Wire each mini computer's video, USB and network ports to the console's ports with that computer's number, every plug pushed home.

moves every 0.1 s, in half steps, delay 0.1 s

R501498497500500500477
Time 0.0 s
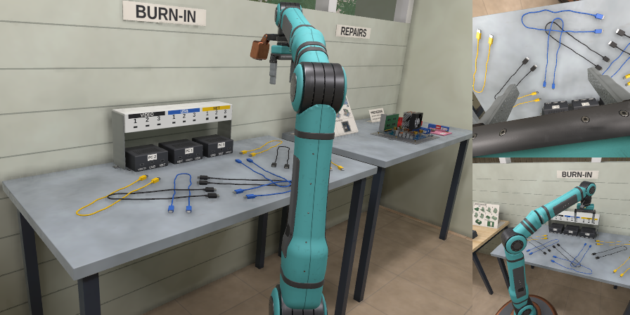C517 R543542609500600500432500426110

R496506500501500502500
R491518508505502504460
R478542521511506510460
R467568537518508517466
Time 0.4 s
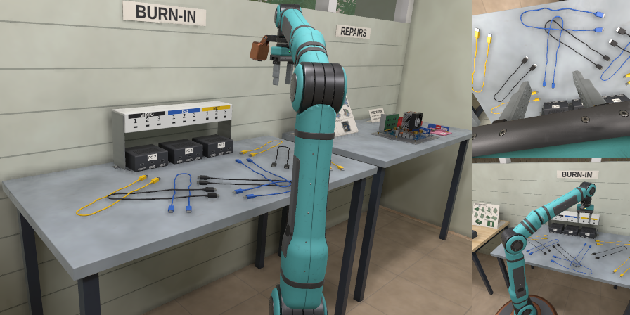C517 R542544610499600501432500427056

R455596552524512523500
R448616563526512526500
R442626569530514529500
R439630571532514529500
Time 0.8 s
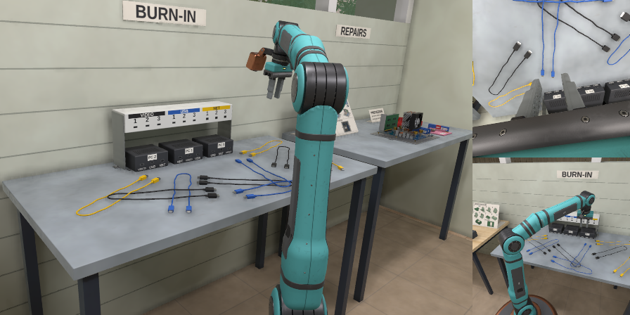C517 R534560619487598513427500431032

R440628573534516528500
R441628572536516527500
R442628574536516527500
R442628574536516527500
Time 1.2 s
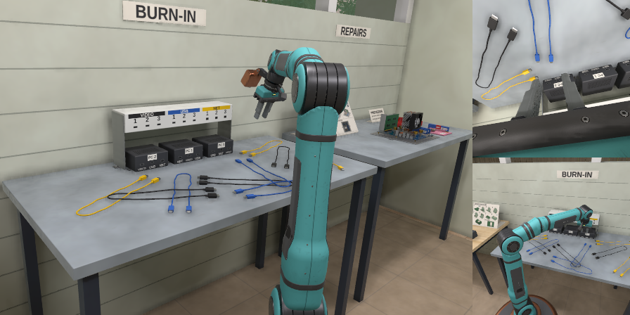C517 R524581631474591532422500438032

R442626574535516525500
R443626571536514524500
R447620566534514521500
R454612559531512519500
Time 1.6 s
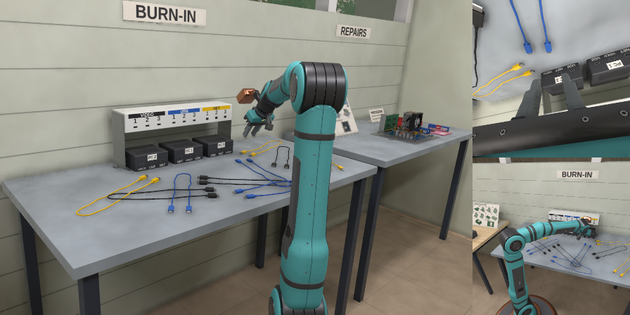C517 R515602644465578551417500444032

R468590546522510512500
R477564531514506508500
R489538516
hold
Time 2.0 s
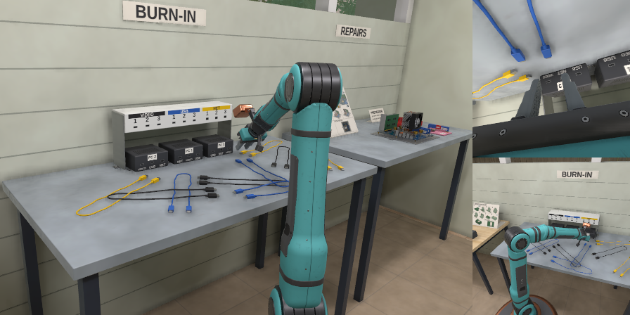C517 R509617651463569562414500449032

hold
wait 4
R500494496
hold
hold
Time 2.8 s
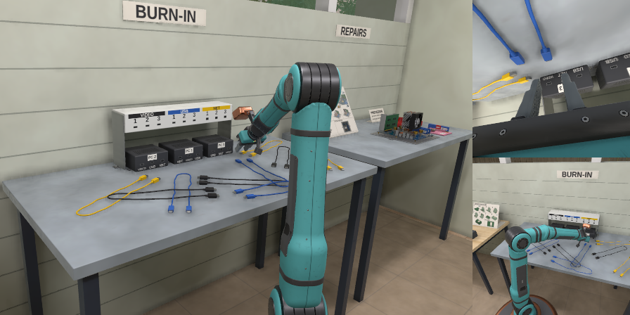C517 R509619652463568563414500449032

hold
R501498497
R500506500
R498516504
R495534510
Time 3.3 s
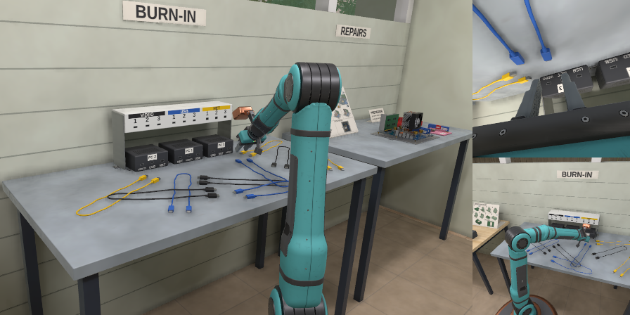C517 R509619652463568563414500449032

R492548514501502502500
R492556514
R492552514
R494538509
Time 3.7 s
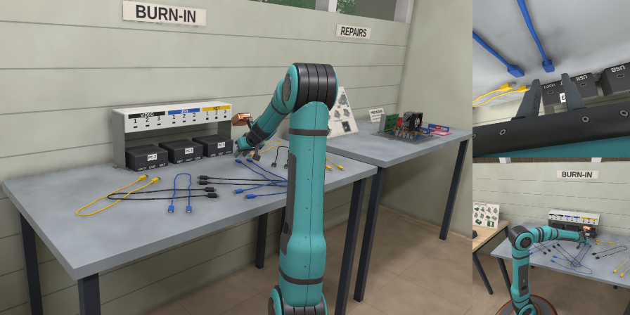C517 R508627654463568563414500450032

R496524505
hold
hold
hold
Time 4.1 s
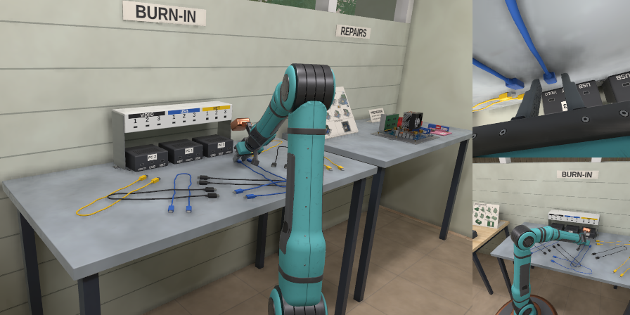C517 R507632656463568563414500450032

R499496498500500500467
hold
hold
hold
hold
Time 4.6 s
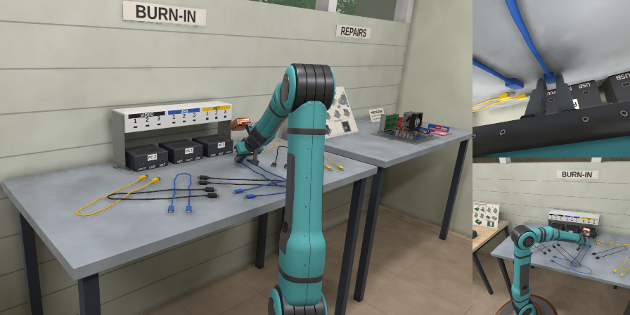C517 R507632656463568563414500450015

hold
R501486497
R498474497
R485454498502494499500
R464444499502488499500
R435450505502478499500
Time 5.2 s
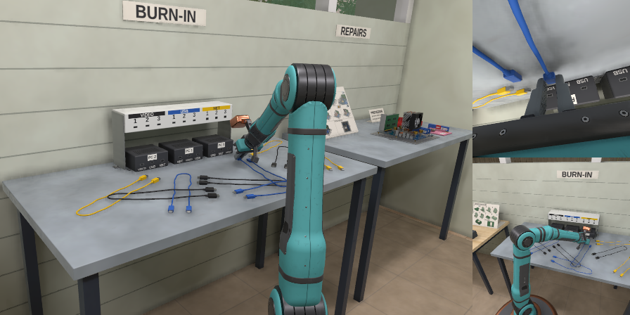C517 R506627656462568563414500448015

R415470511501472502500
R409498517501472502500
R417518521502478503500
R440522521501486502500
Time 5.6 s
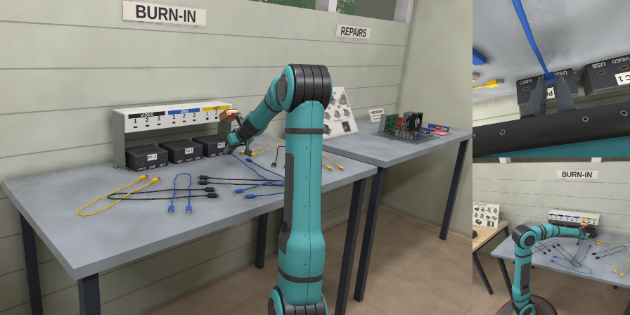C517 R493623658454568557422500437015

R464518518
R483508511
hold
hold
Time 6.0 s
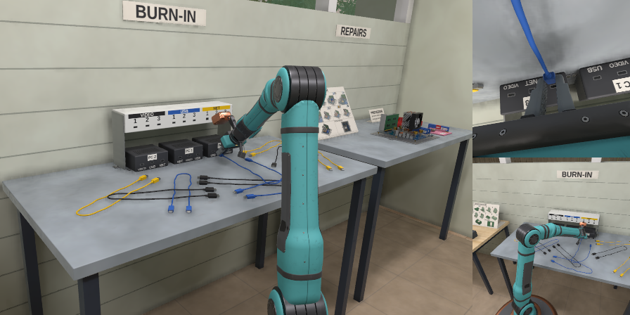C517 R486627661451567555425500434015

hold
R498496501
R496496505
R490494511
R488494515
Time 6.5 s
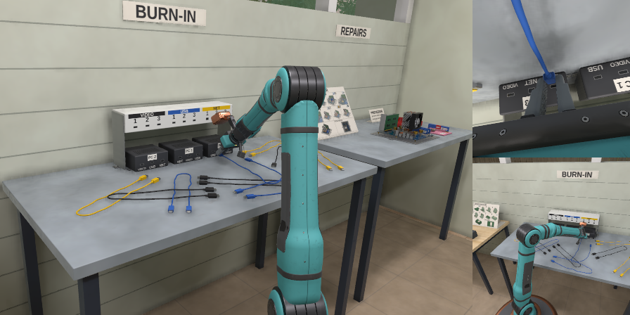C517 R486627662451567555425500434015

R486492518500498500500
R486494518
R486494518
R485494517
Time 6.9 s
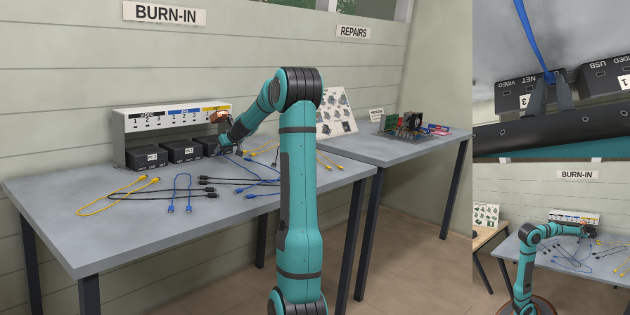C517 R483626665451568555426500433015

R483494515
R483498515
R482498516
R481500522
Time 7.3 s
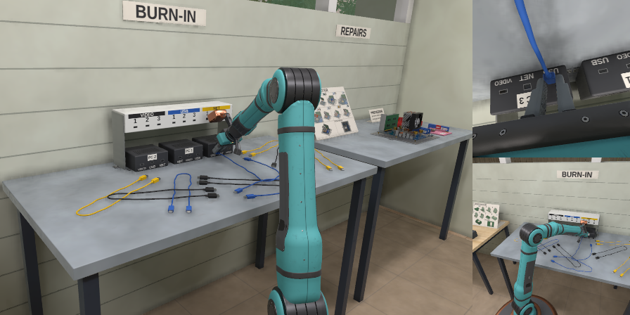C517 R482626667451568554426500433015

R481500522504500502500
R481500522
R489500512
R493498507
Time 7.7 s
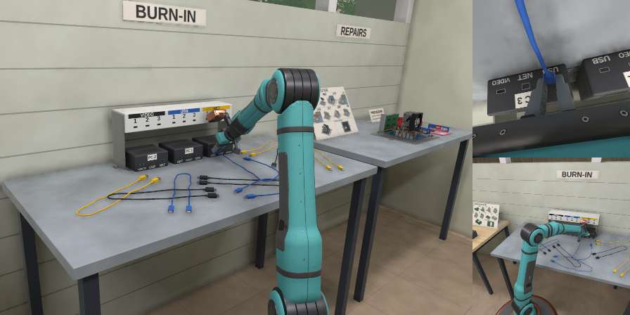C517 R481626668451569553426499433015

R495498503
R498496501
R497496499
R497496499
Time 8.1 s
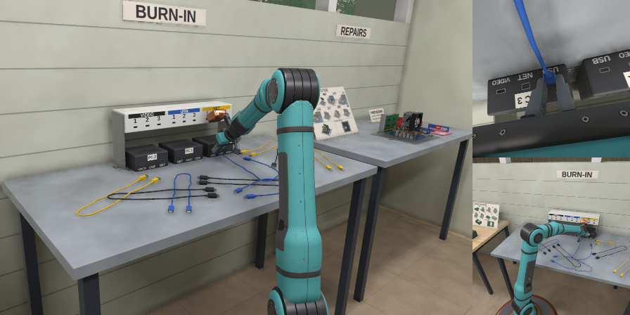C517 R481626668451568554426500433015

hold
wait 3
R499494498501500502510
R502490496501500502505
R514482489500498500513
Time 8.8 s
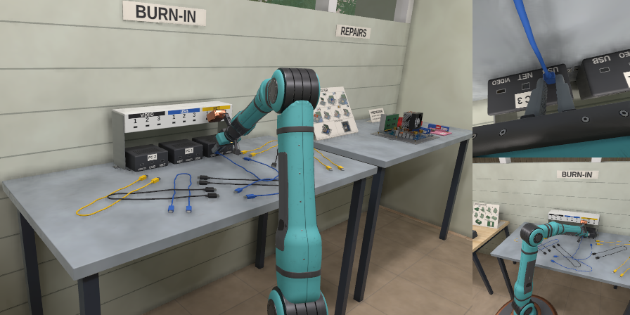C517 R481626668451568554426500433015

R531470478
R562458471498494497516
R592458471494492494500
R621468483491486489500
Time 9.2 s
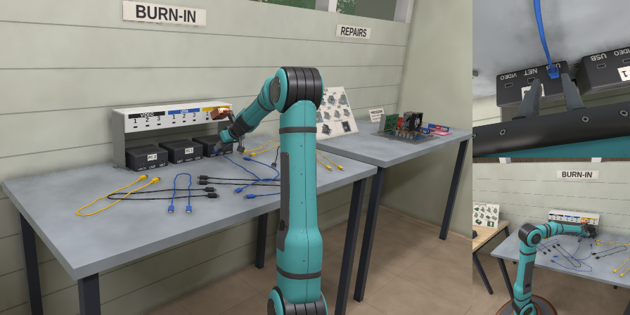C517 R487622665450569553427500432031

R645480490487484487500
R646492496487482487500
R632504500487484487500
R600512501491486489500
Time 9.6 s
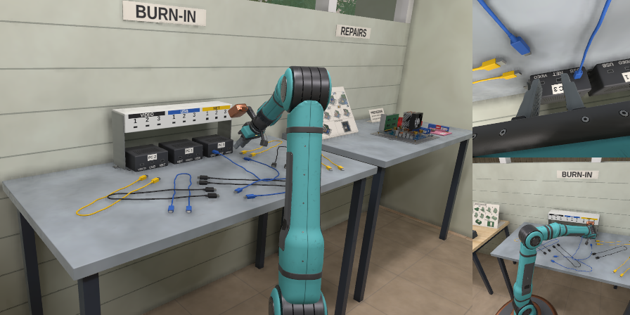C517 R509619664451575544433500425031

R563518503493492493500
R531514500497496495500
R512508500
hold
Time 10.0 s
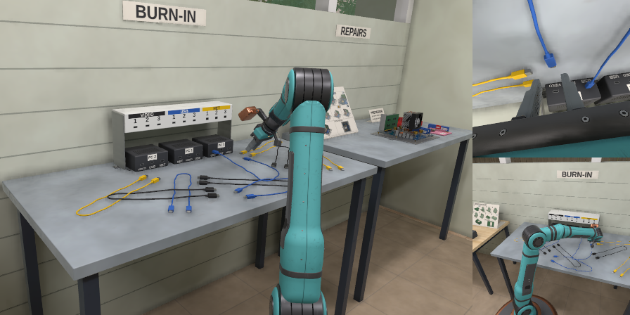C517 R520622664452579539437500422031

hold
hold
R499496498
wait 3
R499496498
hold
hold
R498504497500498500500
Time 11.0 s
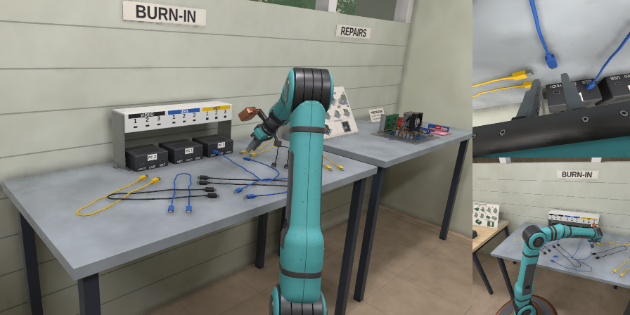C517 R520622665452579539437500422031

R494512499500496500500
R490526499500492500500
R487536501500490500500
R487540501
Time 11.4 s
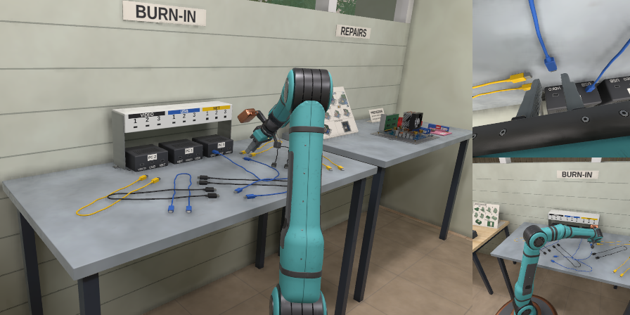C517 R519625665451579537439500421031

R487538501500494500500
R491526501500496500500
R494516499
R497506499
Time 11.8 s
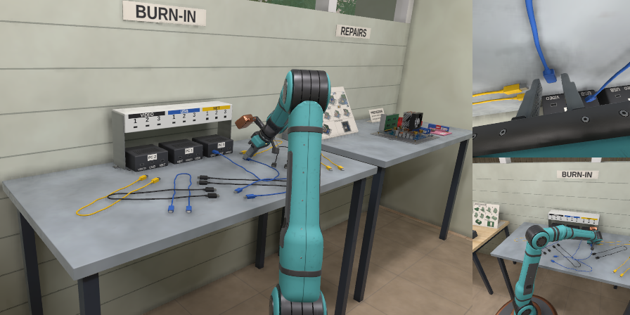C517 R517631665450579535442500418031

hold
hold
R501498497500500500468
hold
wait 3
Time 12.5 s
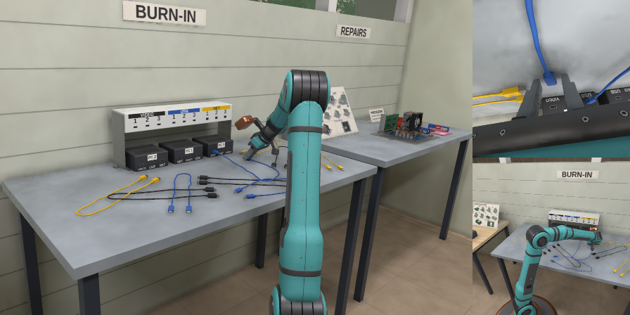C517 R517632665450579535443500418031

hold
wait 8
R503486498
R506476501500504500500
R517460508500516500500
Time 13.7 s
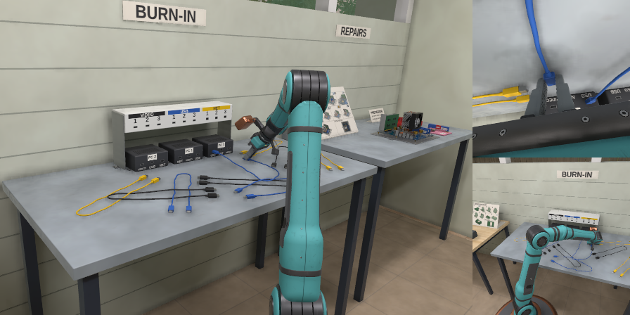C517 R517632665450579535443500418015

R528452518499532498500
R549452529498554497500
R565460540498572497500
R575476545497584495500
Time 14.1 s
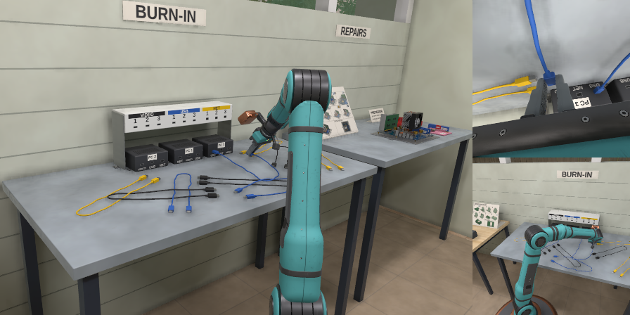C517 R521626668456580541431499427015

R579494547497588495500
R574512543497582495500
R568526538498574497500
R554534525498556497500
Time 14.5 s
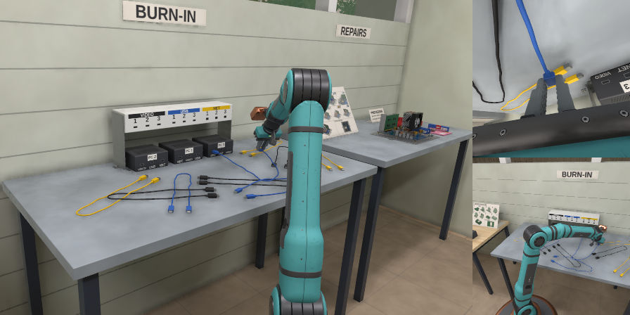C517 R533624676480582554406499467015

R537536517499538498500
R520530506499520498500
R508522502500510500510
R503512498
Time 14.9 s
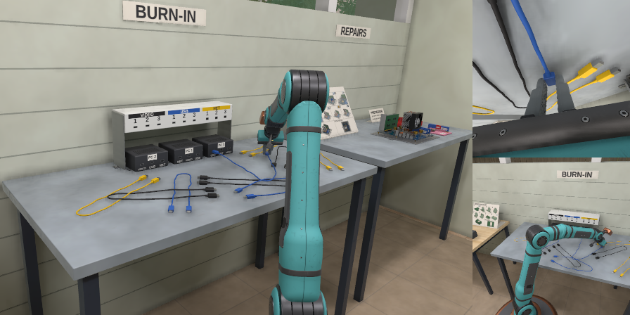C517 R540630680496583556400500493015

R501504497
R501498497
R501494497
R500482493
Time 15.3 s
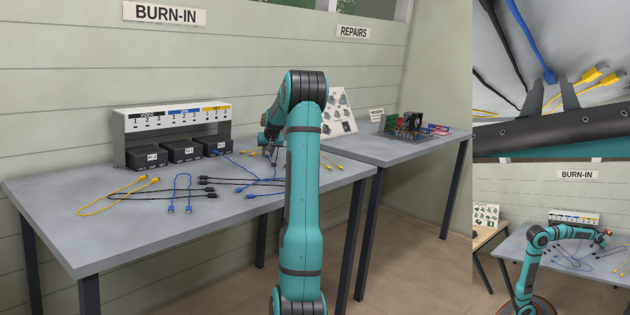C517 R540632680497583556400500494025

R500470488
R499456484
R501450483
R502454485
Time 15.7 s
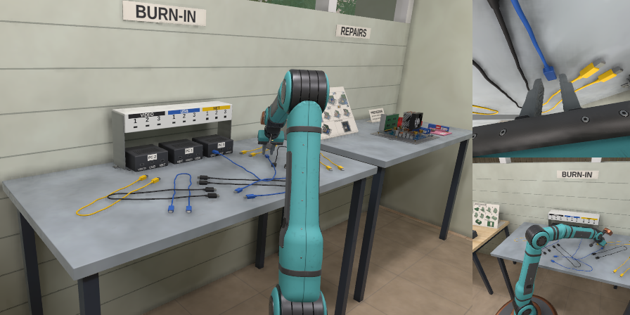C517 R540628679497583556400500494025

R501462487
R499476491
R500486496
hold
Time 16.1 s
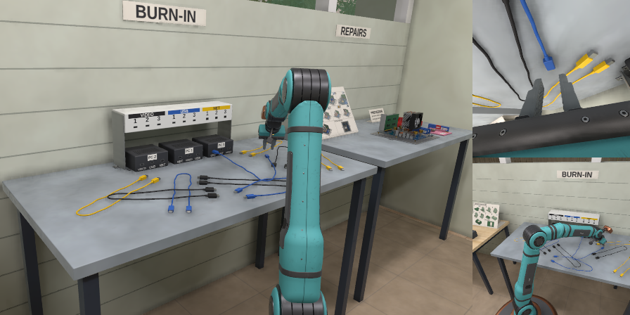C517 R541622677497582556400500494025

hold
hold
R489494486502502499503
R474490474502504499505
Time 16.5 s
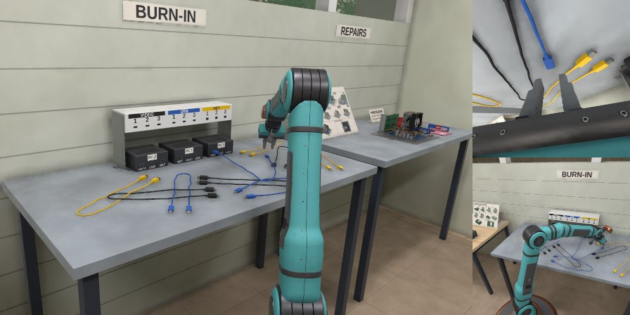C517 R541621677497583556400500494025

R445484450504506500500
R422478431504508500500
R399474410504512500500
R387474398506514499500
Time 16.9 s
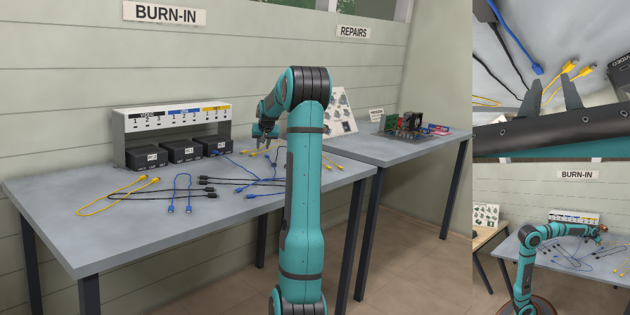C517 R532619669499581558400500498030

R378478392507516500500
R376482389507516500500
R376488389507516500500
R376492389507516500500
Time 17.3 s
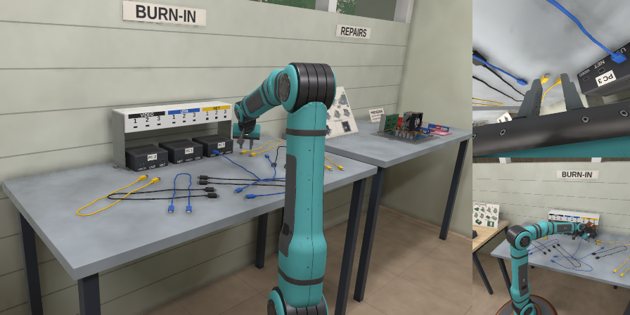C517 R512616652505579561400501507030

R376496389507514500500
R373496388507514500500
R373498388506516499500
R373496388506516499500
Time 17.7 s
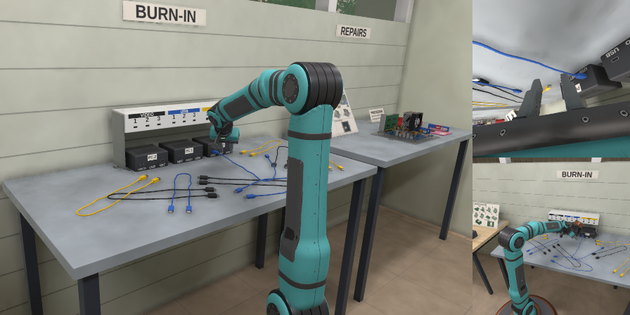C517 R491616634510576564401500516030

R374496390504516500500
R376496389506516501500
R376498389504516500500
R375498387506516499500
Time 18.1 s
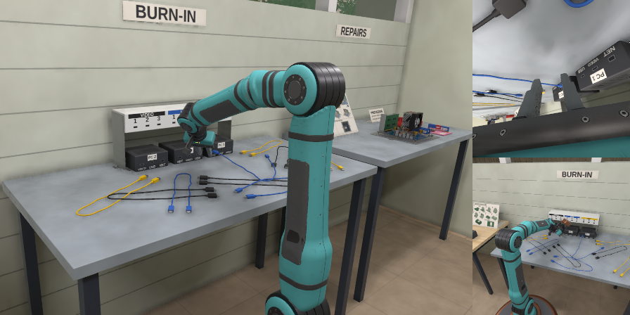C517 R471615615517574566403500525030

R375502387506516499500
R375504387506514499500
R376508389506514499500
R379512394503514498500
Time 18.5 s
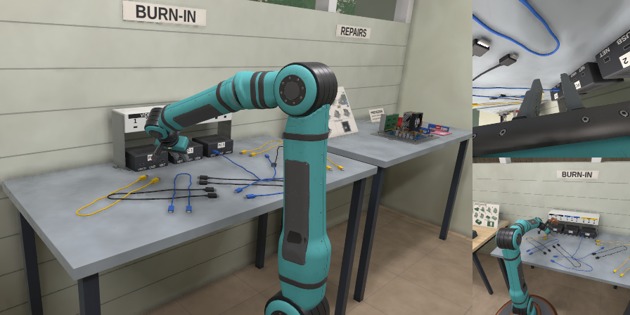C517 R450616597524570567406500533030

R394518406503514498500
R413524425502512499500
R443526451502508499500
R467524474
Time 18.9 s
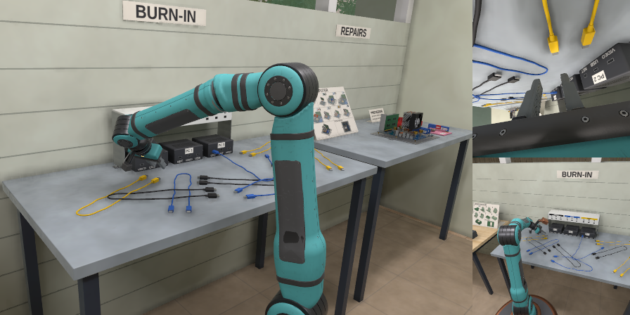C517 R433619582529568567408500540030

hold
R496508498
hold
R502498499500502500500
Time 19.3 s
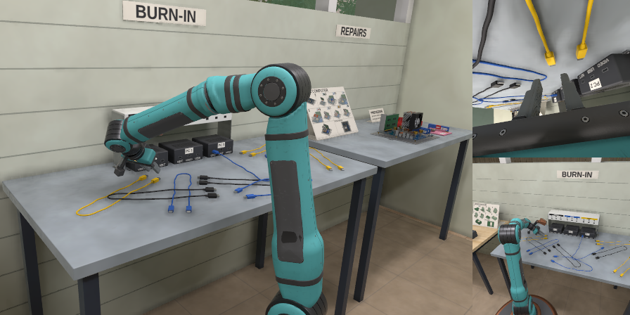C517 R430622580530568567409500541030

hold
hold
hold
R502506503
R501514506
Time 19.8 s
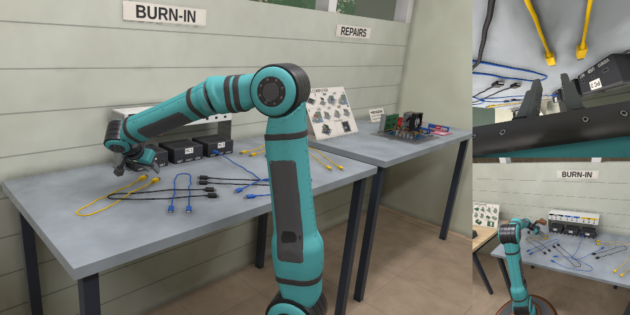C517 R430622580531568567409500542030

R503528512
R502538515
R503542517
R504538514
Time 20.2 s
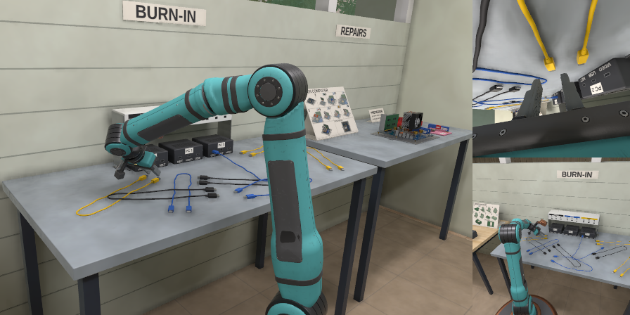C517 R430625581531568567409500542030

R504528510
R505518504
R504508502
hold
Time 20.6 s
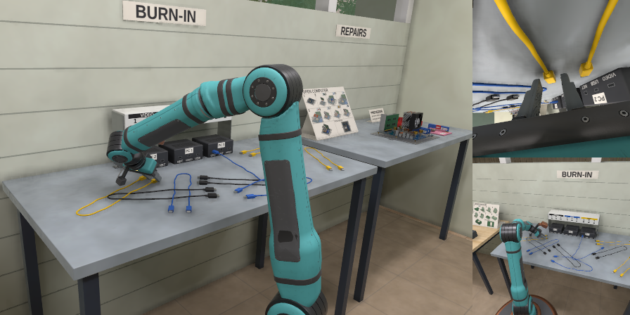C517 R430631583531568567409500542030

hold
R502496499500498500469
hold
hold
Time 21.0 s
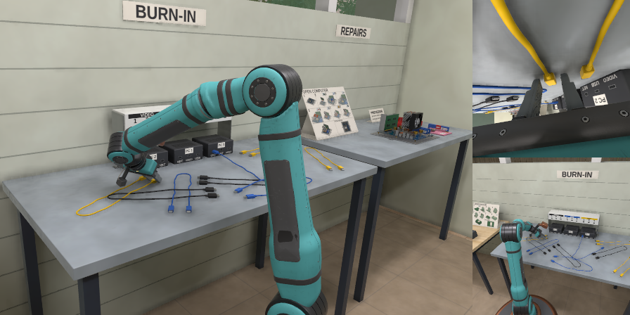C517 R430632583531568567409500542014

hold
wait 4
R504498502
hold
hold
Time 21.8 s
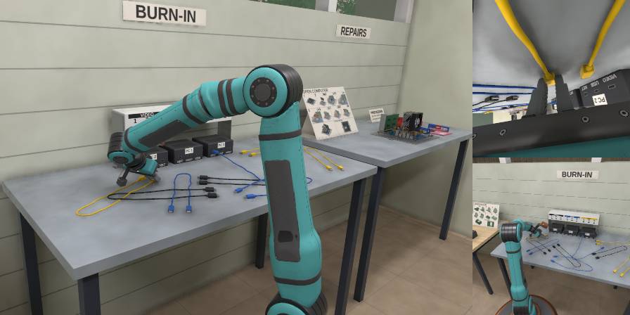C517 R431632584530568567409500541013

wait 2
R500488500
R501474502
R505454511500490500500
R509440522500478500500
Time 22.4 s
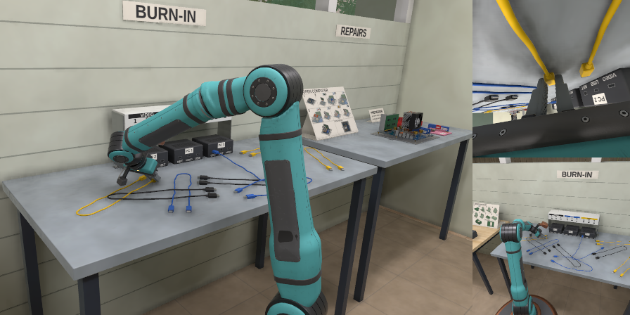C517 R430630584530568567409500541013

R516436544500456500500
R520440563501438502500
R525454578501420502500
R529468584501412502500
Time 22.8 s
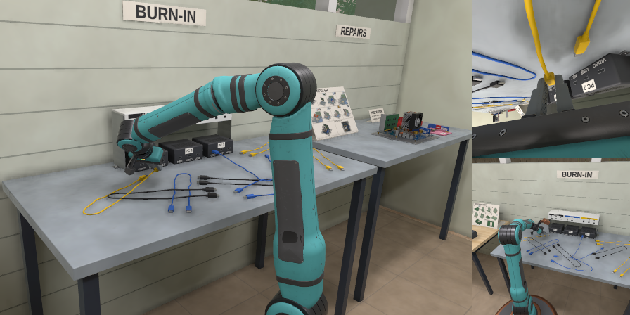C517 R432621590517568571403501523013

R527484577501414502500
R524496568502422503500
R519504557502434503500
R517510546502446503500
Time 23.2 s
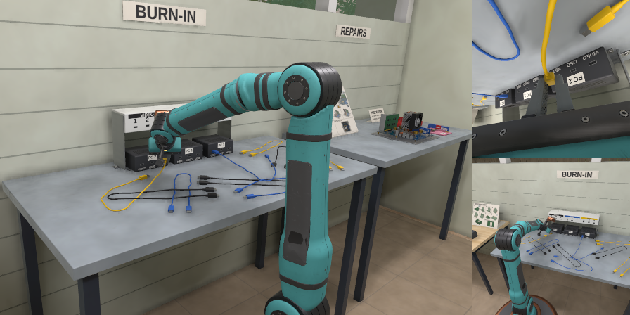C517 R436618603483568571403501476013

R515512540503454501500
R513514532503462501500
R511516529503466501500
R508518528501470502500
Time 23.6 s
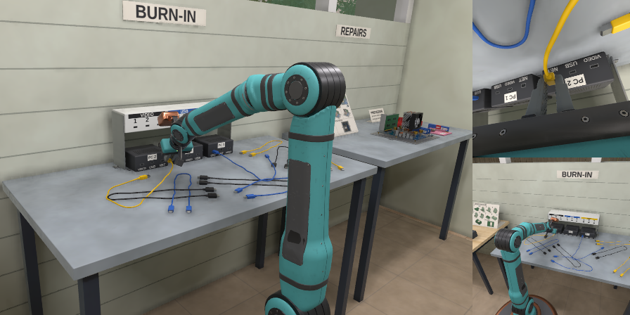C517 R439620610463568563414500449013

R505520530501472502500
R497522533501478502500
R488524533501484502500
R483522529
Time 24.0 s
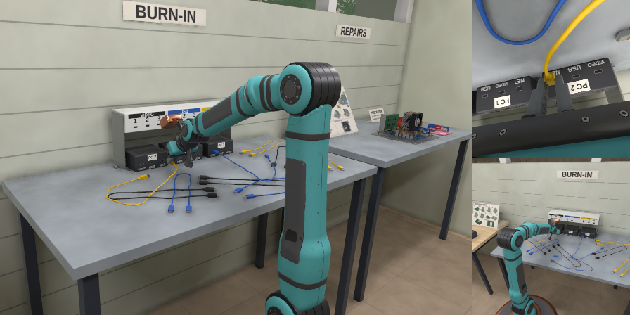C517 R439624616452567556424500435013

R483518522500496500500
R489510512
R493502504
hold
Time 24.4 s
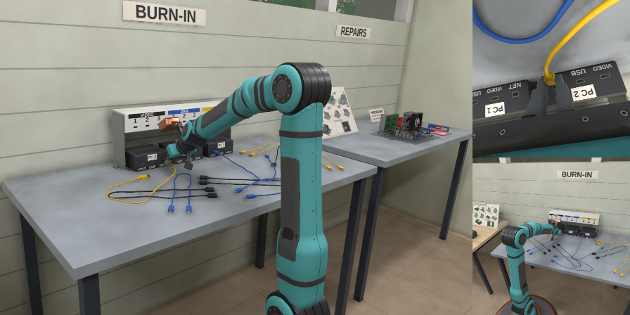C517 R437627620450567555426500433013

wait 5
R501496497
hold
hold
R501498497
hold
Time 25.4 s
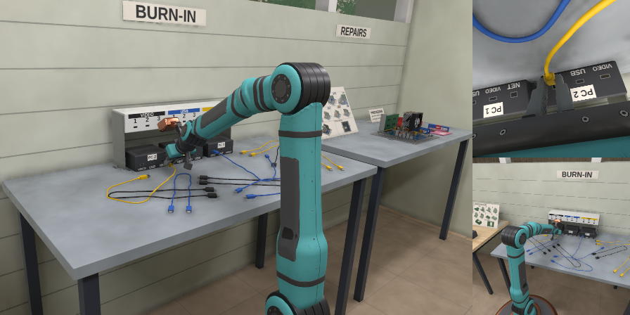C517 R436627620450567555426500433013

hold
R497496499
R494494501
R488492507500498500500
R485492510
R484492512
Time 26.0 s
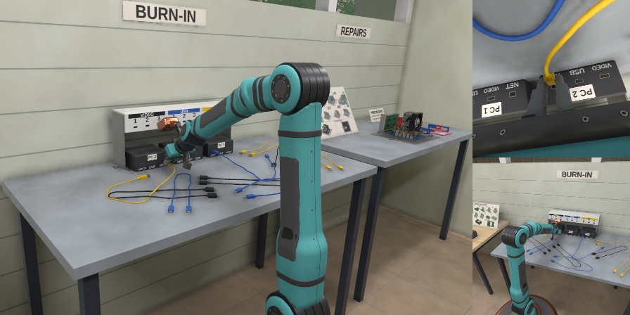C517 R435627620450567555426500433013

R484494512
R483496515
R485498517
R483500518
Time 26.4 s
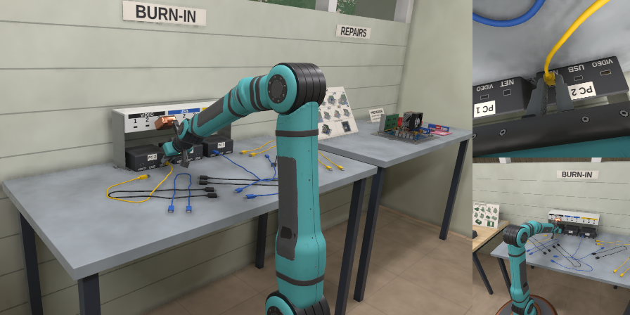C517 R433626622450567555426500433013

R481500519
R483500518
R483500518
R489500509
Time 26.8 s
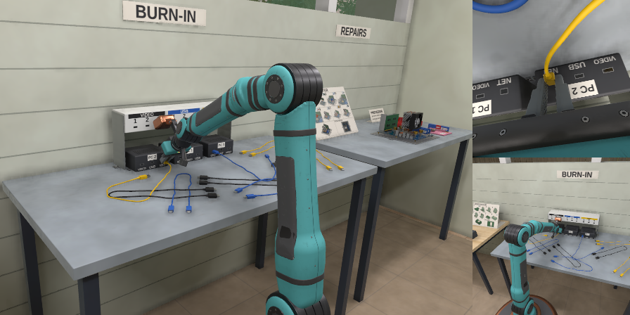C517 R431626624450568554426500433013

R494500506
R498498501
R501498497
hold
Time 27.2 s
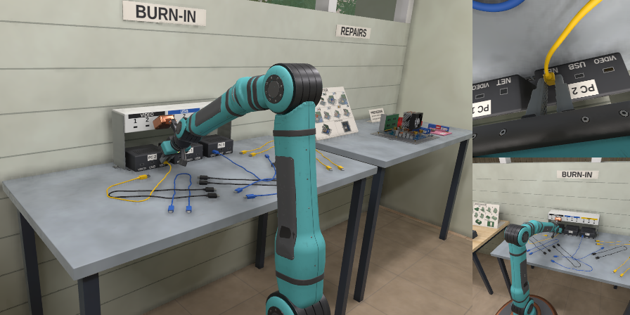C517 R431626624450568554426500433013

hold
hold
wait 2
R501496497502500499510
R503494493500500500504
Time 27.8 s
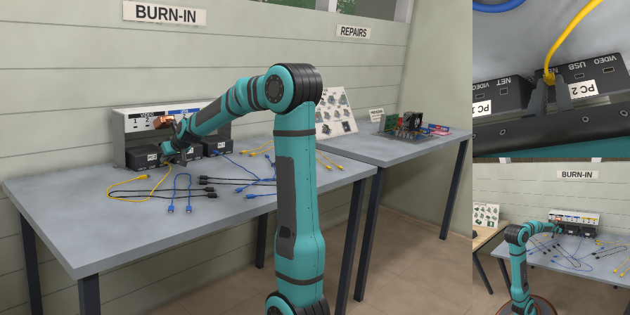C517 R431626624450567555426500433013

R509486487500500500503
R515474479
R520468471500506500500
R518466468499512498500
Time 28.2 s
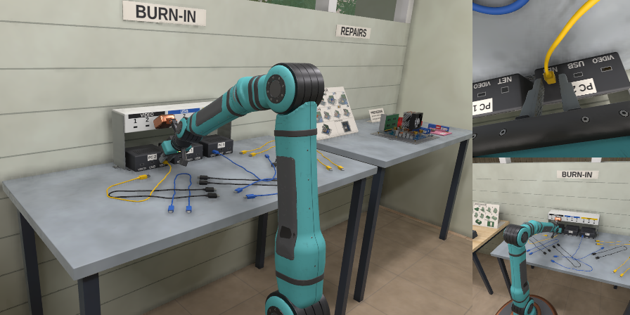C517 R432625623450567555426500433025

R510472468498520497504
R499482472495526496500
R491488475495532496500
R487492475493538497500
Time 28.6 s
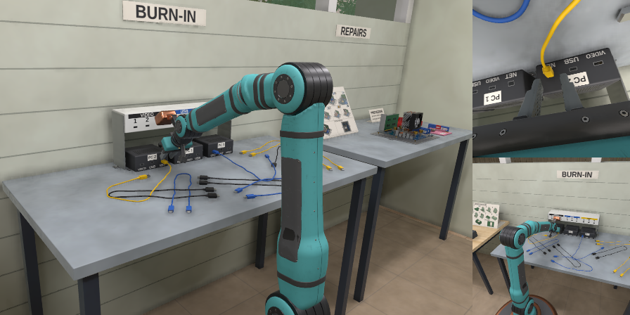C517 R434621618456569558420500440029

R483492473493544497500
R479490466491554496500
R473488458490568495500
R468488449485580495500
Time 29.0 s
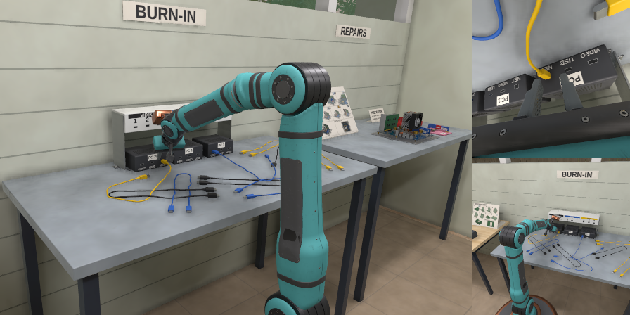C517 R431620614472572563408499460029

R465490440485590498500
R461492435483594499500
R459494431482596502500
R458498429482594504500
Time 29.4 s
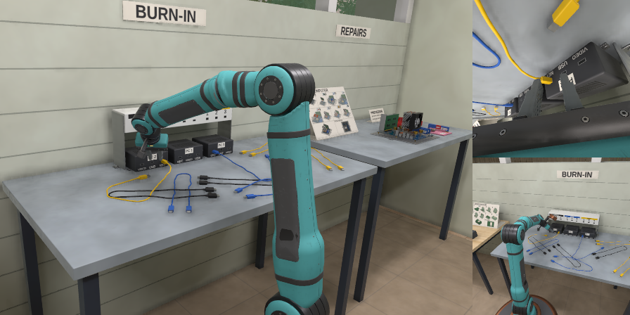C517 R426618605503578563400499506029

R457502428483594506500
R461508435484586508500
R468514445485574507500
R478520462489552505500
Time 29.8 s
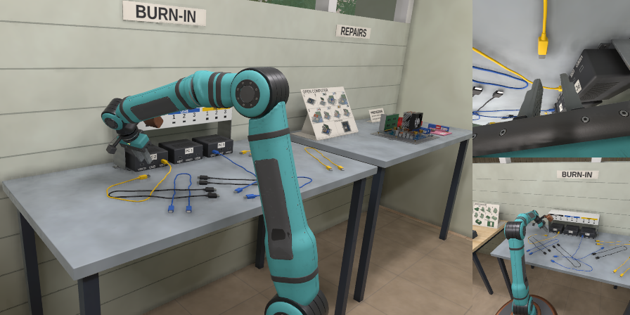C517 R418619592532584544420499560029

R491522478492534503500
R498518489
hold
R502500499498502501500
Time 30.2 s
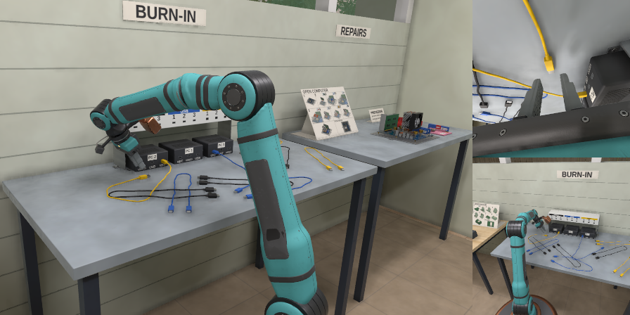C517 R416622589538586534433500574029

hold
hold
hold
R502498499
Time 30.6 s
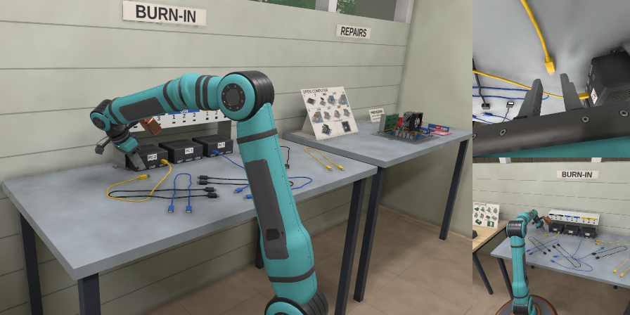C517 R416622588538586533434500575029

hold
hold
R503498501
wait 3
R503506501
R506514501
R508528505500502500500
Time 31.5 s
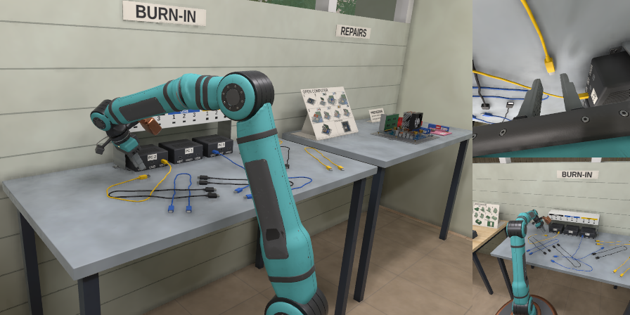C517 R416623589538586533434500575029

R509538506
R510542508500504500500
R509538506
R508526505
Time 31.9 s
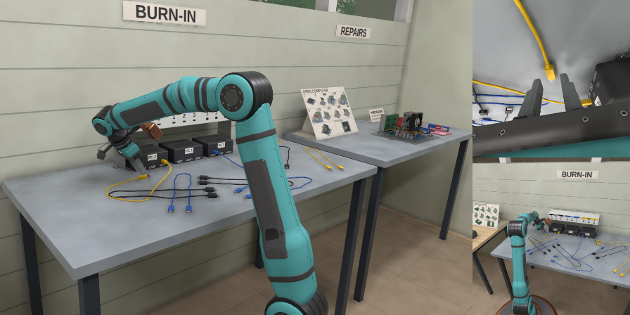C517 R417628590538586532435501576029

R507516503
hold
hold
hold
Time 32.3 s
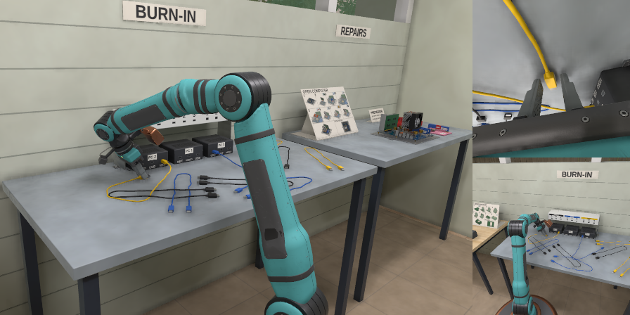C517 R418632590539586532435501576029

R502498499501500502471
hold
hold
R500496500500500500500
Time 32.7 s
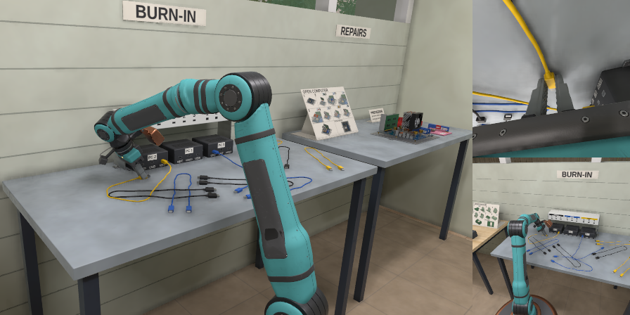C517 R418633590538587532435500576013

hold
hold
R502498499
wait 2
R502488499500498500500
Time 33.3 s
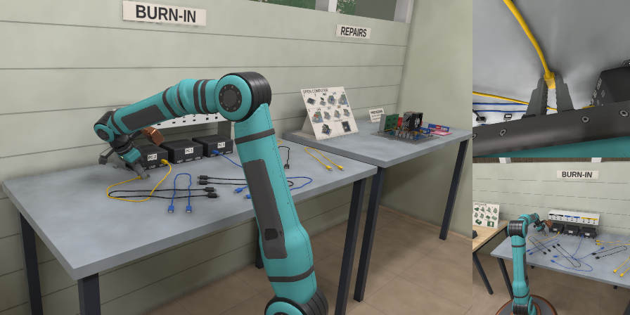C517 R418632590538587532435500576013

R499476498500494500500
R491462494500482500500
R482454486500466500500
R469456477498444501500
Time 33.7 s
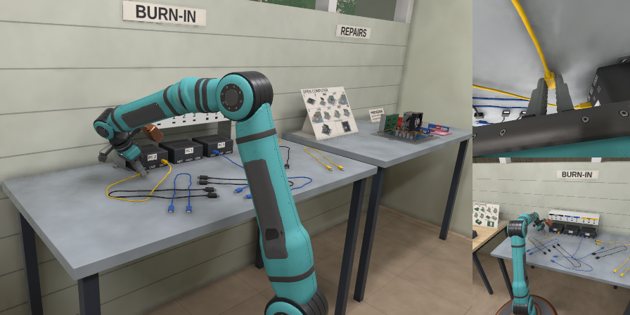C517 R417629590537587534431500573013

R458462470499426503500
R449474464499412503500
R442484461499404503500
R441492459498400501500
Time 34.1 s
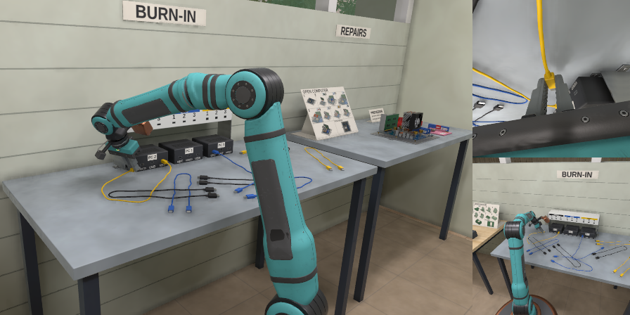C517 R409623584517587547405501532013

R440496457498400501500
R440498453498400501500
R440498450498400504500
R442498449497400502500
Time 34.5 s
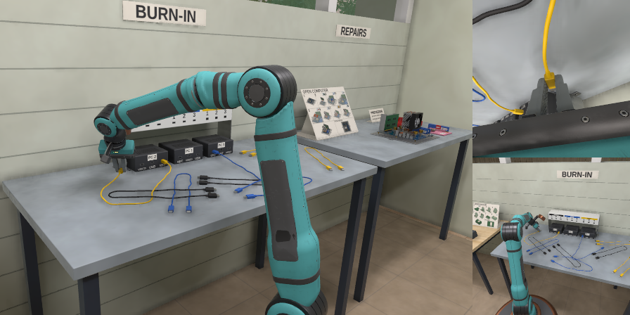C517 R400623578493587548401502483013

R442498449497400502500
R445498450498402501500
R445496450498402501500
R448498447498404501500
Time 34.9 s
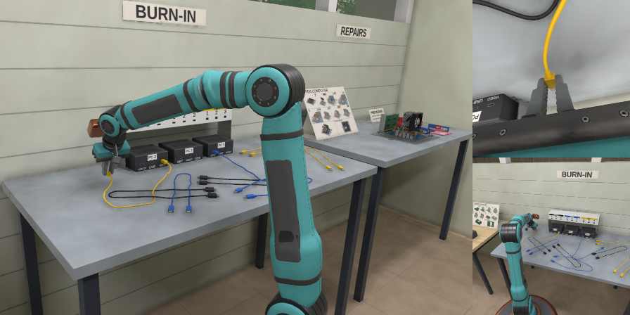C517 R390623569469588536426501433013

R448498447497404502500
R449498445497404502500
R451498444497402499500
R451500444497400499500
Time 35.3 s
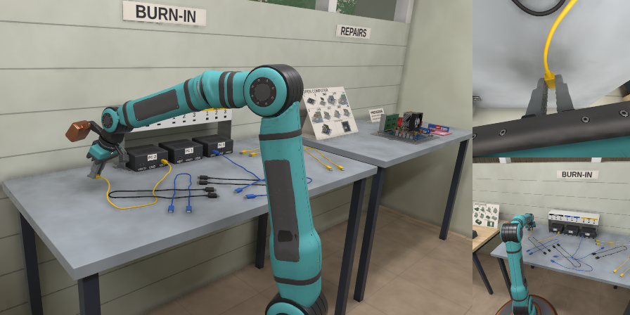C517 R380623560455588511478501402013

R452504443497400499500
R456514445497404499500
R461522449497412499500
R470530460497428499500
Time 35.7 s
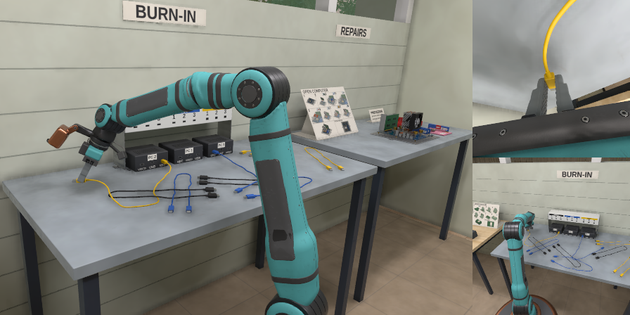C517 R374625552456589489527501404013

R479534471497446499500
R489532483497468499500
R496526490498484501510
R501516497
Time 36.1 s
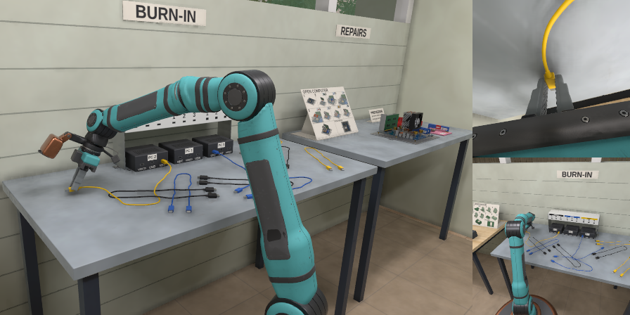C517 R370631547462589475554500416017

R502506499500500500505
hold
R503496501
R506486501
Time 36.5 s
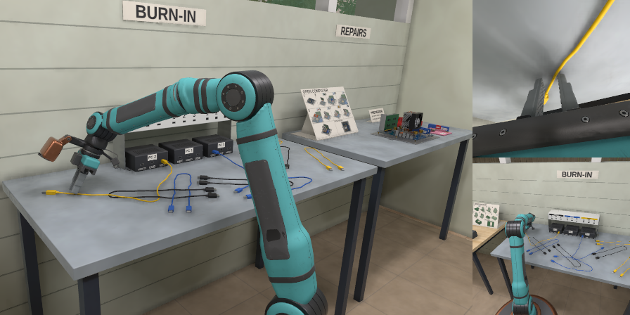C517 R370632547462589475554500416022

R509474504
R513458506
R514448508
R514450508
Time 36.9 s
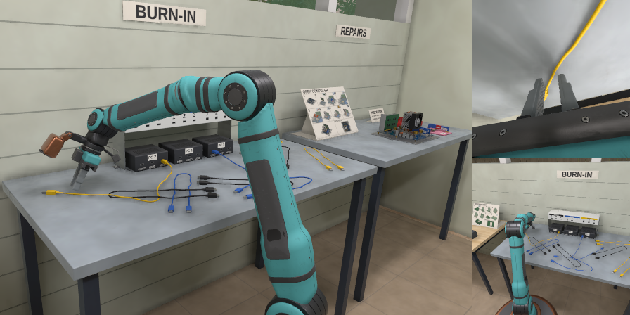C517 R371628547462589475554500416022

R511460507
hold
R504488502
R503494501
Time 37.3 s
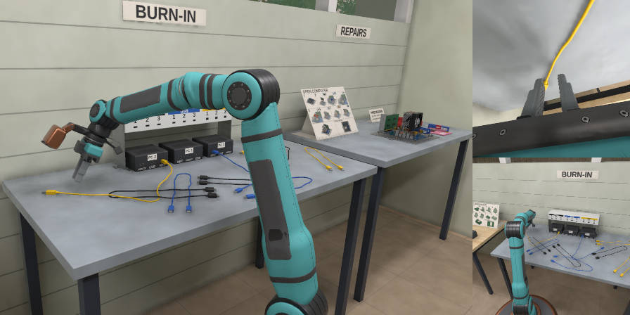C517 R372622548462589475554500416022

hold
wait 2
R518494503498498501505
R538490504498496504510
R574484513496494505500
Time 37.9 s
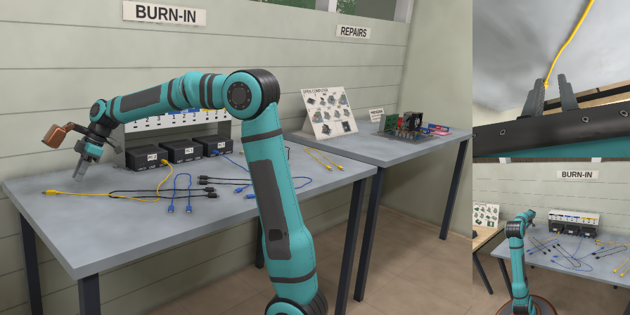C517 R373622548462589475554500416026

R607478516495492508500
R637474523495490508500
R655474526494488509500
R666478528494486509500
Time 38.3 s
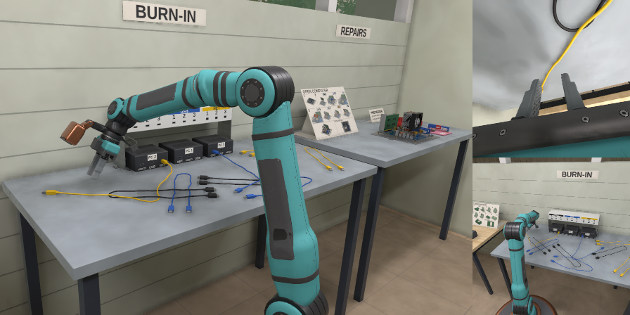C517 R387619551459587471558500418032

R669484529492486510500
R671490528493486507500
R671494528493486507500
R671496528493486507500
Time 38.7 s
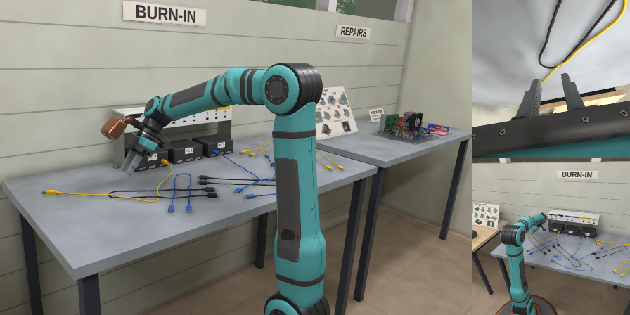C517 R415616556457583465564501423032

R671496528491484508500
R671496528491484508500
R671496528490486506500
R672498527492486505500
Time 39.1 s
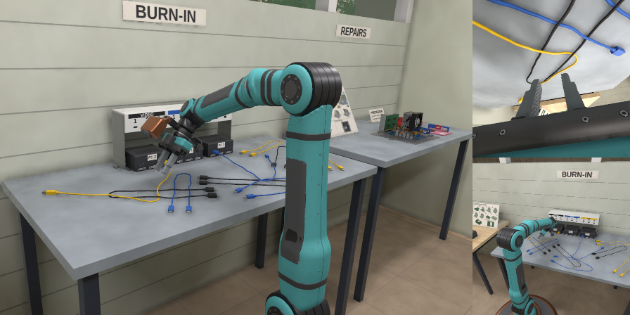C517 R442616561456579457570501429032

R672498527492486505500
R672500527492484505500
R671502528490484506500
R671506528490486506500
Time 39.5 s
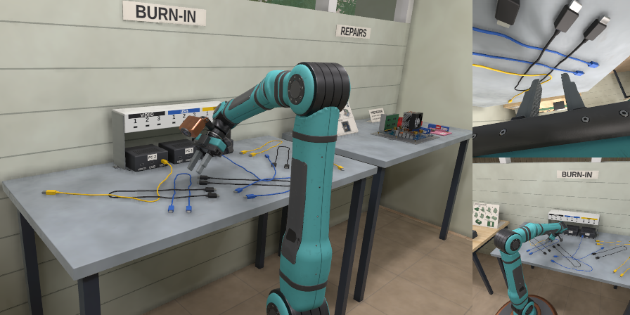C517 R470616565456574450575501434032

R665510526489486505500
R648518521492488503500
R621524516494488501500
R582524507496492500500
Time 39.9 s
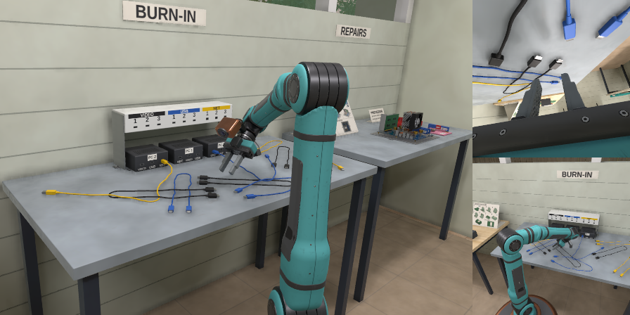C517 R497617570456570443580501440032

R549522500497494499500
R522514498
hold
hold
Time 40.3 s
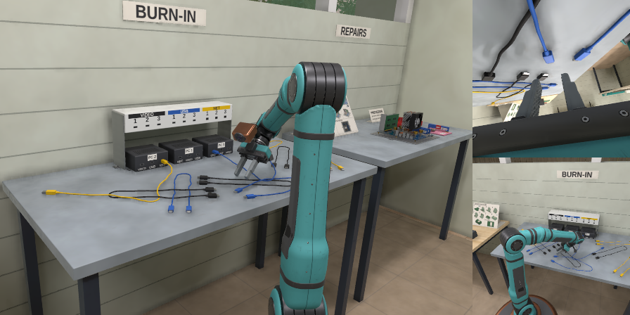C517 R508621571458568440582501443032

hold
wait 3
R498498497
hold
hold
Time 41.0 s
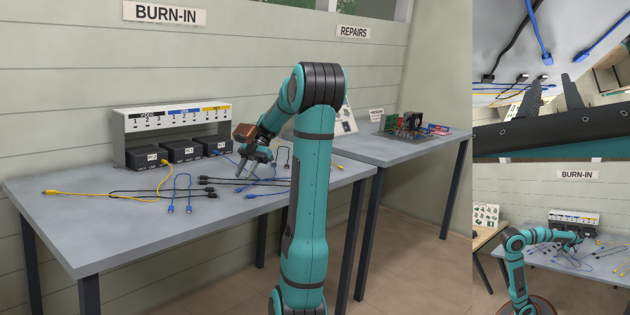C517 R509622571459568440582500443032

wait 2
R498506497
R496514493
R493528488
R492538484
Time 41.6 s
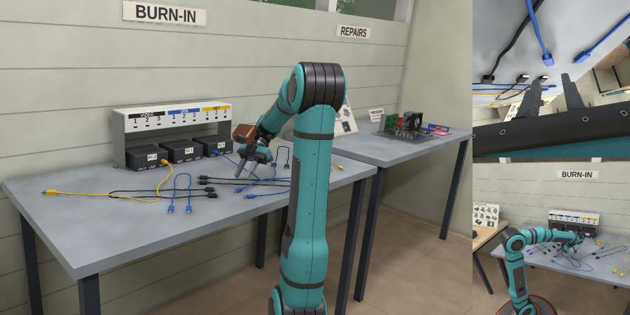C517 R508623571459568440582500443032

R491542482
R492540486
R493528488
R496518493
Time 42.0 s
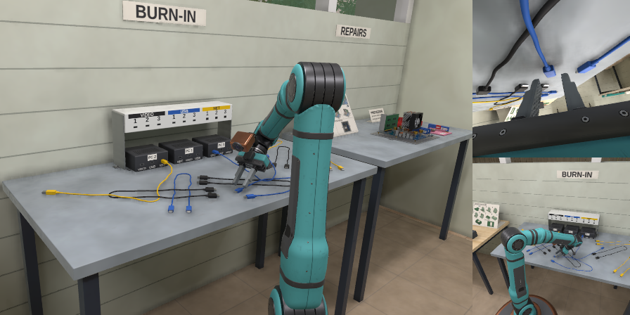C517 R507629569459568440582500443032

hold
hold
hold
R501498497500500500467
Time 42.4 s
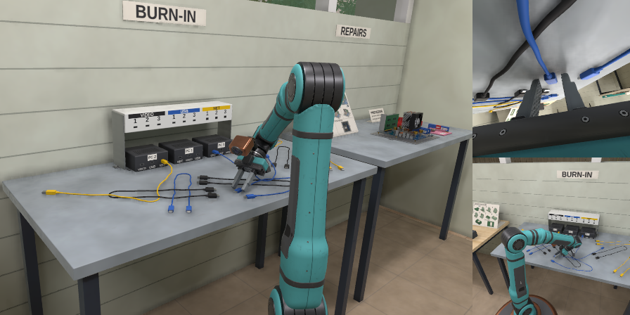C517 R506632568459568440582500443032

hold
hold
hold
hold
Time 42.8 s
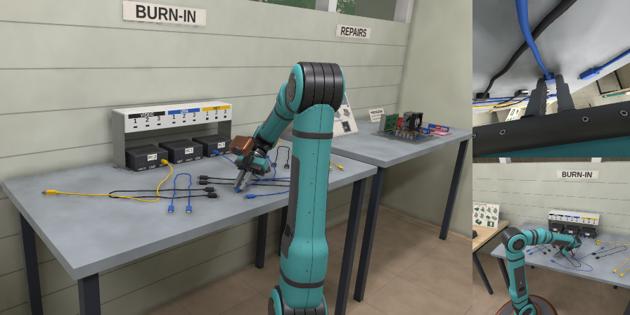C517 R506632568459568440582500443015

hold
R501486497
R498472501500502500500
R491452513500510500500
R480436532500524500500
R465428564500546500500
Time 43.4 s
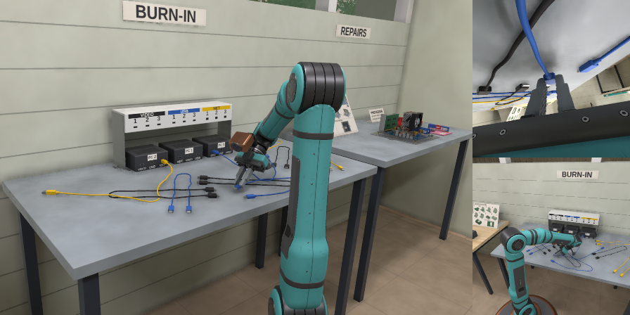C517 R505626570456568442580500440015

R450428593501566502500
R438436619501584502500
R431446635501594502500
R429460643501600502500
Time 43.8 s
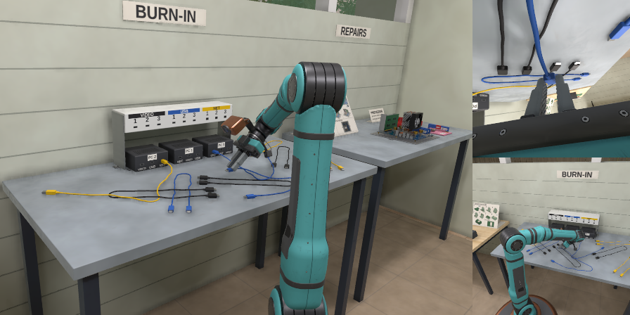C517 R497616585439568460555499416015

R431472649502602503500
R433488650504604502500
R436502651504604502500
R440518649503604501500
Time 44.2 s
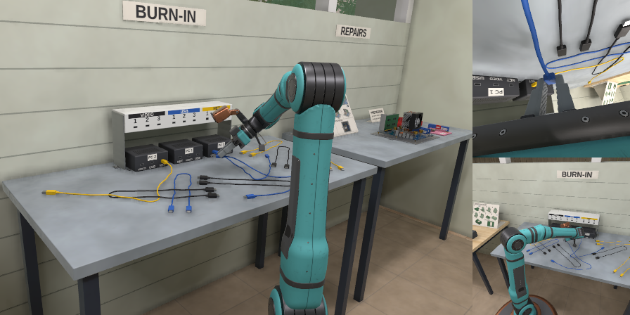C517 R484613612427568504494499400015

R443532647503602501500
R445544643503598501500
R449550633506590501500
R452552615506572501500
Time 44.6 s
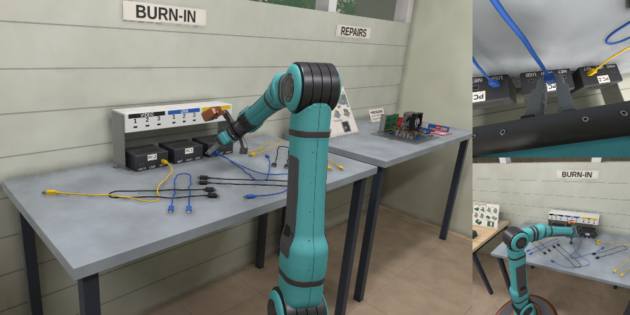C517 R475619636440568541442498418015

R457546590504552500500
R465536562
R476524536502514499500
R486512516
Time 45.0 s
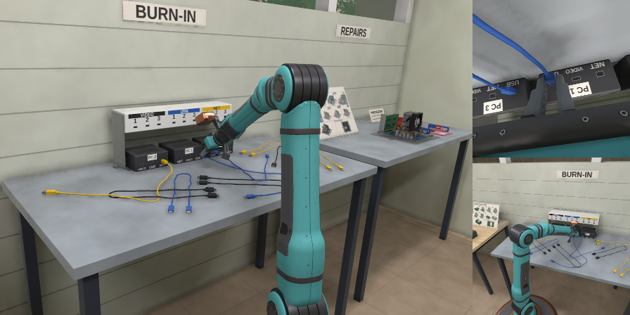C517 R469626648450568555426499433015

hold
hold
hold
R497496502
R494494506
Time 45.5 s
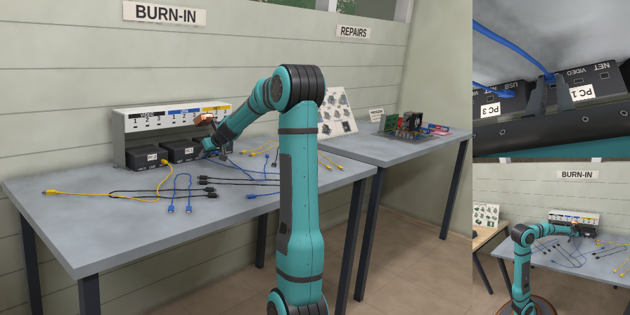C517 R468627650451567556425500434015

R490492511
R489490512
R485492514
R483496515
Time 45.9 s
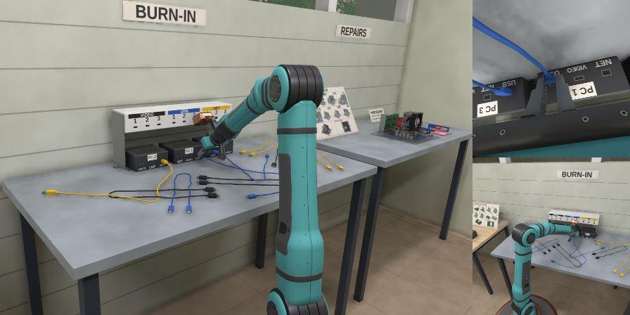C517 R466626652451567555425500434015

R483498518
R481500519
R479500520503502501500
R481502519
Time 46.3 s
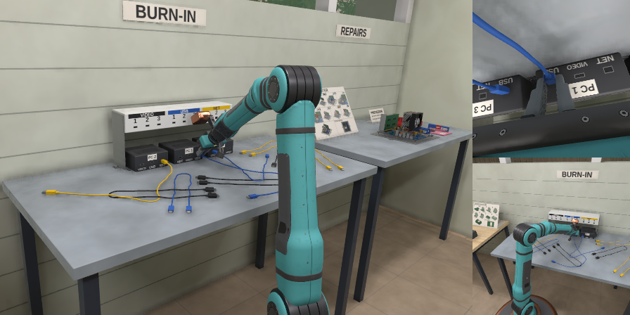C517 R465626654452568555425500434015

R487500513
R491500508
R496498505
R498498501
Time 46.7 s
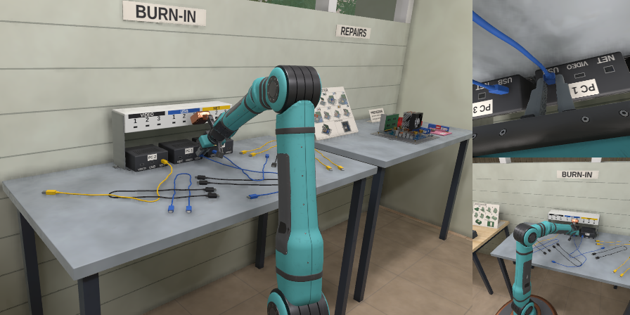C517 R465626654452568555425500434015

R500498500
hold
hold
hold
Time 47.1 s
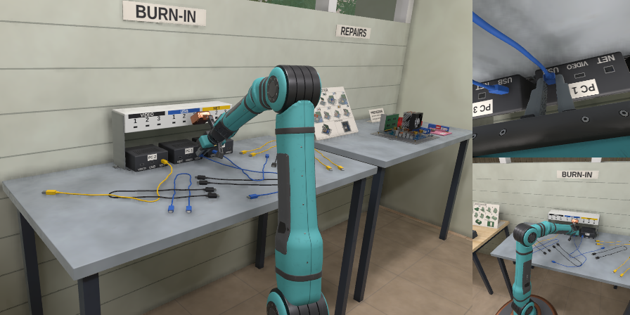C517 R465626654452568556425500434015

hold
R497498499501500502510
R501494497501500502504
R504488491501500502505
R514476473503496501500
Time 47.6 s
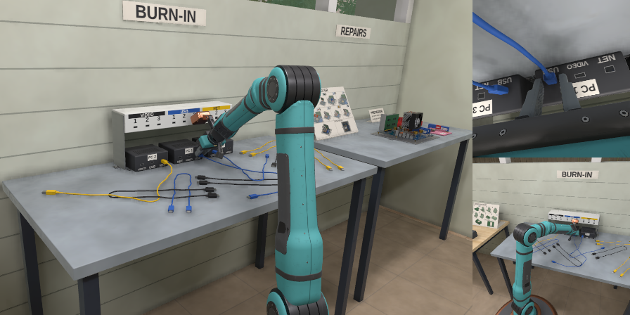C517 R464626654451567556425500434024

R521466451502490499512
R527460419500474500500
R530458389500460500500
R529466357499442498500
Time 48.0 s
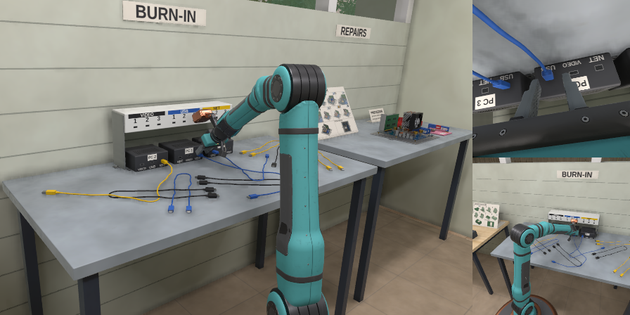C517 R467622648449567554428500431035

R525474336499428498500
R523486325499420498500
R521496326497418499500
R519506342497426499500
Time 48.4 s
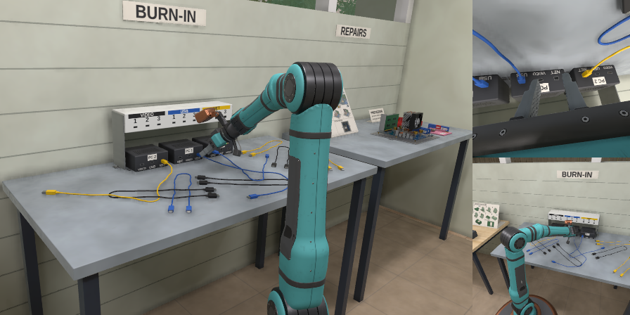C517 R472618623434568532457501410035

R513516367497438499500
R507520406497456499500
R503520444497474499500
R499514472
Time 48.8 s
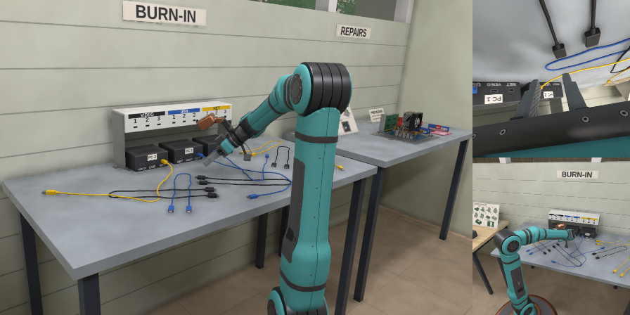C517 R474620601427568506492501400035

R500508488498494501500
hold
hold
hold
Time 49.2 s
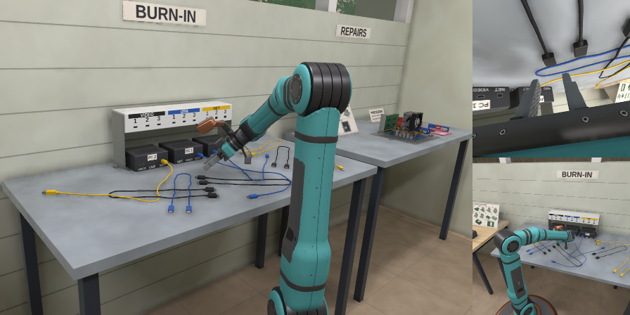C517 R474622597427568501498500400035

hold
R498504497
R493512497
R488526496500498500500
R483536496
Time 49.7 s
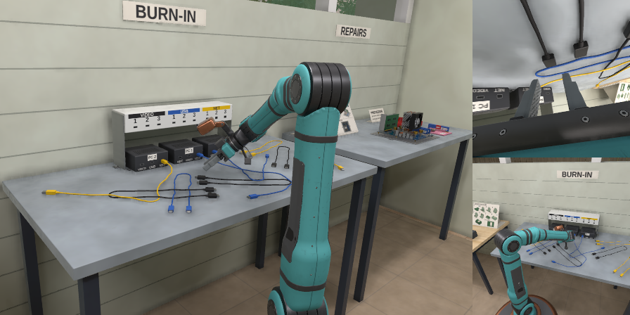C517 R474623597427568501498500400035

R483540496500496500500
R485538495
R490528495
R493516497
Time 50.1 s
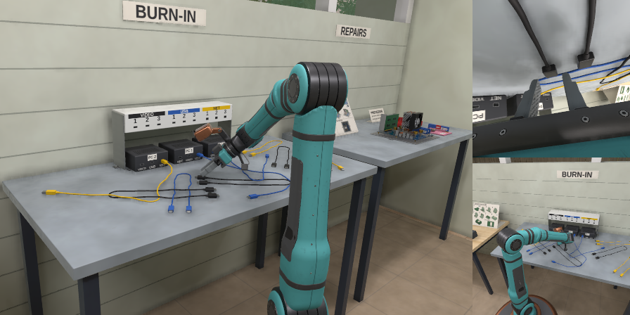C517 R471629597427568500500500400035

R498506497
hold
hold
R499498498500500500465
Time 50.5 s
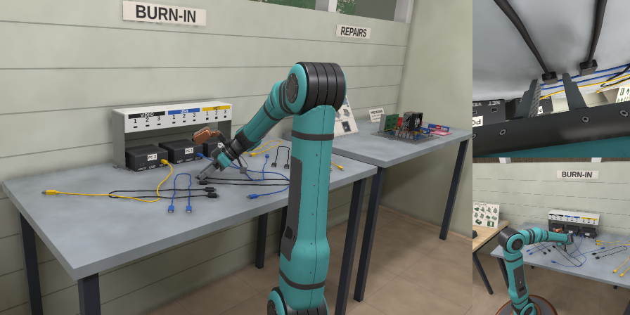C517 R471632597427568500500500400035

hold
hold
hold
hold
hold
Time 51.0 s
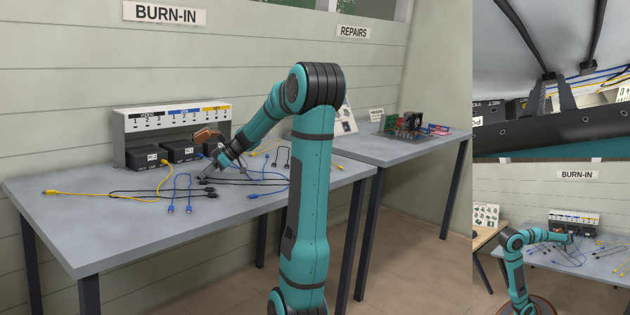C517 R471632597427568500500500400019

R501488497
R500474500502502499500
R497454514502508499500
R494438532500520500500
R486432565500540500500
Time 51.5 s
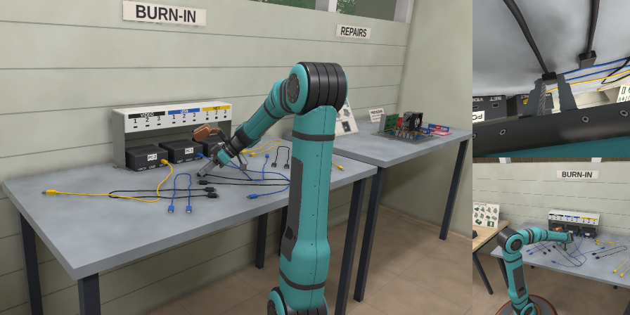C517 R470626599427568503496500400019

R481436594501558502500
R476454624503576501500
R475478641504584502500
R474508644504586502500
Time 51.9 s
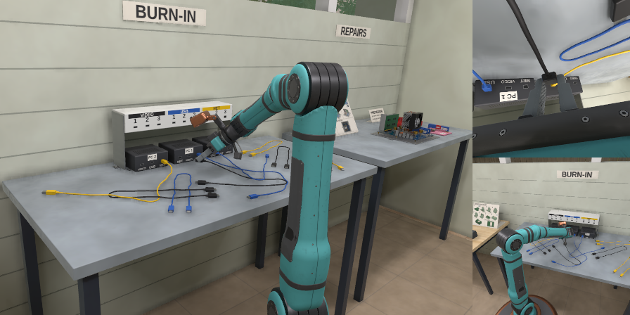C517 R467619614431568524466499406019

R474528636504578502500
R472540614503562501500
R471540589503544501500
R475532558503526501500
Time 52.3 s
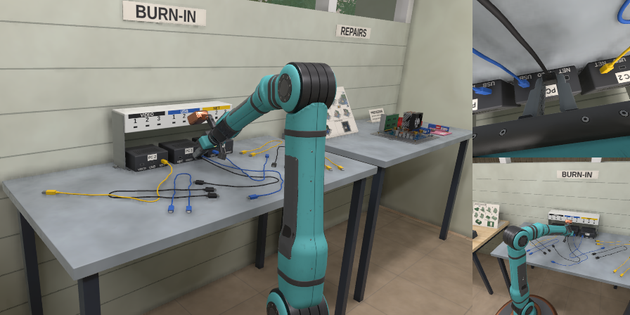C517 R462624637448568552429499429019

R481524533503512501500
R488510515
hold
hold
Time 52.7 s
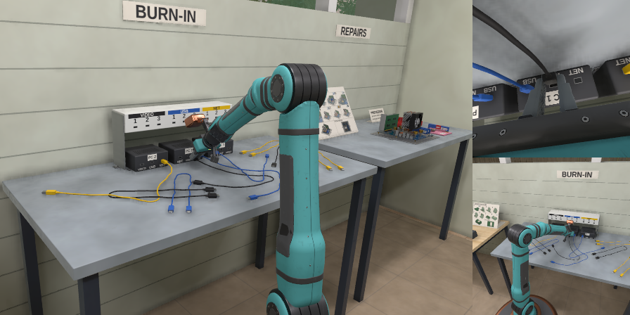C517 R459627642450567555426500433019

R501498497
hold
hold
R498496501
R496492505
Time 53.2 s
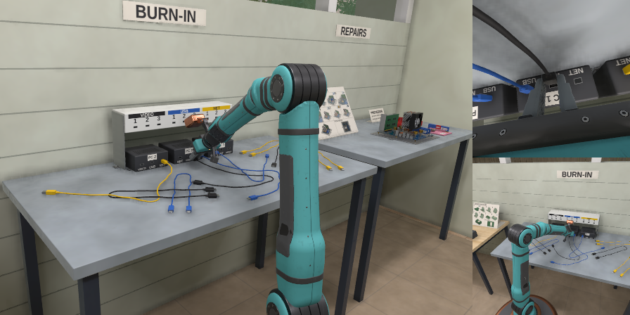C517 R459627642450567555426500433019

R492492510
R489492512499502498500
R487494513
R486496516
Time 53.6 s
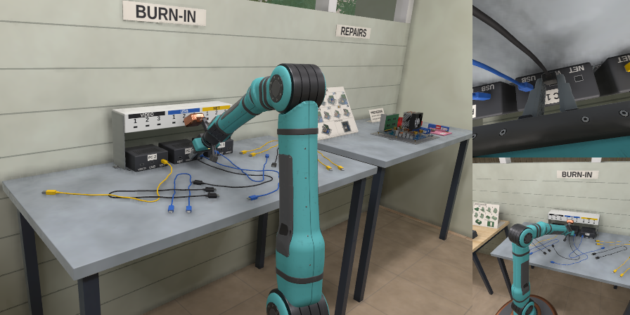C517 R458626643450567555425500433019

R485498517
R483500518
R481500519503500501500
R483500518
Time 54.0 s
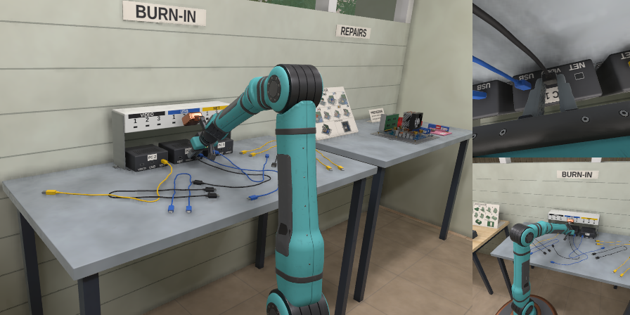C517 R457626645451568554425500434019

R492500510
R496500505
R498498501
R502498496
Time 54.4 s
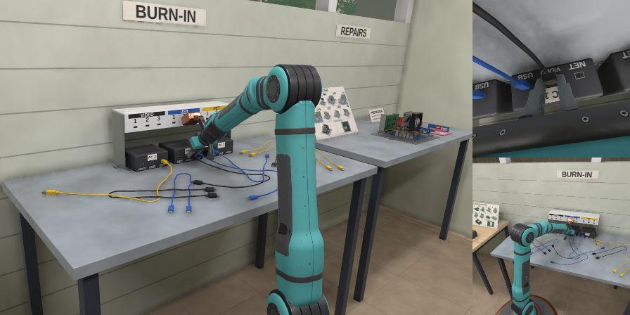C517 R456626646451568555425500434019

hold
hold
hold
hold
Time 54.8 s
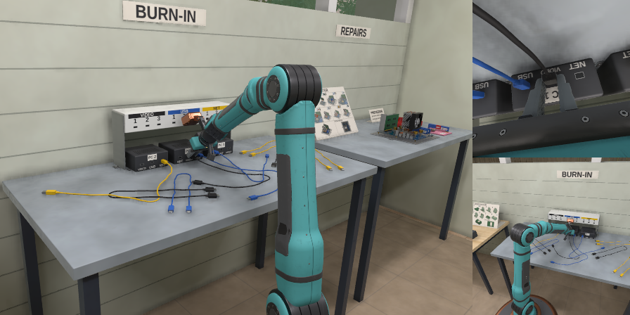C517 R456626646451567555425500434019

hold
R502496496500500500510
R505492492500500500503
R512482485500502500511
R519472474500504500500
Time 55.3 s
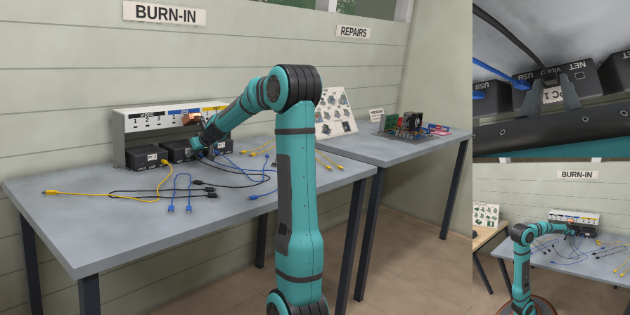C517 R456626646451567555425500434022

R524464464500510500503
R526464455500518500500
R524470452500526500503
R520480452499532498500
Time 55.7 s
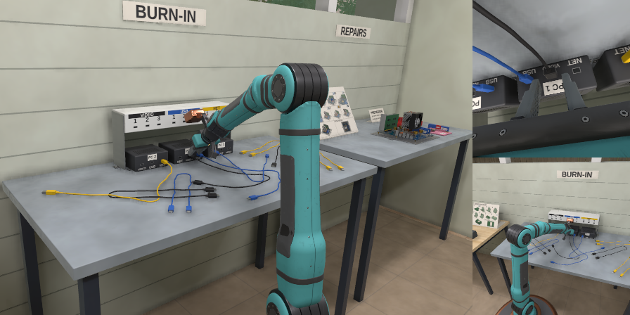C517 R460622641454567558422500437033

R515486455499534498500
R511488460502534499500
R511490460502534499500
R512490459500536500500
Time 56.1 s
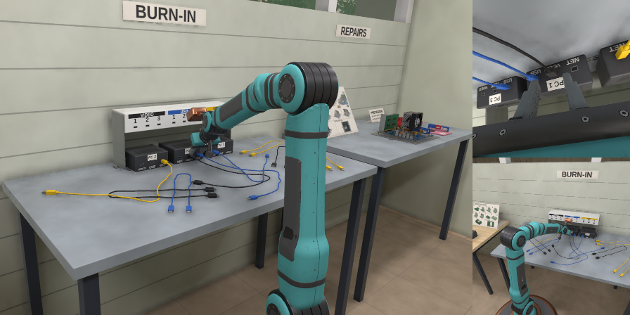C517 R463619633467568566411500455036

R515488455500540500500
R514488451500544500500
R518486442500554500500
R519484429500564500500
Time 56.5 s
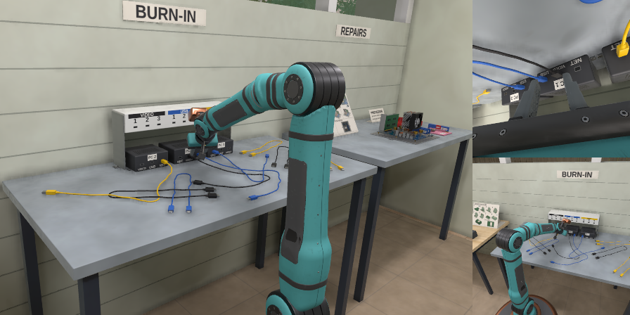C517 R464618627480568571404500472036

R526484413502576499500
R530486397502588499500
R532490386502596499500
R533494376500602500500
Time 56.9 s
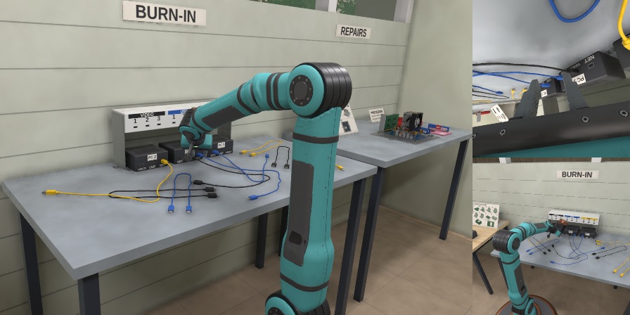C517 R468616614508568573401500511036

R533500371499604498500
R531506365497604499500
R528508364497604499500
R527510363497604499500
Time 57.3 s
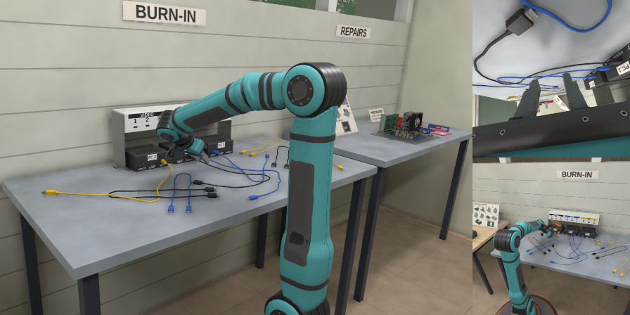C517 R473616594546568558423499563036

R524514372496596498500
R522520387494582499500
R518524416494562499500
R515524446496540500500
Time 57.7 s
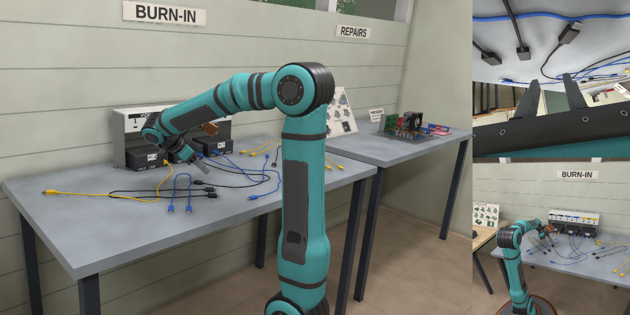C517 R477618573569568526466498594036

R511518472497522499500
hold
R501504494498504501500
hold
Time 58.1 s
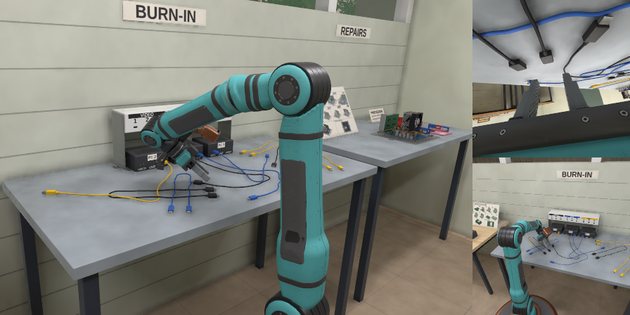C517 R479621566573568513484499599036

hold
R502498499
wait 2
R503498501
hold
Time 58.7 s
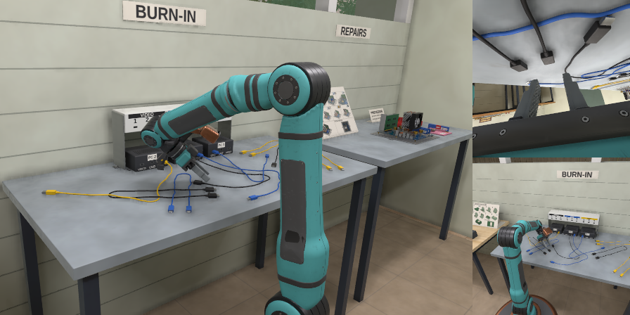C517 R479622566572568512484500599036

hold
hold
R502500499
R503506498
R506514499498502501500
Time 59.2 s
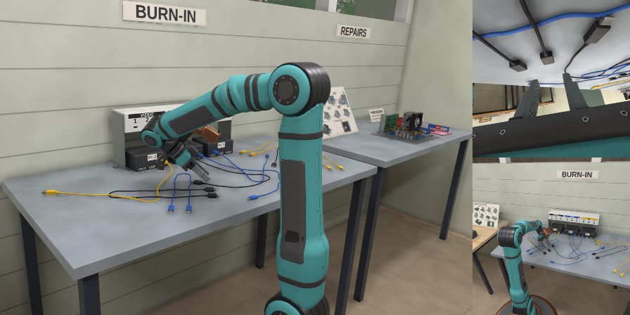C517 R479622566572568512484500599036

R509528499499502503500
R511540503499504506500
R513544501
R511540503
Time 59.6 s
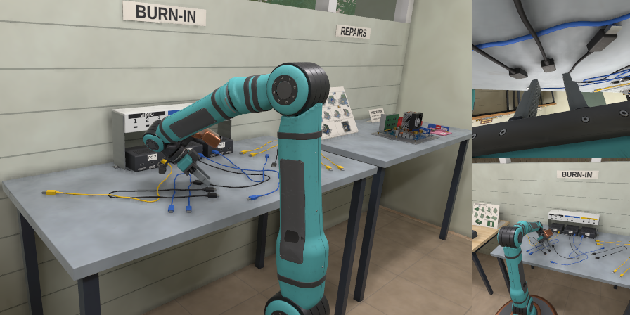C517 R481627567571569510486500599036

R509528499499502503500
R506516499
R504506500
hold
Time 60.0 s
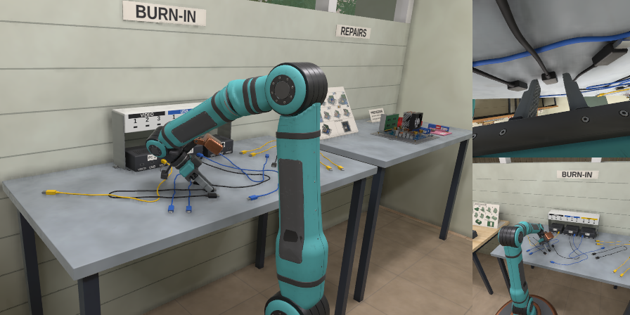C517 R482632567570570509487500599036

hold
R502498499500500500463
hold
hold
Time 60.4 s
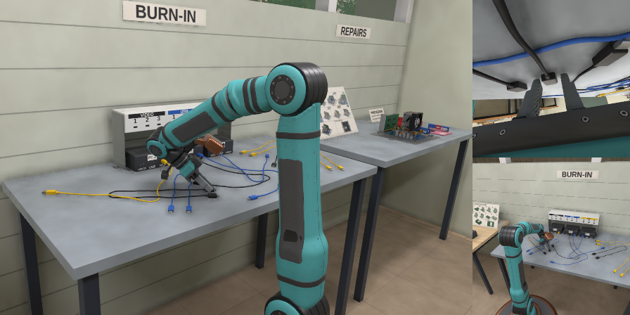C517 R482632567570570509487500599021

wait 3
R499488498
R498474501500498500500
R492456505500488500500
R481442514500474500500
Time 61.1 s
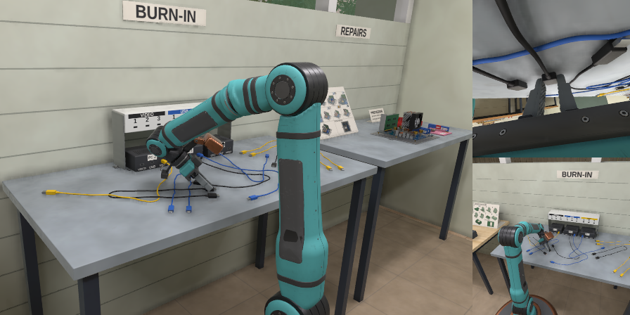C517 R482631567570570509487501599019

R463438528502454499500
R444440542502434499500
R427450553502418499500
R417456559502408499500
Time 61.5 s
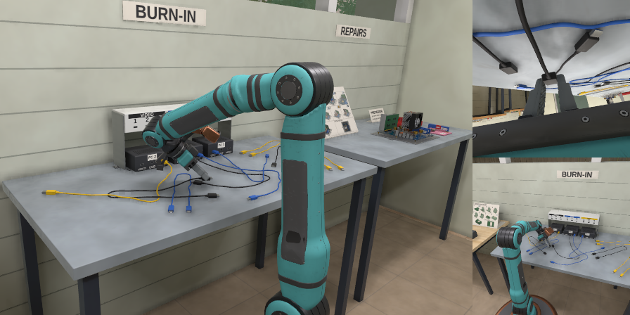C517 R477621571567570524466501594019

R411462561503402501500
R406468561503400501500
R404476558503398501500
R403486556504398502500
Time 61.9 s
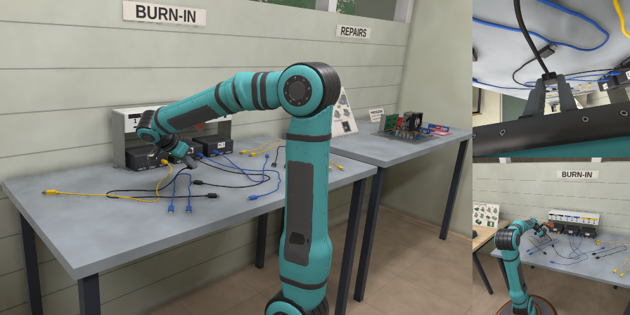C517 R463615581547570555423501564019

R401500553504398502500
R401514550504398502500
R400522548504398502500
R404528543502400503500
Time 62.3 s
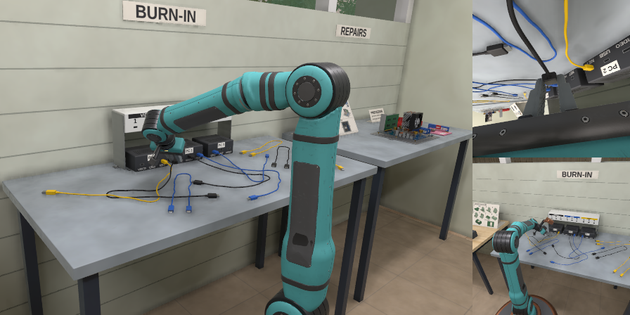C517 R444615591505569573400501505019

R415528537502410503500
R425528531500420504500
R434526527500434504500
R440526525500444504500
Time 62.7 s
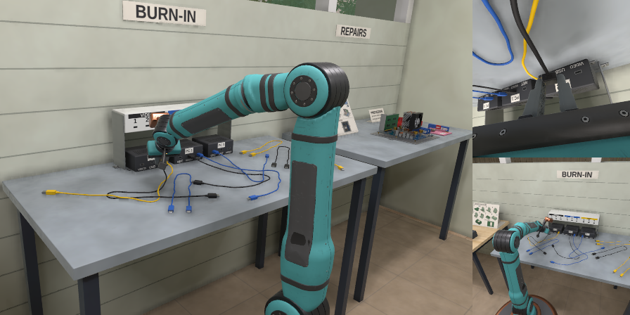C517 R431619596472568568408501461019

R448528530502456503500
R455528530502468503500
R465526531501482502500
R473520524
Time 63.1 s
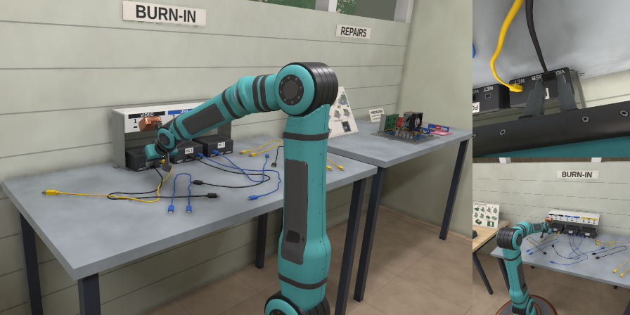C517 R422624601454568557422500437019

R483512518500496500500
hold
R499500503
hold
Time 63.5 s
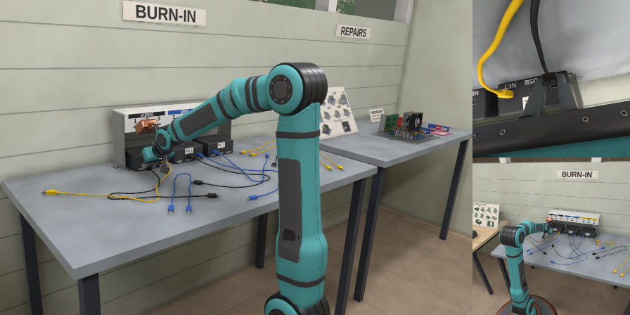C517 R418627605451567555425500434019

hold
R498496501
R493494504
R488492507500498500500
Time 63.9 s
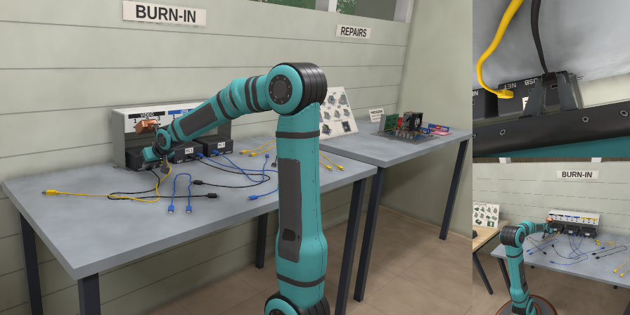C517 R418627605451567555425500434019

R484492512
R483494515
R483496518
R483496518
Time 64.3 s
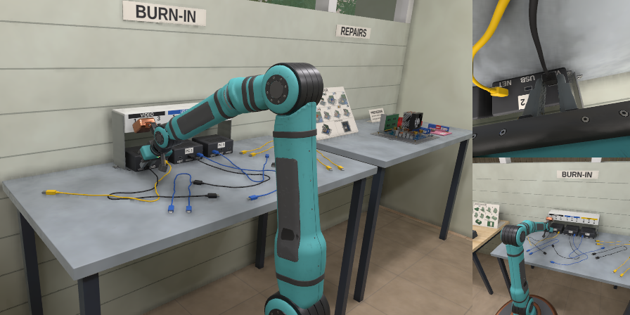C517 R415627607451568555426500433019

R483500518
R483500518
R483502518
R490500511
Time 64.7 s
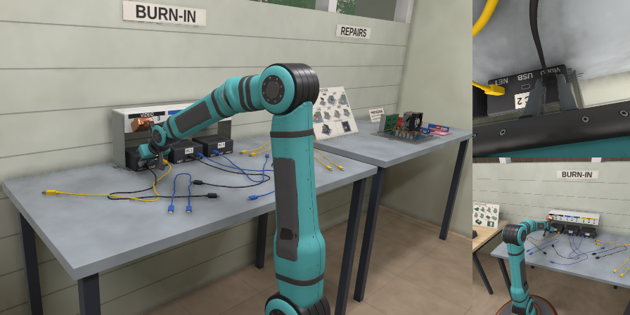C517 R414626609451568555426500433019

R494500506
R498498501
R501498497
R502498496
hold
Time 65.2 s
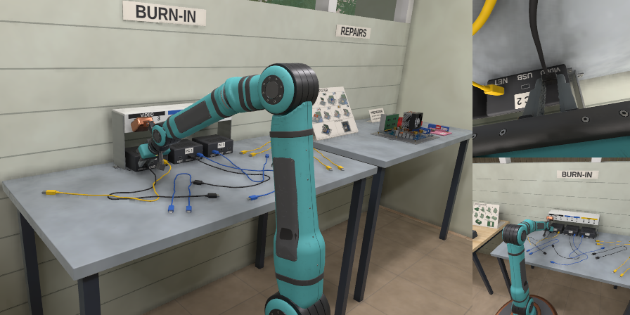C517 R414626609451568555426500433019

hold
hold
hold
R502498496500500500510
R504494495500500500504
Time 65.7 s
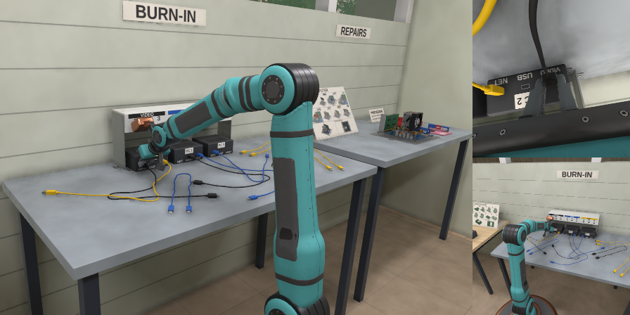C517 R414626609451567555426500433019

R508488490500498500503
R516476480501496502500
R523468469500492500500
R527464457500486500500
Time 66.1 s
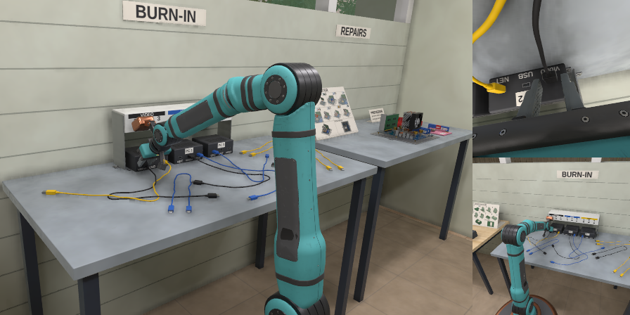C517 R415625607450567555426500432030

R529466451500476500500
R525476449500468500500
R520482450500460500503
R517488447500454500500
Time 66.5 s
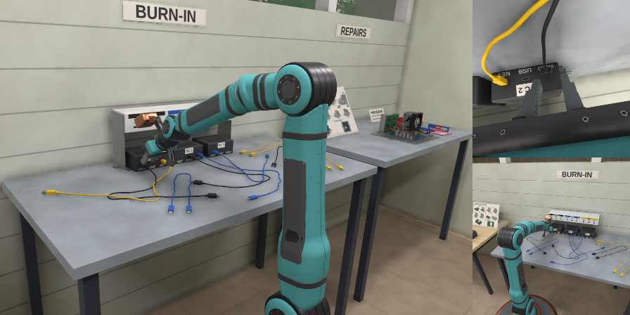C517 R420620600443567548436500423030

R518488439498446501500
R522486430498436501500
R529482414498422501500
R535480398500410500500
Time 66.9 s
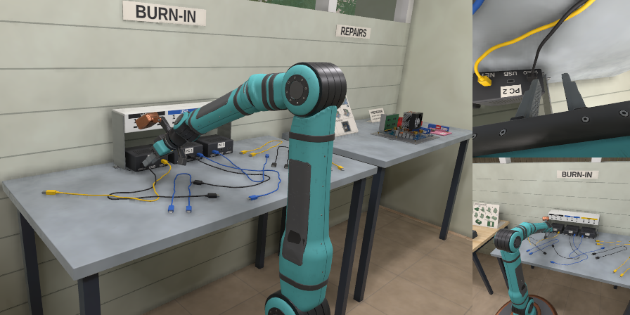C517 R423618588431568524468500405033

R543480388500400500500
R547484383500396500500
R551488381498394501500
R555494381497394499500
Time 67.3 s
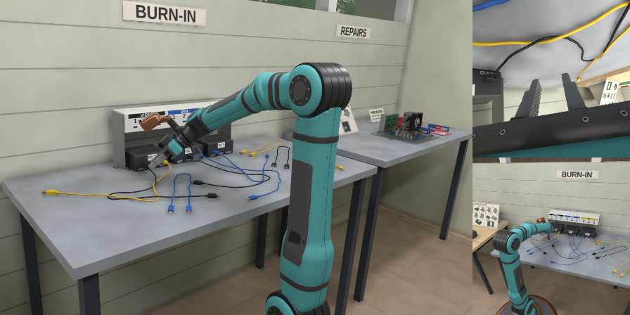C517 R429616572427568489516501401033

R558498381497394499500
R562502384498394497500
R564506387498394497500
R567508388498392497500
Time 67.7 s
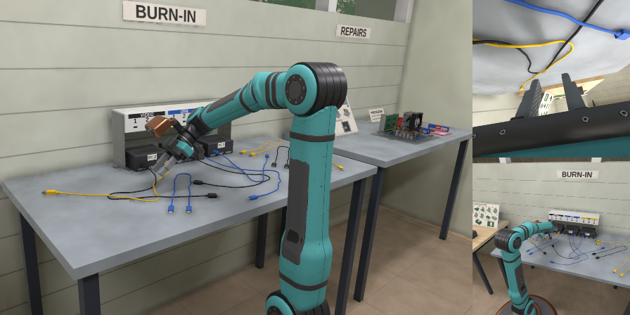C517 R438616553446568451568502427033

R569508391498394497500
R567510397498396497500
R560516408499408498500
R551522423501422497500
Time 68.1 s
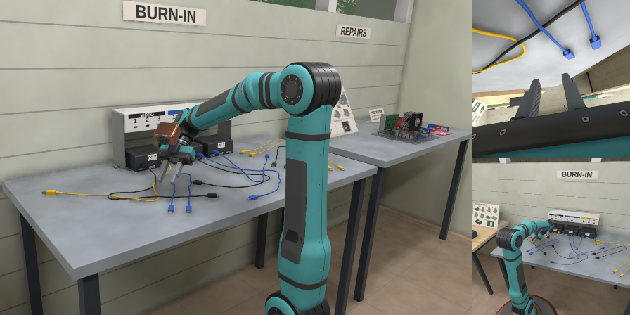C517 R449617536483568429597501477033

R538524443501446497500
R524522464500466496500
R512514481
hold
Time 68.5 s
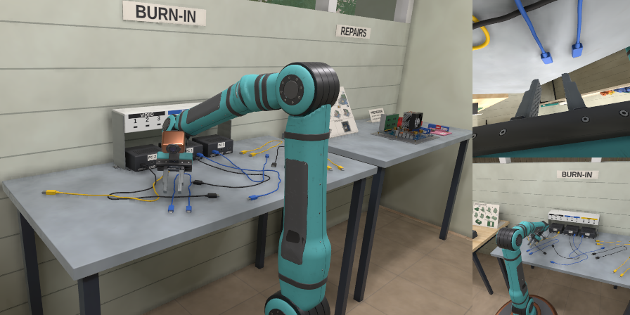C517 R455621526505568427600501508033

hold
hold
R502506496503500501500
R501514494
R500528488507500500500
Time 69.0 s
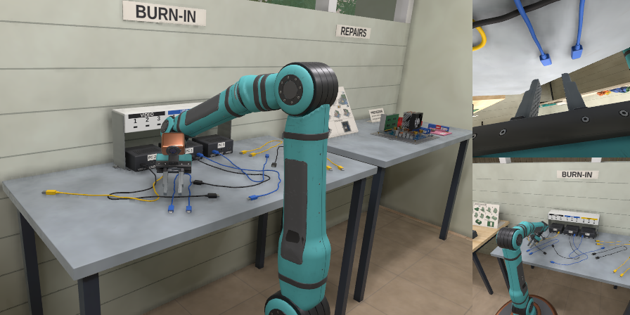C517 R455622526507568427600500509033

R499540484510500501500
R498544482510500501500
R499538484508500502500
R500528488
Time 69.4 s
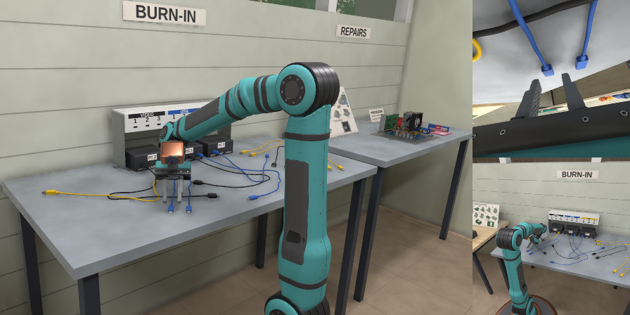C517 R455628524507572430600500509033

R500518493
hold
hold
R502498499
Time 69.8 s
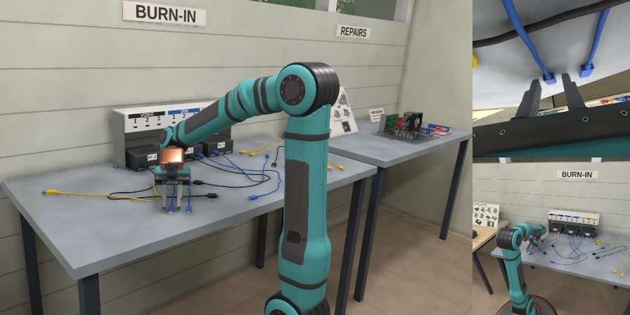C517 R454632523506573431600500509033

R502498499500500500466
hold
R502498499
hold
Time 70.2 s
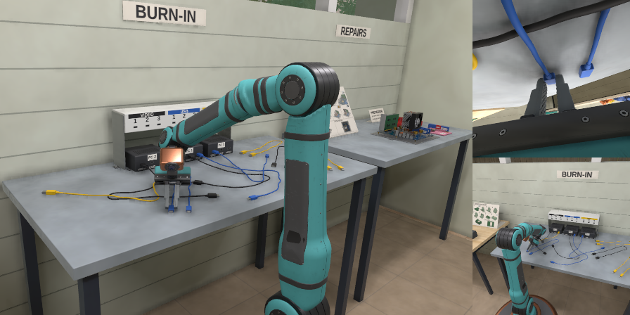C517 R454632523506572431600500509015

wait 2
R502486499
R500474500500504500500
R496454512500512500500
R490440525500526500500
R480434550498548501500
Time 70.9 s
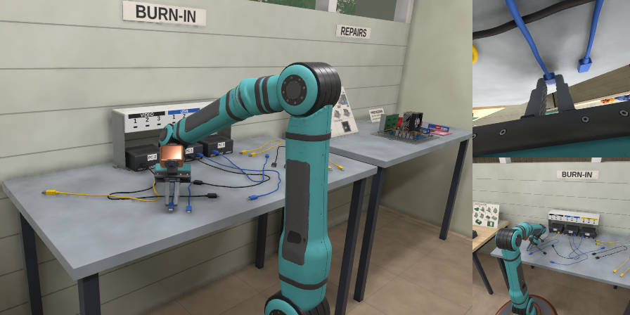C517 R454627523504572431600500506015

R471436570498568501500
R463444592498584501500
R459454604498594501500
R457460612497600502500
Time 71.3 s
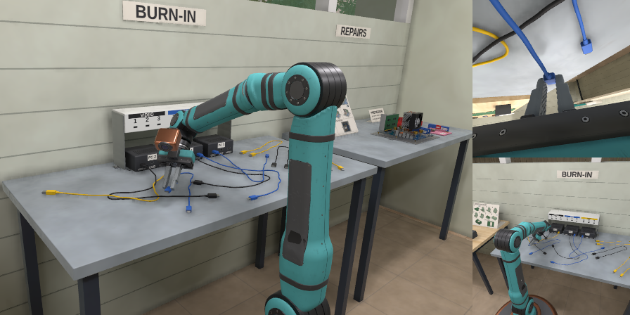C517 R450619533483572433597500475015

R458466618498604504500
R459474620499604503500
R463482622500604504500
R463492622502604503500
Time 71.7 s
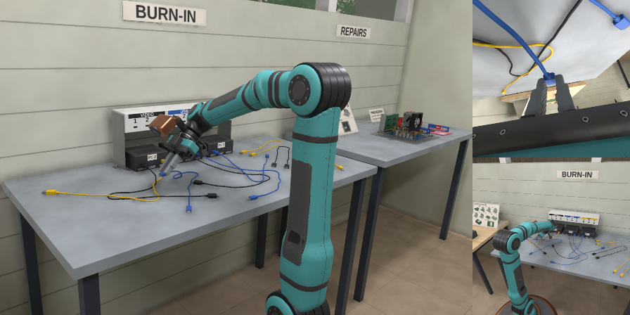C517 R443613552448570451568499427015

R467500624502604503500
R467510624502604503500
R471518627502604503500
R474524625504602502500
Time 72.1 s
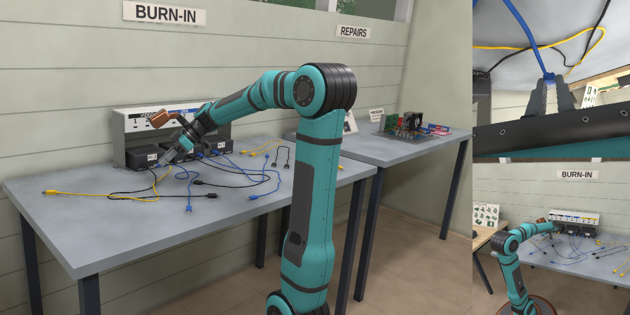C517 R437612572429570487517499401015

R479530621504600502500
R482530608504590502500
R487530596504580502500
R486528580506568501500
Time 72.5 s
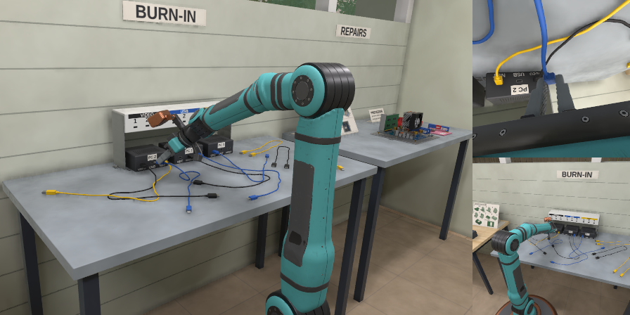C517 R433617593433569527461499408015

R487528570506556501500
R482530561506544501500
R477530554504532502500
R476528545503522501500
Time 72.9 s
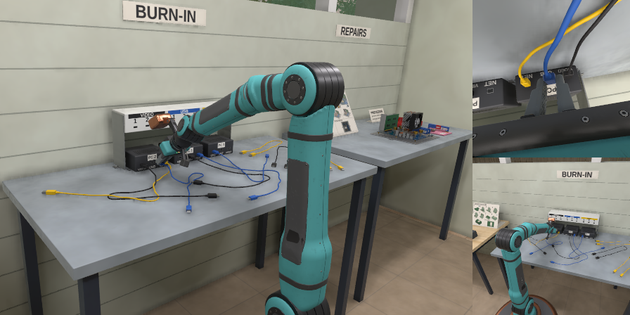C517 R430623606447567551430500428015

R479524534
R485516521
hold
R497500502
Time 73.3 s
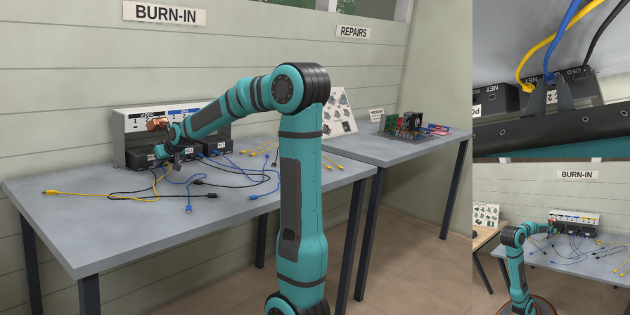C517 R427627612451567555425500433015

hold
hold
hold
R498496501
R495494503500502500500
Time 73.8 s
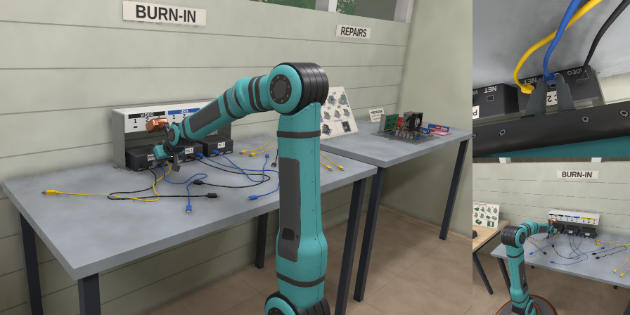C517 R426627612451567555425500433015

R491492508
R487492513
R486494516
R485496517
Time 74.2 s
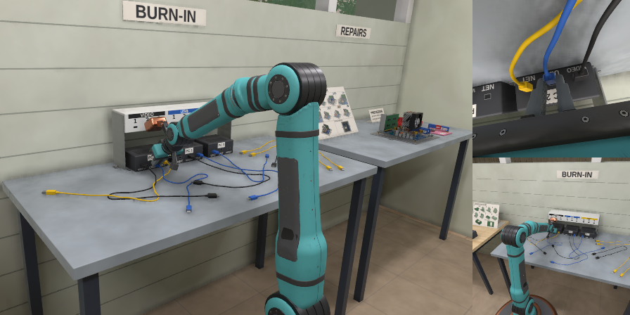C517 R425626614451567556425500434015

R485498517
R483500518
R482500521
R482500521
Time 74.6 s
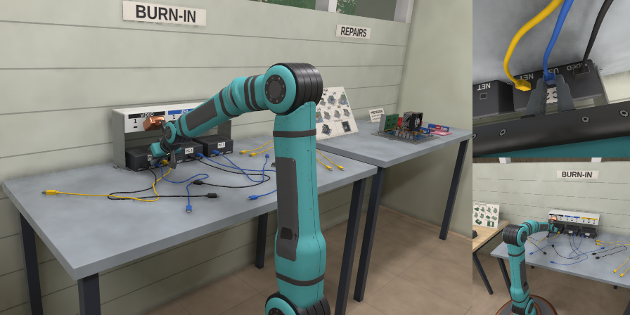C517 R423626616452568555425500434015

R486500516
R494498506
R497498502
R502498499
hold
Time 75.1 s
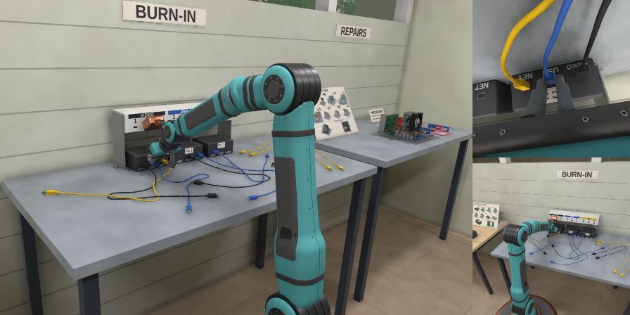C517 R422626617452568555425500434015

hold
hold
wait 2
R502494496500500500510
R506490494500500500505
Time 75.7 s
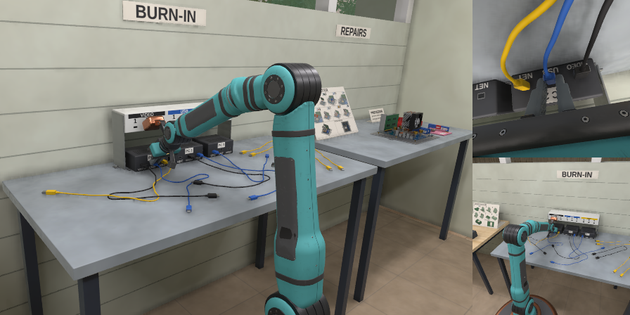C517 R422626617451567556425500434015

R514482489500500500506
R529472486
R551462492500496500504
R578458508498490497500
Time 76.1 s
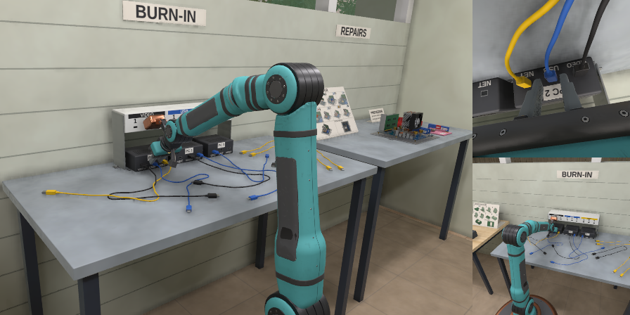C517 R424624615451568555425500434027

R602462531495482496500
R620466557494476494500
R626474572494468494500
R625480582493456493500
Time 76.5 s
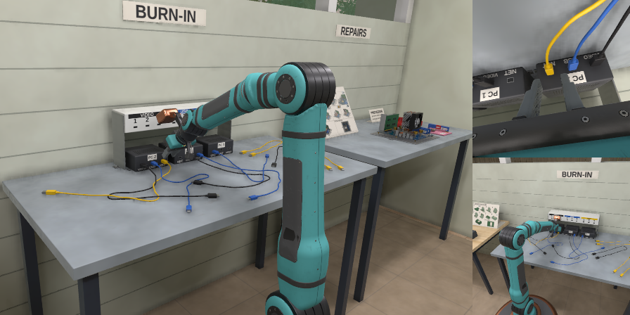C517 R442618621448570549432500427030

R620486586495442492500
R616490590496424490500
R613494594497410492500
R613496597497400492500
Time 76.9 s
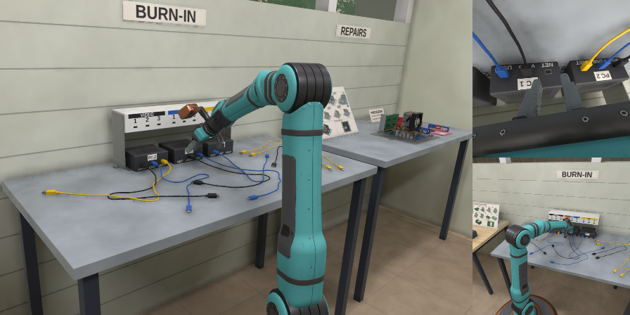C517 R459616633440574531454500411030

R616500599499396491500
R618500598500396488500
R621500599503398489500
R620502602503402489500
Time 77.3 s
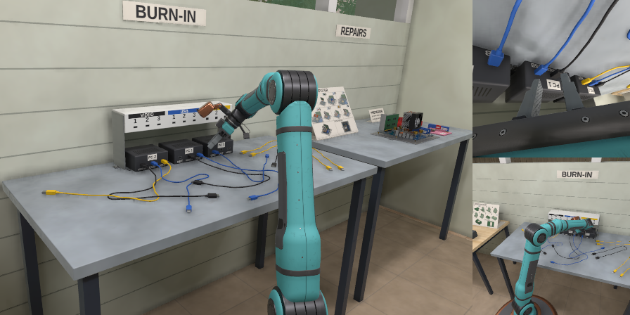C517 R478616650436577495510501400030

R617504608503410489500
R613506616503424489500
R605508623505440490500
R596510627505458490500
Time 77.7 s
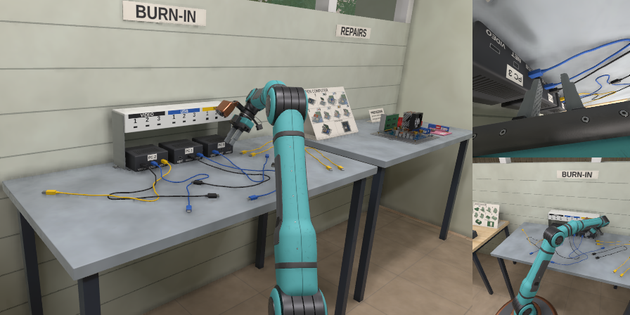C517 R497616668451580466558501419030

R583514621506470491500
R566520602505478492500
R545524576506484494500
R525524543
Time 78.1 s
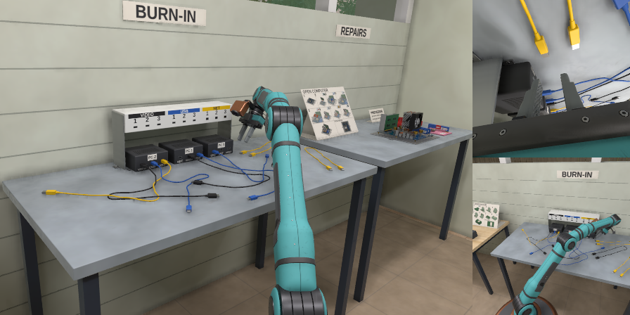C517 R512618688462583459574501433030

R510518520502496496500
R503510505
hold
hold
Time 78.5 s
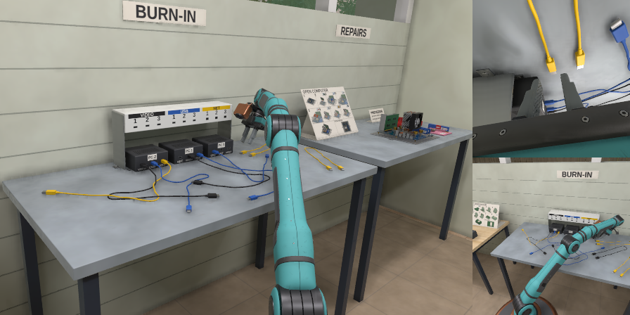C517 R515622694466584459577500436030

hold
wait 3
R498496497
hold
hold
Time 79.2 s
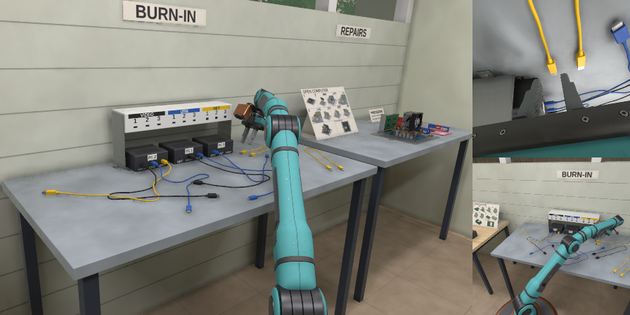C517 R515623694466585459577500436030

R500496496
hold
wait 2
R495500489498500501500
R489506479496500505500
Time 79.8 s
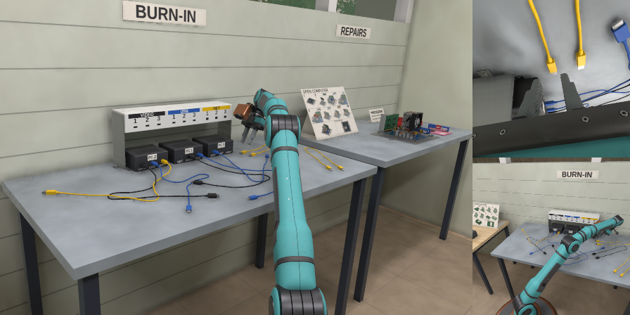C517 R515623694466585459577500436030

R479516466493500507500
R475526459493500507500
R478536464493500504500
R488538477
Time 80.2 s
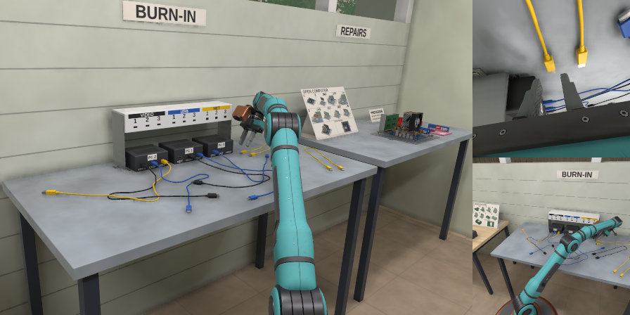C517 R513625690463582456577500436030

R500528496498502501500
R510516508499504503492
R512504516499516503500
R512500516499528503494
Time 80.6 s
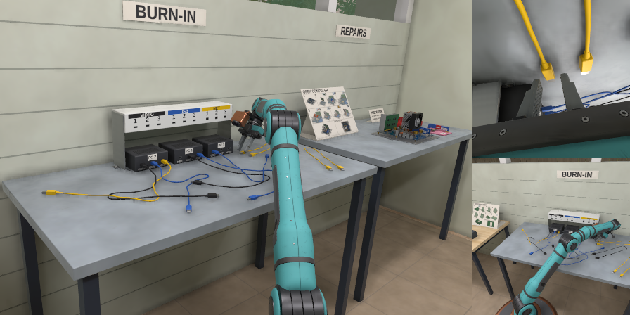C517 R511631688462581455576500435026

R505496511493538507500
R499494503486538516500
R494494499482530523500
R495496496483518525479
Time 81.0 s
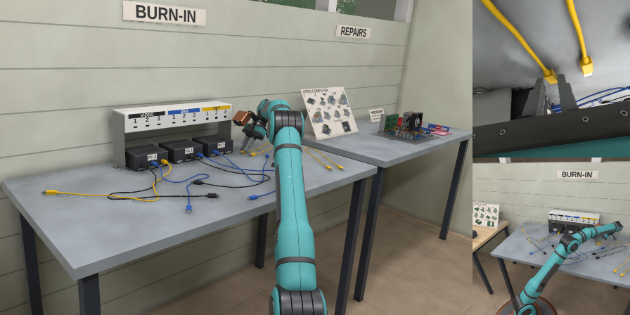C517 R512631690449576460562500422020

R497496495487508517500
hold
R498498497
hold
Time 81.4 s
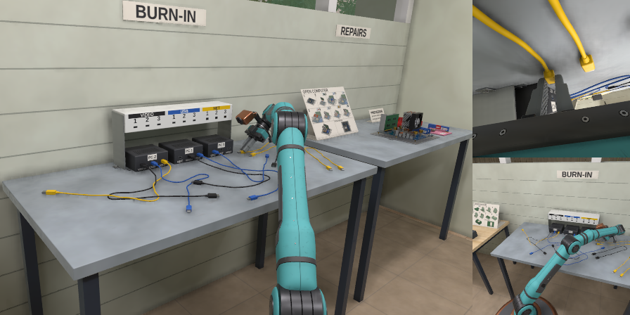C517 R512631690440568458557500418013

hold
R498488497
R498476497
R495456492500508500500
R490444485502520499500
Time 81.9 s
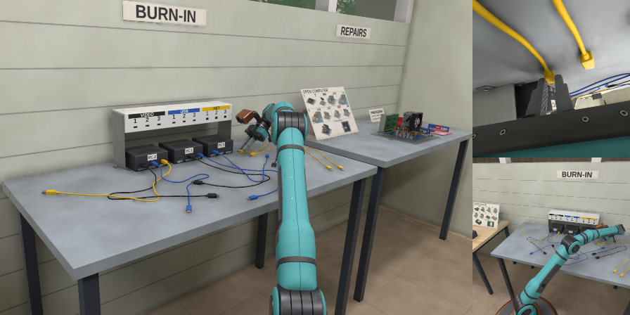C517 R512629690440568458557500418013

R484440475502540499500
R475446464503556498500
R468456456503574498500
R464468450502586496500
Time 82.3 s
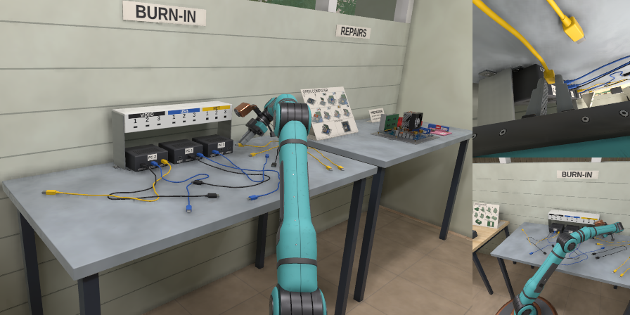C517 R508620685432569476533500406013

R464478447502594496500
R467488443501598494500
R468500442501600494500
R470510441500600496500
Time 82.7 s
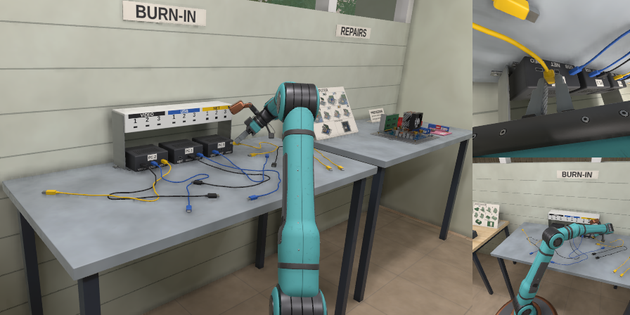C517 R503617678430570509487499401013

R472522447500594496500
R471530454500586496500
R470534471501570497500
R469532489501550497500
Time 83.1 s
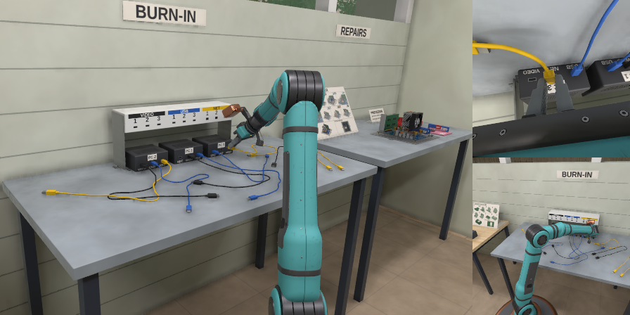C517 R498621670445572542439499421013

R473526503501528497500
R480518510
R489510509
R495502503500502500500
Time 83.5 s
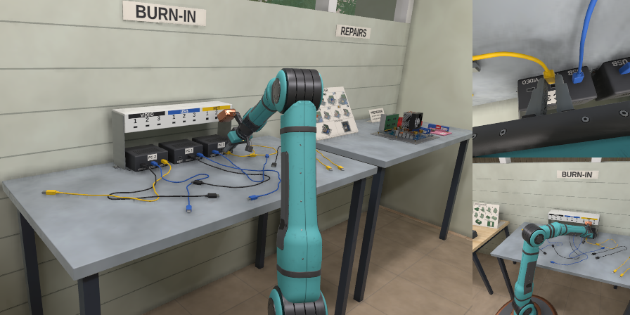C517 R494626671454573551426500432013

hold
hold
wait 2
R498494501
R496492505
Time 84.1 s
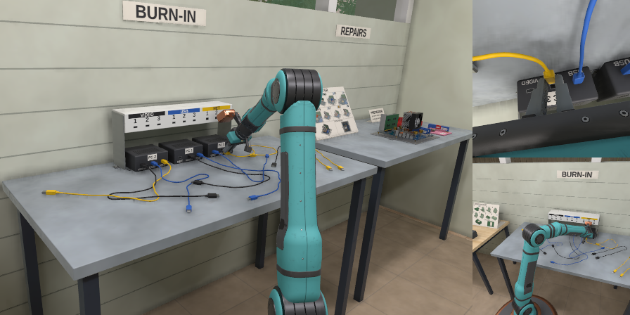C517 R493626671454573551426500433013

R492492510503500501500
R489492512
R487494513
R485494514
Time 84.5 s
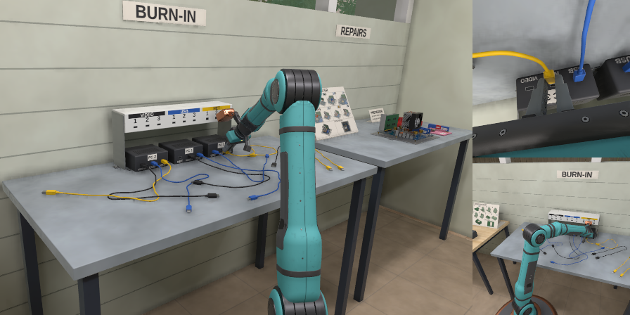C517 R492626672454572551426500433013

R485496514
R483498515
R483498518
R481498519
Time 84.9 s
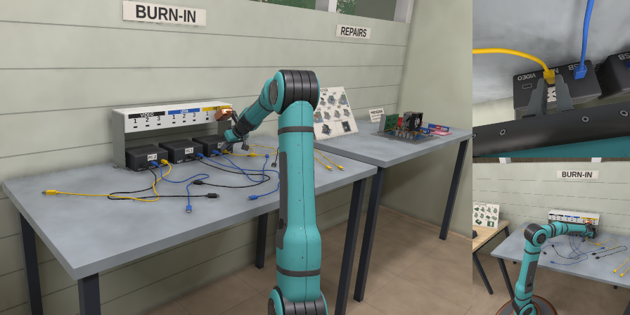C517 R490625675454573551426500433013

R481500519
R485500517
R487498513
R492498510
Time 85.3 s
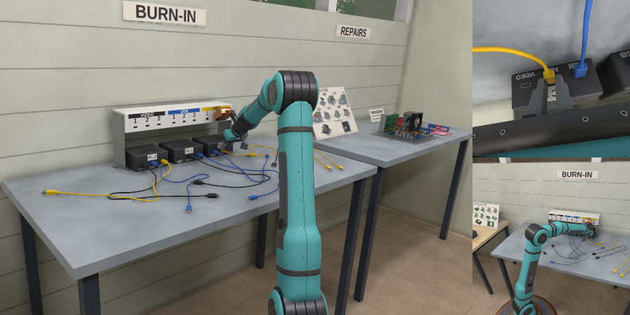C517 R489625675455574550426500433013

R496498505
R498496501
hold
R497496499
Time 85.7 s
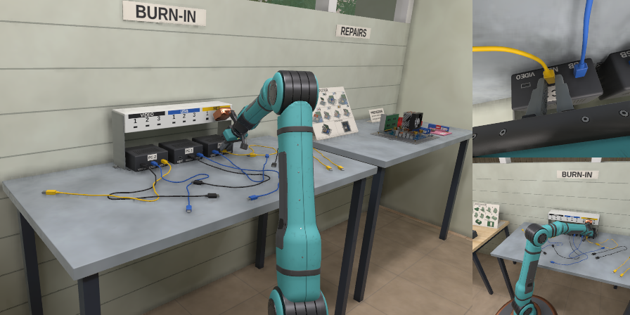C517 R489625676455573550426500433013

hold
hold
hold
hold
R497496499501500502510
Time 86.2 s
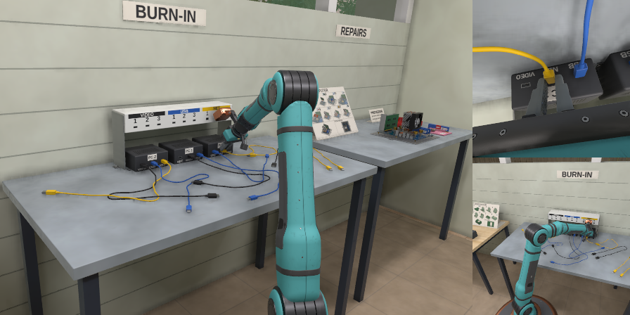C517 R489626676455573551426500433013

R499492498501500502505
R505488492501500502503
R517476482501496502500
R530468472500488500508
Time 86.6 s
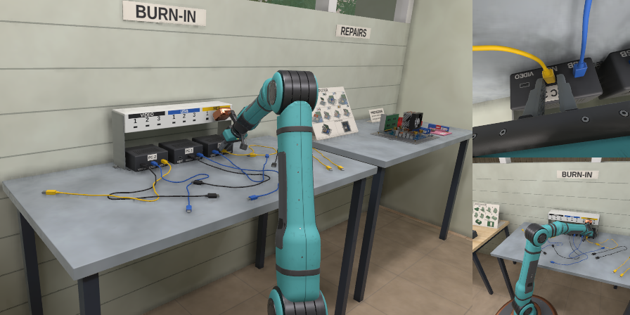C517 R489625676454573551426500433026

R545464462498470497500
R556468458494452494505
R566476459494430490500
R572482460492416486500
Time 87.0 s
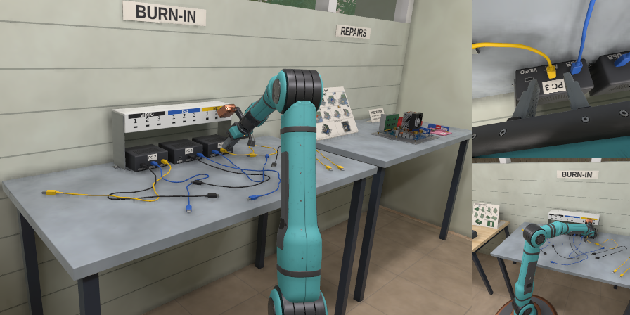C517 R495620671449574544435501424039

R577490461492406484500
R582492461494402483500
R586492460497400483500
R587494462498398482500
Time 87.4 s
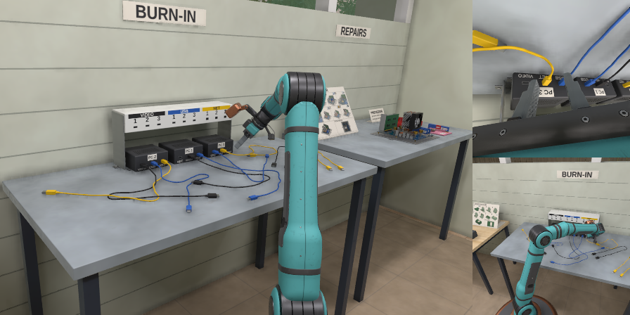C517 R507618665441580514479501402039

R591496464500400481500
R592498466503400482500
R593500468506400482500
R594500469507400484500
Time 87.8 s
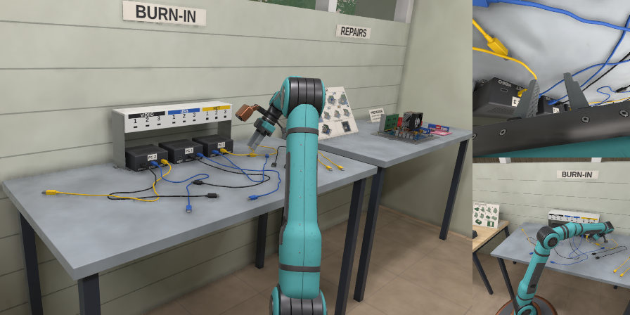C517 R522618659451585483535502406039

R592502471509400485500
R591502472510404486500
R581508475511414488500
R566514478509428492500
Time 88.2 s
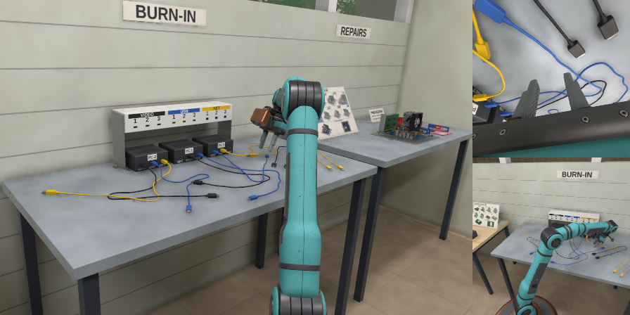C517 R537619654472590466579502439039

R545520481506450494500
R526520486504470495500
R513512490502486496500
hold
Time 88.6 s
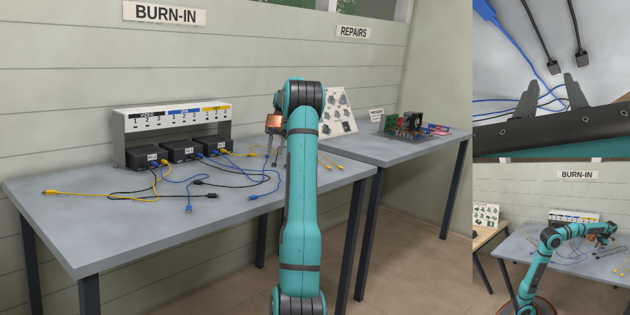C517 R546622652487592464595501469039

hold
hold
R500506496498500501500
R499516491496500500500
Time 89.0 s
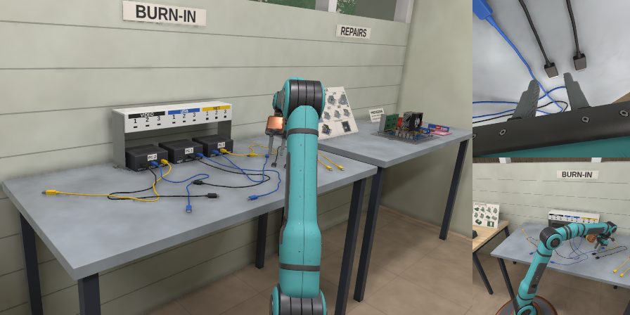C517 R547623651489593464596500471039

R498530485492498503500
R494540480490498504497
R494542480490502504500
R496538482494508501491
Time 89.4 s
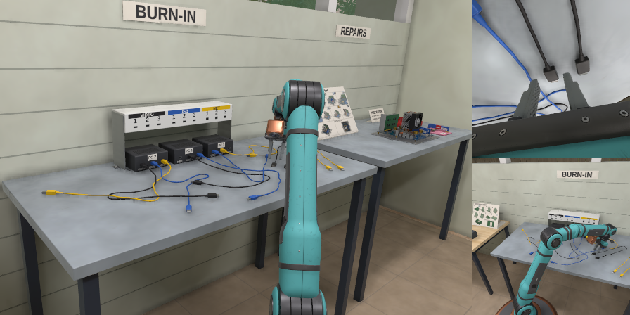C517 R546628649488591460596500472036

R496524486496520500500
R495512492498532501497
R491502494500544500500
R493500497500552500500
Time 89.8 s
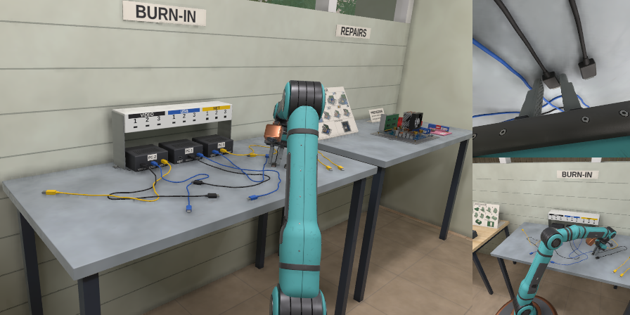C517 R545632647483590459592500461026

R492496498500554500500
R493496497500552500500
R492496498501542502500
R493496497501530502500
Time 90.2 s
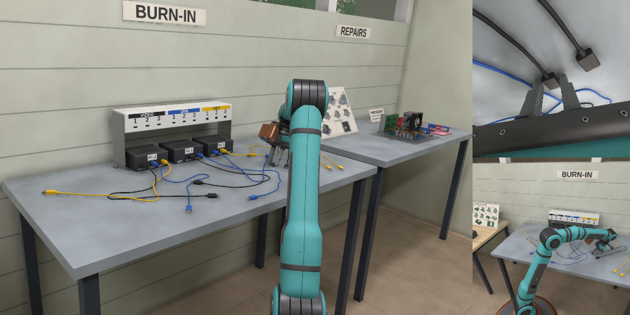C517 R544633647472590466576499435026

hold
R499498498500508500500
hold
hold
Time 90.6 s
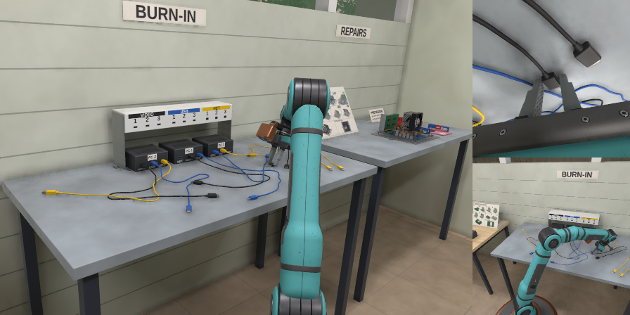C517 R543633647468590469569500428026

hold
R500496496494500506500
R497496495486500516500
R496496493473500529500
R496496493465500538500
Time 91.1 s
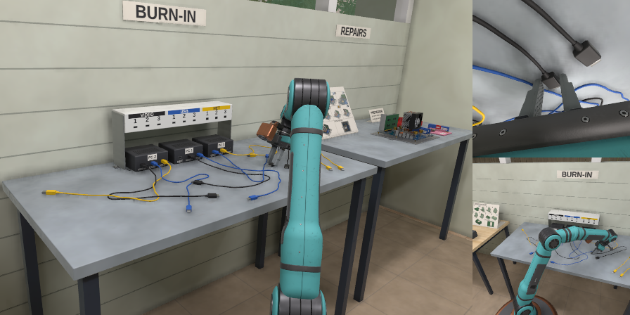C517 R543632647466588467569500428026

R496494493465500538500
R497494495471498530474
R498494497483498518500
R498494497
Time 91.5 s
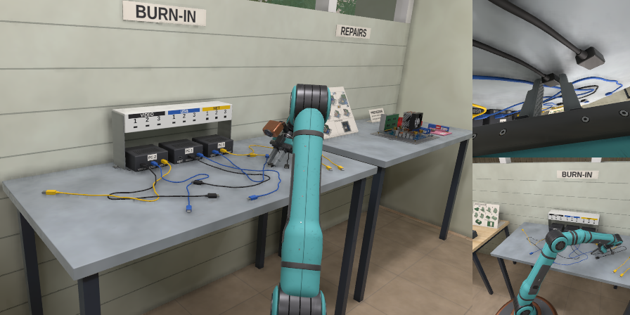C517 R542632646449570451569500428020

R501496497498500504500
hold
R501498497
hold
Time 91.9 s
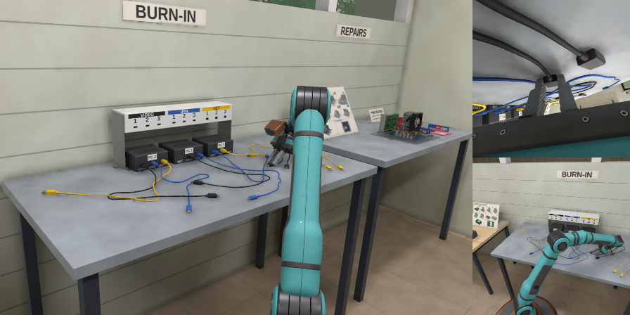C517 R542632646447568449570500428019

hold
R499486498
R497472499500502500500
R489452505500512500500
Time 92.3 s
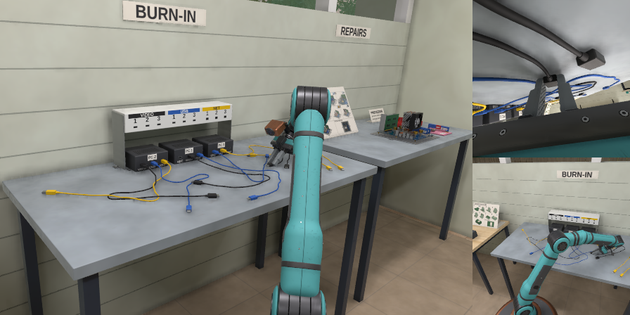C517 R542631646447568449569500428019

R477440512500526500500
R457436525502550499500
R439438538502570499500
R425448549503588498500
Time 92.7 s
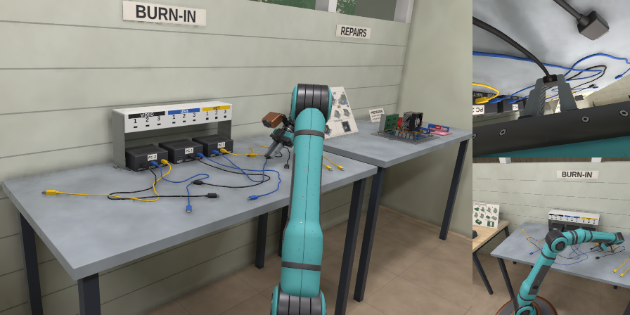C517 R538623649440568459556500417019

R417460556502598499500
R417474559502602499500
R418486561502604499500
R423504562502606496500
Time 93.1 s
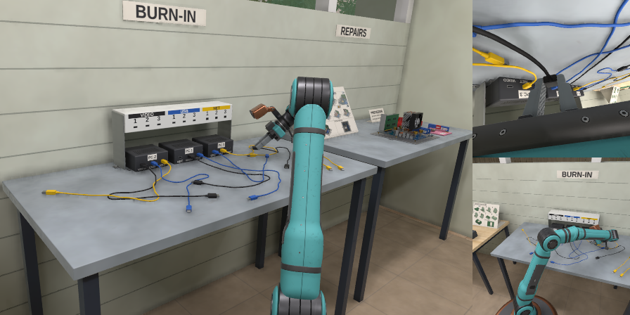C517 R524617658428569494507499400019

R425518561502606496500
R431530560502602496500
R435536557503592498500
R440540554502574499500
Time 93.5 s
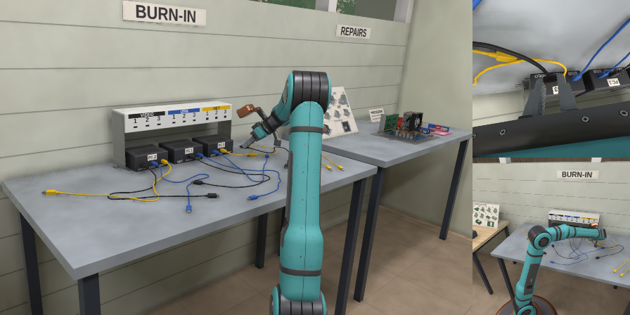C517 R512620669438571534451499413019

R447540547502554499500
R460534537502532499500
R474524526
R485510514502506499500
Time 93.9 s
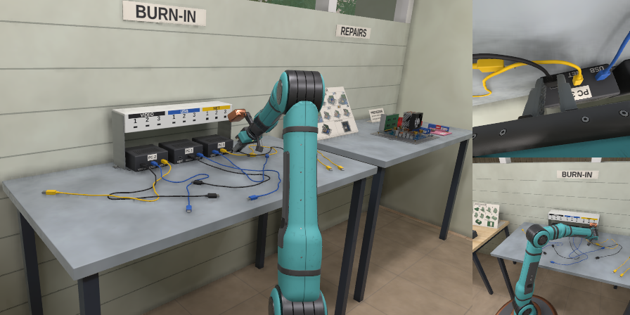C517 R504627677452571551427500432019

hold
hold
hold
hold
R497496499
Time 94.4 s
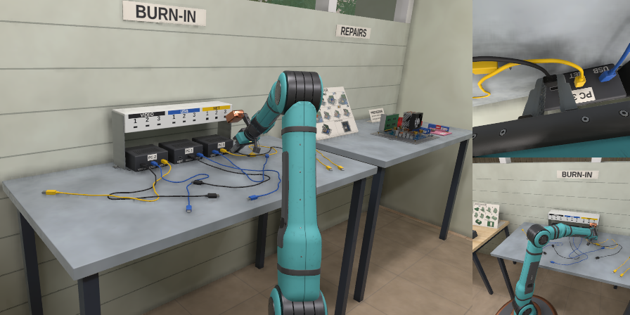C517 R502628678453571552426500433019

R495494503
R491492508
R487490513
R485492514
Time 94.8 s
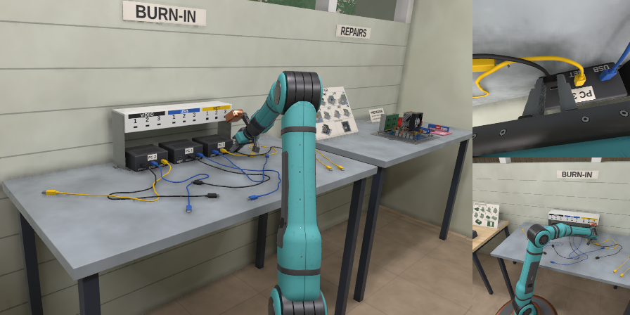C517 R501627679453571552426500433019

R483494515
R485498517
R481498519
R479500520
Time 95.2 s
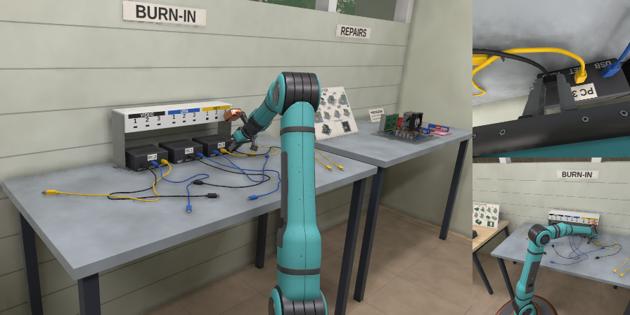C517 R500627681453572551426500433019

R481500522503502501500
R487500513
R490500511504500502500
R494498506
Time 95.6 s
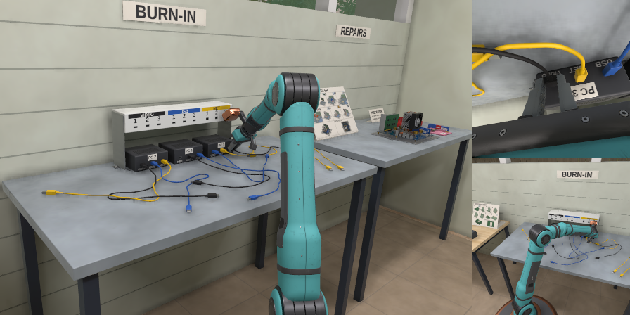C517 R499627682454573551426500433019

R497498502
R497498502
hold
hold
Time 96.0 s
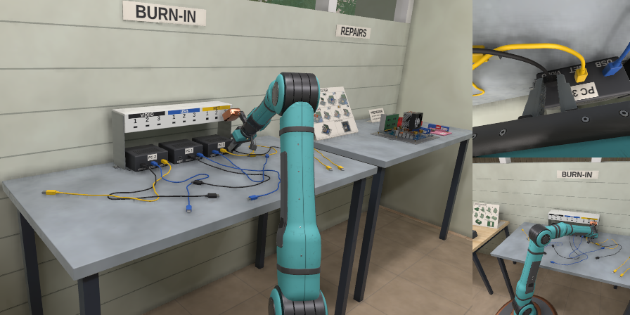C517 R499627682454572551426500433019

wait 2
R496496500503500501510
R499492498503500501503
R511484488501502502500
R527468476501506502508
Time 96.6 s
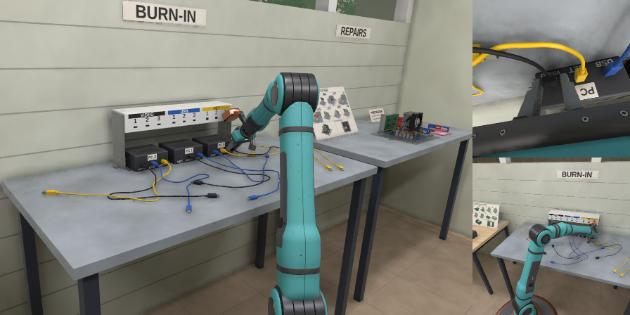C517 R498627682454572552426500433023

R545460470500520500500
R561460469499536498500
R571468474495552496500
R574474479495562496500
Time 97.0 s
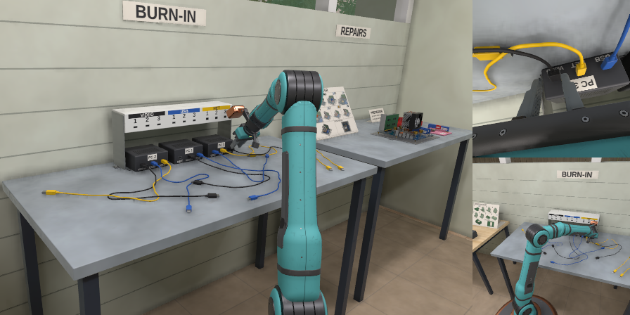C517 R504622679458572555420500440031

R573482485493566497500
R571486486493568497500
R572486488493568497500
R576488486493570497500
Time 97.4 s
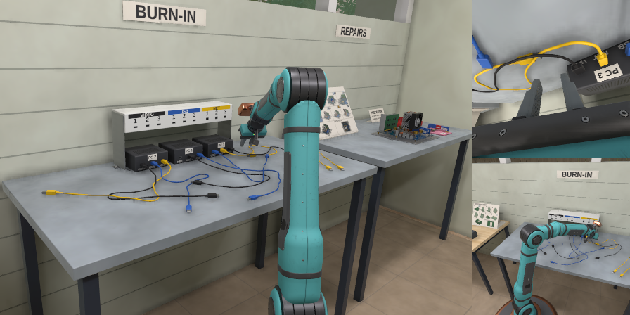C517 R516619676481575564404499472031

R578488484493572497500
R583488481492578498500
R589488477493586500500
R599488473491594501500
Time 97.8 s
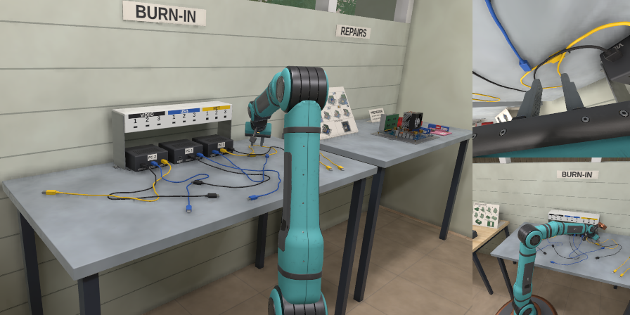C517 R531618673510578562401499517031

R602490471491600501500
R604494470490602504500
R602496467492604505500
R601498465492604505500
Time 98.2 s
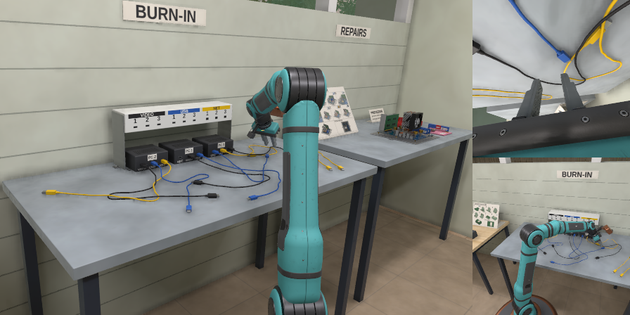C517 R547617669538582544425499566031

R598498465493604507500
R595498464494604506500
R593498463495604508500
R592498462496602509500
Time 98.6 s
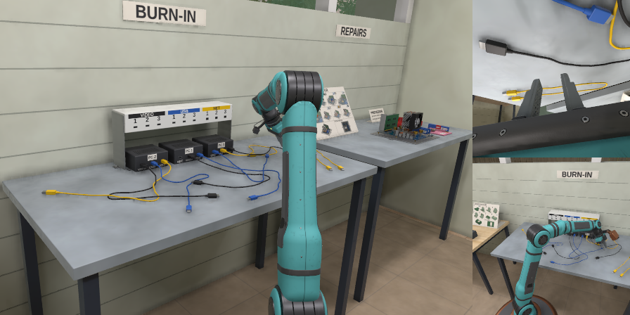C517 R561617665550585518467499594031

R591500464499602510500
R589502465499602510500
R586502468501604509500
R582504470501604509500
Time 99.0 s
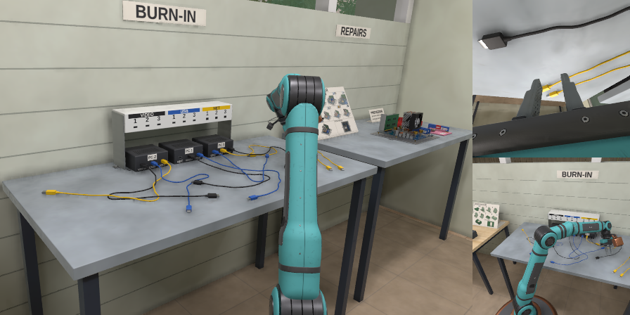C517 R576617659547588489524499597031

R582504470504602510500
R581504471505602508500
R582504472507600507500
R576508474508594505500
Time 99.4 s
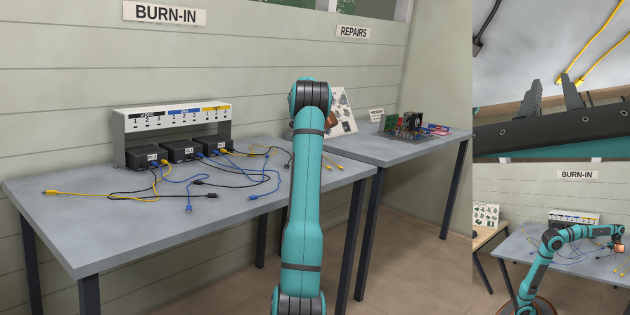C517 R590618654529590469574500567031

R566512478507582503500
R550518478506564501500
R533520484503542501500
R518516487501522502500
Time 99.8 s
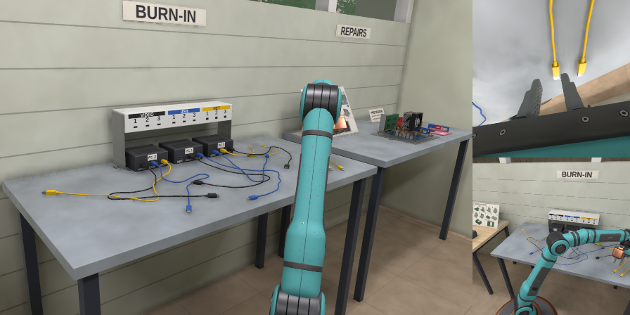C517 R601620651509592463597500524031

R507510493
hold
hold
hold
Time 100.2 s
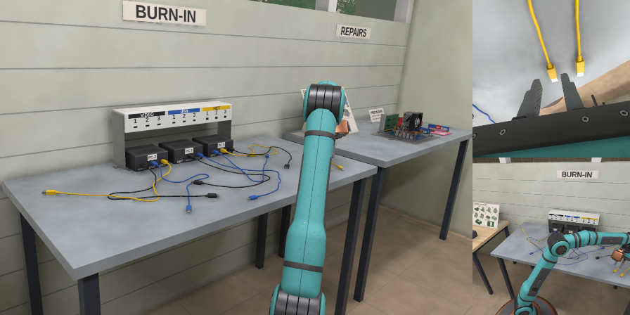C517 R603623650505593462599501514031

R501496497
hold
R500504493499500498500
R501512487497498499500
R503528479492498498500
R505538473490496499496
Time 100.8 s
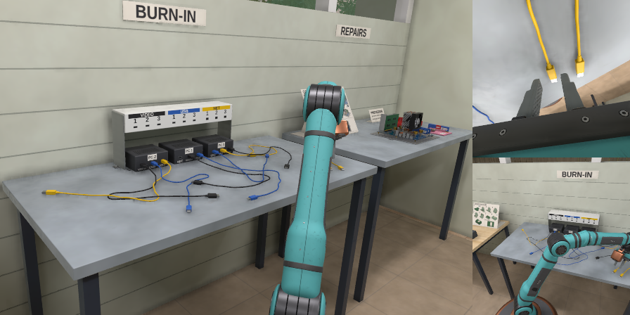C517 R604624649505592462599500514031

R505542473490490499500
R503536479493482500490
R505520485497468499500
R506510491499454498500
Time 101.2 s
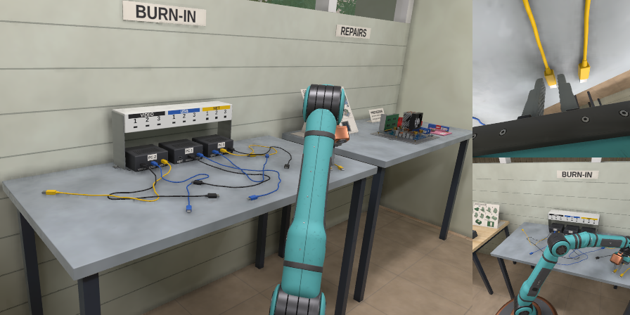C517 R604631645508590457598501519021

R507500493495446496500
R508498495486444492500
R508496495471456483500
R507494493458470474500
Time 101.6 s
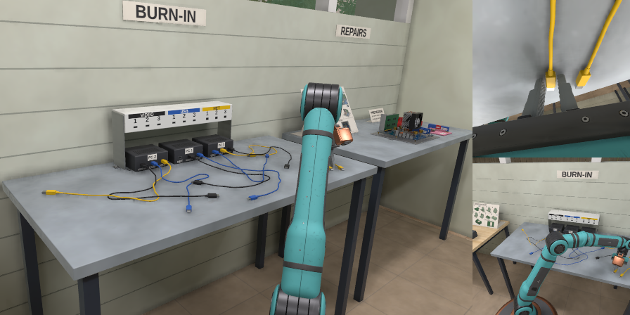C517 R606632644523588458587500548021

R504494495456484471497
R504496495461494475490
R501496494475498483491
R501498494487500491493
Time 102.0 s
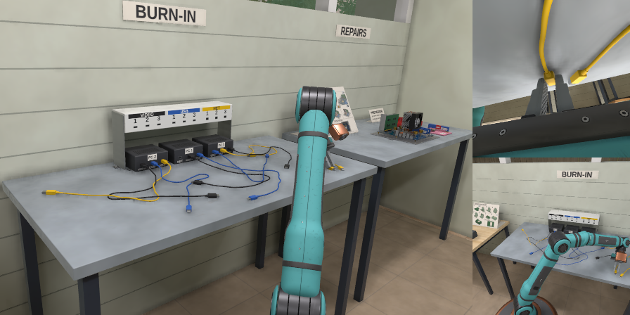C517 R606631644540571442582500557014

R501500494495500496493
R502500496500502500493
hold
hold
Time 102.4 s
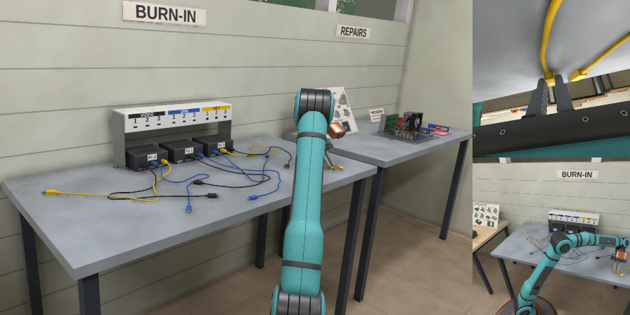C517 R606631644542568440582500557013

hold
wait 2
R501500497500500500510
R501500497500500500505
R501498497500500500503
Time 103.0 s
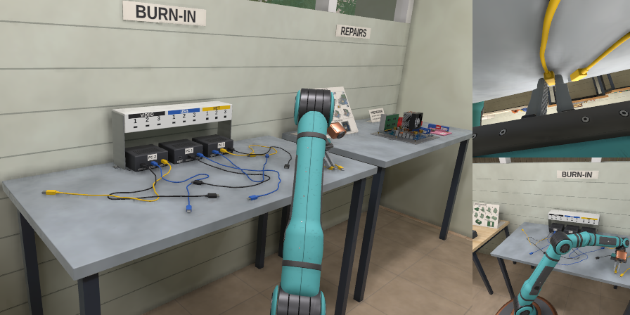C517 R606631644541568440582501557017

R499494498
R499492498500500500490
R499494498500500500480
hold
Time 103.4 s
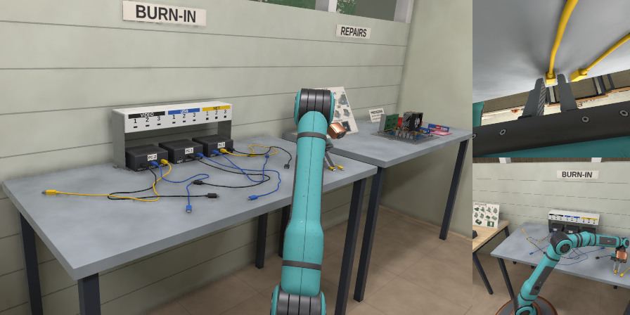C517 R606631644541568439582501557014

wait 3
R499486498
R496472498500498500500
R482450494500488500500
R462434493500474500500
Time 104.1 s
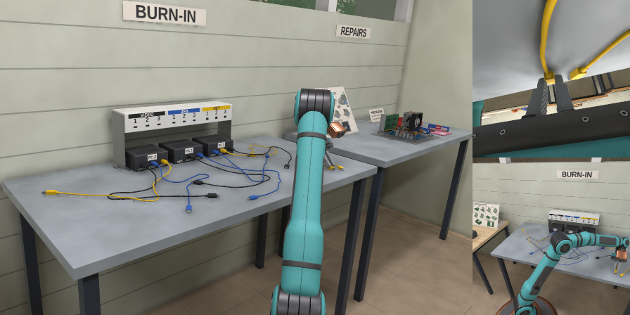C517 R606630644541568439582501557013

R431426491502452499500
R404426489502432499500
R378436489502414499500
R363446489500404500500
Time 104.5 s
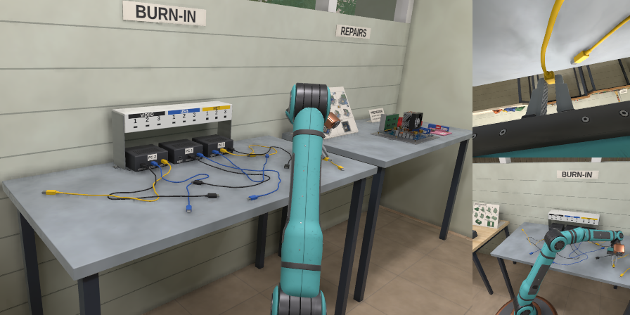C517 R597619643554568450568501574013

R352460489500398500500
R348474491501396502500
R344486492501396502500
R341492491501396502500
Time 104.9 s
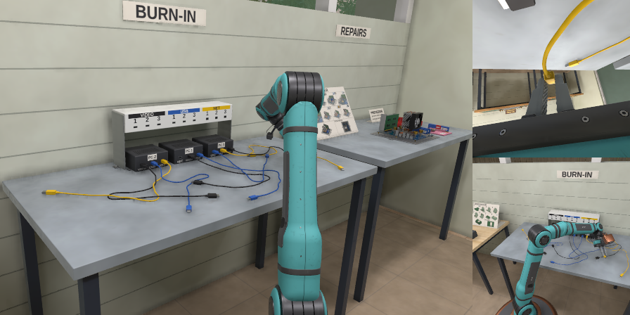C517 R574612642573567486518501598013

R338496490501396502500
R335498490501396502500
R333498489502396503500
R330498488502396503500
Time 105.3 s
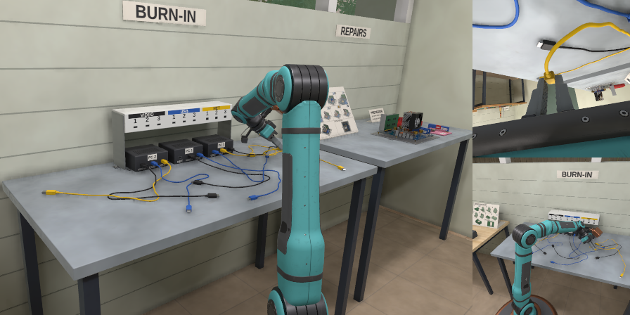C517 R548611640569567528460502592013

R326498486502396503500
R325498484500396504500
R324500483500394504500
R325502480500396504500
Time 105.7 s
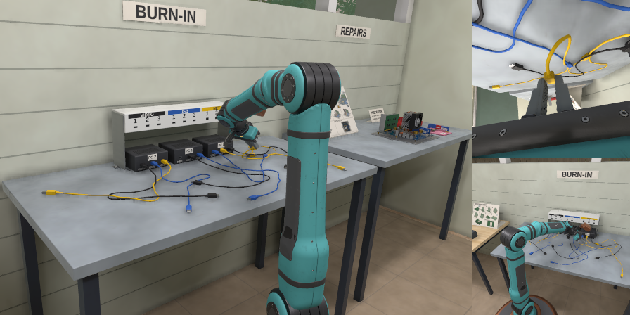C517 R516611638537567564412502548013

R333506477502400503500
R341510477500408504500
R364514479500418504500
R382520482499430503500
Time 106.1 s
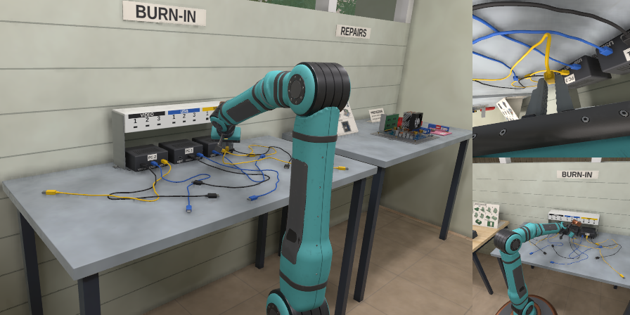C517 R491612635501567574400502500013

R400522483499438503500
R409524483499446503500
R415524485499450503500
R417528488500452504500
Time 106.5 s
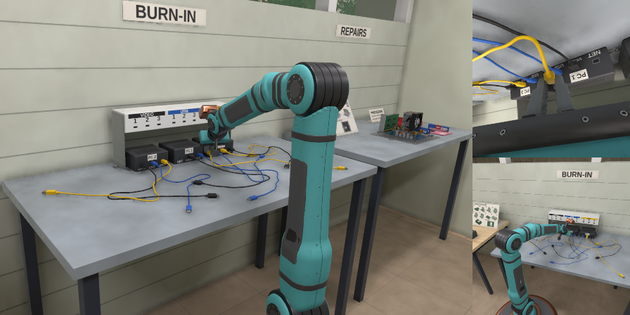C517 R473616632474568569407501463013

R416532491500454504500
R422536499499460503500
R431536510499470503500
R448530518499482503500
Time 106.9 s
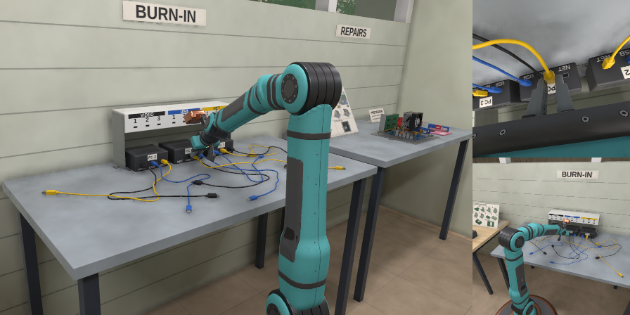C517 R458622630455567559421501438013

R467524518
R482512513500496500500
hold
hold
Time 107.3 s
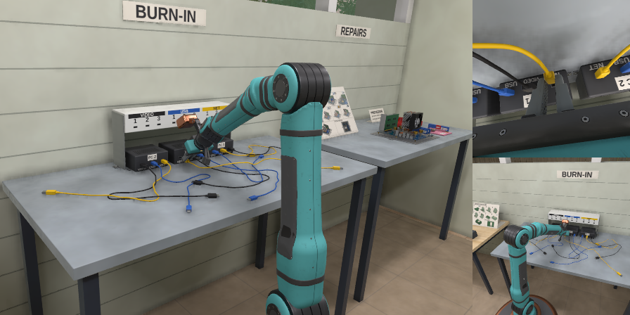C517 R452626633451567556425500434013

hold
hold
hold
hold
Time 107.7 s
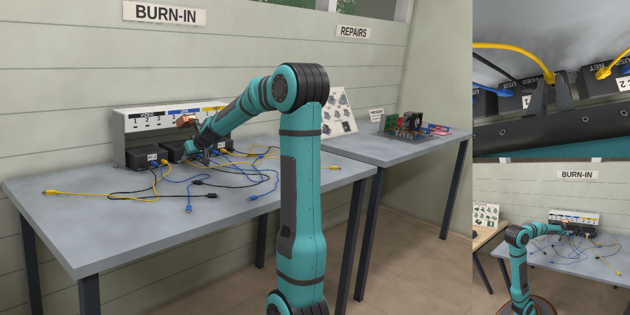C517 R452627633451567555425500434013

R497496499501500502500
R495494503
R489494509
R487492513500498500500
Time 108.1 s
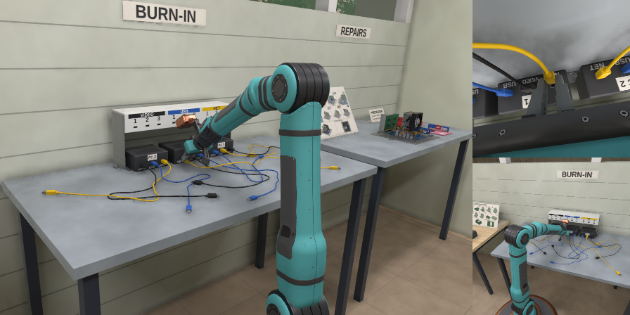C517 R452626633451567556425500434013

R485494514
R485496514
R483498515501500502500
R483498518
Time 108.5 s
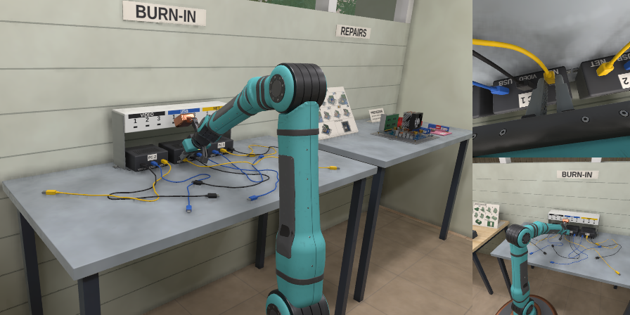C517 R449626636450567555426500433013

R483500518
R481500519
R481500519
R483500515
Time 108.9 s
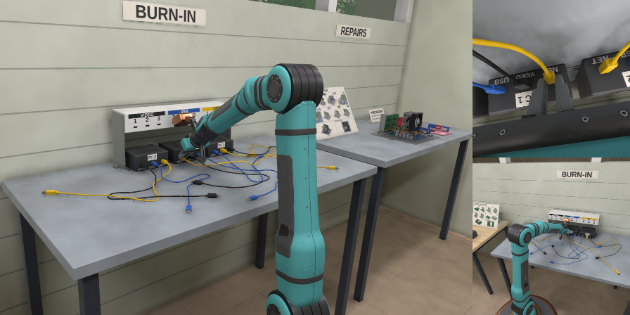C517 R447626638450567555426500433013

R487500513
R491498508
R495498503
R498498501
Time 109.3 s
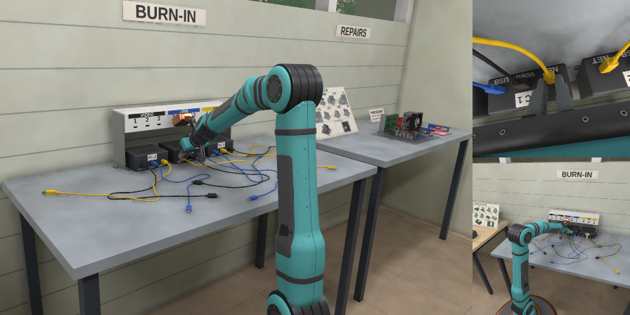C517 R447626638451568555426500433013

R497498499
hold
hold
hold
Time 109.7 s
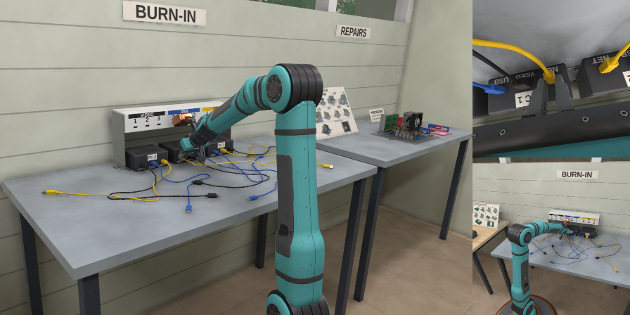C517 R447626638450567555426500433013

hold
hold
hold
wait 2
R497496499501500502510
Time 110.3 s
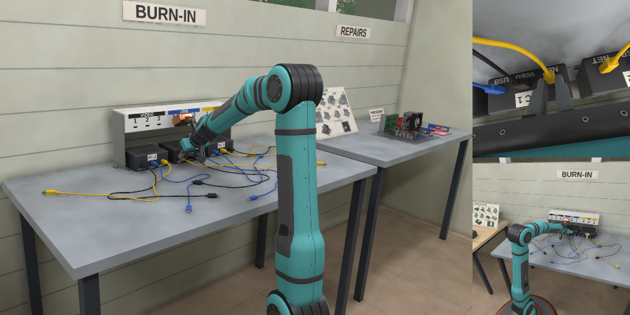C517 R447626638450567555426500433013

R499494498501500502504
R505486490501498502513
R517474475500496500500
R530464450499492498507
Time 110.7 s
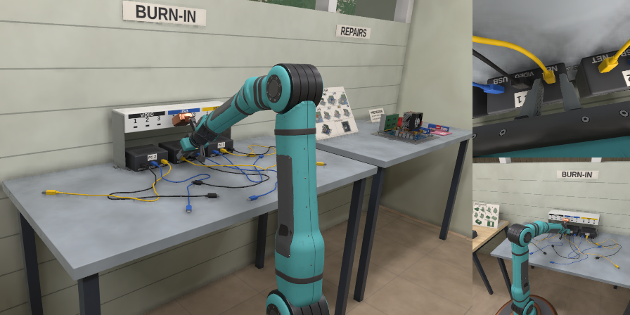C517 R447625638450567555426500433026

R540458425498486497500
R551462400494476494503
R556466378492466491500
R561476363490458487500
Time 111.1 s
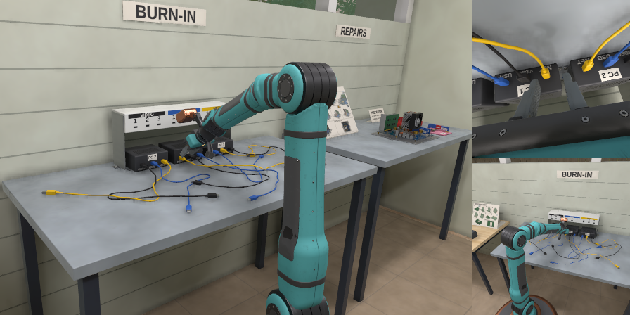C517 R454619626447569549432500427036

R560484354492454486500
R560492351492454486500
R562500350492454486500
R555508362492458486500
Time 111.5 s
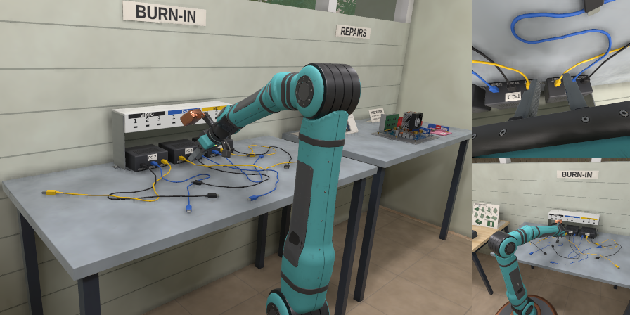C517 R464617603442575532452501412036

R548518380492462486500
R533524413494472490500
R520526445496480493500
R508520471
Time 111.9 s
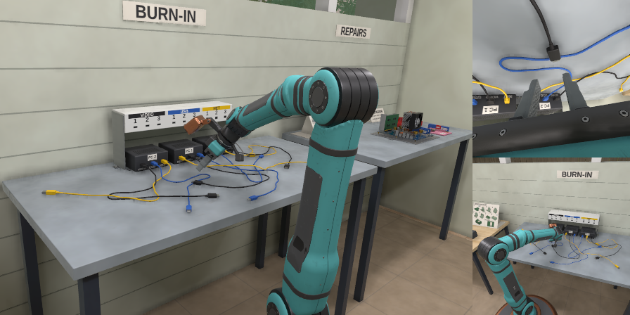C517 R472620584442579518471500404036

hold
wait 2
R501498497
hold
hold
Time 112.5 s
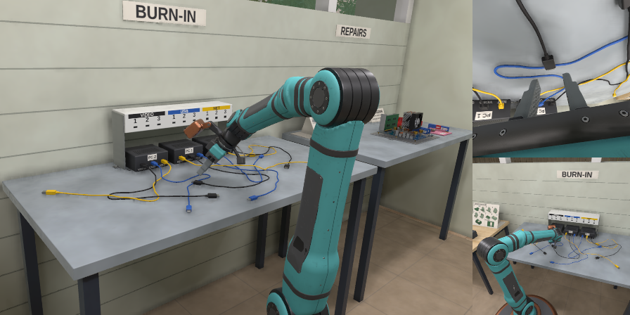C517 R472622582442580516474500403036

R499504498
R497514499
R491528501
R488540503500502500500
R488542503
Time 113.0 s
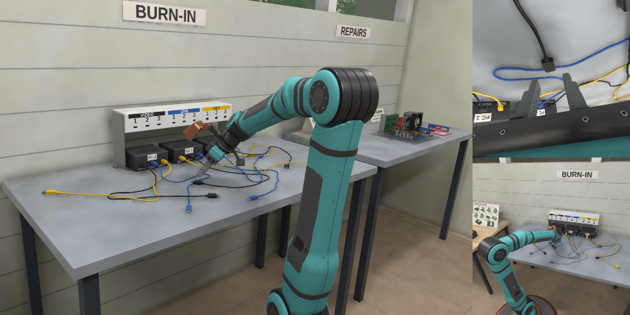C517 R472624582442580515474500403036

R489538502
R494528501
R496518500
hold
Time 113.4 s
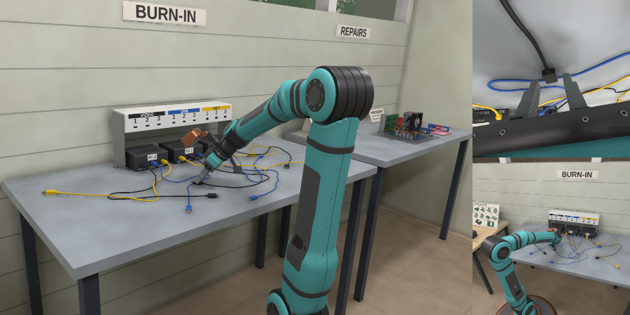C517 R469631583442580516473500404036

hold
hold
R501498497500500500463
hold
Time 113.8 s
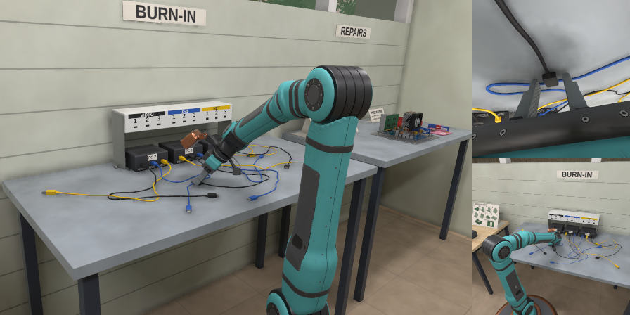C517 R469632583442580516473500404036

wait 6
R502498499
hold
hold
R500486500
R500472500
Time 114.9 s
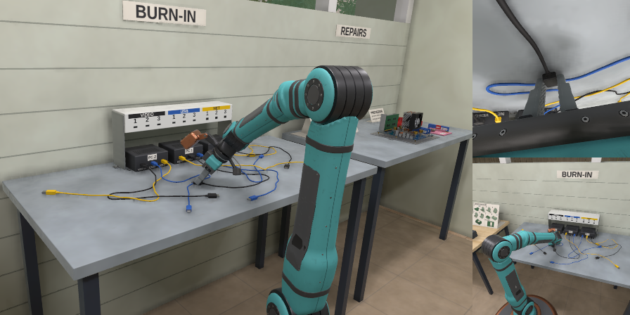C517 R469632583442580516473500404019

R496446500502502499500
R488424503502504499500
R467406511500510500500
R441400523500518500500
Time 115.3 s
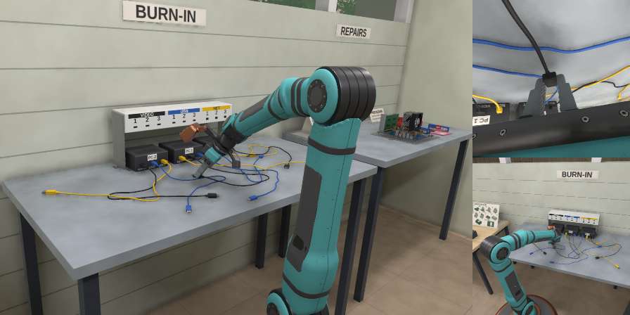C517 R468624583443580517472500404019

R408402538500528500500
R384408549500536500500
R367412555501542502500
R361414556501544502500
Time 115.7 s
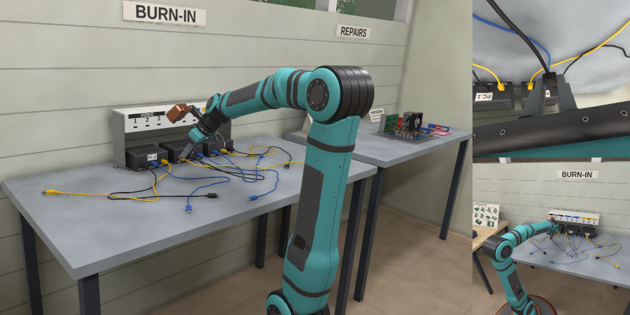C517 R453608590447581525457500410019

R359414557503544501500
R362416558503544501500
R368428557501540502500
R380444556501534502500
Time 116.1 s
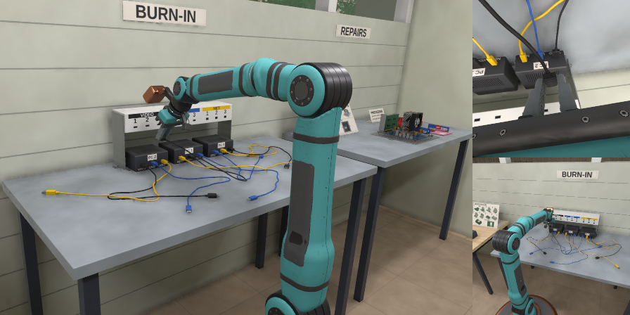C517 R430595599455581538436500423019

R400470555501526502500
R423494550501516502500
R450510541
R470514528
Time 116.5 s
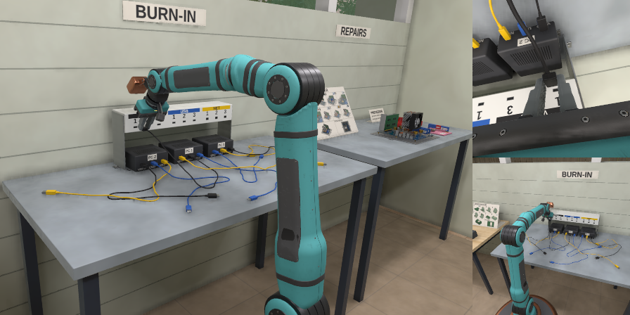C517 R414590608461581544426500433019

R488508515
hold
hold
R502498499
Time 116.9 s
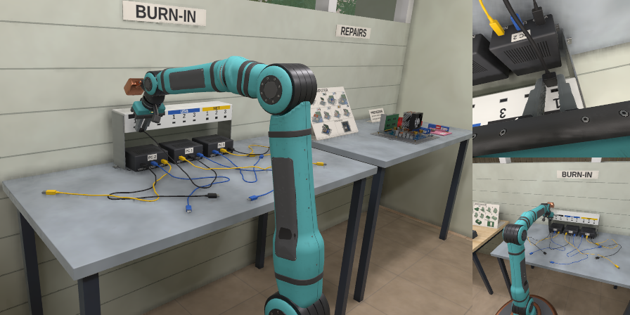C517 R411592611460581544425500433019

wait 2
R498494501
R495492503500502500500
R491490508
R487490510
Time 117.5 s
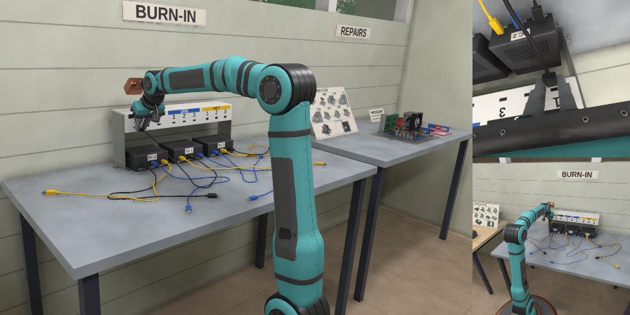C517 R410592612461581544425500434019

R487492513
R486494516
R485498517
R486500518
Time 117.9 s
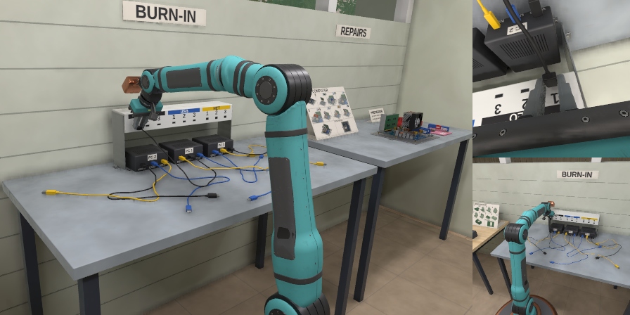C517 R408591614461581544425500434019

R485498517
R486498516
R491498508
R495496503
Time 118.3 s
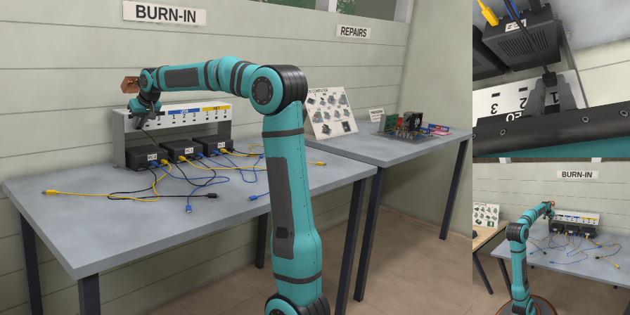C517 R407591616462582543425500434019

R500496500
R502496496
hold
hold
hold
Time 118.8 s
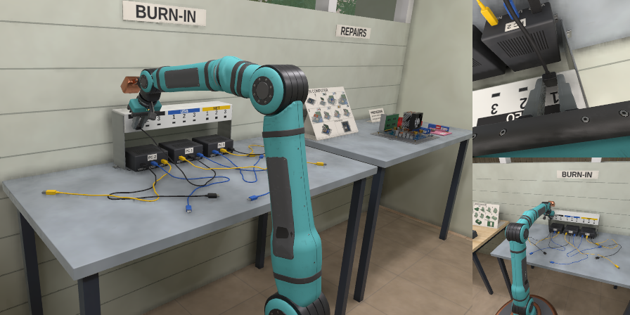C517 R407591616461581544425500434019

hold
hold
R502492496500500500510
R505488492500500500503
R515480493500502500500
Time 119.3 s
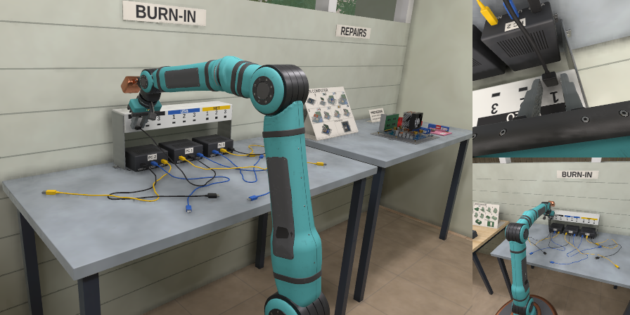C517 R407591615461581544425500434026

R531474493500508500508
R558472499499516498500
R591478509499528498500
R621494521498540497500
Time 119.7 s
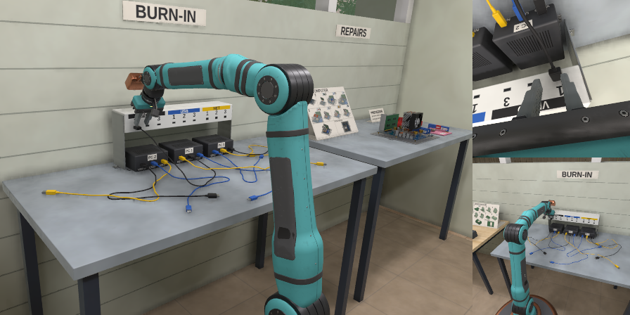C517 R413587615464581546421500438030

R646510534496550498500
R661522539496558498500
R667528544496560498500
R669528543496562498500
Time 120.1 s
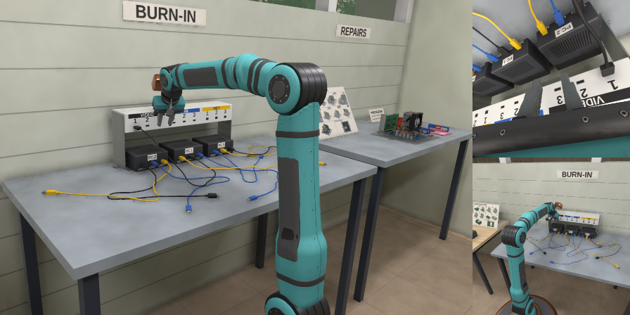C517 R439589621480582553406499466030

R669530543495560496500
R669528540493560497500
R669530540493560497500
R669530540494562499500
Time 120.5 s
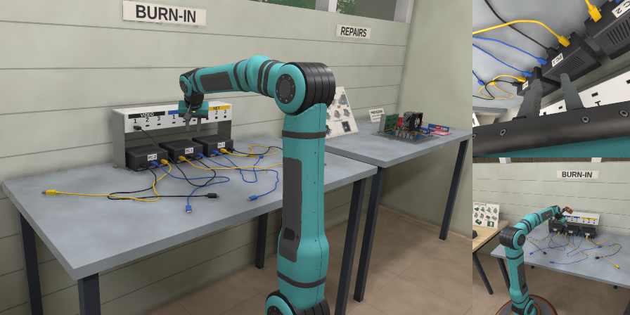C517 R463594628497584554400499495030

R668532539496562498500
R668530539496562498500
R668530539494560499500
R667530537496560500500
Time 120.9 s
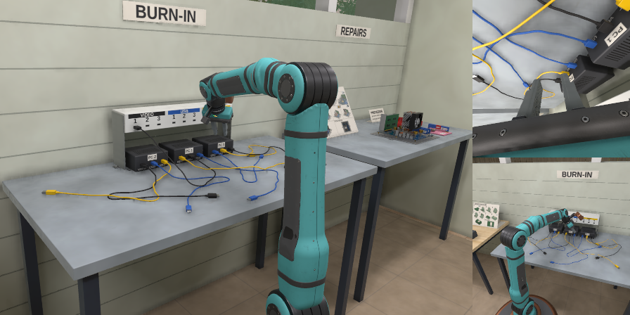C517 R490599634515586549404499529030

R667530537496560500500
R664528536496560500500
R664528536496562500500
R664530536497562502500
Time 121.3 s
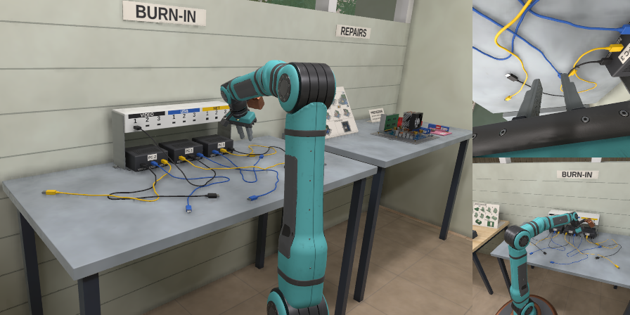C517 R518604641528587539420499559030

R663530535497562502500
R665530534497560502500
R663530535497560502500
R662528536497560502500
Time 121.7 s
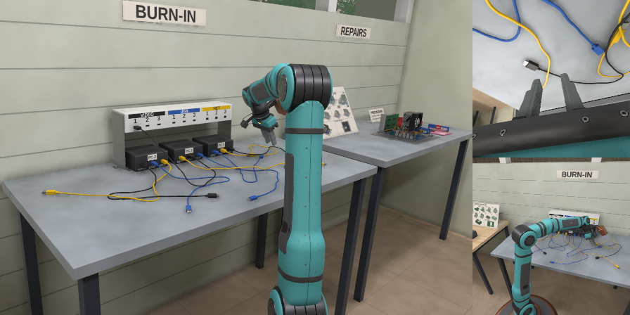C517 R544609647538589526445500583030

R660530534498560504500
R659530535498560504500
R659530532499560503500
R649532532499556503500
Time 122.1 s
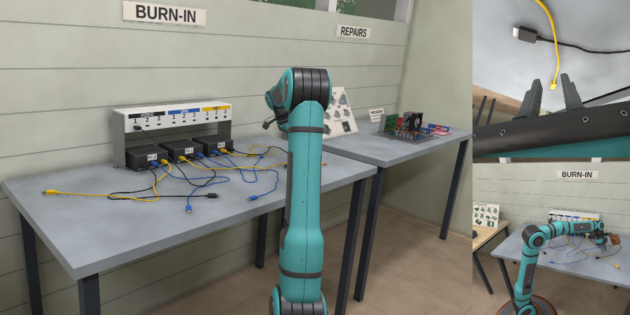C517 R570614653542590511476500597030

R633534528499548503500
R603534521498536501500
R568532511498524501500
R536522506
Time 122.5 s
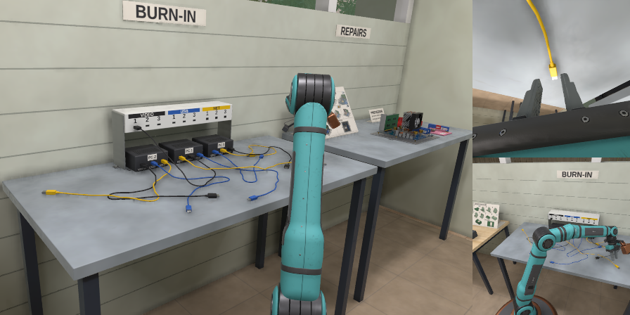C517 R591620658541591499502500600030

hold
hold
R501498497502500499500
hold
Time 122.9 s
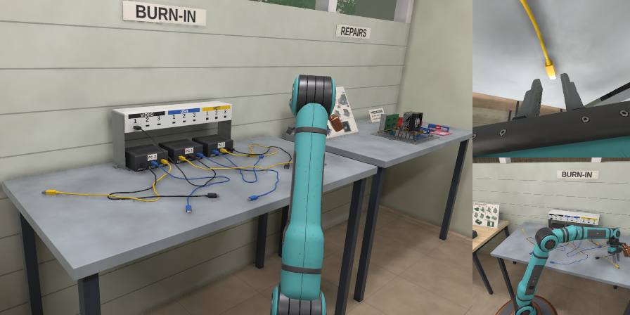C517 R595623659541591497506501600030

hold
R502502496
R505512497
R510526496
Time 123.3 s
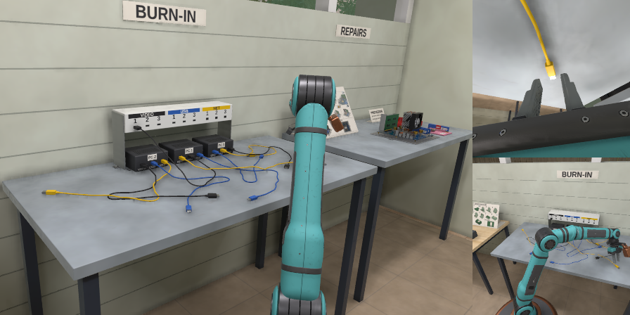C517 R595624659541591498506500600030

R512538497
R515540498
R513536499
R510524496500502500500
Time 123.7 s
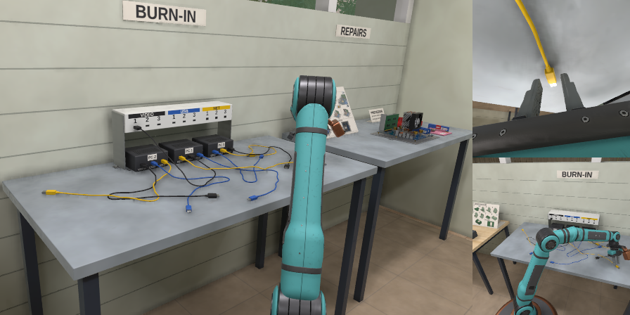C517 R597629659541591498506500600030

R505516497
hold
hold
hold
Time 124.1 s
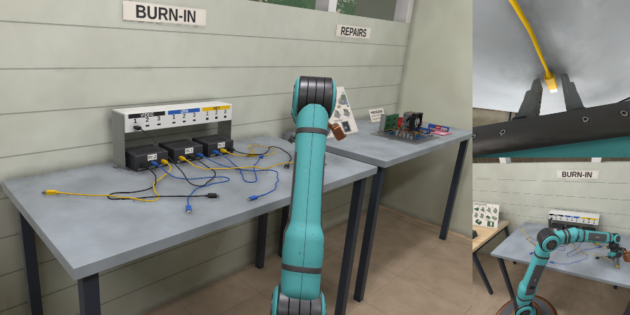C517 R598633659541591497506500600030

R501498497500500500469
hold
hold
R501496497
hold
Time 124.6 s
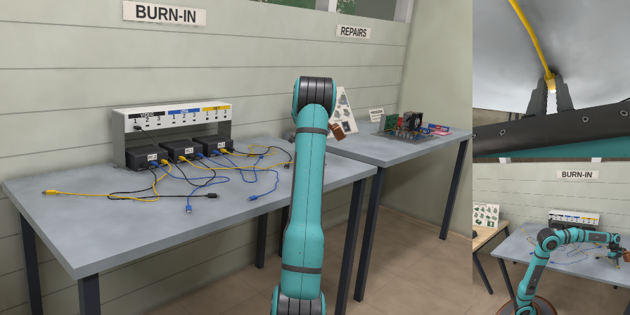C517 R598633658541591497506500600013

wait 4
R501486497
R499472498
R496446498500498500500
R490428499500492500500
R467416500500478500500
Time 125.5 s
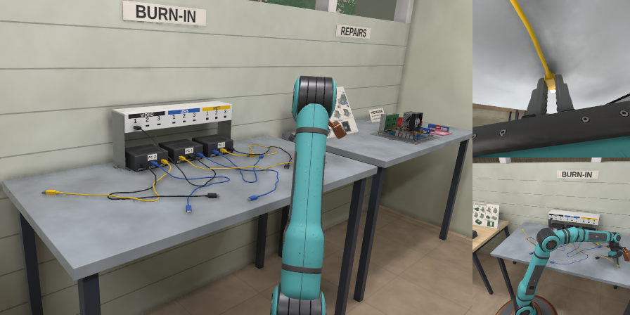C517 R598629659541591497506500600013

R438414503502462499500
R400424506502440499500
R370436508502422499500
R350446509500410500500
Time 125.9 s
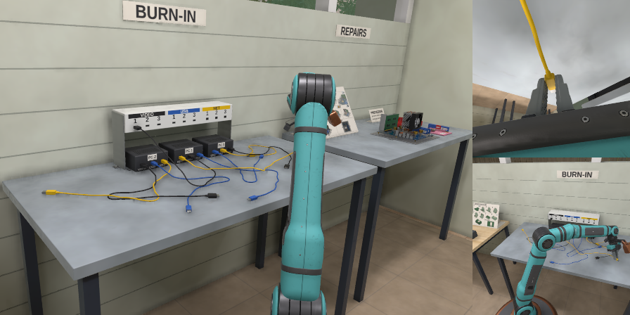C517 R589616659542591505488500599013

R340450508501404502500
R335450509501402502500
R334452507501400502500
R332452506503400501500
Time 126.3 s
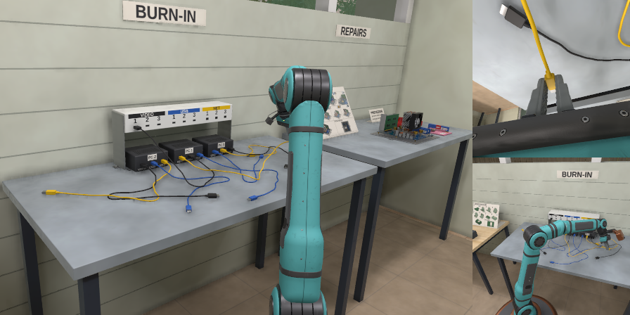C517 R564608661534591524440501580013

R331452505502400503500
R328452504502402503500
R330452503502402503500
R330450503502402503500
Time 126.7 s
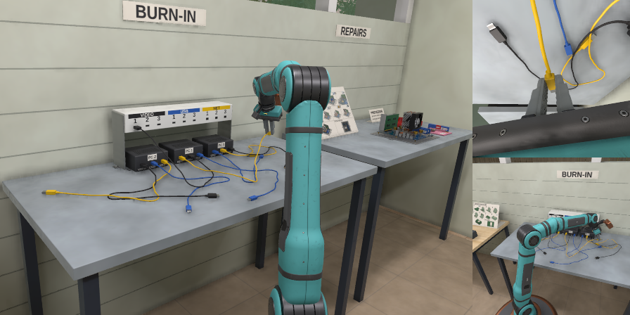C517 R537601662516591539406501535013

R328450501502400503500
R329452498501400502500
R332454499501402502500
R341462503500412504500
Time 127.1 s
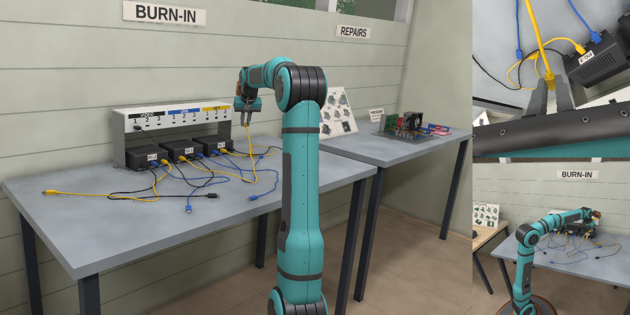C517 R509593663493590542402501480013

R358474511500426504500
R388494521500448504500
R415510527499466503500
R446516527
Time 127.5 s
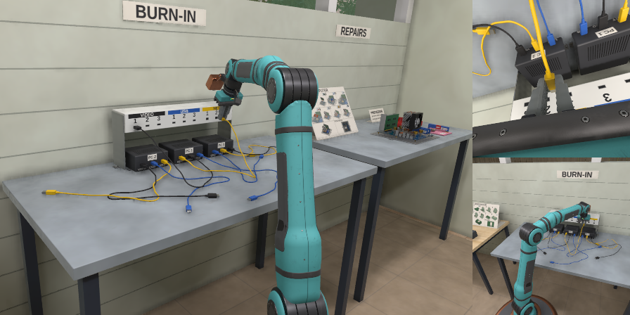C517 R485588664474590535420501439013

R467516523
R484508512
R493502504
hold
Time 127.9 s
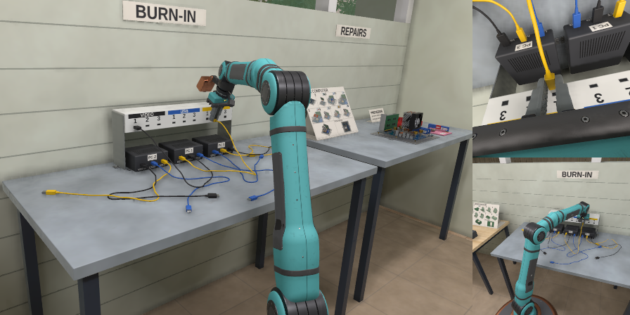C517 R477591668471590532425500434013

hold
R498498501502498499500
R496500505
R489500509
R487500513500498500500
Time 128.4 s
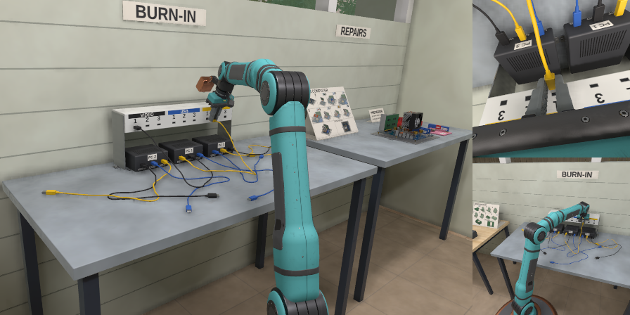C517 R477592669471590533425500433013

R483498515
R485498517
R485498517
R481500519
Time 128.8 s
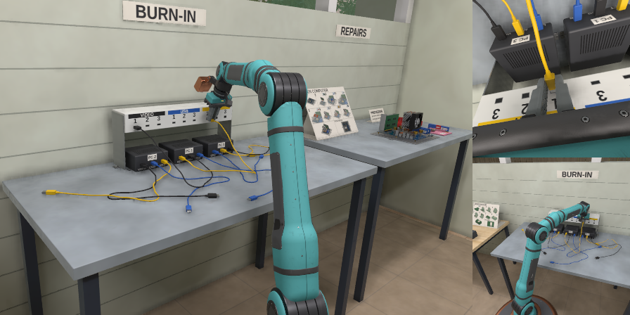C517 R474592671471590532426500433013

R481500519
R481500519
hold
R491500508
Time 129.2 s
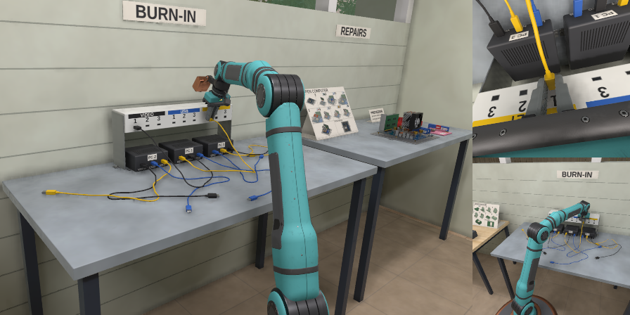C517 R473592673472591531426500433013

R494500506
R497500502
hold
hold
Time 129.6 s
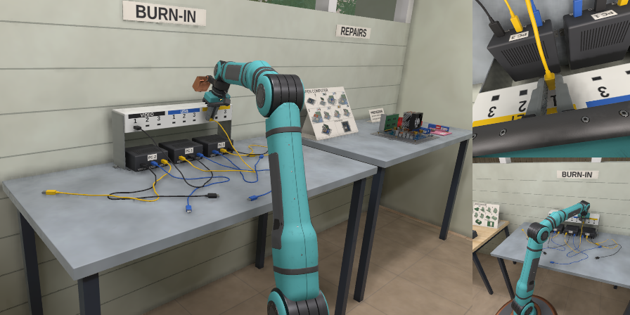C517 R473592673472591531426500433013

hold
R493500504
R491500508
R487500513503500501500
R485500517502498499500
R485500514
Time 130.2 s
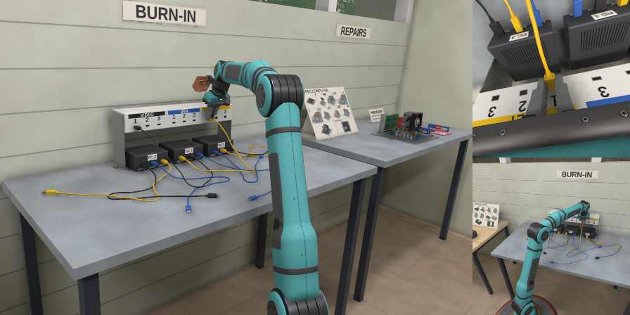C517 R473592673473591531426500433013

R490500511504498502500
R494500506
R498500504
R497498502
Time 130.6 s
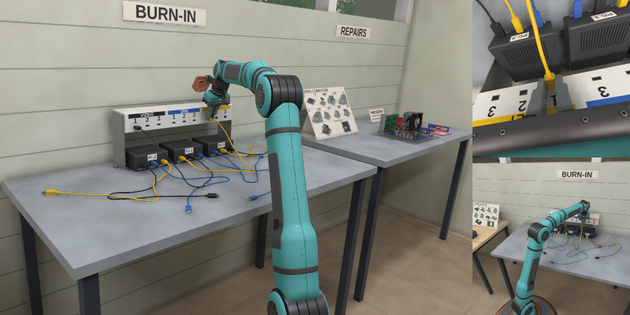C517 R473592673473592530426500433013

R497498502
hold
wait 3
R497496502503500501510
R499490498503500501505
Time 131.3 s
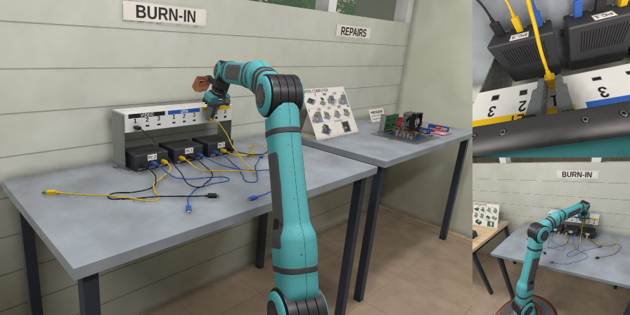C517 R473592673473591531426500433013

R511482495504504502511
R532470487504512502500
R563468484505526504504
R596480487505544504500
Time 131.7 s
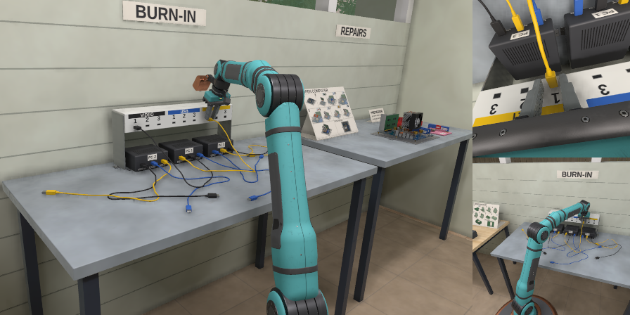C517 R474590673473591532425501434026

R625508493508560505500
R643536498510570505500
R649564501512574504500
R646584500513574501500
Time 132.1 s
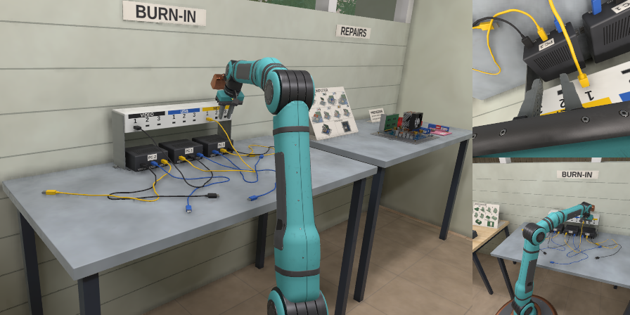C517 R492590672481589542409500459028

R644598500512574500500
R641604499512572500500
R630604501511566498500
R614596502510556496500
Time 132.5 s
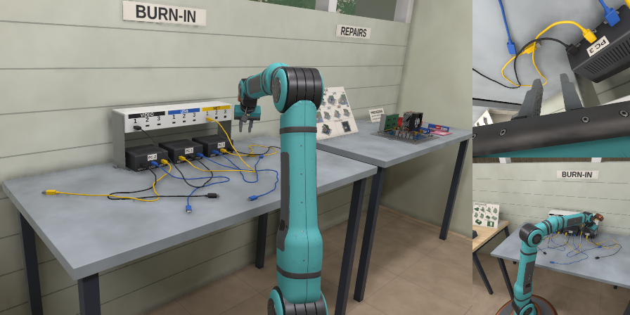C517 R516605673499585552400500499028

R586582503507542496500
R558562502505528497500
R533538503503516498500
R514518500
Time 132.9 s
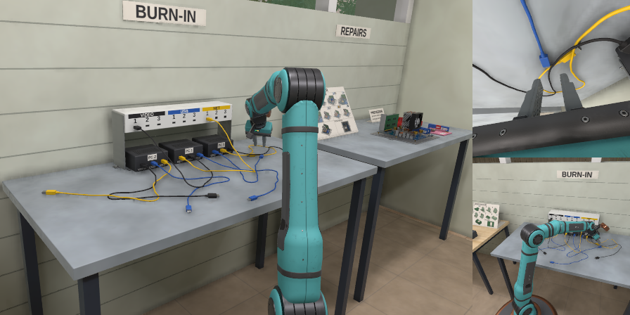C517 R532620674514583554404500526028

hold
hold
hold
hold
R497504492500498500503
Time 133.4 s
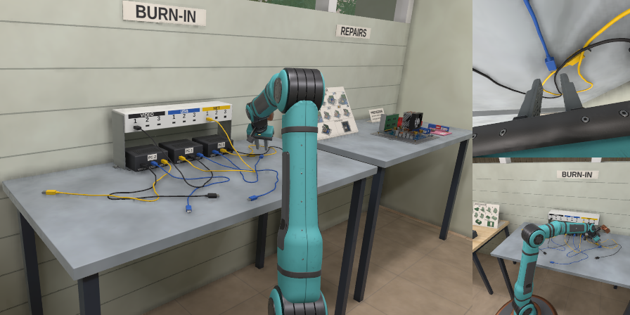C517 R534622674517583554404500529028

R494512487500498500504
R492528484500496500500
R493540485500496500500
R497546495
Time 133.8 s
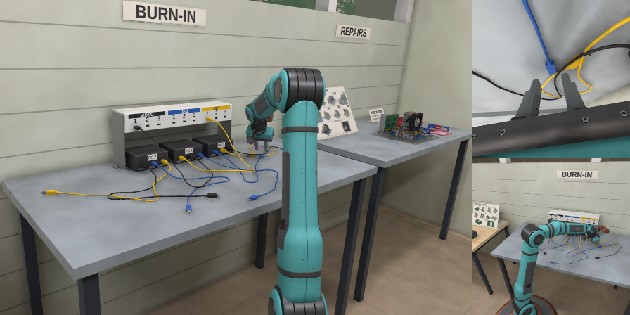C517 R533624673516583554404500528032

R501538506
R506526520
R509514525
R509504525
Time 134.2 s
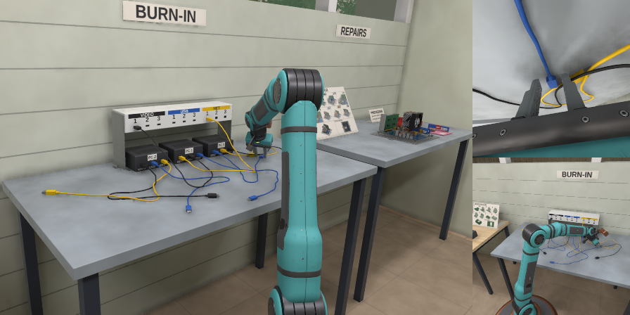C517 R533631673515583554404500527032

R507498519
R503496512
hold
hold
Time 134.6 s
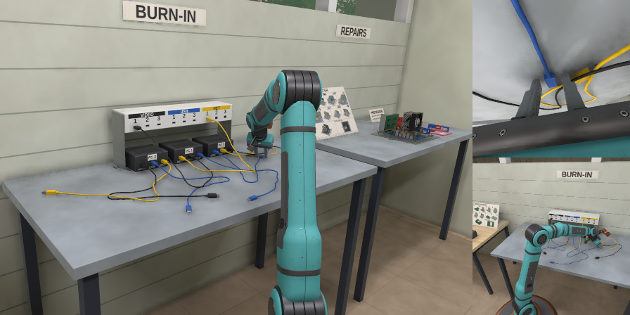C517 R534632678515583554404500527032

R501496497500500500467
hold
hold
hold
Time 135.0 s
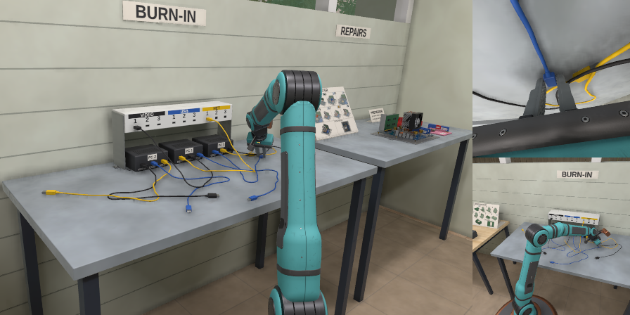C517 R534632678515583554404500527016

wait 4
R498496497
hold
hold
hold
R501496497
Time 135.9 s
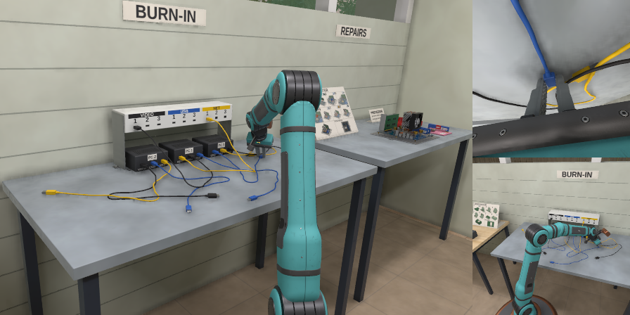C517 R534632678515583554404500527015

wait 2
R501484497
R499470498
R496444498500498500500
R490424495500496500500
R470406486500486500500
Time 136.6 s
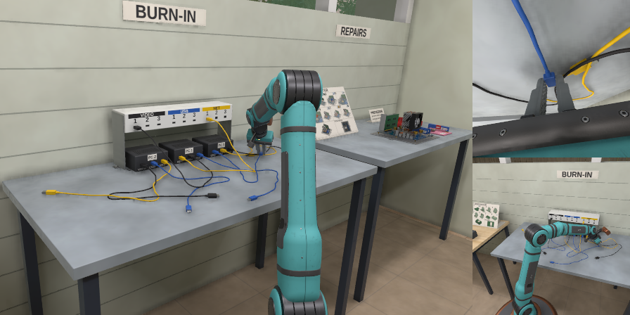C517 R533626678515583554404500526015

R446396477503476501500
R415396466503462501500
R390398456501452502500
R371406449500444500500
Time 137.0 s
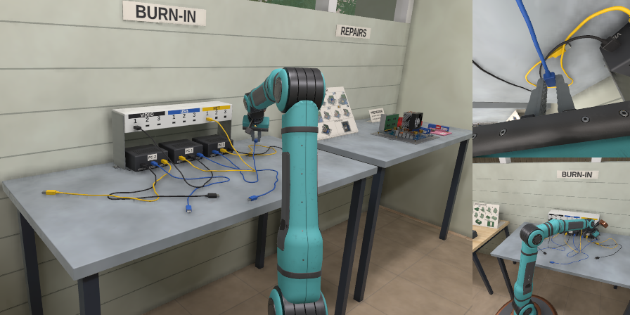C517 R522609673506582556400501509015

R362410445501440502500
R355420442501436502500
R350428438499434503500
R345438437499432503500
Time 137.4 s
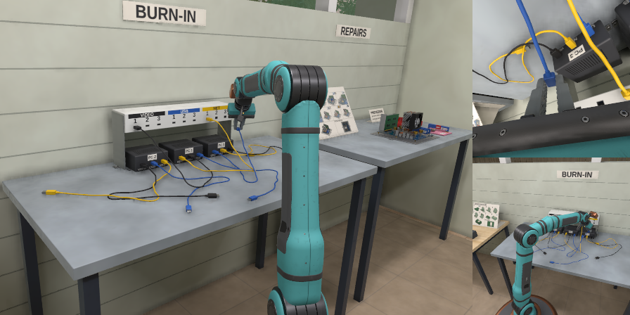C517 R502597665489582556402501479015

R345444437499432503500
R354456447501438502500
R368472462501448502500
R393492487499462503500
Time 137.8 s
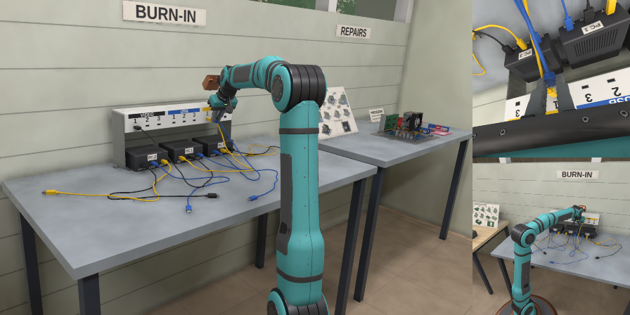C517 R475588655468582547418501442015

R419508506499476503500
R447516517
R468516517
R486508511
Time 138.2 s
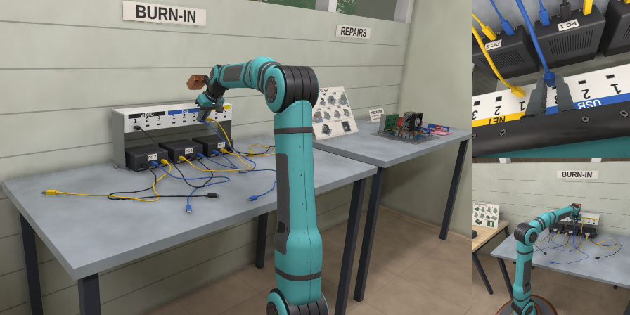C517 R464590657463582543425500434015

hold
R498500501
hold
hold
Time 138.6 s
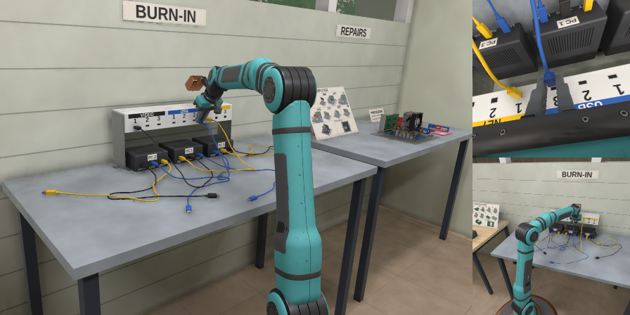C517 R463591658462582543425500434015

hold
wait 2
R497496499500498500500
R495496503
R491496508
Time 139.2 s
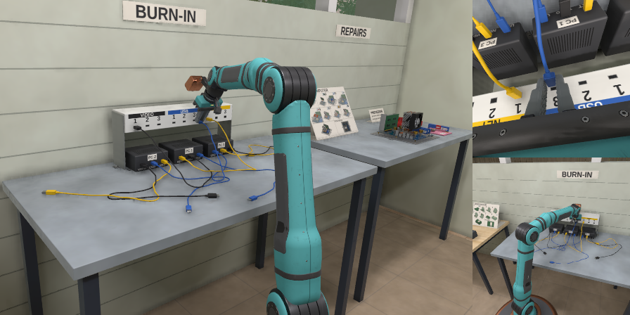C517 R462591658462582543425500434015

R489496512
R485498514
R483498515
R482498516
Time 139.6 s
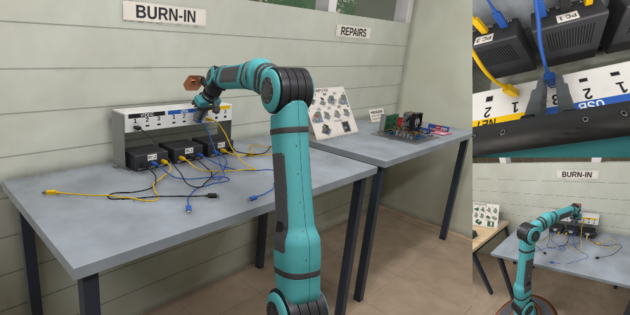C517 R460591660462582542425500433015

R481498519
R479500520
R481500519504500502500
R489500512
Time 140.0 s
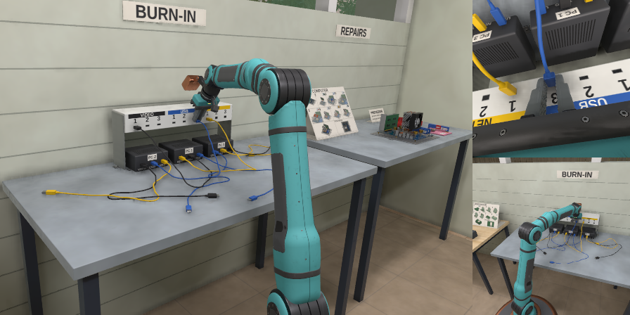C517 R459591662463583541425500433015

R493498504
R497498502
R499498498
R501496497
hold
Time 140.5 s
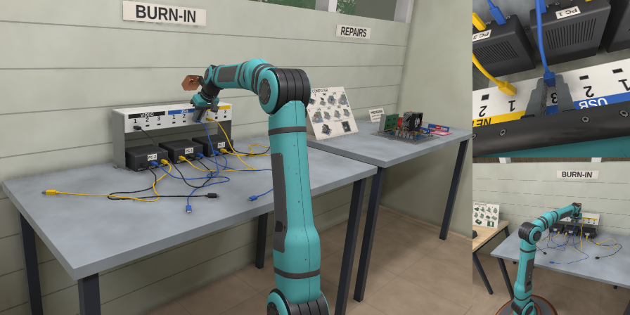C517 R459591662463583542426500433015

hold
hold
hold
R498496497501500502510
R500490496501500502505
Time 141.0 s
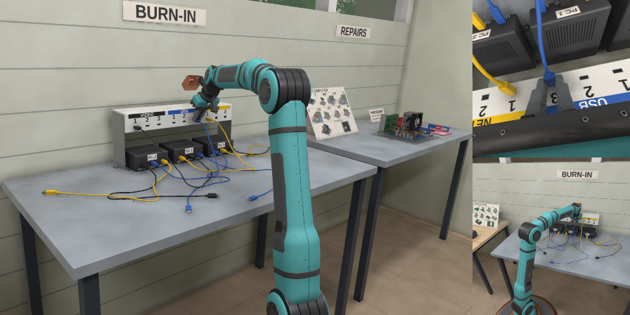C517 R459591662462583542425500433017

R504484491501500502514
R512476474500508500500
R518474453500518500514
R525484419499538498500
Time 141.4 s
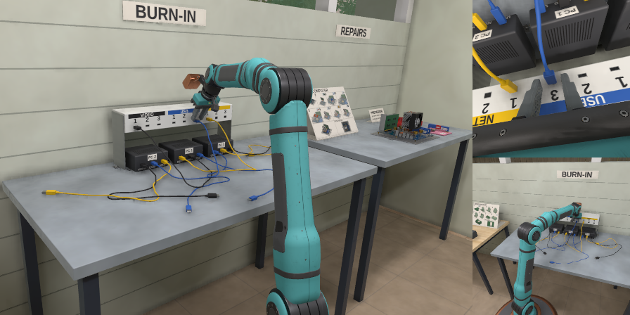C517 R460589660463582543424500435036

R528498390498556497500
R529518366495572496500
R530532356495582496500
R530544352493586497500
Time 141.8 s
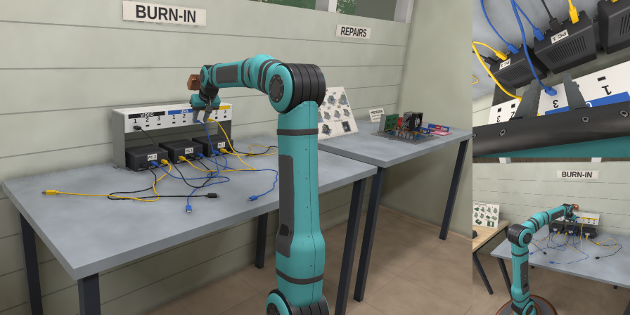C517 R465590643479584550408500461036

R531548346494588499500
R531550342494590499500
R532550336494592499500
R532552332493594500500
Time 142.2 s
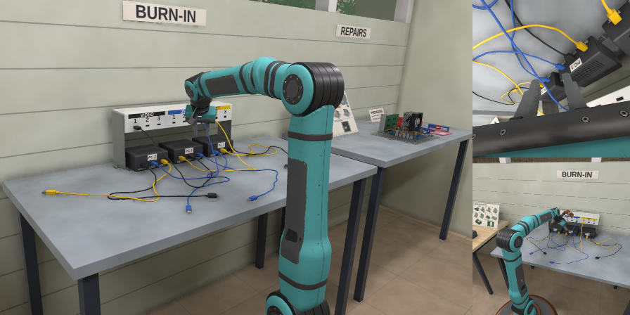C517 R469598618505585552401499510036

R532552329491596501500
R531552327492596503500
R530552326492596503500
R527552325492594503500
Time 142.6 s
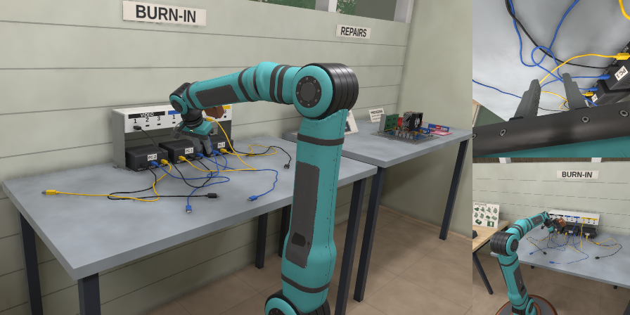C517 R475608587531587538424498565036

R526552326492594503500
R523554341493586504500
R523554363493574504500
R519548398495554503500
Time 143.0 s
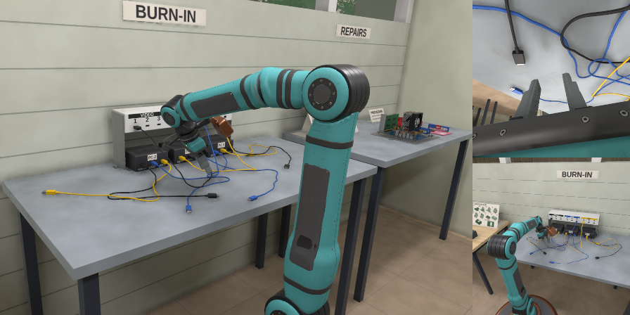C517 R479616563541589520460498592036

R515538437494534501500
R508524467496518500500
hold
hold
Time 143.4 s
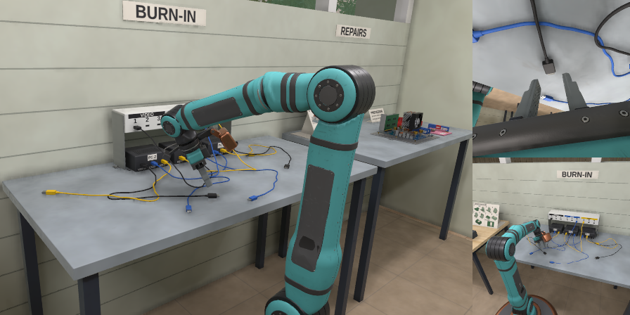C517 R481622553543590509479500598036

hold
R502498499
hold
R502500499
R503500501
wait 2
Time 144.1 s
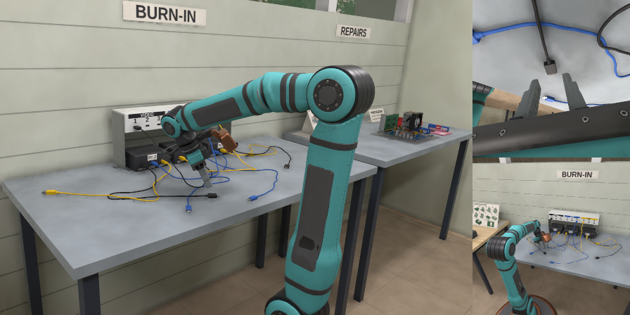C517 R481622552543590509480500598036

hold
R504506500
R507514500
R510528501
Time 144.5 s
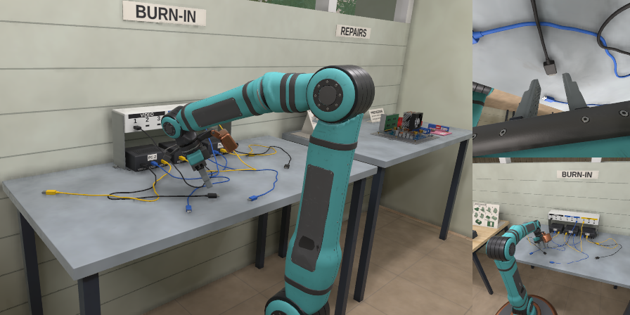C517 R481623553543590509480500598036

R513538501
R514542503
R515540502500502500500
R510528501
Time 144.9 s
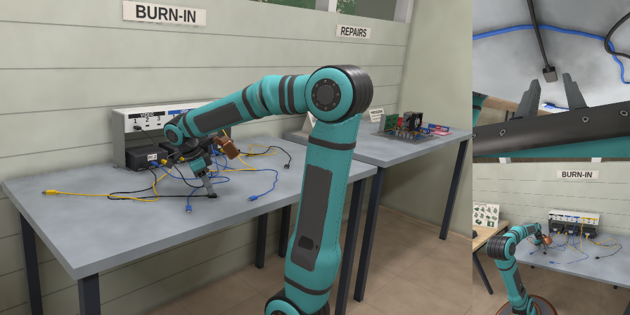C517 R483629553543590509480501598036

R507518500
hold
hold
R502498499
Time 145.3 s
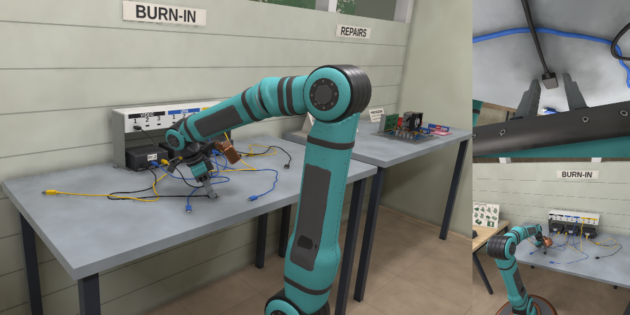C517 R484633554543590508480501598036

R502498499500500500464
hold
hold
hold
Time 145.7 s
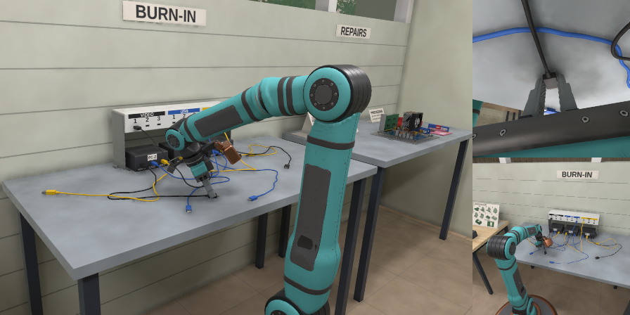C517 R484633554544590508480501598019

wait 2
R501488497
R502474499
R498448501501498502500
R494428506501492502500
R482416521500480500500
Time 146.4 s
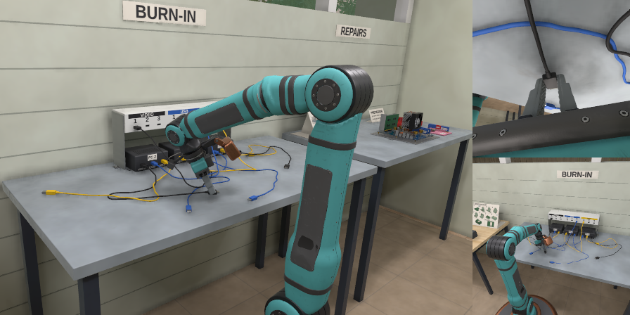C517 R484628554543590508480500598019

R468414539502462499500
R448424563501440497500
R430434584502422499500
R417442597502408499500
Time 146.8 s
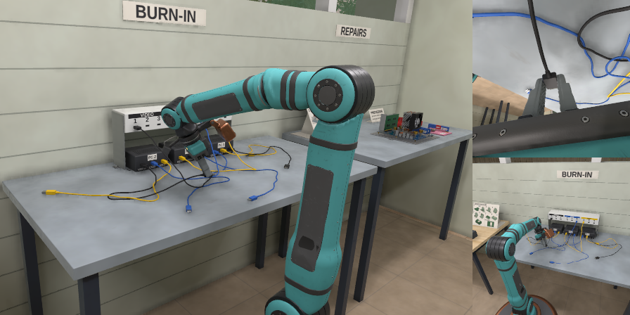C517 R478615561541590518458501591019

R409446604503402501500
R405446604503400501500
R404446603504400500500
R403446601506400501500
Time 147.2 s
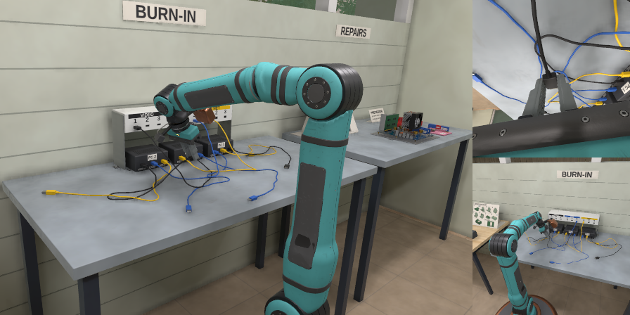C517 R463606577526589537417501556019

R403446601504400502500
R402444599504398502500
R402446599504398502500
R402446596504400502500
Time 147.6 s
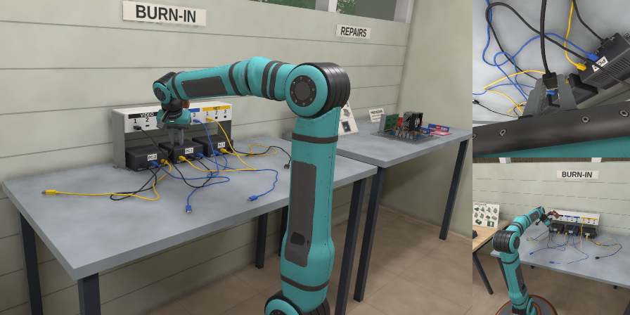C517 R447597594502589546400501502019

R403448594503402505500
R408458591503412505500
R415472584503426505500
R428492573502448503500
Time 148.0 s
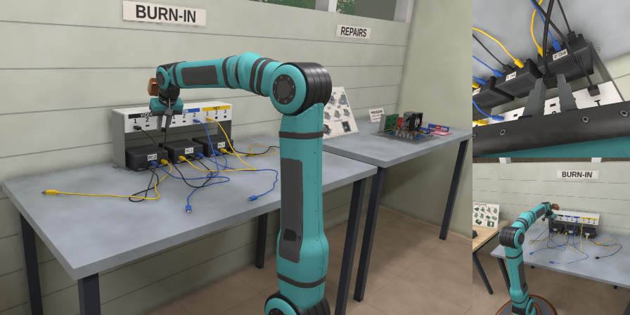C517 R431590609477588541413501450019

R441508560501466502500
R459514544
R473514529
R487508513
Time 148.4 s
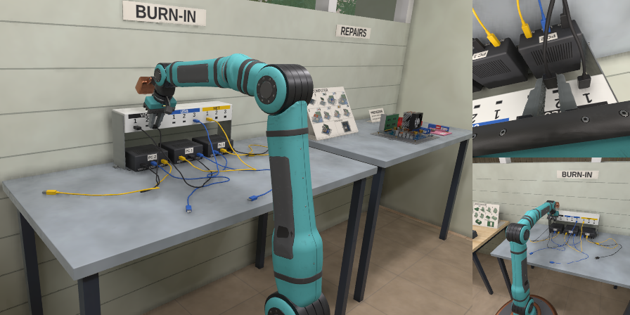C517 R422591619469588536425500434019

hold
hold
hold
hold
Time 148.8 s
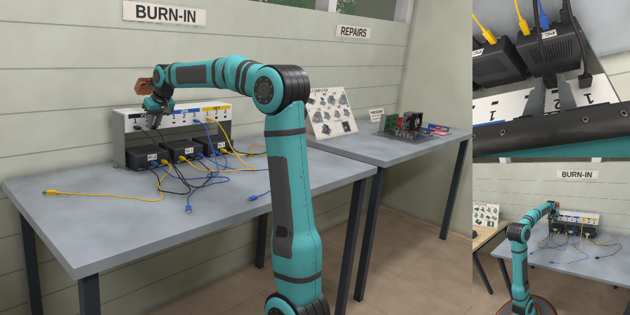C517 R421592620469588536425500434019

hold
hold
R498498501
R495496503500498500500
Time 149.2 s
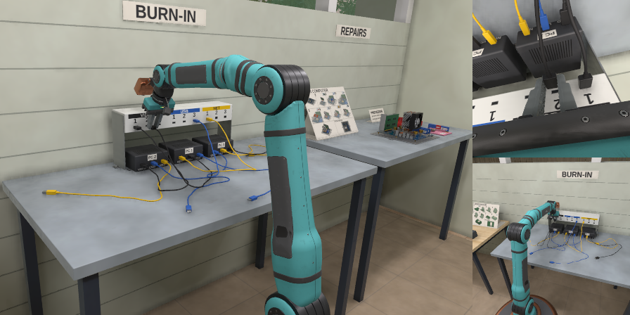C517 R420592620469588536425500434019

R488496507
R486496511
R485498514
R485498517
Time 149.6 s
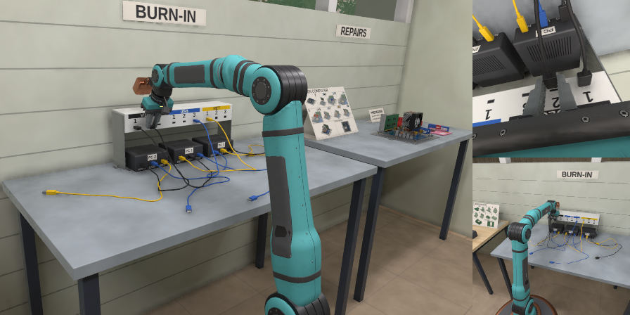C517 R419592622469588536425500434019

R485498517
R483500518
R483500518501500502500
R485500514
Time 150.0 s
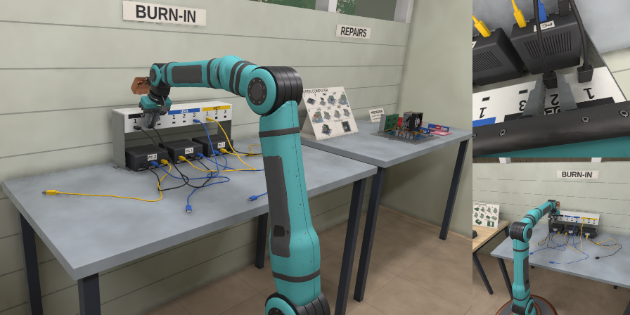C517 R417592624469588535425500433019

R489500512
R493500507
R497498502
R499498498
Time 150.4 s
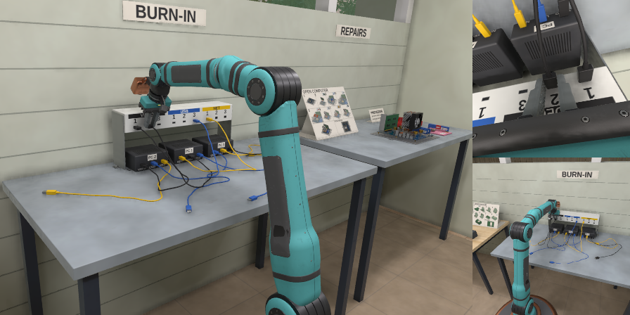C517 R417591624470589534425500433019

hold
hold
hold
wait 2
R499494498501500502510
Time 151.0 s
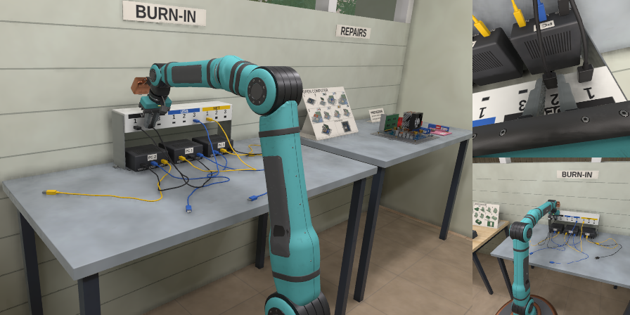C517 R417592624469588535425500434019

R502490496501500502504
R513482487501496502500
R531474474501490502506
R553476457501480502509
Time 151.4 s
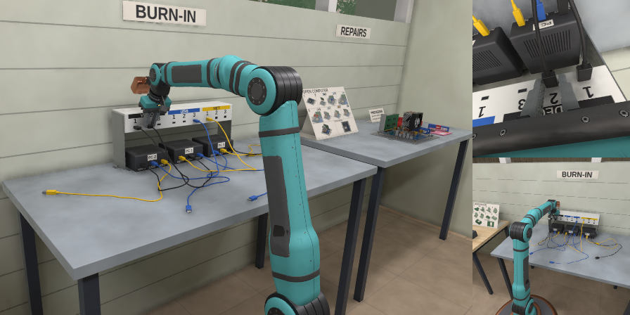C517 R417590623468588535426500433024

R581488440500466500500
R606506424500454500500
R624524415500442500500
R634536409498438501500
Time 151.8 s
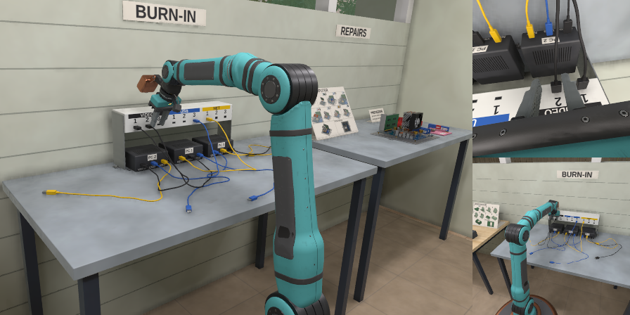C517 R430589614462588529440500420032

R638544407498434501500
R639544406498434501500
R641546405500432500500
R641544405500432500500
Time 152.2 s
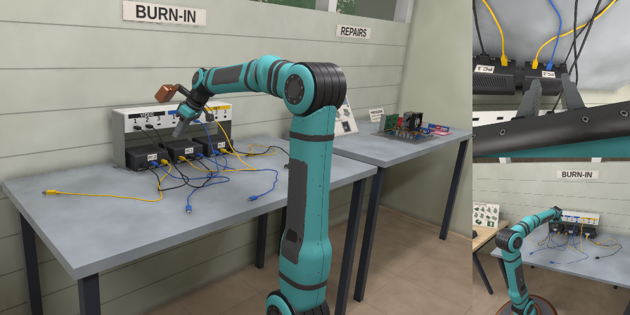C517 R450595601454587515469500405032

R643546404499432498500
R643544404499434498500
R644546405499434498500
R644544405499434498500
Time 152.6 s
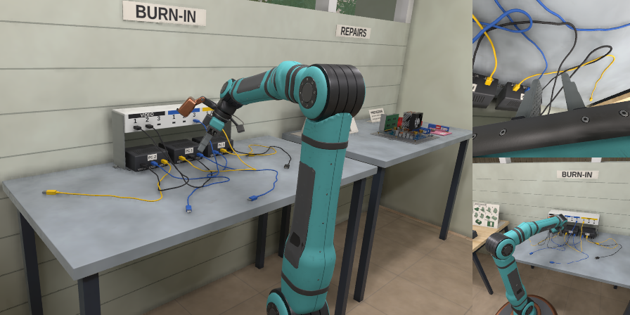C517 R473603586451587497507501400032

R646546406497432499500
R646546406497432499500
R646546406499432498500
R635546411498438497500
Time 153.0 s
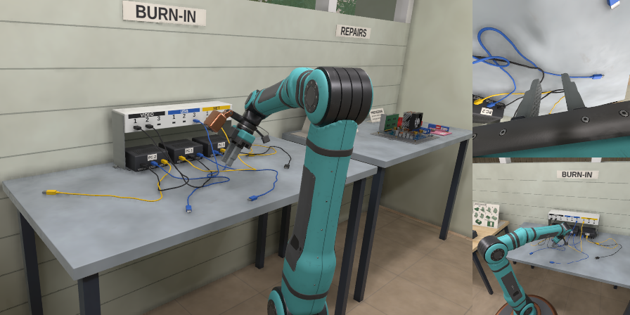C517 R497611571455587480543502410032

R618548421498446497500
R588544438498460497500
R556538458498474497500
R529526475498486497500
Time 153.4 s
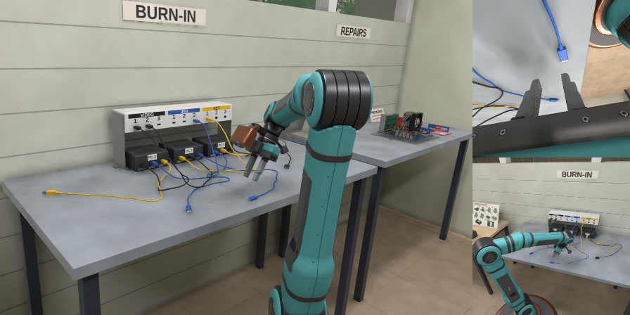C517 R517619557464587467570502428032

hold
hold
hold
hold
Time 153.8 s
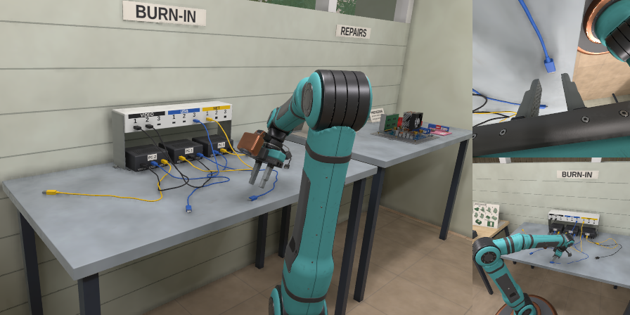C517 R521622554467587464574500433032

R501504497
R498514497
R496528493
R494540490
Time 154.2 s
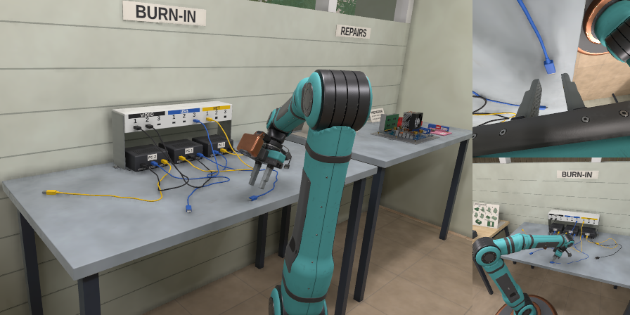C517 R520624554467587464574500433032

R493542488
R493540488
R495528492
R496518493
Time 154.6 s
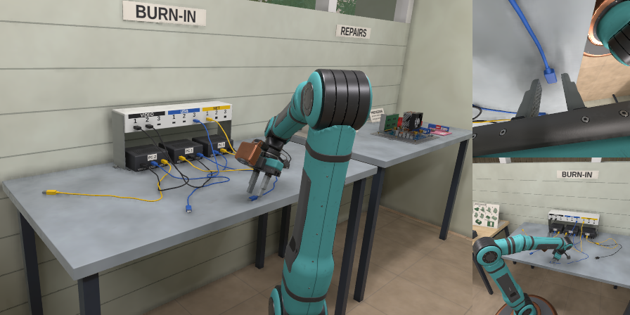C517 R519631553467587464574500433032

hold
hold
hold
R502498499500500500467
hold
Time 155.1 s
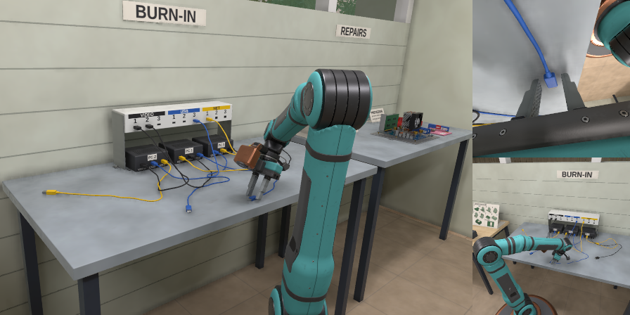C517 R519632552467587464574500433032

hold
hold
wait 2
R499488498
R499474498
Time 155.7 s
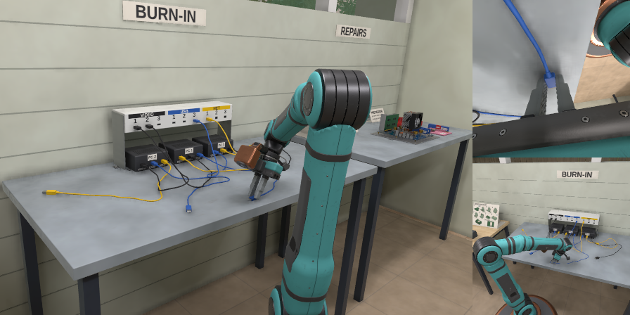C517 R519632552467587464574500433015

R498450501500502500500
R494430506500504500500
R481418522500514500500
R462418541501526502500
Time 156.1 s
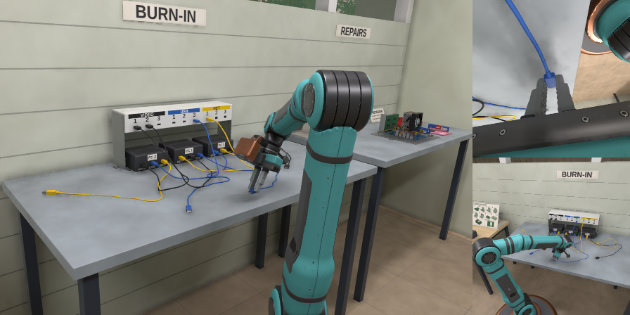C517 R518625553467587464573500432015

R436428568501542502500
R417438590501554502500
R404444607501564502500
R398448616501568502500
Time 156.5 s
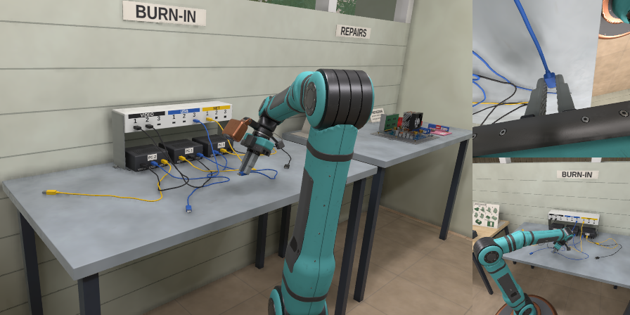C517 R508613564460587473555499417015

R396450620501572502500
R397452621502572503500
R397452621502572503500
R397450621502572503500
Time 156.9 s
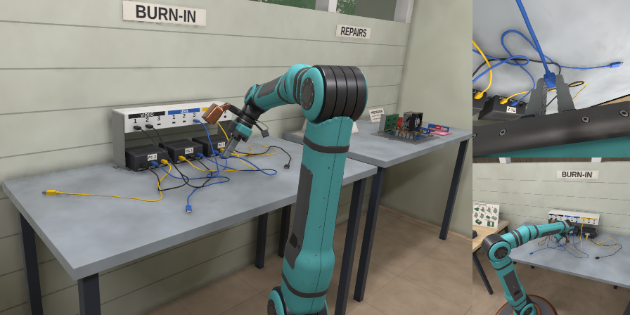C517 R491605584452587490518499402015

R397450621502572503500
R398450623504572502500
R401450621504572502500
R401450621504572502500
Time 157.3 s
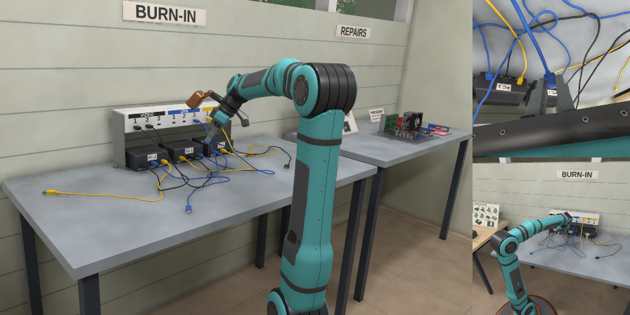C517 R474597604452587510478499402015

R403452620503572501500
R402454618503570501500
R407462612503562501500
R415476602504552502500
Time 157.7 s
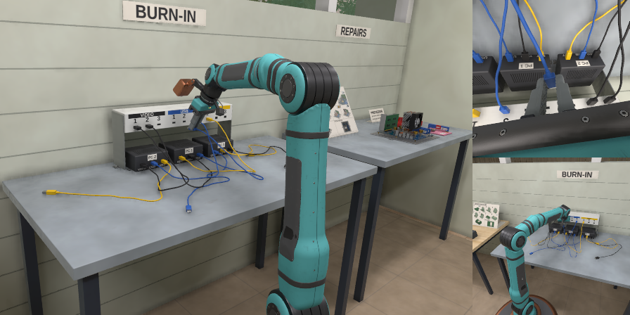C517 R458590624460587528441499419015

R430494584504536502500
R443510567503522501500
R460516546
R473516529502504499500
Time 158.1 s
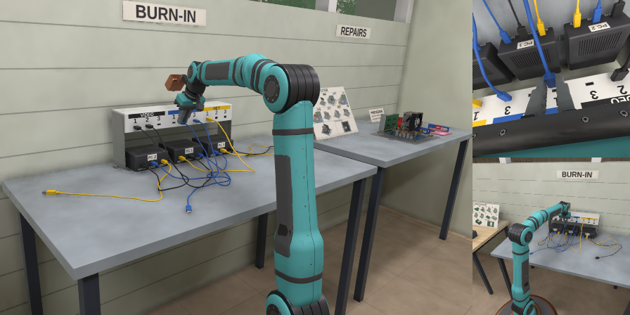C517 R446589638466587537426500433015

R487508513
hold
hold
hold
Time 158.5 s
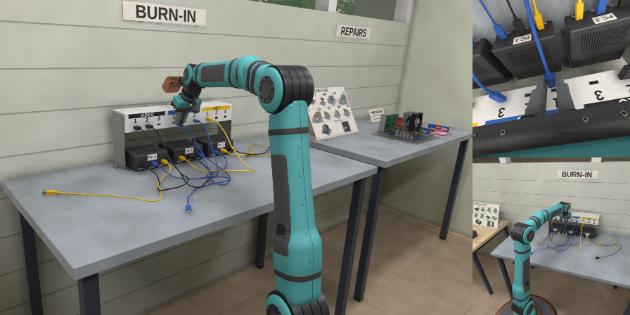C517 R444591640467586538425500433015

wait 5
R497496499
R492496503501502502500
R488498507
R486498511
R485498514
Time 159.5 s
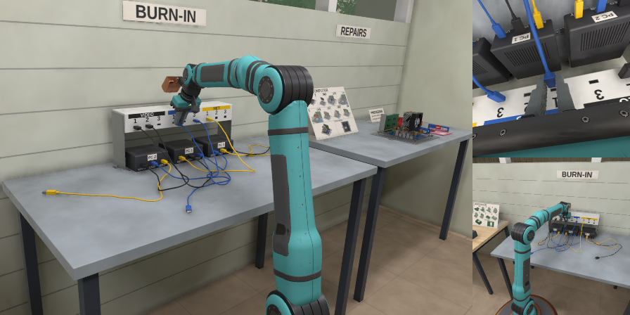C517 R443591641467586538425500434015

R485496517
R485498517
R483498518
R481498519
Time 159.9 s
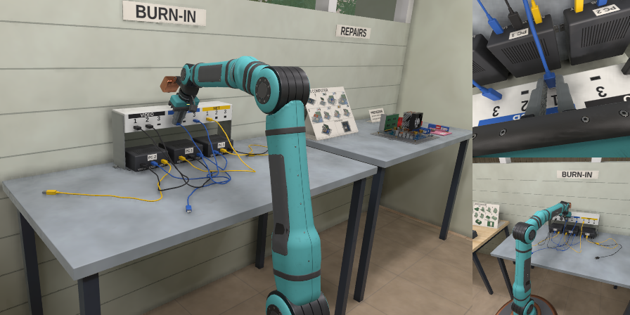C517 R441591643467587537425500434015

R481500519
R487498510
R492498505505502504500
R497498502
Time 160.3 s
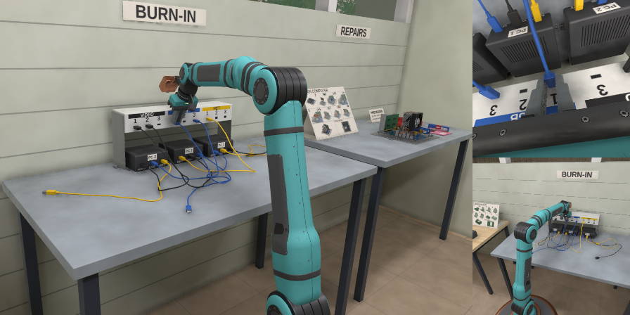C517 R440591644468588536425500434015

R499496498
hold
R499496498
hold
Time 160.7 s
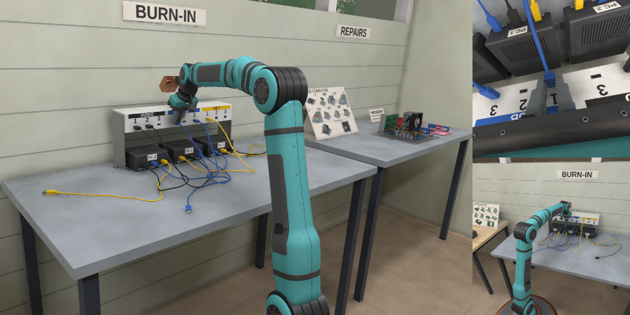C517 R440591644467587537425500434015

hold
hold
hold
R498494497501500502510
R500488496501500502505
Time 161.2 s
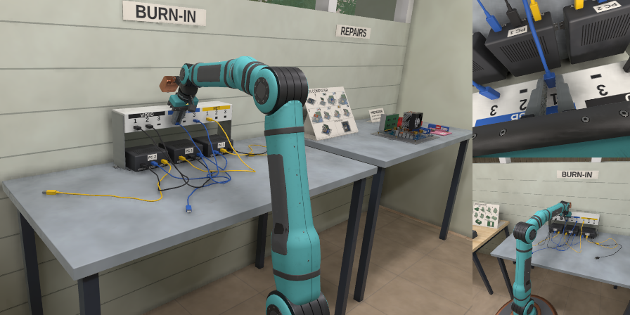C517 R440591644467587538425500434015

R507480484501496502507
R514472465501488502500
R520476438500470500506
R522488406499450498500
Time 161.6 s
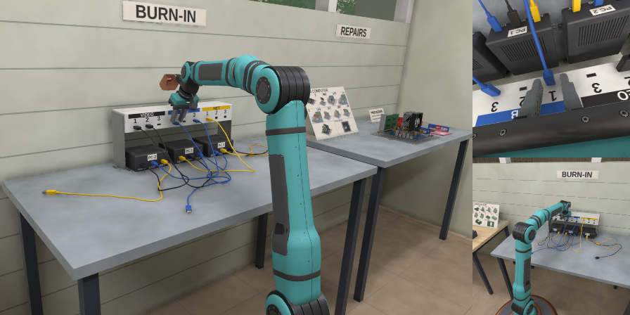C517 R441589642465586537427500432032

R523508379498428497500
R526524356498412497500
R527536344498402497500
R528544337497396495500
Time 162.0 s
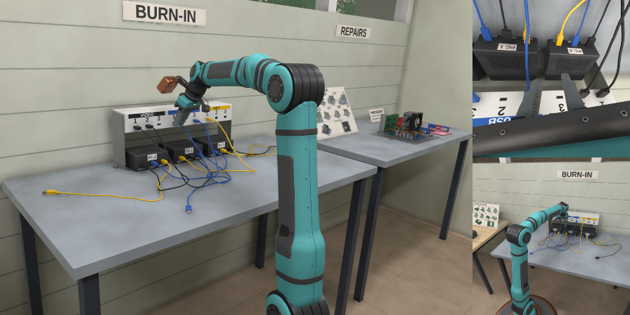C517 R445590623456587520459501409032

R529546335497396495500
R530546337497394495500
R533546338499396494500
R535546337500394496500
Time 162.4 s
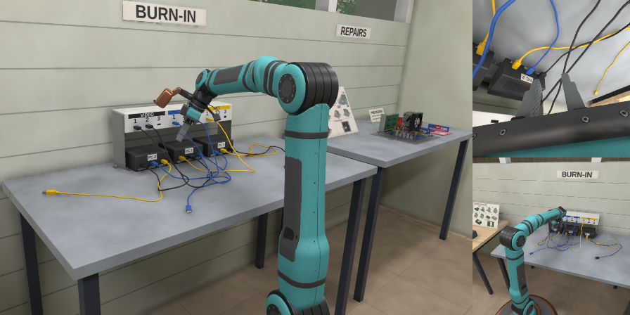C517 R450599593455589490525501403032

R537546337500396496500
R540546338500394496500
R540546341501396494500
R541546342501394494500
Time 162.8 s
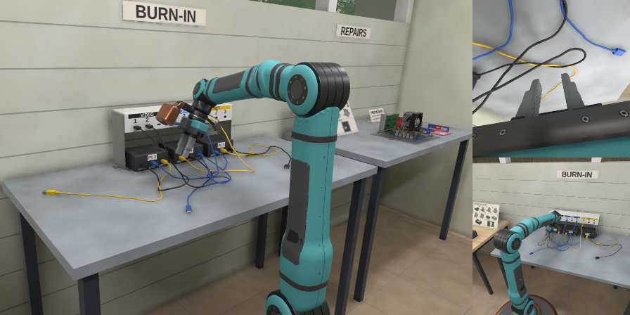C517 R457607567470590469575501433032

R542546344502396496500
R544546348502396496500
R541546359503404498500
R536548376503416498500
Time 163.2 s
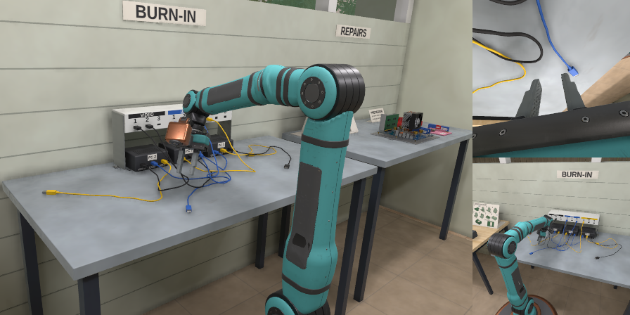C517 R462614545490591460598501479032

R528544405502436499500
R518538434501458497500
R512526462499476498500
hold
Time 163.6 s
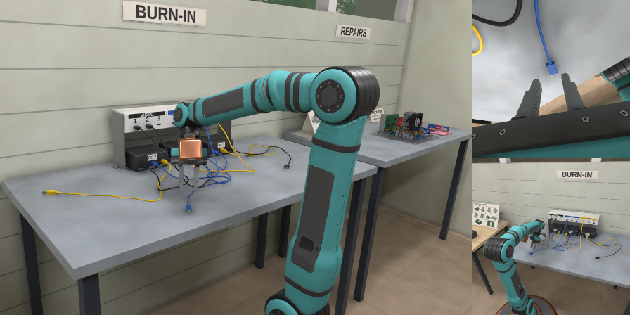C517 R467622529506592461599500515032

hold
hold
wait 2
R501506497
R501514494
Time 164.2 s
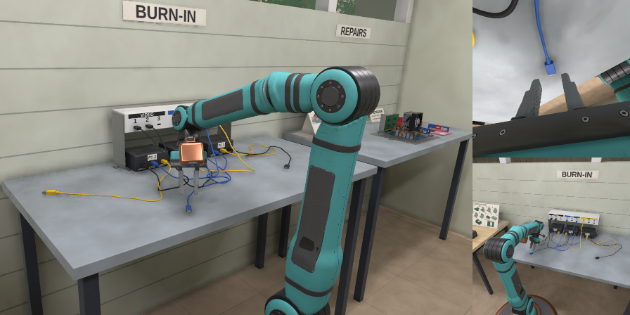C517 R467622529507592461599500517032

R503530489500502500500
R503540486
R505544485
R503540486
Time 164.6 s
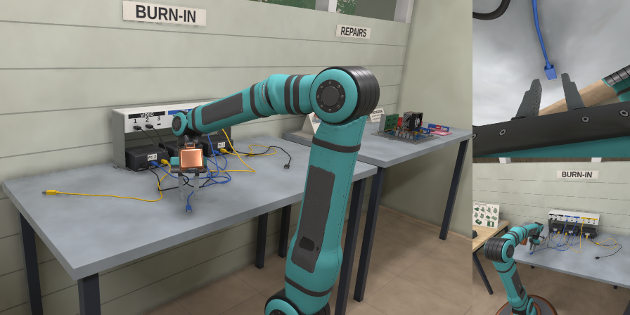C517 R467627527506592461599500516032

R503530489
R502518492
hold
hold
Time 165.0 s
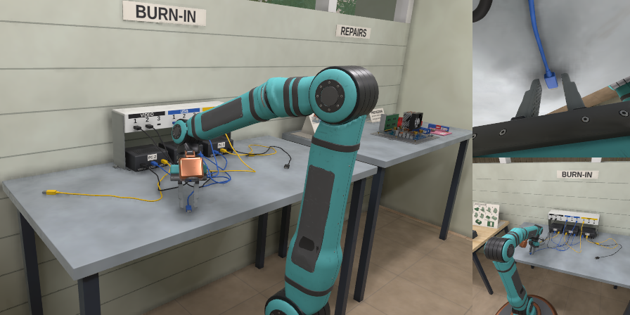C517 R467633526506592461599500516032

hold
R502498499500500500467
hold
hold
hold
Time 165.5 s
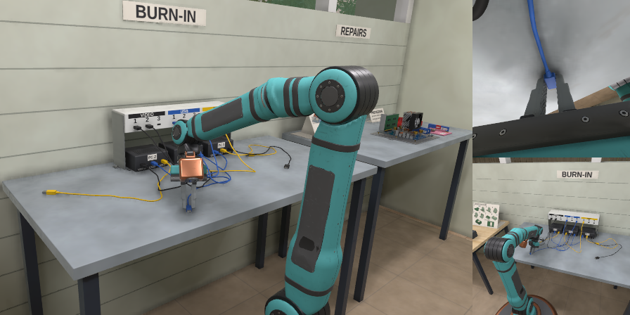C517 R467633525506592461599500516016

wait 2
R502488499
R502474499
R501450502500502500500
R500430507500506500500
R496420528500520500500
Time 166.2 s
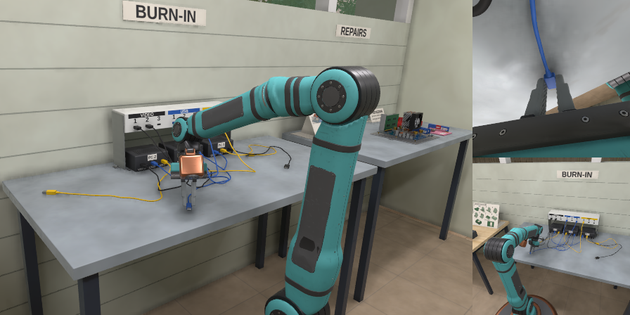C517 R468630525506592461599500516015

R495420553500536500500
R490430586500558500500
R487442614500574500500
R485450634500588500500
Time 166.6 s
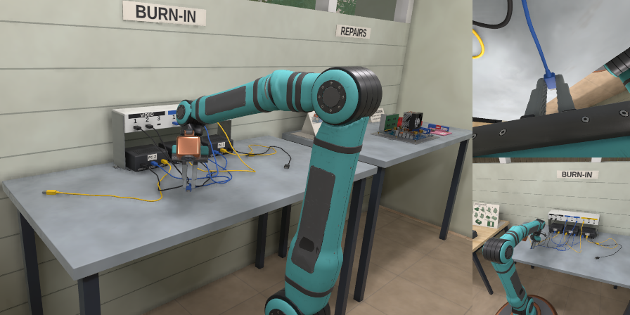C517 R467617533500592460600500499015

R485456646500594500500
R485456649503596501500
R486458651503596501500
R487456652503598501500
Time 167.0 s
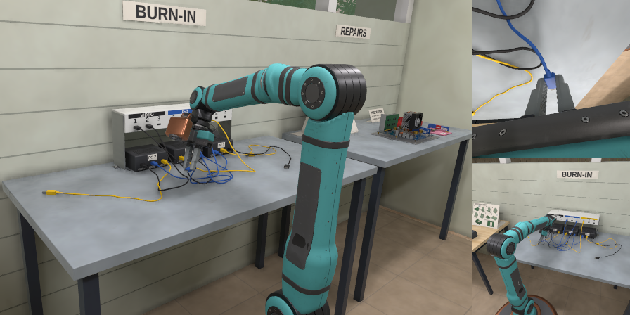C517 R464609556480591464587499450015

R488458654501598502500
R488456654503598501500
R489458656503598501500
R489456656503598501500
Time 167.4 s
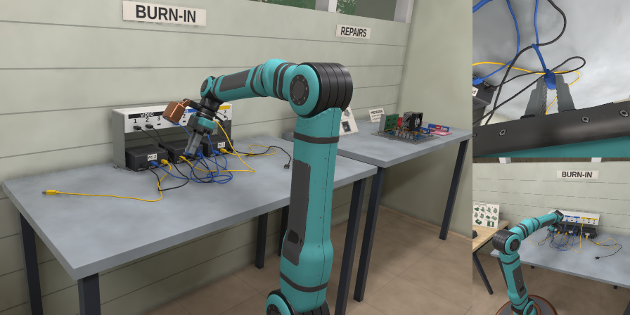C517 R461602584463591482541499409015

R492458656503598501500
R492456656503598501500
R493456655503598501500
R493456655504598500500
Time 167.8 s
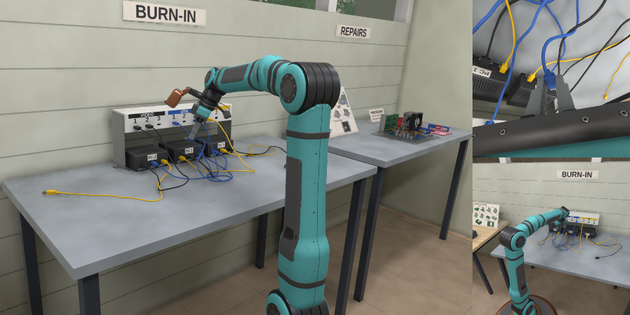C517 R460596607460591501493498400015

R494458652504596500500
R489468641504586500500
R484480626504572500500
R475498600504548500500
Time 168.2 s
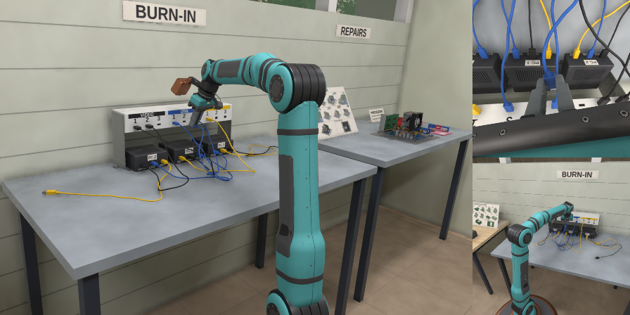C517 R459589632466592522442499418015

R471510577504530500500
R472516550
R478514528
R487506513
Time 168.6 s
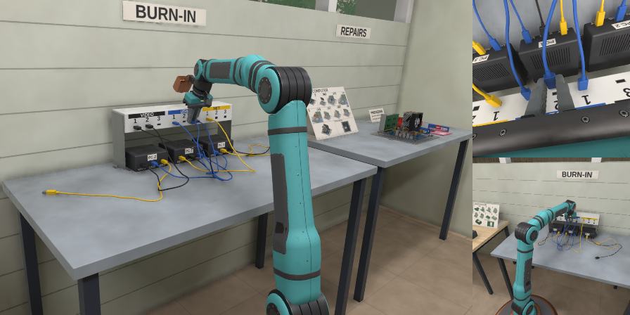C517 R455590647473591531425500434015

hold
R497500499500500500500
hold
hold
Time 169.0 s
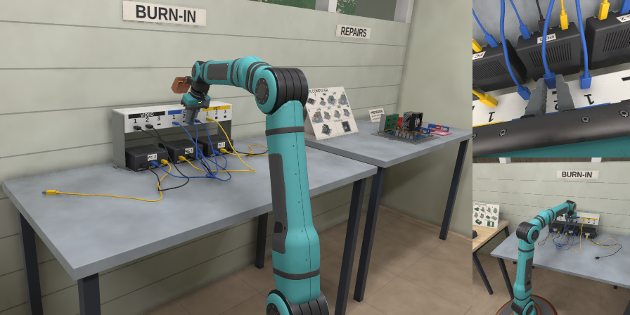C517 R453592649473591531425500434015

hold
R497496499
R494496501
R488496507500502500500
R486496511
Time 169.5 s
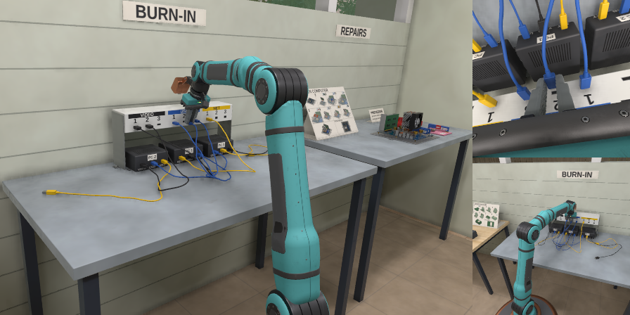C517 R453592650473591531425500434015

R485496514
R485496514
R485498514
R482500516
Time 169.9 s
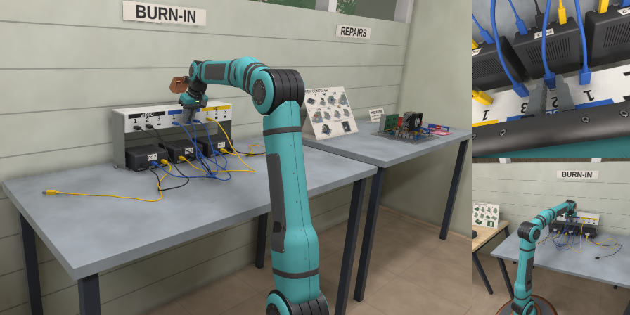C517 R451592652473591531424500435015

R481500519
R483500518
R489500509
R493500507
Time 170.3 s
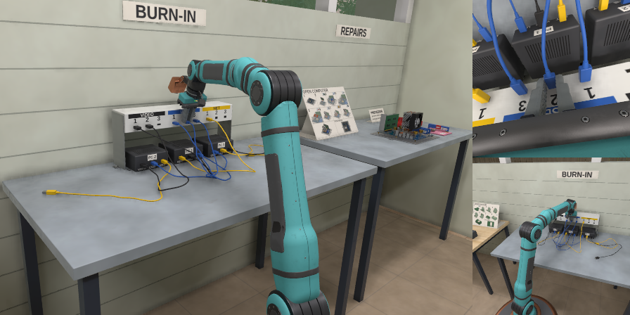C517 R450591653474592529425500434015

R497498502
R499498498
hold
hold
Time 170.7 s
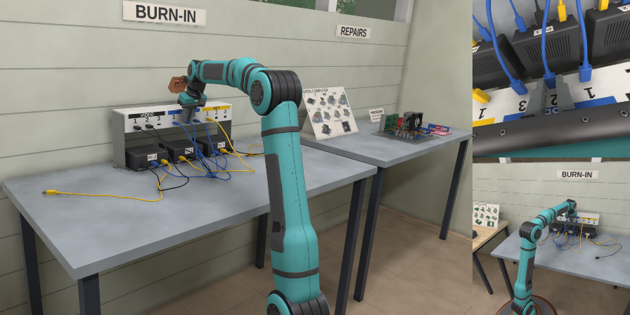C517 R450592653474592530424500435015

hold
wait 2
R499496498501500502510
R500492496501500502504
R509484492501498502506
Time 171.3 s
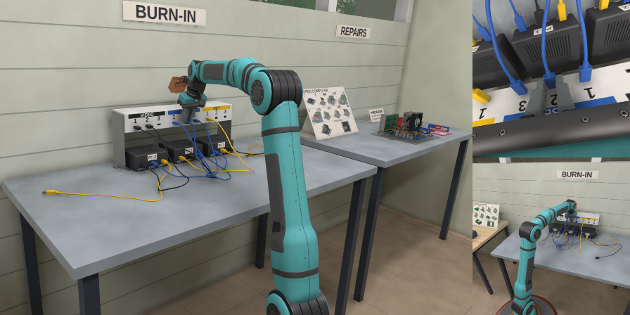C517 R449592653474591531424500435024

R524472485501492502500
R549468484500480500507
R577476483500462500500
R605494486499444498500
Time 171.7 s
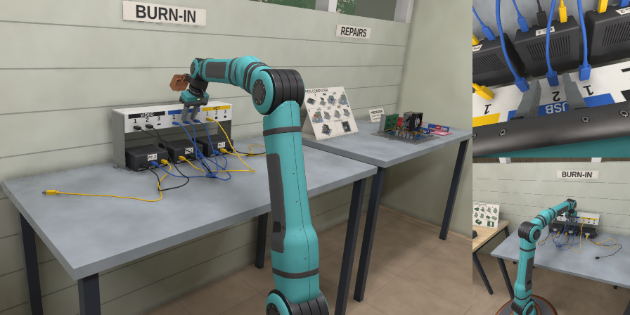C517 R452589652472591530427500432035

R629514488498428497500
R643530491498420497500
R647542493498414497500
R649548494498414497503
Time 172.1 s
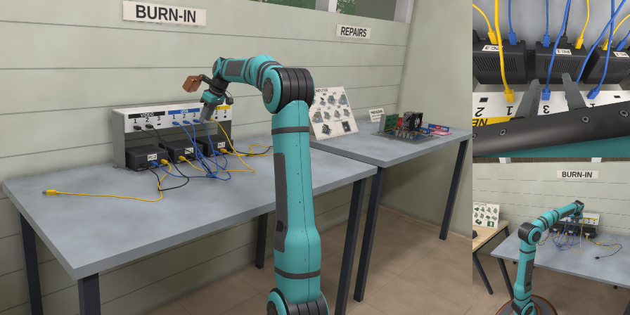C517 R472590650465592518456500410035

R650550491499412494500
R653552492499414494500
R653550492499414494500
R655550495500414496500
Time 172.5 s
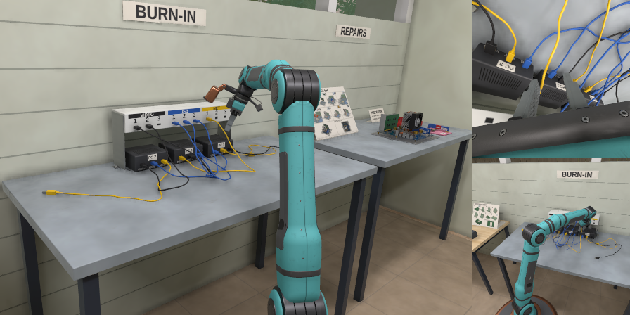C517 R499599649463593497510501401038

R655550495501414494500
R657550494501414494500
R658550493503414493500
R658550496501414494500
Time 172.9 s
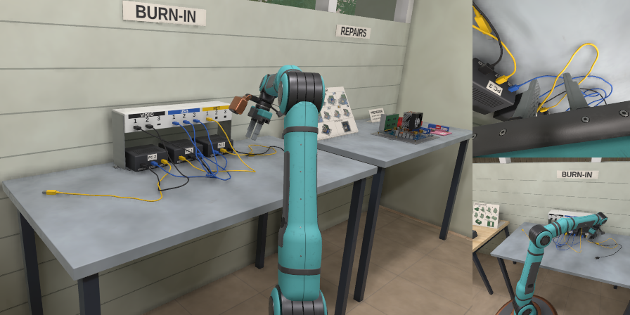C517 R521606649469594483550501414038

R657550498503414493500
R644552497501420494500
R624552495501430494500
R595548493502448496500
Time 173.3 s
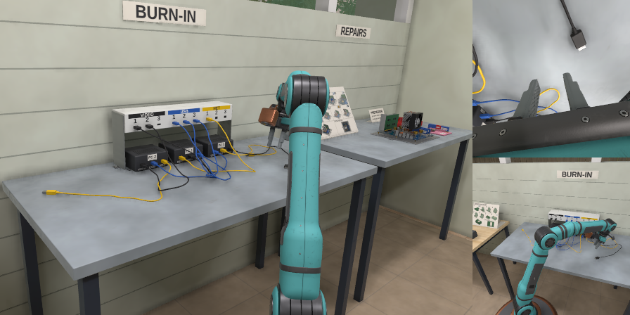C517 R547615649482595473585502447038

R560540493502466496500
R532526494
R511512495
R504504495499498498500
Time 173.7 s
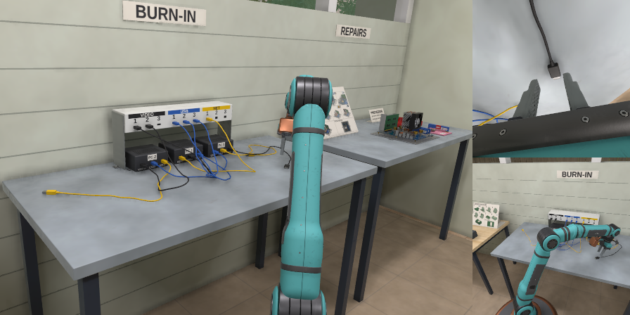C517 R559622648489595471595501469038

hold
R501498497
hold
hold
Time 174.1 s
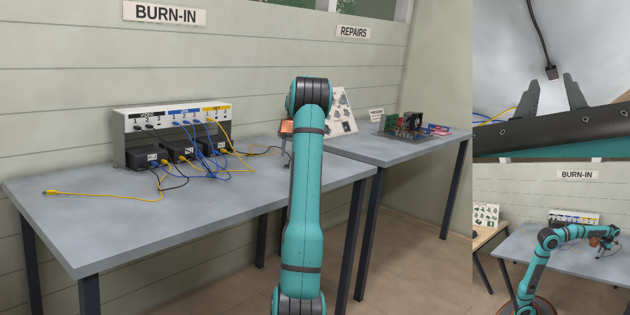C517 R560623648490595470595500470038

R500502496497500499500
R499510491494498501500
R497524483486498504500
R496536479481498507500
R496538479481498507500
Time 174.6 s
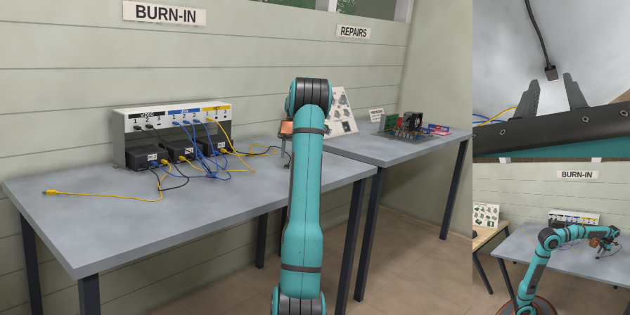C517 R560627646489593465596500471038

R496536482484498505500
R496524486
R498514489
hold
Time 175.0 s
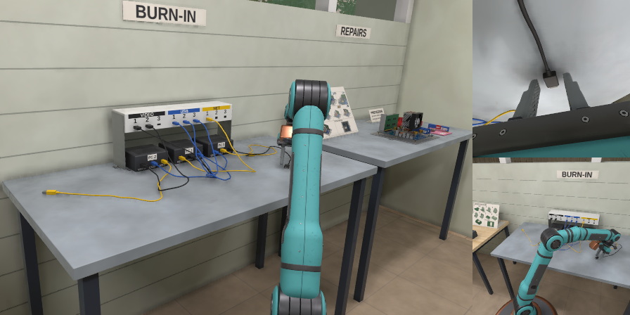C517 R559632644487590458596500472038

hold
hold
R499498498500500500462
hold
hold
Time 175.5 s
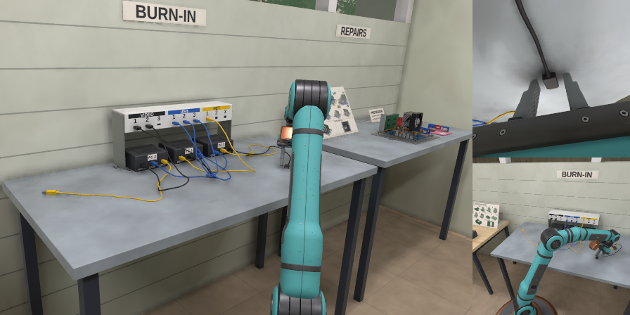C517 R559632644487590458596500472029

hold
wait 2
R501486497
R501472497
R495446496500502500500
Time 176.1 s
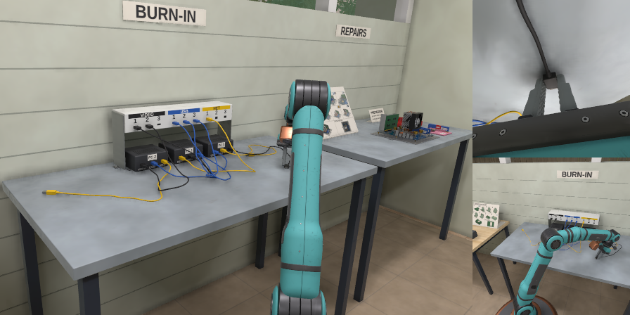C517 R559632644487590458596500472019

R488428496500506500500
R464416492500516500500
R437418485500530500500
R396428478500548500500
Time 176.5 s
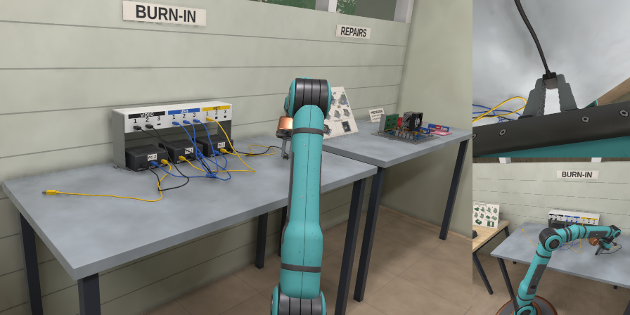C517 R556621643486590458594500467019

R367440472500564500500
R348448468501574502500
R339454469501578502500
R336456468501580502500
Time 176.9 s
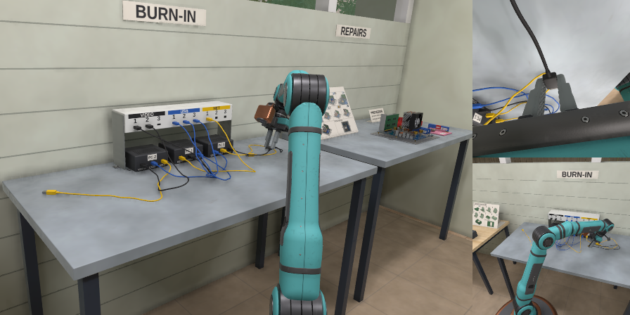C517 R535611639473590466577499437019

R335456471501580502500
R337456470502580503500
R337454470502580503500
R338454471502580503500
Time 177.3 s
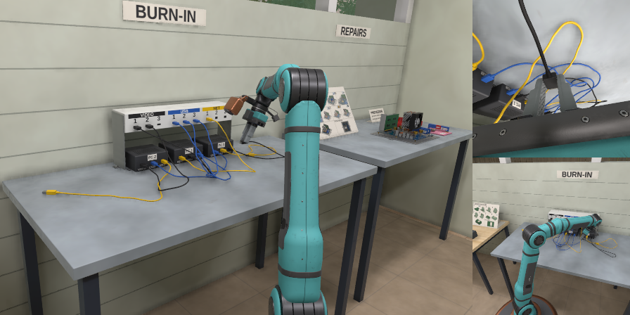C517 R508605635461590481542499409019

R340456470501582502500
R341456472501582502500
R343456471502580503500
R343456471504580502500
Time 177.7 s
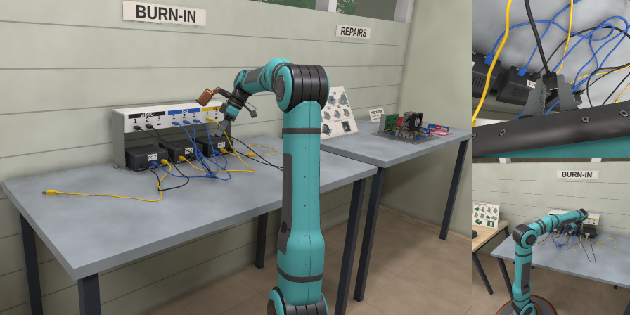C517 R482598630457590500497499400019

R343456471504580502500
R344454470503580501500
R347456473503578501500
R356466481501570502500
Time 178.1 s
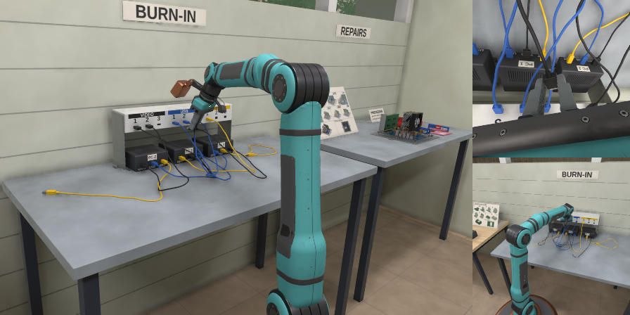C517 R456591626462590520453500412019

R370478492504560502500
R397496508502542503500
R423510520501526502500
R451516524501514502500
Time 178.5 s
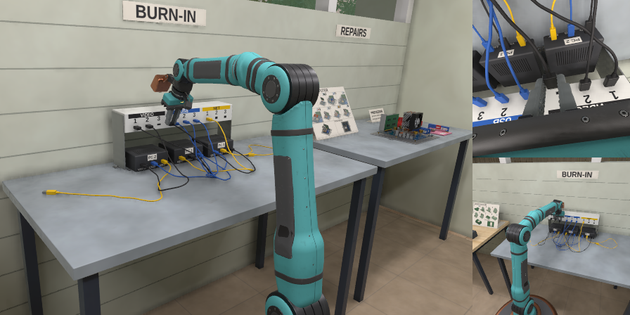C517 R436588625470590532427500431019

R471516521
R486508511
hold
hold
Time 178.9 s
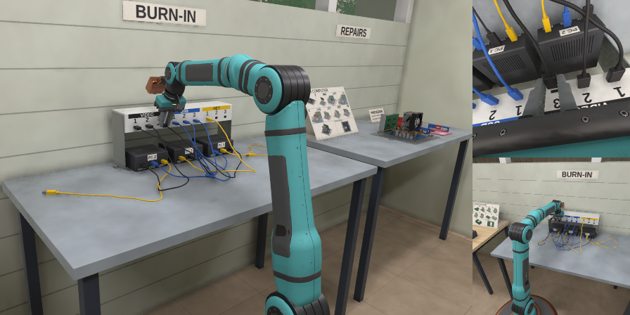C517 R430591628470589534425500434019

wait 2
R498498501
R496498505
R492498510
R489498512
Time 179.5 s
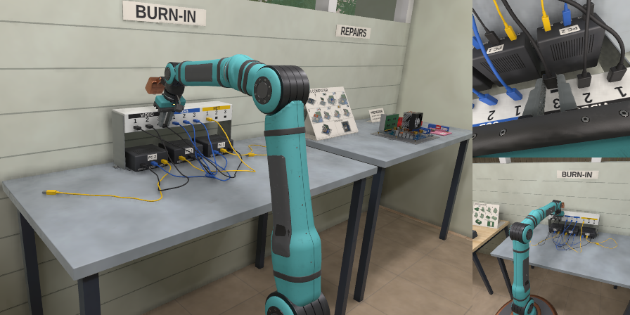C517 R430591629470589534425500434019

R485498514
R485498514
R485500517
R485498517
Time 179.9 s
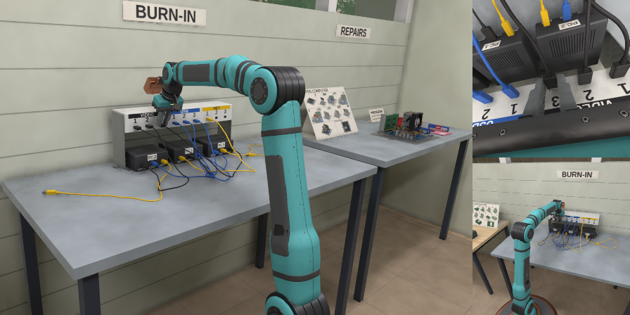C517 R428591631471590533425500434019

R483498518
R485498517
R490498511
R496498505
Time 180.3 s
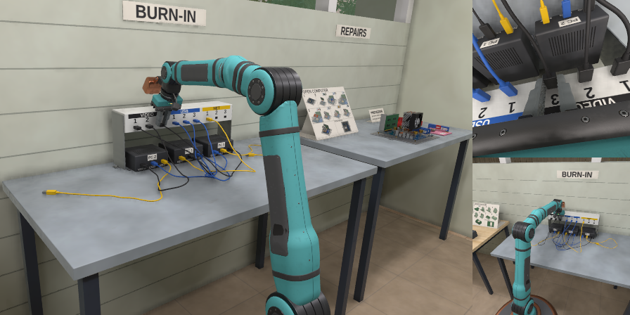C517 R427591633472590532425500434019

R498496501
R501496497
R502496496
hold
hold
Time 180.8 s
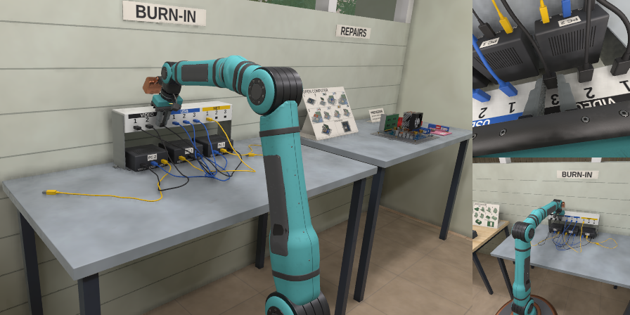C517 R427591633471590533425500434019

hold
hold
R501494497500500500510
R502490496500500500503
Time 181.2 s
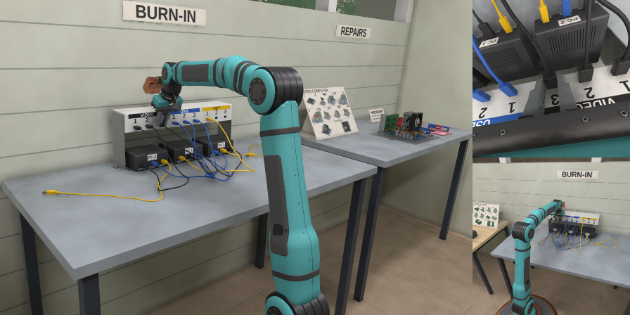C517 R427591633471589534425500434029

R502486492
R500478481501498502508
R493470467501494502500
R475468440503488501500
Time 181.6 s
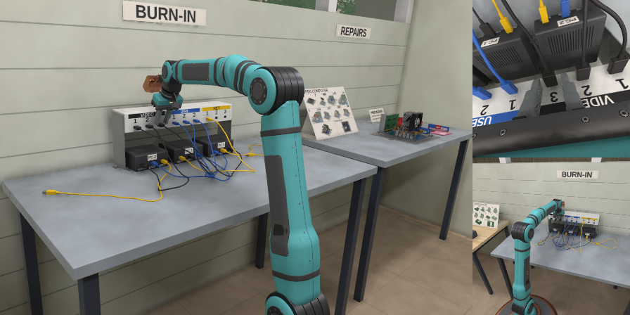C517 R427589630470589534425500433030

R451474418504480502500
R425486396504474502500
R408496383503468505500
R399508377503466505500
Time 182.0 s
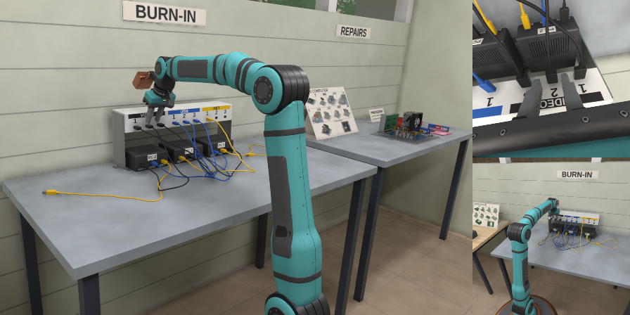C517 R419586618466588532433501426030

R395522374503466505500
R397532376504466507500
R398544378503466508500
R400554381501466506500
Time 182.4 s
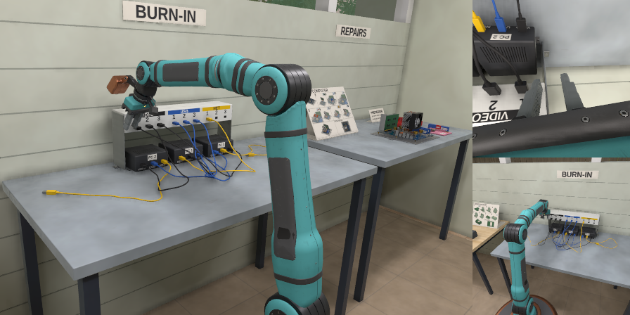C517 R402589598458587527448501414030

R401562380500466507500
R401564380501466506500
R401564380500468507500
R402564382501468506500
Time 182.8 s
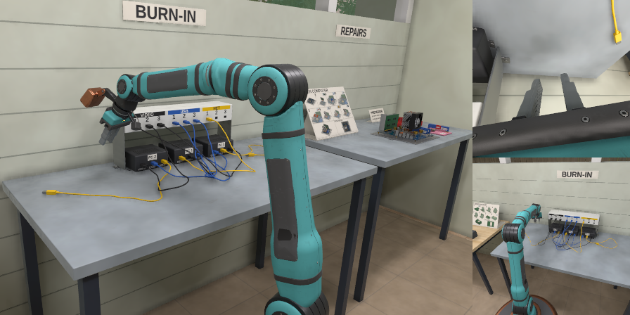C517 R385599578451585519465501406030

R402564382500468507500
R404564383500466507500
R406564384500468507500
R415564398499472506500
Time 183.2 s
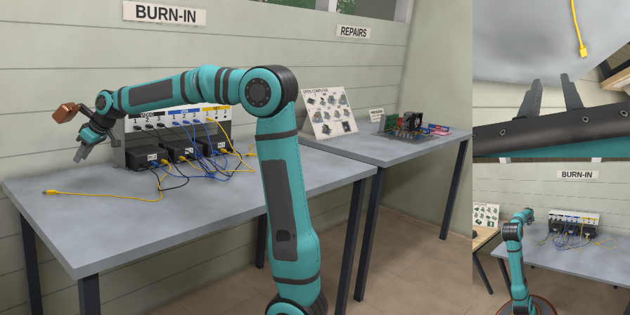C517 R367611557445583509485501401030

R428562415499476506500
R448550443
R467538466499490503500
R483518485
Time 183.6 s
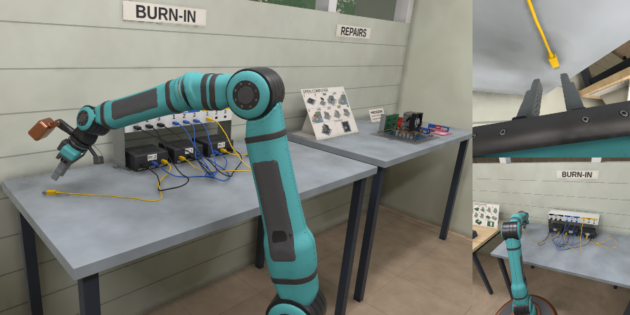C517 R357620546443582503495500400030

hold
R500500500
hold
R503498501
hold
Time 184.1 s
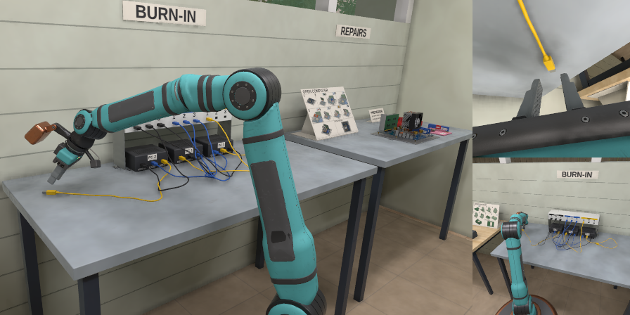C517 R356622545442582502497500400030

hold
hold
R504496502
hold
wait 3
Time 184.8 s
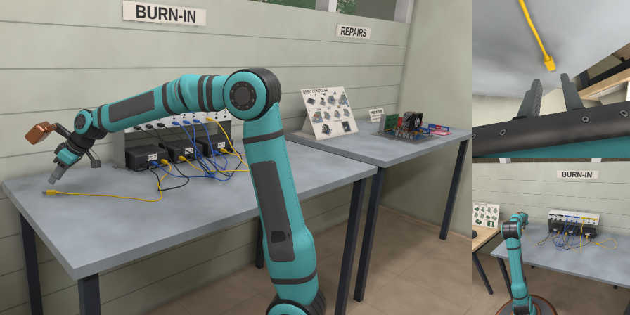C517 R356622545442582502497500400030

R500504500500498500500
R497512499500494500500
R494528499500490500500
R491538501500488500500
R491540501500488500500
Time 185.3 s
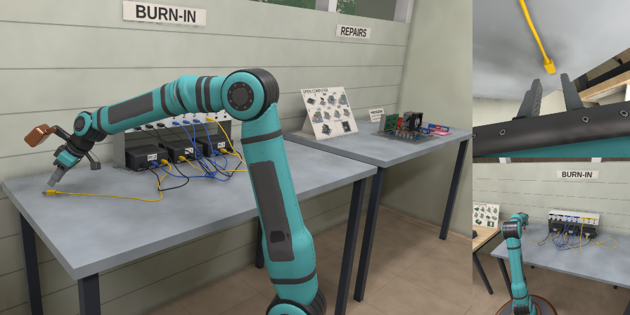C517 R355625545442582500500500400030

R491536501
R494526499
R497516499
hold
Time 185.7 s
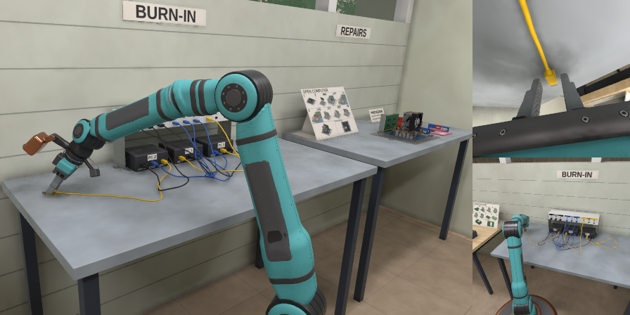C517 R353631545442582498505500400030

R502500499
hold
R503498501499498503469
hold
hold
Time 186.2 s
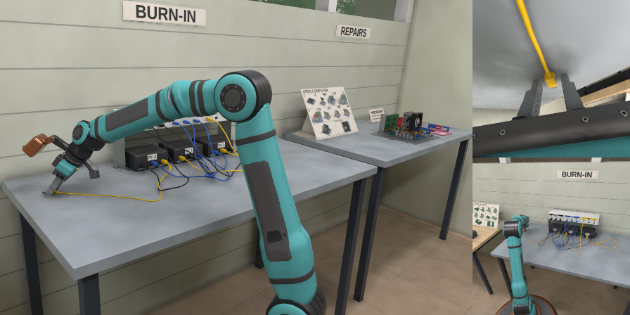C517 R353632545442582497505500400024

R503496501500500500500
hold
hold
hold
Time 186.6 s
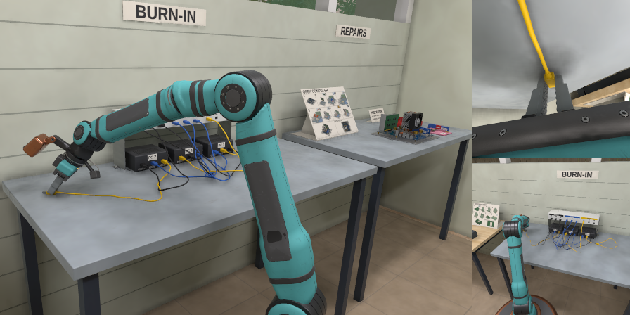C517 R353632545442581497505500400013

R502486499
R503470501
R506444501
R513424509500502500500
R529412524500506500500
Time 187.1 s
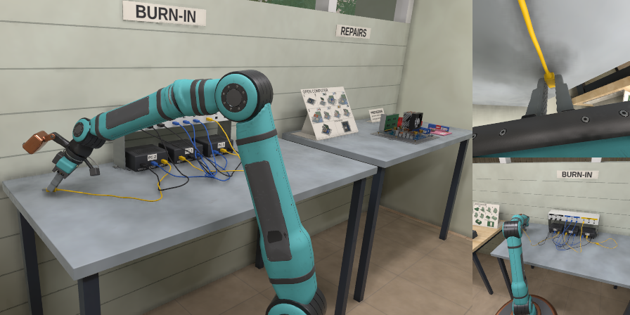C517 R353629545442581497505500400013

R549410545500510500500
R578416569500514500500
R600422588500518500500
R614430603500520500500
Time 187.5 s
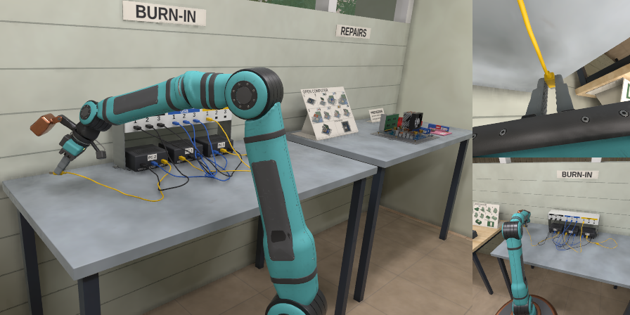C517 R360615551442581499501500400013

R619434607500522500500
R622436608502522499500
R622438608502524499500
R623436610502524499500
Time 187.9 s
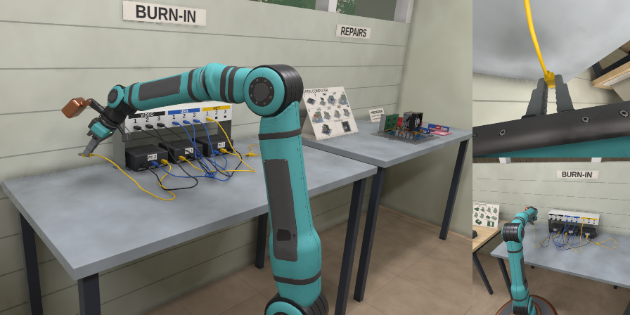C517 R378604568442581506489499401013

R623438610502524499500
R624442611502524499500
R626450610502524499500
R627462612500524500500
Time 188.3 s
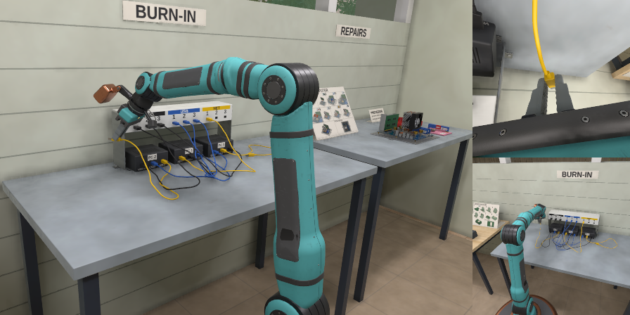C517 R398594586443581514476500403013

R628474614500524500500
R629484615502524499500
R630490617502524499500
R631492616502524499500
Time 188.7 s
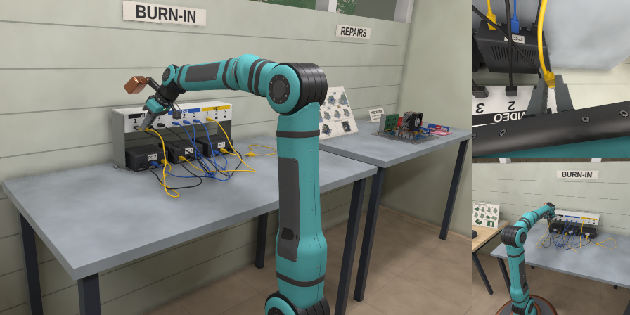C517 R419589605445581521463499407013

R631494616502524499500
R631494616502526499500
R630494617502526499500
R631494616502526499500
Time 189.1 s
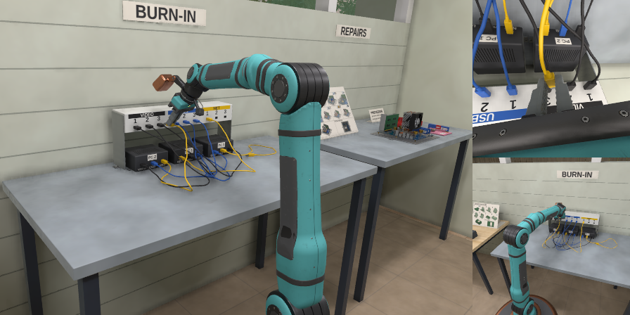C517 R440588624449581528451500413013

R631494616502524499500
R631494616502524499500
R630494617502524499500
R631494616502526499500
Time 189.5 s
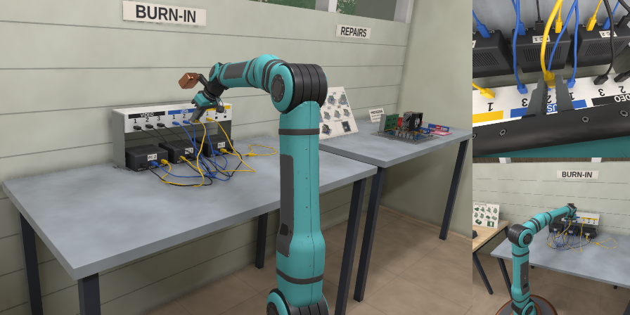C517 R462587643453581535439500420013

R626496615502524499500
R611500610502522499500
R587508601502518499500
R550516587502514499500
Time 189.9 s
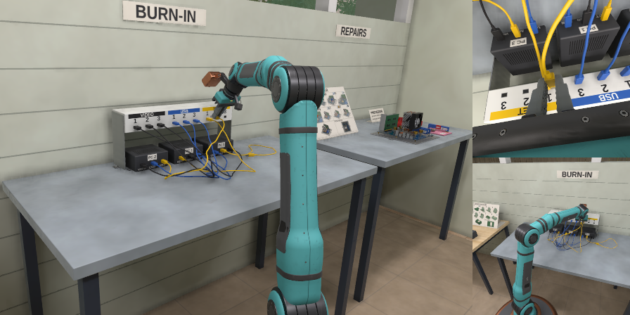C517 R482586662458581541429500429013

R516522570502510499500
R495522548
R487518532500502500500
hold
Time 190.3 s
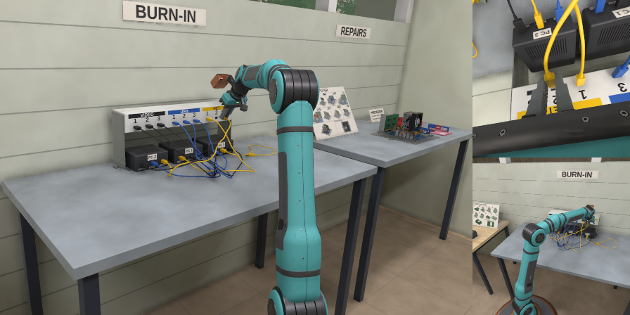C517 R488590675461581544425500434013

R494502506
hold
hold
hold
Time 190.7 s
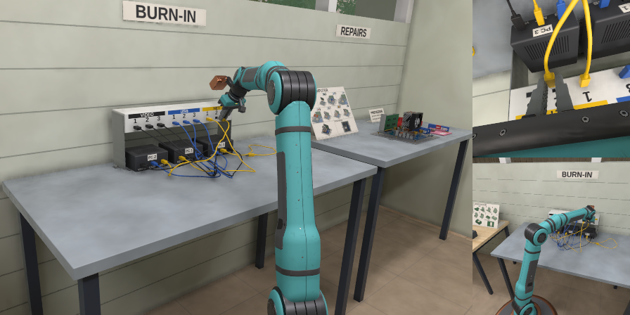C517 R487591678461581544425500434013

hold
hold
R500496496
R499496494
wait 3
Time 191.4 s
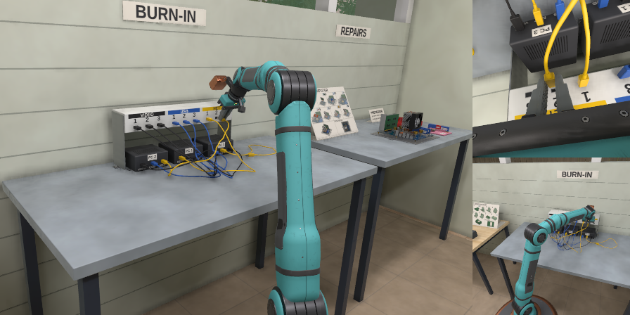C517 R486591677461581544425500434013

hold
R498496501
R495496503
R491496508
R489496512
R487496513
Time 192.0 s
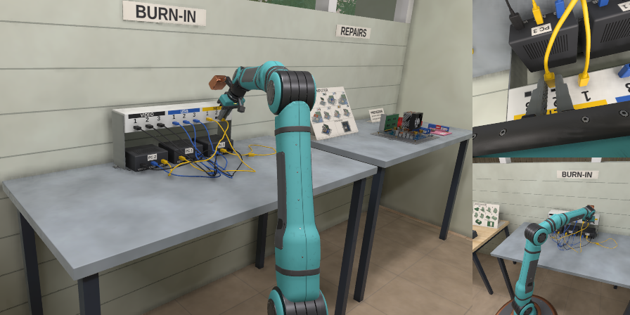C517 R486591678461581544425500434013

R486498516
R485498514
R483498515
R482498516
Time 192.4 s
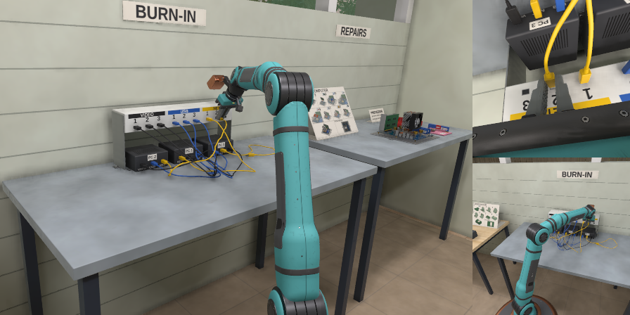C517 R484591681461581544425500434013

R481498519
R481500519
hold
R490498511
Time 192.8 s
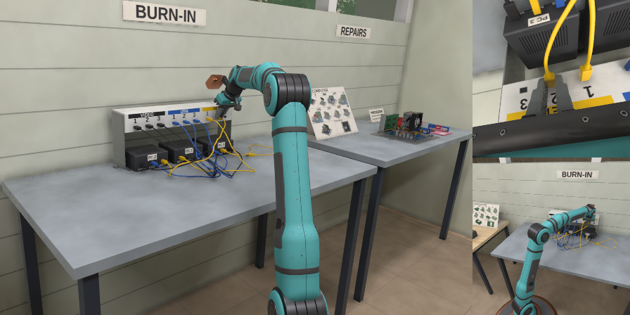C517 R482591682462582543425500434013

R494498506
R497498502
R499498498
R499496498
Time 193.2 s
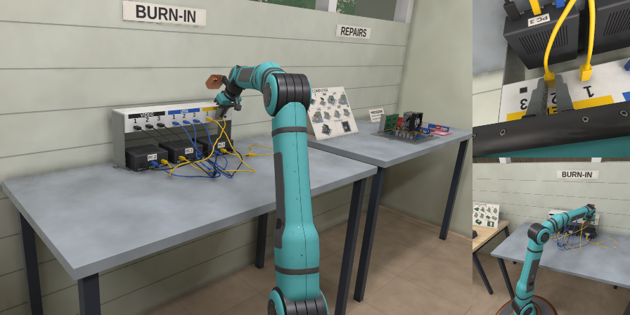C517 R482591682462582543425500434013

hold
hold
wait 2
R498494497503502501510
R500490496503502501505
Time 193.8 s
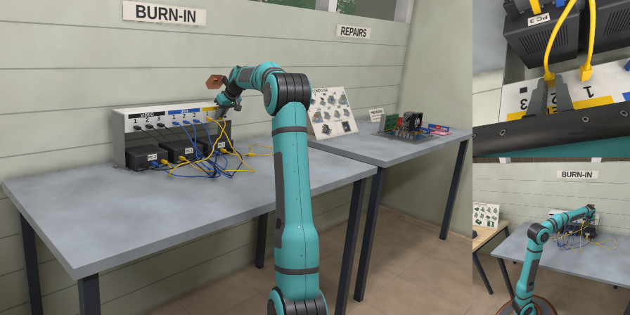C517 R482591682462581544425500434014

R509482492501496502504
R525470487501488502500
R548470486500474500503
R575478491500456500500
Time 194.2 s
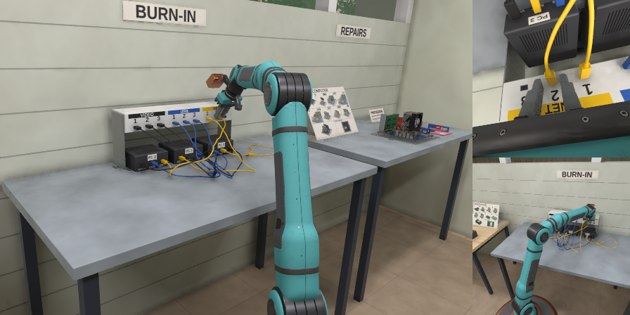C517 R484589681460581543427500432030

R598502498499436498500
R614532504498422497500
R619562508498414497500
R620586507498412497500
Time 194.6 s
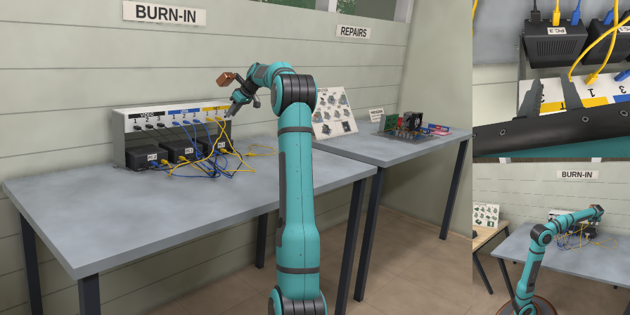C517 R497589681450582530449501414030

R619602508498414497500
R617610507498418497500
R607610506498424497500
R592604504499434498500
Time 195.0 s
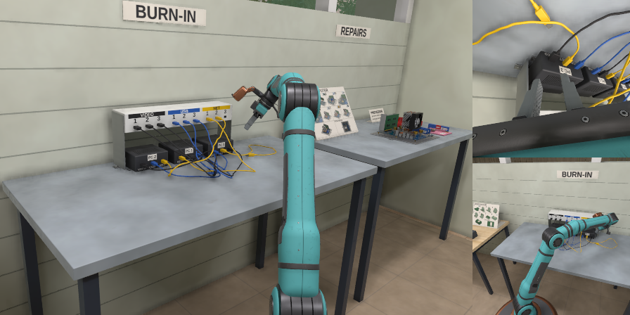C517 R517604683444583503496501400030

R567588501499450498500
R541564498499468498500
R520538497
R507518496
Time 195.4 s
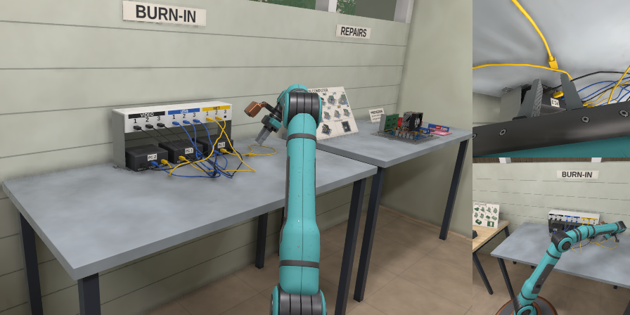C517 R530620684446583486527501404030

R502506496499498498500
R501500497
hold
hold
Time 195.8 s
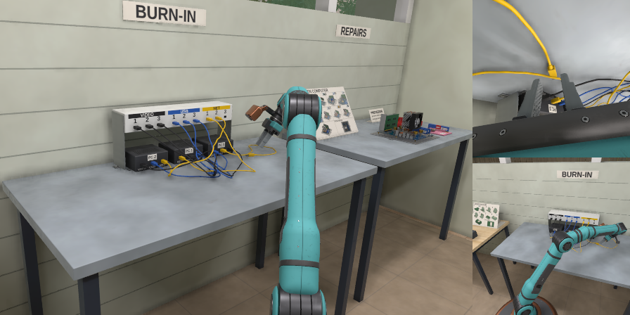C517 R531622684447584484530500405030

R499504498
R498514497
R495530496
R494540494
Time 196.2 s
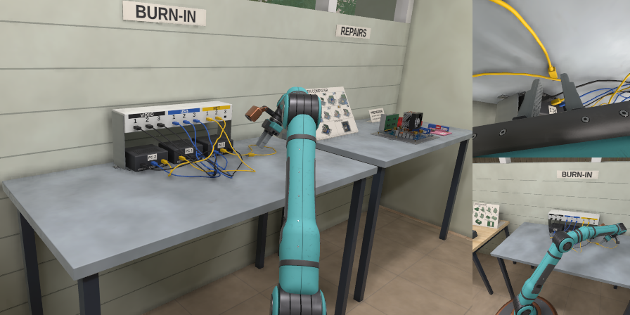C517 R530624684448584484530500405030

R491542494
R489536493
R480524491
R474512488
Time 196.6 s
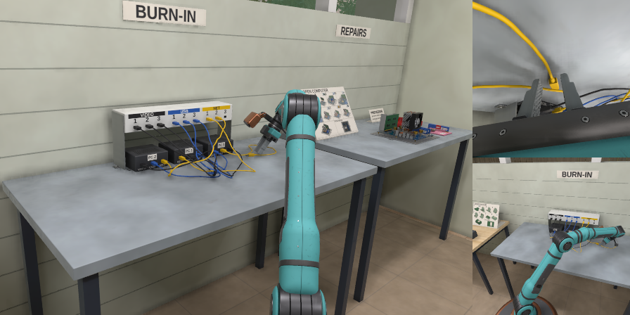C517 R528631683448584483530500405030

R468504487
R468498487
R474496488
R480496491
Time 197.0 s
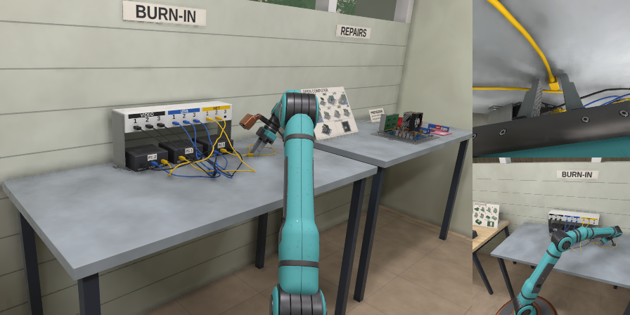C517 R524632682448584484530500405030

hold
hold
hold
R499496498500500500470
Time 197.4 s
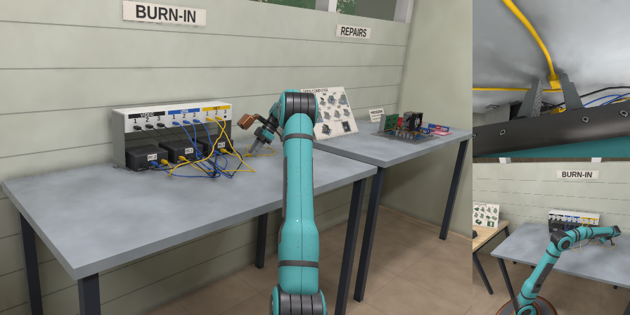C517 R522632681448584483530500405030

hold
hold
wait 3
R506496499
R514496500
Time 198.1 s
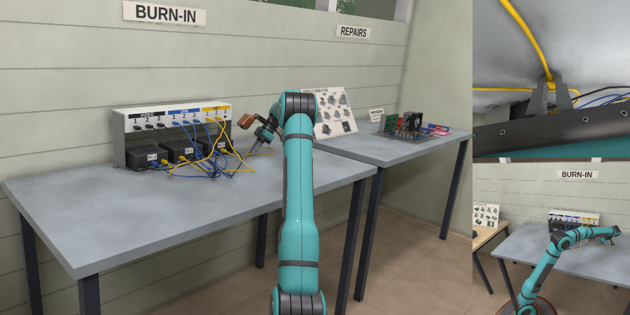C517 R522632681448584483530500405013

R529492505
R540488511
R548474512
R548460512500504500500
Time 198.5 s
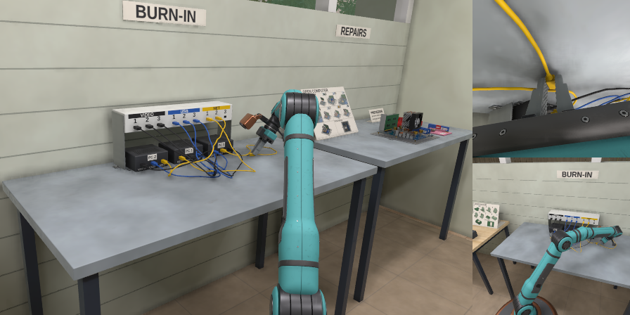C517 R525632682448584483530500405013

R531436509500516500500
R507416503500530500500
R469400496501552502500
R440392488501570502500
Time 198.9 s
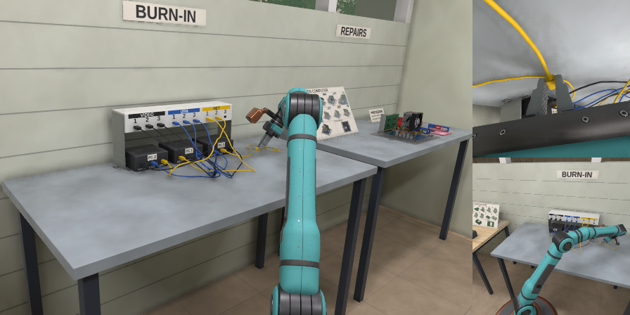C517 R531624684447583487523499403013

R417390484503586501500
R408390482503594501500
R406390481504598502500
R408394482504596502500
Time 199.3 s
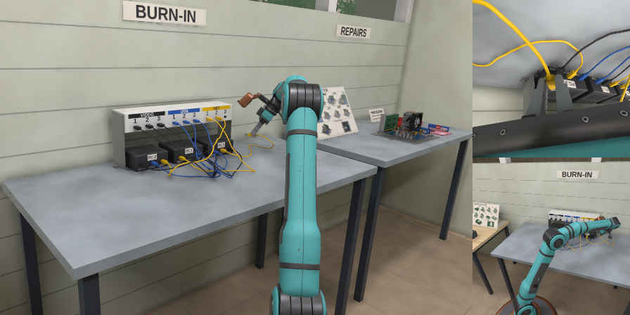C517 R520606682446584510480499402013

R413408489504586502500
R421430498504572502500
R432462512503552501500
R444490523503532501500
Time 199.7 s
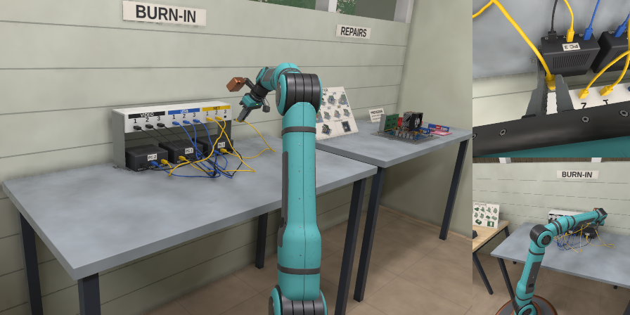C517 R504590681459583538432500427013

R459506525
R473512521
R487506510
hold
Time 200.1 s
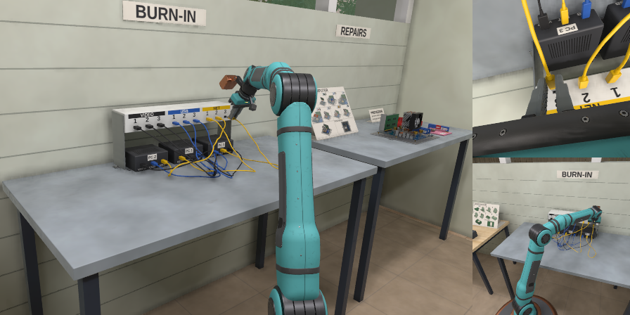C517 R498591685463582543425500434013

R499498498
hold
hold
R497496499499502498500
R495494503497502499500
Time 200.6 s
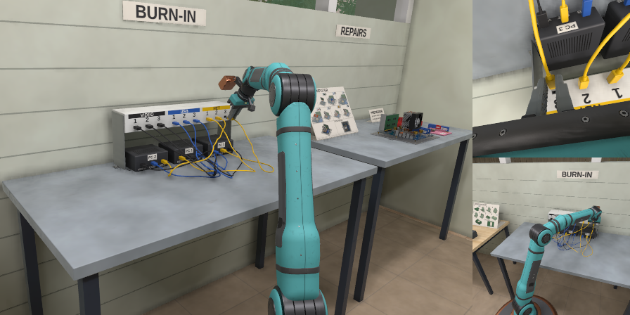C517 R497592685462582543425500434013

R490494506
R486496511497502499500
R485496514
R483496515
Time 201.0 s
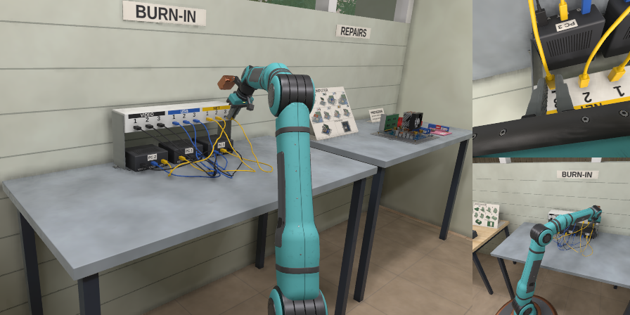C517 R496592687463583542424500435013

R482498516
R481498519
R481498519
R481500519
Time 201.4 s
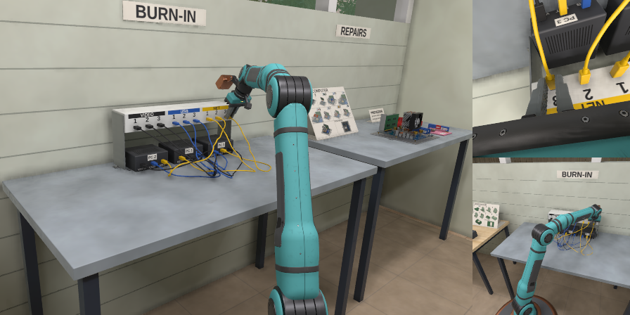C517 R494591689464584541424500435013

R489500512504500502500
R493498507
R497498502
R499498498
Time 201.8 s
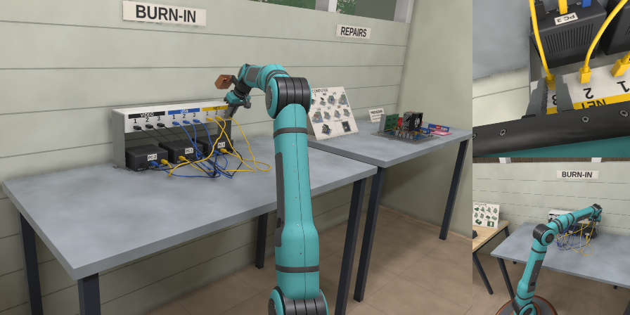C517 R493591689465585540425499434013

R499498498
hold
hold
hold
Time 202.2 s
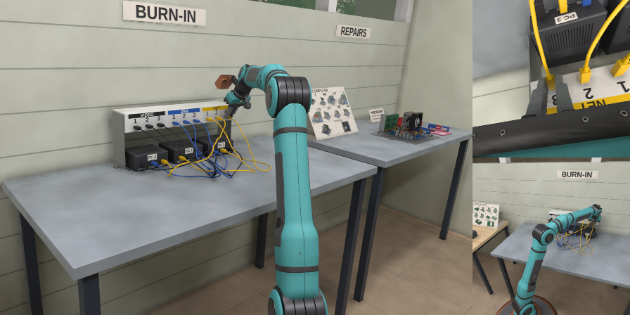C517 R493591689464584541424500435013

hold
R498496497501500502510
R498492497501500502504
R503484489501500502517
R511470479
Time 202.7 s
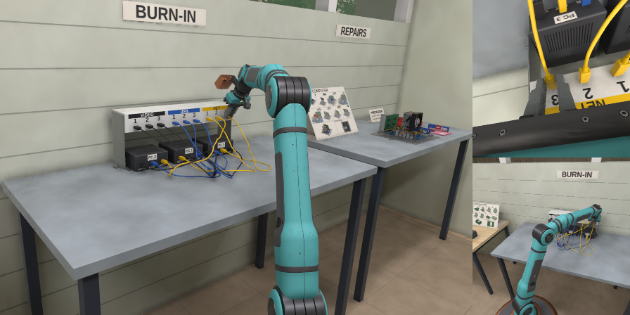C517 R493591689464584541424499434017

R520458457503500501526
R529452433
R532452404502500499506
R536454381
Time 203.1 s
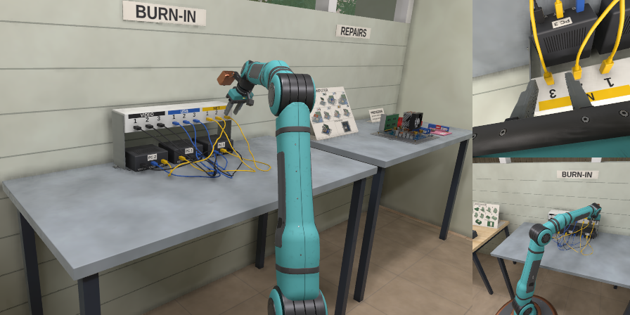C517 R496585683463583542424500435049

R538460365
R540466360
R539468362
R537470371
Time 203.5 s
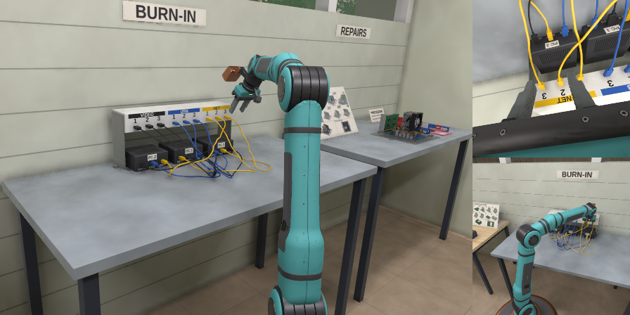C517 R503579661464583543424500435049

R531474391
R524482417
R514488447
hold
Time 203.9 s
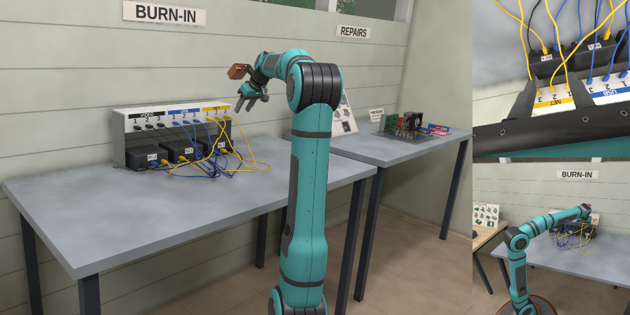C517 R508575643464583542424500435049

hold
hold
hold
hold
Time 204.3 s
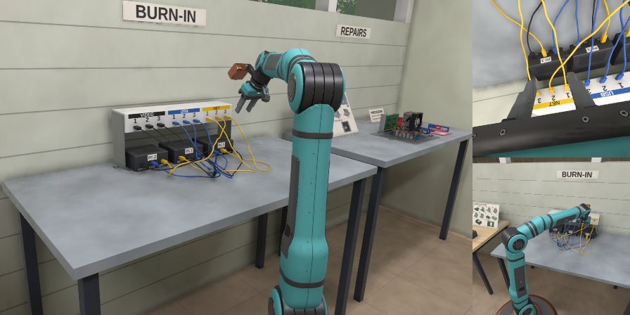C517 R508575642464583542424500435049

hold
hold
hold
hold
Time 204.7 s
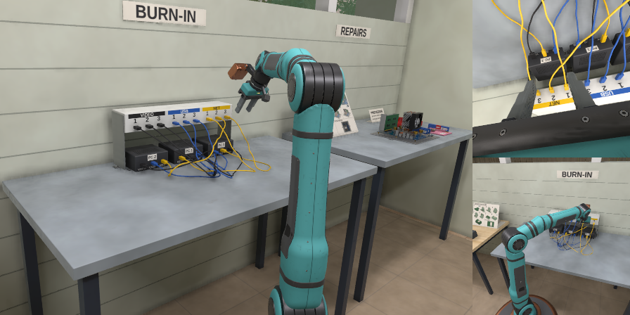C517 R508575642464583542424500435049

hold
hold
hold
hold
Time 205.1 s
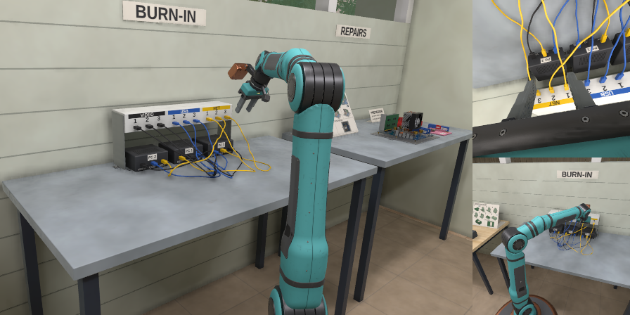C517 R508575642464583542424500435049

done
